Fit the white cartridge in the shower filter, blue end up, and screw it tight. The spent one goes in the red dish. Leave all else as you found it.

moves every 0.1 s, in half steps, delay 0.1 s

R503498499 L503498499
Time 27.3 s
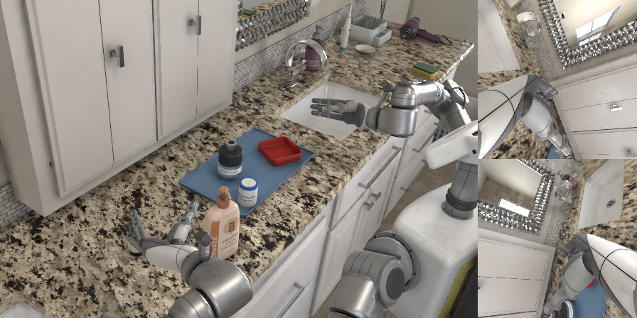C535 R568680571400497505503542591104t509490633i525612635m507613635r489613631e674687603 L473671438494492600593464503104t509510633i525388635m506387635r489387631e531741360

R503496499 L503494499
R504490499e500492500 L504488499e500490500
R504480499e500482500 L504480499e500482500
R504472499e500474500 L504472499e499474502
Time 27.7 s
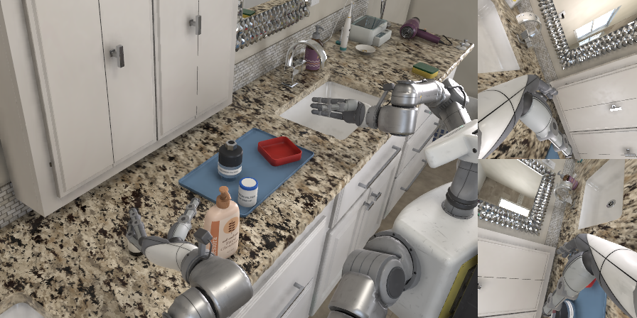C535 R568678571400497505503542591104t509490633i525612635m507613635r489613631e674686603 L473669438494492600593464503104t509510633i525388635m506387635r489387631e531740360

R503464499e500468500 L503464499e499466502
R502456501e498460499 L502456501e498458499
R503450499e498456499 L503450499e496452499
R504450499e500456500 L503450499e496454501
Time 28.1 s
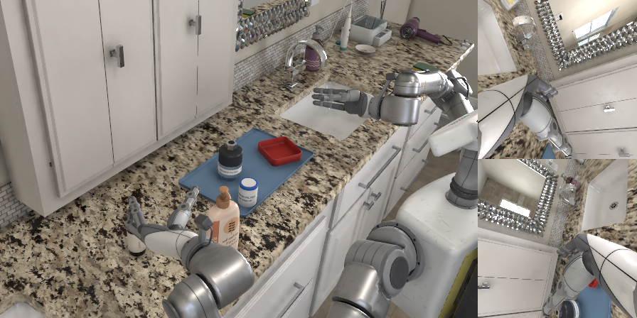C535 R568670571400497505503542591104t509490633i525612635m507613635r489613631e674678602 L473661439494492600593464503104t509510633i525388635m506387635r489387631e531733360

R504454499e500460500 L504454499e497456501
R502458501e500462500 L504456501e500460500
R502460501e500462500 L504458501e500460500
R503462499e500462500 L503460499e500462500
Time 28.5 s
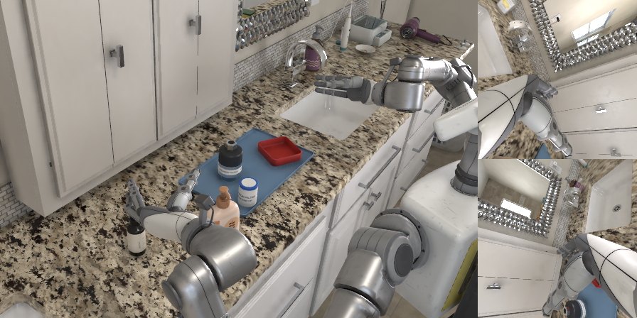C535 R568660571400497505503542591104t509490633i525612635m507613635r489613631e674669602 L473651439494492599593464503104t509510633i525388635m506387635r489387631e530723359

R504464499e500464500 L503462499e499464502
R504460499e500464500 L504458499e499462502
R504458499e500462500 L504458499e500460500
R503462499e498464499 L504460499e500462500
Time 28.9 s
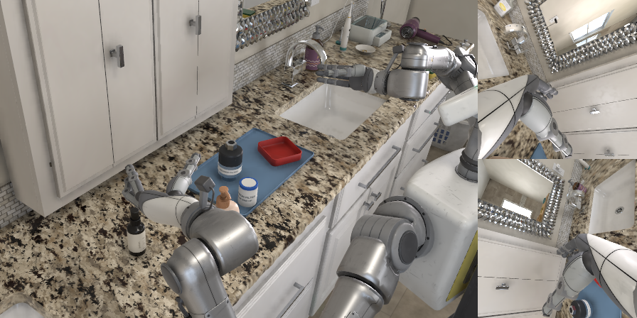C535 R568651571400497505503542591104t509490633i525612635m507613635r489613631e674660602 L473642438494492599593464503104t509510633i525388635m506387635r489387631e530714360

R503462499e498464499 L503460499e499464502
R503460499e500462500 L503460499e499462502
R504462499e500464500 L504462499e500464500
R504462499e500466500 L504460499e500464500
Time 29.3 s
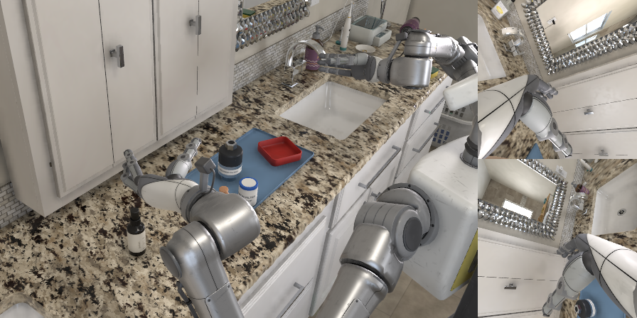C535 R568643571400497505503542591104t509490633i525612635m507613635r489613631e674652602 L473634438494492600593464503104t509510633i525388635m506387635r489387631e530706360

R504460499e500464500 L504460499e500462500
R502462501e500464500 L504462501e500464500
R502462501e500466500 L502462501e499464502
R504460499e497464501 L503460499e499462502
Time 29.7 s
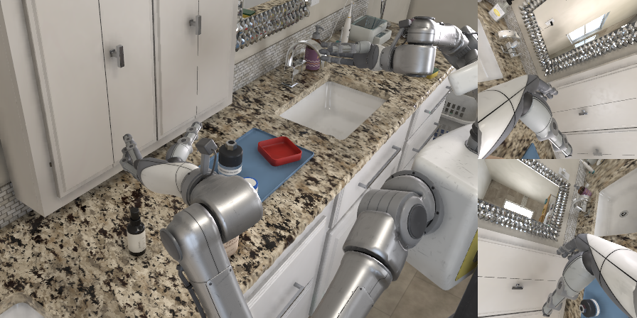C535 R568635571400497505503542591104t509490633i525612635m507613635r489613631e674644602 L473626439494492600593464503104t509510633i525388635m506387635r489387631e531697359

R504460499e500460500 L504458499e502460501
R504458499e500458500 L504456499e500458500
R504456499e498460499 L504454499e497458501
R503456499e498460499 L504456499e499460502
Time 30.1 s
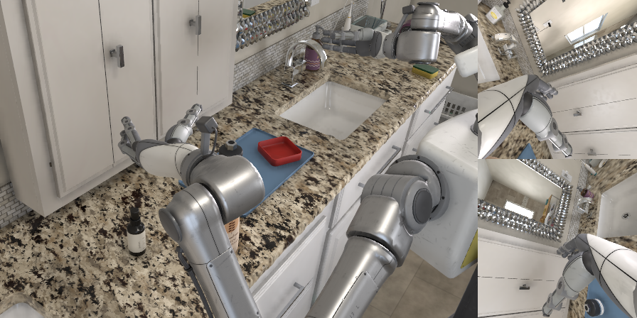C535 R568626571400497505503542591104t509490633i525612635m507613635r489613631e674635602 L473617439494492600593464503104t509510633i525388635m506387635r489387631e531689359

R503456499e498458499 L503456499e500458500
R504458499e500460500 L503458499e500460500
R504460499e500462500 L504460499e500462500
R504466499e499466502 L504464499e502466501
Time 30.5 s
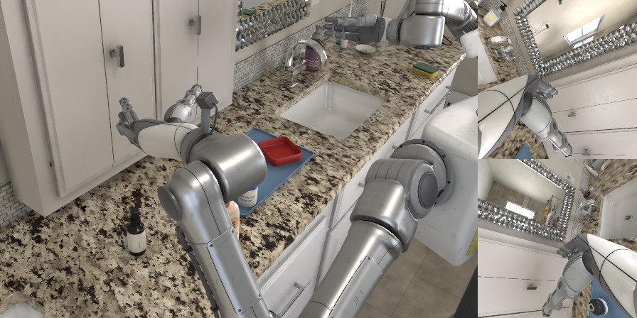C535 R568617571400497505503542591104t509490633i525612635m507613635r489613631e674625602 L473608438494492600593464503104t509510633i525388635m506387635r489387631e531679359

R504472499e499470502 L504470499e506472502
R504480499e497480501 L504480499e504482501
Re498492499
R503496499 L503494499
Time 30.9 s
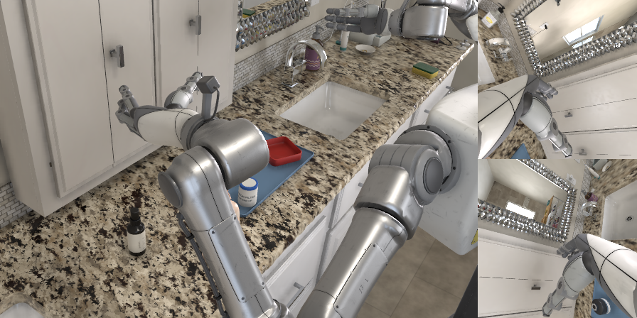C535 R568612571400497505503542591104t509490633i525612635m507613635r489613631e674619603 L473603438494492600593464503104t509510633i525388635m506387635r489387631e532673360

hold
hold
hold
B500502502
B501509510
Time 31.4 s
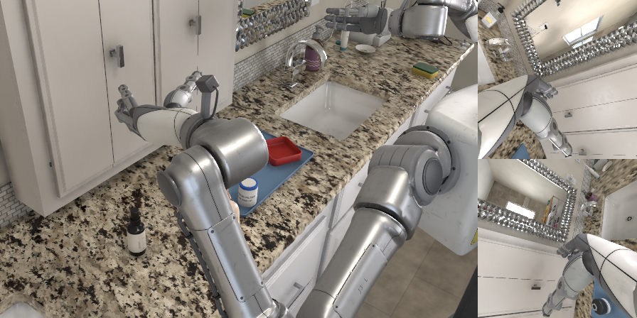C535 R568612571400497505503542591104t509490633i525612635m507613635r489613631e674619603 L473603438494492600593464503104t509510633i525388635m506387635r489387631e531673360

B502522523
B502535536
B503546547
B503552554
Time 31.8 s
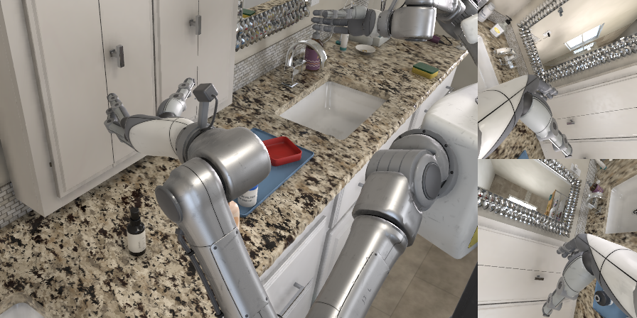C535 R555612563400497498497542591104t509490633i525612635m507613635r489613631e657619600 L469602425487493599593465510104t509510633i525388635m506387635r489387631e530673348

B503554556
B502552554
B502545547
B502536538
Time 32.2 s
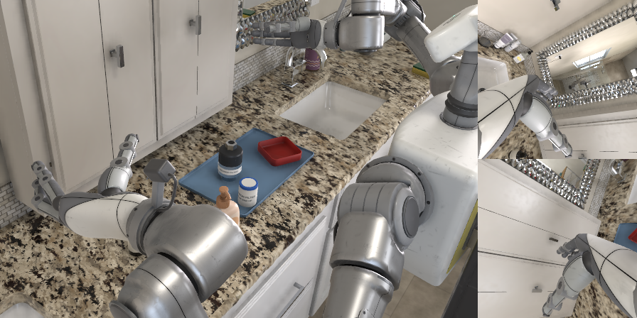C535 R516612531402498482482542589104t509490633i525612635m507613635r489613631e613619587 L454603381471492595590464524104t509510633i525388635m506387635r489387631e530673318

B502524526
B501511512
hold
hold
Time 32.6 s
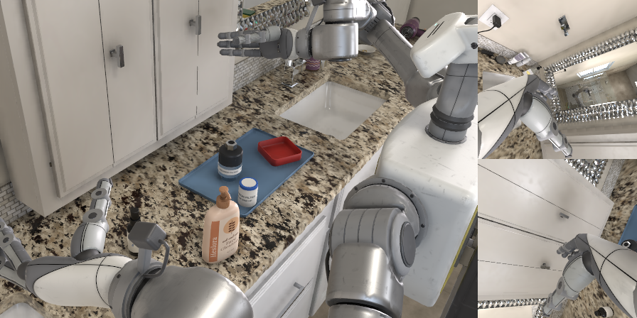C535 R501612515403497474475542587104t509490633i525612635m507613635r489613631e594619579 L452603360463492593588464532104t509510633i525388635m506387635r489387631e532673304

hold
hold
hold
hold
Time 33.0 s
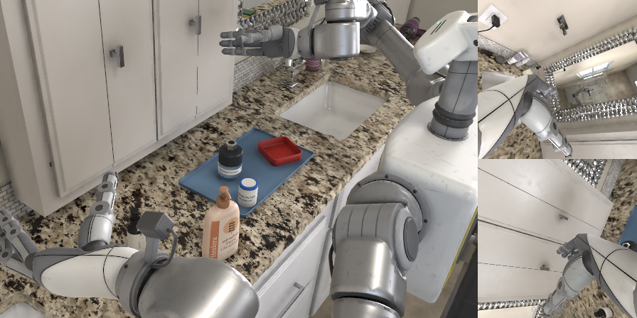C535 R503612517404497474475542587104t509490633i525612635m507613635r489613631e594619579 L453602362463493593588465532104t509510633i525388635m506387635r489387631e532673304

hold
hold
hold
R501500503496500499500 L502500505501500496500
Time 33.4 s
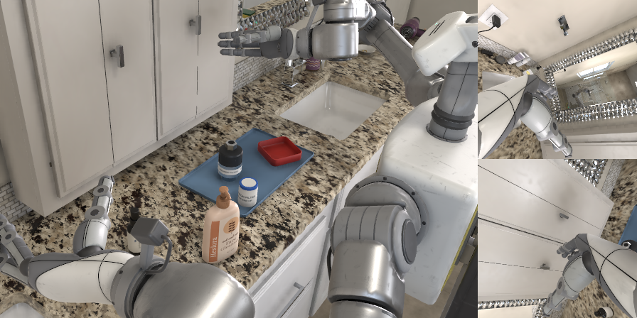C535 R502612516404497474475542587104t509490633i525612635m507613635r489613631e594619579 L453603361463492593588464532104t509510633i525388635m506387635r489387631e532673304

R499502504491498497500 L501504509503502491500
R497508508481496493500 L504506520508504482500
R497512516472496490500 L506510532511506474500
R497516522460494486500 L506514544514508465500
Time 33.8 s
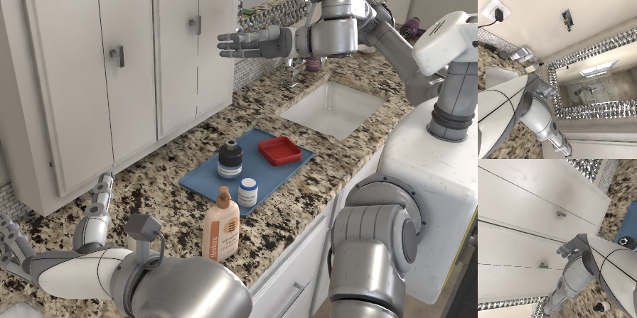C535 R501613517404498473475549583104t509490633i525612635m507613635r489613631e595621580 L453604363464492593585457529104t509510633i525388635m506387635r489387631e532671303

R493520525453490484500 L505516553519508456500
R490526528445490481500 L506522563522510448500
R489530532438490477500 L505526572523512440500
R487530532432490477500 L506526574524512436500
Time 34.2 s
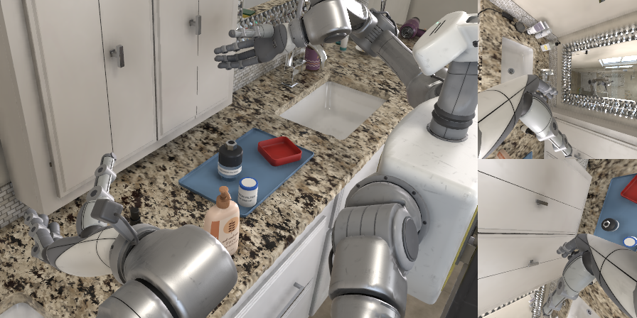C535 R499618522405499468479578559104t509490633i525612635m507613635r489613631e600630582 L453608375467490594568428516104t509510633i525388635m506387635r489387631e530663301

R490530530432490477500 L506528576525510434500
R491532531431492478500 L507528578525510433500
R492532529431494478500 L507526578525510433500e469454504
R493532527429496478500 L506526580525508433500
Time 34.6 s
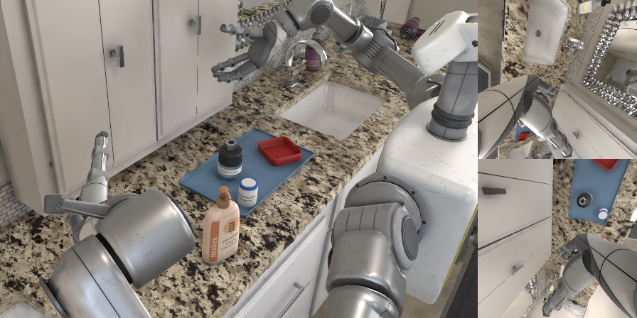C535 R496625528407498462493599511104t509490633i525612635m506613635r489613631e604644583 L454614392469488594525403496104t509510633i525388635m506387635r489387631e523654302

R494530523431498478500 L506526580523508432500
R497532522433502479500 L507524583522508431500
R499532523433504479500 L509526584520506431500
R499530521431506478500 L512526587520504431500
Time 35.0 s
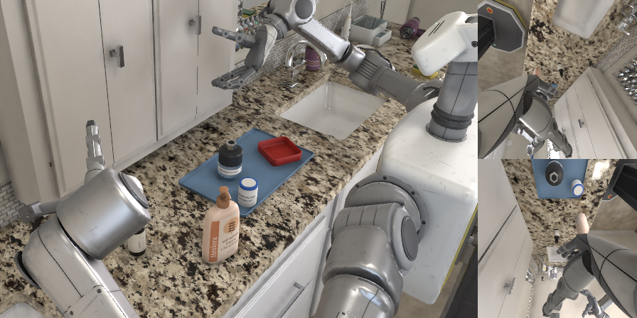C535 R494632534407494464511590459104t509490633i525612635m506613635r489613631e604659580 L455621410467488594472407478104t509510633i525388635m506387635r489387631e515645304

R500530519431508478500 L514526589517502432500
R502530518433510479500 L513524591515502431500e454448529
R505530516435512480500 L515526592513502431500
R506528515435516480500 L517526593511500432500
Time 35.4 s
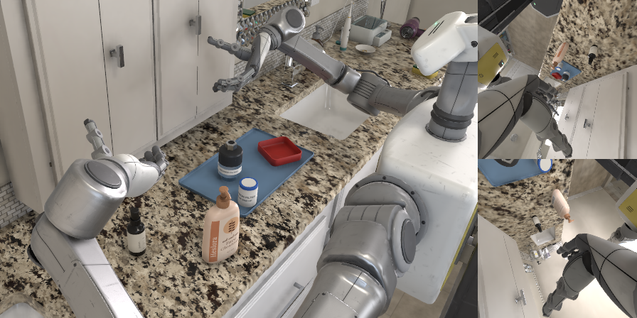C535 R494639539404494473519555419104t509490633i525612635m506613635r489613631e605673576 L457627429464495593428438469104t509510633i525388635m506387635r489387631e506635309

R504526512439516481500 L518524589508500435500
R506520508452514486500 L516520569504498451500e465428541
R506514506467512491500 L512516546503496467500e476446532
R508510503475510492500 L510512533501498473500e475482523
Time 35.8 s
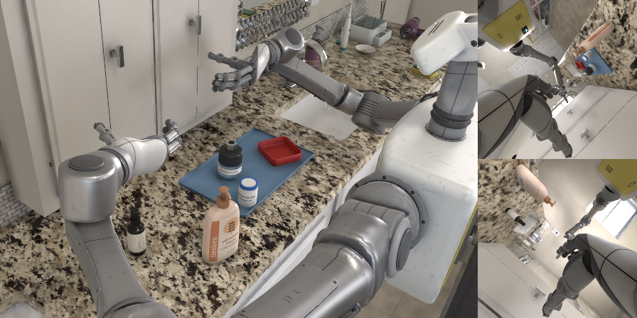C535 R494645542401499486514511402104t509490633i525612635m506613635r489613631e610685571 L459634448465508593408480467104t509510633i525388635m506387635r489387631e496621318

R506508502477508492500 L510508531500498475500
R503508503475508492500 L511510536500498475500
R502514505464514488500 L517518555501498460500
R506522508449522482500e529536478 L523526580499498442500
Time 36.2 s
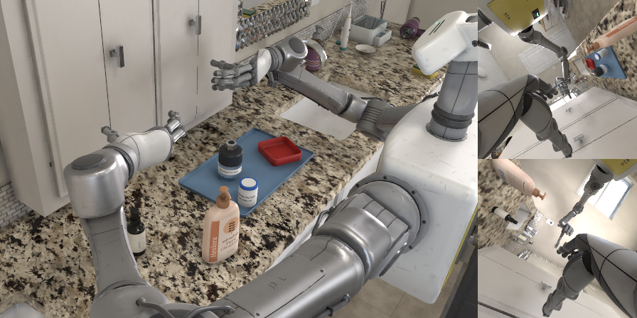C535 R494647543400504493507491401104t509490633i525612635m506613635r489613631e613689568 L461637456465515593406500465104t509510633i525388635m506387635r489387631e490623323

R509526510439530479500e540532482 L530530597496496433500
R513526511440532477500 L533532600492496430500
R514524509442534478500 L535536596490496431500
R511522504442536478500 L536538593487496432500
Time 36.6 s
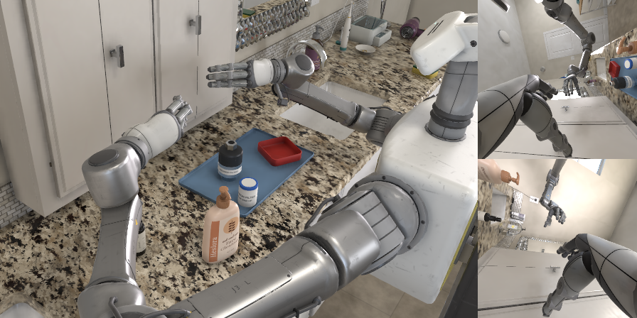C535 R495654546402520509482451414104t509490633i525612635m506613635r489613631e622694566 L466645476475533591418542462104t509510633i525388635m506387635r489387631e476640337

R511520499450534481500 L533536581487496439500
R511514498461528484500e531316576 L526530566488496449500
R512512502467526486500e507352547 L520526553487496458500
R511516506463532483500 L521530556486494455500
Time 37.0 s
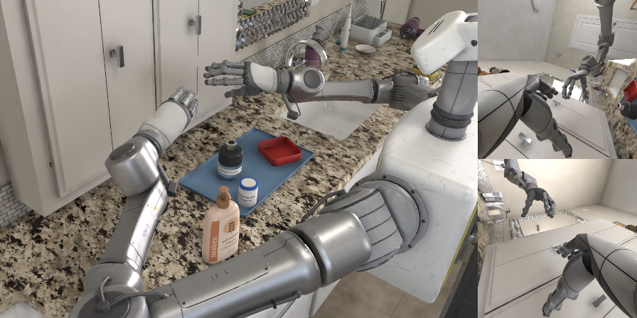C535 R497659547411540521456429446104t509490633i525612635m506613635r489613631e634665580 L474654494492550586445570454104t509510633i525388635m506387635r489387631e468651353

R511518506457540479500 L525542570483494445500
R512524508454546474500 L526550579478494435500
R514528507455550472500 L526554579474494434500
R516526503455552472500e439478504 L525556576472494435500
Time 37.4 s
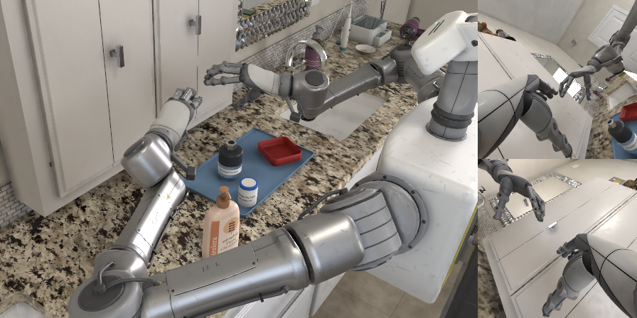C535 R500665549426561528434426486104t509490633i525612635m506613635r489613631e629648584 L480663509513561578478579442104t509510633i525388635m506387635r489387631e464660369

R515526499457554471500 L521556573472494435500
R515524499460554469500 L516560569470494435500
R515524499462554470500 L510562565468496438500
R517522500462556470500e417484488 L506564561466496438500
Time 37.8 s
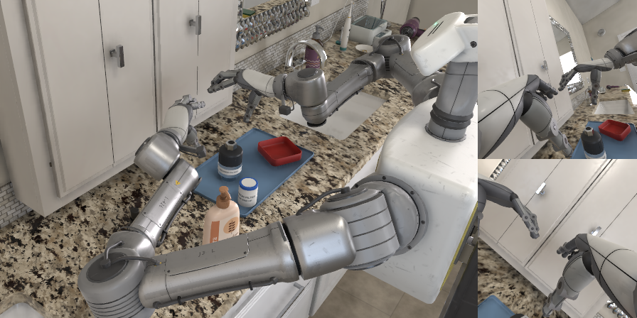C535 R504673551453584527425446538104t509490633i525612635m506613635r489613631e616645584 L486676525542564564517564425104t509510633i525388635m506387635r489387631e462666387

R517522500464556471500e424476489 L503564558466496440500
R517520500467552472500e434482488 L503560554469496443500
R515518499473546474500e441490486 L497554546471496450500
R511512498476538479500e455478489 L494542536476496460500
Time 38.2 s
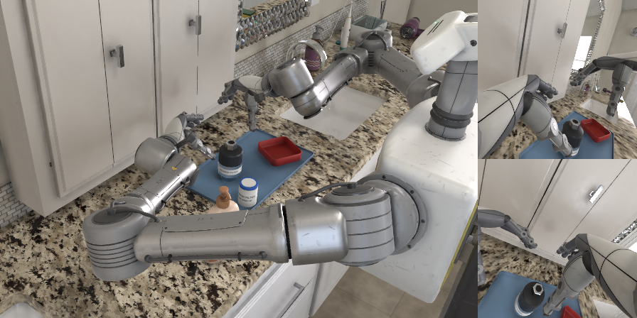C535 R510680551482597515441477578104t509490633i525612635m506613635r489613631e601642582 L489691538570552550540529413104t509510633i525388635m506387635r489387631e460655405

R510510497481530483500e467464493 L492534525479496469500
R508506496486522487500e474466495 L499526516484498478500
R503502497490514492500e486474497 L499516510490500486500
R501500496495508496500 L501508504494500494500
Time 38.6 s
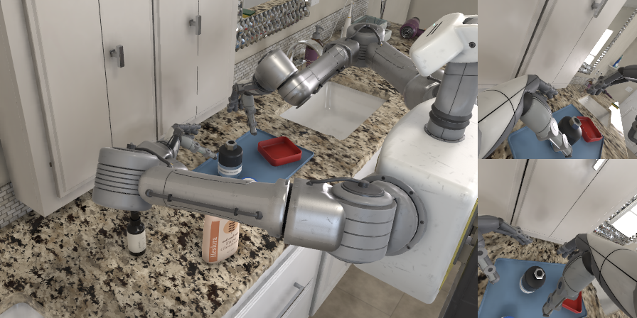C535 R513683551498600502460497592104t509490633i525612635m506613635r489613631e595636581 L488698544581539544546504411104t509510633i525388635m506387635r489387631e461638422

R503500497
hold
L503498497500500500500
hold
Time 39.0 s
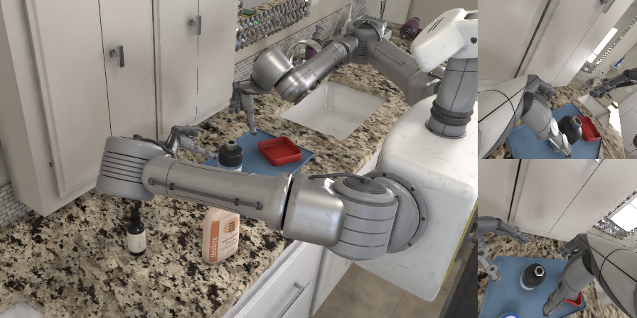C535 R513683551500600500463500593104t509490633i525612635m506613635r489613631e594634581 L488699545582538543546500411104t509510633i525388635m506387635r489387631e462637425

hold
hold
hold
R501496496 L504498495
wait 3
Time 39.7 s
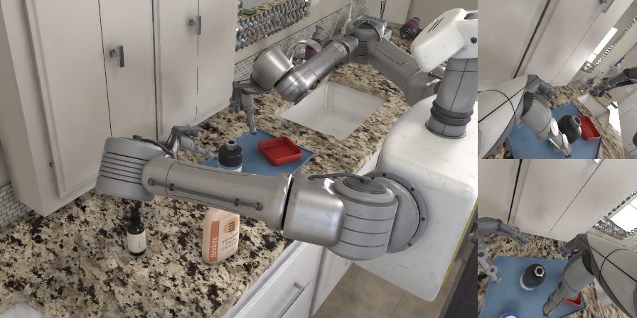C535 R513683550500600500463500593104t509490633i525612635m506613635r489613631e594634580 L488699545582538542546500411104t509510633i525388635m506387635r489387631e462637425

R501500498500504500500e492490497 L504500499e502500505
R498504499500510500500e487484495 L506502500e503504510
R496506501500518500500e477480492 L508506501e503508510
R496510501500524500500e470476488 L509512503500502500500e507510517
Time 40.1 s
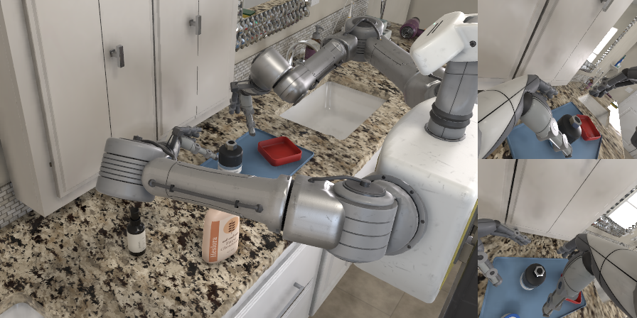C535 R513684551500600500468500595104t509490633i525612635m506613635r489613631e593632580 L489700545582538543546500411104t509510633i525388635m506387635r489387631e462637425

R496516501501530498500e465478486 L511520504500504500500
R492514504500534500500e462478483 L515522505
R492516504500536500500e463476483 L518526508500502500500
R494516504500534500500e462480481 L522530510500504500500
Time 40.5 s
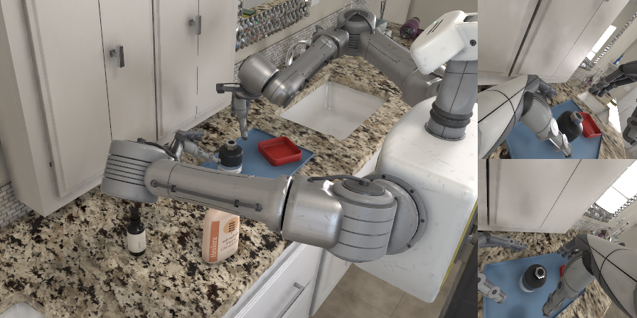C535 R511688552500600500491500600104t509490633i525612635m506613635r489613631e586627577 L491705547583538541544500410104t509510633i525388635m506387635r489387631e463640428

R494516504502534501500e464482481 L522532510500506500500
R494516504502534501500e463480479 L522532510
R492516504500534500500e462478476 L518528508500504500500
R492514504500534500500e464480477 L516522508
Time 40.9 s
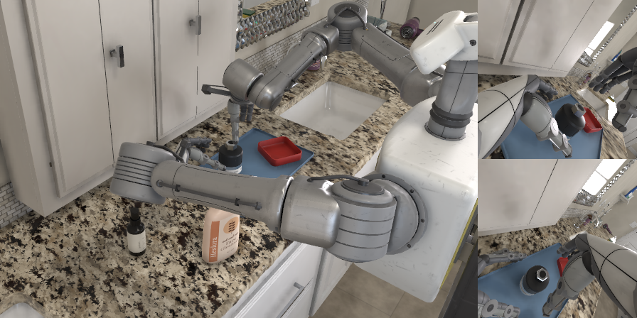C535 R509692553500600500518500598104t509490633i525612635m506613635r489613631e579622573 L496712549585537538541500409104t509510633i525388635m506387635r489387631e466645434

R495514502501532498500e467482478 L513518505500502500500
R495512502500528500500e466482476 L512516502
R496508501500520500500e477482481 L508510501
R498502499500512500500e482488485 L506504500502502501500
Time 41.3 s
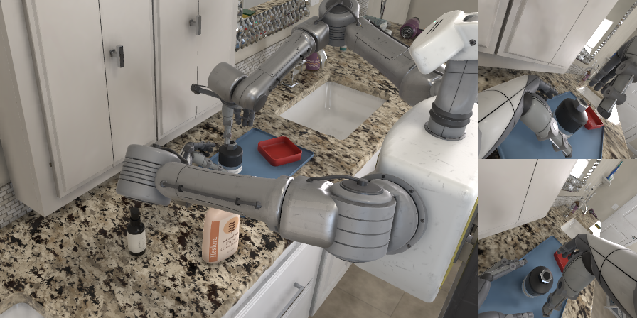C535 R508695554500600500540500592104t509490633i525612635m506613635r489613631e572617569 L498716551586537536539500408104t509510633i525388635m506387635r489387631e468648437

L504500499
hold
hold
hold
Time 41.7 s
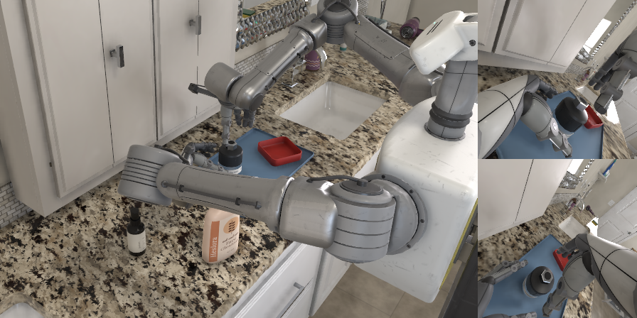C535 R507695554500600500543500590104t509490633i525612635m506613635r489613631e571614567 L498717551586537535538500408104t509510633i525388635m506387635r489387631e468649438

hold
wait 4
R501500498 L514512503t500497501i500503501m500503500r500504500
L525526508t501493501i500507501m500507500r500507500
R503502499 L534532512t502490500i500510500m500510500r500510500
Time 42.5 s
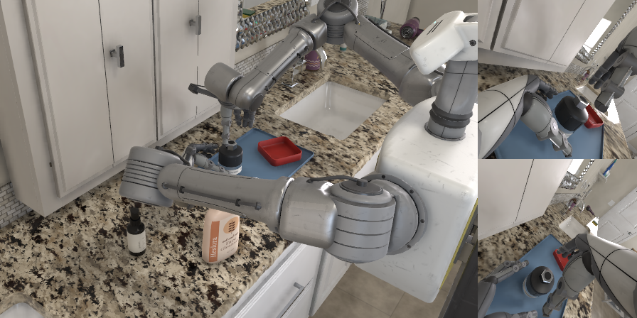C535 R507696554500600500543500590104t509490633i525612635m506613635r489613631e571615567 L500719552586537536538500408103t509508634i525389635m506389635r489389631e469650438

R503502499 L536530512t502490500i500510499m500511500r500510500
R503502499 L528520510t501491499i500509499m500511500r500510500
R501502498 L520510505t501491500i500509500m500511500r500510500
L508502501t502490500i500510500m500510500r500511500
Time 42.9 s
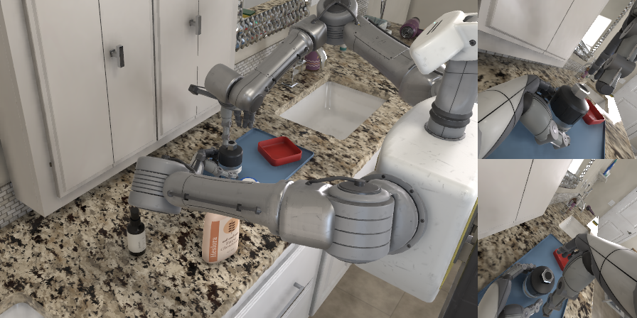C535 R507697555500600500543500590104t509490633i525612635m506613635r489613631e571615567 L506725554586537535538500408076t511495634i525403635m506403635r489402631e472657441

R501500498 Lt502490500i500510500m500510500r500511500
R501502498 Lt501495500i500506500m500499500r500511500
R501502498 Lt501482499i499509500m500504499r500502500
R501502498 Lt503461493i499519498m500510498r500504499
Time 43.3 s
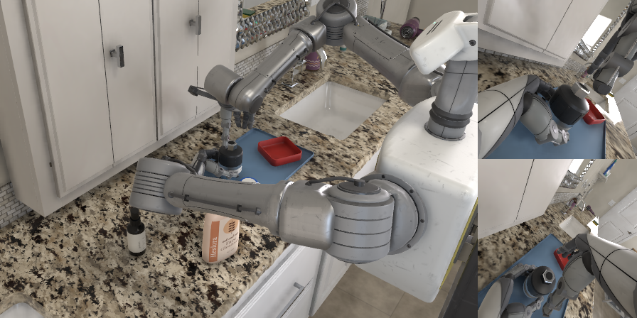C535 R507697555500600500543500590104t509490633i525612635m506613635r489613631e570616567 L506725555586537536538500408065t512491634i525410635m506409635r489414632e472658441

L503498497t505446484i498528495m500515497r500507499
R501500498 Lt505448484i498529494m500515497
R501500498 L503500499t505447482i498532493m500518496
R503500499 Lt505448482
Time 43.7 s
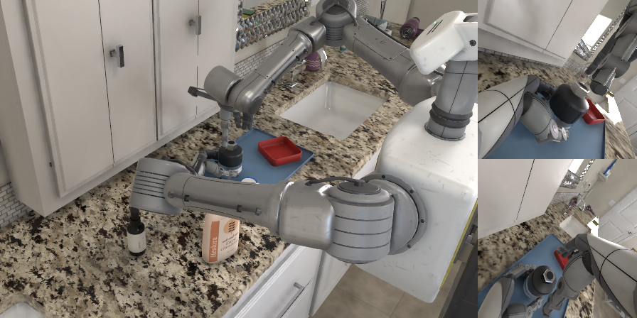C535 R507698555500600500543500590104t509490633i525612635m506613635r489613631e570616567 L506725555586537536538500408061t512487634i525410635m507409635r488414631e472658441

Lt505448482r501507499
Lt505448482r501507499
Lt505448482
R501502498t500501500i500498500m500498500r500498500 Lt505448482
R501518498t501505501i500495501m500495500r500495500 Lt505448482
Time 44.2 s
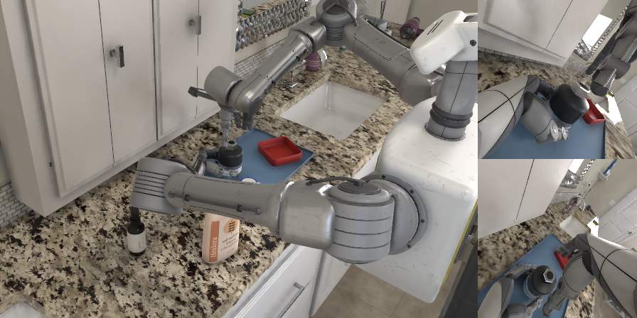C535 R507698555500600500543500590104t509490633i525612635m506613635r489613631e570616567 L506725555586537535538500408061t512487634i526410635m507410635r488414631e472658441

R500538500t501508500i500492500m500492500r500492500 Lt505448483
R502550501t502510500i500491500m500490500r500490500 Lt505448483
R503552499t502510500i500490500m500489500r500490500 Lt505448483
R503540499t502510500i500490500m500489500r500489500 Lt505448483
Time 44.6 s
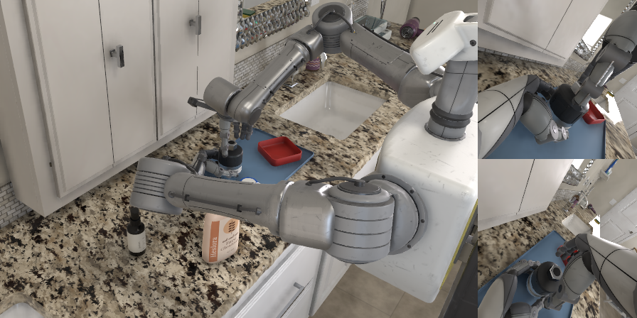C535 R507707555500600500543500590085t510500634i525601635m506602635r489603631e569621567 L506725555586537535538500408061t512487634i526411635m507410635r488414631e472658441

R501524498t502510500i500490500m500489500r500489500 Lt505448483m499518497
R501510498t502510500i500490500m500489500r500489500 Lt505448483
Rt502511500i500490500m500489500r500490500 Lt505448483
R503498499500496500500t500509500i500496500m500499500r500496500 Lt505448482
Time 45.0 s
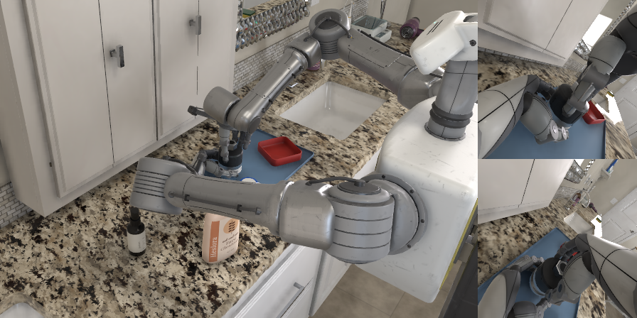C535 R507712555500600500543500590065t512509634i525591636m506590635r489589631e568626567 L506725555586537535538500408061t512487634i526411635m507410635r488414631e472658441

R501498496500492500500t502530496i499486498m500494498 Lt505448482
R501500496500484500500t505548488i498475496m500488497 Lt505448483r501507499
R503498499500474500500t505552484i498470494m500484496e509492505 L503498497500500500500t505448483
R502498501500458500500t505552483i498467493m500481496 Lt505448483
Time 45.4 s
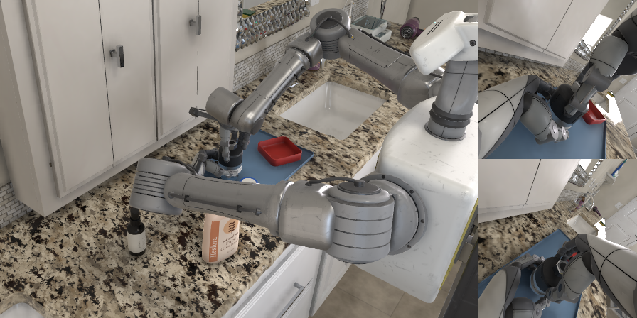C535 R507712555500600500535500594062t512513634i524591635m506591635r489586631e569625568 L506725555586537536539500408061t512487634i526410635m507410635r488414631e472658441

R502498501500438500500t505552483r500498500 Lt505448483i497532493
R502498501500416500500t505551483e553488531 Lt505448483
R502498501501400503500t505551483 Lt505448483
R502498501501392503500t505552483e584486539 Lt505448483
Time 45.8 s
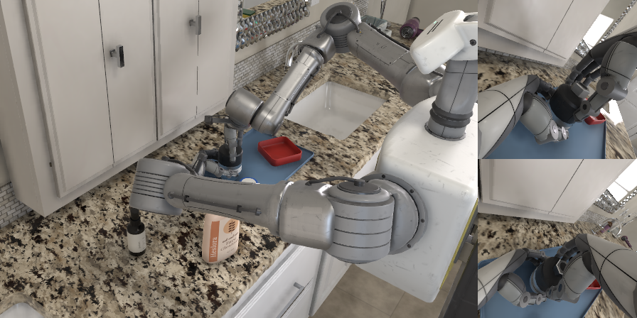C535 R507712555501600500484500599062t512513634i525591635m506591635r489585631e576622572 L506725555586537536539499408061t512487634i526410635m507410635r488414631e472658441

R502498501500392500500t505552483 L503500497t505448483
R500498500500392500500t505552483e585490529 Lt505448483
R500498500499392502500t505552483 Lt505448483
R503498499499392502500t505552483e564482516 Lt505448483
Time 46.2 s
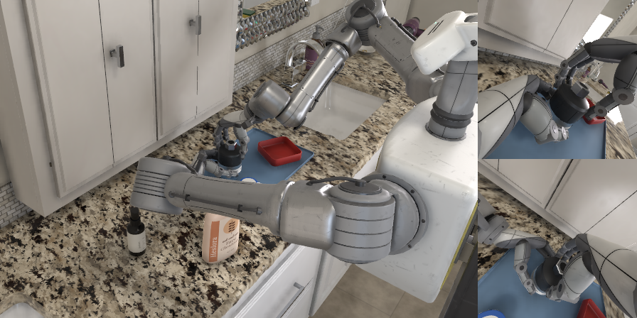C535 R507712555501600501418501557062t512513634i525591635m506590635r489584631e594619579 L506725555586537536539500408061t512487634i526411635m507410635r488414631e472658441

R503500499497392501500t505552483 Lt505448483
R501500498497392501500t505551483e485438482 Lt505447483
R499502496497392501500t504552483 Lt505447483
R497500497499394502500t504552483e391416437 Lt505447483
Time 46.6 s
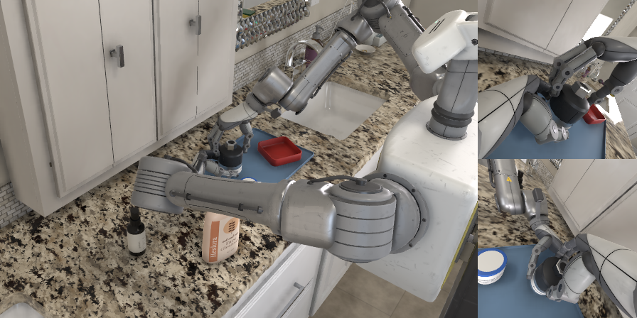C535 R507712555501600501402501479062t512513634i525591635m506591635r489584631e601610579 L506725555586537535538500408061t512488634i526411635m507410635r488414631e472658441

R494496498499394502500t504552483e397466448 Lt505447482
R499496497498392499500t504552482e422522473 Lt505447482r502507499
R505498498499394497500t504552482e443560493 Lt505447483
R504498499499414497500t504552483e458568500 Lt505447483
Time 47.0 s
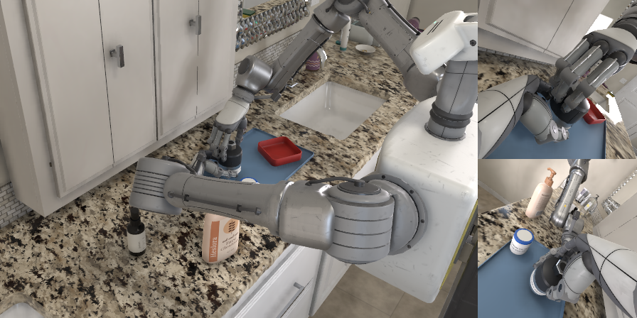C535 R506711555499600501448500415062t512513634i525591635m506590635r489584631e582601570 L506725554586537535538499408061t512488634i526411635m507410635r489414631e472658441

R504498499499440497500t504552483e468556500 Lt505447482
R503498497498468499500t504551483 Lt505447482
Rt504552483 Lt505447482
Rt504552483 Lt505447483
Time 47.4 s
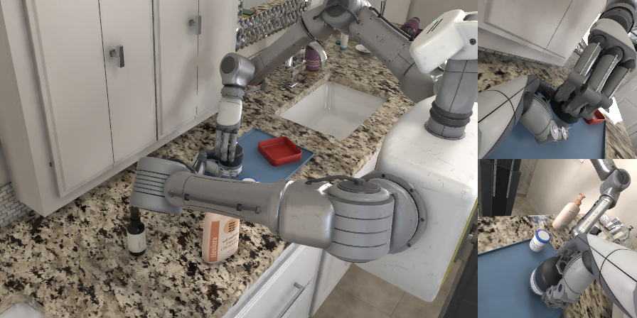C535 R507711555500600500483500401061t512513634i525591635m506590635r489584631e577611570 L506725555586537535538499408061t512488634i526411635m507410635r489414631e472658441

Rt504552483 Lt505447483
Rt502540490i498475496m500486497 Lt505447482
R501500496500502500500t500514499i499491500m500495500 Lt505447482
R501500496500504500500t500499500i500501500m500501500e501516504 Lt505447482
R501500496498506499500r500501500e506522508 Lt505447482i496532493
R503500499498508499500i500501500m500501500r500502500e508520509 Lt505447482
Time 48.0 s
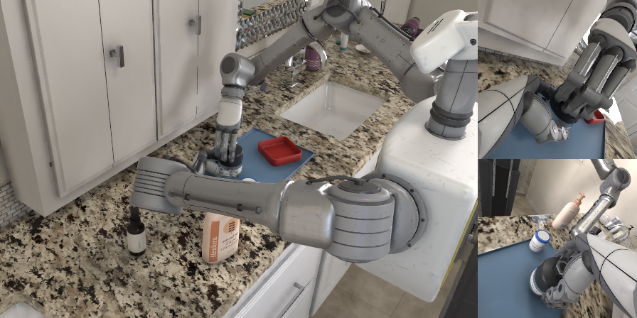C535 R507711555500600501482501402064t512511634i525591635m506591636r489584631e577611571 L506725555586537535538499408061t512488634i526411635m507410635r489414631e472658441

R503500499500510500500t500501500i500501500m500501500e510512508 Lt505447482
R501498496500512500500t500499500i500503500m500503500r500504500e512512508 Lt505447482
R501498498500518500500t499496500i500506500m500507500r500508500e517516512 Lt505447482
R501498498500532500500t499491499i500509500m500509500r500511500e530518519 Lt505447482m499518497
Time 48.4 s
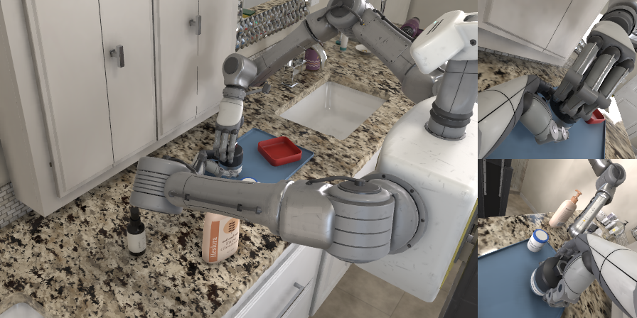C535 R507712555500600500475500403068t512509634i525593635m506593635r489587631e581613573 L507725555586537535538500408061t512488634i525411635m507410635r489414631e472658441

R501498498500564500500i500509500m500509500r500511500 Lt505447482
R501496498502594501500t499496500i500505500m500505500 Lt505447482
R501496496501608503500t500500501i500501500m500501500r500503500 Lt505447482
R501496496499610502500i500498500m500498500 Lt505447482
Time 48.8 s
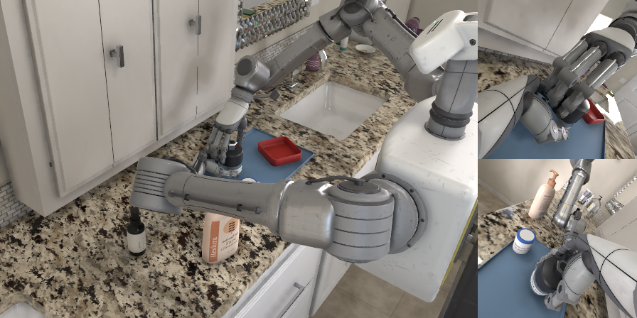C535 R507712555501600500434501425087t510501633i525604636m506603636r489600631e591611577 L506725555586537535538499408061t512488634i525411635m507410635r489414631e472658441

R501496498499610502500m500497500 Lt505447482
R499498497502610501500t500501500i500498500m500497500 Lt505447482
R499498497502610501500i500497500e470484483 Lt505447482
R501498498502610501500e477526500 Lt505447482
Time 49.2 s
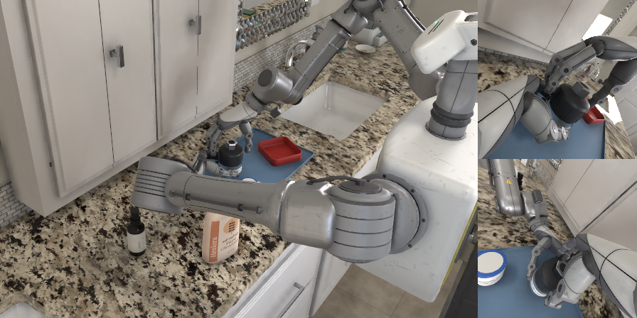C535 R507712555500600499400500499083t511502634i525602636m506601636r489600631e593601575 L507725555586537535538500408061t512488634i525411635m507410635r489414631e472658441

R506502500503610499500e468554506 Lt505447482
R507502498503610497500 Lt505447482
R504502495503610497500 Lt505447482
R500498494503610497500e406510455 Lt505447482
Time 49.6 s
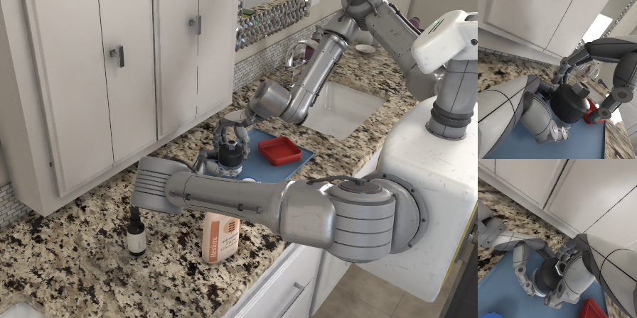C535 R507712555499600498432501573081t511502634i525599635m506600636r489600631e587608574 L507725555586537535538500408061t512488634i525411635m507410635r489414631e472658441

R499498496503610497500 Lt505447482
R501498496503608497500e416514450 Lt505447482
R502500494503594497500 Lt505447482
R502498494501574498500 Lt505447482
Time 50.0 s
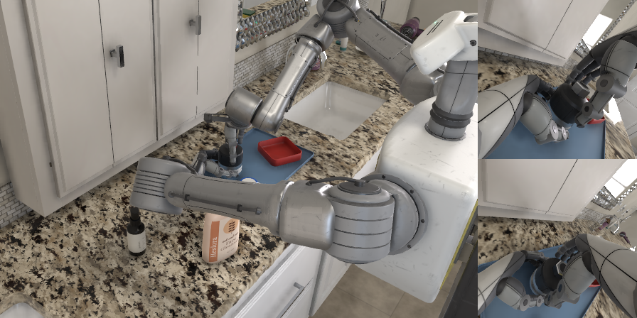C535 R507712555499600499509501600081t511502634i525599636m506600636r489600631e570610565 L506725555586537535538500408061t512488634i525411635m507410635r489414631e472658441

R501498496501544498500 Lt505447482
Lt505447482
R503500499501502498500 Lt505447482
Lt505447482
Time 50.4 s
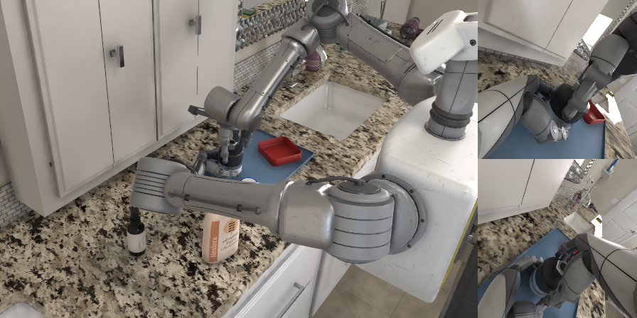C535 R507712555500600500543500590081t511502634i525599636m506600636r489600631e564613562 L506725555586537535538500408061t512488634i525411635m507410635r489414631e472658441

R501498498t500501500i500499500m500498500r500499500 Lt505447482
R501498498500498500500t501504500i500495500m500495500r500495500 Lt505447482
R501498498500496500500t501507500i500492500m500492500r500492500 Lt505447482
R502498501500494500500t502510500i500490500m500490500r500490500 Lt505447482
R502498501500490500500t502510500i500495500m500495500r500495500 Lt505447482
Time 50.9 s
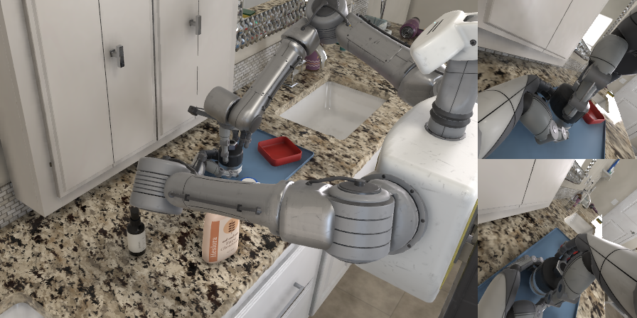C535 R507712555500600500542500591072t511506634i525594636m506595636r489595631e564613562 L506725555586537535538500408061t512488634i525411635m507410635r489414631e472658441

R501498498500484500500t500499500i499500500m500495500r500495500 Lt505447482
R501498498500472500500t501518499i499490500m500495499r500496500e509494505 Lt505447482
R503498499500438500500t503538493i499479497m500489498 Lt505447482
R501498498499406502500t505553484i499470494m500485496e552486533 Lt505447482
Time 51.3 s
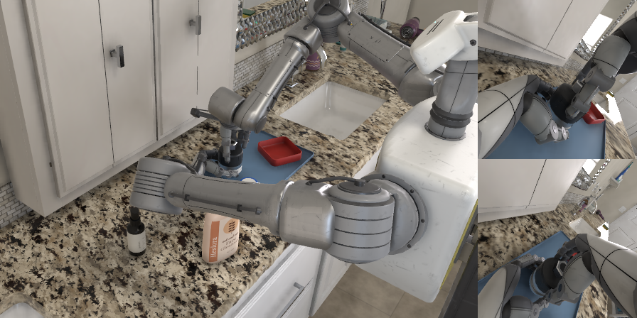C535 R507712555501600500529500596065t512509634i524590636m506590636r489588631e565612563 L506725555586537535538500408061t512488634i525411635m507410635r489414631e472658441

R502498501499394502500t505552485 Lt505448482
R502498501499390502500t505553483i498468493m500481496r500497500e580492544 Lt505448482
R502498501499390502500t505551484i497468493 Lt505448483
R501498498499390502500t504545488i497472495m500483497r500497500 Lt505448483
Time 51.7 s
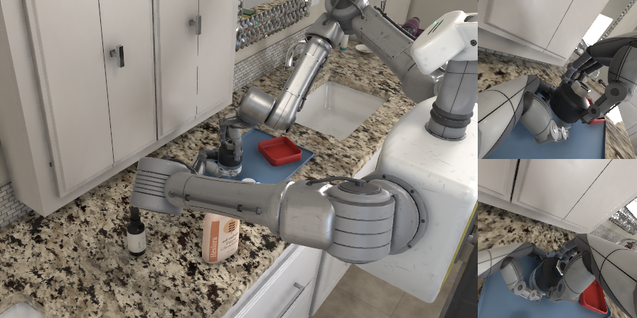C535 R507712555501600500455500589062t512512634i526590635m506590635r489586631e579608571 L506725555586537536538500408061t512487634i525411635m507410635r489414631e472658441

R501498498499388502500t503537492i497477497m500487498e582502532 Lt505447482m499518497
R503498499497388501500t501528495i498482498m500489498 Lt505447482
R501498498498390499500t501520498i499487499m500492499 Lt504447482
R501498498497390501500t500514498i499489499m500493499 Lt504447482
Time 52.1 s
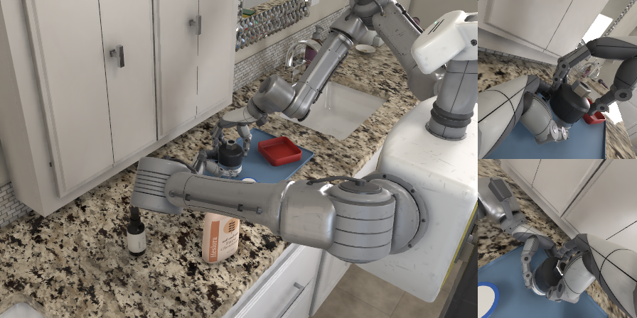C535 R507711555501600501404501527062t512512634i525590636m506590636r489583631e596608577 L506725555586537536538500408061t512488634i525411635m507410635r489414631e472658441

R501498498497390501500t500517498i499487499m501492499 Lt504447482
R501498498498390499500t501526496i499483498m501489498e439486475 Lt504447482
R499496497498390499500t503541491i498475496m500485497e438518483 Lt504447482
R501496498498390499500t505552484i498469493m500482496e444558496 Lt504447482
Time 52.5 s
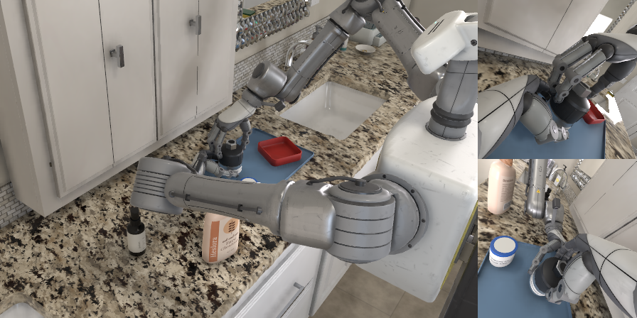C535 R507711555499600501416500446063t512510634i525590636m506590636r489583631e592603575 L506725555586537535538500408061t512488634i525411635m507410635r489414631e472658441

R501498498499398497500t505553484e446578498 Lt504447482
R503498499501414498500t505552484i497468493m500482496r500499500e453576496 Lt504447482
R503498499501448498500t504548486i497471494m500483496 Lt504447482i498531493m499517497
Rt503541490i497475496m500485497 Lt504447482
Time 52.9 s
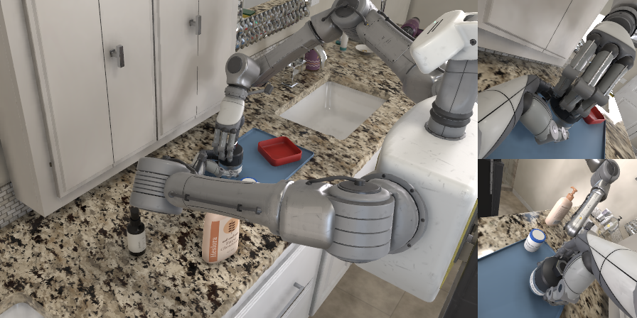C535 R507711555499600500476500403062t512512634i526589635m507590635r489583632e583616574 L507725555586537535538500408061t512488634i525411635m507410635r489414631e472658441

Rt502532494i498480497m500488498r500495499 Lt504447482
Rt501523497i499485499m500490499r500497499 Lt504447482
R501498498t500515499i499490499m500493499r500498500 Lt504447482
Rt500506500i500497500m500498500r500501500 Lt504447482
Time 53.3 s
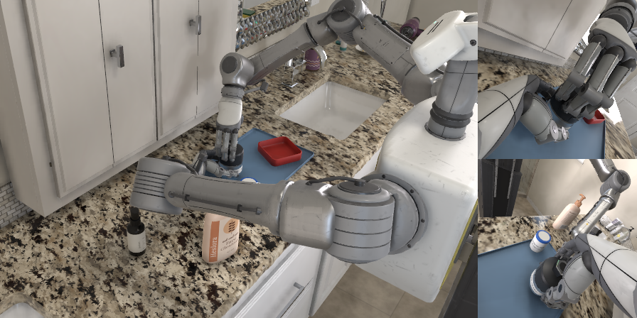C535 R507711555500600500484500401063t512511634i525590636m506590636r489581631e581617574 L507725555586537535538500408061t512488634i526411635m507410635r489414631e472658441

R501498498501504498500t500501500i500501500m500501500 Lt504447482
R501498498500508500500t500501500r500502500 Lt504447482
R501498498500510500500t500501500r500502500 Lt504447482
R501498498500516500500t500500499i500501500m500501500r500502500 Lt504447482i497532493
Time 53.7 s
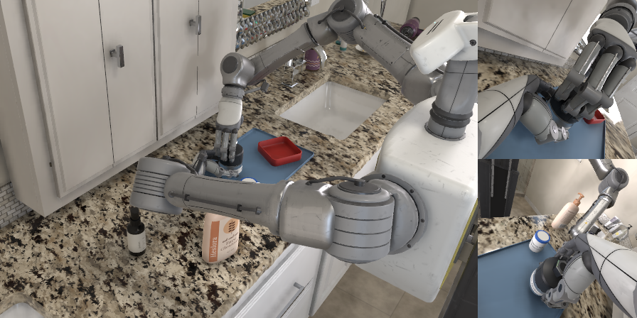C535 R507711555500600500480500402066t512509634i526592636m506592636r489583631e582617574 L507725555586537535538500408061t512488634i526411635m507410635r489414631e472658441

R501498496500530500500t500498500i500503500m500503500r500503500 Lt504447482
R501498498500562500500t499495500i499507500m500507500r500508500 Lt504447482
R501496498502594501500t499492500i499509500m500509500r500513500 Lt504447482
R501496498502608501500i500508500m500508500r500513500 Lt504447482
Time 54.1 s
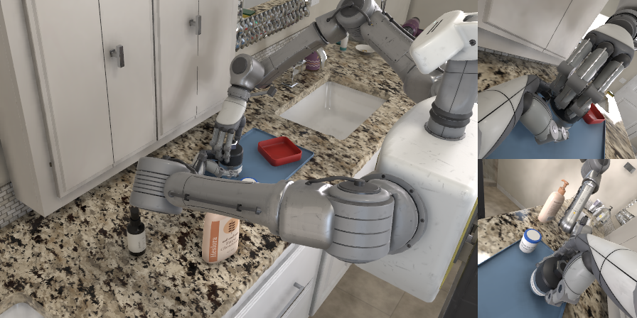C535 R507711555501600500448501415075t511505634i525597636m506597636r488590631e587615576 L507725555586537535538499408061t512488634i526411635m507410635r489414631e472658441

R499496496499610502500t500497500i500503500m500503500 Lt504447482
R498496495501610503500t500501500 Lt504447482
R498498495502610501500i500498500m500498500 Lt504447482
R498496495501610503500i500498500m500497500e459458471 Lt504447482
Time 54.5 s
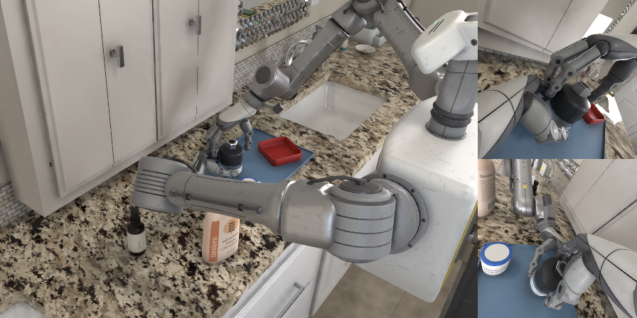C535 R507711555501600499402501482084t511502634i525602636m506602636r488600631e595605576 L507725555586537535538499408061t512488634i526411635m507410635r489414631e472658441

R501496498501610503500i500498500e465494484 Lt504447482
R504500501503612499500e466534499 Lt504447482
R504502499503610497500e460562505 Lt504447482
R505502498503610497500e436554489 Lt504447482
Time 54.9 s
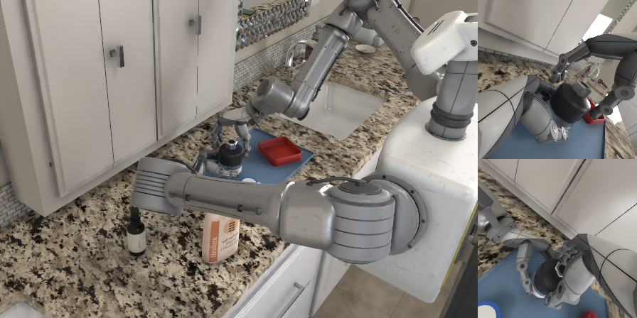C535 R506711555500600499421501561081t511502634i525600636m506599636r488600631e589602573 L506725555586537535538500408061t512488634i526411635m507410635r489414631e472658441

R504500495503610497500 Lt504447482
R500498494503610497500 Lt504447482
R500498494503610499500e413516451 Lt504447482
R501500496503602499500 Lt504447482
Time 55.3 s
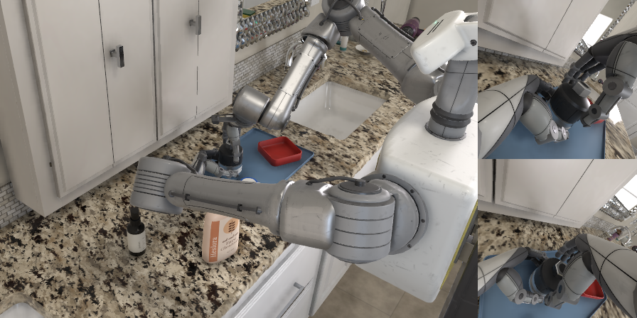C535 R507711555500600499492501600081t511502634i525600636m506599636r488600631e575610569 L506725555586537535538499408061t512488634i526411635m507410635r489414631e472658441

R499498496503588497500 Lt504447482
R500498494501554496500 Lt504447482
R502498494501520498500 Lt504447482
Lt504447482
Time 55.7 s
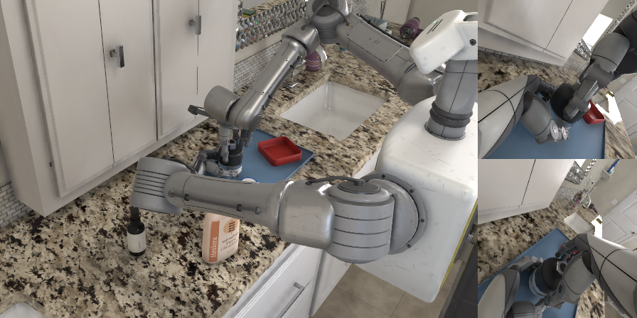C535 R507711555501600500543500590081t511502634i525600636m506599636r488600631e564613562 L506725555586537535538499408061t512488634i526411635m507410635r489414631e472658441

Lt504447482
R501498498500498500500t500503501i500499500m500499500r500498500 Lt504447482
R498498499500496500500t501506501i500496500m500495500r500495500 Lt504447482
R498498499499496502500t501509500i500492500m500492500r500492500 Lt504447482
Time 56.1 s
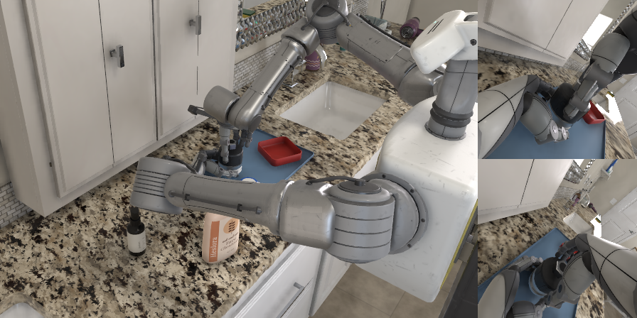C535 R507711555501600500543500590079t511504634i525599636m506599636r488599631e564613562 L506725555586537535538499408061t512488634i526411635m507410635r489414631e472658441

R500498500499494502500t502509500i500490500m500490500r500490500 Lt504447482
R503500499500492500500t501508500i500490500m500495500r500495500 Lt504447482
R503500499500484500500t500497500i500501500m500500499r500495500e499496497 Lt504447482
R501498498500472500500t501518499i499492500m500495499 Lt504447482
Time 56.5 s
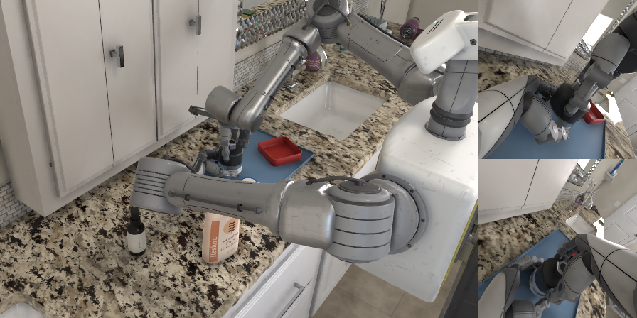C535 R507711555500600500538500593065t512509634i525591636m506591636r489590631e564613562 L506725555586537535538499408061t512488634i526411635m507410635r489414631e472658441

R501498498500438500500t503539493i499480498m500489498 Lt504447482
R502498501500406500500t505553484i498470495m500484497 Lt504447482
R504498501499392502500t505551484i498471494e572490544 Lt504448482
R502498501499390502500t505552483i498468493m500481496r500497500 Lt504448483
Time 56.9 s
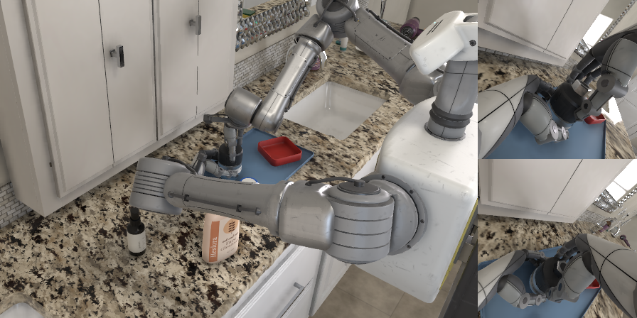C535 R507711555501600500485500599062t512512634i525590636m506590635r489587631e571610566 L506725555586537535538499408061t512487634i525411635m507410635r489414631e472658441

R502498501499390502500t505552483e590498546 Lt504448483
R502498501499390502500t504547486i498472495m500483497 Lt504448483
R500498500499390502500t503539490i497476496m500486497e582502532 Lt504447482
R500498500499390502500t502531494i498481497m500489498 Lt504447482
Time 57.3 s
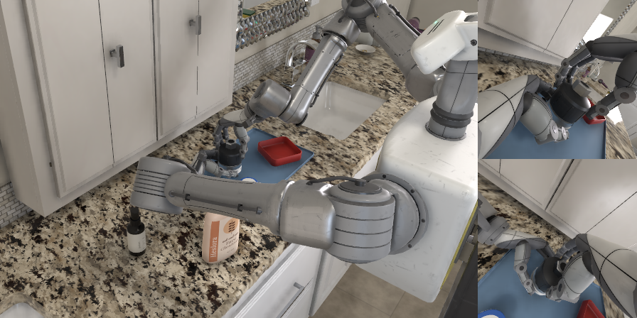C535 R507711555501600500417501556062t512512634i526590636m506590635r489584631e589609575 L506725555586537535538499408061t512488634i525411635m506410635r489414631e472658441

R500498500497390501500t501522497i498486499m500491499 Lt504447482
R500498500497388501500t501516498i499490499m500494499 Lt504447482
R500498500497388501500t500513499i499491500m500494500 Lt504447482
R499496497499390502500t501519498i499488499m500492499e437484474 Lt504447482
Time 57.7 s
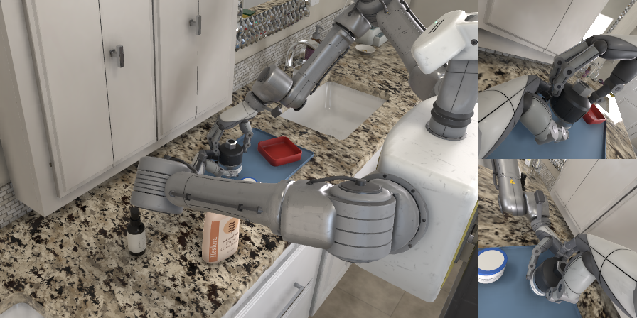C535 R507711555500600500403500475063t512511634i525591635m506591635r489584631e598606577 L506725555586537535538499408061t512488634i525411635m507410635r489414631e472658441

R499496497500392500500t502533494i498481497m500488498e438518483 Lt504447482
R501496498501392498500t505550486i498472495m500484497e444558496 Lt504447482
R501496498499396497500t506554483i498470494m500483496e448578499 Lt504447482
R502496501499410497500t506554483i498469494m500482496r500498500e452584498 Lt504447482m500517497
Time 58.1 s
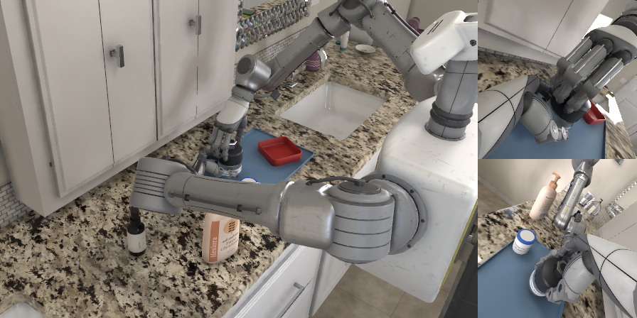C535 R507711555499600501452500412062t512511634i525589635m506589635r489584631e587608574 L506725555586537535538500408061t512488634i526411635m507410635r489414631e472658441

R502498501499446497500t505551484i497471494 Lt504447482
Rt504544488i497474495m500484497 Lt504447482
Rt503535493i498478497m500486498 Lt504447482
Rt502527496i498483498m500489498 Lt504447482
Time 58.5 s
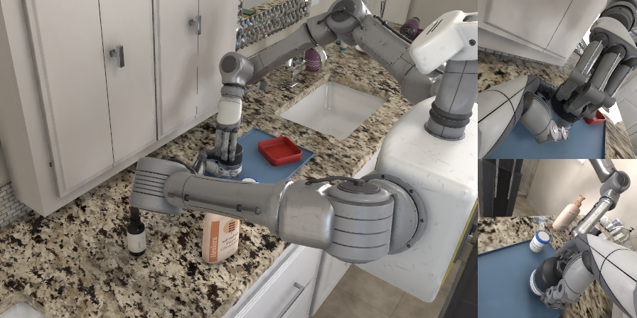C535 R507711555500600500484500401062t512512634i525590635m506590636r489583631e582618574 L506725555586537535538499408061t512488634i526411635m507410635r489414631e472658441

R501498498t501517498i499489499m500493499 Lt504447482
Rt500506500i499496500m500497500 Lt504447482i496532493
R501498496502504501500t500501500i500501500m500500501r500501500 Lt504447482
R501498496502506501500t500501500m500501500 Lt504447482
R501498498500508500500t500501500i500501500r500502500 Lt504447482
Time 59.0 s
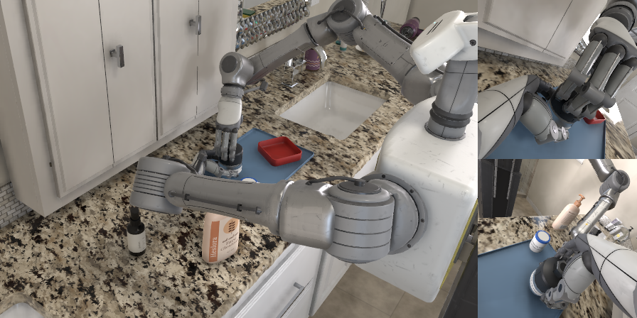C535 R507711555500600500483500402065t512510634i525591635m506591636r489583631e582618574 L506725555586537535538499408061t512488634i525411635m507410635r489414631e472658441

R501498498500516500500t500500499m500501500r500502500 Lt504447482
R501498496500530500500t500498500i500503500m500503500r500504500 Lt504447482
R501496496500562500500t499495500i500506500m500506500r500508500 Lt504447482
R501496496500592500500t499491500i500509500m500508499r500512500 Lt504447482
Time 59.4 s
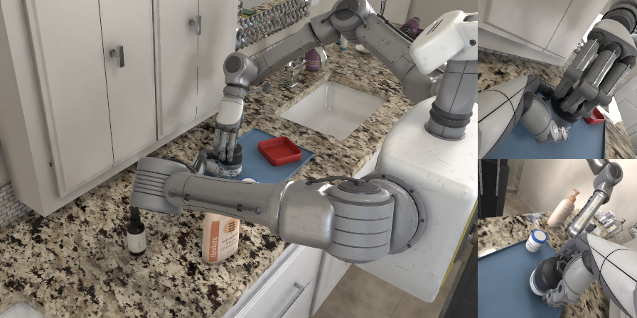C535 R507711555500600500470500405068t512509633i526593635m506593636r489585631e585617575 L506725555586537535538500408061t512488634i525411635m507410635r489414631e472658441

R503496499500608500500i499508500m500508500r500512500 Lt504447482
R503498499501610503500t500497500i499504500m500504500 Lt504447482
R499496496501610503500i499500500m500501500 Lt504447482
R498496493499610502500t500501500i500498500m500498499 Lt504447482
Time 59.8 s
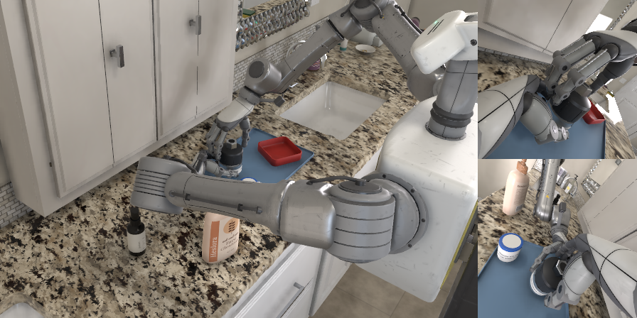C535 R507711555501600500412501452086t510501633i525603636m506602636r488599632e596608577 L507725555586537535538500408061t512488634i524411635m507410635r489414631e472658441

R498496495501612503500t500501500i500498500e453450465 Lt503447482
R498498499502610501500t500501500i500498500m500498500e457486479 Lt503447482
R504500501503610499500e460524493 Lt503447482
R507502498503610497500e457554502 Lt503447482
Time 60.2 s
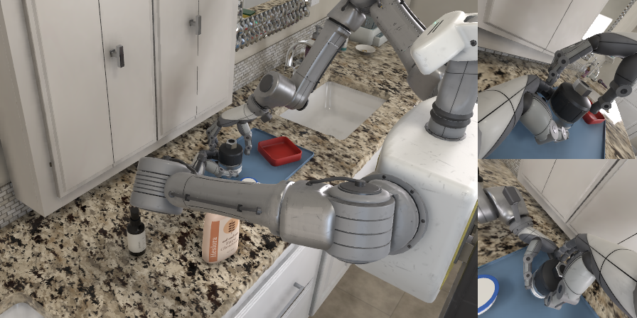C535 R506710555499600499406500533082t511502634i525601635m506600635r488600631e590599572 L506725555586537535538500408061t512488634i524411635m507410635r489414631e472658441

R506502496503610497500e441552492 Lt503447482
R504502495503610499500 Lt503447482i498532493
R499500496503610499500e410514454 Lt503447482m499517497
R500498494501610496500 Lt503447482
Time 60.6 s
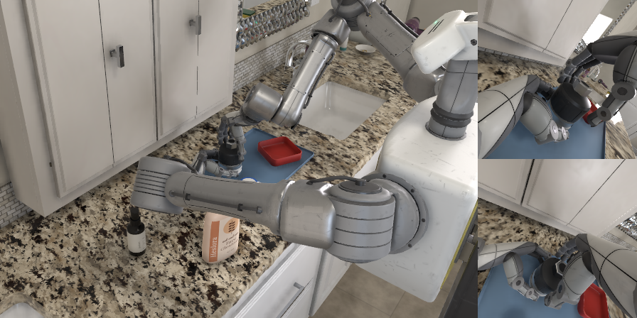C535 R507711556499600499461501592081t511502634i525600635m506599635r488600631e579607570 L506725555586537535538500408061t512488634i525411635m507410635r489414631e472658441

R500498494503602497500e425516453 Lt503447482
R502500494503590499500 Lt503447482
R501498496501554498500 Lt503447482
R501498496501518498500 Lt503447482
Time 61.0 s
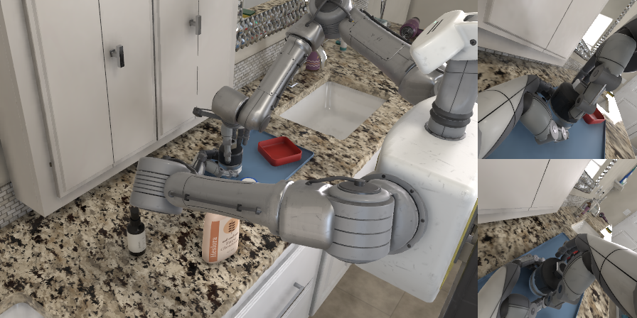C535 R507711555499600500535500594081t511502634i525600635m506599635r488600631e565610562 L506725555586537535538500408061t512488634i525411635m507410635r489414631e472658441

Lt503447482
Lt503447482
Rt500503500i500499500m500498500r500499500 Lt503447482
R500498500500498500500t501506500i500495500m500495500r500495500 Lt503447482
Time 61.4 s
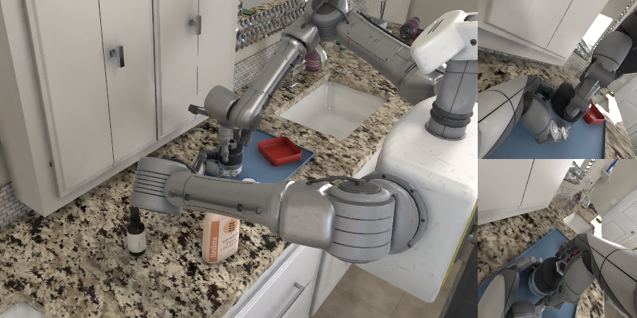C535 R507711555500600500543500590081t511502634i525600635m506599635r489600631e563611561 L506725555586537535538499408061t512488634i525411635m507410635r489414631e472658441

R500498500500496500500t501509500i500492500m500492500r500492500 Lt503447482
R500498500500494500500t502510500i500490500m500490500r500490500 Lt503447482
R500498500500492500500t500501500i500495500m500495500r500495500 Lt503447482
R502498501500484500500i500495500m500500499r500495500 Lt503447482
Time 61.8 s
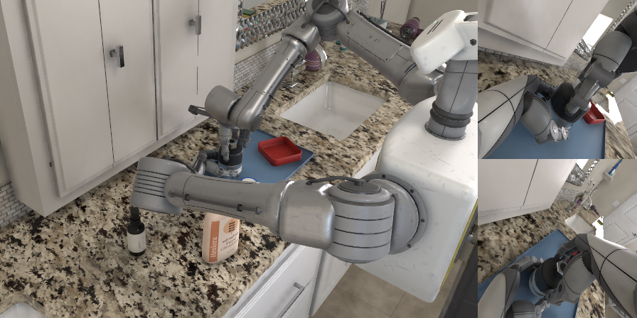C535 R507711555500600500539500592066t512509634i525591635m506591636r489590631e563611561 L506725555586537535538499408061t512488634i525411635m507410635r489414631e472658441

R503498499500472500500t501520499i500491500m500495499r500496500 Lt503447482
R503498499500438500500t504541493i499481498m500490499e530488519 Lt503447482
R501498498499406502500t506555484i498472495m500484497 Lt503447482
R502498501499394502500t505553484e570490543 Lt503448482
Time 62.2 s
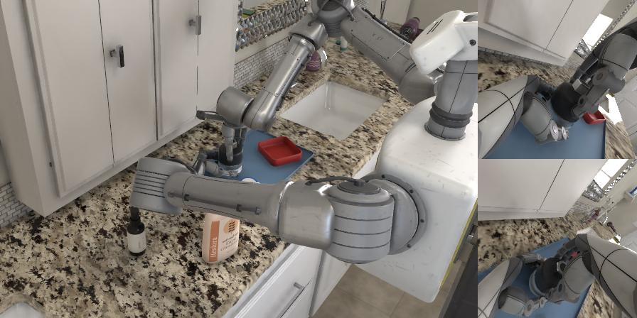C535 R507711555501600500505500600063t512511634i525590636m506590635r489586631e567609563 L506725555586537535538499408061t512487634i525411635m507410635r489414631e472658441

R504498501499390502500t506554483i498469494m500482496r500498500 Lt503448482
R502498501500390500500t505552483e586498544 Lt503448482
R502500501500388500500t504547487i498473495m500484497e593512545 Lt503448483
R502498501497388501500t503539491i498477497m500487498e597526544 Lt503448483
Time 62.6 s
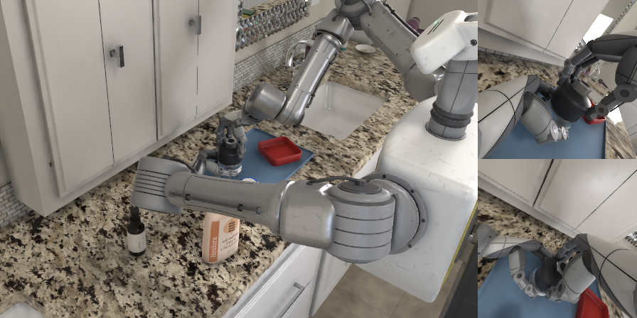C535 R507710555501600501430500571062t512512634i525590636m507590635r489585632e584607572 L506725555586537535539499408061t512487634i525411635m507410635r489414631e472658441

R502498501497390501500t502530495i498482498m500489499 Lt503448482
R502500501499390502500t501522497i499487499m500492499e533490507 Lt503448482
R501500498497390501500t501516498i499490499m500493499 Lt503448482
R498500499497390501500t501515499i499491499 Lt503448482
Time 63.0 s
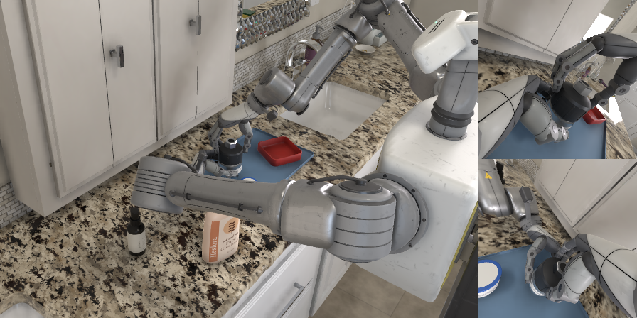C535 R507710555500600501400500495063t512511634i525590636m507591635r489584632e599607578 L506725555586538535538499408061t512488634i525411635m507410635r489414631e472658441

R498498499497390501500t501523497i499486499m500491499e434480471 Lt503448482
R499496497500390500500t503539492i498479497m500487498e433518481 Lt503448483
R501498498501390498500t506554483i498471494m499483496e441552492 Lt503448483
R503498499499398497500t506554483i497470494e446574498 Lt503447482
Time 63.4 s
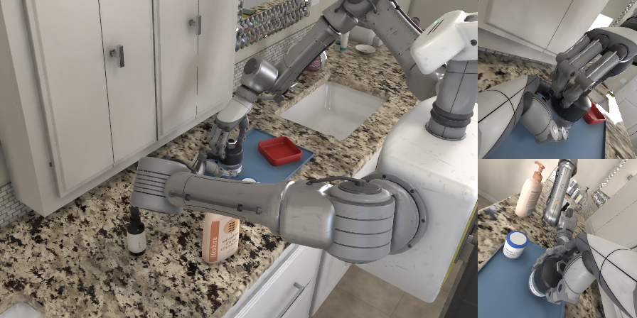C535 R507710555499600501437500423062t512511634i525589635m507590635r489584632e589604574 L506725555586537535538499408061t512488634i525411635m507410635r489414631e472658441

R503498499499414497500t506554483m500481496r500499500e453574496 Lt503447482
R503498499501448498500t505550485i498471494m500482496 Lt503447482
R501498498501482498500t504543489i498474496m500485497 Lt503447482
R501500498501496498500t503535493i499479497m500487498r500499500 Lt503448483
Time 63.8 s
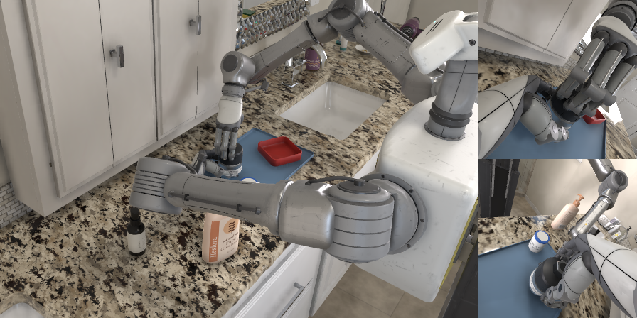C535 R507710555499600500483500401062t512512634i525590635m506590635r489584632e581615573 L506725555586537535538499408061t512488634i525411635m507410635r489414631e472658441

Rt502526496i498484498m500490498 Lt503448483
Rt501517498i499490499m500493499e496514501 Lt503448483
R503500497500502500500t500506500i500496500m500497500 Lt503448483
R503500497500504500500t500501500i500499500m500499500r500501500e502518505 Lt503448483r502507499
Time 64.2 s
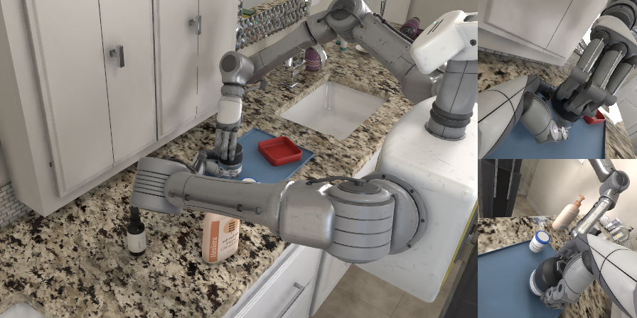C535 R507710555500600500483500401063t512511634i525591635m506591635r489584632e581616573 L506725555586537535538499408061t512488634i525411635m507410635r489414631e472658441

R503500497501506498500t500501500i500500501m500501500e505514504 Lt503447482
R503500499501510498500t500501500i500501500r500502500e507512504 Lt503448483
R501500498500516500500t500500499m500501500r500502500 Lt503447483
R501500498500528500500t500498500i500502500m500502500r500504500 Lt503448483
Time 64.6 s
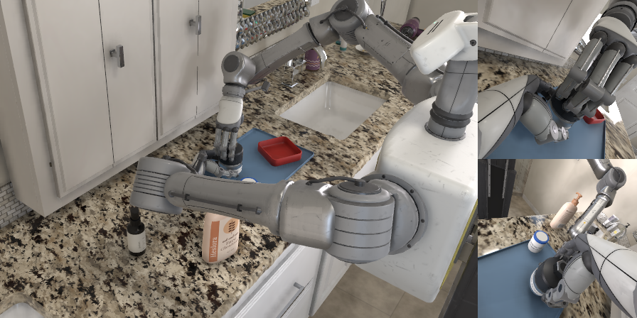C535 R507710555500600500477500403067t512509634i525592636m506593635r489585632e583618575 L506725555586537535538499408061t512488634i525411635m507410635r489414631e472658441

R501498498502562501500t499495500i500507500m500506500r500508500 Lt503447482
R501498496502594501500t499492500i499511500m500510500r500512500 Lt503447482
R503496497499608502500r500511500 Lt503447482
R501494496499610502500i500503500m500504500 Lt503448483
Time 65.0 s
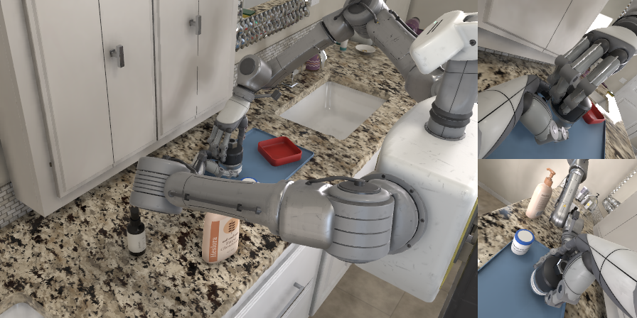C535 R507711555501600500431501428082t511503634i525602636m506601636r489596632e592614578 L507725555586537535538499408061t512488634i525411635m507410635r489414631e472658441

R498496495499610502500t500500501i500499500m500499500 Lt503448483
R498496495501608503500i500497500m500498500 Lt503447482
R497496497502610501500t500501500m500497500e456450468 Lt503447482
R500496500502612501500i500498500e458486479 Lt503447482
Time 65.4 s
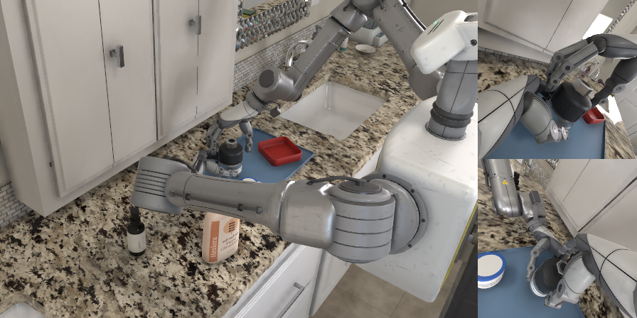C535 R506710555499600499400500502083t511502634i525601636m506602635r489600632e594601574 L506725555586537535538499408061t512488634i525411635m507410635r489414631e472658441

R506500500503610499500e460526493 Lt503448483
R505500498503610497500e456552500 Lt503448483
R505502498503610497500 Lt503447482
R504500495503610497500 Lt503447482
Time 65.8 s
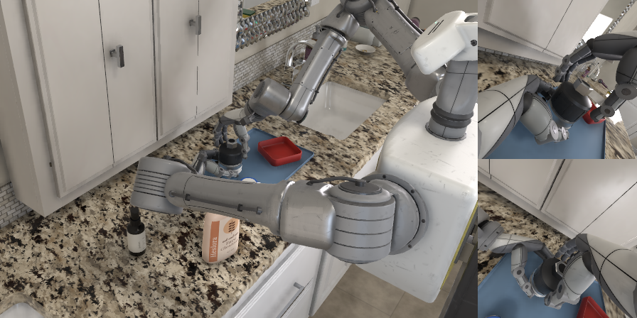C535 R507710556500600498435501576082t511502634i525600636m506600635r489600632e587603573 L506725555586537535538499408061t512488634i525411635m507410635r489414631e472658441

R500498494503610497500e407510451 Lt503447482
R500498494503608499500 Lt503447483
R499498496503602499500e427516454 Lt503447483
R501498496501588496500 Lt503447482
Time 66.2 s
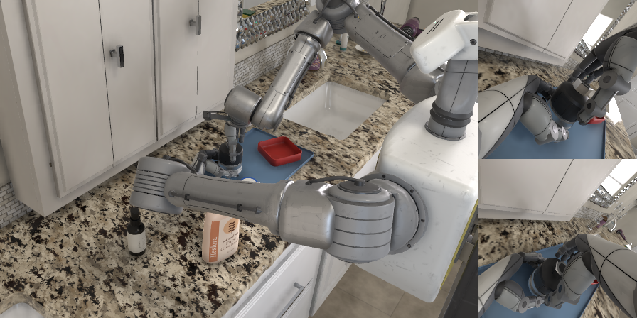C535 R507711555499600499512501599082t511502634i525600636m506600635r489600632e570607565 L506725555586537535538499408061t512488634i525411635m507410635r489414631e472658442

R500496494501552498500 Lt503447482
R500498494501518498500 Lt503447482
Lt503447482
Lt503447483
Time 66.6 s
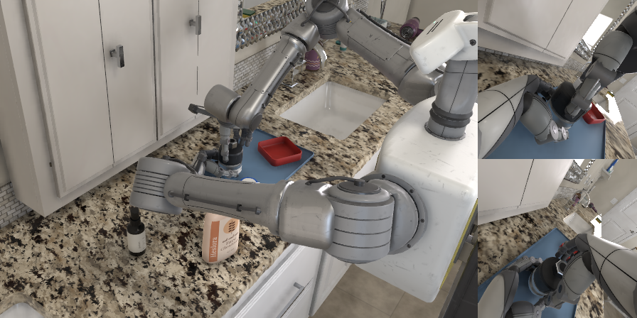C535 R507710555500600500543500590082t511502634i525600636m506600635r489600632e563609560 L506725555586537535538499408061t512488634i525411635m507410635r489414631e472658441

Rt500502500m500498500r500499500 Lt503447483
R500498500502498501500t501506500i500496500m500495500r500495500 Lt504447482
R502498501502496501500t501509500i500493500m500492500r500492500 Lt504447482
R502498501502494501500t502510501i500490500m500490500r500490500 Lt504447482
R500498500499490502500t500500501i500489500m500495500r500495500 Lt504448483
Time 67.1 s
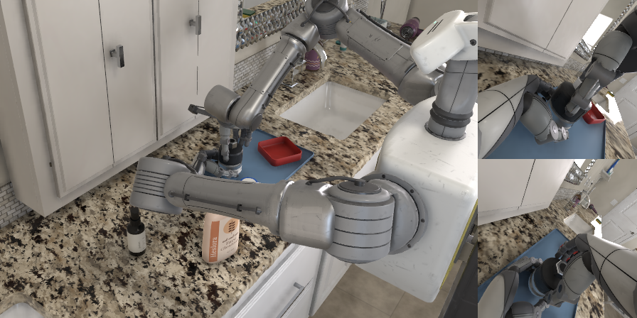C535 R507710555500600500542499591072t512507634i525596636m506595635r489595632e563609560 L506725555586537535538499408061t512488634i525411635m507410635r489414631e472658441

R502498501500484500500t500499500i500496500m500495500r500495500 Lt504448483
R503500499500472500500t500509500i500497500m500498500r500496500 Lt504448482
R501500498500440500500t502532496i499488499m500492499e528490518 Lt504447482
R503498499500406500500t505549488i499476496m500487497 Lt504447483
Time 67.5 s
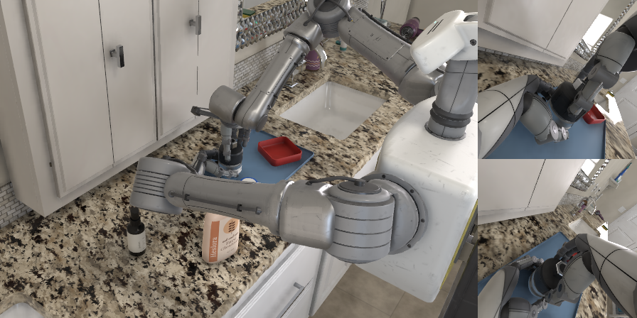C535 R507710555500600500529500596066t511507634i525590636m506589636r489588632e565608561 L506725555586537535538499408061t512488634i525411635m507410635r489414631e472658441

R502498501500392500500t505553484i498472494m500484496e568490542 Lt504448483
R504498501500390500500t505553483i498469493m500481495r500499500 Lt504448483
R503498499499390502500t505553483r500496500 Lt504448483
R502498501499390502500t505548486i498471494m500482496e604526555 Lt504448483
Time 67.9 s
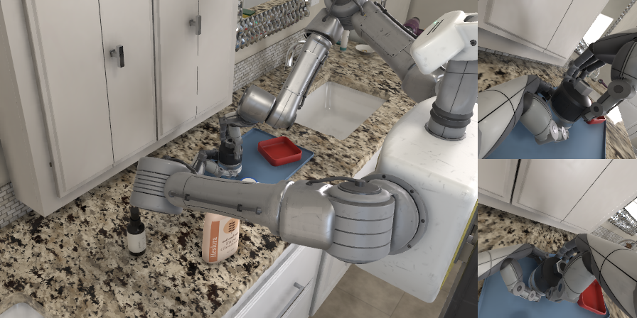C535 R507710555501600501455500589062t512512634i525590636m506589635r489586632e579605569 L506725555586537535538499408061t512487634i525411635m507410635r489414631e472658441

R502498501500390500500t503541490i498475496m500485497 Lt504448482
R502498501498390499500t502532494i498480498m500488498 Lt504448482
R503498499497388501500t501524496i498485498m500490498e538484507 Lt504447483
R503498499497390501500t500515498i499490499m500493499 Lt504447483
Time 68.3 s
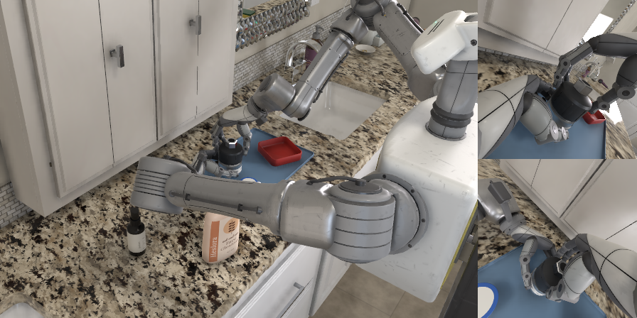C535 R507710555501600501404500527062t512512634i525590636m506590636r489582632e597608578 L506725555586537535538499408061t512488634i525411635m507410635r489414631e472658441

R500498500498390499500t500511499i499491499m500494499 Lt504447482
R498498499498390499500t501517498i499487499m500490498e440488477 Lt504447482
R501496498500390500500t502530496i499481498m500487498e438520485 Lt504447482
R503496499501392498500t504546488i498473495m500483496e444554496 Lt504447482
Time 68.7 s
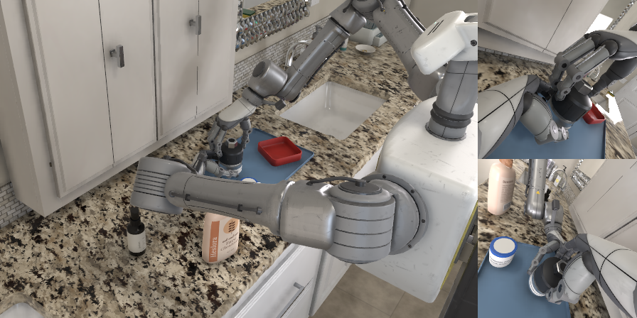C535 R507710555499600501416499446063t512510634i525590635m506590635r489582632e593603575 L506725555586537535538499408061t512488634i525411635m507410635r489414631e472658441

R503496499499398496500t505553484i498469494m500481496e449576500 Lt504447482
R502498501499412496500t505552484i498468494m500480496e449576495 Lt504447482
R502498501501446498500t505550485i498469494m500481496r500499500 Lt504447482
R503498499501482498500t504544488i497472495m500482496 Lt504447482
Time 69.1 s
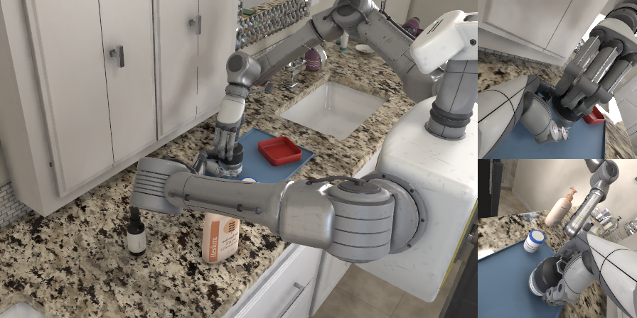C535 R507710555499600500476500403061t512512634i526590635m506589635r489582632e583615574 L507725555586537535538500408061t512488634i526411635m507410635r490414631e472658441

Rt503536492i497476496m500485497 Lt504447482
Rt502528496i498481498m500488498 Lt504448482
Rt501518498i499488499m500492499 Lt504448482
R501498498501504498500t500506500i500496500m500497500 Lt504447482
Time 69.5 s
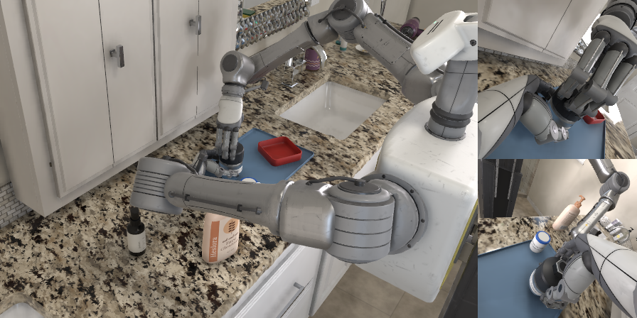C535 R507710555499600500484500401062t512512634i525590635m506590636r489582632e582616574 L507725555586537535538500408061t512488634i526411635m507410635r490414631e472658441

R499498496501506498500t500501500i500501500m500501500r500501500 Lt504447482
R501498496501508498500t500501500 Lt504447482
R501498496502510501500t500501500i500501500r500502500 Lt504447482
R501498496502516501500t500500499m500501500r500502500 Lt504447482
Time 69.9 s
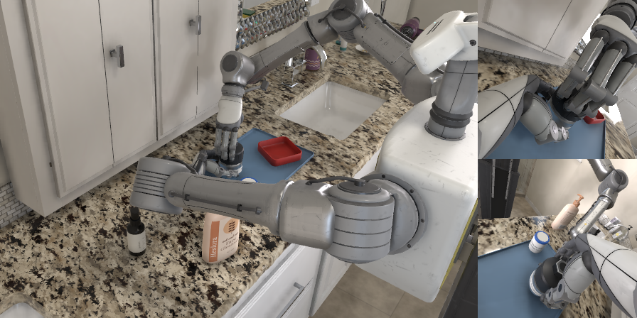C535 R507710555501600500481500402066t512510634i525592635m506592636r489582632e582616574 L507725555586537535538500408061t512488634i526411635m507410635r490414631e472658441

R501498498500528500500t500498499i500503500m500503500r500504500 Lt504447482
R501498498500562500500t499495500i500506500m500507500r500508500 Lt504447482
R501498496500594500500t499492500i500509500m500508500r500513500 Lt504447482
R501496496501608503500i500508500m500508500r500513500 Lt504447482
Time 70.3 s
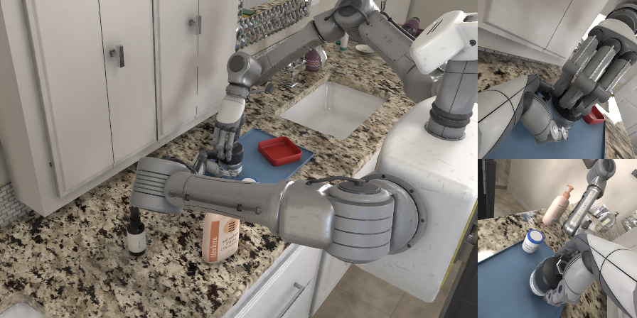C535 R507710555501600501456501410072t512507633i525595635m506595636r489587632e588614576 L507725555586537535538499408061t512488634i526411635m507410635r490414631e472658441

R501496498501610503500t500497500m500504500 L501498496t504447482
R499496496501610503500i499501500m500500499 Lt504447482
R498496495501610503500t500501501i499498500m500498500 Lt504447482
R498496495501610503500t500501500i500497500m500498500e458456469 Lt504447482
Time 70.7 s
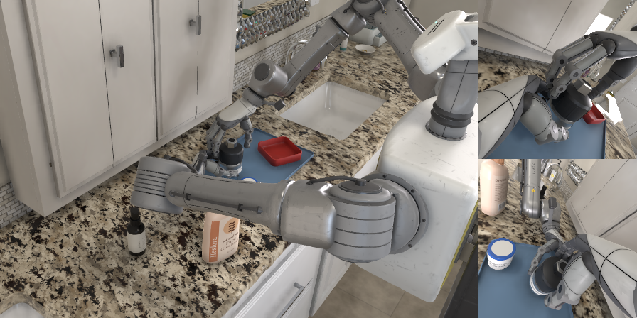C535 R507710555501600500404501471085t511501633i525603636m506602636r489600632e595603576 L507725555586537535538499408061t512488634i526411635m507410635r490414631e472658441

R499496497501612503500t500501500i500497500e460490482 Lt504447482
R504500499502612501500e461528495 Lt504447482
R506502500503610499500e457558502 Lt504447482
R505502498503610497500e439556492 Lt504447482
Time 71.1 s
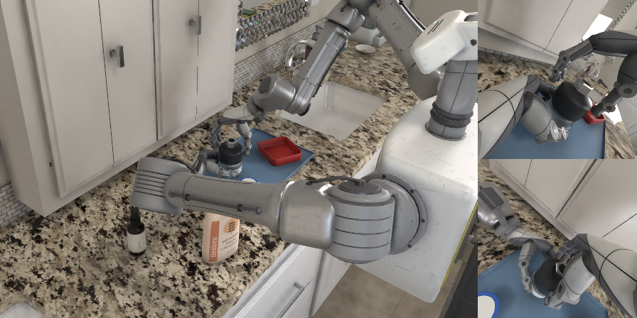C535 R507710555499600499415500552081t511502634i525600635m506600636r489600632e589600572 L507725555586537535538500408061t512488634i526411635m507410635r490414631e472658441

R504500495503610497500 Lt504447482
R500498494503610499500e410516454 Lt505447482
R500498494503608499500 Lt505447482
R499498496503602499500e423518452 Lt505447482
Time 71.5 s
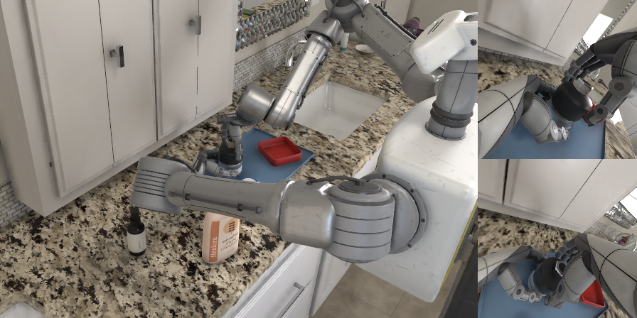C535 R507710555499600499482501598081t511502634i525600635m506600636r489600632e575607568 L506725555586537535538499408061t512488634i526411635m507410635r490414631e472658441

R499498496501590498500 Lt505447482
R500498494501554498500 Lt505447482
Lt505447482
Lt505447482
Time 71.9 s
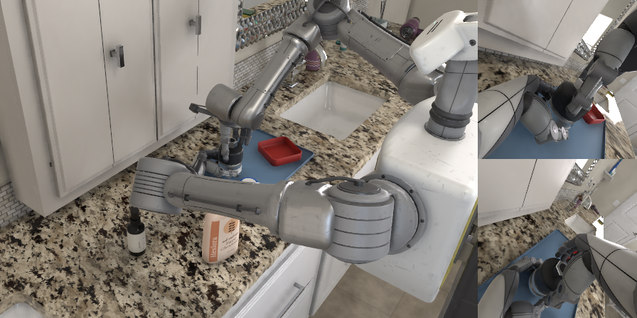C535 R507710555500600500542500591081t511502634i525600635m506600636r489600632e564610561 L506725555586537535538499408061t512488634i526411635m507410635r490414631e472658441

Lt505447482
Rt500502500i500499500m500498500r500499500 Lt505447482
Rt501506500i500495500m500495500r500496500 Lt505447482
R502498501500496500500t501509500i500492500m500492500r500492500 Lt505447482
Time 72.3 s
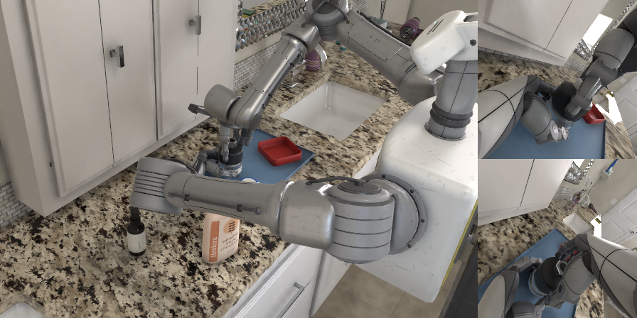C535 R507710555500600500543500590079t511503634i525599635m506599636r489600632e563610561 L506725555586537535538500408061t512488634i526411635m507410635r490414631e472658441

R502498501500494500500t502510500i500490500m500490500r500490500 Lt505447482
R503498499500492500500t500500501i500490500m500489500r500489500 Lt505447482
R503498499500484500500t500512500i500496500m500499499r500497500 Lt505447482
R501498498500470500500t502533496i499487499m500496499 Lt505447482
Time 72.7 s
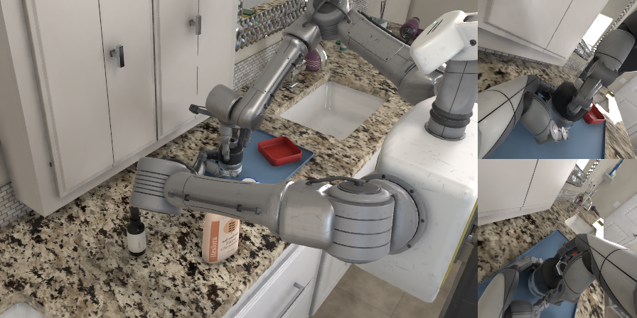C535 R507710555500600500538500593066t511507634i525589636m506589636r489587632e564610561 L506725555586537535538499408061t512488634i526411635m507410635r490414631e472658441

R501498498500438500500t505552486i498478496m500491497e528490518 Lt505447482
R502498501500408500500t505552484i498473495m500487497 Lt505448482
R502498501500392500500t506553482i498468493m500482496r500499500e570490543 Lt505448482
R504498501499390502500t505551483r500496500 Lt505448482
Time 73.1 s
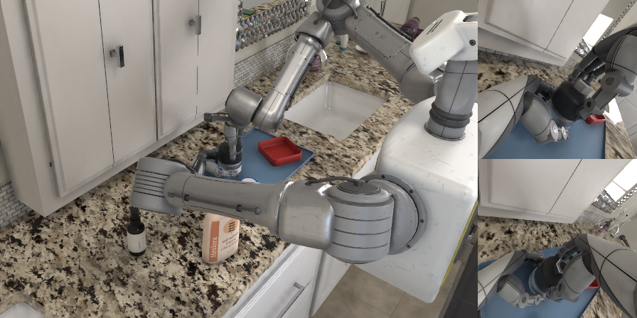C535 R507710555501600500486500599062t512513634i525591635m506591635r489589632e571608566 L506725555586537535538499408061t512487634i525411635m507410635r489414631e472658441

R502498501499388502500t505551483e591502548 Lt505448482
R502498501499390502500t504548485i498469494m500483497 Lt505448482
R503498499498390499500t503542489i498474496m500485498e592518540 Lt505448482
R503498499498388499500t502536492i498478497m500487498 Lt505448482
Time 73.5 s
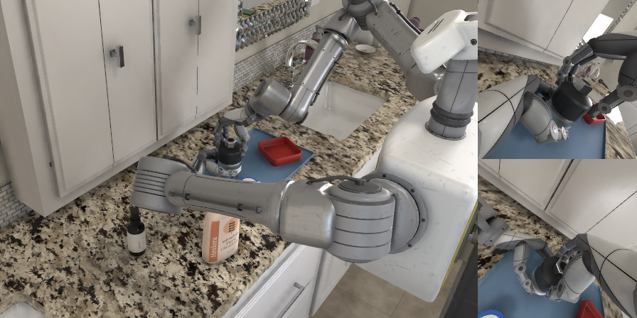C535 R507710555501600501417501556062t512513634i525591635m506591635r489585632e589607575 L506725555586537535538499408061t512488634i525411635m507410635r489414631e472658441

R501498498497388501500t502532494i498480498m500488499 Lt505448482
R501498498497394501500t501529494i499482498m500489498 Lt505447482
R501498498497412501500t501527495i499481498 Lt505447482
R501498498497434501500t501532493i499479497m500488498 Lt505447482
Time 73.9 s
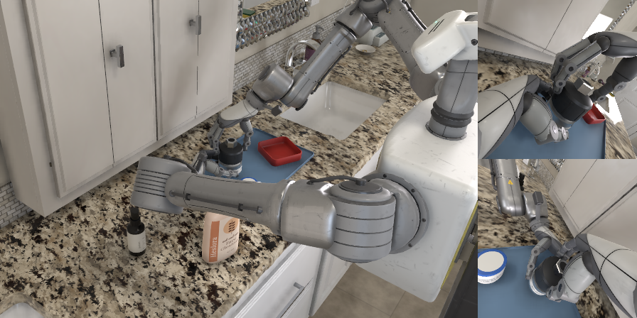C535 R507710555500600501402501479063t512513634i525592635m506592635r489585632e599605577 L506725555586537535538500408061t512488634i525411635m507410635r489414631e472658441

R501494498498464499500t503544488i498472495m500484497e467486485 Lt505447482
R501490496t504550484i497469494m500482496 Lt505447482
R503488497t505551484i497468494 Lt505447482
R501486498t504550484m500482497 Lt505447482
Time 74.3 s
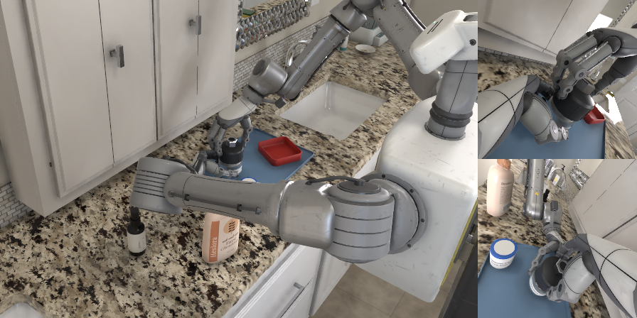C535 R507709555500600500410500457062t512513634i525591635m506591635r489585632e594601574 L506725555586537535538499408061t512488634i525411635m507410635r490414631e472658441

Rt504548485i498469494m500483497 Lt505447482
Rt503544488i498473496m500484497 Lt505447482
R501496498t502539490i498476496m500485497 Lt505447482
Rt502535492i498478497m500487498 Lt505447482
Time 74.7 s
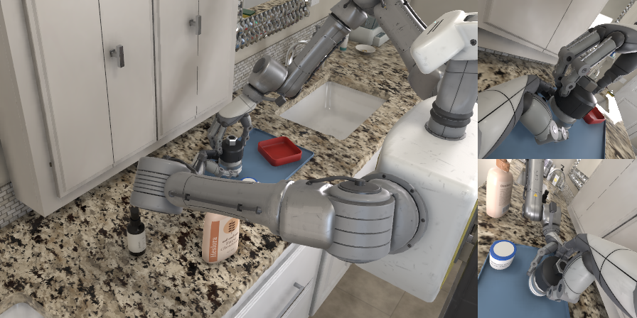C535 R507708555500600500410500457062t512513634i526591635m507591635r489585632e594599574 L506725555586537535538499408061t512488634i525411635m507410635r490414631e472658441

Rt501531494i498480498m500488498 Lt505447482
R501490496t501530494 Lt505447482
R501482498t501530495 Lt505447482
R500472500500504500500t501533493i498478497 Lt505447482
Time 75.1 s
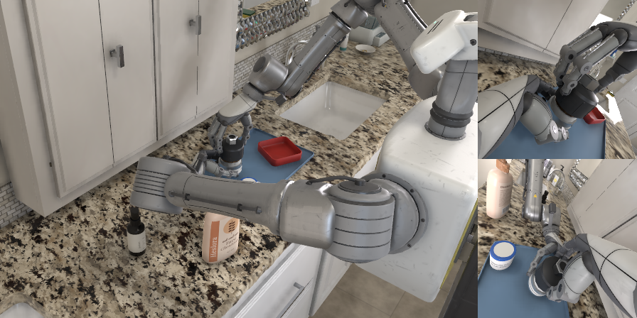C535 R507706555500600500410500457062t512513634i526591635m507591635r489585632e594598574 L506725555586537535538499408061t512488634i525411635m507410635r490414631e472658441

R503468503500508500500t503541490i497474496m500485498 Lt505447482
R508474509502516501500t503546487i497471495m500484497 Lt505447482
R509482516502526501500t504550484i497468494m500482496 Lt505447482
R509490522500532500500t504550484 Lt505447482
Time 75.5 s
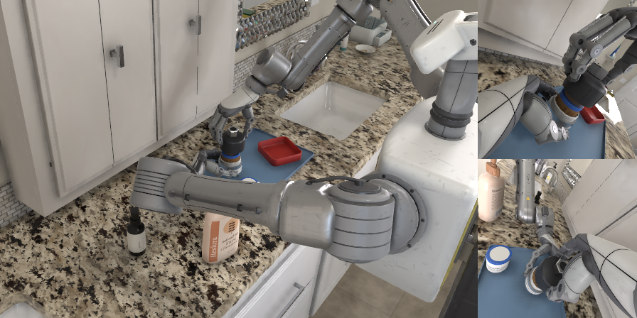C535 R508701557500600500406500466062t512513634i525591635m507591635r489585632e597594573 L506725555586537535538500408061t512488634i525411635m507410635r490414631e472658441

R511494525500534500500t504549485 Lt505447482
R512498525500534500500t504547486i497470495m500483497 Lt505447482
R512498525500536500500t503543488i498473496m500484497 Lt505447482
R512498525502536501500t502538491i498476497m500486498 Lt505447482
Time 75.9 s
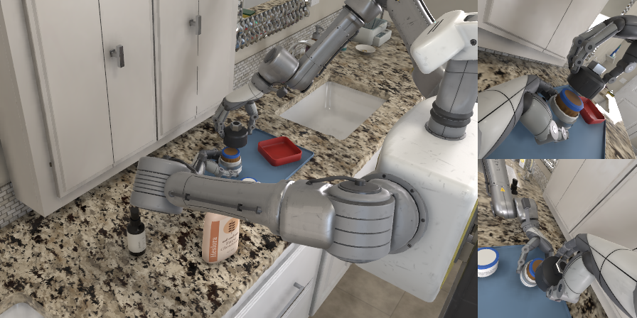C535 R510700563500600500400500491062t512513634i525591635m507591635r489585632e603594574 L506725555586537535538499408061t512488634i525411635m507410635r490414631e472658441

R512498525502536501500t502535492i498478497m500487498e520518511 Lt505447482
R512498525500536500500t501533493e521524513 Lt505447482
R512498525500536500500t501532494i497479498m499488498e519528513 Lt505447482
R512508525502536501500t501532494e516536516 Lt505447482
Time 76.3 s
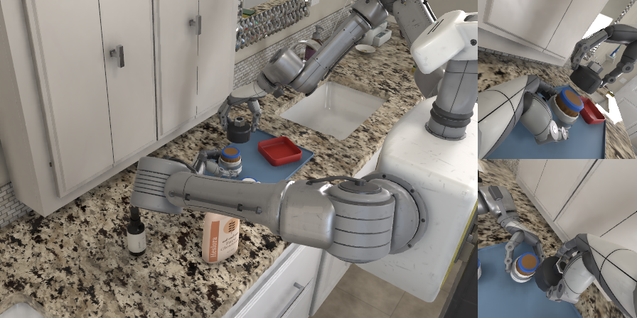C535 R513700570500600500402500519062t512513634i526591635m507591636r489585632e609598577 L506725555586537535538499408061t512488634i525411635m507410635r490414631e472658441

R512520525502536501500t502535493i498477497m500487498e511550518 Lt505447482
R512536527500534500500t502540490i498474496m500486497e504558518 Lt505447482
R511552525500534500500t504546487i498470495m500483497 Lt505447482
R508560520502530501500t504549485i497469494 Lt505447482
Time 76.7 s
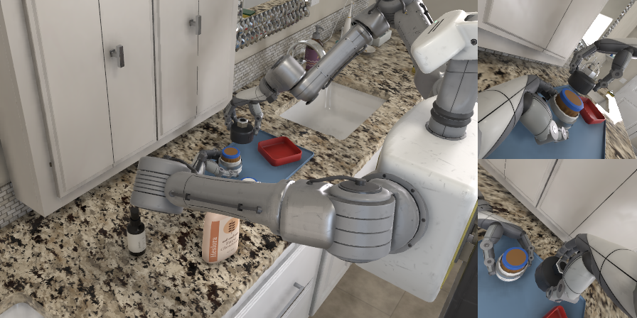C535 R516707576500600500411500545062t512513634i525591635m507591635r489585632e613607581 L506725555586537535538500408061t512488634i525411635m507410635r490414631e472658441

R507564515502524501500t504549485 Lt506447482
R507562511502516501500t504548485 Lt506447482
R503556503502508501500t503546486i498470494e480544504 Lt506447482
R501542498t503543488i498471495m500484497e480532502 Lt506447482
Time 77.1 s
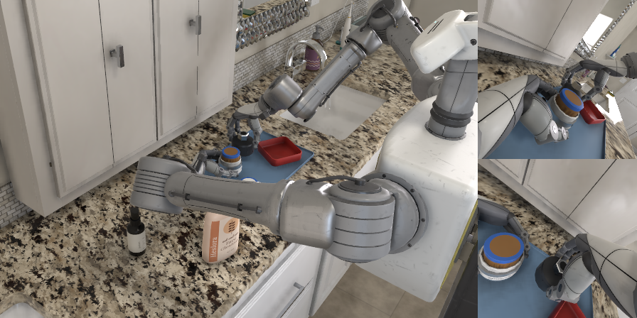C535 R517721580500600500419500559062t512513634i525591635m506591636r489585632e610619583 L506725555586537535538499408061t512488634i525411635m507410635r490414631e472658441

R501528498500500500500t502540490i498473496m500485497 Lt506447482
R501514498t502537491i498475496m500486497 Lt506447482
R501506496t501535492i498477497m500487498 Lt506447482
Rt501534493 Lt506447482
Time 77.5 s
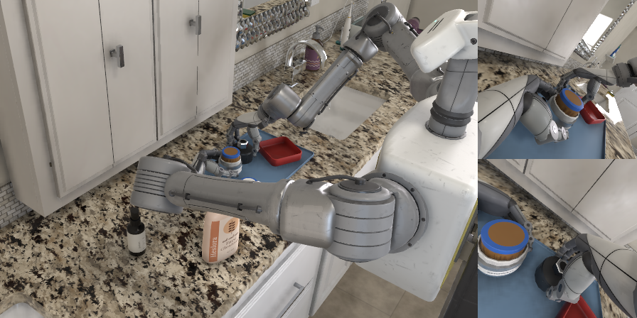C535 R517727580500600500419500559062t512513634i526591635m507591635r489585632e608624583 L506725555586537535538499408061t512488634i525411635m507410635r490414631e472658441

Rt501533493i497478497 Lt506447482
Rt501533493m500488498 Lt506447482
Rt501535493i498477497m500487498 Lt506447482
Rt501528495i499482498m500490498 Lt506447482
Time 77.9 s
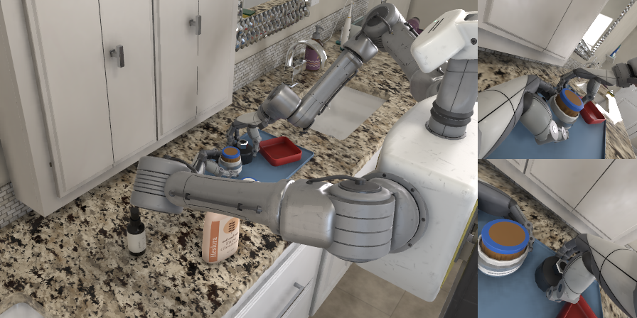C535 R517727580500600500419500559062t512513634i525591635m507591636r489585632e608625583 L506725555586537535538499408061t512488634i525411635m507410635r490414631e472658441

R501498498500498500500t500510500i499494500m500497500 Lt506447482
R501498498500496500500t500499500i499500500m500501500 Lt506447482
Ri500501500r500501500 Lt506447482
Ri500501500m500501500r500502500 Lt506447482
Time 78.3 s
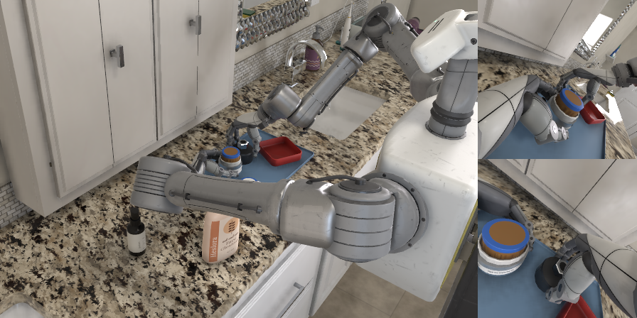C535 R517727580500600500418500558066t512510634i525592636m507592636r489585632e608625583 L506725555586537535538499408061t512488634i525411635m507410635r490414631e472658441

Rt500501500i500501500m500501500 Lt506447482
Rt500498500i500503500m500503500r500504500 Lt506447482
Rt499494500i500507500m500507500r500508500 Lt506447482
Rt498490500i500509500m500509500r500512500 Lt506447482
Rt498491500i500510500m500510500r500512500 Lt506447482
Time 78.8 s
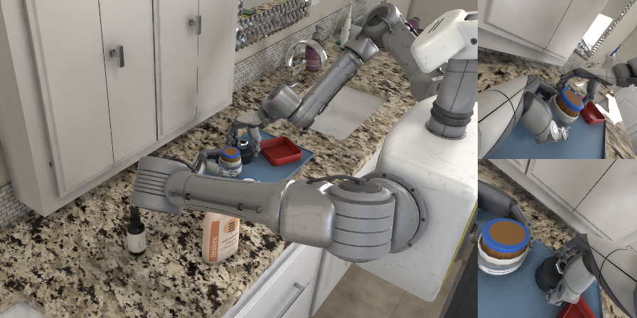C535 R517727580500600500418500558076t511506634i525598636m507598636r489593632e609625583 L506725555586537535538499408061t512488634i525411635m507410635r490414631e472658441

Rr500509500 Lt506447482r501507499
Ri499502500m500502500 Lt506447482
R501490496i499499500 Lt506447482i496532492
R501480496i500498500m500498500 Lt506447482
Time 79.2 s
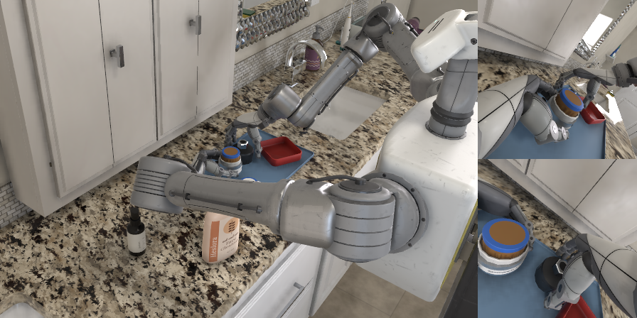C535 R517727580500600500418500558091t510499634i525606636m507605636r488603632e609625583 L506725555586537535538499408061t512488634i525411635m507410635r489414631e472658441

R501462496i500497500m500498500 Lt506447482
R501446496499500502500 Lt506447483
R501444492498506506500e514466496 Lt506447483i498532493
R502450488494510511500 Lt506447483
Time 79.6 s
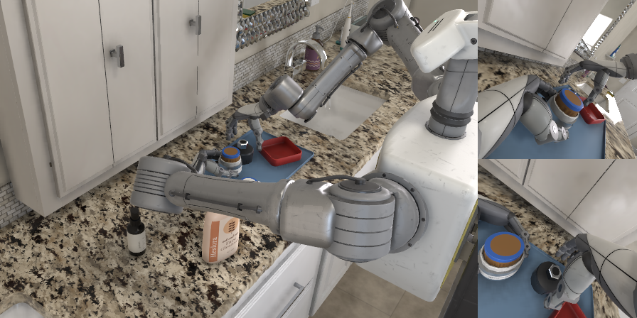C535 R517718580498600500419499558088t510499634i525603636m507604636r488604632e611620583 L506725555586537535538500408061t512488634i524411635m507410635r489414631e472658441

R502464482490516516500 Lt506447483
R503478478488522521500 Lt506447482
R505490474486524523500 Lt506447482
R505492474485524525500 Lt506447482
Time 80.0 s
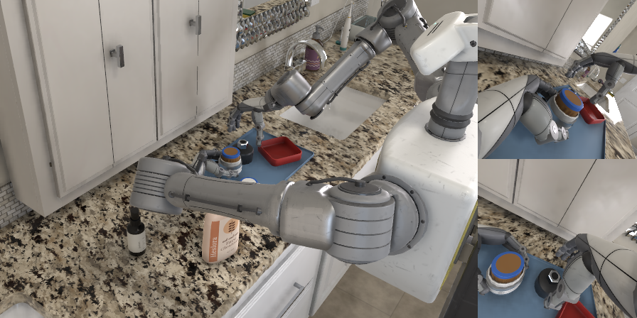C535 R517711576485599494428493569088t510499634i525603636m507603636r488604632e617619583 L507725555586537535538500408061t512488634i525411635m507410635r489414631e472658441

R505492474487524525500 Lt506447483
R505492472487524525500 Lt506447482
R503492472485524526500e514536503 Lt506447482
R503492472485524526500e511530504 Lt505447482
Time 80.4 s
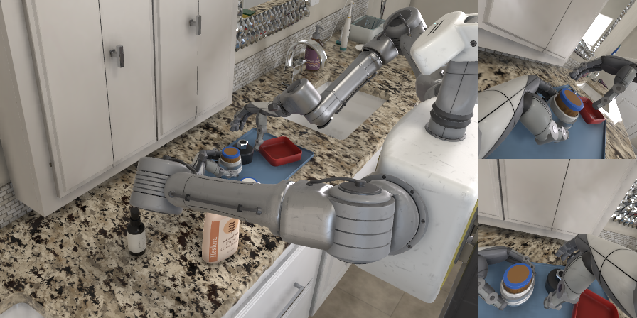C535 R517709570465593488444489582088t510499634i525603636m507603636r488604632e623627585 L507725555586537535538500408061t512488634i525411635m507410635r489414631e472658441

R505492472485524525500e506536500 Lt505447483
R503494472485524525500 Lt505447483
R503494472487524525500e504554499 Lt505447483
R503492472487524525500e510570497 Lt505447482
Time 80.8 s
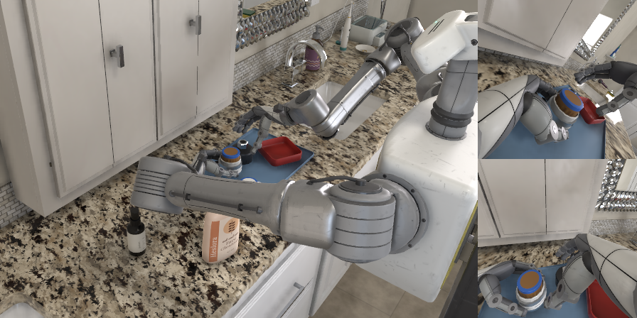C535 R517707565445583487463490592088t510499634i525603636m507603636r488604632e626634585 L506725555586537535538500408061t512488634i525411635m507410635r489414631e472658441

R503492472485524525500e513582494 Lt505447482
R504494470485524525500e510592489 Lt505447483
R502494471488522523500e505590485 Lt505447483
R501494473488522521500e501582484 Lt505447483
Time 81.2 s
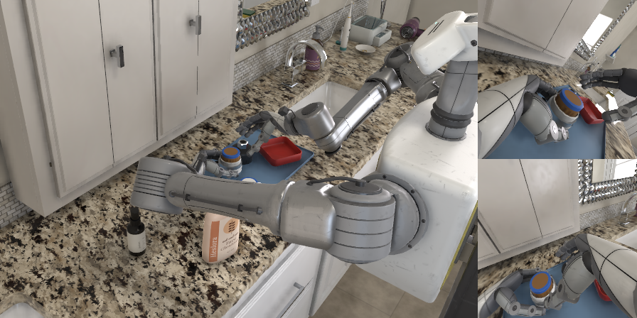C535 R517705559429570490482495598088t510499634i525603636m507603636r488604632e629651584 L506725555586537535538500408061t512488634i525411635m507410635r489414631e472658441

R501496479492518518500e499566485 Lt505447483
R501498485495512513500e500548487 Lt505447483
R501498492497506508500e501528492 Lt505447482
R500498494 Lt505447483
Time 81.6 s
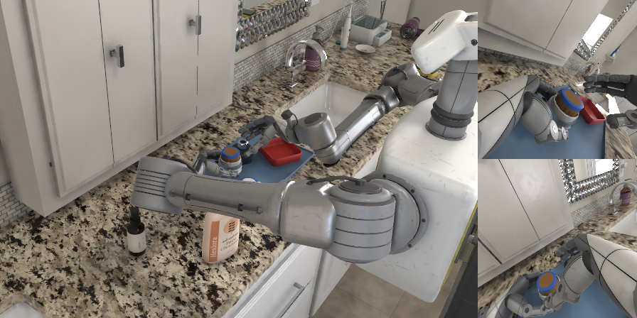C535 R517704556421561495494500600088t510499634i525603636m507603636r488604632e629665580 L506725555586537535538500408061t512488634i525411635m507410635r489414631e472658441

Lt505447483
Lt505447483
Lt505447483
Lt505447483
Lt505447483
Rt500499500i499502500m499490498r500496500 Lt505447483
Rt499496500i495506500m498469488r499473495 Lt505447483
Rt499493499i493508499m499450465r499447473 Lt505447483
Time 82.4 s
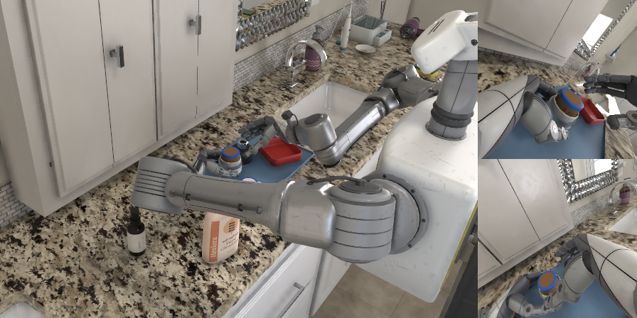C535 R517704556420560495494500600087t510498634i525603636m506601635r488603632e630666580 L506725555586537535538500408061t512488634i525411635m507410635r489414631e472658441

Rt499493499i493506498m501458451r500450453 Lt505447483
Ri496503499m502478461r505472452 Lt505447483
Rm501495481r502494471 Lt505447483
Rm500499494r500498489 Lt505447483
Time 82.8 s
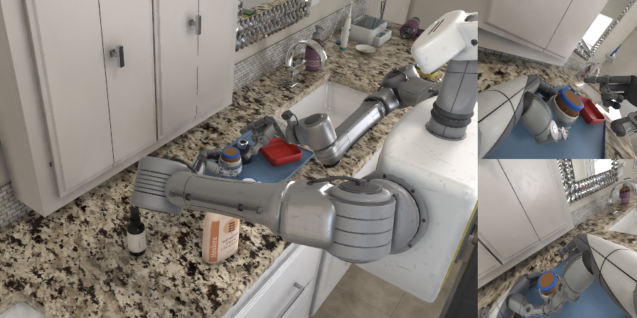C535 R517704556420560495494500600073t509490633i517612634m506548587r489545586e630666580 L506725555586537535538500408061t512488634i525411635m507410635r489414631e472658441

Rr500499493 Lt505447483
R499500497t501505501i500498501 Lt505447483
R497502497t501509501i500494501r500500497e497510497 Lt505447483
R491506497t502511501i500491501e494524492 Lt505447483
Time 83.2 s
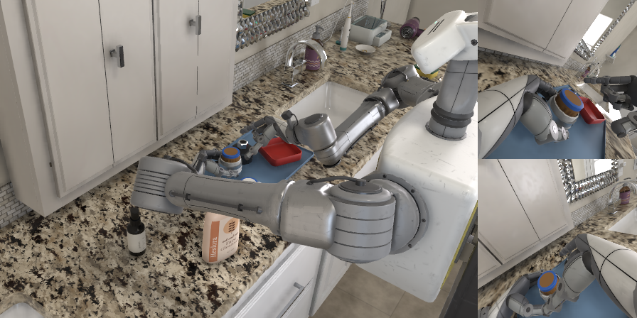C535 R517704556420560495494500600072t509491633i516612634m506547581r489543572e629666580 L506725555586537535538500408061t512488634i525411635m507410635r489414631e472658441

R482512496t502510500i500491500e489536488 Lt505447483
R476518496t501509500i500491500e487546483 Lt505447483
R474522495499500497500t501503500i500495500e486552478 Lt504447483
R476524496t501503500i500495500e487552476 Lt504447483
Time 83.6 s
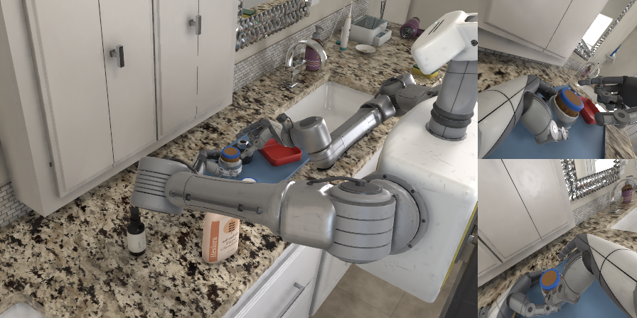C535 R513707555420560495494500600052t511505634i516600635m506547581r489543571e628673577 L506725555586537535538500408061t512488634i525411635m507410635r489414631e472658441

R480520495t500508500i500492501m500500499r500500499e490542480 Lt504447483
R489514496t500499500i500499500r500501500e493530485 Lt504447483
R492508497t500499500i500501500r500500501e496524488 Lt504447483
R497506497i500502500r500500501e499520489 Lt504447483
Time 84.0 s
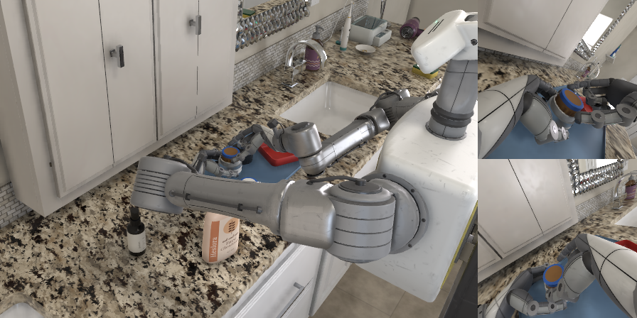C535 R509712555421561495494500600043t512510634i516592636m506547580r489543571e626682573 L506725555586537535538500408061t512488634i525411635m507410635r489414631e472658441

Lt504447483
Ri500499500 Lt504447483
Lt504447483
Lt504447483
Lt504447483
Rt501504500i500496500 Lt504447483
Rt501507500i500493500 Lt504447483
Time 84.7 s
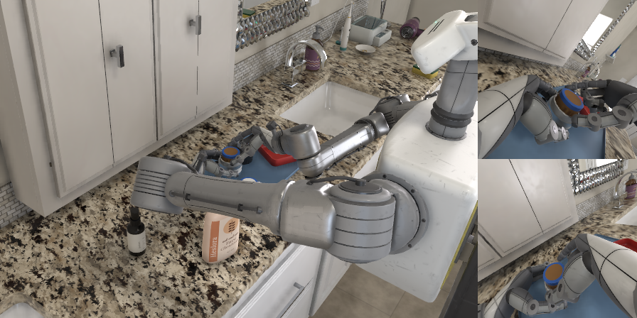C535 R508713555421561495494500600046t512508634i516594636m506547580r489543572e627685572 L506725555586537535538500408061t512488634i525411635m507410635r489414631e472658441

Rt502510500i500490500 Lt504447483
Rt502509500i500490500 Lt504447483
Rt502509500i500489500 Lt504447483
Rt501503500i500494500 Lt504447483
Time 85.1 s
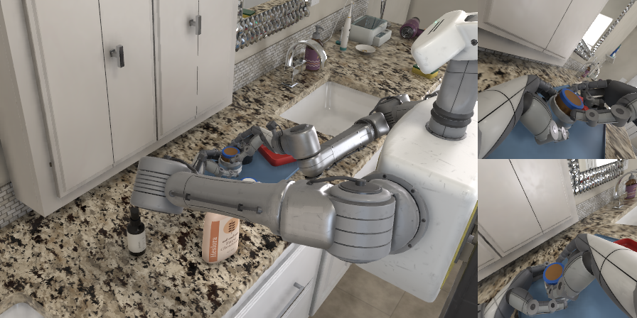C535 R508713555421561495494500600031t513518634i516583636m506547580r489543572e627685572 L506725555586537535538500408061t512488634i525411635m507410635r489414631e472658441

Rt500509498i501486497r500500499 Lt504447483
Rt502529493i504468490m501500497r500500497 Lt504447483
Rt505546483i507453479 Lt504447483
Rt505548482i507453479m500500496r500500497 Lt504447483
R501494496t506551480i508451477m500500497r500500497e499508496 Lt504447483
R501488498t506549480i508450476m500500497r500500497e501514492 Lt504447483
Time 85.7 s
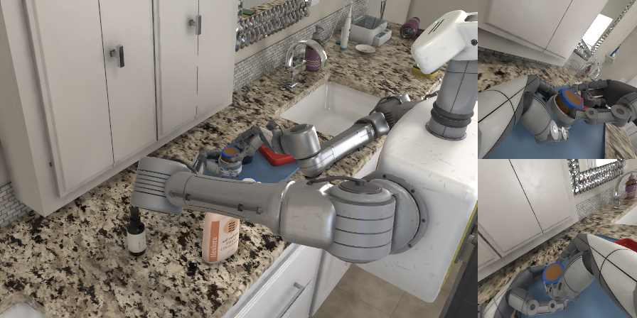C535 R508713555421561495494500600027t514520634i517580635m507547576r489544569e627685572 L506725555586537535538500408061t512488634i525411635m507410635r489414631e472658441

R501478498t505548480m500500497r500500497e500510494 Lt504447483
R501468498t505547481i509448476m500500497r500501497e497504497 Lt504447483
R501464498t505546481m500500497r500501497e495496502 Lt504447483
R503458497t505546482m500500497r500501497e491488508 Lt504447483
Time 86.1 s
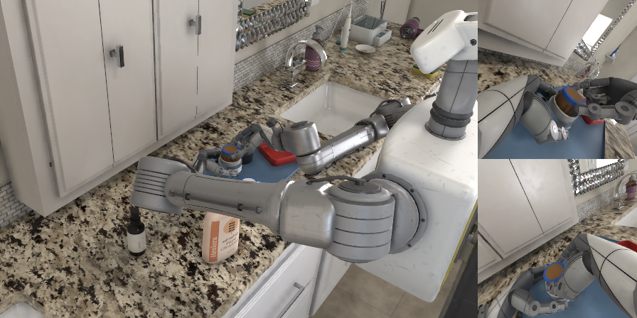C535 R508710555421561495494501600026t514522633i515582635m507547572r489544565e627687571 L506725555586537535538500408061t512488634i525411635m507410635r489414631e472658441

R503458497t505546481m500501497r500501497e490484509 Lt504447483
R503460497t504546481e491484508 Lt504447483
R503460499t504546481m500501498r500501499e490480509 Lt504447483
R506460502501502503500t504546481m500501499r500501499e494480511 Lt504447483
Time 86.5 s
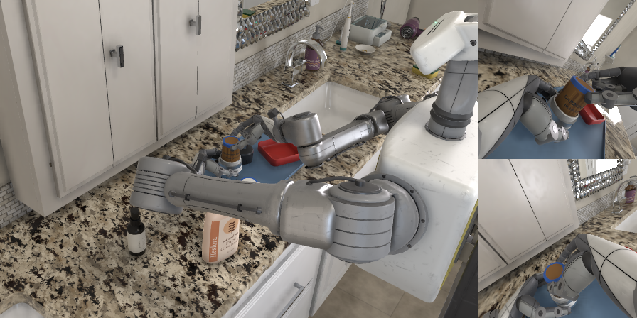C535 R508703555421561495494501600027t514522634i515582635m507548569r489545561e626685572 L506725555586537535538500408061t512488634i525411635m507410635r489414631e472658441

R518464510502504501500t504546481 Lt504447483
R535474521500508500500t504545482 Lt504447483
R555482538500514500500t504545482e549510492 Lt504447483
R568490549500518500500t503545481i509446475e565518484 Lt504447483
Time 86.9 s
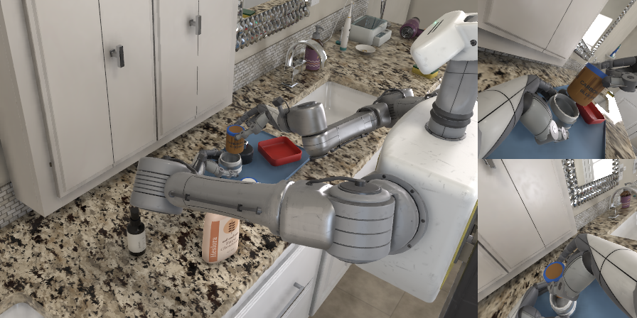C535 R512696558420561498497500600027t514522633i516583635m507549568r489546560e629680574 L506725555586537535538500408061t512488634i525411635m507410635r489414631e472658441

R578496556500520500500t503545481e574516481 Lt504447483
R579500559502520501500t503545482e579512480 Lt504447483
R579508559502520501500t503545482e577516474 Lt504447483
R577518558502522501500t503545482e574518468 Lt504447483
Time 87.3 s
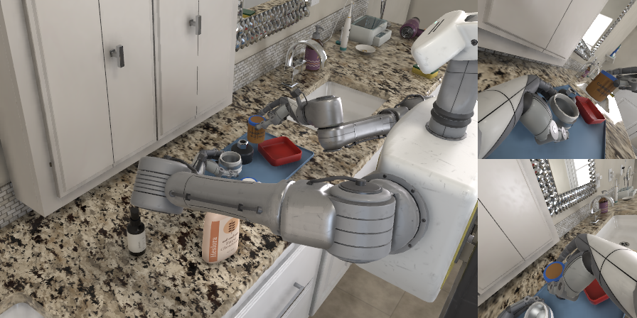C535 R529695571421560508511500599027t514523633i516583635m507549568r489546560e645683571 L507725555586537535538500408061t512488634i525411635m507410635r489414631e472658441

R571532552502520501500t503545482e565528459 Lt504447483
R561546544500516500500t503545482e558524461 Lt504447483
R545550535500514500500t503545482e541516472 Lt504447483
R530544523502510501500t503545482e524514479 Lt504447483
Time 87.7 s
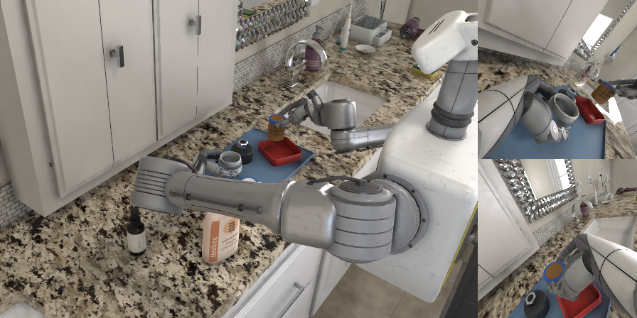C535 R544702583423560519524500597027t514523633i516583635m507549568r489546560e661687563 L507725555586537535538500408061t512488634i525411635m507410635r489414631e472658441

R516532510t502545482e511520480 Lt503447483
R506518500500502500500t502545482e501522484 Lt503447483
R503506499t502545482e497512490 Lt503447483
Rt502545482e496504499 Lt503447483
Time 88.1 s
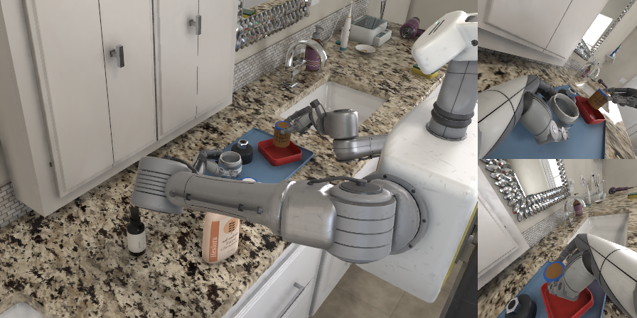C535 R548709587423560523528500596027t514523633i516583635m507549568r489546560e666691558 L507725555586537535538500408061t512488634i525411635m507410635r489414631e472658441

Rt502545482 Lt503447483
Rt502545482 Lt503447483
R501498496t502545482 Lt503447483
R501504496t502545482 Lt503447483
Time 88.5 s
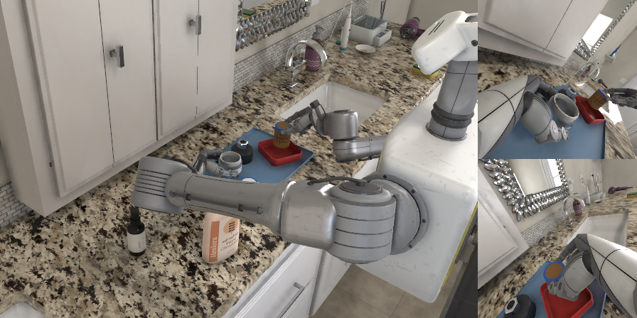C535 R548709587423560523529500596027t514523633i516583635m507549568r489546560e666691558 L507725555586537535538500408061t512488634i525411635m507410635r489414631e472658441

R499512496t502545482 Lt503447483
R499522497t502545482 Lt503447483
R499528497t502545482e496510492 Lt503447483
R501526496t502545482e496510492 Lt503447483
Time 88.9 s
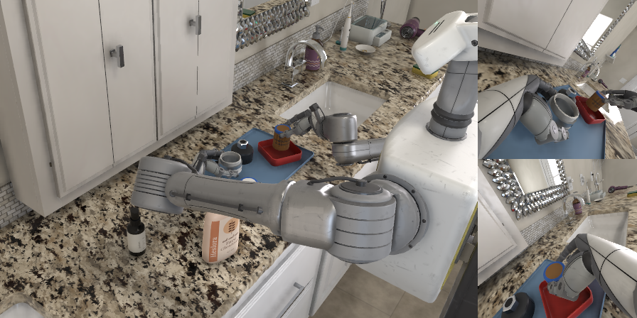C535 R548713587423560523528500596027t514523633i516583635m507549568r489546560e666693557 L507725555586537535538500408061t512488634i525411635m507410635r489414631e472658441

R501520496t502545482e496510492 Lt503447483
R501512496t502545482e495506496 Lt503447483
R501504498t502545482e496502499 Lt503447483
Rt502545482e496502501 Lt503447483
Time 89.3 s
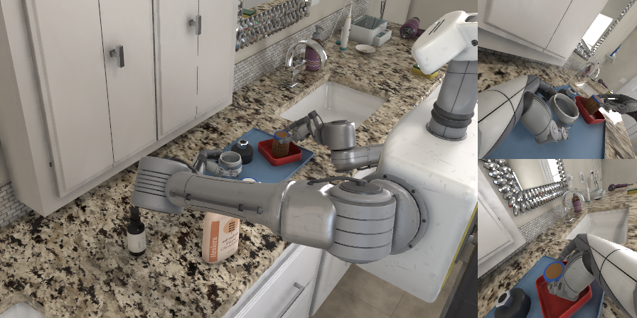C535 R548718587423560523529500596027t514523633i516583635m507549568r489546560e666694555 L507725555586537535538500408061t512488634i525411635m507410635r489414631e472658441

Rt502545482 Lt503447483
Rt501545482 Lt503447483
Rt501545482 Lt503447483
R501494496t501545482 Lt503447483
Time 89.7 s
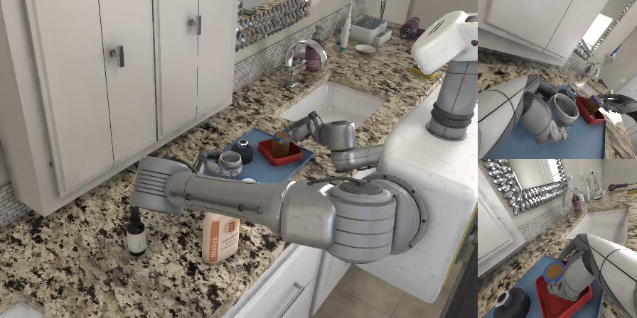C535 R548718587423560523529500596027t514523633i516583635m507549568r489546560e666695555 L507725555586537535538500408061t512488634i525411635m507410635r489414631e472658441

Rt501545482 Lt503447483
Rt501545482 Lt503447483
Rt501545482 Lt503447483
R501502498t500535488i506457485 Lt503447483
R499502497500498500500t500512498i502484498 Lt503447483
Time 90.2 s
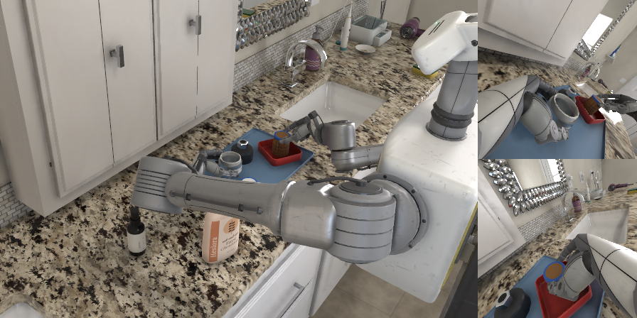C535 R548718587423560523529500596027t514523633i516583635m507549568r489546560e666695555 L507725555586537535538500408061t512488634i525411635m507410635r489414631e472658441

R499500497500496500500t500500499i500501500 Lt503447483
R499500497t500501500 Lt503447483
Rt500501500i500502500 Lt503447483
Rt500501500 Lt503447483
Rt500499500i500502500 Lt503447483
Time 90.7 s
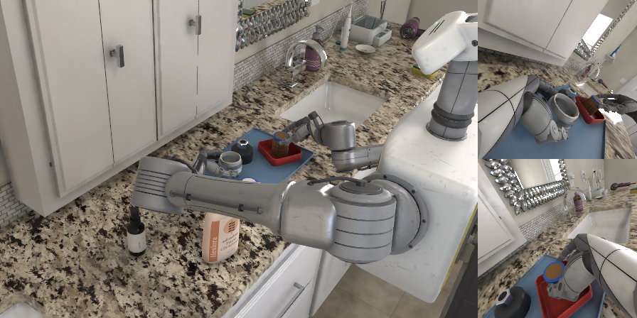C535 R548718587423560521527500596031t514520634i516585635m507549568r489546560e667694555 L507725555586537535538500408061t512488634i525411635m507410635r489414631e472658441

Rt499494500i500507500m500499504r500499503 Lt503447483
Rt498487500i500511500m500499506r500498506 Lt503447483
R501498498t498487500i500512500m500500506r500498508 Lt503447483
Rt499492500i500507500m500500507r500498507 Lt503447483
Rt500498500i500502500m500500506r500499505 Lt503447483
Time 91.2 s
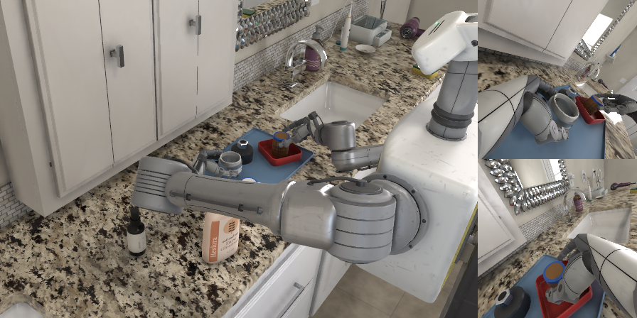C535 R548718587423560521527500596047t512509634i516596635m507548573r489544566e667694555 L507725555586537535538499408061t512488634i525411635m507410635r489414631e472658441

R501494496t500498500i500501500m500499505 Lt503447483
R504488495i500501500 Lt503447483
R507478492 Lt503447483
R507468486501498498500t500499500i500499500r500500501 Lt503447483
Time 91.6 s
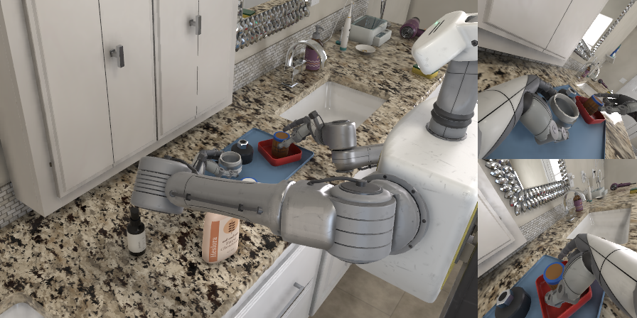C535 R548717587423560521527500596052t511505634i516599635m507547580r489543571e667694555 L507725555586537535538499408061t512488634i525411635m507410635r489414631e472658441

R502466469e495492509 Lt503447483
R494472449500496500500e484506503 Lt503447483
R482482430500494500500e472524497 Lt503447483
R474492417501494498500e455542491 Lt503447483
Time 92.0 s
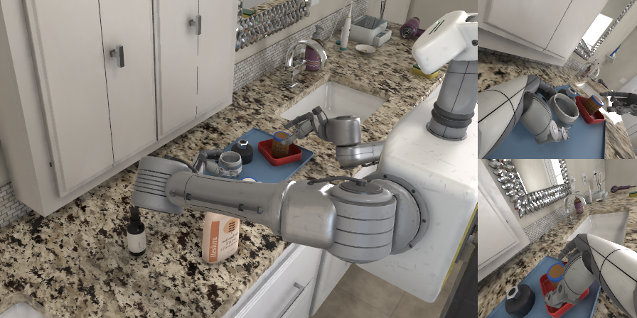C535 R549711580423561520525500597052t511504634i516599635m507547580r489543572e666693556 L507725555586537535538500408061t512488634i525411635m507410635r489414631e472658441

R468498409501494498500e445550483 Lt503447483
R467498404501492498500e439552479 Lt503447483
R467498404498492499500e436552476 Lt503447483
R467500404498492499500e433550473 Lt503447483
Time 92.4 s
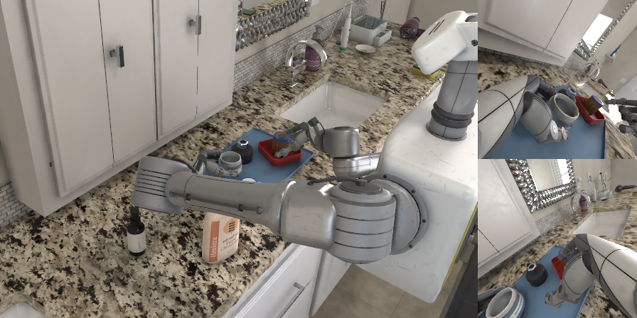C535 R542710561423562517521499598052t511504634i516599635m507547580r489543572e656703552 L507725555586537535538500408061t512488634i525411635m507410635r489414631e472658441

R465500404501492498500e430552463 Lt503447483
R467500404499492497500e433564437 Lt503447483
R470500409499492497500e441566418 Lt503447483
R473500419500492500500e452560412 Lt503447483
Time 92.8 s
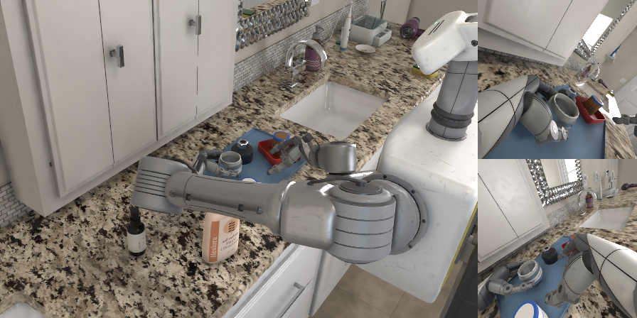C535 R535711541423563512515499599052t511504634i516599635m507547580r489543572e641716542 L507725555586537535538499408061t512488634i525411635m507410635r489414631e472658441

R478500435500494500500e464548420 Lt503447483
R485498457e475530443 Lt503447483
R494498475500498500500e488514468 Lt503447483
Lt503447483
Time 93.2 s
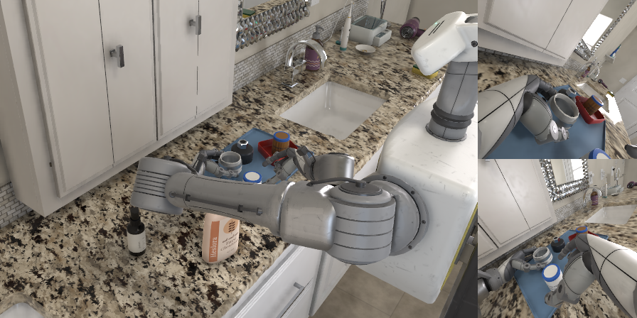C535 R530711527423563509512499599052t511504634i516599635m507547580r489543572e632727526 L506725555586537535538500408061t512488634i525411635m507410635r489414631e472658441

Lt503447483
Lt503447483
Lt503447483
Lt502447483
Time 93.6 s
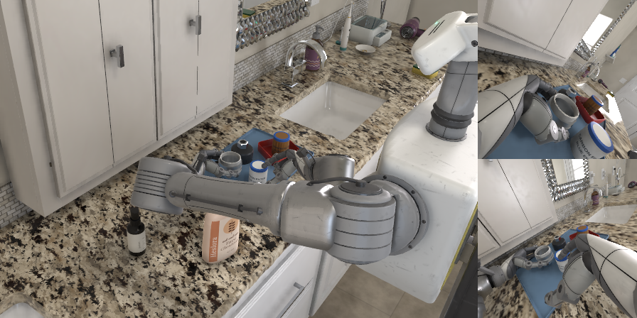C535 R530711526423563509511499599052t511504634i516599635m507547580r489543572e632727524 L506725555586537535538500408061t512488634i525411635m507410635r489414631e472658441

R500500500t500502500i500497500 Lt502447483
R503500510500504500500t500505501i500494501e502508482 Lt502447483
R505502523500510500500t501518500i501482500m500500498r500501497e503514465 Lt502447483
R505508540500518500500t500502500i500497500m499500500r500501500 Lt502447483
R503512552499522502500i500504500m500500501r500500501 Lt502447483
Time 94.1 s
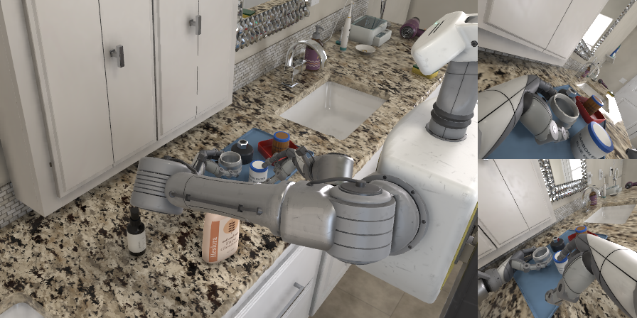C535 R530711528423563511514500599041t512511634i516590636m507547580r489543571e633729520 L506725555586537535538500408061t512488634i525411635m507410635r489414631e472658441

R496516547499520502500 Lt502447483
R486522535500514500500 Lt502447483
R480524521e487498506 Lt502447483
R482522509500502500500t500499500e491498508 Lt502447483
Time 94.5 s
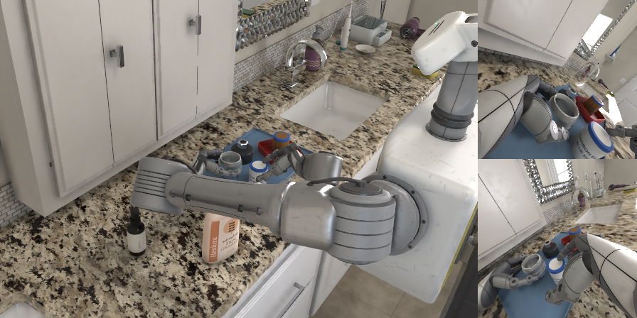C535 R529715539425563521528500596046t512509634i516594636m507547580r489543572e632729519 L506725555586537535538500408061t512488634i525411635m507410635r489414631e472658441

R487522502e495498502 Lt502447483
R491522501i497499500 Lt502447483
Ri494498499 Lt502447482
Ri493496499 Lt502447482
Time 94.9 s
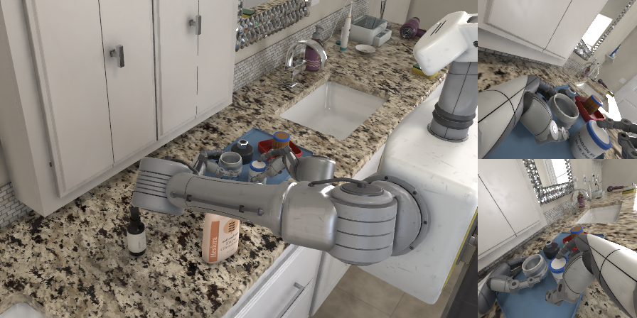C535 R527717540425562524529498596048t512508634i522597636m507547580r489543572e631729520 L507725554586537535538500408061t512488634i525411635m507410635r489414631e473658442

Ri491494499 Lt502447483
Lt502447483
Ri491493500 Lt502447483
Ri491493500 Lt502447483
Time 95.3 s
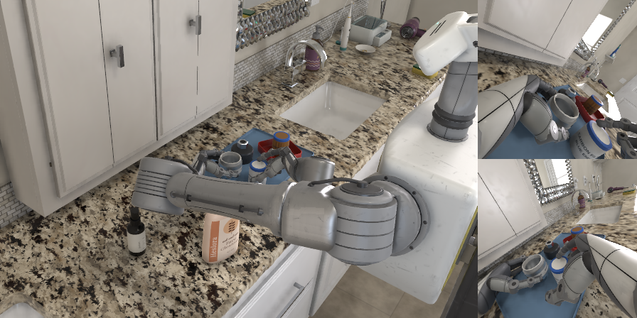C535 R526717541425562524529497596048t512508634i521597635m507547580r489543572e631729520 L507725554586537535538500408061t512488634i525411635m507410635r489414631e473658442

R500514500t499498500i492495501 Lt502447482
R507512504t499496500i491497501 Lt502447482
R515508512490500499500i491497500 Lt502447483m499517498
R527500520488500498500 Lt502447483
R535494522488500498500i490496499e525494513 Lt502447482
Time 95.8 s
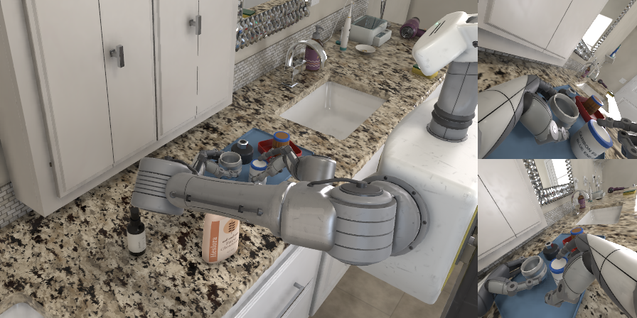C535 R528716542425562524528497596052t511505634i519598636m507547580r489543572e632728521 L506725554586537536538500408061t512488634i525411635m507410635r489414631e472658442

R531492519490500499500i491494499e520492515 Lt502447482i498531493
R521490512 Lt502447482
R513492506i497499499 Lt502447482
R504496499498500499500i502503500 Lt502447482
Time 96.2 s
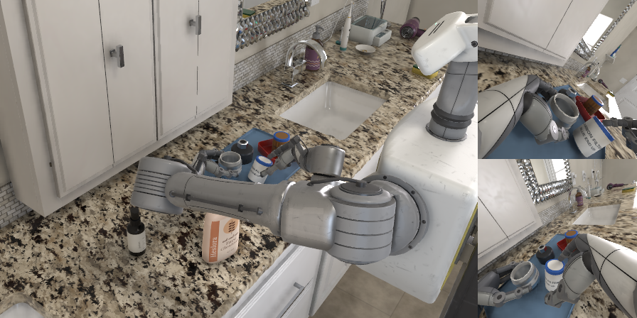C535 R534715547426564520528502596051t511504634i513595636m507547580r489543572e637727524 L506725555586537535538499408061t512488634i526411635m507410636r489414631e472658441

Ri503503500 Lt502447482
Lt502447482m499517497
R501498498t500501500i502500500 Lt502447482
R496500501t501504500i501497500 Lt502447482
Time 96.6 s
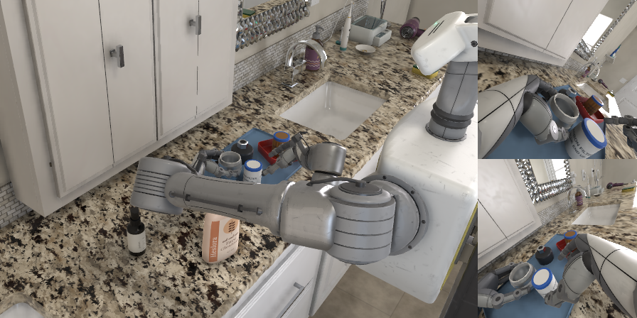C535 R534715547426564520528503596052t511504634i516597636m507547580r489543572e637727524 L506725555586537535538500408061t512488634i526411635m507410636r489414631e472658441

R489502502502500501500t501512500i501488500m500500498r500500498 Lt502447482
R482506504504500501500t500500499i500499500m499500500r500500499 Lt502447482
R477510507504500501500t500503500i500498500 Lt502447482
R477512507504500501500t499496500i499504500m500500501r500500501 Lt502447482
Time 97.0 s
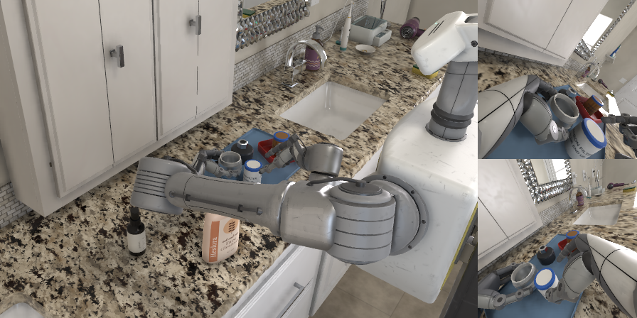C535 R532715548426564521528502596041t512511634i517590636m507547579r489543571e636727524 L506725555586537535538500408061t512488634i526411635m507410636r489414631e472658441

R482514504 Lt502447482
R489512501t500498500i500502500 Lt502447482
R496506499e496496507 Lt502447482
Lt502447482
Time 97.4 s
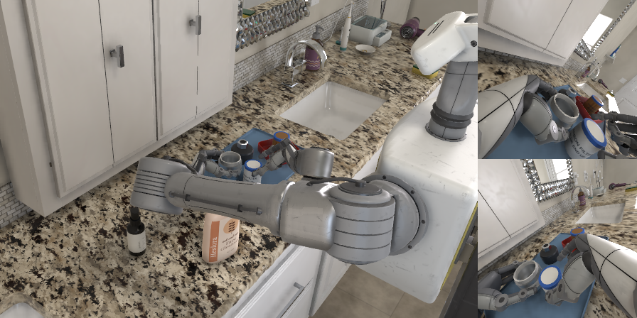C535 R527718549425563522528500596046t512508634i516594636m507547580r489543571e634727524 L506725555586537535538500408061t512488634i526411635m507410636r489414631e472658441

Lt502447482
Lt502447482
Lt502447482
Rt500497500i500503500 Lt502447482
R504492495i500504500 Lt502447482
R509484492t500497500 Lt502447482
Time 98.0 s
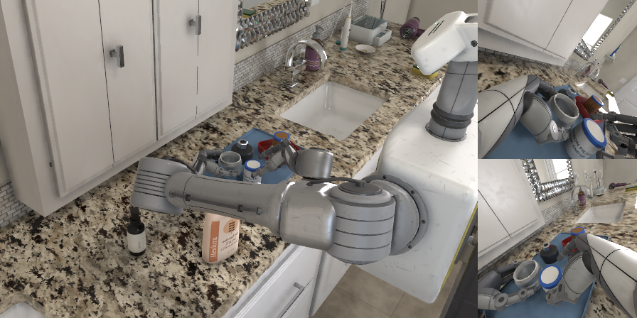C535 R527719549425563522528501596047t511507634i516595636m507547580r489543571e634727525 L506725555586537535538500408061t512488634i526411635m507410636r489414631e472658441

R513478487 Lt502447482
R515476486502500501500 Lt502447482
R515478488 Lt502447482
R511482491 Lt502447482
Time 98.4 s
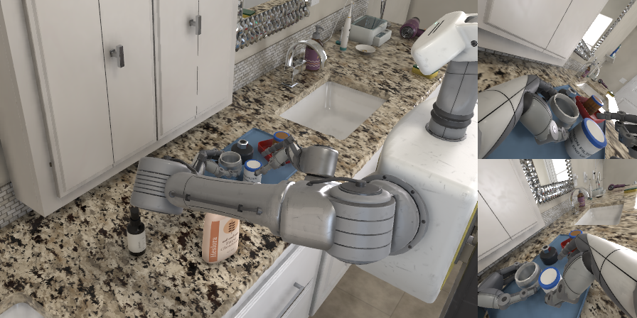C535 R530715547425563522528500596052t511504634i516598636m507547580r489543571e634727524 L506725555586537535538500408061t512488634i526411635m507410636r489414631e472658441

R506490494 Lt502447482
Lt502447482
Lt502447482
Lt502447482
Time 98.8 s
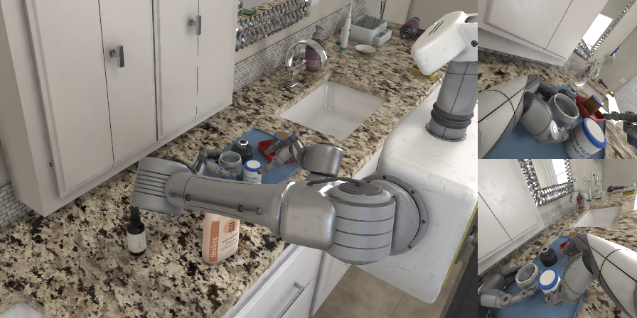C535 R531713546425563522528500596052t511504634i516598636m507547580r489543571e634727523 L506725555586537535538500408061t512488634i526411635m507410636r489414631e472658441

Rt500501500 Lt502447482
R496500499t501503500i500496500 Lt502447482
R489506501t500512500i500489500m500500499r500500499 Lt502447482
R482512502t500501500i500501500m500501500r500499500e487498506 Lt502447482
R478516503t500499500i500501500m500501500r500500501e485498507 Lt502447482
R480520504m500500501r500500501e488498504 Lt502447482
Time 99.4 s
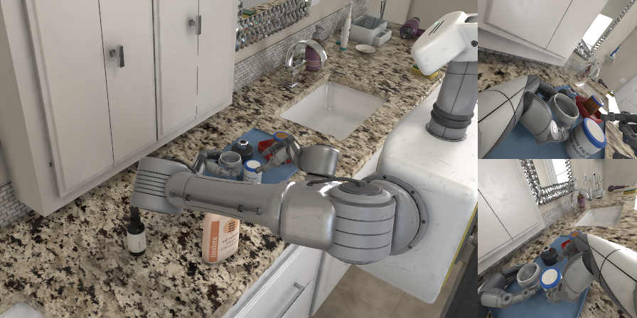C535 R529714547425563522528500596041t512511634i516591636m507547580r489543571e633727524 L506725555586537535538500408061t512488634i526411635m507410636r489414631e472658441

R484518503 Lt502447482
R491512501 Lt502447483
R496508501 Lt502447482
Lt502447482
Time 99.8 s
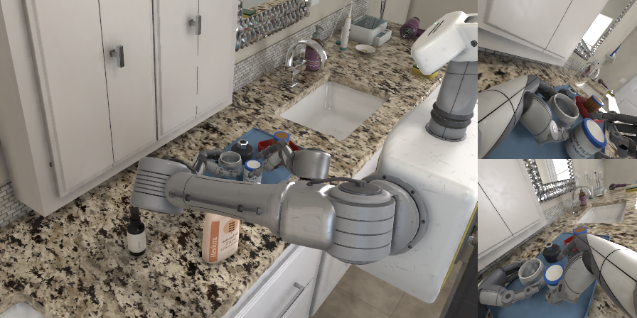C535 R525718548425563522528500596047t512508634i516594636m507547581r489543572e631727524 L506725555586537535538500408061t512488634i526411635m507410636r489414631e472658441

Lt502447482
Lt502447483m500517497
Lt502447483
Lt502447482
Rt501504500i500496500 Lt502447482m499517497
Rt501507500i500493500 Lt502447482
Rt502510500i500490500 Lt502447483
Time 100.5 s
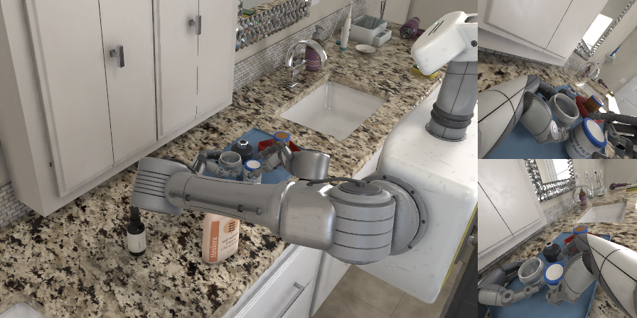C535 R525719548425563522528500596045t512509634i516593636m507547581r489543572e631727524 L506725555586537535538500408061t512488634i526411635m508410636r489414631e472658441

Rt502510500i500490500 Lt502447483i496532493
Rt501508500i500489500 Lt503447482
Rt501503500i500496499 Lt503447482
Rt501514497i502482496m500500498r500500498 Lt503447483
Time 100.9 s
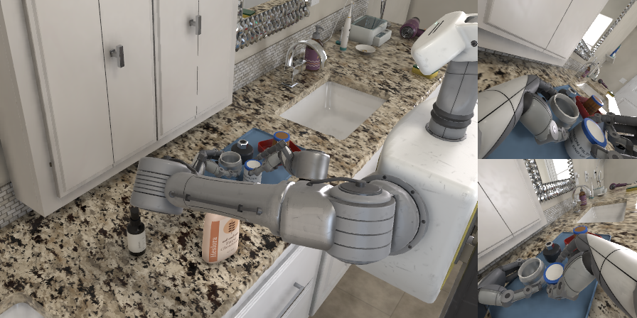C535 R525719548425563522528500596030t513518634i516583636m507547581r489543572e631727524 L506725555586537535538500408061t512488634i525411635m507410636r489414631e472658441

Rt503534490i505464488m500500496r500500497 Lt503447483
Rt505548481i507452479r500500497 Lt503447483
R501496498t505548482m500500497r500500497 Lt503447483
R501490498t506549480i506451477m500500497r500500497 Lt503447483
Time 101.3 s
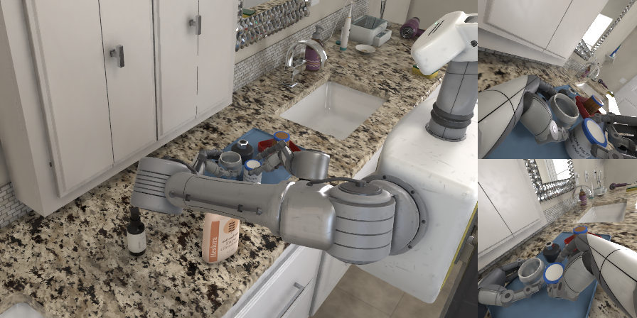C535 R525719548425563522528500596028t514520634i518580635m507547577r489543569e631727524 L506725555586537535538500408061t512488634i525411635m507410636r489414631e472658441

R501480498t506548481i507449477m500500497r500500497 Lt503447483
R503464497t505547481m500500497r500500497 Lt503447483
R504450495t505545482i508447477m500500497r500501497e472494514 Lt503447483
R508438490500496500500t505545481m500500497r500501497e470492519 Lt503447483r501506500
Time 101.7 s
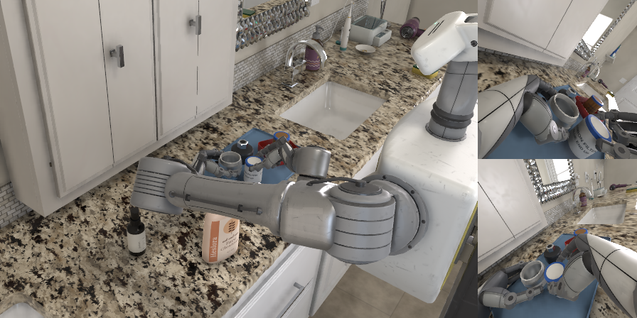C535 R525715548425563522528500596026t514522633i516583635m507547574r489543565e629727524 L506725555586537535538500408061t512488634i525411635m507410636r489414631e472658441

R511430487500490500500t505546481m500500497r500501497e469490521 Lt503447483
R506434489500484500500t505545481m500500497e476486526 Lt503447483
R496444494500478500500t505545482m500501497r500501498e482482534 Lt503447482r501507499
R477464507500476500500t505545482e491478539 Lt503447482
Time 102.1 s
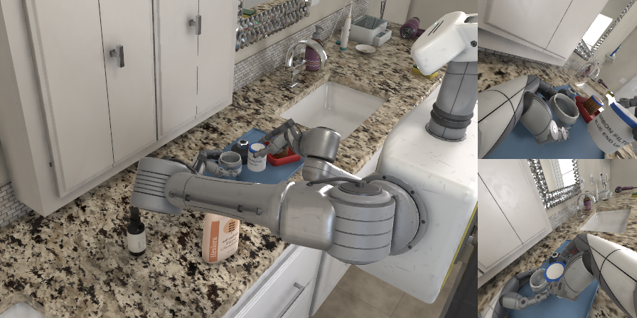C535 R526701546424563517521500598026t514523633i516583635m507547570r489545562e624725529 L506725555586537535538500408061t512488634i525411635m507410636r489414632e472658441

R457480521500474500500t504545482m500501499r500502499e494476542 Lt503447483
R445492532500476500500t504545481e493474544 Lt502447483
R441498537500478500500t504545481e490476541 Lt502447483
R448506533500484500500t504545482e491482531 Lt502447483
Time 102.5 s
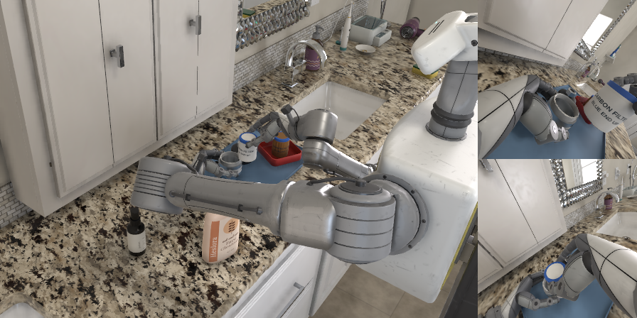C535 R517696549423563502503500600027t514523633i516583635m507548568r489547560e622720538 L506725555586537535538500408061t512488634i525411635m507410636r489414632e472658441

R462510525501490503500t504545482e493488519 Lt502447483
R478510514t504545482i509446476e497494508 Lt502447483
R492508506t504545481 Lt502447483m499517497
R498504499500500500500t504545481 Lt502447483i498531493
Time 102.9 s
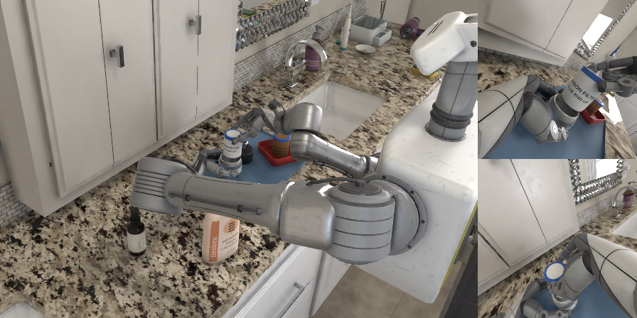C535 R509698555423563495494500600027t514523633i516583635m507548568r489547560e621717542 L506725555586537535538500408061t512488634i525411635m507410636r489414632e472658441

Rt504545482 Lt502447483
Rt504545482 Lt502447483r502507499
Rt504545482 Lt502447483
Rt504545482 Lt502447483
R501502496t503545482 Lt502447483
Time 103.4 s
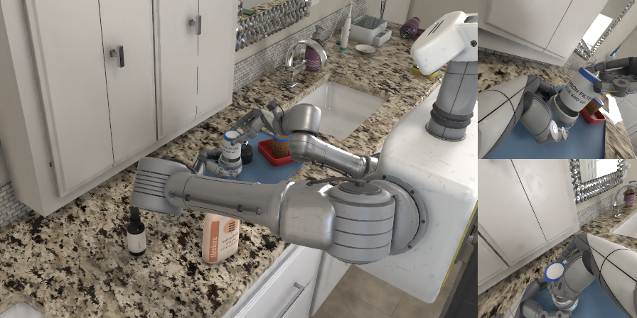C535 R508699555423563495494500600027t514523633i516583635m507548568r489547560e621717542 L506725555586537535538500408061t512488634i526411635m507410636r489414632e472658441

R500504494t503545482 Lt502447483
R498508493t503545482 Lt502447483
R500512494t503545482 Lt502447483
R501514496t503545482 Lt502447483
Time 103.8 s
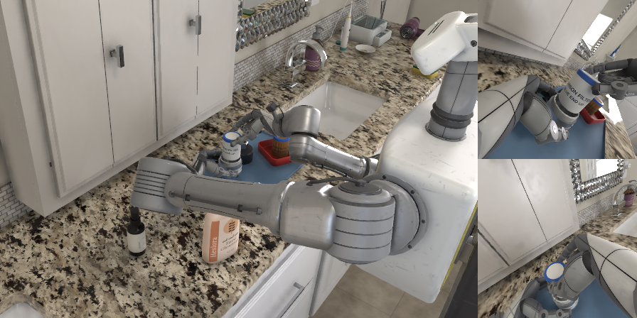C535 R508700555423563495494500600027t514523633i516583635m507548568r489547560e621718541 L506725555586537535538500408061t512488634i526411635m507410636r490414632e472658441

R501514498t503545481 Lt503447483
R501516498t503545481i509446476 Lt503447483
R501518498t503545481 Lt503447483
R501520498t503545482 Lt503447483
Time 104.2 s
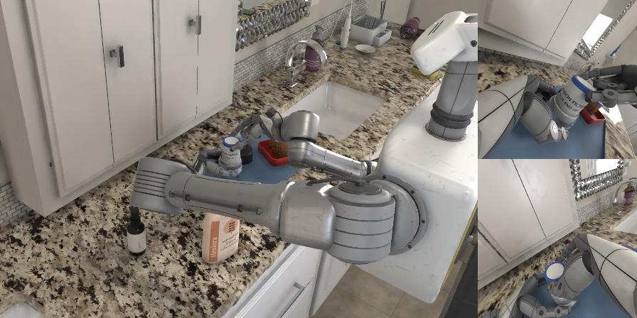C535 R508704554423563495494500600027t514523633i516583635m507548568r489547560e623719540 L506725555586537535538500408061t512488634i526411635m507410636r490414632e472658441

R503524499t502545482e512502496 Lt503447483
R503526497t502545482e514502496 Lt503447483
R501526498t502545481 Lt503447483
R501524498t502545481 Lt503447483
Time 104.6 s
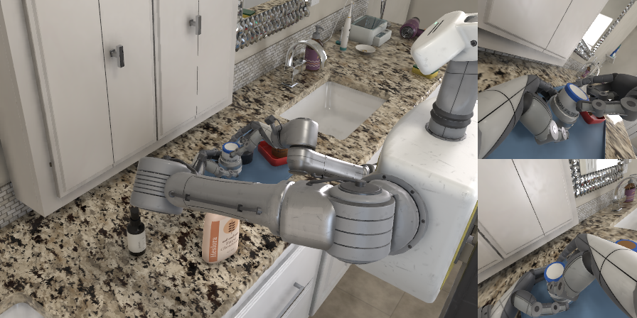C535 R508710554423563495494500600027t514523633i516583635m507548568r489547560e626720538 L506725555586537535538500408061t512488634i526411635m507410636r490414632e472658441

R501524496t502545481 Lt503447483
R501520496t502545482 Lt503447483
R501520498t502544482 Lt503447483i497532493
R500516500t505545481i507447478 Lt503448483
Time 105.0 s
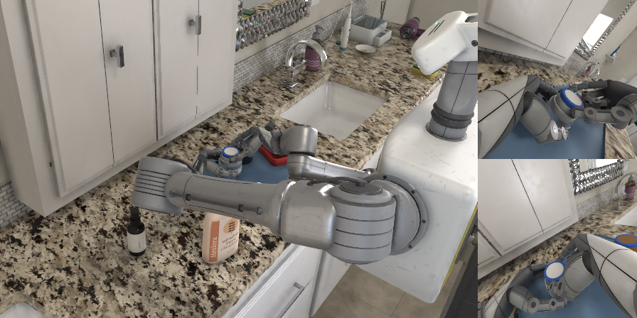C535 R508713554422562495494500600026t514524633i517584634m507548568r489547560e628721536 L507725555586538535538499408061t512488634i526411635m507410636r489414632e472658442

R500510500t505545481 Lt503448483
R500504500t505545481 Lt503448483
R500498500t505545481 Lt503447483
R500498500t505545481 Lt503447483
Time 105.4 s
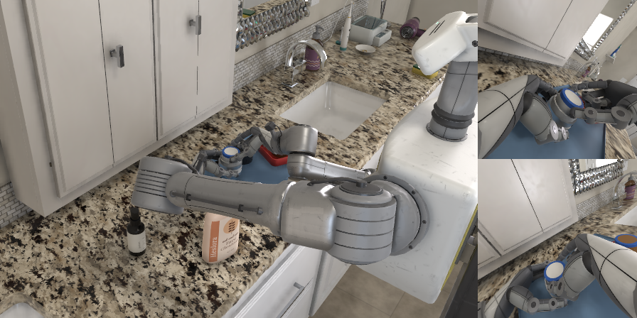C535 R508713554422563495494500600026t514524633i517584634m507548568r489547560e627722536 L506725555586537535538499408061t512488634i526411635m507410636r490414632e472658442

Rt505545481 Lt503447483
R501498498t505545481 Lt503447483
Rt505545481 Lt503447483
R501498498t505545481 Lt503447483
Rt505545481 Lt503447483
Rt505545481 Lt503447483
Rt505545481 Lt503447483
Rt505545481 Lt503447483
Rt505545481 Lt503447483
Rt505545481 Lt503447483
Rt505545481 Lt503447483
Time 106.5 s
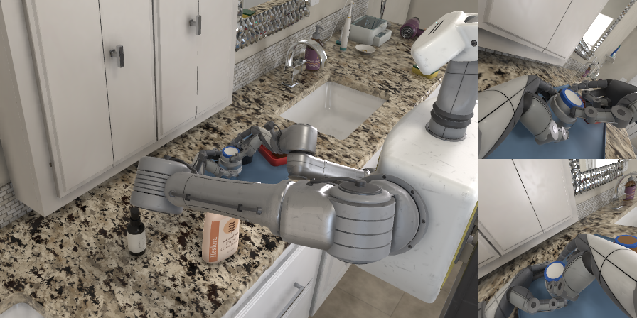C535 R508713554423563495494500600026t514524633i517584634m507548568r489547560e627721536 L506725555586537535538499408061t512488634i526411635m507410636r490414632e472658441

Rt504544483i506450481 Lt503447483
R501498498500498500500t501522495i502473495 Lt503447483
R500500500500496500500t500500499i499500500 Lt503447483
Rt500500499i499501500 Lt503447483r501507499
Ri500502500 Lt503447483
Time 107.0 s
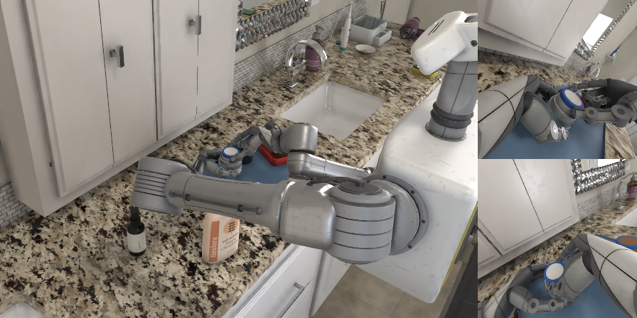C535 R508713555423563494492500600029t514521633i516584635m507548568r489547560e628721537 L506725555586537535538499408061t512488634i526411635m507410636r489414632e472658441

Rt500501500i500501500 Lt503447483
Rt500500501i500501499 Lt503447483
Rt499496500i500505500m500500501r500499501 Lt503447483
Rt498490500i500509500m500499506r500498505 Lt503447483
Rt498486500i500511501r500499506 Lt503447483
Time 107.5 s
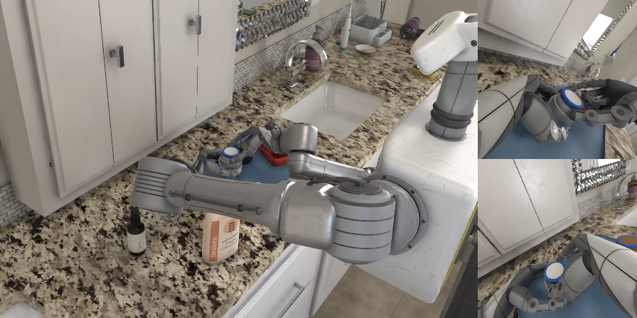C535 R508713554423563494492500600035t513518633i516589635m507548568r489546561e628721537 L506725555586537535538499408061t512488634i526411635m507410636r489414632e472658441

Rt498490501i500508501m500500506r500499506 Lt503447483
Rm500500506r500499505 Lt503447483
Ri500499500m500500506r500498505 Lt503447483
R503494497t499496500i500503500r500499503 Lt503447483
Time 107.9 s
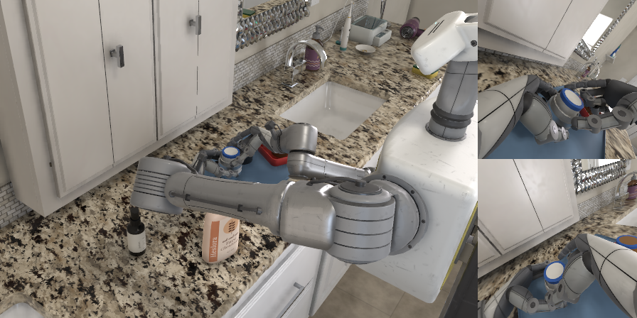C535 R508713555423563494492500600051t511506634i516599636m507547577r489544569e628721537 L506725555586537535538500408061t512488634i526411635m507410636r489414632e472658441

R505486498t499493500i500507500m500500502 Lt503447483
R509478499503498499500t499491500i500510500 Lt504447483
R512468502503496497500t498491499i500508499 Lt504447483
R513466506504494493500 Lt504447483
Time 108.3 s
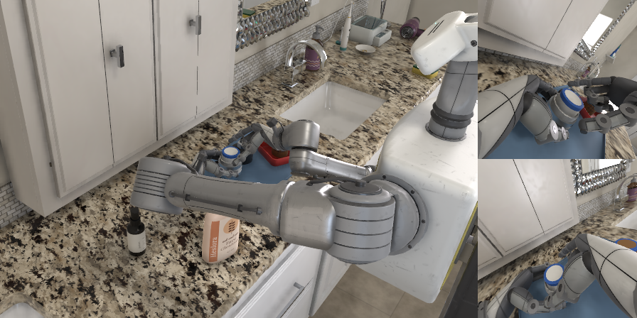C535 R509710555423564494491499600064t510498634i516608635m507547580r489543571e628721538 L506725555586537535538500408061t512488634i526411635m507410636r489414632e472658441

R513472513506488489500i500499500 Lt504447483
R509482518508482484500t500499500e506460557 Lt504447483
R507490523512480479500e506452563 Lt504447483
R504498525514478477500i500504499e505450559 Lt504447483
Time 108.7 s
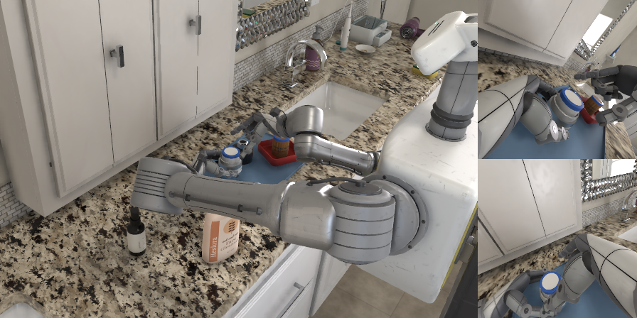C535 R512706558431571490481496598066t509493633i516604636m507547580r489543571e629715546 L506725555586537535538500408061t512488634i526411635m507410636r489414632e472658441

R505498523514476477500 Lt504447483
R505496523512476477500 Lt504447483
R505498523512478477500 Lt504447483
R502498524514478477500 Lt504447483
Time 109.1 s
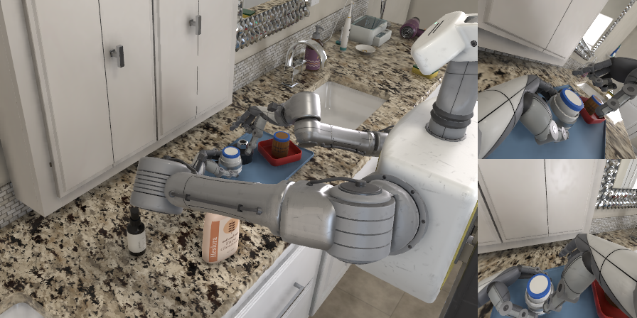C535 R513706564447583487463491592068t509493633i516609635m507547580r489543571e630704558 L506725555586537535538499408061t512488634i526411635m507410636r489414632e472658441

R502496524514476477500 Lt504447483
R503498522512476477500 Lt504447483
R503498522513476475500 Lt504447483
R503498522514478477500 Lt504447483i496532493
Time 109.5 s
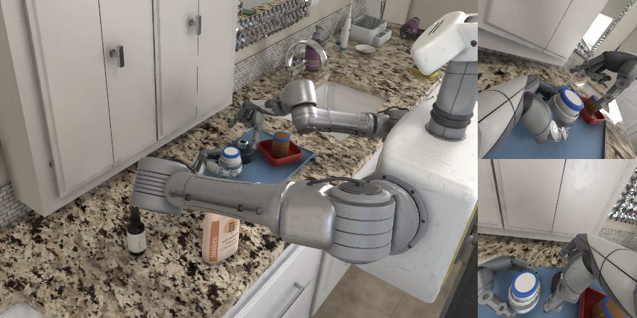C535 R514707569465593487445490583068t509493633i516609635m507547580r489543571e630693567 L506725555586537535538499408061t512488634i526411635m507410636r489414632e472658441

R503498522514478477500 Lt504447483
R504498520512476477500 Lt504447483
R504498520512476477500 Lt504447483
R504498520512478479500 Lt504447483
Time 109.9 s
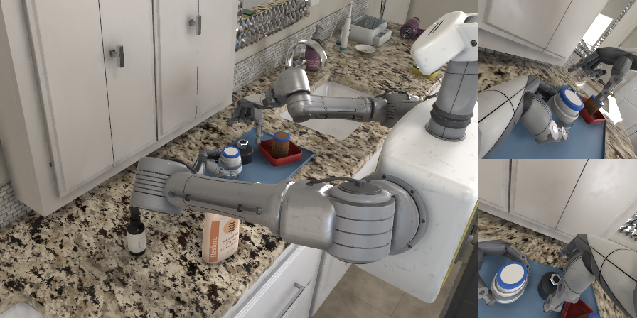C535 R516707575484598493430494571068t509493633i516609635m507547580r489543571e628683573 L506725555586537535538500408061t512488634i524411635m507410636r489414632e472658441

R502498518511480480500 Lt504447483i498532493
R502498513510484484500 Lt504447483
R501498509508490490500 Lt504447483
R501498503504494493500 Lt504447483
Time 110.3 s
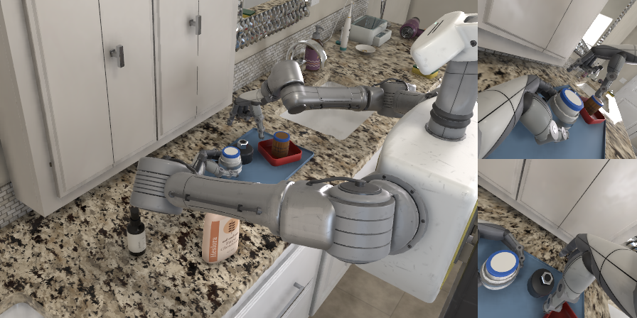C535 R517708579498600499420499561068t509493633i516609635m507547580r489543571e626675577 L506725555586537535538500408061t512488634i525411635m507410636r489414632e472658441

Re492490504 Lt504447483
R501498498 Lt504447483
Lt504447483
Lt504447483
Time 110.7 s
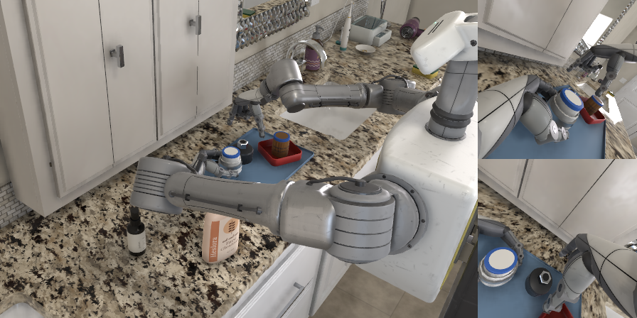C535 R517708580500600500419500559068t509493633i516609635m507547580r489543571e625673578 L506725555586537535538500408061t512488634i525411635m507410636r489414632e472658441

Rm500500501 Lt504447483
Rt500499500i502501500m499501512r500499506 Lt504447483
Rt500498500i506503500m498511534r499502528 Lt504447483
Rt500497499i507503499m499541549r498523552 Lt503447483
Rt500498500i506503500m500555540r499562551 Lt503447483
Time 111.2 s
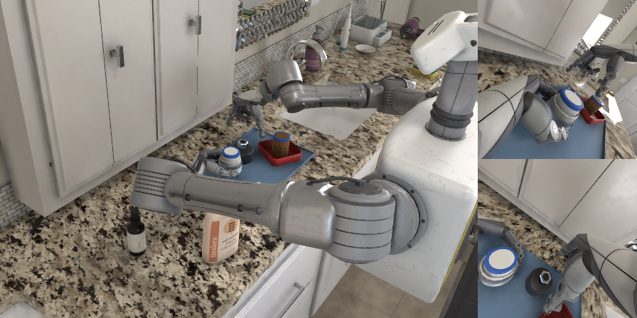C535 R517708580500600500419500559073t509492633i520610635m505552606r489542591e625673578 L506725555586537535538500408061t512488634i525411635m507410636r489414632e472658441

Rt500498500m502546518r500561530 Lt503447483
Rm502528503r501544506 Lt503447483
Rm501513500r501518498 Lt503447483
Rm500507500 Lt503447483
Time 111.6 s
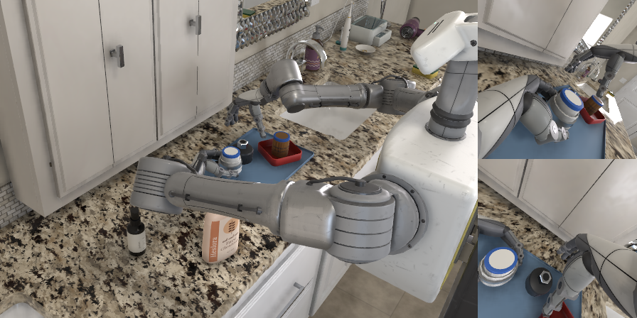C535 R517708580500600500419500559104t509490633i525612635m507609636r488609632e625673578 L506725555586537535538500408061t512488634i525411635m507410636r489414632e472658441

R501504496t500503501i500494501m500494500r500496499 Lt503447483
R499514496t501507501i500492501m500489500r500491500 Lt503447483
R499530497t502510501m500489500r500494500 Lt503447483
R498544499t501509500i500496500m500497500r500495500 Lt503447483
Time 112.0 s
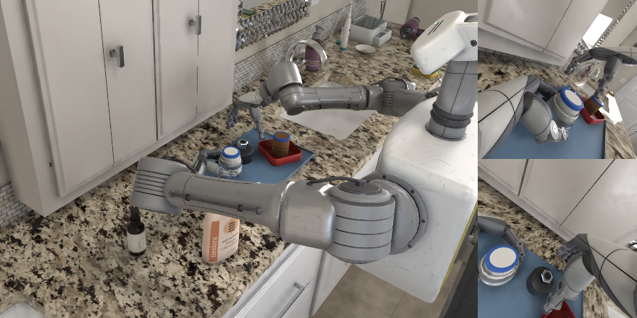C535 R517710580500600500419500559093t509495634i525605636m507603636r489605631e625674577 L506725555586537535538500408061t512488634i525411635m507410636r489414632e472658441

R499552497t500502500i500496500m500498500r500496500 Lt503447483
R501552498t500502500i500496500 Lt503447483
R501546498t500510501i500496501m500496500 Lt503447483
R501536498t500499500i500501500m500500499 Lt503447483
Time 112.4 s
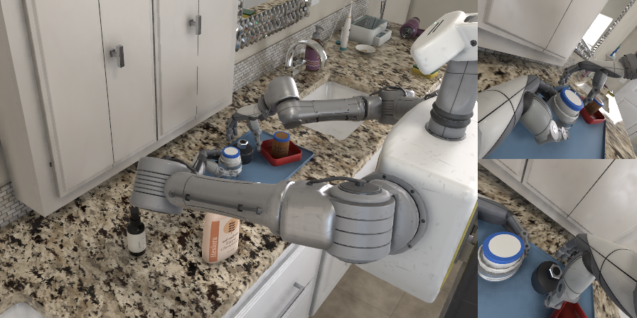C535 R517722580500600500419500559083t510501634i525600636m507600636r489601631e626680575 L506725555586537535538500408061t512488634i525411635m507410636r489414632e472658441

R499524497t499498500i500501500m500500499 Lt503447483
R499512496t500512500i500493500m500497500 Lt503447483
R501506496t501530498i499483500m500491500 Lt503447483
Rt502539494i499478499m500489499 Lt503447483
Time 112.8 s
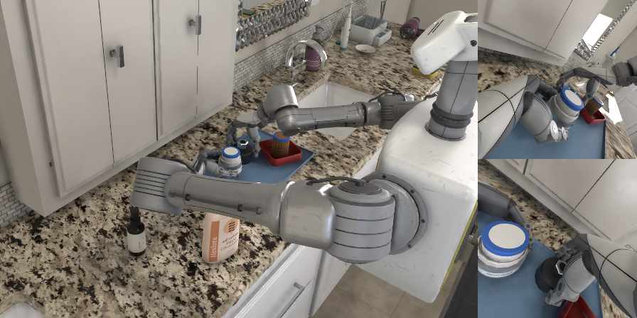C535 R517727580500600500419500559071t512510635i525596636m507597635r489601631e626683573 L506725555586537535538500408061t512488634i525411635m507410636r489414632e472658441

Rt498487498i500506499m500505500 Lt503447483
Rt497483498i500507499m500506500 Lt503447483
Rt497482498i500507499m500507500 Lt503447483
Rt499493499i500503499m500502500 Lt503447483
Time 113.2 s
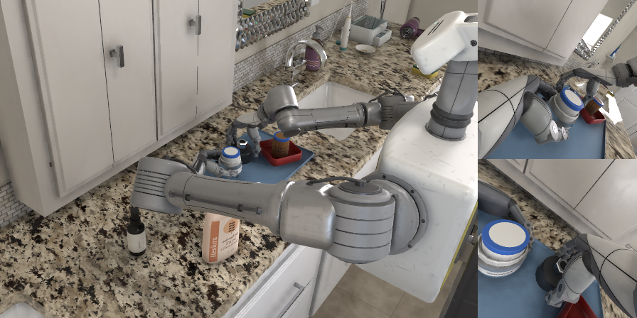C535 R517727580500600500419500559081t511502634i525600635m507600635r489601631e626683573 L506725555586537535538500408061t512488634i525411635m507410636r489414632e472658441

Rt501506500i500495500m500495500r500496500 Lt503447483
Rt502512501i500491500m500490500r500492500 Lt503447483
Rt502514501i500489500m500488500r500490500 Lt503447483
Rt502512500i500489500m500489500r500490500 Lt503447483
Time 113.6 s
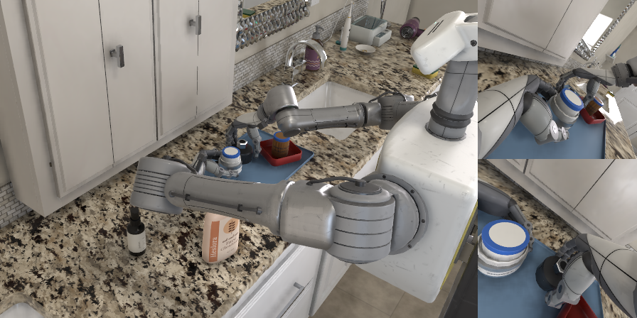C535 R517727580500600500419500559071t511507634i525594635m507594635r489595631e626683573 L506725555586537535538500408061t512488634i525411635m507410636r489414632e472658441

Rt500499500i500494500m500499500r500495500 Lt503447483
Rt501518499i499490500m500496499r500496500 Lt503447483
Rt503539493i499481498m500491498 Lt503447483
Rt506555484i498472495m500486497 Lt503447483
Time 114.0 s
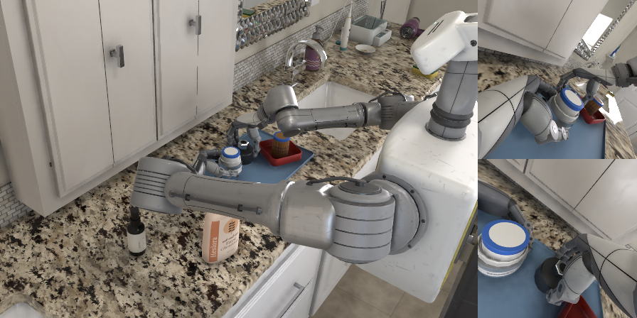C535 R517727580500600500419500559064t512510634i525590635m507590635r489587631e626683573 L506725555586537535538500408061t512488634i525411635m507410636r489414632e472658441

R501492498t505551484i498470494m500485497 Lt503447483
R501482498t505552483i497467493m499481496r500497500 Lt503447483
R499462496t505551483i497466493 Lt503447483
R499444496t505551483e490470516 Lt503447483
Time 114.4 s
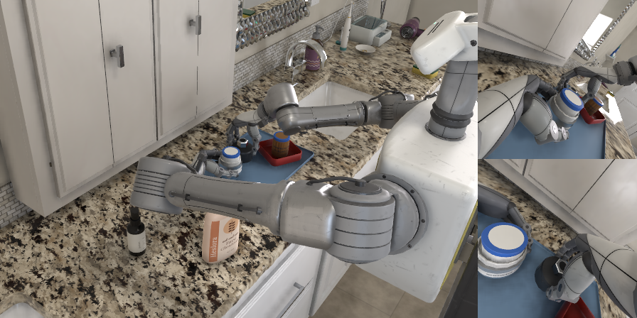C535 R517725580500600500419500559061t512513634i525591635m506591635r489585631e626683573 L506725555586537535538499408061t512488634i525411635m507410636r489414632e472658441

R499434496500496500500t505549485i498468494m500482497r500499500 Lt503447483
R498432493500488500500t504544487i498471495m500483497 Lt503447483
R496440486500480500500t503540490i498473496m500484498 Lt503447483
R496450482500472500500t503537491i497476496m500485497 Lt503447483
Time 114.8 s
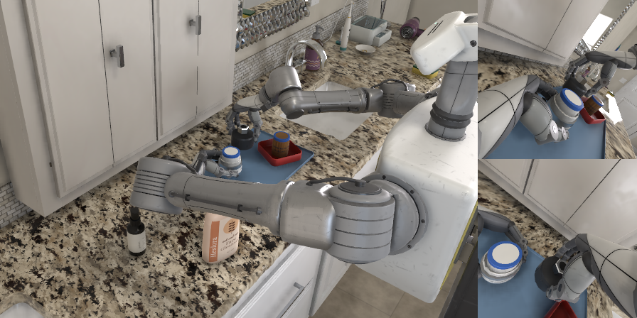C535 R516711579500600500416500554062t512513634i526591635m507591635r489583631e626676577 L506725555586537535538499408061t512488634i525411635m507410636r489414632e472658441

R494456481500466500500t502535493i497477497m500486498 Lt503447483
R492460480500462500500t502533493i498478497m500487497 Lt503447483
R493464478500462500500t502534493i498477497 Lt503447483
R495472479500462500500t503537491i498476496m499486497 Lt503447483
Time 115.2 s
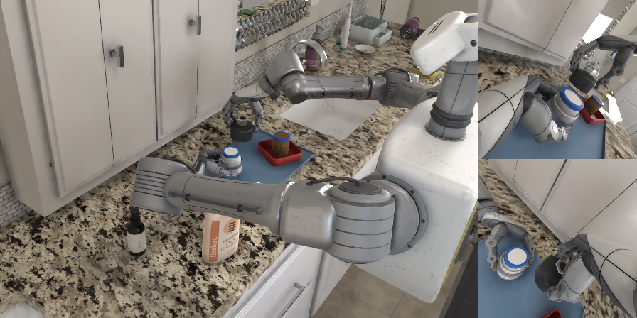C535 R515702575500600501405500530062t512512634i526591635m507591635r489583631e626668580 L507725555586537535538500408061t512488634i525411635m507410636r489414632e472658441

R493480478500462500500t504545488i497471495m499484497 Lt503447483
R493490478498462499500t505550485i497468494m499482497 Lt503447483
R493494478498462499500t505551483i498467493m500481496 Lt503447483
R495496479500464500500t505551483i498467493 Lt503447483
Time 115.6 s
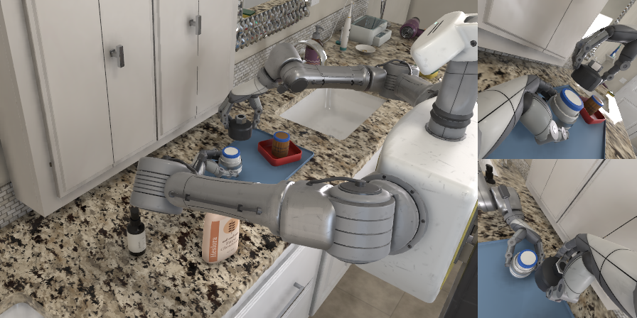C535 R513699571500600500400500501062t512513634i525591635m506591635r489583631e625663581 L506725555586537535538500408061t512488634i525411635m507410636r489414632e472658441

R495498479500464500500t505550484m500482496 Lt503447483
R493498478499462502500t504548485i497469494 Lt503447483
R493498478500462500500t504544488i497471495m500483497 Lt503447483
R493496478500462500500t503540490i497474496m500485497 Lt503447483
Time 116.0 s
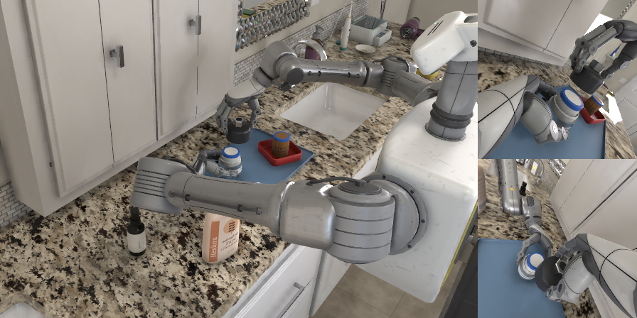C535 R512700567500600500404500473061t512513634i526591635m507591635r489583631e623660582 L507725555586537535538500408061t512488634i525411635m507410636r489414632e472658441

R493496478500462500500t503537491i497475496m500486497 Lt503447483
R493498478500464500500t502535493i497476497 Lt503447483
R493498478500464500500t502534493i498477497m499487498 Lt503447483
R495498479500462500500t503536493 Lt503447483
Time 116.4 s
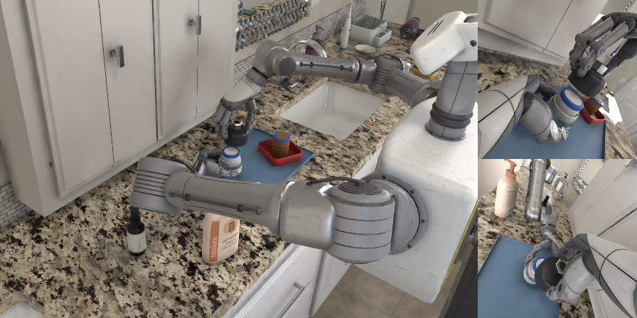C535 R510700563500600500415500447062t512512634i525591635m507590635r489583631e618659582 L506725555586537535538499408061t512488634i525411635m507410636r489414632e472658441

R493496478500462500500t503538491i498475496m500486497 Lt503447483
R493498478499462497500t504545488i497472495m500484497 Lt503447483
R493498478501462498500t505549485i497469494m500483496 Lt503447483
R495498479500464500500t505551483i497467493m500482496 Lt503447483
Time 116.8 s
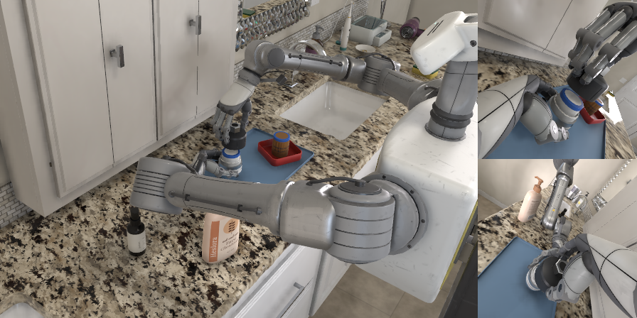C535 R508700559500600500434500424062t512512634i525591635m507590635r489583631e610659581 L506725555586537535538499408061t512488634i525411635m507410636r489414632e472658441

R494500481500468500500t505552483m500481496 Lt503447483
R494506485500476500500t505551484 Lt503447483
R498510489500484500500t505549485i498468494m500482496 Lt502447483
R500510494501492498500t504545488i498471495m500483497 Lt502447483
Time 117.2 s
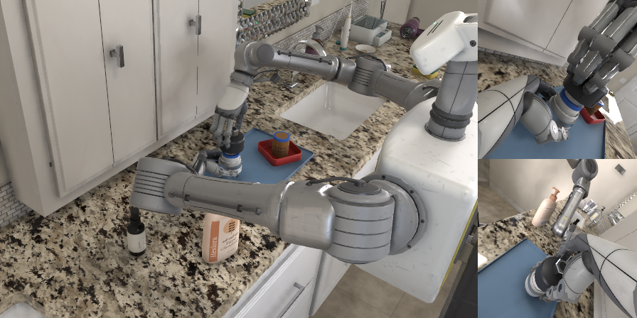C535 R507701556500600500452500412062t512513634i525591635m507590635r489583631e603660580 L506725555586537535538500408061t512488634i525411635m507410636r489414632e472658441

R499506496t503541490i498474496m500485497 Lt502447483
R501502496500500500500t503538491i497475496m499486497 Lt502447483
Rt502535493i497476497 Lt502447483
Rt502534493i497477497m500487498 Lt502447483
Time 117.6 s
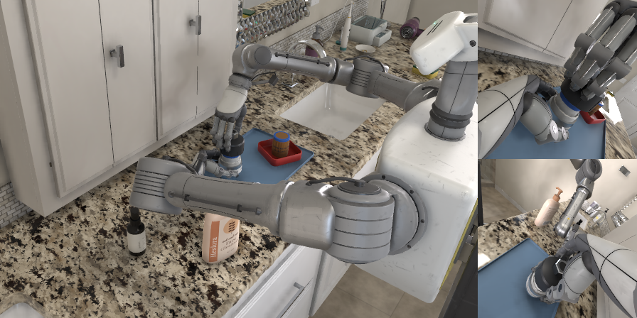C535 R507703555500600500455500411062t512512634i525591635m507591635r489583631e602661579 L506725555586537535538500408061t512488634i525411635m507410636r489414632e472658441

Rt502536493 Lt502447483
R499500497t503540490i498474496m500486497 Lt502447483
R499502497t504547487i498470495m500484497 Lt502447483
R499508497502498501500t505550484i498468493m500482496 Lt502447483
R499516496t505552483i497467493 Lt502447483
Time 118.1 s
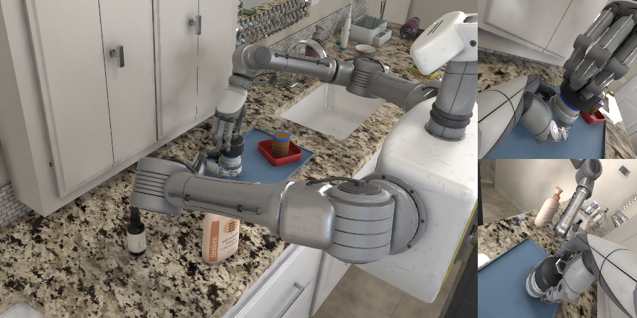C535 R507703555500600500455500411062t512512634i525590635m507590635r489583631e602661579 L506725555586537535538500408061t512488634i525411635m507410636r489414632e472658441

R499522496t505552483 Lt502447483
R499522496t505550484 Lt502447483
R501518496t504547486i497469494m500483496 Lt502447483
R501514498t504544488i497472495m500484497 Lt502447483
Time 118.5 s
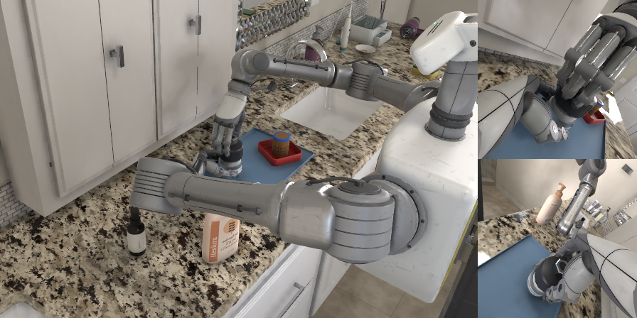C535 R506708555500600500455500411061t512513634i525591635m507591635r489583631e601663578 L506725555586537535538500408061t512488634i525411635m507410636r489414632e472658441

R501510498t503540490i498473495m500485497 Lt502447483
R499506496t503538491i498475496m500486497 Lt502447483
Rt502537492 Lt502447483
Rt502536492i497477497m500487498 Lt502447483
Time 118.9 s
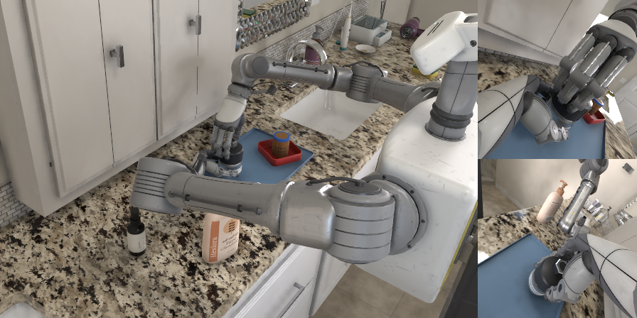C535 R506710555500600500455500411062t512512634i526590635m507590635r489583631e602664578 L506725555586538535538500408061t512488634i525411635m507410636r489414632e472658441

Rt503537492 Lt502447483
Rt503539491i497475496 Lt502447483
Rt504544488i498472495m499485497 Lt502447483
R501502496t504547487i498470495m499484497 Lt502447483
R501498496t504547487 Lt502447483
R501494496t504547487m500484497e494494500 Lt502447483
R501488496t504546487i497471494e493488502 Lt502447483
R501484496t504545488i497472495 Lt502447483
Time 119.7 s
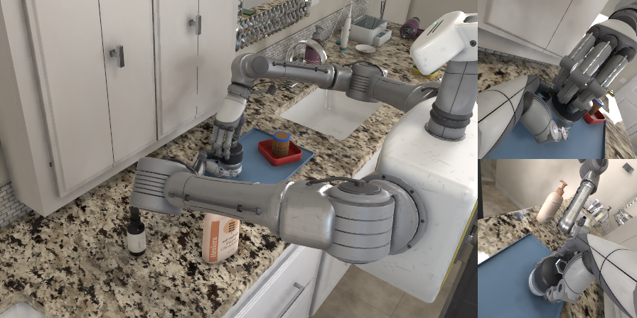C535 R506710555500600500455500411062t512512634i526590636m507590635r489583631e602664578 L506725555586537535538500408061t512488634i525411635m507410636r489414631e472658441

R499480496t504544488 Lt502447483i497531493
R499480496t504543489i497473495m500485497 Lt502447483
Rt504542489 Lt502447483
Rt503542489 Lt502447483
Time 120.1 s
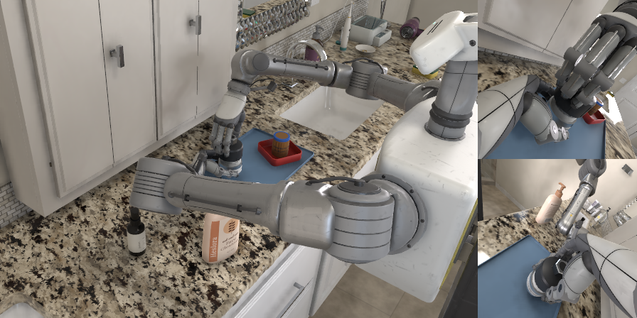C535 R506707555500600501455500411062t512512634i525590635m507590635r489583631e601662579 L507725555586537535538500408061t512488634i525411635m507410636r489414632e472658441

Rt503542490i498474496 Lt502447483
Rt503541490 Lt502447483
Rt503541490 Lt502447483
Rt503541490m500486497 Lt502447483
R501502496t503541490 Lt502447483
R501506496t503541490 Lt502447483
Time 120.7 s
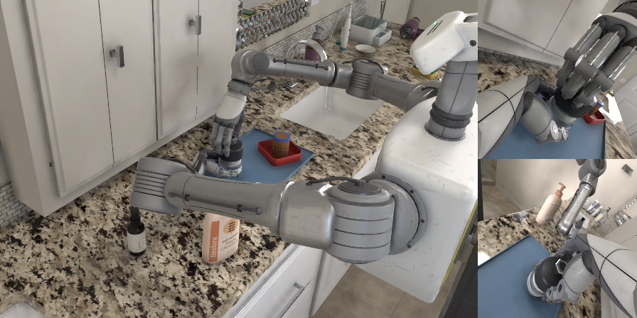C535 R506707555500600500455500411062t512512634i525590635m507590635r489583631e601662579 L507725555586537535538500408061t512488634i525411635m507410636r489414632e472658441

R501510496t503541490 Lt502447483
R501512496t503542490 Lt502447483
R501510496t503542489 Lt502447483
R499506496t503542490 Lt502447482
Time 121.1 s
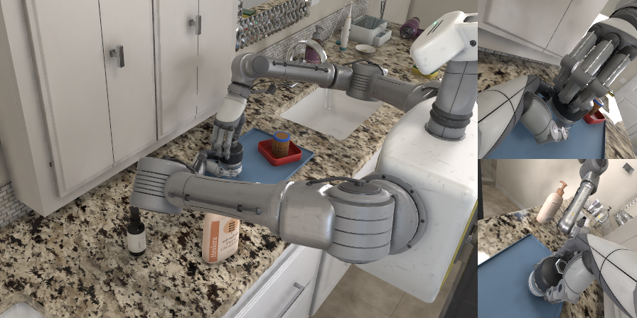C535 R507710555500600500455500411062t512512634i525590635m507590635r489583631e602663578 L507725555586537535538500408061t512488634i525411635m507410636r489414631e472658441

Rt503542490 Lt502447482
Rt504543489i497473495m500485497 Lt502447482
R501506496498500499500t504543489 Lt502447482
Rt504543489 Lt502447482
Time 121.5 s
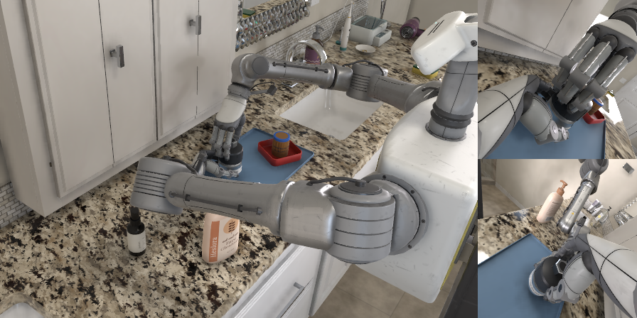C535 R506710555500600500455500411062t512512634i525590635m507590635r489583631e602664578 L507725555586537535538500408061t512488634i525411635m507410636r489414631e472658441

Rt504543489 Lt502447482
Rt504543489 Lt502447482
R499502496t504543489 Lt502447482
R499498496t504543489m500486497 Lt502447482
R501492496t504543489 Lt502447482
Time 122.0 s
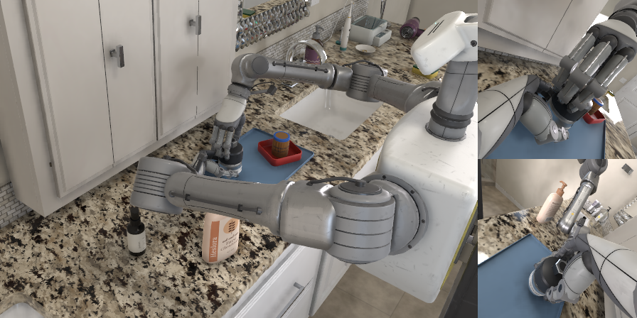C535 R506710555500600500455500411062t512512634i525590635m507590635r489583631e602664578 L507725555586537535538499408061t512488634i525411635m507410636r489414631e472658441

R501486496t504542489 Lt502447482r501507499
R499484496t504542489 Lt502447482
R499482496t504542489i498474495 Lt502447482
Rt504543489 Lt502447482
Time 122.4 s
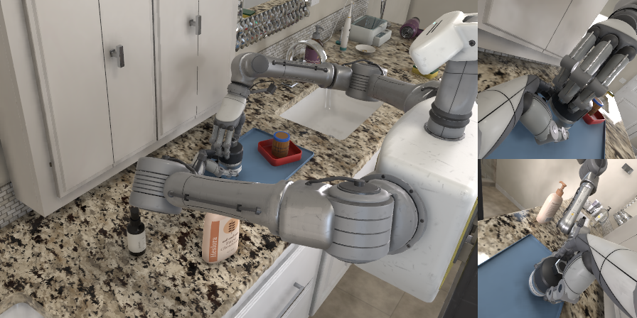C535 R506709555500600500455500411062t512512634i525590635m507590635r489583631e602663578 L506725555586537535538500408061t512488634i525411635m507410636r489414631e472658441

R503492497t504542489 Lt502447482
Rt504542489 Lt502447482
Rt503542489 Lt502447482
Rt504542489 Lt502447482
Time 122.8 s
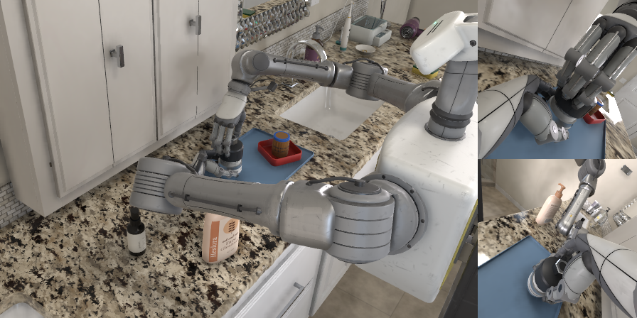C535 R506707555500600500455500411062t512512634i526590635m507590635r489583631e602662579 L506725555586537535538500408061t512488634i525411635m507410636r489414631e472658441

Rt504542489 Lt502447482
R499500496t504542490 Lt502447482
R499502496t504542490 Lt501447482i498531493
R499506496502498501500t504542490 Lt501447482
R499510496t504542490 Lt501447482
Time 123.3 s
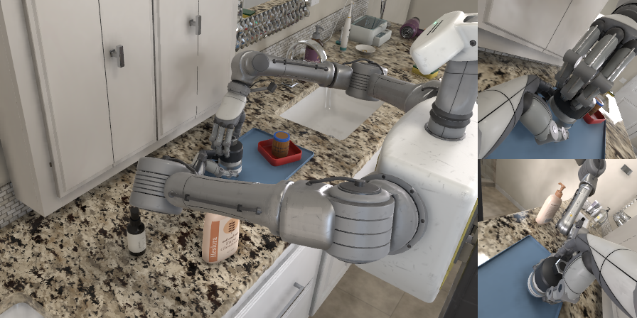C535 R506708555500600500455500411062t512512634i526590635m507590635r489583631e601663579 L506725555586537535538500408061t512488634i525411635m507410636r489414631e472658441

R499510496t504542490 Lt501447482
R501508496t504542490 Lt501447482
Rt504543490 Lt501447482
R499504496t504543490m500486498 Lt501447482
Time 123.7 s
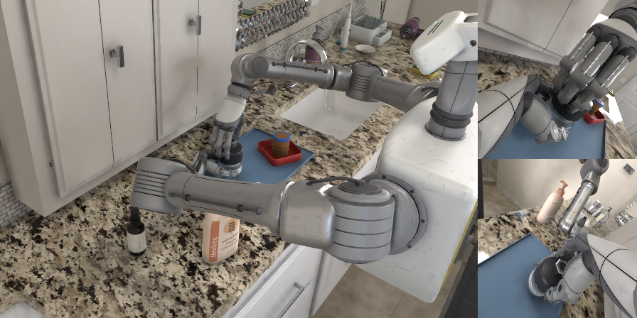C535 R506710555500600500456500410062t512512634i526590635m507590635r489583631e601664578 L506725555586538535538500408061t512488634i525411635m507410636r489414631e472658441

Rt504543490 Lt501447482
Rt504543489 Lt501447482
R501504496t504543490 Lt501447482
R501504496500510500500t504543490 Lt501447482
R501504496500524500500t504544489 Lt501447482
R501504498500548500500t504544489 Lt501447482
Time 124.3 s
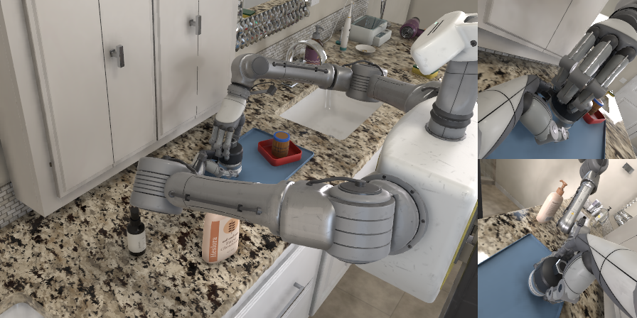C535 R506710555500600501453500411062t512512634i526590635m507590635r489583631e602664578 L506725555586537535538499408061t512488634i525411635m507410636r489414631e472658441

R500504500500580500500t504543489 Lt501447482
R502504501500600500500t504543489 Lt501447482
R502504501499606502500t504543489 Lt501447482m500518496
R503504499499606502500t504543489 Lt501447482
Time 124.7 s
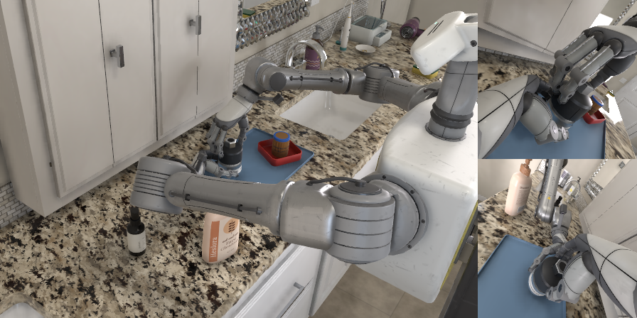C535 R506710555501600501415501448062t512512634i526590635m507590635r489583631e613666580 L506725555586537535538499408061t512488634i525411635m507410636r489414631e472658441

R503504499500606500500t504543490 Lt501448482
R501504498502606501500t504543490e474572466 Lt501447482
R501504498502606501500t504543490 Lt501448482
R503504499502608501500t504542490m500487498 Lt501448483
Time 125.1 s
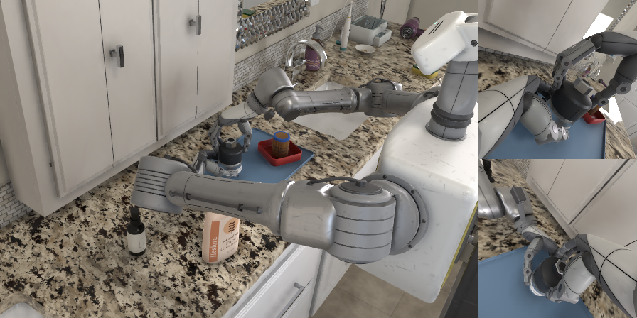C535 R507710555500600500403500524062t512512634i526589635m507590635r489583631e614677575 L506725555586537535538499408061t512488634i525411635m507410636r489414631e472658442

R502504501503608499500t504542490i497475496 Lt501448483
R503504499503598499500t504542490 Lt501448483
R501502496501584498500t505543490e423512467 Lt501448483
R499502496501574498500t505543490e432416525 Lt501448483
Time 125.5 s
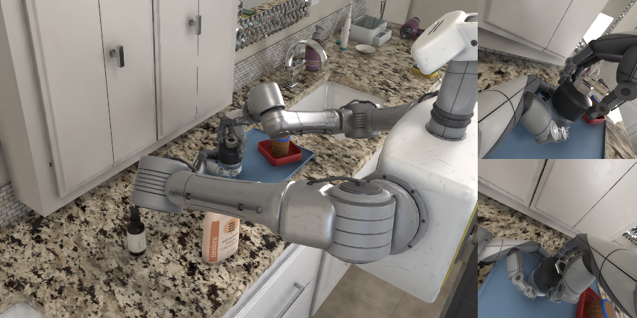C535 R507710555499600500447500585062t512511634i526589635m508589635r489583631e599689565 L506725555586537535538499408061t512487634i525411635m507410635r489414631e472658442

R499504496501576498500t505543490e428326562 Lt501448483
R504504499499588497500t505543490e415306543 Lt501448483
R506502502499590497500t505543489i497474496m500486498e419346508 Lt501447483
R504502501499574497500t505544489e434402488 Lt501448483
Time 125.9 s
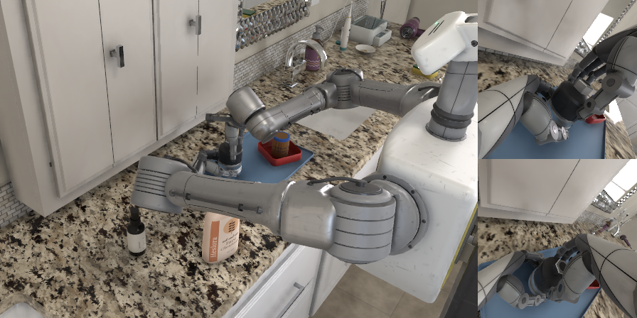C535 R507710555499600501504500600062t512512634i525590635m507590635r489583631e583661572 L506725555586538535538499408061t512488634i525411635m507410635r489414631e472658441

R504502499499552497500t505544489e458448486 Lt501448482
R504502501498526499500t505544489 Lt501448482
R504502501500508500500t505544489 Lt501448483
Rt505544489 Lt501448483
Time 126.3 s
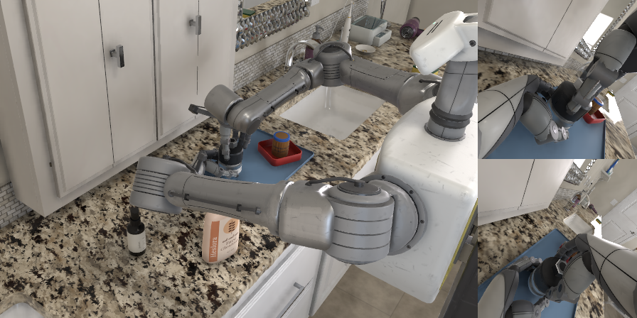C535 R507710555500600501543500590062t512511634i525589635m507589635r489583631e574647571 L506725555586537535538499408061t512487634i525411635m507410635r489414631e472658442

Rt505544489 Lt501448483
Rt503527496i498484498m500492499 Lt501448483
R501502503498498499500t500505500i500497500m500499500e499486502 Lt501448483
R501502503498496499500t500499500i500501500m500501500r500501500e499482502 Lt501448483
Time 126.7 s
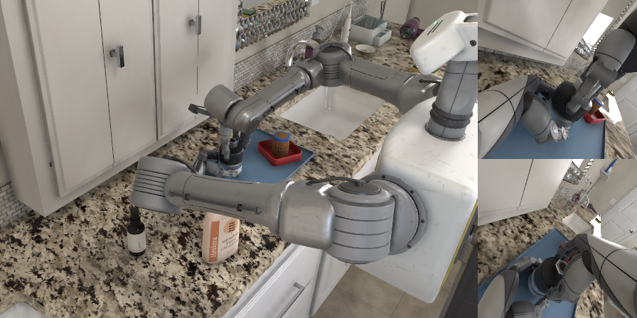C535 R507710555500600501543499590063t512511634i525590635m507590635r489583631e574647570 L507725555586537535538499408061t512488634i525411635m507410635r489414631e472658442

R502502501498494499500e503490503 Lt501448483
R502502501498492499500t500501500i500502500m500501500r500502500 Lt501448483
R502500501500490500500t500501500m500502500r500502500 Lt501448483
R503498499502486501500t500498500i500504500m500504500r500505500 Lt501447483
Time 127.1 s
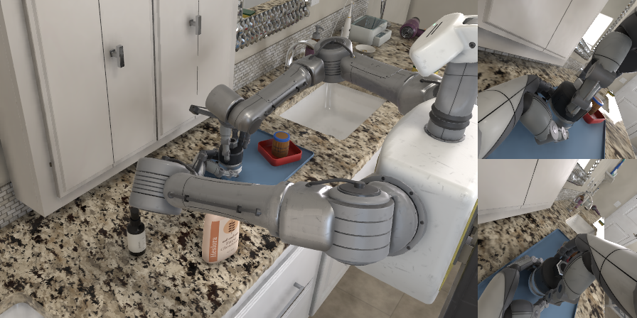C535 R507711555501600499538501592067t511507634i525591635m507591635r489585631e574644571 L507725555586537535538499408061t512488634i525411635m507410635r489414631e472658441

R503498499500478500500t499495499i500507500m500507500r500511500 Lt501447483
R501498498499460502500t499493499i500510500m500510500r500513500 Lt501447483
R501498498499426502500t499495500r500510500 Lt501447483
R503498499500400500500t500499501i500503500m499503500e567474534 Lt501447483
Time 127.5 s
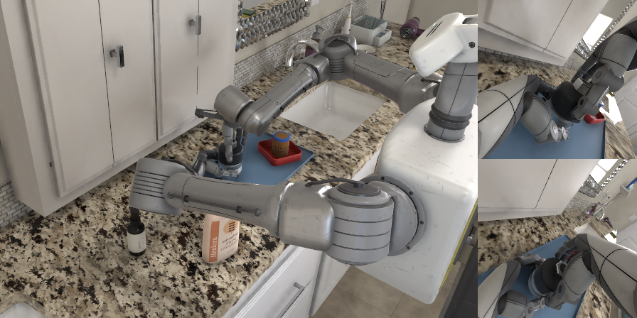C535 R507711555500600499513501599082t511501633i525600635m507600635r489597631e577643573 L506725555586537535538499408061t512488634i525411635m507410635r489414631e472658441

R503498499499392502500i500499500m499499500 Lt501447483
R503498499499390502500t500502500i500498500e589474535 Lt501447483
R503500497499388502500 Lt502447483
R501496496497390501500t500501500m500499500e587472524 Lt502447483
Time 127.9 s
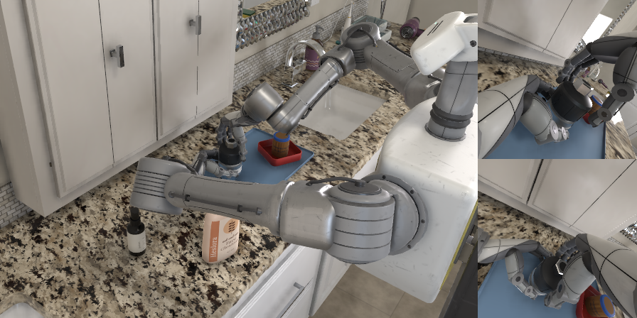C535 R507711555501600500436501577082t511502634i525600635m506600635r489600631e594637581 L507725555586537535538500408061t512488634i525411635m507410635r489414631e472658441

R501496498497390503500 Lt502447483
R503498499497394503500e545456505 Lt502447483m499518497
R503498499497404501500 Lt502447483
R499494497497412501500 Lt502447483
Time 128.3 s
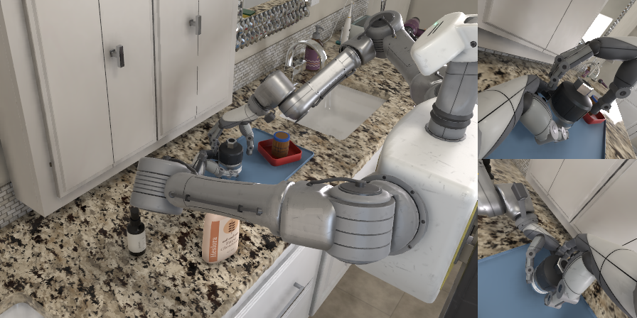C535 R508711555502600500400502507081t511502634i525600635m506600635r489600631e609629584 L507725555586537535538500408061t512488634i525411635m507410635r489414631e472658441

R497494497497428503500 Lt502447482
R497494501499450504500 Lt502447482
R499494504499462502500e454448480 Lt502447482
R498496499500462500500 Lt502447482
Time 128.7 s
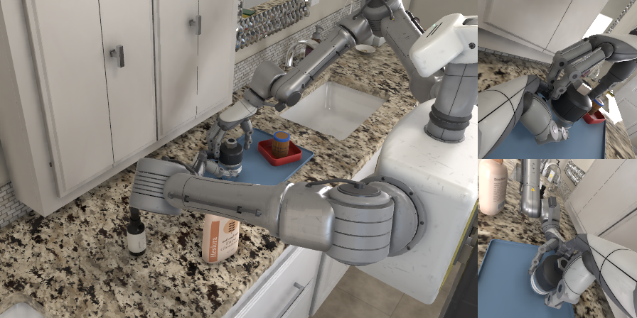C535 R507711556500600500409500459081t511502634i525600635m506600635r489600631e603612580 L506725555586537535538500408061t512488634i525411635m507410635r489414631e472658441

R500498494501460498500 Lt502447482
R504500493501454498500 Lt502447482
R503498497501434498500 Lt502447483
R501498496500412500500e456576498 Lt502447483
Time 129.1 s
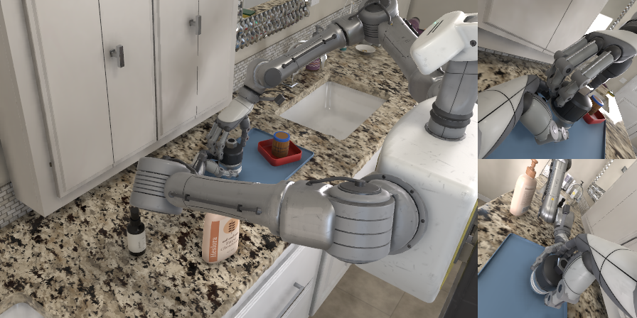C535 R508711556500600500427500431081t511502634i525600635m506600635r489600631e602618581 L506725555586538535538499408061t512488634i525411635m507410635r489414631e472658441

R500498494498410499500 Lt502447482
R498498493498420499500 Lt502447482
R501498496500452500500 Lt502447483
R503498499501484498500 Lt502447483
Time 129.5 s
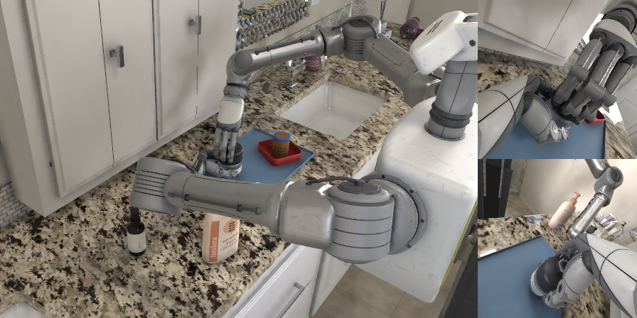C535 R507711555499600499480498402081t511502634i525600635m506600635r489600631e592631580 L506725555586537535538499408061t512488634i525411635m507410635r489414631e472658441

Lt502447483
Lt502447482
R499498497502500501500t500501500i500498500m500499500r500498500 Lt502447482
R498498495502502501500t501504500i500494500m500495500r500495500 Lt502447482
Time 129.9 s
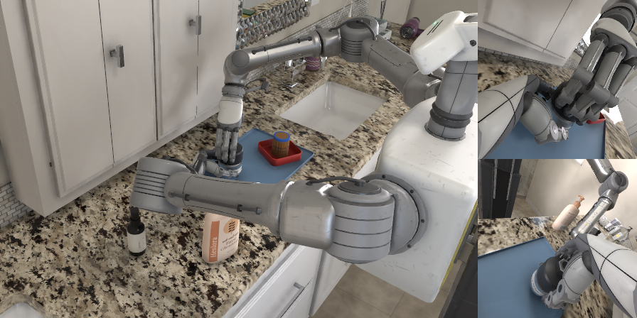C535 R508711555500600499483499401081t511502634i525600635m506600635r489600631e590632579 L506725555586537535538499408061t512488634i525411635m507410635r489414631e472658441

R498498495504504499500t501507500i500491500m500492500r500492500 Lt502447483
R499498496504506499500t502510500i500490500m500490500r500490500 Lt502447482
R501498496500508500500t502510500i500499500m500495500r500495500 Lt502447482
R501498498499514502500t500499500i499499500m501500500r500495500e504494501 Lt502447482
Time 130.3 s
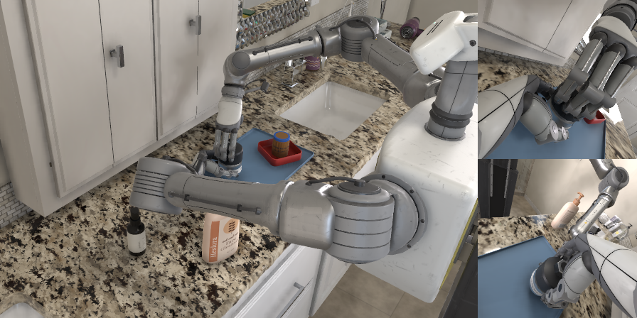C535 R507711555500600501480501402066t512510634i525592635m506592636r489590631e590631579 L506725555586537535538499408061t512488634i525411635m507410635r489414631e472658441

R501498498500526500500t501516499i499489500m500495499 Lt502447482
R501498498502558501500t502536494i498477498m500488498 Lt502447482
R502500501502588501500t505552484i498469494m499483496e551454511 Lt502447482
R503498499499580502500t505550485i497469494 Lt502447482
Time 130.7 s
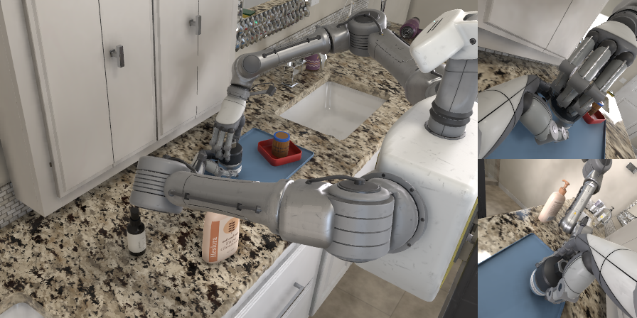C535 R507711555501600501449502414063t512513634i526591635m506592635r489587631e596628581 L506725555586537535538499408061t512488634i525411635m507410636r489414631e472658441

R501498496499556502500t505551483i497466493m500480496r500498500 Lt502448483
R499498497501542503500t505550484r500497500 Lt502448483m499518496
R499498497501538503500t504546486i497469494m500481496e489450488 Lt502448483
R501498498502538501500t503539490i496473496m499485498 Lt502448483
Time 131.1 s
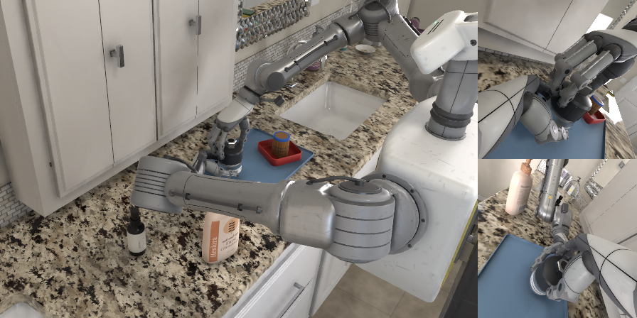C535 R507711555500600501418501443062t513514634i527591635m507592635r489585631e601617581 L506725555586537535538499408061t512488634i525411635m507410635r489414631e472658441

R501498498500538500500t502531493i496478497m499487498e494474492 Lt502447483
R502500494500540500500t501522496i497483498m500490499 Lt502448483
R503500497499542502500t501517498i498486499m500492499 Lt502448483
R503500499499546502500t501517498i498487499m500492499 Lt502447483
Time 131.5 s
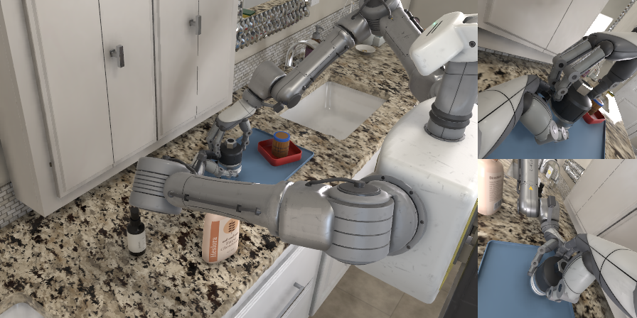C535 R507711555501600501405501469063t512512634i526591635m506592635r489584631e602612580 L506725555586537535538499408061t512488634i525411635m507410635r489414631e472658441

R502498501501548503500t501524497i498483499m500490499 Lt502447483
R500498500502554501500t503537493i497477497m500487498 Lt502447483
R501500498500578500500t505550486i497469494m500483497e494556504 Lt502448483
R501500498500600500500t505551484i497468493m500482496 Lt502448483
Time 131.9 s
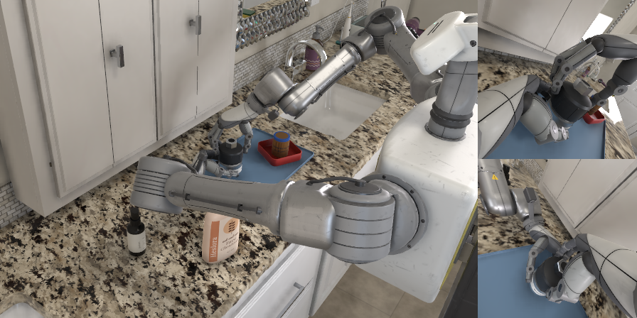C535 R507711555501600501400501509062t512512634i526591636m506591635r489584631e609626584 L507725555586537535538499408061t512487634i525411635m507410635r489414631e472658441

R501498498502610501500t505551484i497467493m500481496r500498500e437544491 Lt502447483
R499498497502610501500t505549485i496468493m500482496 Lt502448483
R499498497502610501500t504544488i496472495m500483497e402524473 Lt502448483
R499498497501610498500t503537492i496477497m500487498 Lt502448483
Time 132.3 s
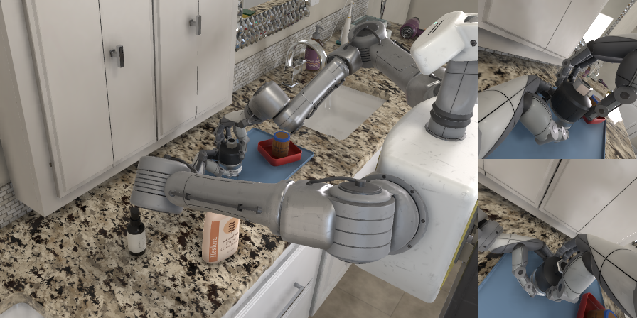C535 R507711555499600500439500579062t512512634i527590635m507591635r489583631e599636582 L507725555586537535538499408061t512487634i525411635m507410635r489414631e472658441

R501498498501610498500t502528495i497482498m500489499 Lt502448483
R501500498501608498500t501520498i497486499m500492499e404508454 Lt502448483
R501500496501600496500t501516498i497489499m500494499e410462454 Lt502448483
R501500496501582496500t501516498i498490499e425444459 Lt502447483r501508498
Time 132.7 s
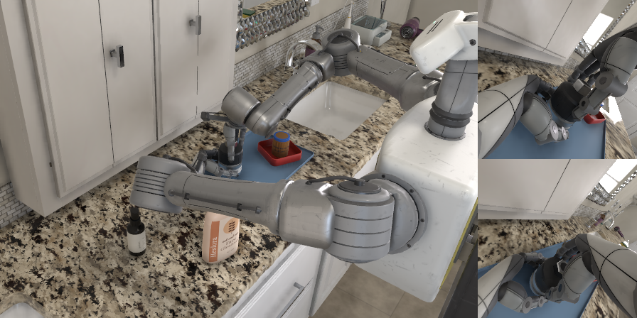C535 R507711555499600500515500599063t512510634i526589636m507590636r489582631e580640574 L506725555586538535538499408061t512488634i525411635m507410635r489414631e472657442

R501498496501546498500t502525497i498486499m500492499 Lt502447483
Rt504540492i498478497m500488498 Lt502447483
R504498499t506555483i497469493m500483496 Lt502447483r501507499
Rt506554483 Lt502447483
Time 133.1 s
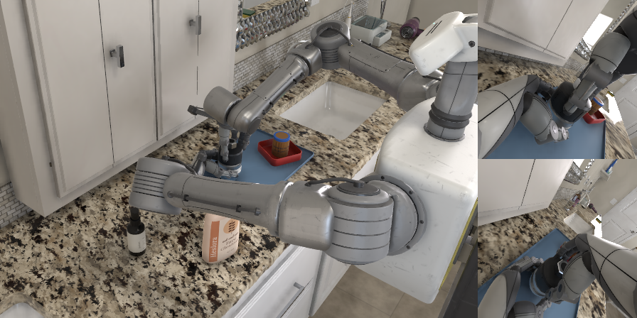C535 R507711555500600501543499590062t512511634i526589636m506590635r489582631e570633569 L506725555586537535538499408061t512488634i525411635m507410635r489415631e472658441

R503496499t503537493i497479497m500489498 Lt502447483
R503494499499498497500t500508500i499495500m500497500 Lt502447483
R504492499499496497500t500499500i500501500m500501500r500501500 Lt502447483
R504494499498494499500t500499500 Lt502447483
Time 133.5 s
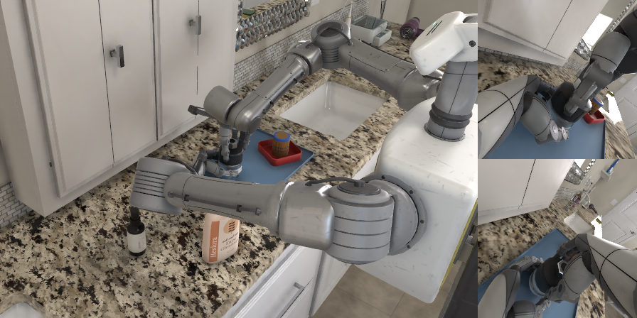C535 R507711555501600500542499591064t512510634i526590636m506590636r489582631e570633569 L507725555586537535538499408061t512488634i525411635m507410635r489415631e472658441

R503494499500490500500i500501500m500501500r500502500 Lt502447483
R503496497500482500500t500500499i500501500m500501500r500502500 Lt502447483
R503498497500466500500t500498500i500504500m500504500r500504500e516488510 Lt502447483
R503500499500432500500t499495500i499507500m500507500r500510500 Lt502447483
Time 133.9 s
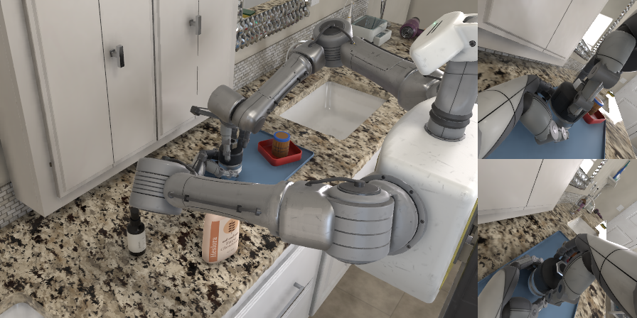C535 R507710555501600500531500595068t511507634i526591636m506592636r489585631e572632570 L506725555586537535538499408061t512488634i525411635m507410635r489414631e472658441

R501498498498402499500t499493500i499507500m500508500r500514500 Lt502447483
R503498499497390501500t499496500i499505500m500505500r500512500e580480538 Lt502447483
R503498499497390501500t500499500 Lt502447483
R503498497499390502500t500501500e594488534 Lt502447483
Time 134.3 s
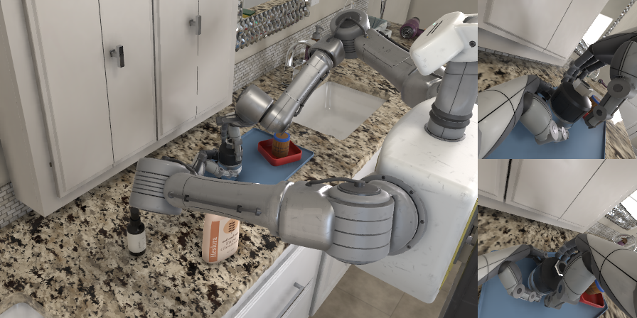C535 R507710555501600500461501592082t510501634i525599636m506600636r489599631e584628576 L506725555586537535538499408061t512488634i525411635m507410635r489414631e472658441

R503498497499390502500 Lt502447483
R503498499497390501500t500501500e580480519 Lt502447483
R501498498497388501500 Lt502447483
R501498498496388501500e520444496 Lt502447483
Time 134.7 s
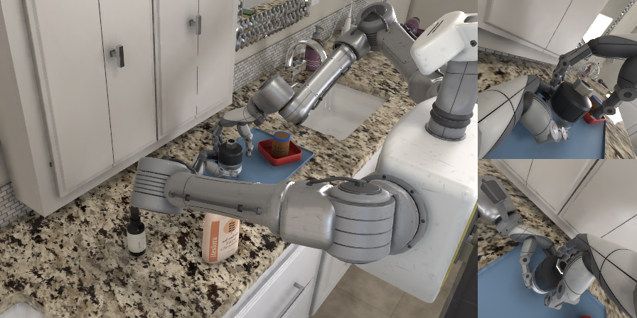C535 R508711555502600501406502533082t511502634i525600636m506600636r489600631e602624582 L506725555586537535538499408061t512488634i525411635m507410635r489414631e472658441

R499498496495400502500 Lt502447483
R496492499497434503500 Lt502447483
R498494499499464502500 Lt502447483
R501496498499476502500 Lt502447483
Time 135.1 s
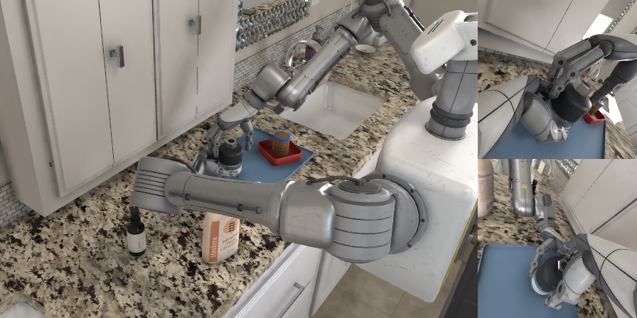C535 R507711555501600500404501471081t511502634i525600636m506600636r489600631e602610579 L506725555586537535538499408061t512488634i525411635m507410635r489414631e472658441

R501498496498478499500 Lt502447483
R498498499500478500500 Lt502447483
R494494498502476501500e435458456 Lt502447483
R497494497500476500500e469496485 Lt502447483
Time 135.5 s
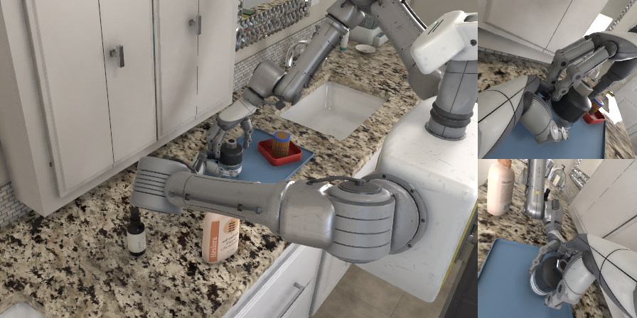C535 R507710555500600500411500454081t511502634i525600636m506600636r489600631e591597572 L506725555586537535538499408061t512488634i525411635m507410635r489414631e472658441

R505500498501476498500e487518502 Lt502447483
R507504498501466498500e481520500 Lt502447483
R501500496498434499500e460534495 Lt502447483
R499498496498406499500e450556498 Lt502447483
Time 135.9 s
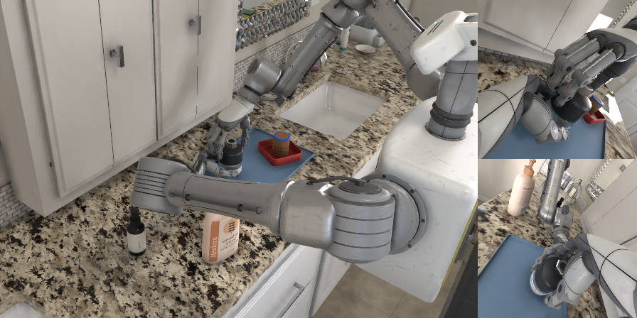C535 R507710555500600500426500433081t511502634i525600636m506600636r489600631e587597570 L507725555586538535538499408061t512488634i525411635m507410635r489414631e472658441

R503502497499402497500e449570500 Lt502447483
R503500499499418497500e458570500 Lt502447483
R502500501498456499500 Lt502447483
R501498498500486500500 Lt502447483
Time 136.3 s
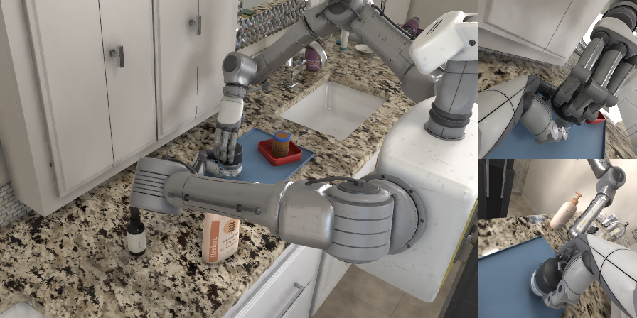C535 R507710555501600500481500402081t511502634i525600636m506600636r489600631e578609570 L506725555586537535538499408061t512488634i525411635m507410635r489414631e472658441

Lt502447483
Lt502447483
Lt502447483
Rt500501500 Lt502447483
R499498496500502500500t501505500i500497500m500496500r500496500 Lt502447483
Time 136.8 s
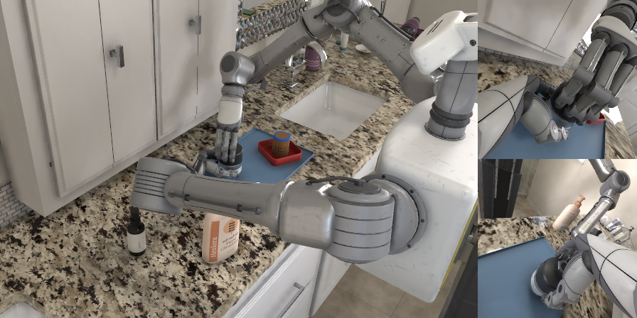C535 R507710555501600500484500401081t511502634i525600636m506600636r489600631e577610570 L506725555586537535538499408061t512488634i525411635m507410635r489414631e472658441

R499498496499504502500t501508500i500493500m500493500r500493500e502518507 Lt502447483
R499498496499506502500t502510500i500491500m500490500r500490500e508518509 Lt502447483
R501498498500508500500t501505500i500490500m500489500r500490500e509520510 Lt502447483
R501498498500514500500t500499500i500496500m500495500r500495500e511518510 Lt502447483
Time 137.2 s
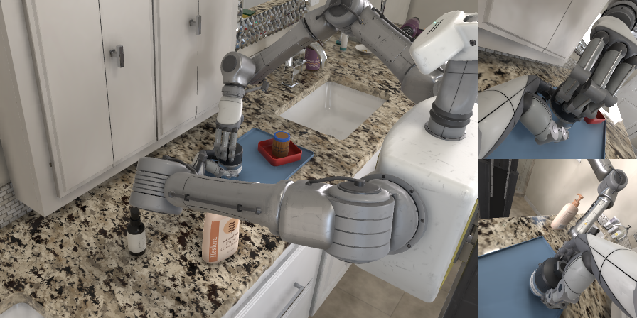C535 R507710555500600500480500402066t512510634i525592636m506592636r489592631e579611571 L507725555586537535538499408061t512488634i525411635m507410635r489414631e472658441

R501498498500522500500t501513499i499495499m500497499r500497500e521514513 Lt502447483
R501498498500550500500t503535494i499485498m500493498e548514525 Lt502447483
R501500498500586500500t505552486i498474496m500486497 Lt502447483
R503498499500606500500t505552484i498471495m500484496 Lt502447483
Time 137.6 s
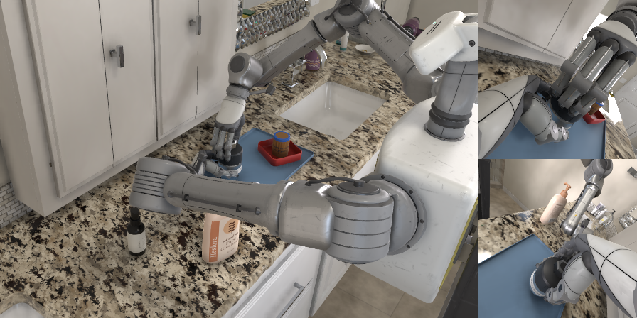C535 R507711555501600500452500412063t512512633i525591635m506591635r489587631e586613575 L506725555586537535538499408061t512488634i525411635m507410635r489414631e472658441

R501498496499610502500t506552483i497468494m500480496r500499500 Lt502447483
R499498496499610502500t505550484r500497500 Lt502447483
R499498496500612500500t504546486i497471495m499482496 Lt502447483
R498498495502612501500t503540490i498476497m499485498e468460476 Lt502447483
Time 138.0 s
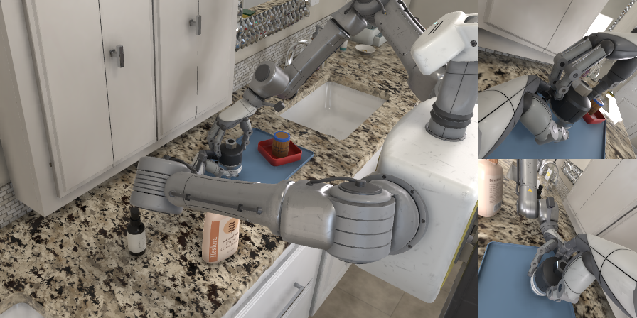C535 R507711555500600499403500476062t512513634i526591635m507591635r489585631e596605577 L506725555586537535538499408061t512488634i525411635m507410635r489414631e472658441

R497498497502610501500t502532494i498481498m500488498e467492486 Lt502447483
R502498501502610501500t501525497i499485499m500490499e472532501 Lt502447483
R504498499503612499500t501520498i499488499m500492499e460548501 Lt502448483m500518497
R506500500503612497500t501518498i499490499m500493499 Lt502448483
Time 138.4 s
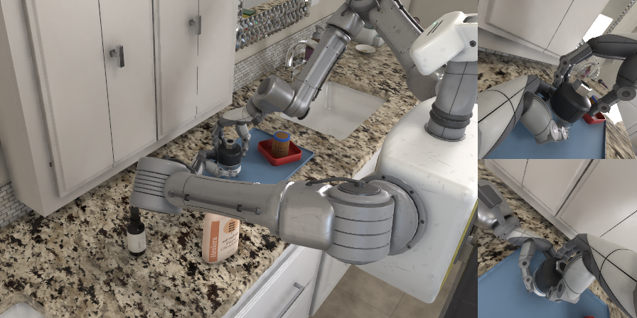C535 R506711555499600498417500556063t512511634i526590635m506590635r489584632e591603574 L506725555586537535538499408061t512488634i525411635m507410635r489414631e472658441

R503500497503610497500t501521497i498490499m500493499e408510460 Lt502447483
R500498494503610499500t503533494i498483498m500490498 Lt501447483
R501498496501610498500t505548487i497474496m500485497e415512452 Lt501448483
R503498497501604496500t506554482i497470494m500482496 Lt501447483
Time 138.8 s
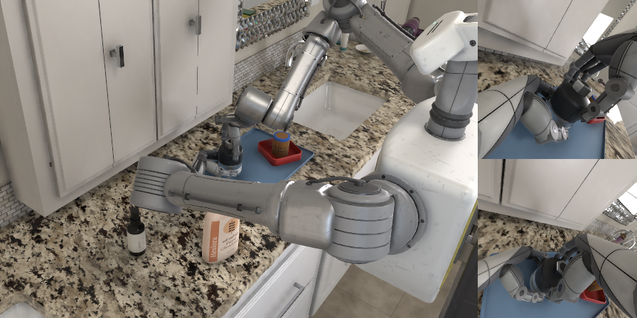C535 R507711555499600499486501599062t512511634i525590635m507590635r489584632e575607568 L506725555586537535538499408061t512488634i525411635m507410635r489414631e472658442

R503498497501596496500t506554482r500499500e436520459 Lt501448483
R503498497501566498500t505551484i498471495 Lt501447483
R503498497499528497500t504546487i498474496m500484497 Lt501447483
R503498499499506497500t503538491i498479497m500487498 Lt501447483
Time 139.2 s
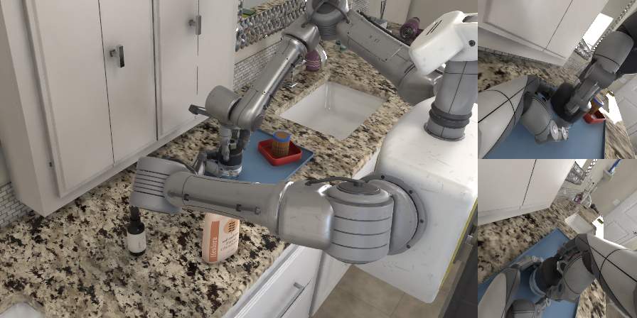C535 R507711555499600500543500590061t512513634i526590635m507590635r489584632e564610561 L506725555586537535538499408061t512488634i525411635m507410635r489414631e472658441

Rt502529495i498483499m499489499 Lt502447483
Rt501520497i498489499m499492499 Lt502447483
R503498499500498500500t501509500i499495500m500496500 Lt502447483
R504500501500496500500t500501500i500499500m501500500 Lt502447483
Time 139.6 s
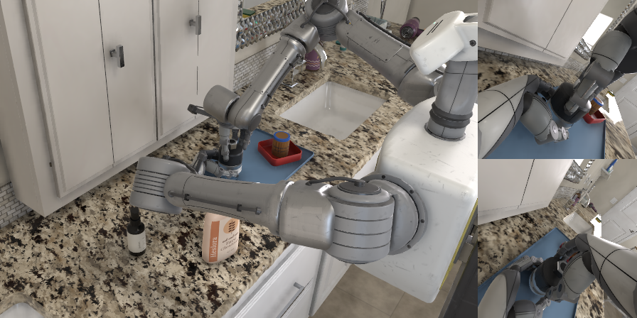C535 R507711555500600500543500590063t512512634i525591635m506591636r489584632e563610560 L506725555586537535538499408061t512488634i525411635m507410635r489414631e472658441

R504500501500494500500t500501500i501500500r500501500 Lt502447483
R504500499500492500500t500501500i500501500m500501500r500502500 Lt502447483
R503498499500488500500t500501500i500502500m500502500 Lt502447483
R503498499500478500500t500501500i500503500m500503500r500503500 Lt502447483
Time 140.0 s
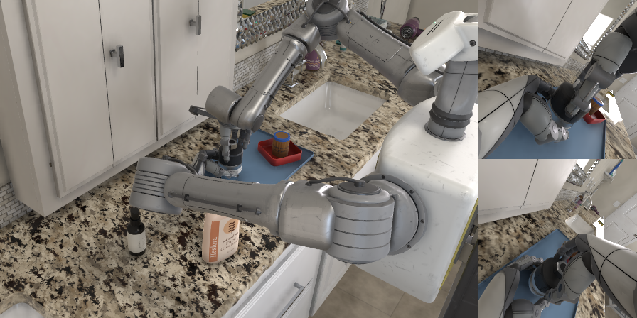C535 R507711555500600500538500592067t512508634i526591635m507591636r489585632e563610561 L506725555586537535538499408061t512488634i525411635m507410635r489414631e472658441

R503498499500450500500t500497500i500505500m500506500r500507500e523490514 Lt502447483
R502498501499414502500t499493499i500508500m500508500r500511500 Lt502447483
R503498499499394502500t499491499i499510500m500510500r500512500e566488542 Lt502447483
R503498499499390502500t499495500i499506500m500506500 Lt502447483
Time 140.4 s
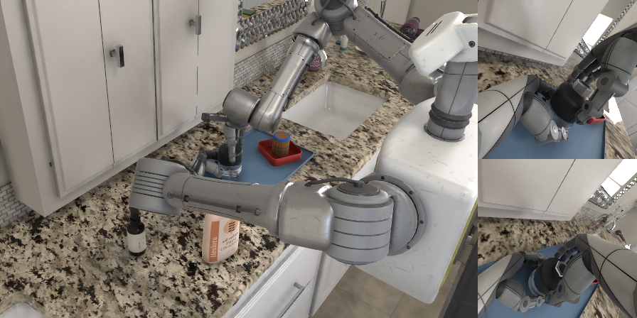C535 R507711555500600500492500600079t511504634i526599636m507599636r489594632e570608565 L506725554586537535538499408061t512488634i525411635m507410635r489414631e472658441

R503496497499388502500t500499501i499502500m500502500e586500546 Lt502447483
R503498497499388502500t500502501i500499500m499499500e597516550 Lt502447483
R503498497499390502500i500498500m499498500 Lt502447483
R503498499499390502500t500502500i500497500m500497500 Lt502447483
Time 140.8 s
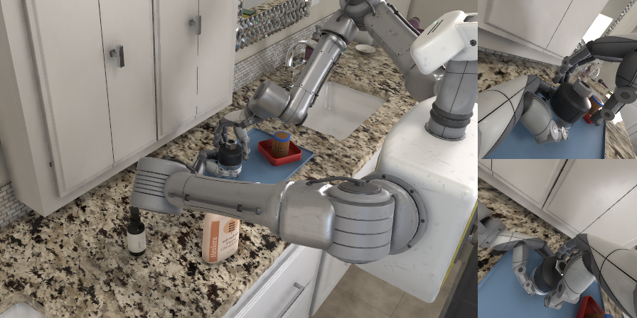C535 R507711555501600500421501561085t510501634i525602636m506603636r489600632e588608574 L506725555586537535538499408061t512488634i525411635m507410635r489414631e472658441

R500498500497388501500 Lt502447483
R501498498497390501500 Lt502447483
R499494497497390501500 Lt502447483
R499494497499388502500e442472472 Lt502447483
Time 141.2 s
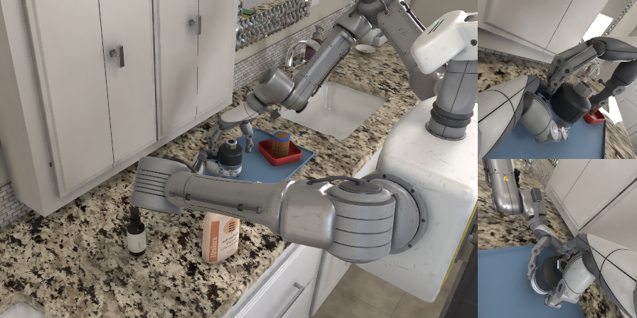C535 R508711555501600501402501482081t511503634i525600636m507600636r489600632e599606578 L506725555586537535538499408061t512488634i525411635m507410635r489414631e472658441

R497494497499390502500e438504479 Lt502447483
R501496498498390499500e443546493 Lt502447483
R504498499499394497500e449570500 Lt502447483
R504500501499404497500e450580498 Lt502447483
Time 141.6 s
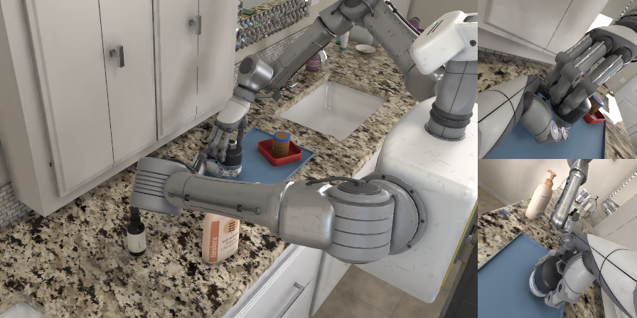C535 R507711555499600500447500415081t511503634i525600636m507600636r489600632e588606574 L506725555586537535538499408061t512488634i525411635m507410635r489414631e472658441

R503500499499436497500e458560494 Lt502447483
R501498498501474498500 Lt502447483
R501498496501494498500 Lt502447483
R501496496 Lt502447483
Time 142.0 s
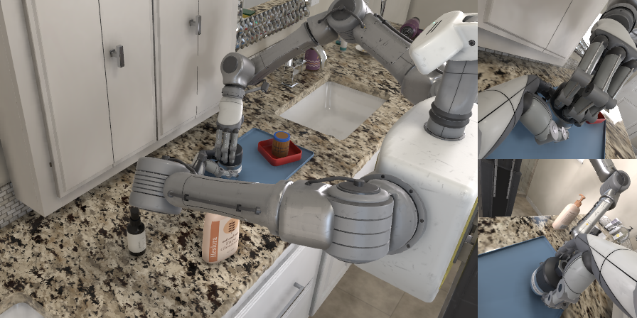C535 R507711555499600500483500401081t511503634i525600636m507600636r489600632e582616574 L506725555586537535538499408061t512488634i525411635m507410635r489414631e472658441

Rt500499500 Lt502447483
R499498496500502500500t500502500i500497500m500497500r500496500 Lt502447483
R500498494500504500500t501506500i500493500m500493500r500493500 Lt502447483
R499498496500506500500t502509500i500490500m500490500r500490500 Lt502447483
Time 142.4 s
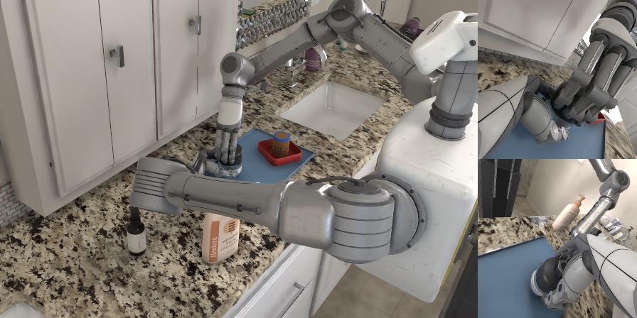C535 R507711555500600500483500402079t511503634i525598636m507598636r489598632e581616574 L506725555586537535538499408061t512488634i525411635m507410635r489414631e472658441

R499498497500508500500t502510500i500489500m500489500r500490500 Lt502447483
R501498496500514500500t501508500i500496500m500495500r500495500 Lt502447483
R501498498502522501500t500512500i499495500m500497499r500498500 Lt502447482
R503498499502550501500t502532495i498484498m499491498 Lt502447482
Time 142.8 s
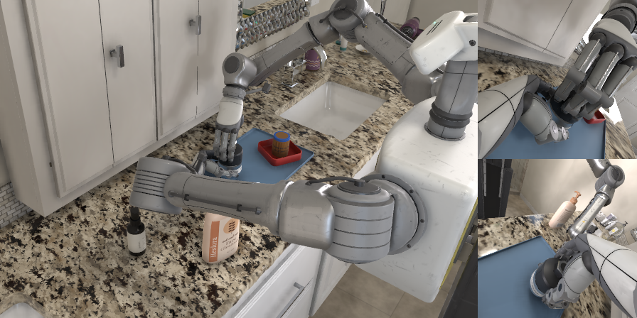C535 R507711555500600500474500403065t512509634i525591636m507591636r489587632e583616574 L506725555586537535538499408061t512488634i525411635m507410635r489414631e472658441

R503498499500586500500t505550486i498473495m499485496 Lt502447483m499518497
R503498497500604500500t505550485i498471494m499483496 Lt502447483
R501498496500610500500t505551483i498467493m500479495r500498500 Lt502447483
R499498496499612502500t505550484m500479496r500496500 Lt502447482
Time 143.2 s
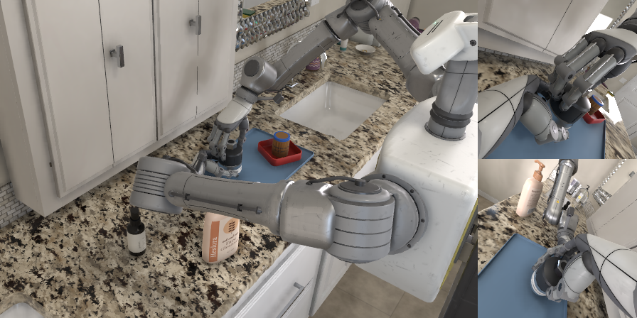C535 R507711555501600500421501438062t512513634i526591635m506592635r489587632e593611577 L506725555586537535538499408061t512488634i525412635m507410635r489414631e472658441

R499498496501610503500t504547486i497470494m500480496 Lt502447482
R498496495502610501500t503540490i497474496m500484497 Lt502447483
R499496497502610501500t502532493i497480497m500487498e460484480 Lt502447483
R500498500502610501500t501523497i497484499m500489499e469528498 Lt502447482
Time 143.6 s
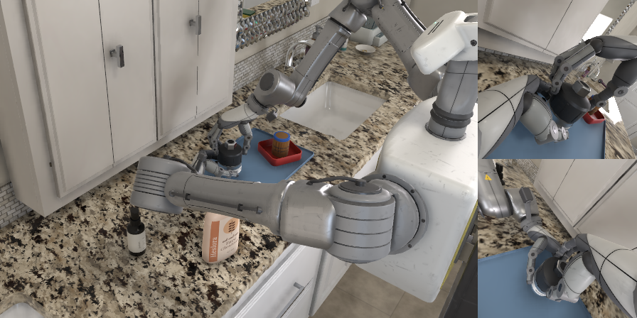C535 R506711554500600499401500517062t512512634i526590635m507591635r489584632e592600573 L506725555586537535538500408061t512488634i525411635m507410635r489414631e472658441

R504498499503612499500t500516498i498489499m500492499e460548501 Lt502448482
R505498498503612499500t500514498i498491499 Lt502448482
R503498497501610498500t501518498i498490499 Lt502448482
R502498494501610496500t502530495i498483498m500489498e407510451 Lt502447482
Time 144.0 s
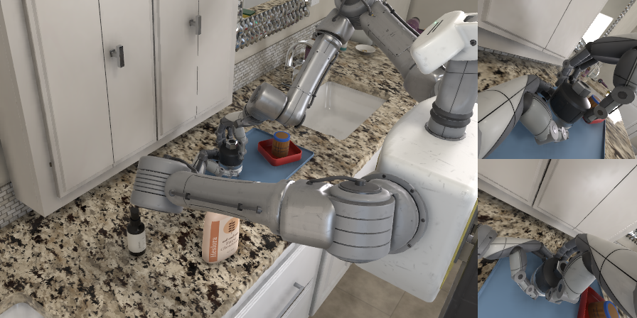C535 R507711555499600499447500585064t512510634i526590635m507591635r489584632e584606572 L507725555586537535538499408061t512488634i525411635m507410635r489414631e472658441

R502498494501610496500t504546488i497474495m499484497 Lt502447482
R502496494501604496500t506554483i497469493m499482496e425516453 Lt502448483
R501496496501596498500t506553483m499481496r500499500 Lt502448483
R501498496501564498500t505551484i497470494r500498500 Lt502447482
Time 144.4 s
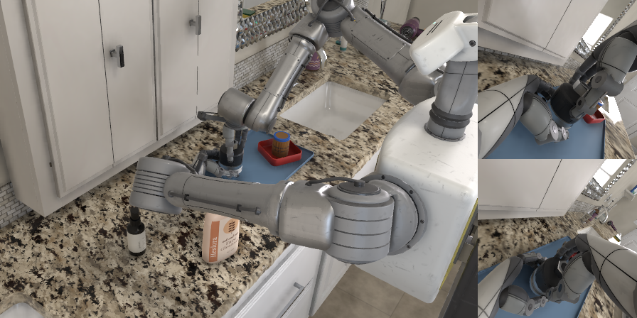C535 R507711555500600500524500597062t512512634i526589635m506591635r489584632e567609563 L507725555586537535538499408061t512488634i525411635m507410635r489415631e472658441

R501498496499526497500t504546488i497473495m500483497 Lt502447482
Rt503537492i498477497m501486498r500494499 Lt502447482
Rt502529495i498482498m501488498r500496499 Lt502447482
R503498497500498500500t501520498i498487499m500491499r500497499 Lt502447482
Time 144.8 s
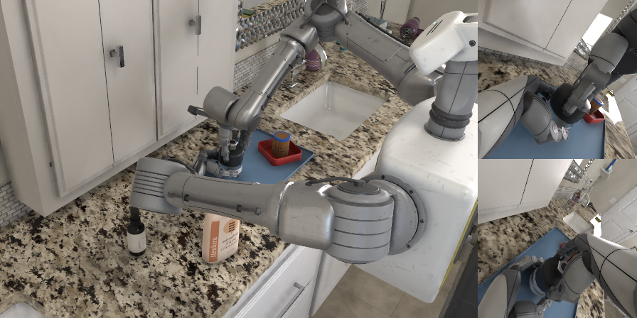C535 R507711555500600500544500590062t512511634i526589635m507591636r489582632e563611560 L507725555586538535538500408061t512488634i525411635m507410635r489415631e472658441

R503496499500496500500t500509500i499494500m500496500r500499500 Lt502447483
R503496499500494500500t500501500i499500500m499500500r500501500 Lt502447483
R503496499499492502500t500501500i500501500m500501500r500502500 Lt502447482
R503496499499492502500t500501500i500501500m500501500r500502500 Lt502447482
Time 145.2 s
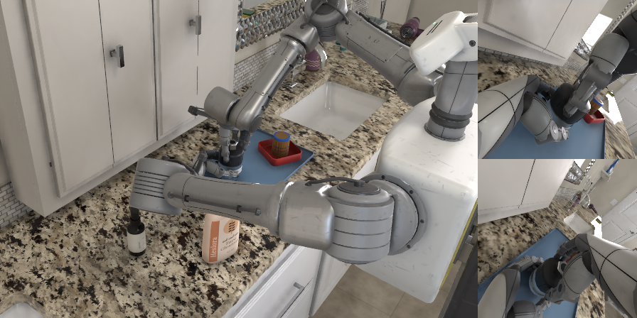C535 R507711555500600501542499591066t512509634i526590635m506592636r488582631e563610560 L507725555586537535538500408061t512488634i525412635m507410635r489415631e472658441

R503498499500486500500t500501500i500501500m500501500r500502500 Lt502447482
R503498499500476500500t500500499i500502500m500502500r500503500e504494501 Lt502447482
R503498499500448500500t500497499i500506500m500505500r500507500 Lt502447482
R500498500500414500500t499493499i499508500m500508500r500512500 Lt502447482
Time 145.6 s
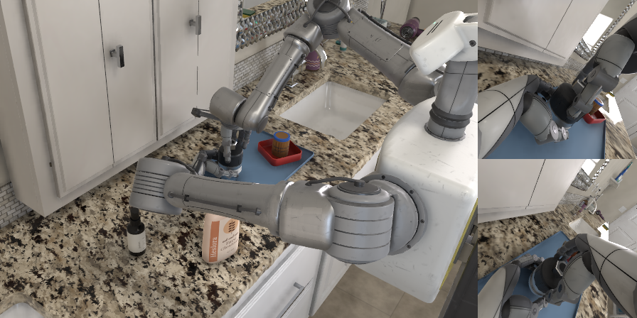C535 R507711555500600500527500596069t512508634i526593635m506593636r488586631e564609561 L506725555586537535538499408061t512488634i525411635m507410635r489415631e472658441

R502498501500394500500t499491500i499509500m500510500r500513500e564490541 Lt502447482
R504498499499390502500t499496501 Lt502447482
R503498497497388501500i500501500m500502500 Lt502447482
R503500497498388499500t500502500e600522553 Lt502447482
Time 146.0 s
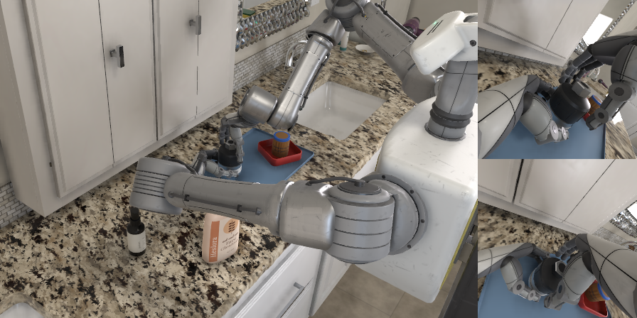C535 R507711555500600500453500588087t510500634i525602635m506604636r488599631e577607569 L506725555586537535538499408061t512488634i525412635m507410635r489414631e472658441

R503498497499388502500t500502500i500498500m500498500 Lt502447482
R503498499499388504500i500498500m500497500 Lt502447482
R503498499499388502500e547492512 Lt502447482
R501498498499388502500 Lt502447482
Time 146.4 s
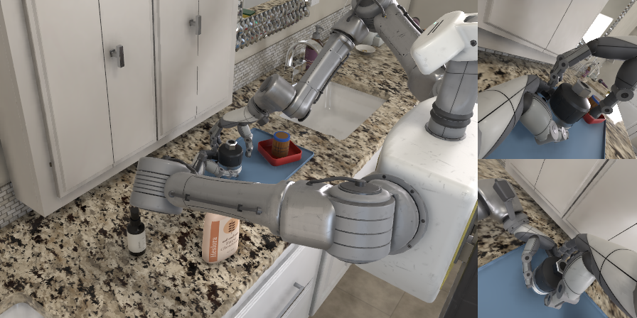C535 R507711555501600501403500523082t511502634i525600635m506601636r488600631e597609578 L506725555586538535538499408061t512488634i525412635m507410635r489414631e472658441

R499496497497388501500 Lt502447482
R499496497497388501500e445476475 Lt502447482
R499494497499390502500e439508481 Lt502447482
R501496496500390500500e445546494 Lt502447482
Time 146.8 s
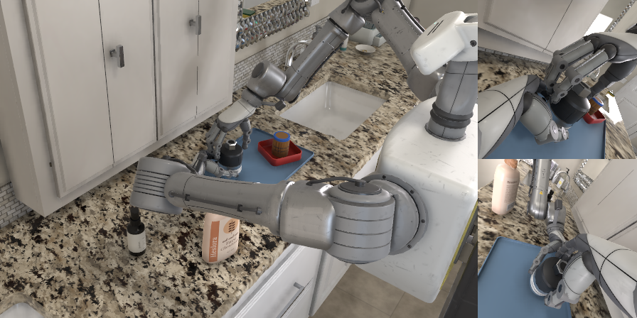C535 R507711555499600500418499443081t511502634i525600635m506600636r488600631e593603575 L506725555586537535538499408061t512488634i525411635m507410635r489414631e472658441

R505500498501394498500e449576501 Lt502447482
R506502500501402496500e448586499 Lt502447482
R504500501499434496500 Lt502447482
R503498499499472497500 Lt502447482
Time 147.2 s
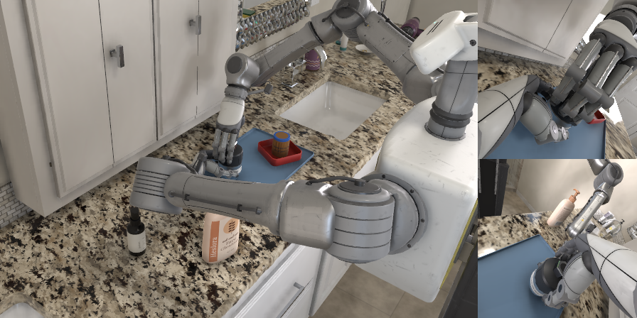C535 R507711555499600500478500402081t511502634i525600635m506600636r488600631e584615575 L506725555586537535538499408061t512488634i525412635m507410635r489415631e472658441

Lt502447482
R503498497501500498500 Lt502447482
Lt502447482
Rr500499500 Lt502447482
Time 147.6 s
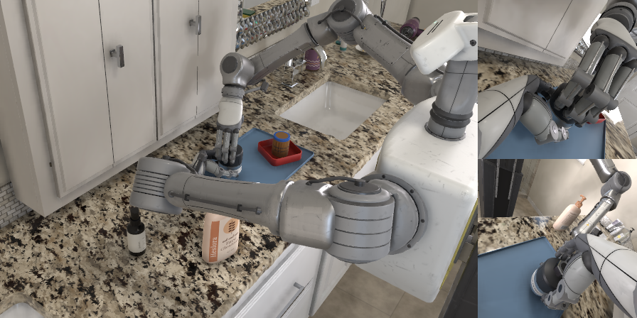C535 R508711555500600500484500401081t511502634i525600635m506600636r488600631e582617574 L506725555586537535538499408061t512488634i525411635m507410635r489414631e472658441

R499498497500502500500t501503500i500496500m500497500r500496500 Lt502447482
R499498497500504500500t501507500i500492500m500493499r500493500 Lt502447482
R501498496500506500500t502510500i500490500m500490499r500490500 Lt502447482
R501498496500508500500t502511500i500490500m500489500r500495500 Lt502447482
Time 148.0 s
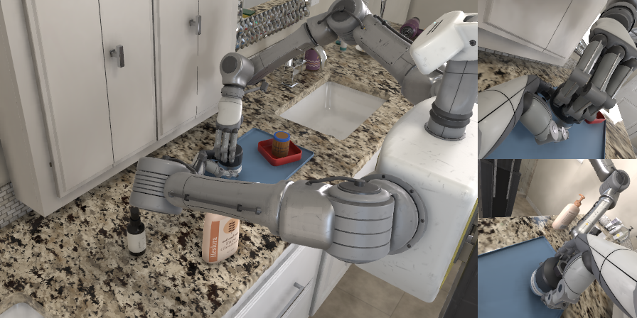C535 R507711555500600500482500402071t511507634i525594635m506595635r488594631e581617574 L506725555586537535538499408061t512488634i525411635m507410635r489414631e472658441

R501498498502514501500t501504500i499500500m500495500r500495500 Lt502447482
R501498498502522501500t500512500i499493500m500498500r500497500 Lt502447482
R501498498500550500500t502533495i498482498m500492498 Lt502447482
R501498498500584500500t505550486i498471495m500485497 Lt502447482
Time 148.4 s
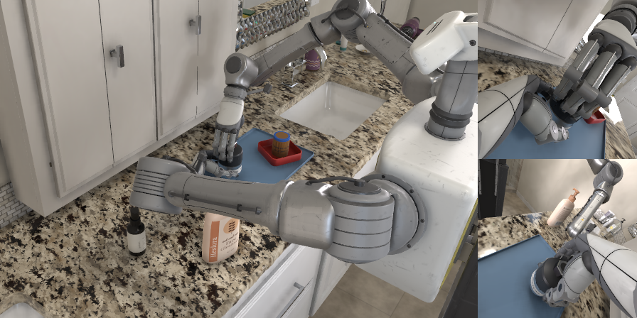C535 R507711555500600500468500405064t512511634i525591636m507592635r488588631e584616575 L506725555586537535538499408061t512488634i525411635m507410635r489414631e472658441

R503498499500604500500t505551484i498470494m500484497 Lt502447482
R503498497499610502500t505551483i498467493m499481496r500498500 Lt502447482
R501498496501612503500t505550483r500496500 Lt502447482
R498498495502610501500t504547485i497469494m499482496 Lt502447482
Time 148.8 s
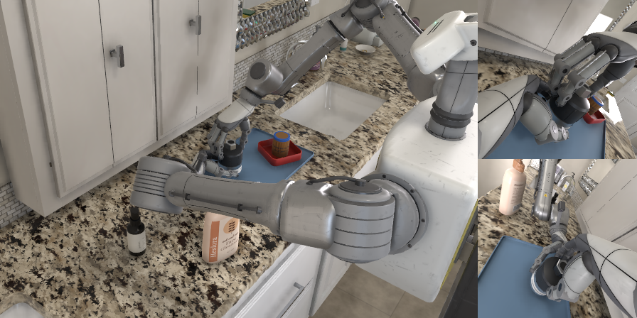C535 R507711555500600500411500455061t513514634i526591636m507592635r488586631e596609578 L506725555586537535538499408061t512488634i525411635m507410635r489414631e472658441

R496498494499610502500t503540490i497474496m500485498e458450469 Lt502447482
R497498497501610503500t502532493i497479497m500488498e462482481 Lt502447482
R500498500502612501500t501524496i498484498m500491499e464520494 Lt502448482m499518496
R504498501503610499500t501518498i498488499m499493499e461552502 Lt502448483
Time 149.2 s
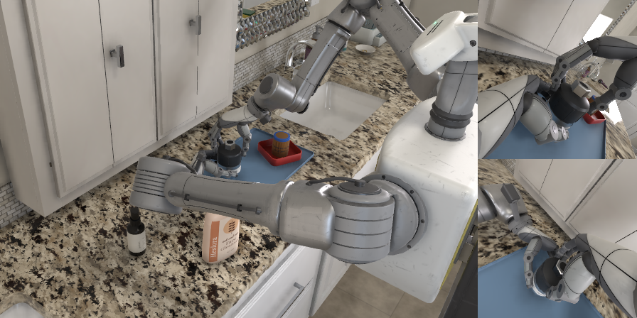C535 R506711554499600499407500536062t512512634i526590636m507591635r488584631e591600573 L506725555586537535538499408061t512487634i525411635m507410635r489414631e472658441

R504498499503610499500t500515498i499490499m499494499e448560497 Lt502448483
R505498498501610498500t501519498i499489499 Lt502448483
R501498496501612496500t502530495i498484498m500491499 Lt502448483
R500498494501610496500t504544489i498475496m500487498e411514450 Lt502448483
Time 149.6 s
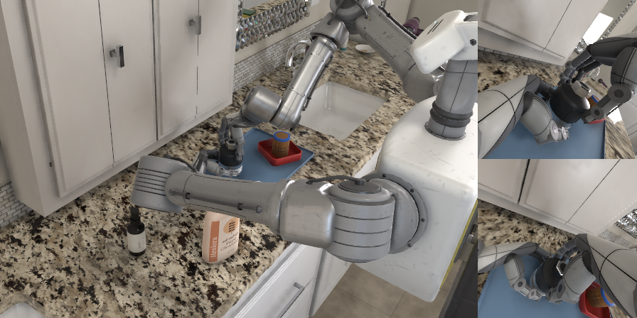C535 R507712555499600499465501594063t512510634i526589635m506590635r488584631e581609572 L507725555586537535538499408061t512488634i525411635m506410635r489414631e472658442

R502498494501606498500t505553484i497470494m500484497 Lt502448483
R501498496501598498500t505551484i497471494 Lt502448483
R501498496501566498500t505550485r500499500e457516472 Lt502448483
R501498496501528498500t504545488i498473495m500485497 Lt502447483
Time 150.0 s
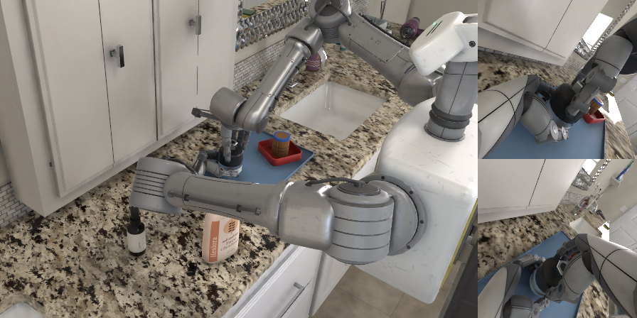C535 R507712555499600500538500593062t512512634i526589635m507590635r488584631e566613563 L507725555586537535538499408061t512488634i525411635m506410635r489415631e472658441

Rt503538492i498477497m500487498 Lt502447483
Rt502529495i498482498m500490499 Lt502447483
Rt501521498i498487499m499492499 Lt502447483
R502498501498498499500t500509500i499494500m500496500 Lt502447483
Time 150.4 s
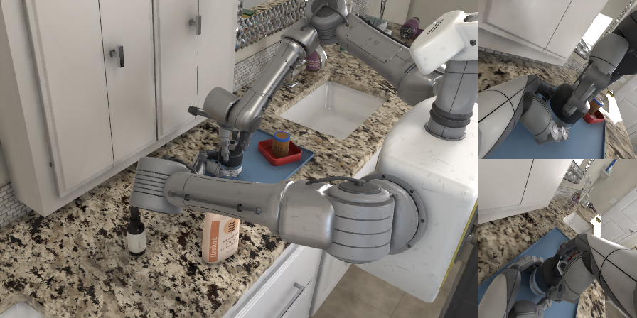C535 R507712555500600501543499590062t512511634i526590635m507591635r488583631e563613562 L507725555586537535538499408061t512488634i525411635m507410635r489415631e472658441

R502498501498496499500t500501500i501500500m500499500 Lt502447483
R503498499500494500500t500501500i500501500m500501500r500501500 Lt502447483
R503498499500492500500t500501500i500501500r500502500 Lt502447483
R503498499499486502500t500501500i500501500m500502500 Lt502447483
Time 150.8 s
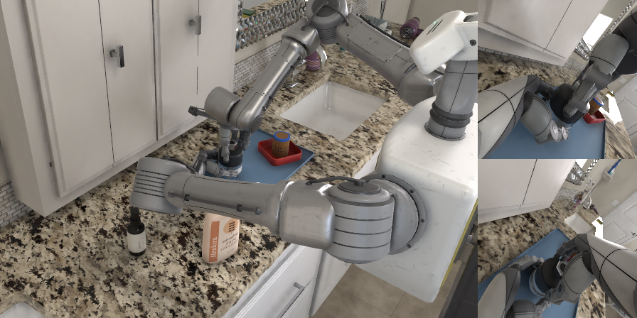C535 R507711555500600500540500592066t512509634i526591635m507591635r488583631e564613562 L507725555586537535538499408061t512488634i525412635m507410635r489415631e472658441

R503498499499478502500t500500499i500502500m500502500r500503500 Lt502447483
R503498499500450500500t500497499i500505500m500506500r500507500 Lt502447483
R500498500500416500500t499493499i499508500m500508500r500512500e545488528 Lt502447483r502506500
R503498499500396500500t499491500i499510500m500510500r500513500 Lt502447483
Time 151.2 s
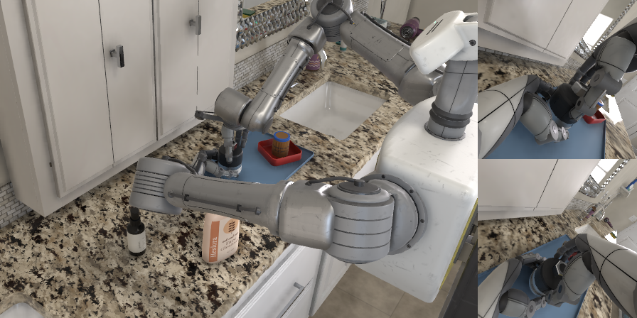C535 R507711555500600500512500599073t511506633i526595635m507595635r488589632e567612564 L506725555586537535538499408061t512488634i525412635m507410635r489415631e472658441

R503498497499390502500t499496501i499506500m500506500e581492547 Lt502447483
R503498497497388501500t500500501i499501500m500502500 Lt502447483r501507499
R503498499497388501500m500499500e589502541 Lt502447483
R503498499499388502500t500502500i500498500m500498500 Lt502447483
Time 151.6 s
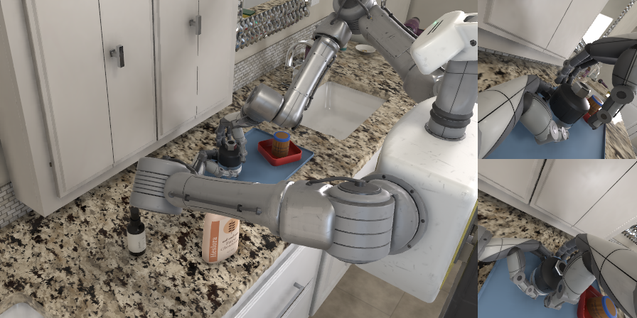C535 R507712555501600500435501576085t510501634i525601636m507603635r488600632e583610573 L506725555586537535538499408061t512488634i525412635m507410635r490414631e472658441

R501498498499390502500m500497500e570498524 Lt502447483
R501498498497390501500 Lt502447483
R501496498497390503500 Lt502447483
R501496498497390503500 Lt502447483
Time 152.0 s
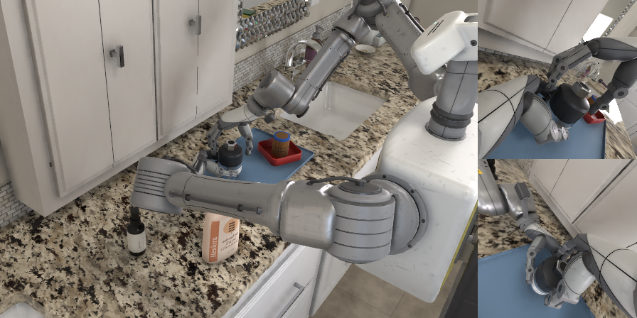C535 R507712555501600501400501502081t511502634i525600635m507600635r488600631e598608578 L506725555586538535538499408061t512488634i525412635m507410635r489415631e472658441

R501496498497390501500e441476474 Lt502447483
R498494499497406501500 Lt502447483
R501496498498426499500e456524491 Lt502447483
R503498499501456498500 Lt502447483
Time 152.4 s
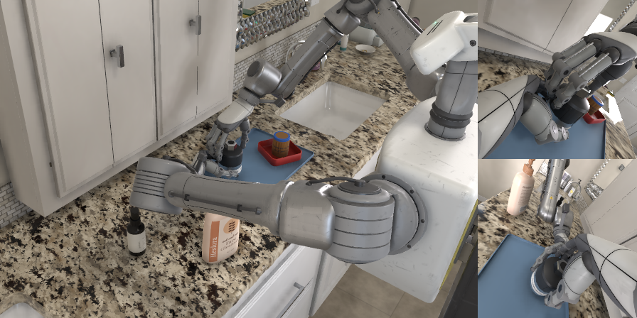C535 R507711555499600500425499434081t511502634i525600636m507600635r488600631e591603574 L506725555586537535538499408061t512488634i525412635m507410635r489415631e472658441

R504500499501484498500 Lt502447483
Lt502447483
Lt502447483
Lt502447483
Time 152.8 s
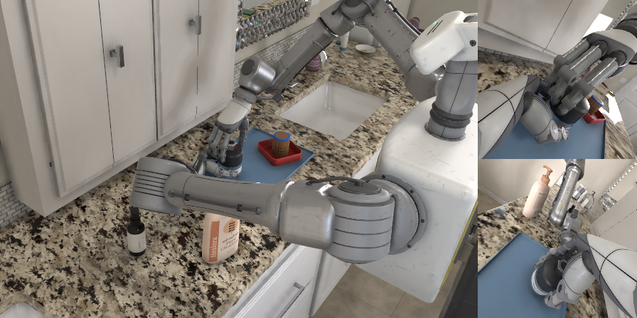C535 R507712555500600500435500424081t511502634i525600636m507600635r488600631e588606574 L506725555586537535538499408061t512488634i525412635m507410635r489415631e472658441

Lt502447483
Rt500502500i500498500m500498500r500498500e497512503 Lt502447483
R499498497500502500500t501505500i500494500m500494500r500494500 Lt502447483
R497498497500504500500t501508500i500491500m500491500r500491500 Lt502447483
R499498496500506500500t502510500i500490500m500490500r500490500 Lt502447483m500517497
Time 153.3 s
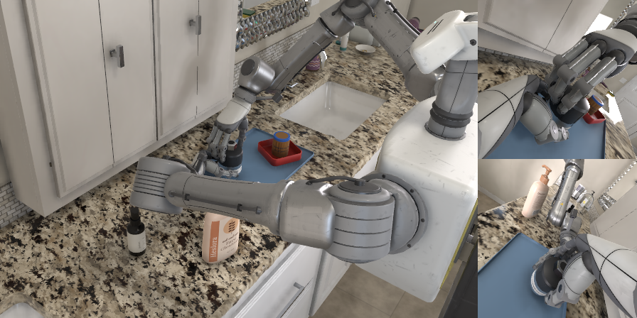C535 R507712555500600500434500425074t511505634i525596636m507596635r488596631e589607574 L506725555586537535538499408061t512488634i525412635m507410635r489415631e472658441

R501498496500510500500t502511500i500490500m500489500r500490500 Lt502447483
R501496498500518500500t500502500i500499500m500499500r500495500 Lt502447483
R501496498500534500500t501523498i499489499m499495499 Lt502447483
R501498498500568500500t504543491i498478497m499489497 Lt502447483
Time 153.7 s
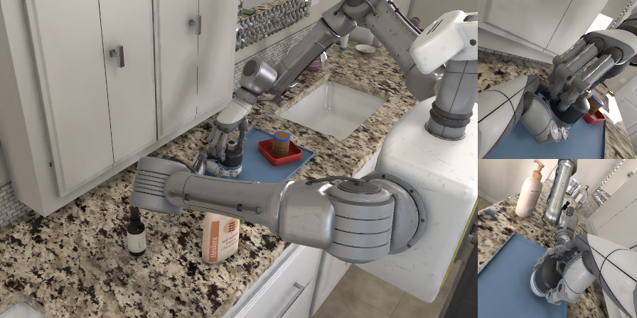C535 R507712555500600499426500433065t512509634i526591636m507591636r488586632e590606575 L506725555586537535538499408061t512488634i525411635m507410635r490415631e472658441

R501498496500598500500t505552484i497470494m499484496 Lt502447483
R501498496502608501500t505550484m500484496 Lt502447483
R499496496502608501500t505552483i497467493m500481496r500497500 Lt502447483
R497498497502610501500t505551483m500480496e489536507 Lt502447483m499518497
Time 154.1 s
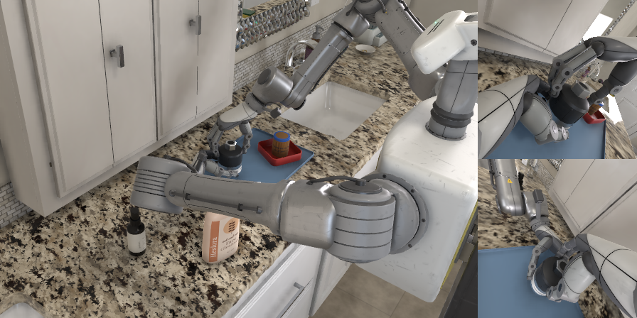C535 R507712555500600499400500498061t512513634i525591635m506591635r488586632e596605577 L506725555586537535538499408061t512488634i526412635m507410635r490414631e472658441

R499498497502612501500t505551483 Lt502447483
R503498497501610498500t505552483 Lt502448483
R501498496503606499500t505551483 Lt502448483
R499498496503594499500t505551483e417508465 Lt502448483i497531493
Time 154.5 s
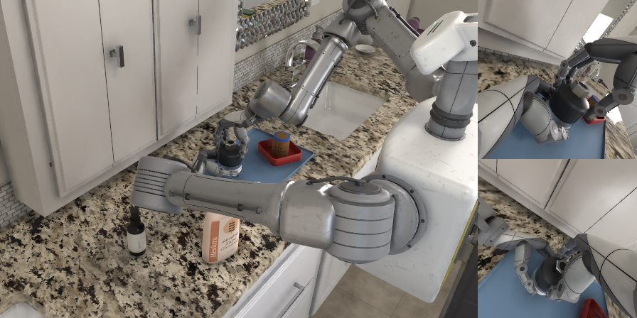C535 R507712555500600498431501573061t512513634i525590635m506590635r488583632e590611576 L507725555586537535538499408061t512488634i525411635m507410635r489414631e472658441

R499498496501578498500t505552483m500481496 Lt502448483
R499498496501562498500t505552483 Lt502448483
R499498497501548498500t505552483 Lt502448483
R501498498501538498500t505552483e463502479 Lt502447483
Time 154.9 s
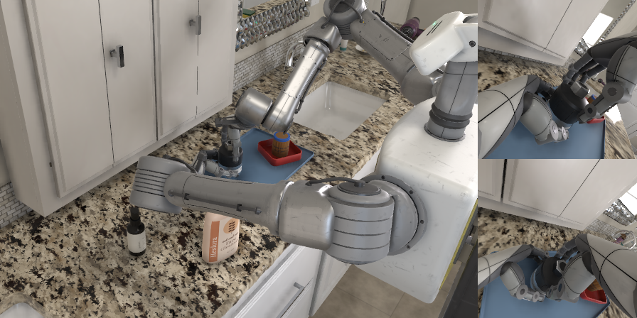C535 R507712555499600500479500598061t512513634i526590635m507590635r488583632e577612570 L507725555586537535538499407061t512488634i525411635m507410635r489414631e472658442

R501498498501532498500t505552483 Lt502448483
R498496499501528498500t505552483 Lt502447483
R499496497498522499500t505552482 Lt502448483
R499498497498514499500t505552482 Lt502448483
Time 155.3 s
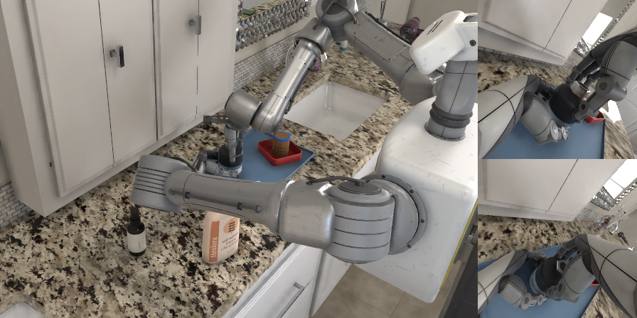C535 R507712555500600500501500600061t512513634i526590635m507590635r488583632e571613567 L507725555586537534537499407061t512487634i525411635m507410636r489414631e472657442

Rt505552482 Lt502448483
Rt505552483 Lt502448483
R500498500t505552483 Lt502448483
Rt502536492i497479497m499487498 Lt500464492i498521497m500512498r501505499
R500498500500500500500t500509500i499495500m500497500 Lt500491500i499505500m500503500r500501500
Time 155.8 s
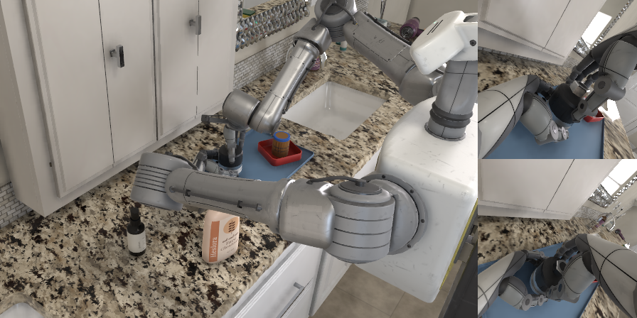C535 R507712555500600500503500600061t512512634i527590635m508590635r488583632e570613567 L507725554587537533536499407061t512487634i525411635m507409636r489414632e473656443

R498498499500498500500t500499500i500501500m500501500 L499498497t500501500i500499500m500499500r500499500
R499496497498496499500r500501500
R499494497497496501500t500501500i500501500m500501500r500502500 Lt500500499m500499500r500499500
R501486498t500501500i500501500m500501500 Li500499500r500499500
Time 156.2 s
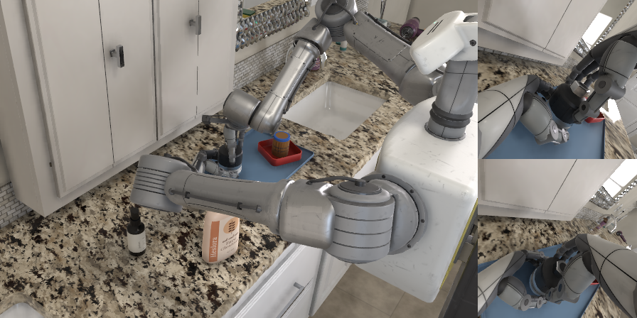C535 R507712555501600500500500600066t512509634i527591635m508592636r488583632e571613567 L506725554586537534537499407066t512490634i525409635m507408636r489413632e472657442

R503474499500500500500t500498499i500504500m500504500r500504500 Lt500502500i500497500m500496500r501496500
R501458496t499495499i499508500m500507500r500509500 Lt499506500i500493500m500494500r500492500
R503448497502498501500t499492499i499509500m499509500r500512500e508466494 Lt498509500i499491500m499491500r500490500
R508446496506494506500t499493500i499509500m499510500r500512500 Li499490500m499490500r499490500
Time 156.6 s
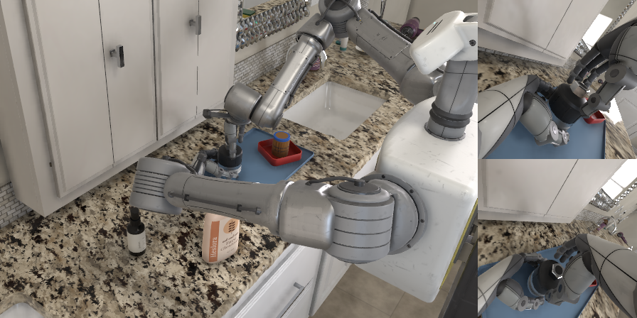C535 R507707555500600500499500600072t512507634i527596635m508596636r488589632e573609567 L506725555586537535538500408072t512493633i525405636m507404636r489408632e472658441

R512452496511488510500i499506500r500508500 L499494496t499505501i500493500m500492500r500493500
R518464498516484514500i499502500m500503500 L494488494i500497500m500496500
R522474497519480517500i499499500m500499500 L488484492m500500499
R523480495521478520500i500498500m500498500 L480478489t500499500i500502500m500502500
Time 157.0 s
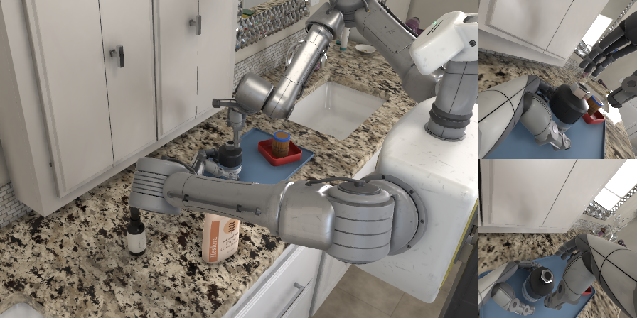C535 R509697555493599507491492599088t510500633i525605635m507605636r488601632e578603568 L506724554586537535538500408090t510501634i525395636m507394636r489398632e472657441

R523482495521478520500t500501500i500497500m500497500e530522523 L475470485i500503500m500503500
R523482495521478520500m500497500e535536529 L472464482500498500500m500503500
R525482496521478520500e541550533 L469456479500496500500
R525482496521478520500e544550532 L469448479502496501500
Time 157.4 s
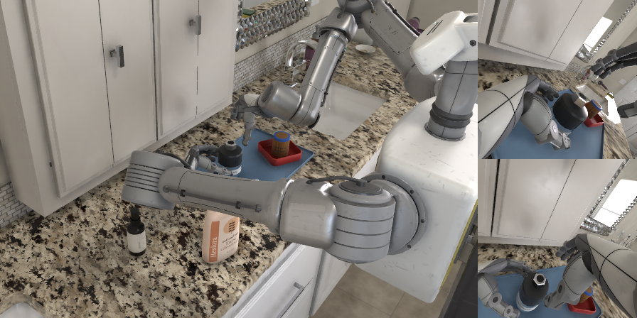C535 R513692555476595520477474594085t510501633i525602635m507602636r488601632e585606573 L500719552585537536539500408086t510500634i525398636m507397636r489398632e469652438

R525482496522478522500e545554530 L470442477502494501500
R524484498522476522500e553562531 L471436475500492500500
R524484498521476520500e559568526 L469434473500492500500
R524484498521478520500e561560525 L471434473502492501500
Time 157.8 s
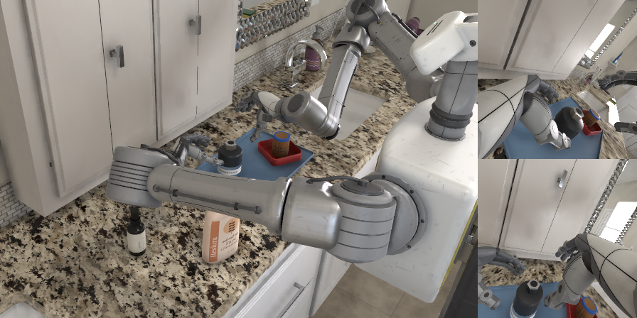C535 R517687555457586529467455583084t511501633i525601635m507601636r488601632e596617579 L493706547583538541544500410086t510500634i525398636m506398635r489398632e464643429

R523484500522478522500e555546517 L472436476502490501500
R521486501521480520500e553540512 L476444479500492500500
R517488500518482517500e553534512 L481456481501496498500
R513492498513486513500 L489470488503496499500
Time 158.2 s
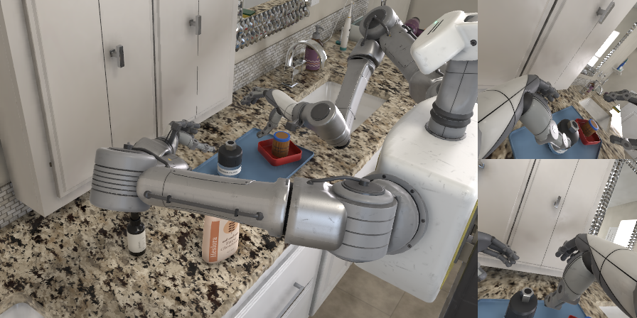C535 R521683555441573534463438569084t511501633i525601635m507601636r488601632e608628584 L486693543580538546550501413086t510500634i525398636m506398635r489398632e460637418

R509496499508492509500 L494482492
hold
hold
hold
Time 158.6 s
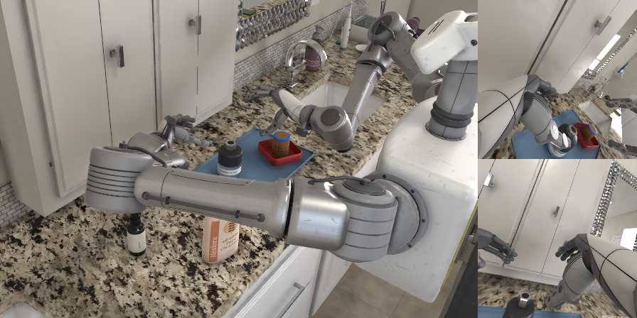C535 R523682555434567534463431562084t511501633i525601635m507601636r488601632e614630584 L484689541579537548551501414086t510500634i525398636m506398635r489398632e459635415

hold
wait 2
L505498498
hold
hold
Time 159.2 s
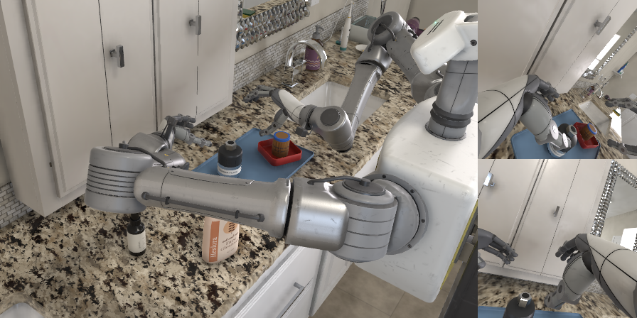C535 R523682555434567534463432563084t511501633i525601635m507601636r488601632e614631584 L484689541580537548551501414086t510500634i525398636m506398635r489398632e459635415

hold
hold
hold
hold
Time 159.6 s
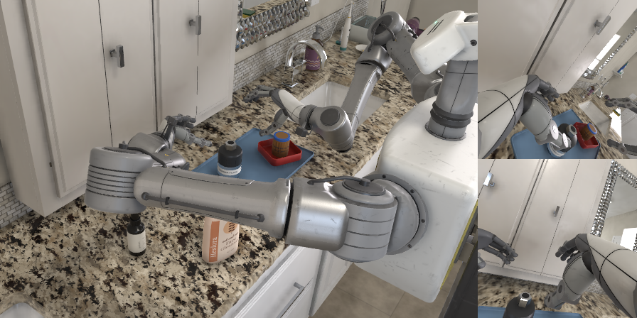C535 R523682555434567534463432563084t511501633i525601635m507601636r488601632e614631584 L484689541580537548551501414086t510500634i525398636m506398635r489398632e459635415

hold
hold
hold
hold
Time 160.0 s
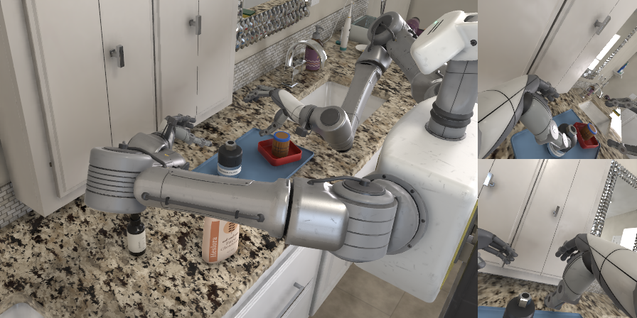C535 R523682555434567534463432563084t511501633i525601635m507601636r488601632e614631584 L484689541580537548551501414086t510500634i525398636m506398635r489398632e459635415

done
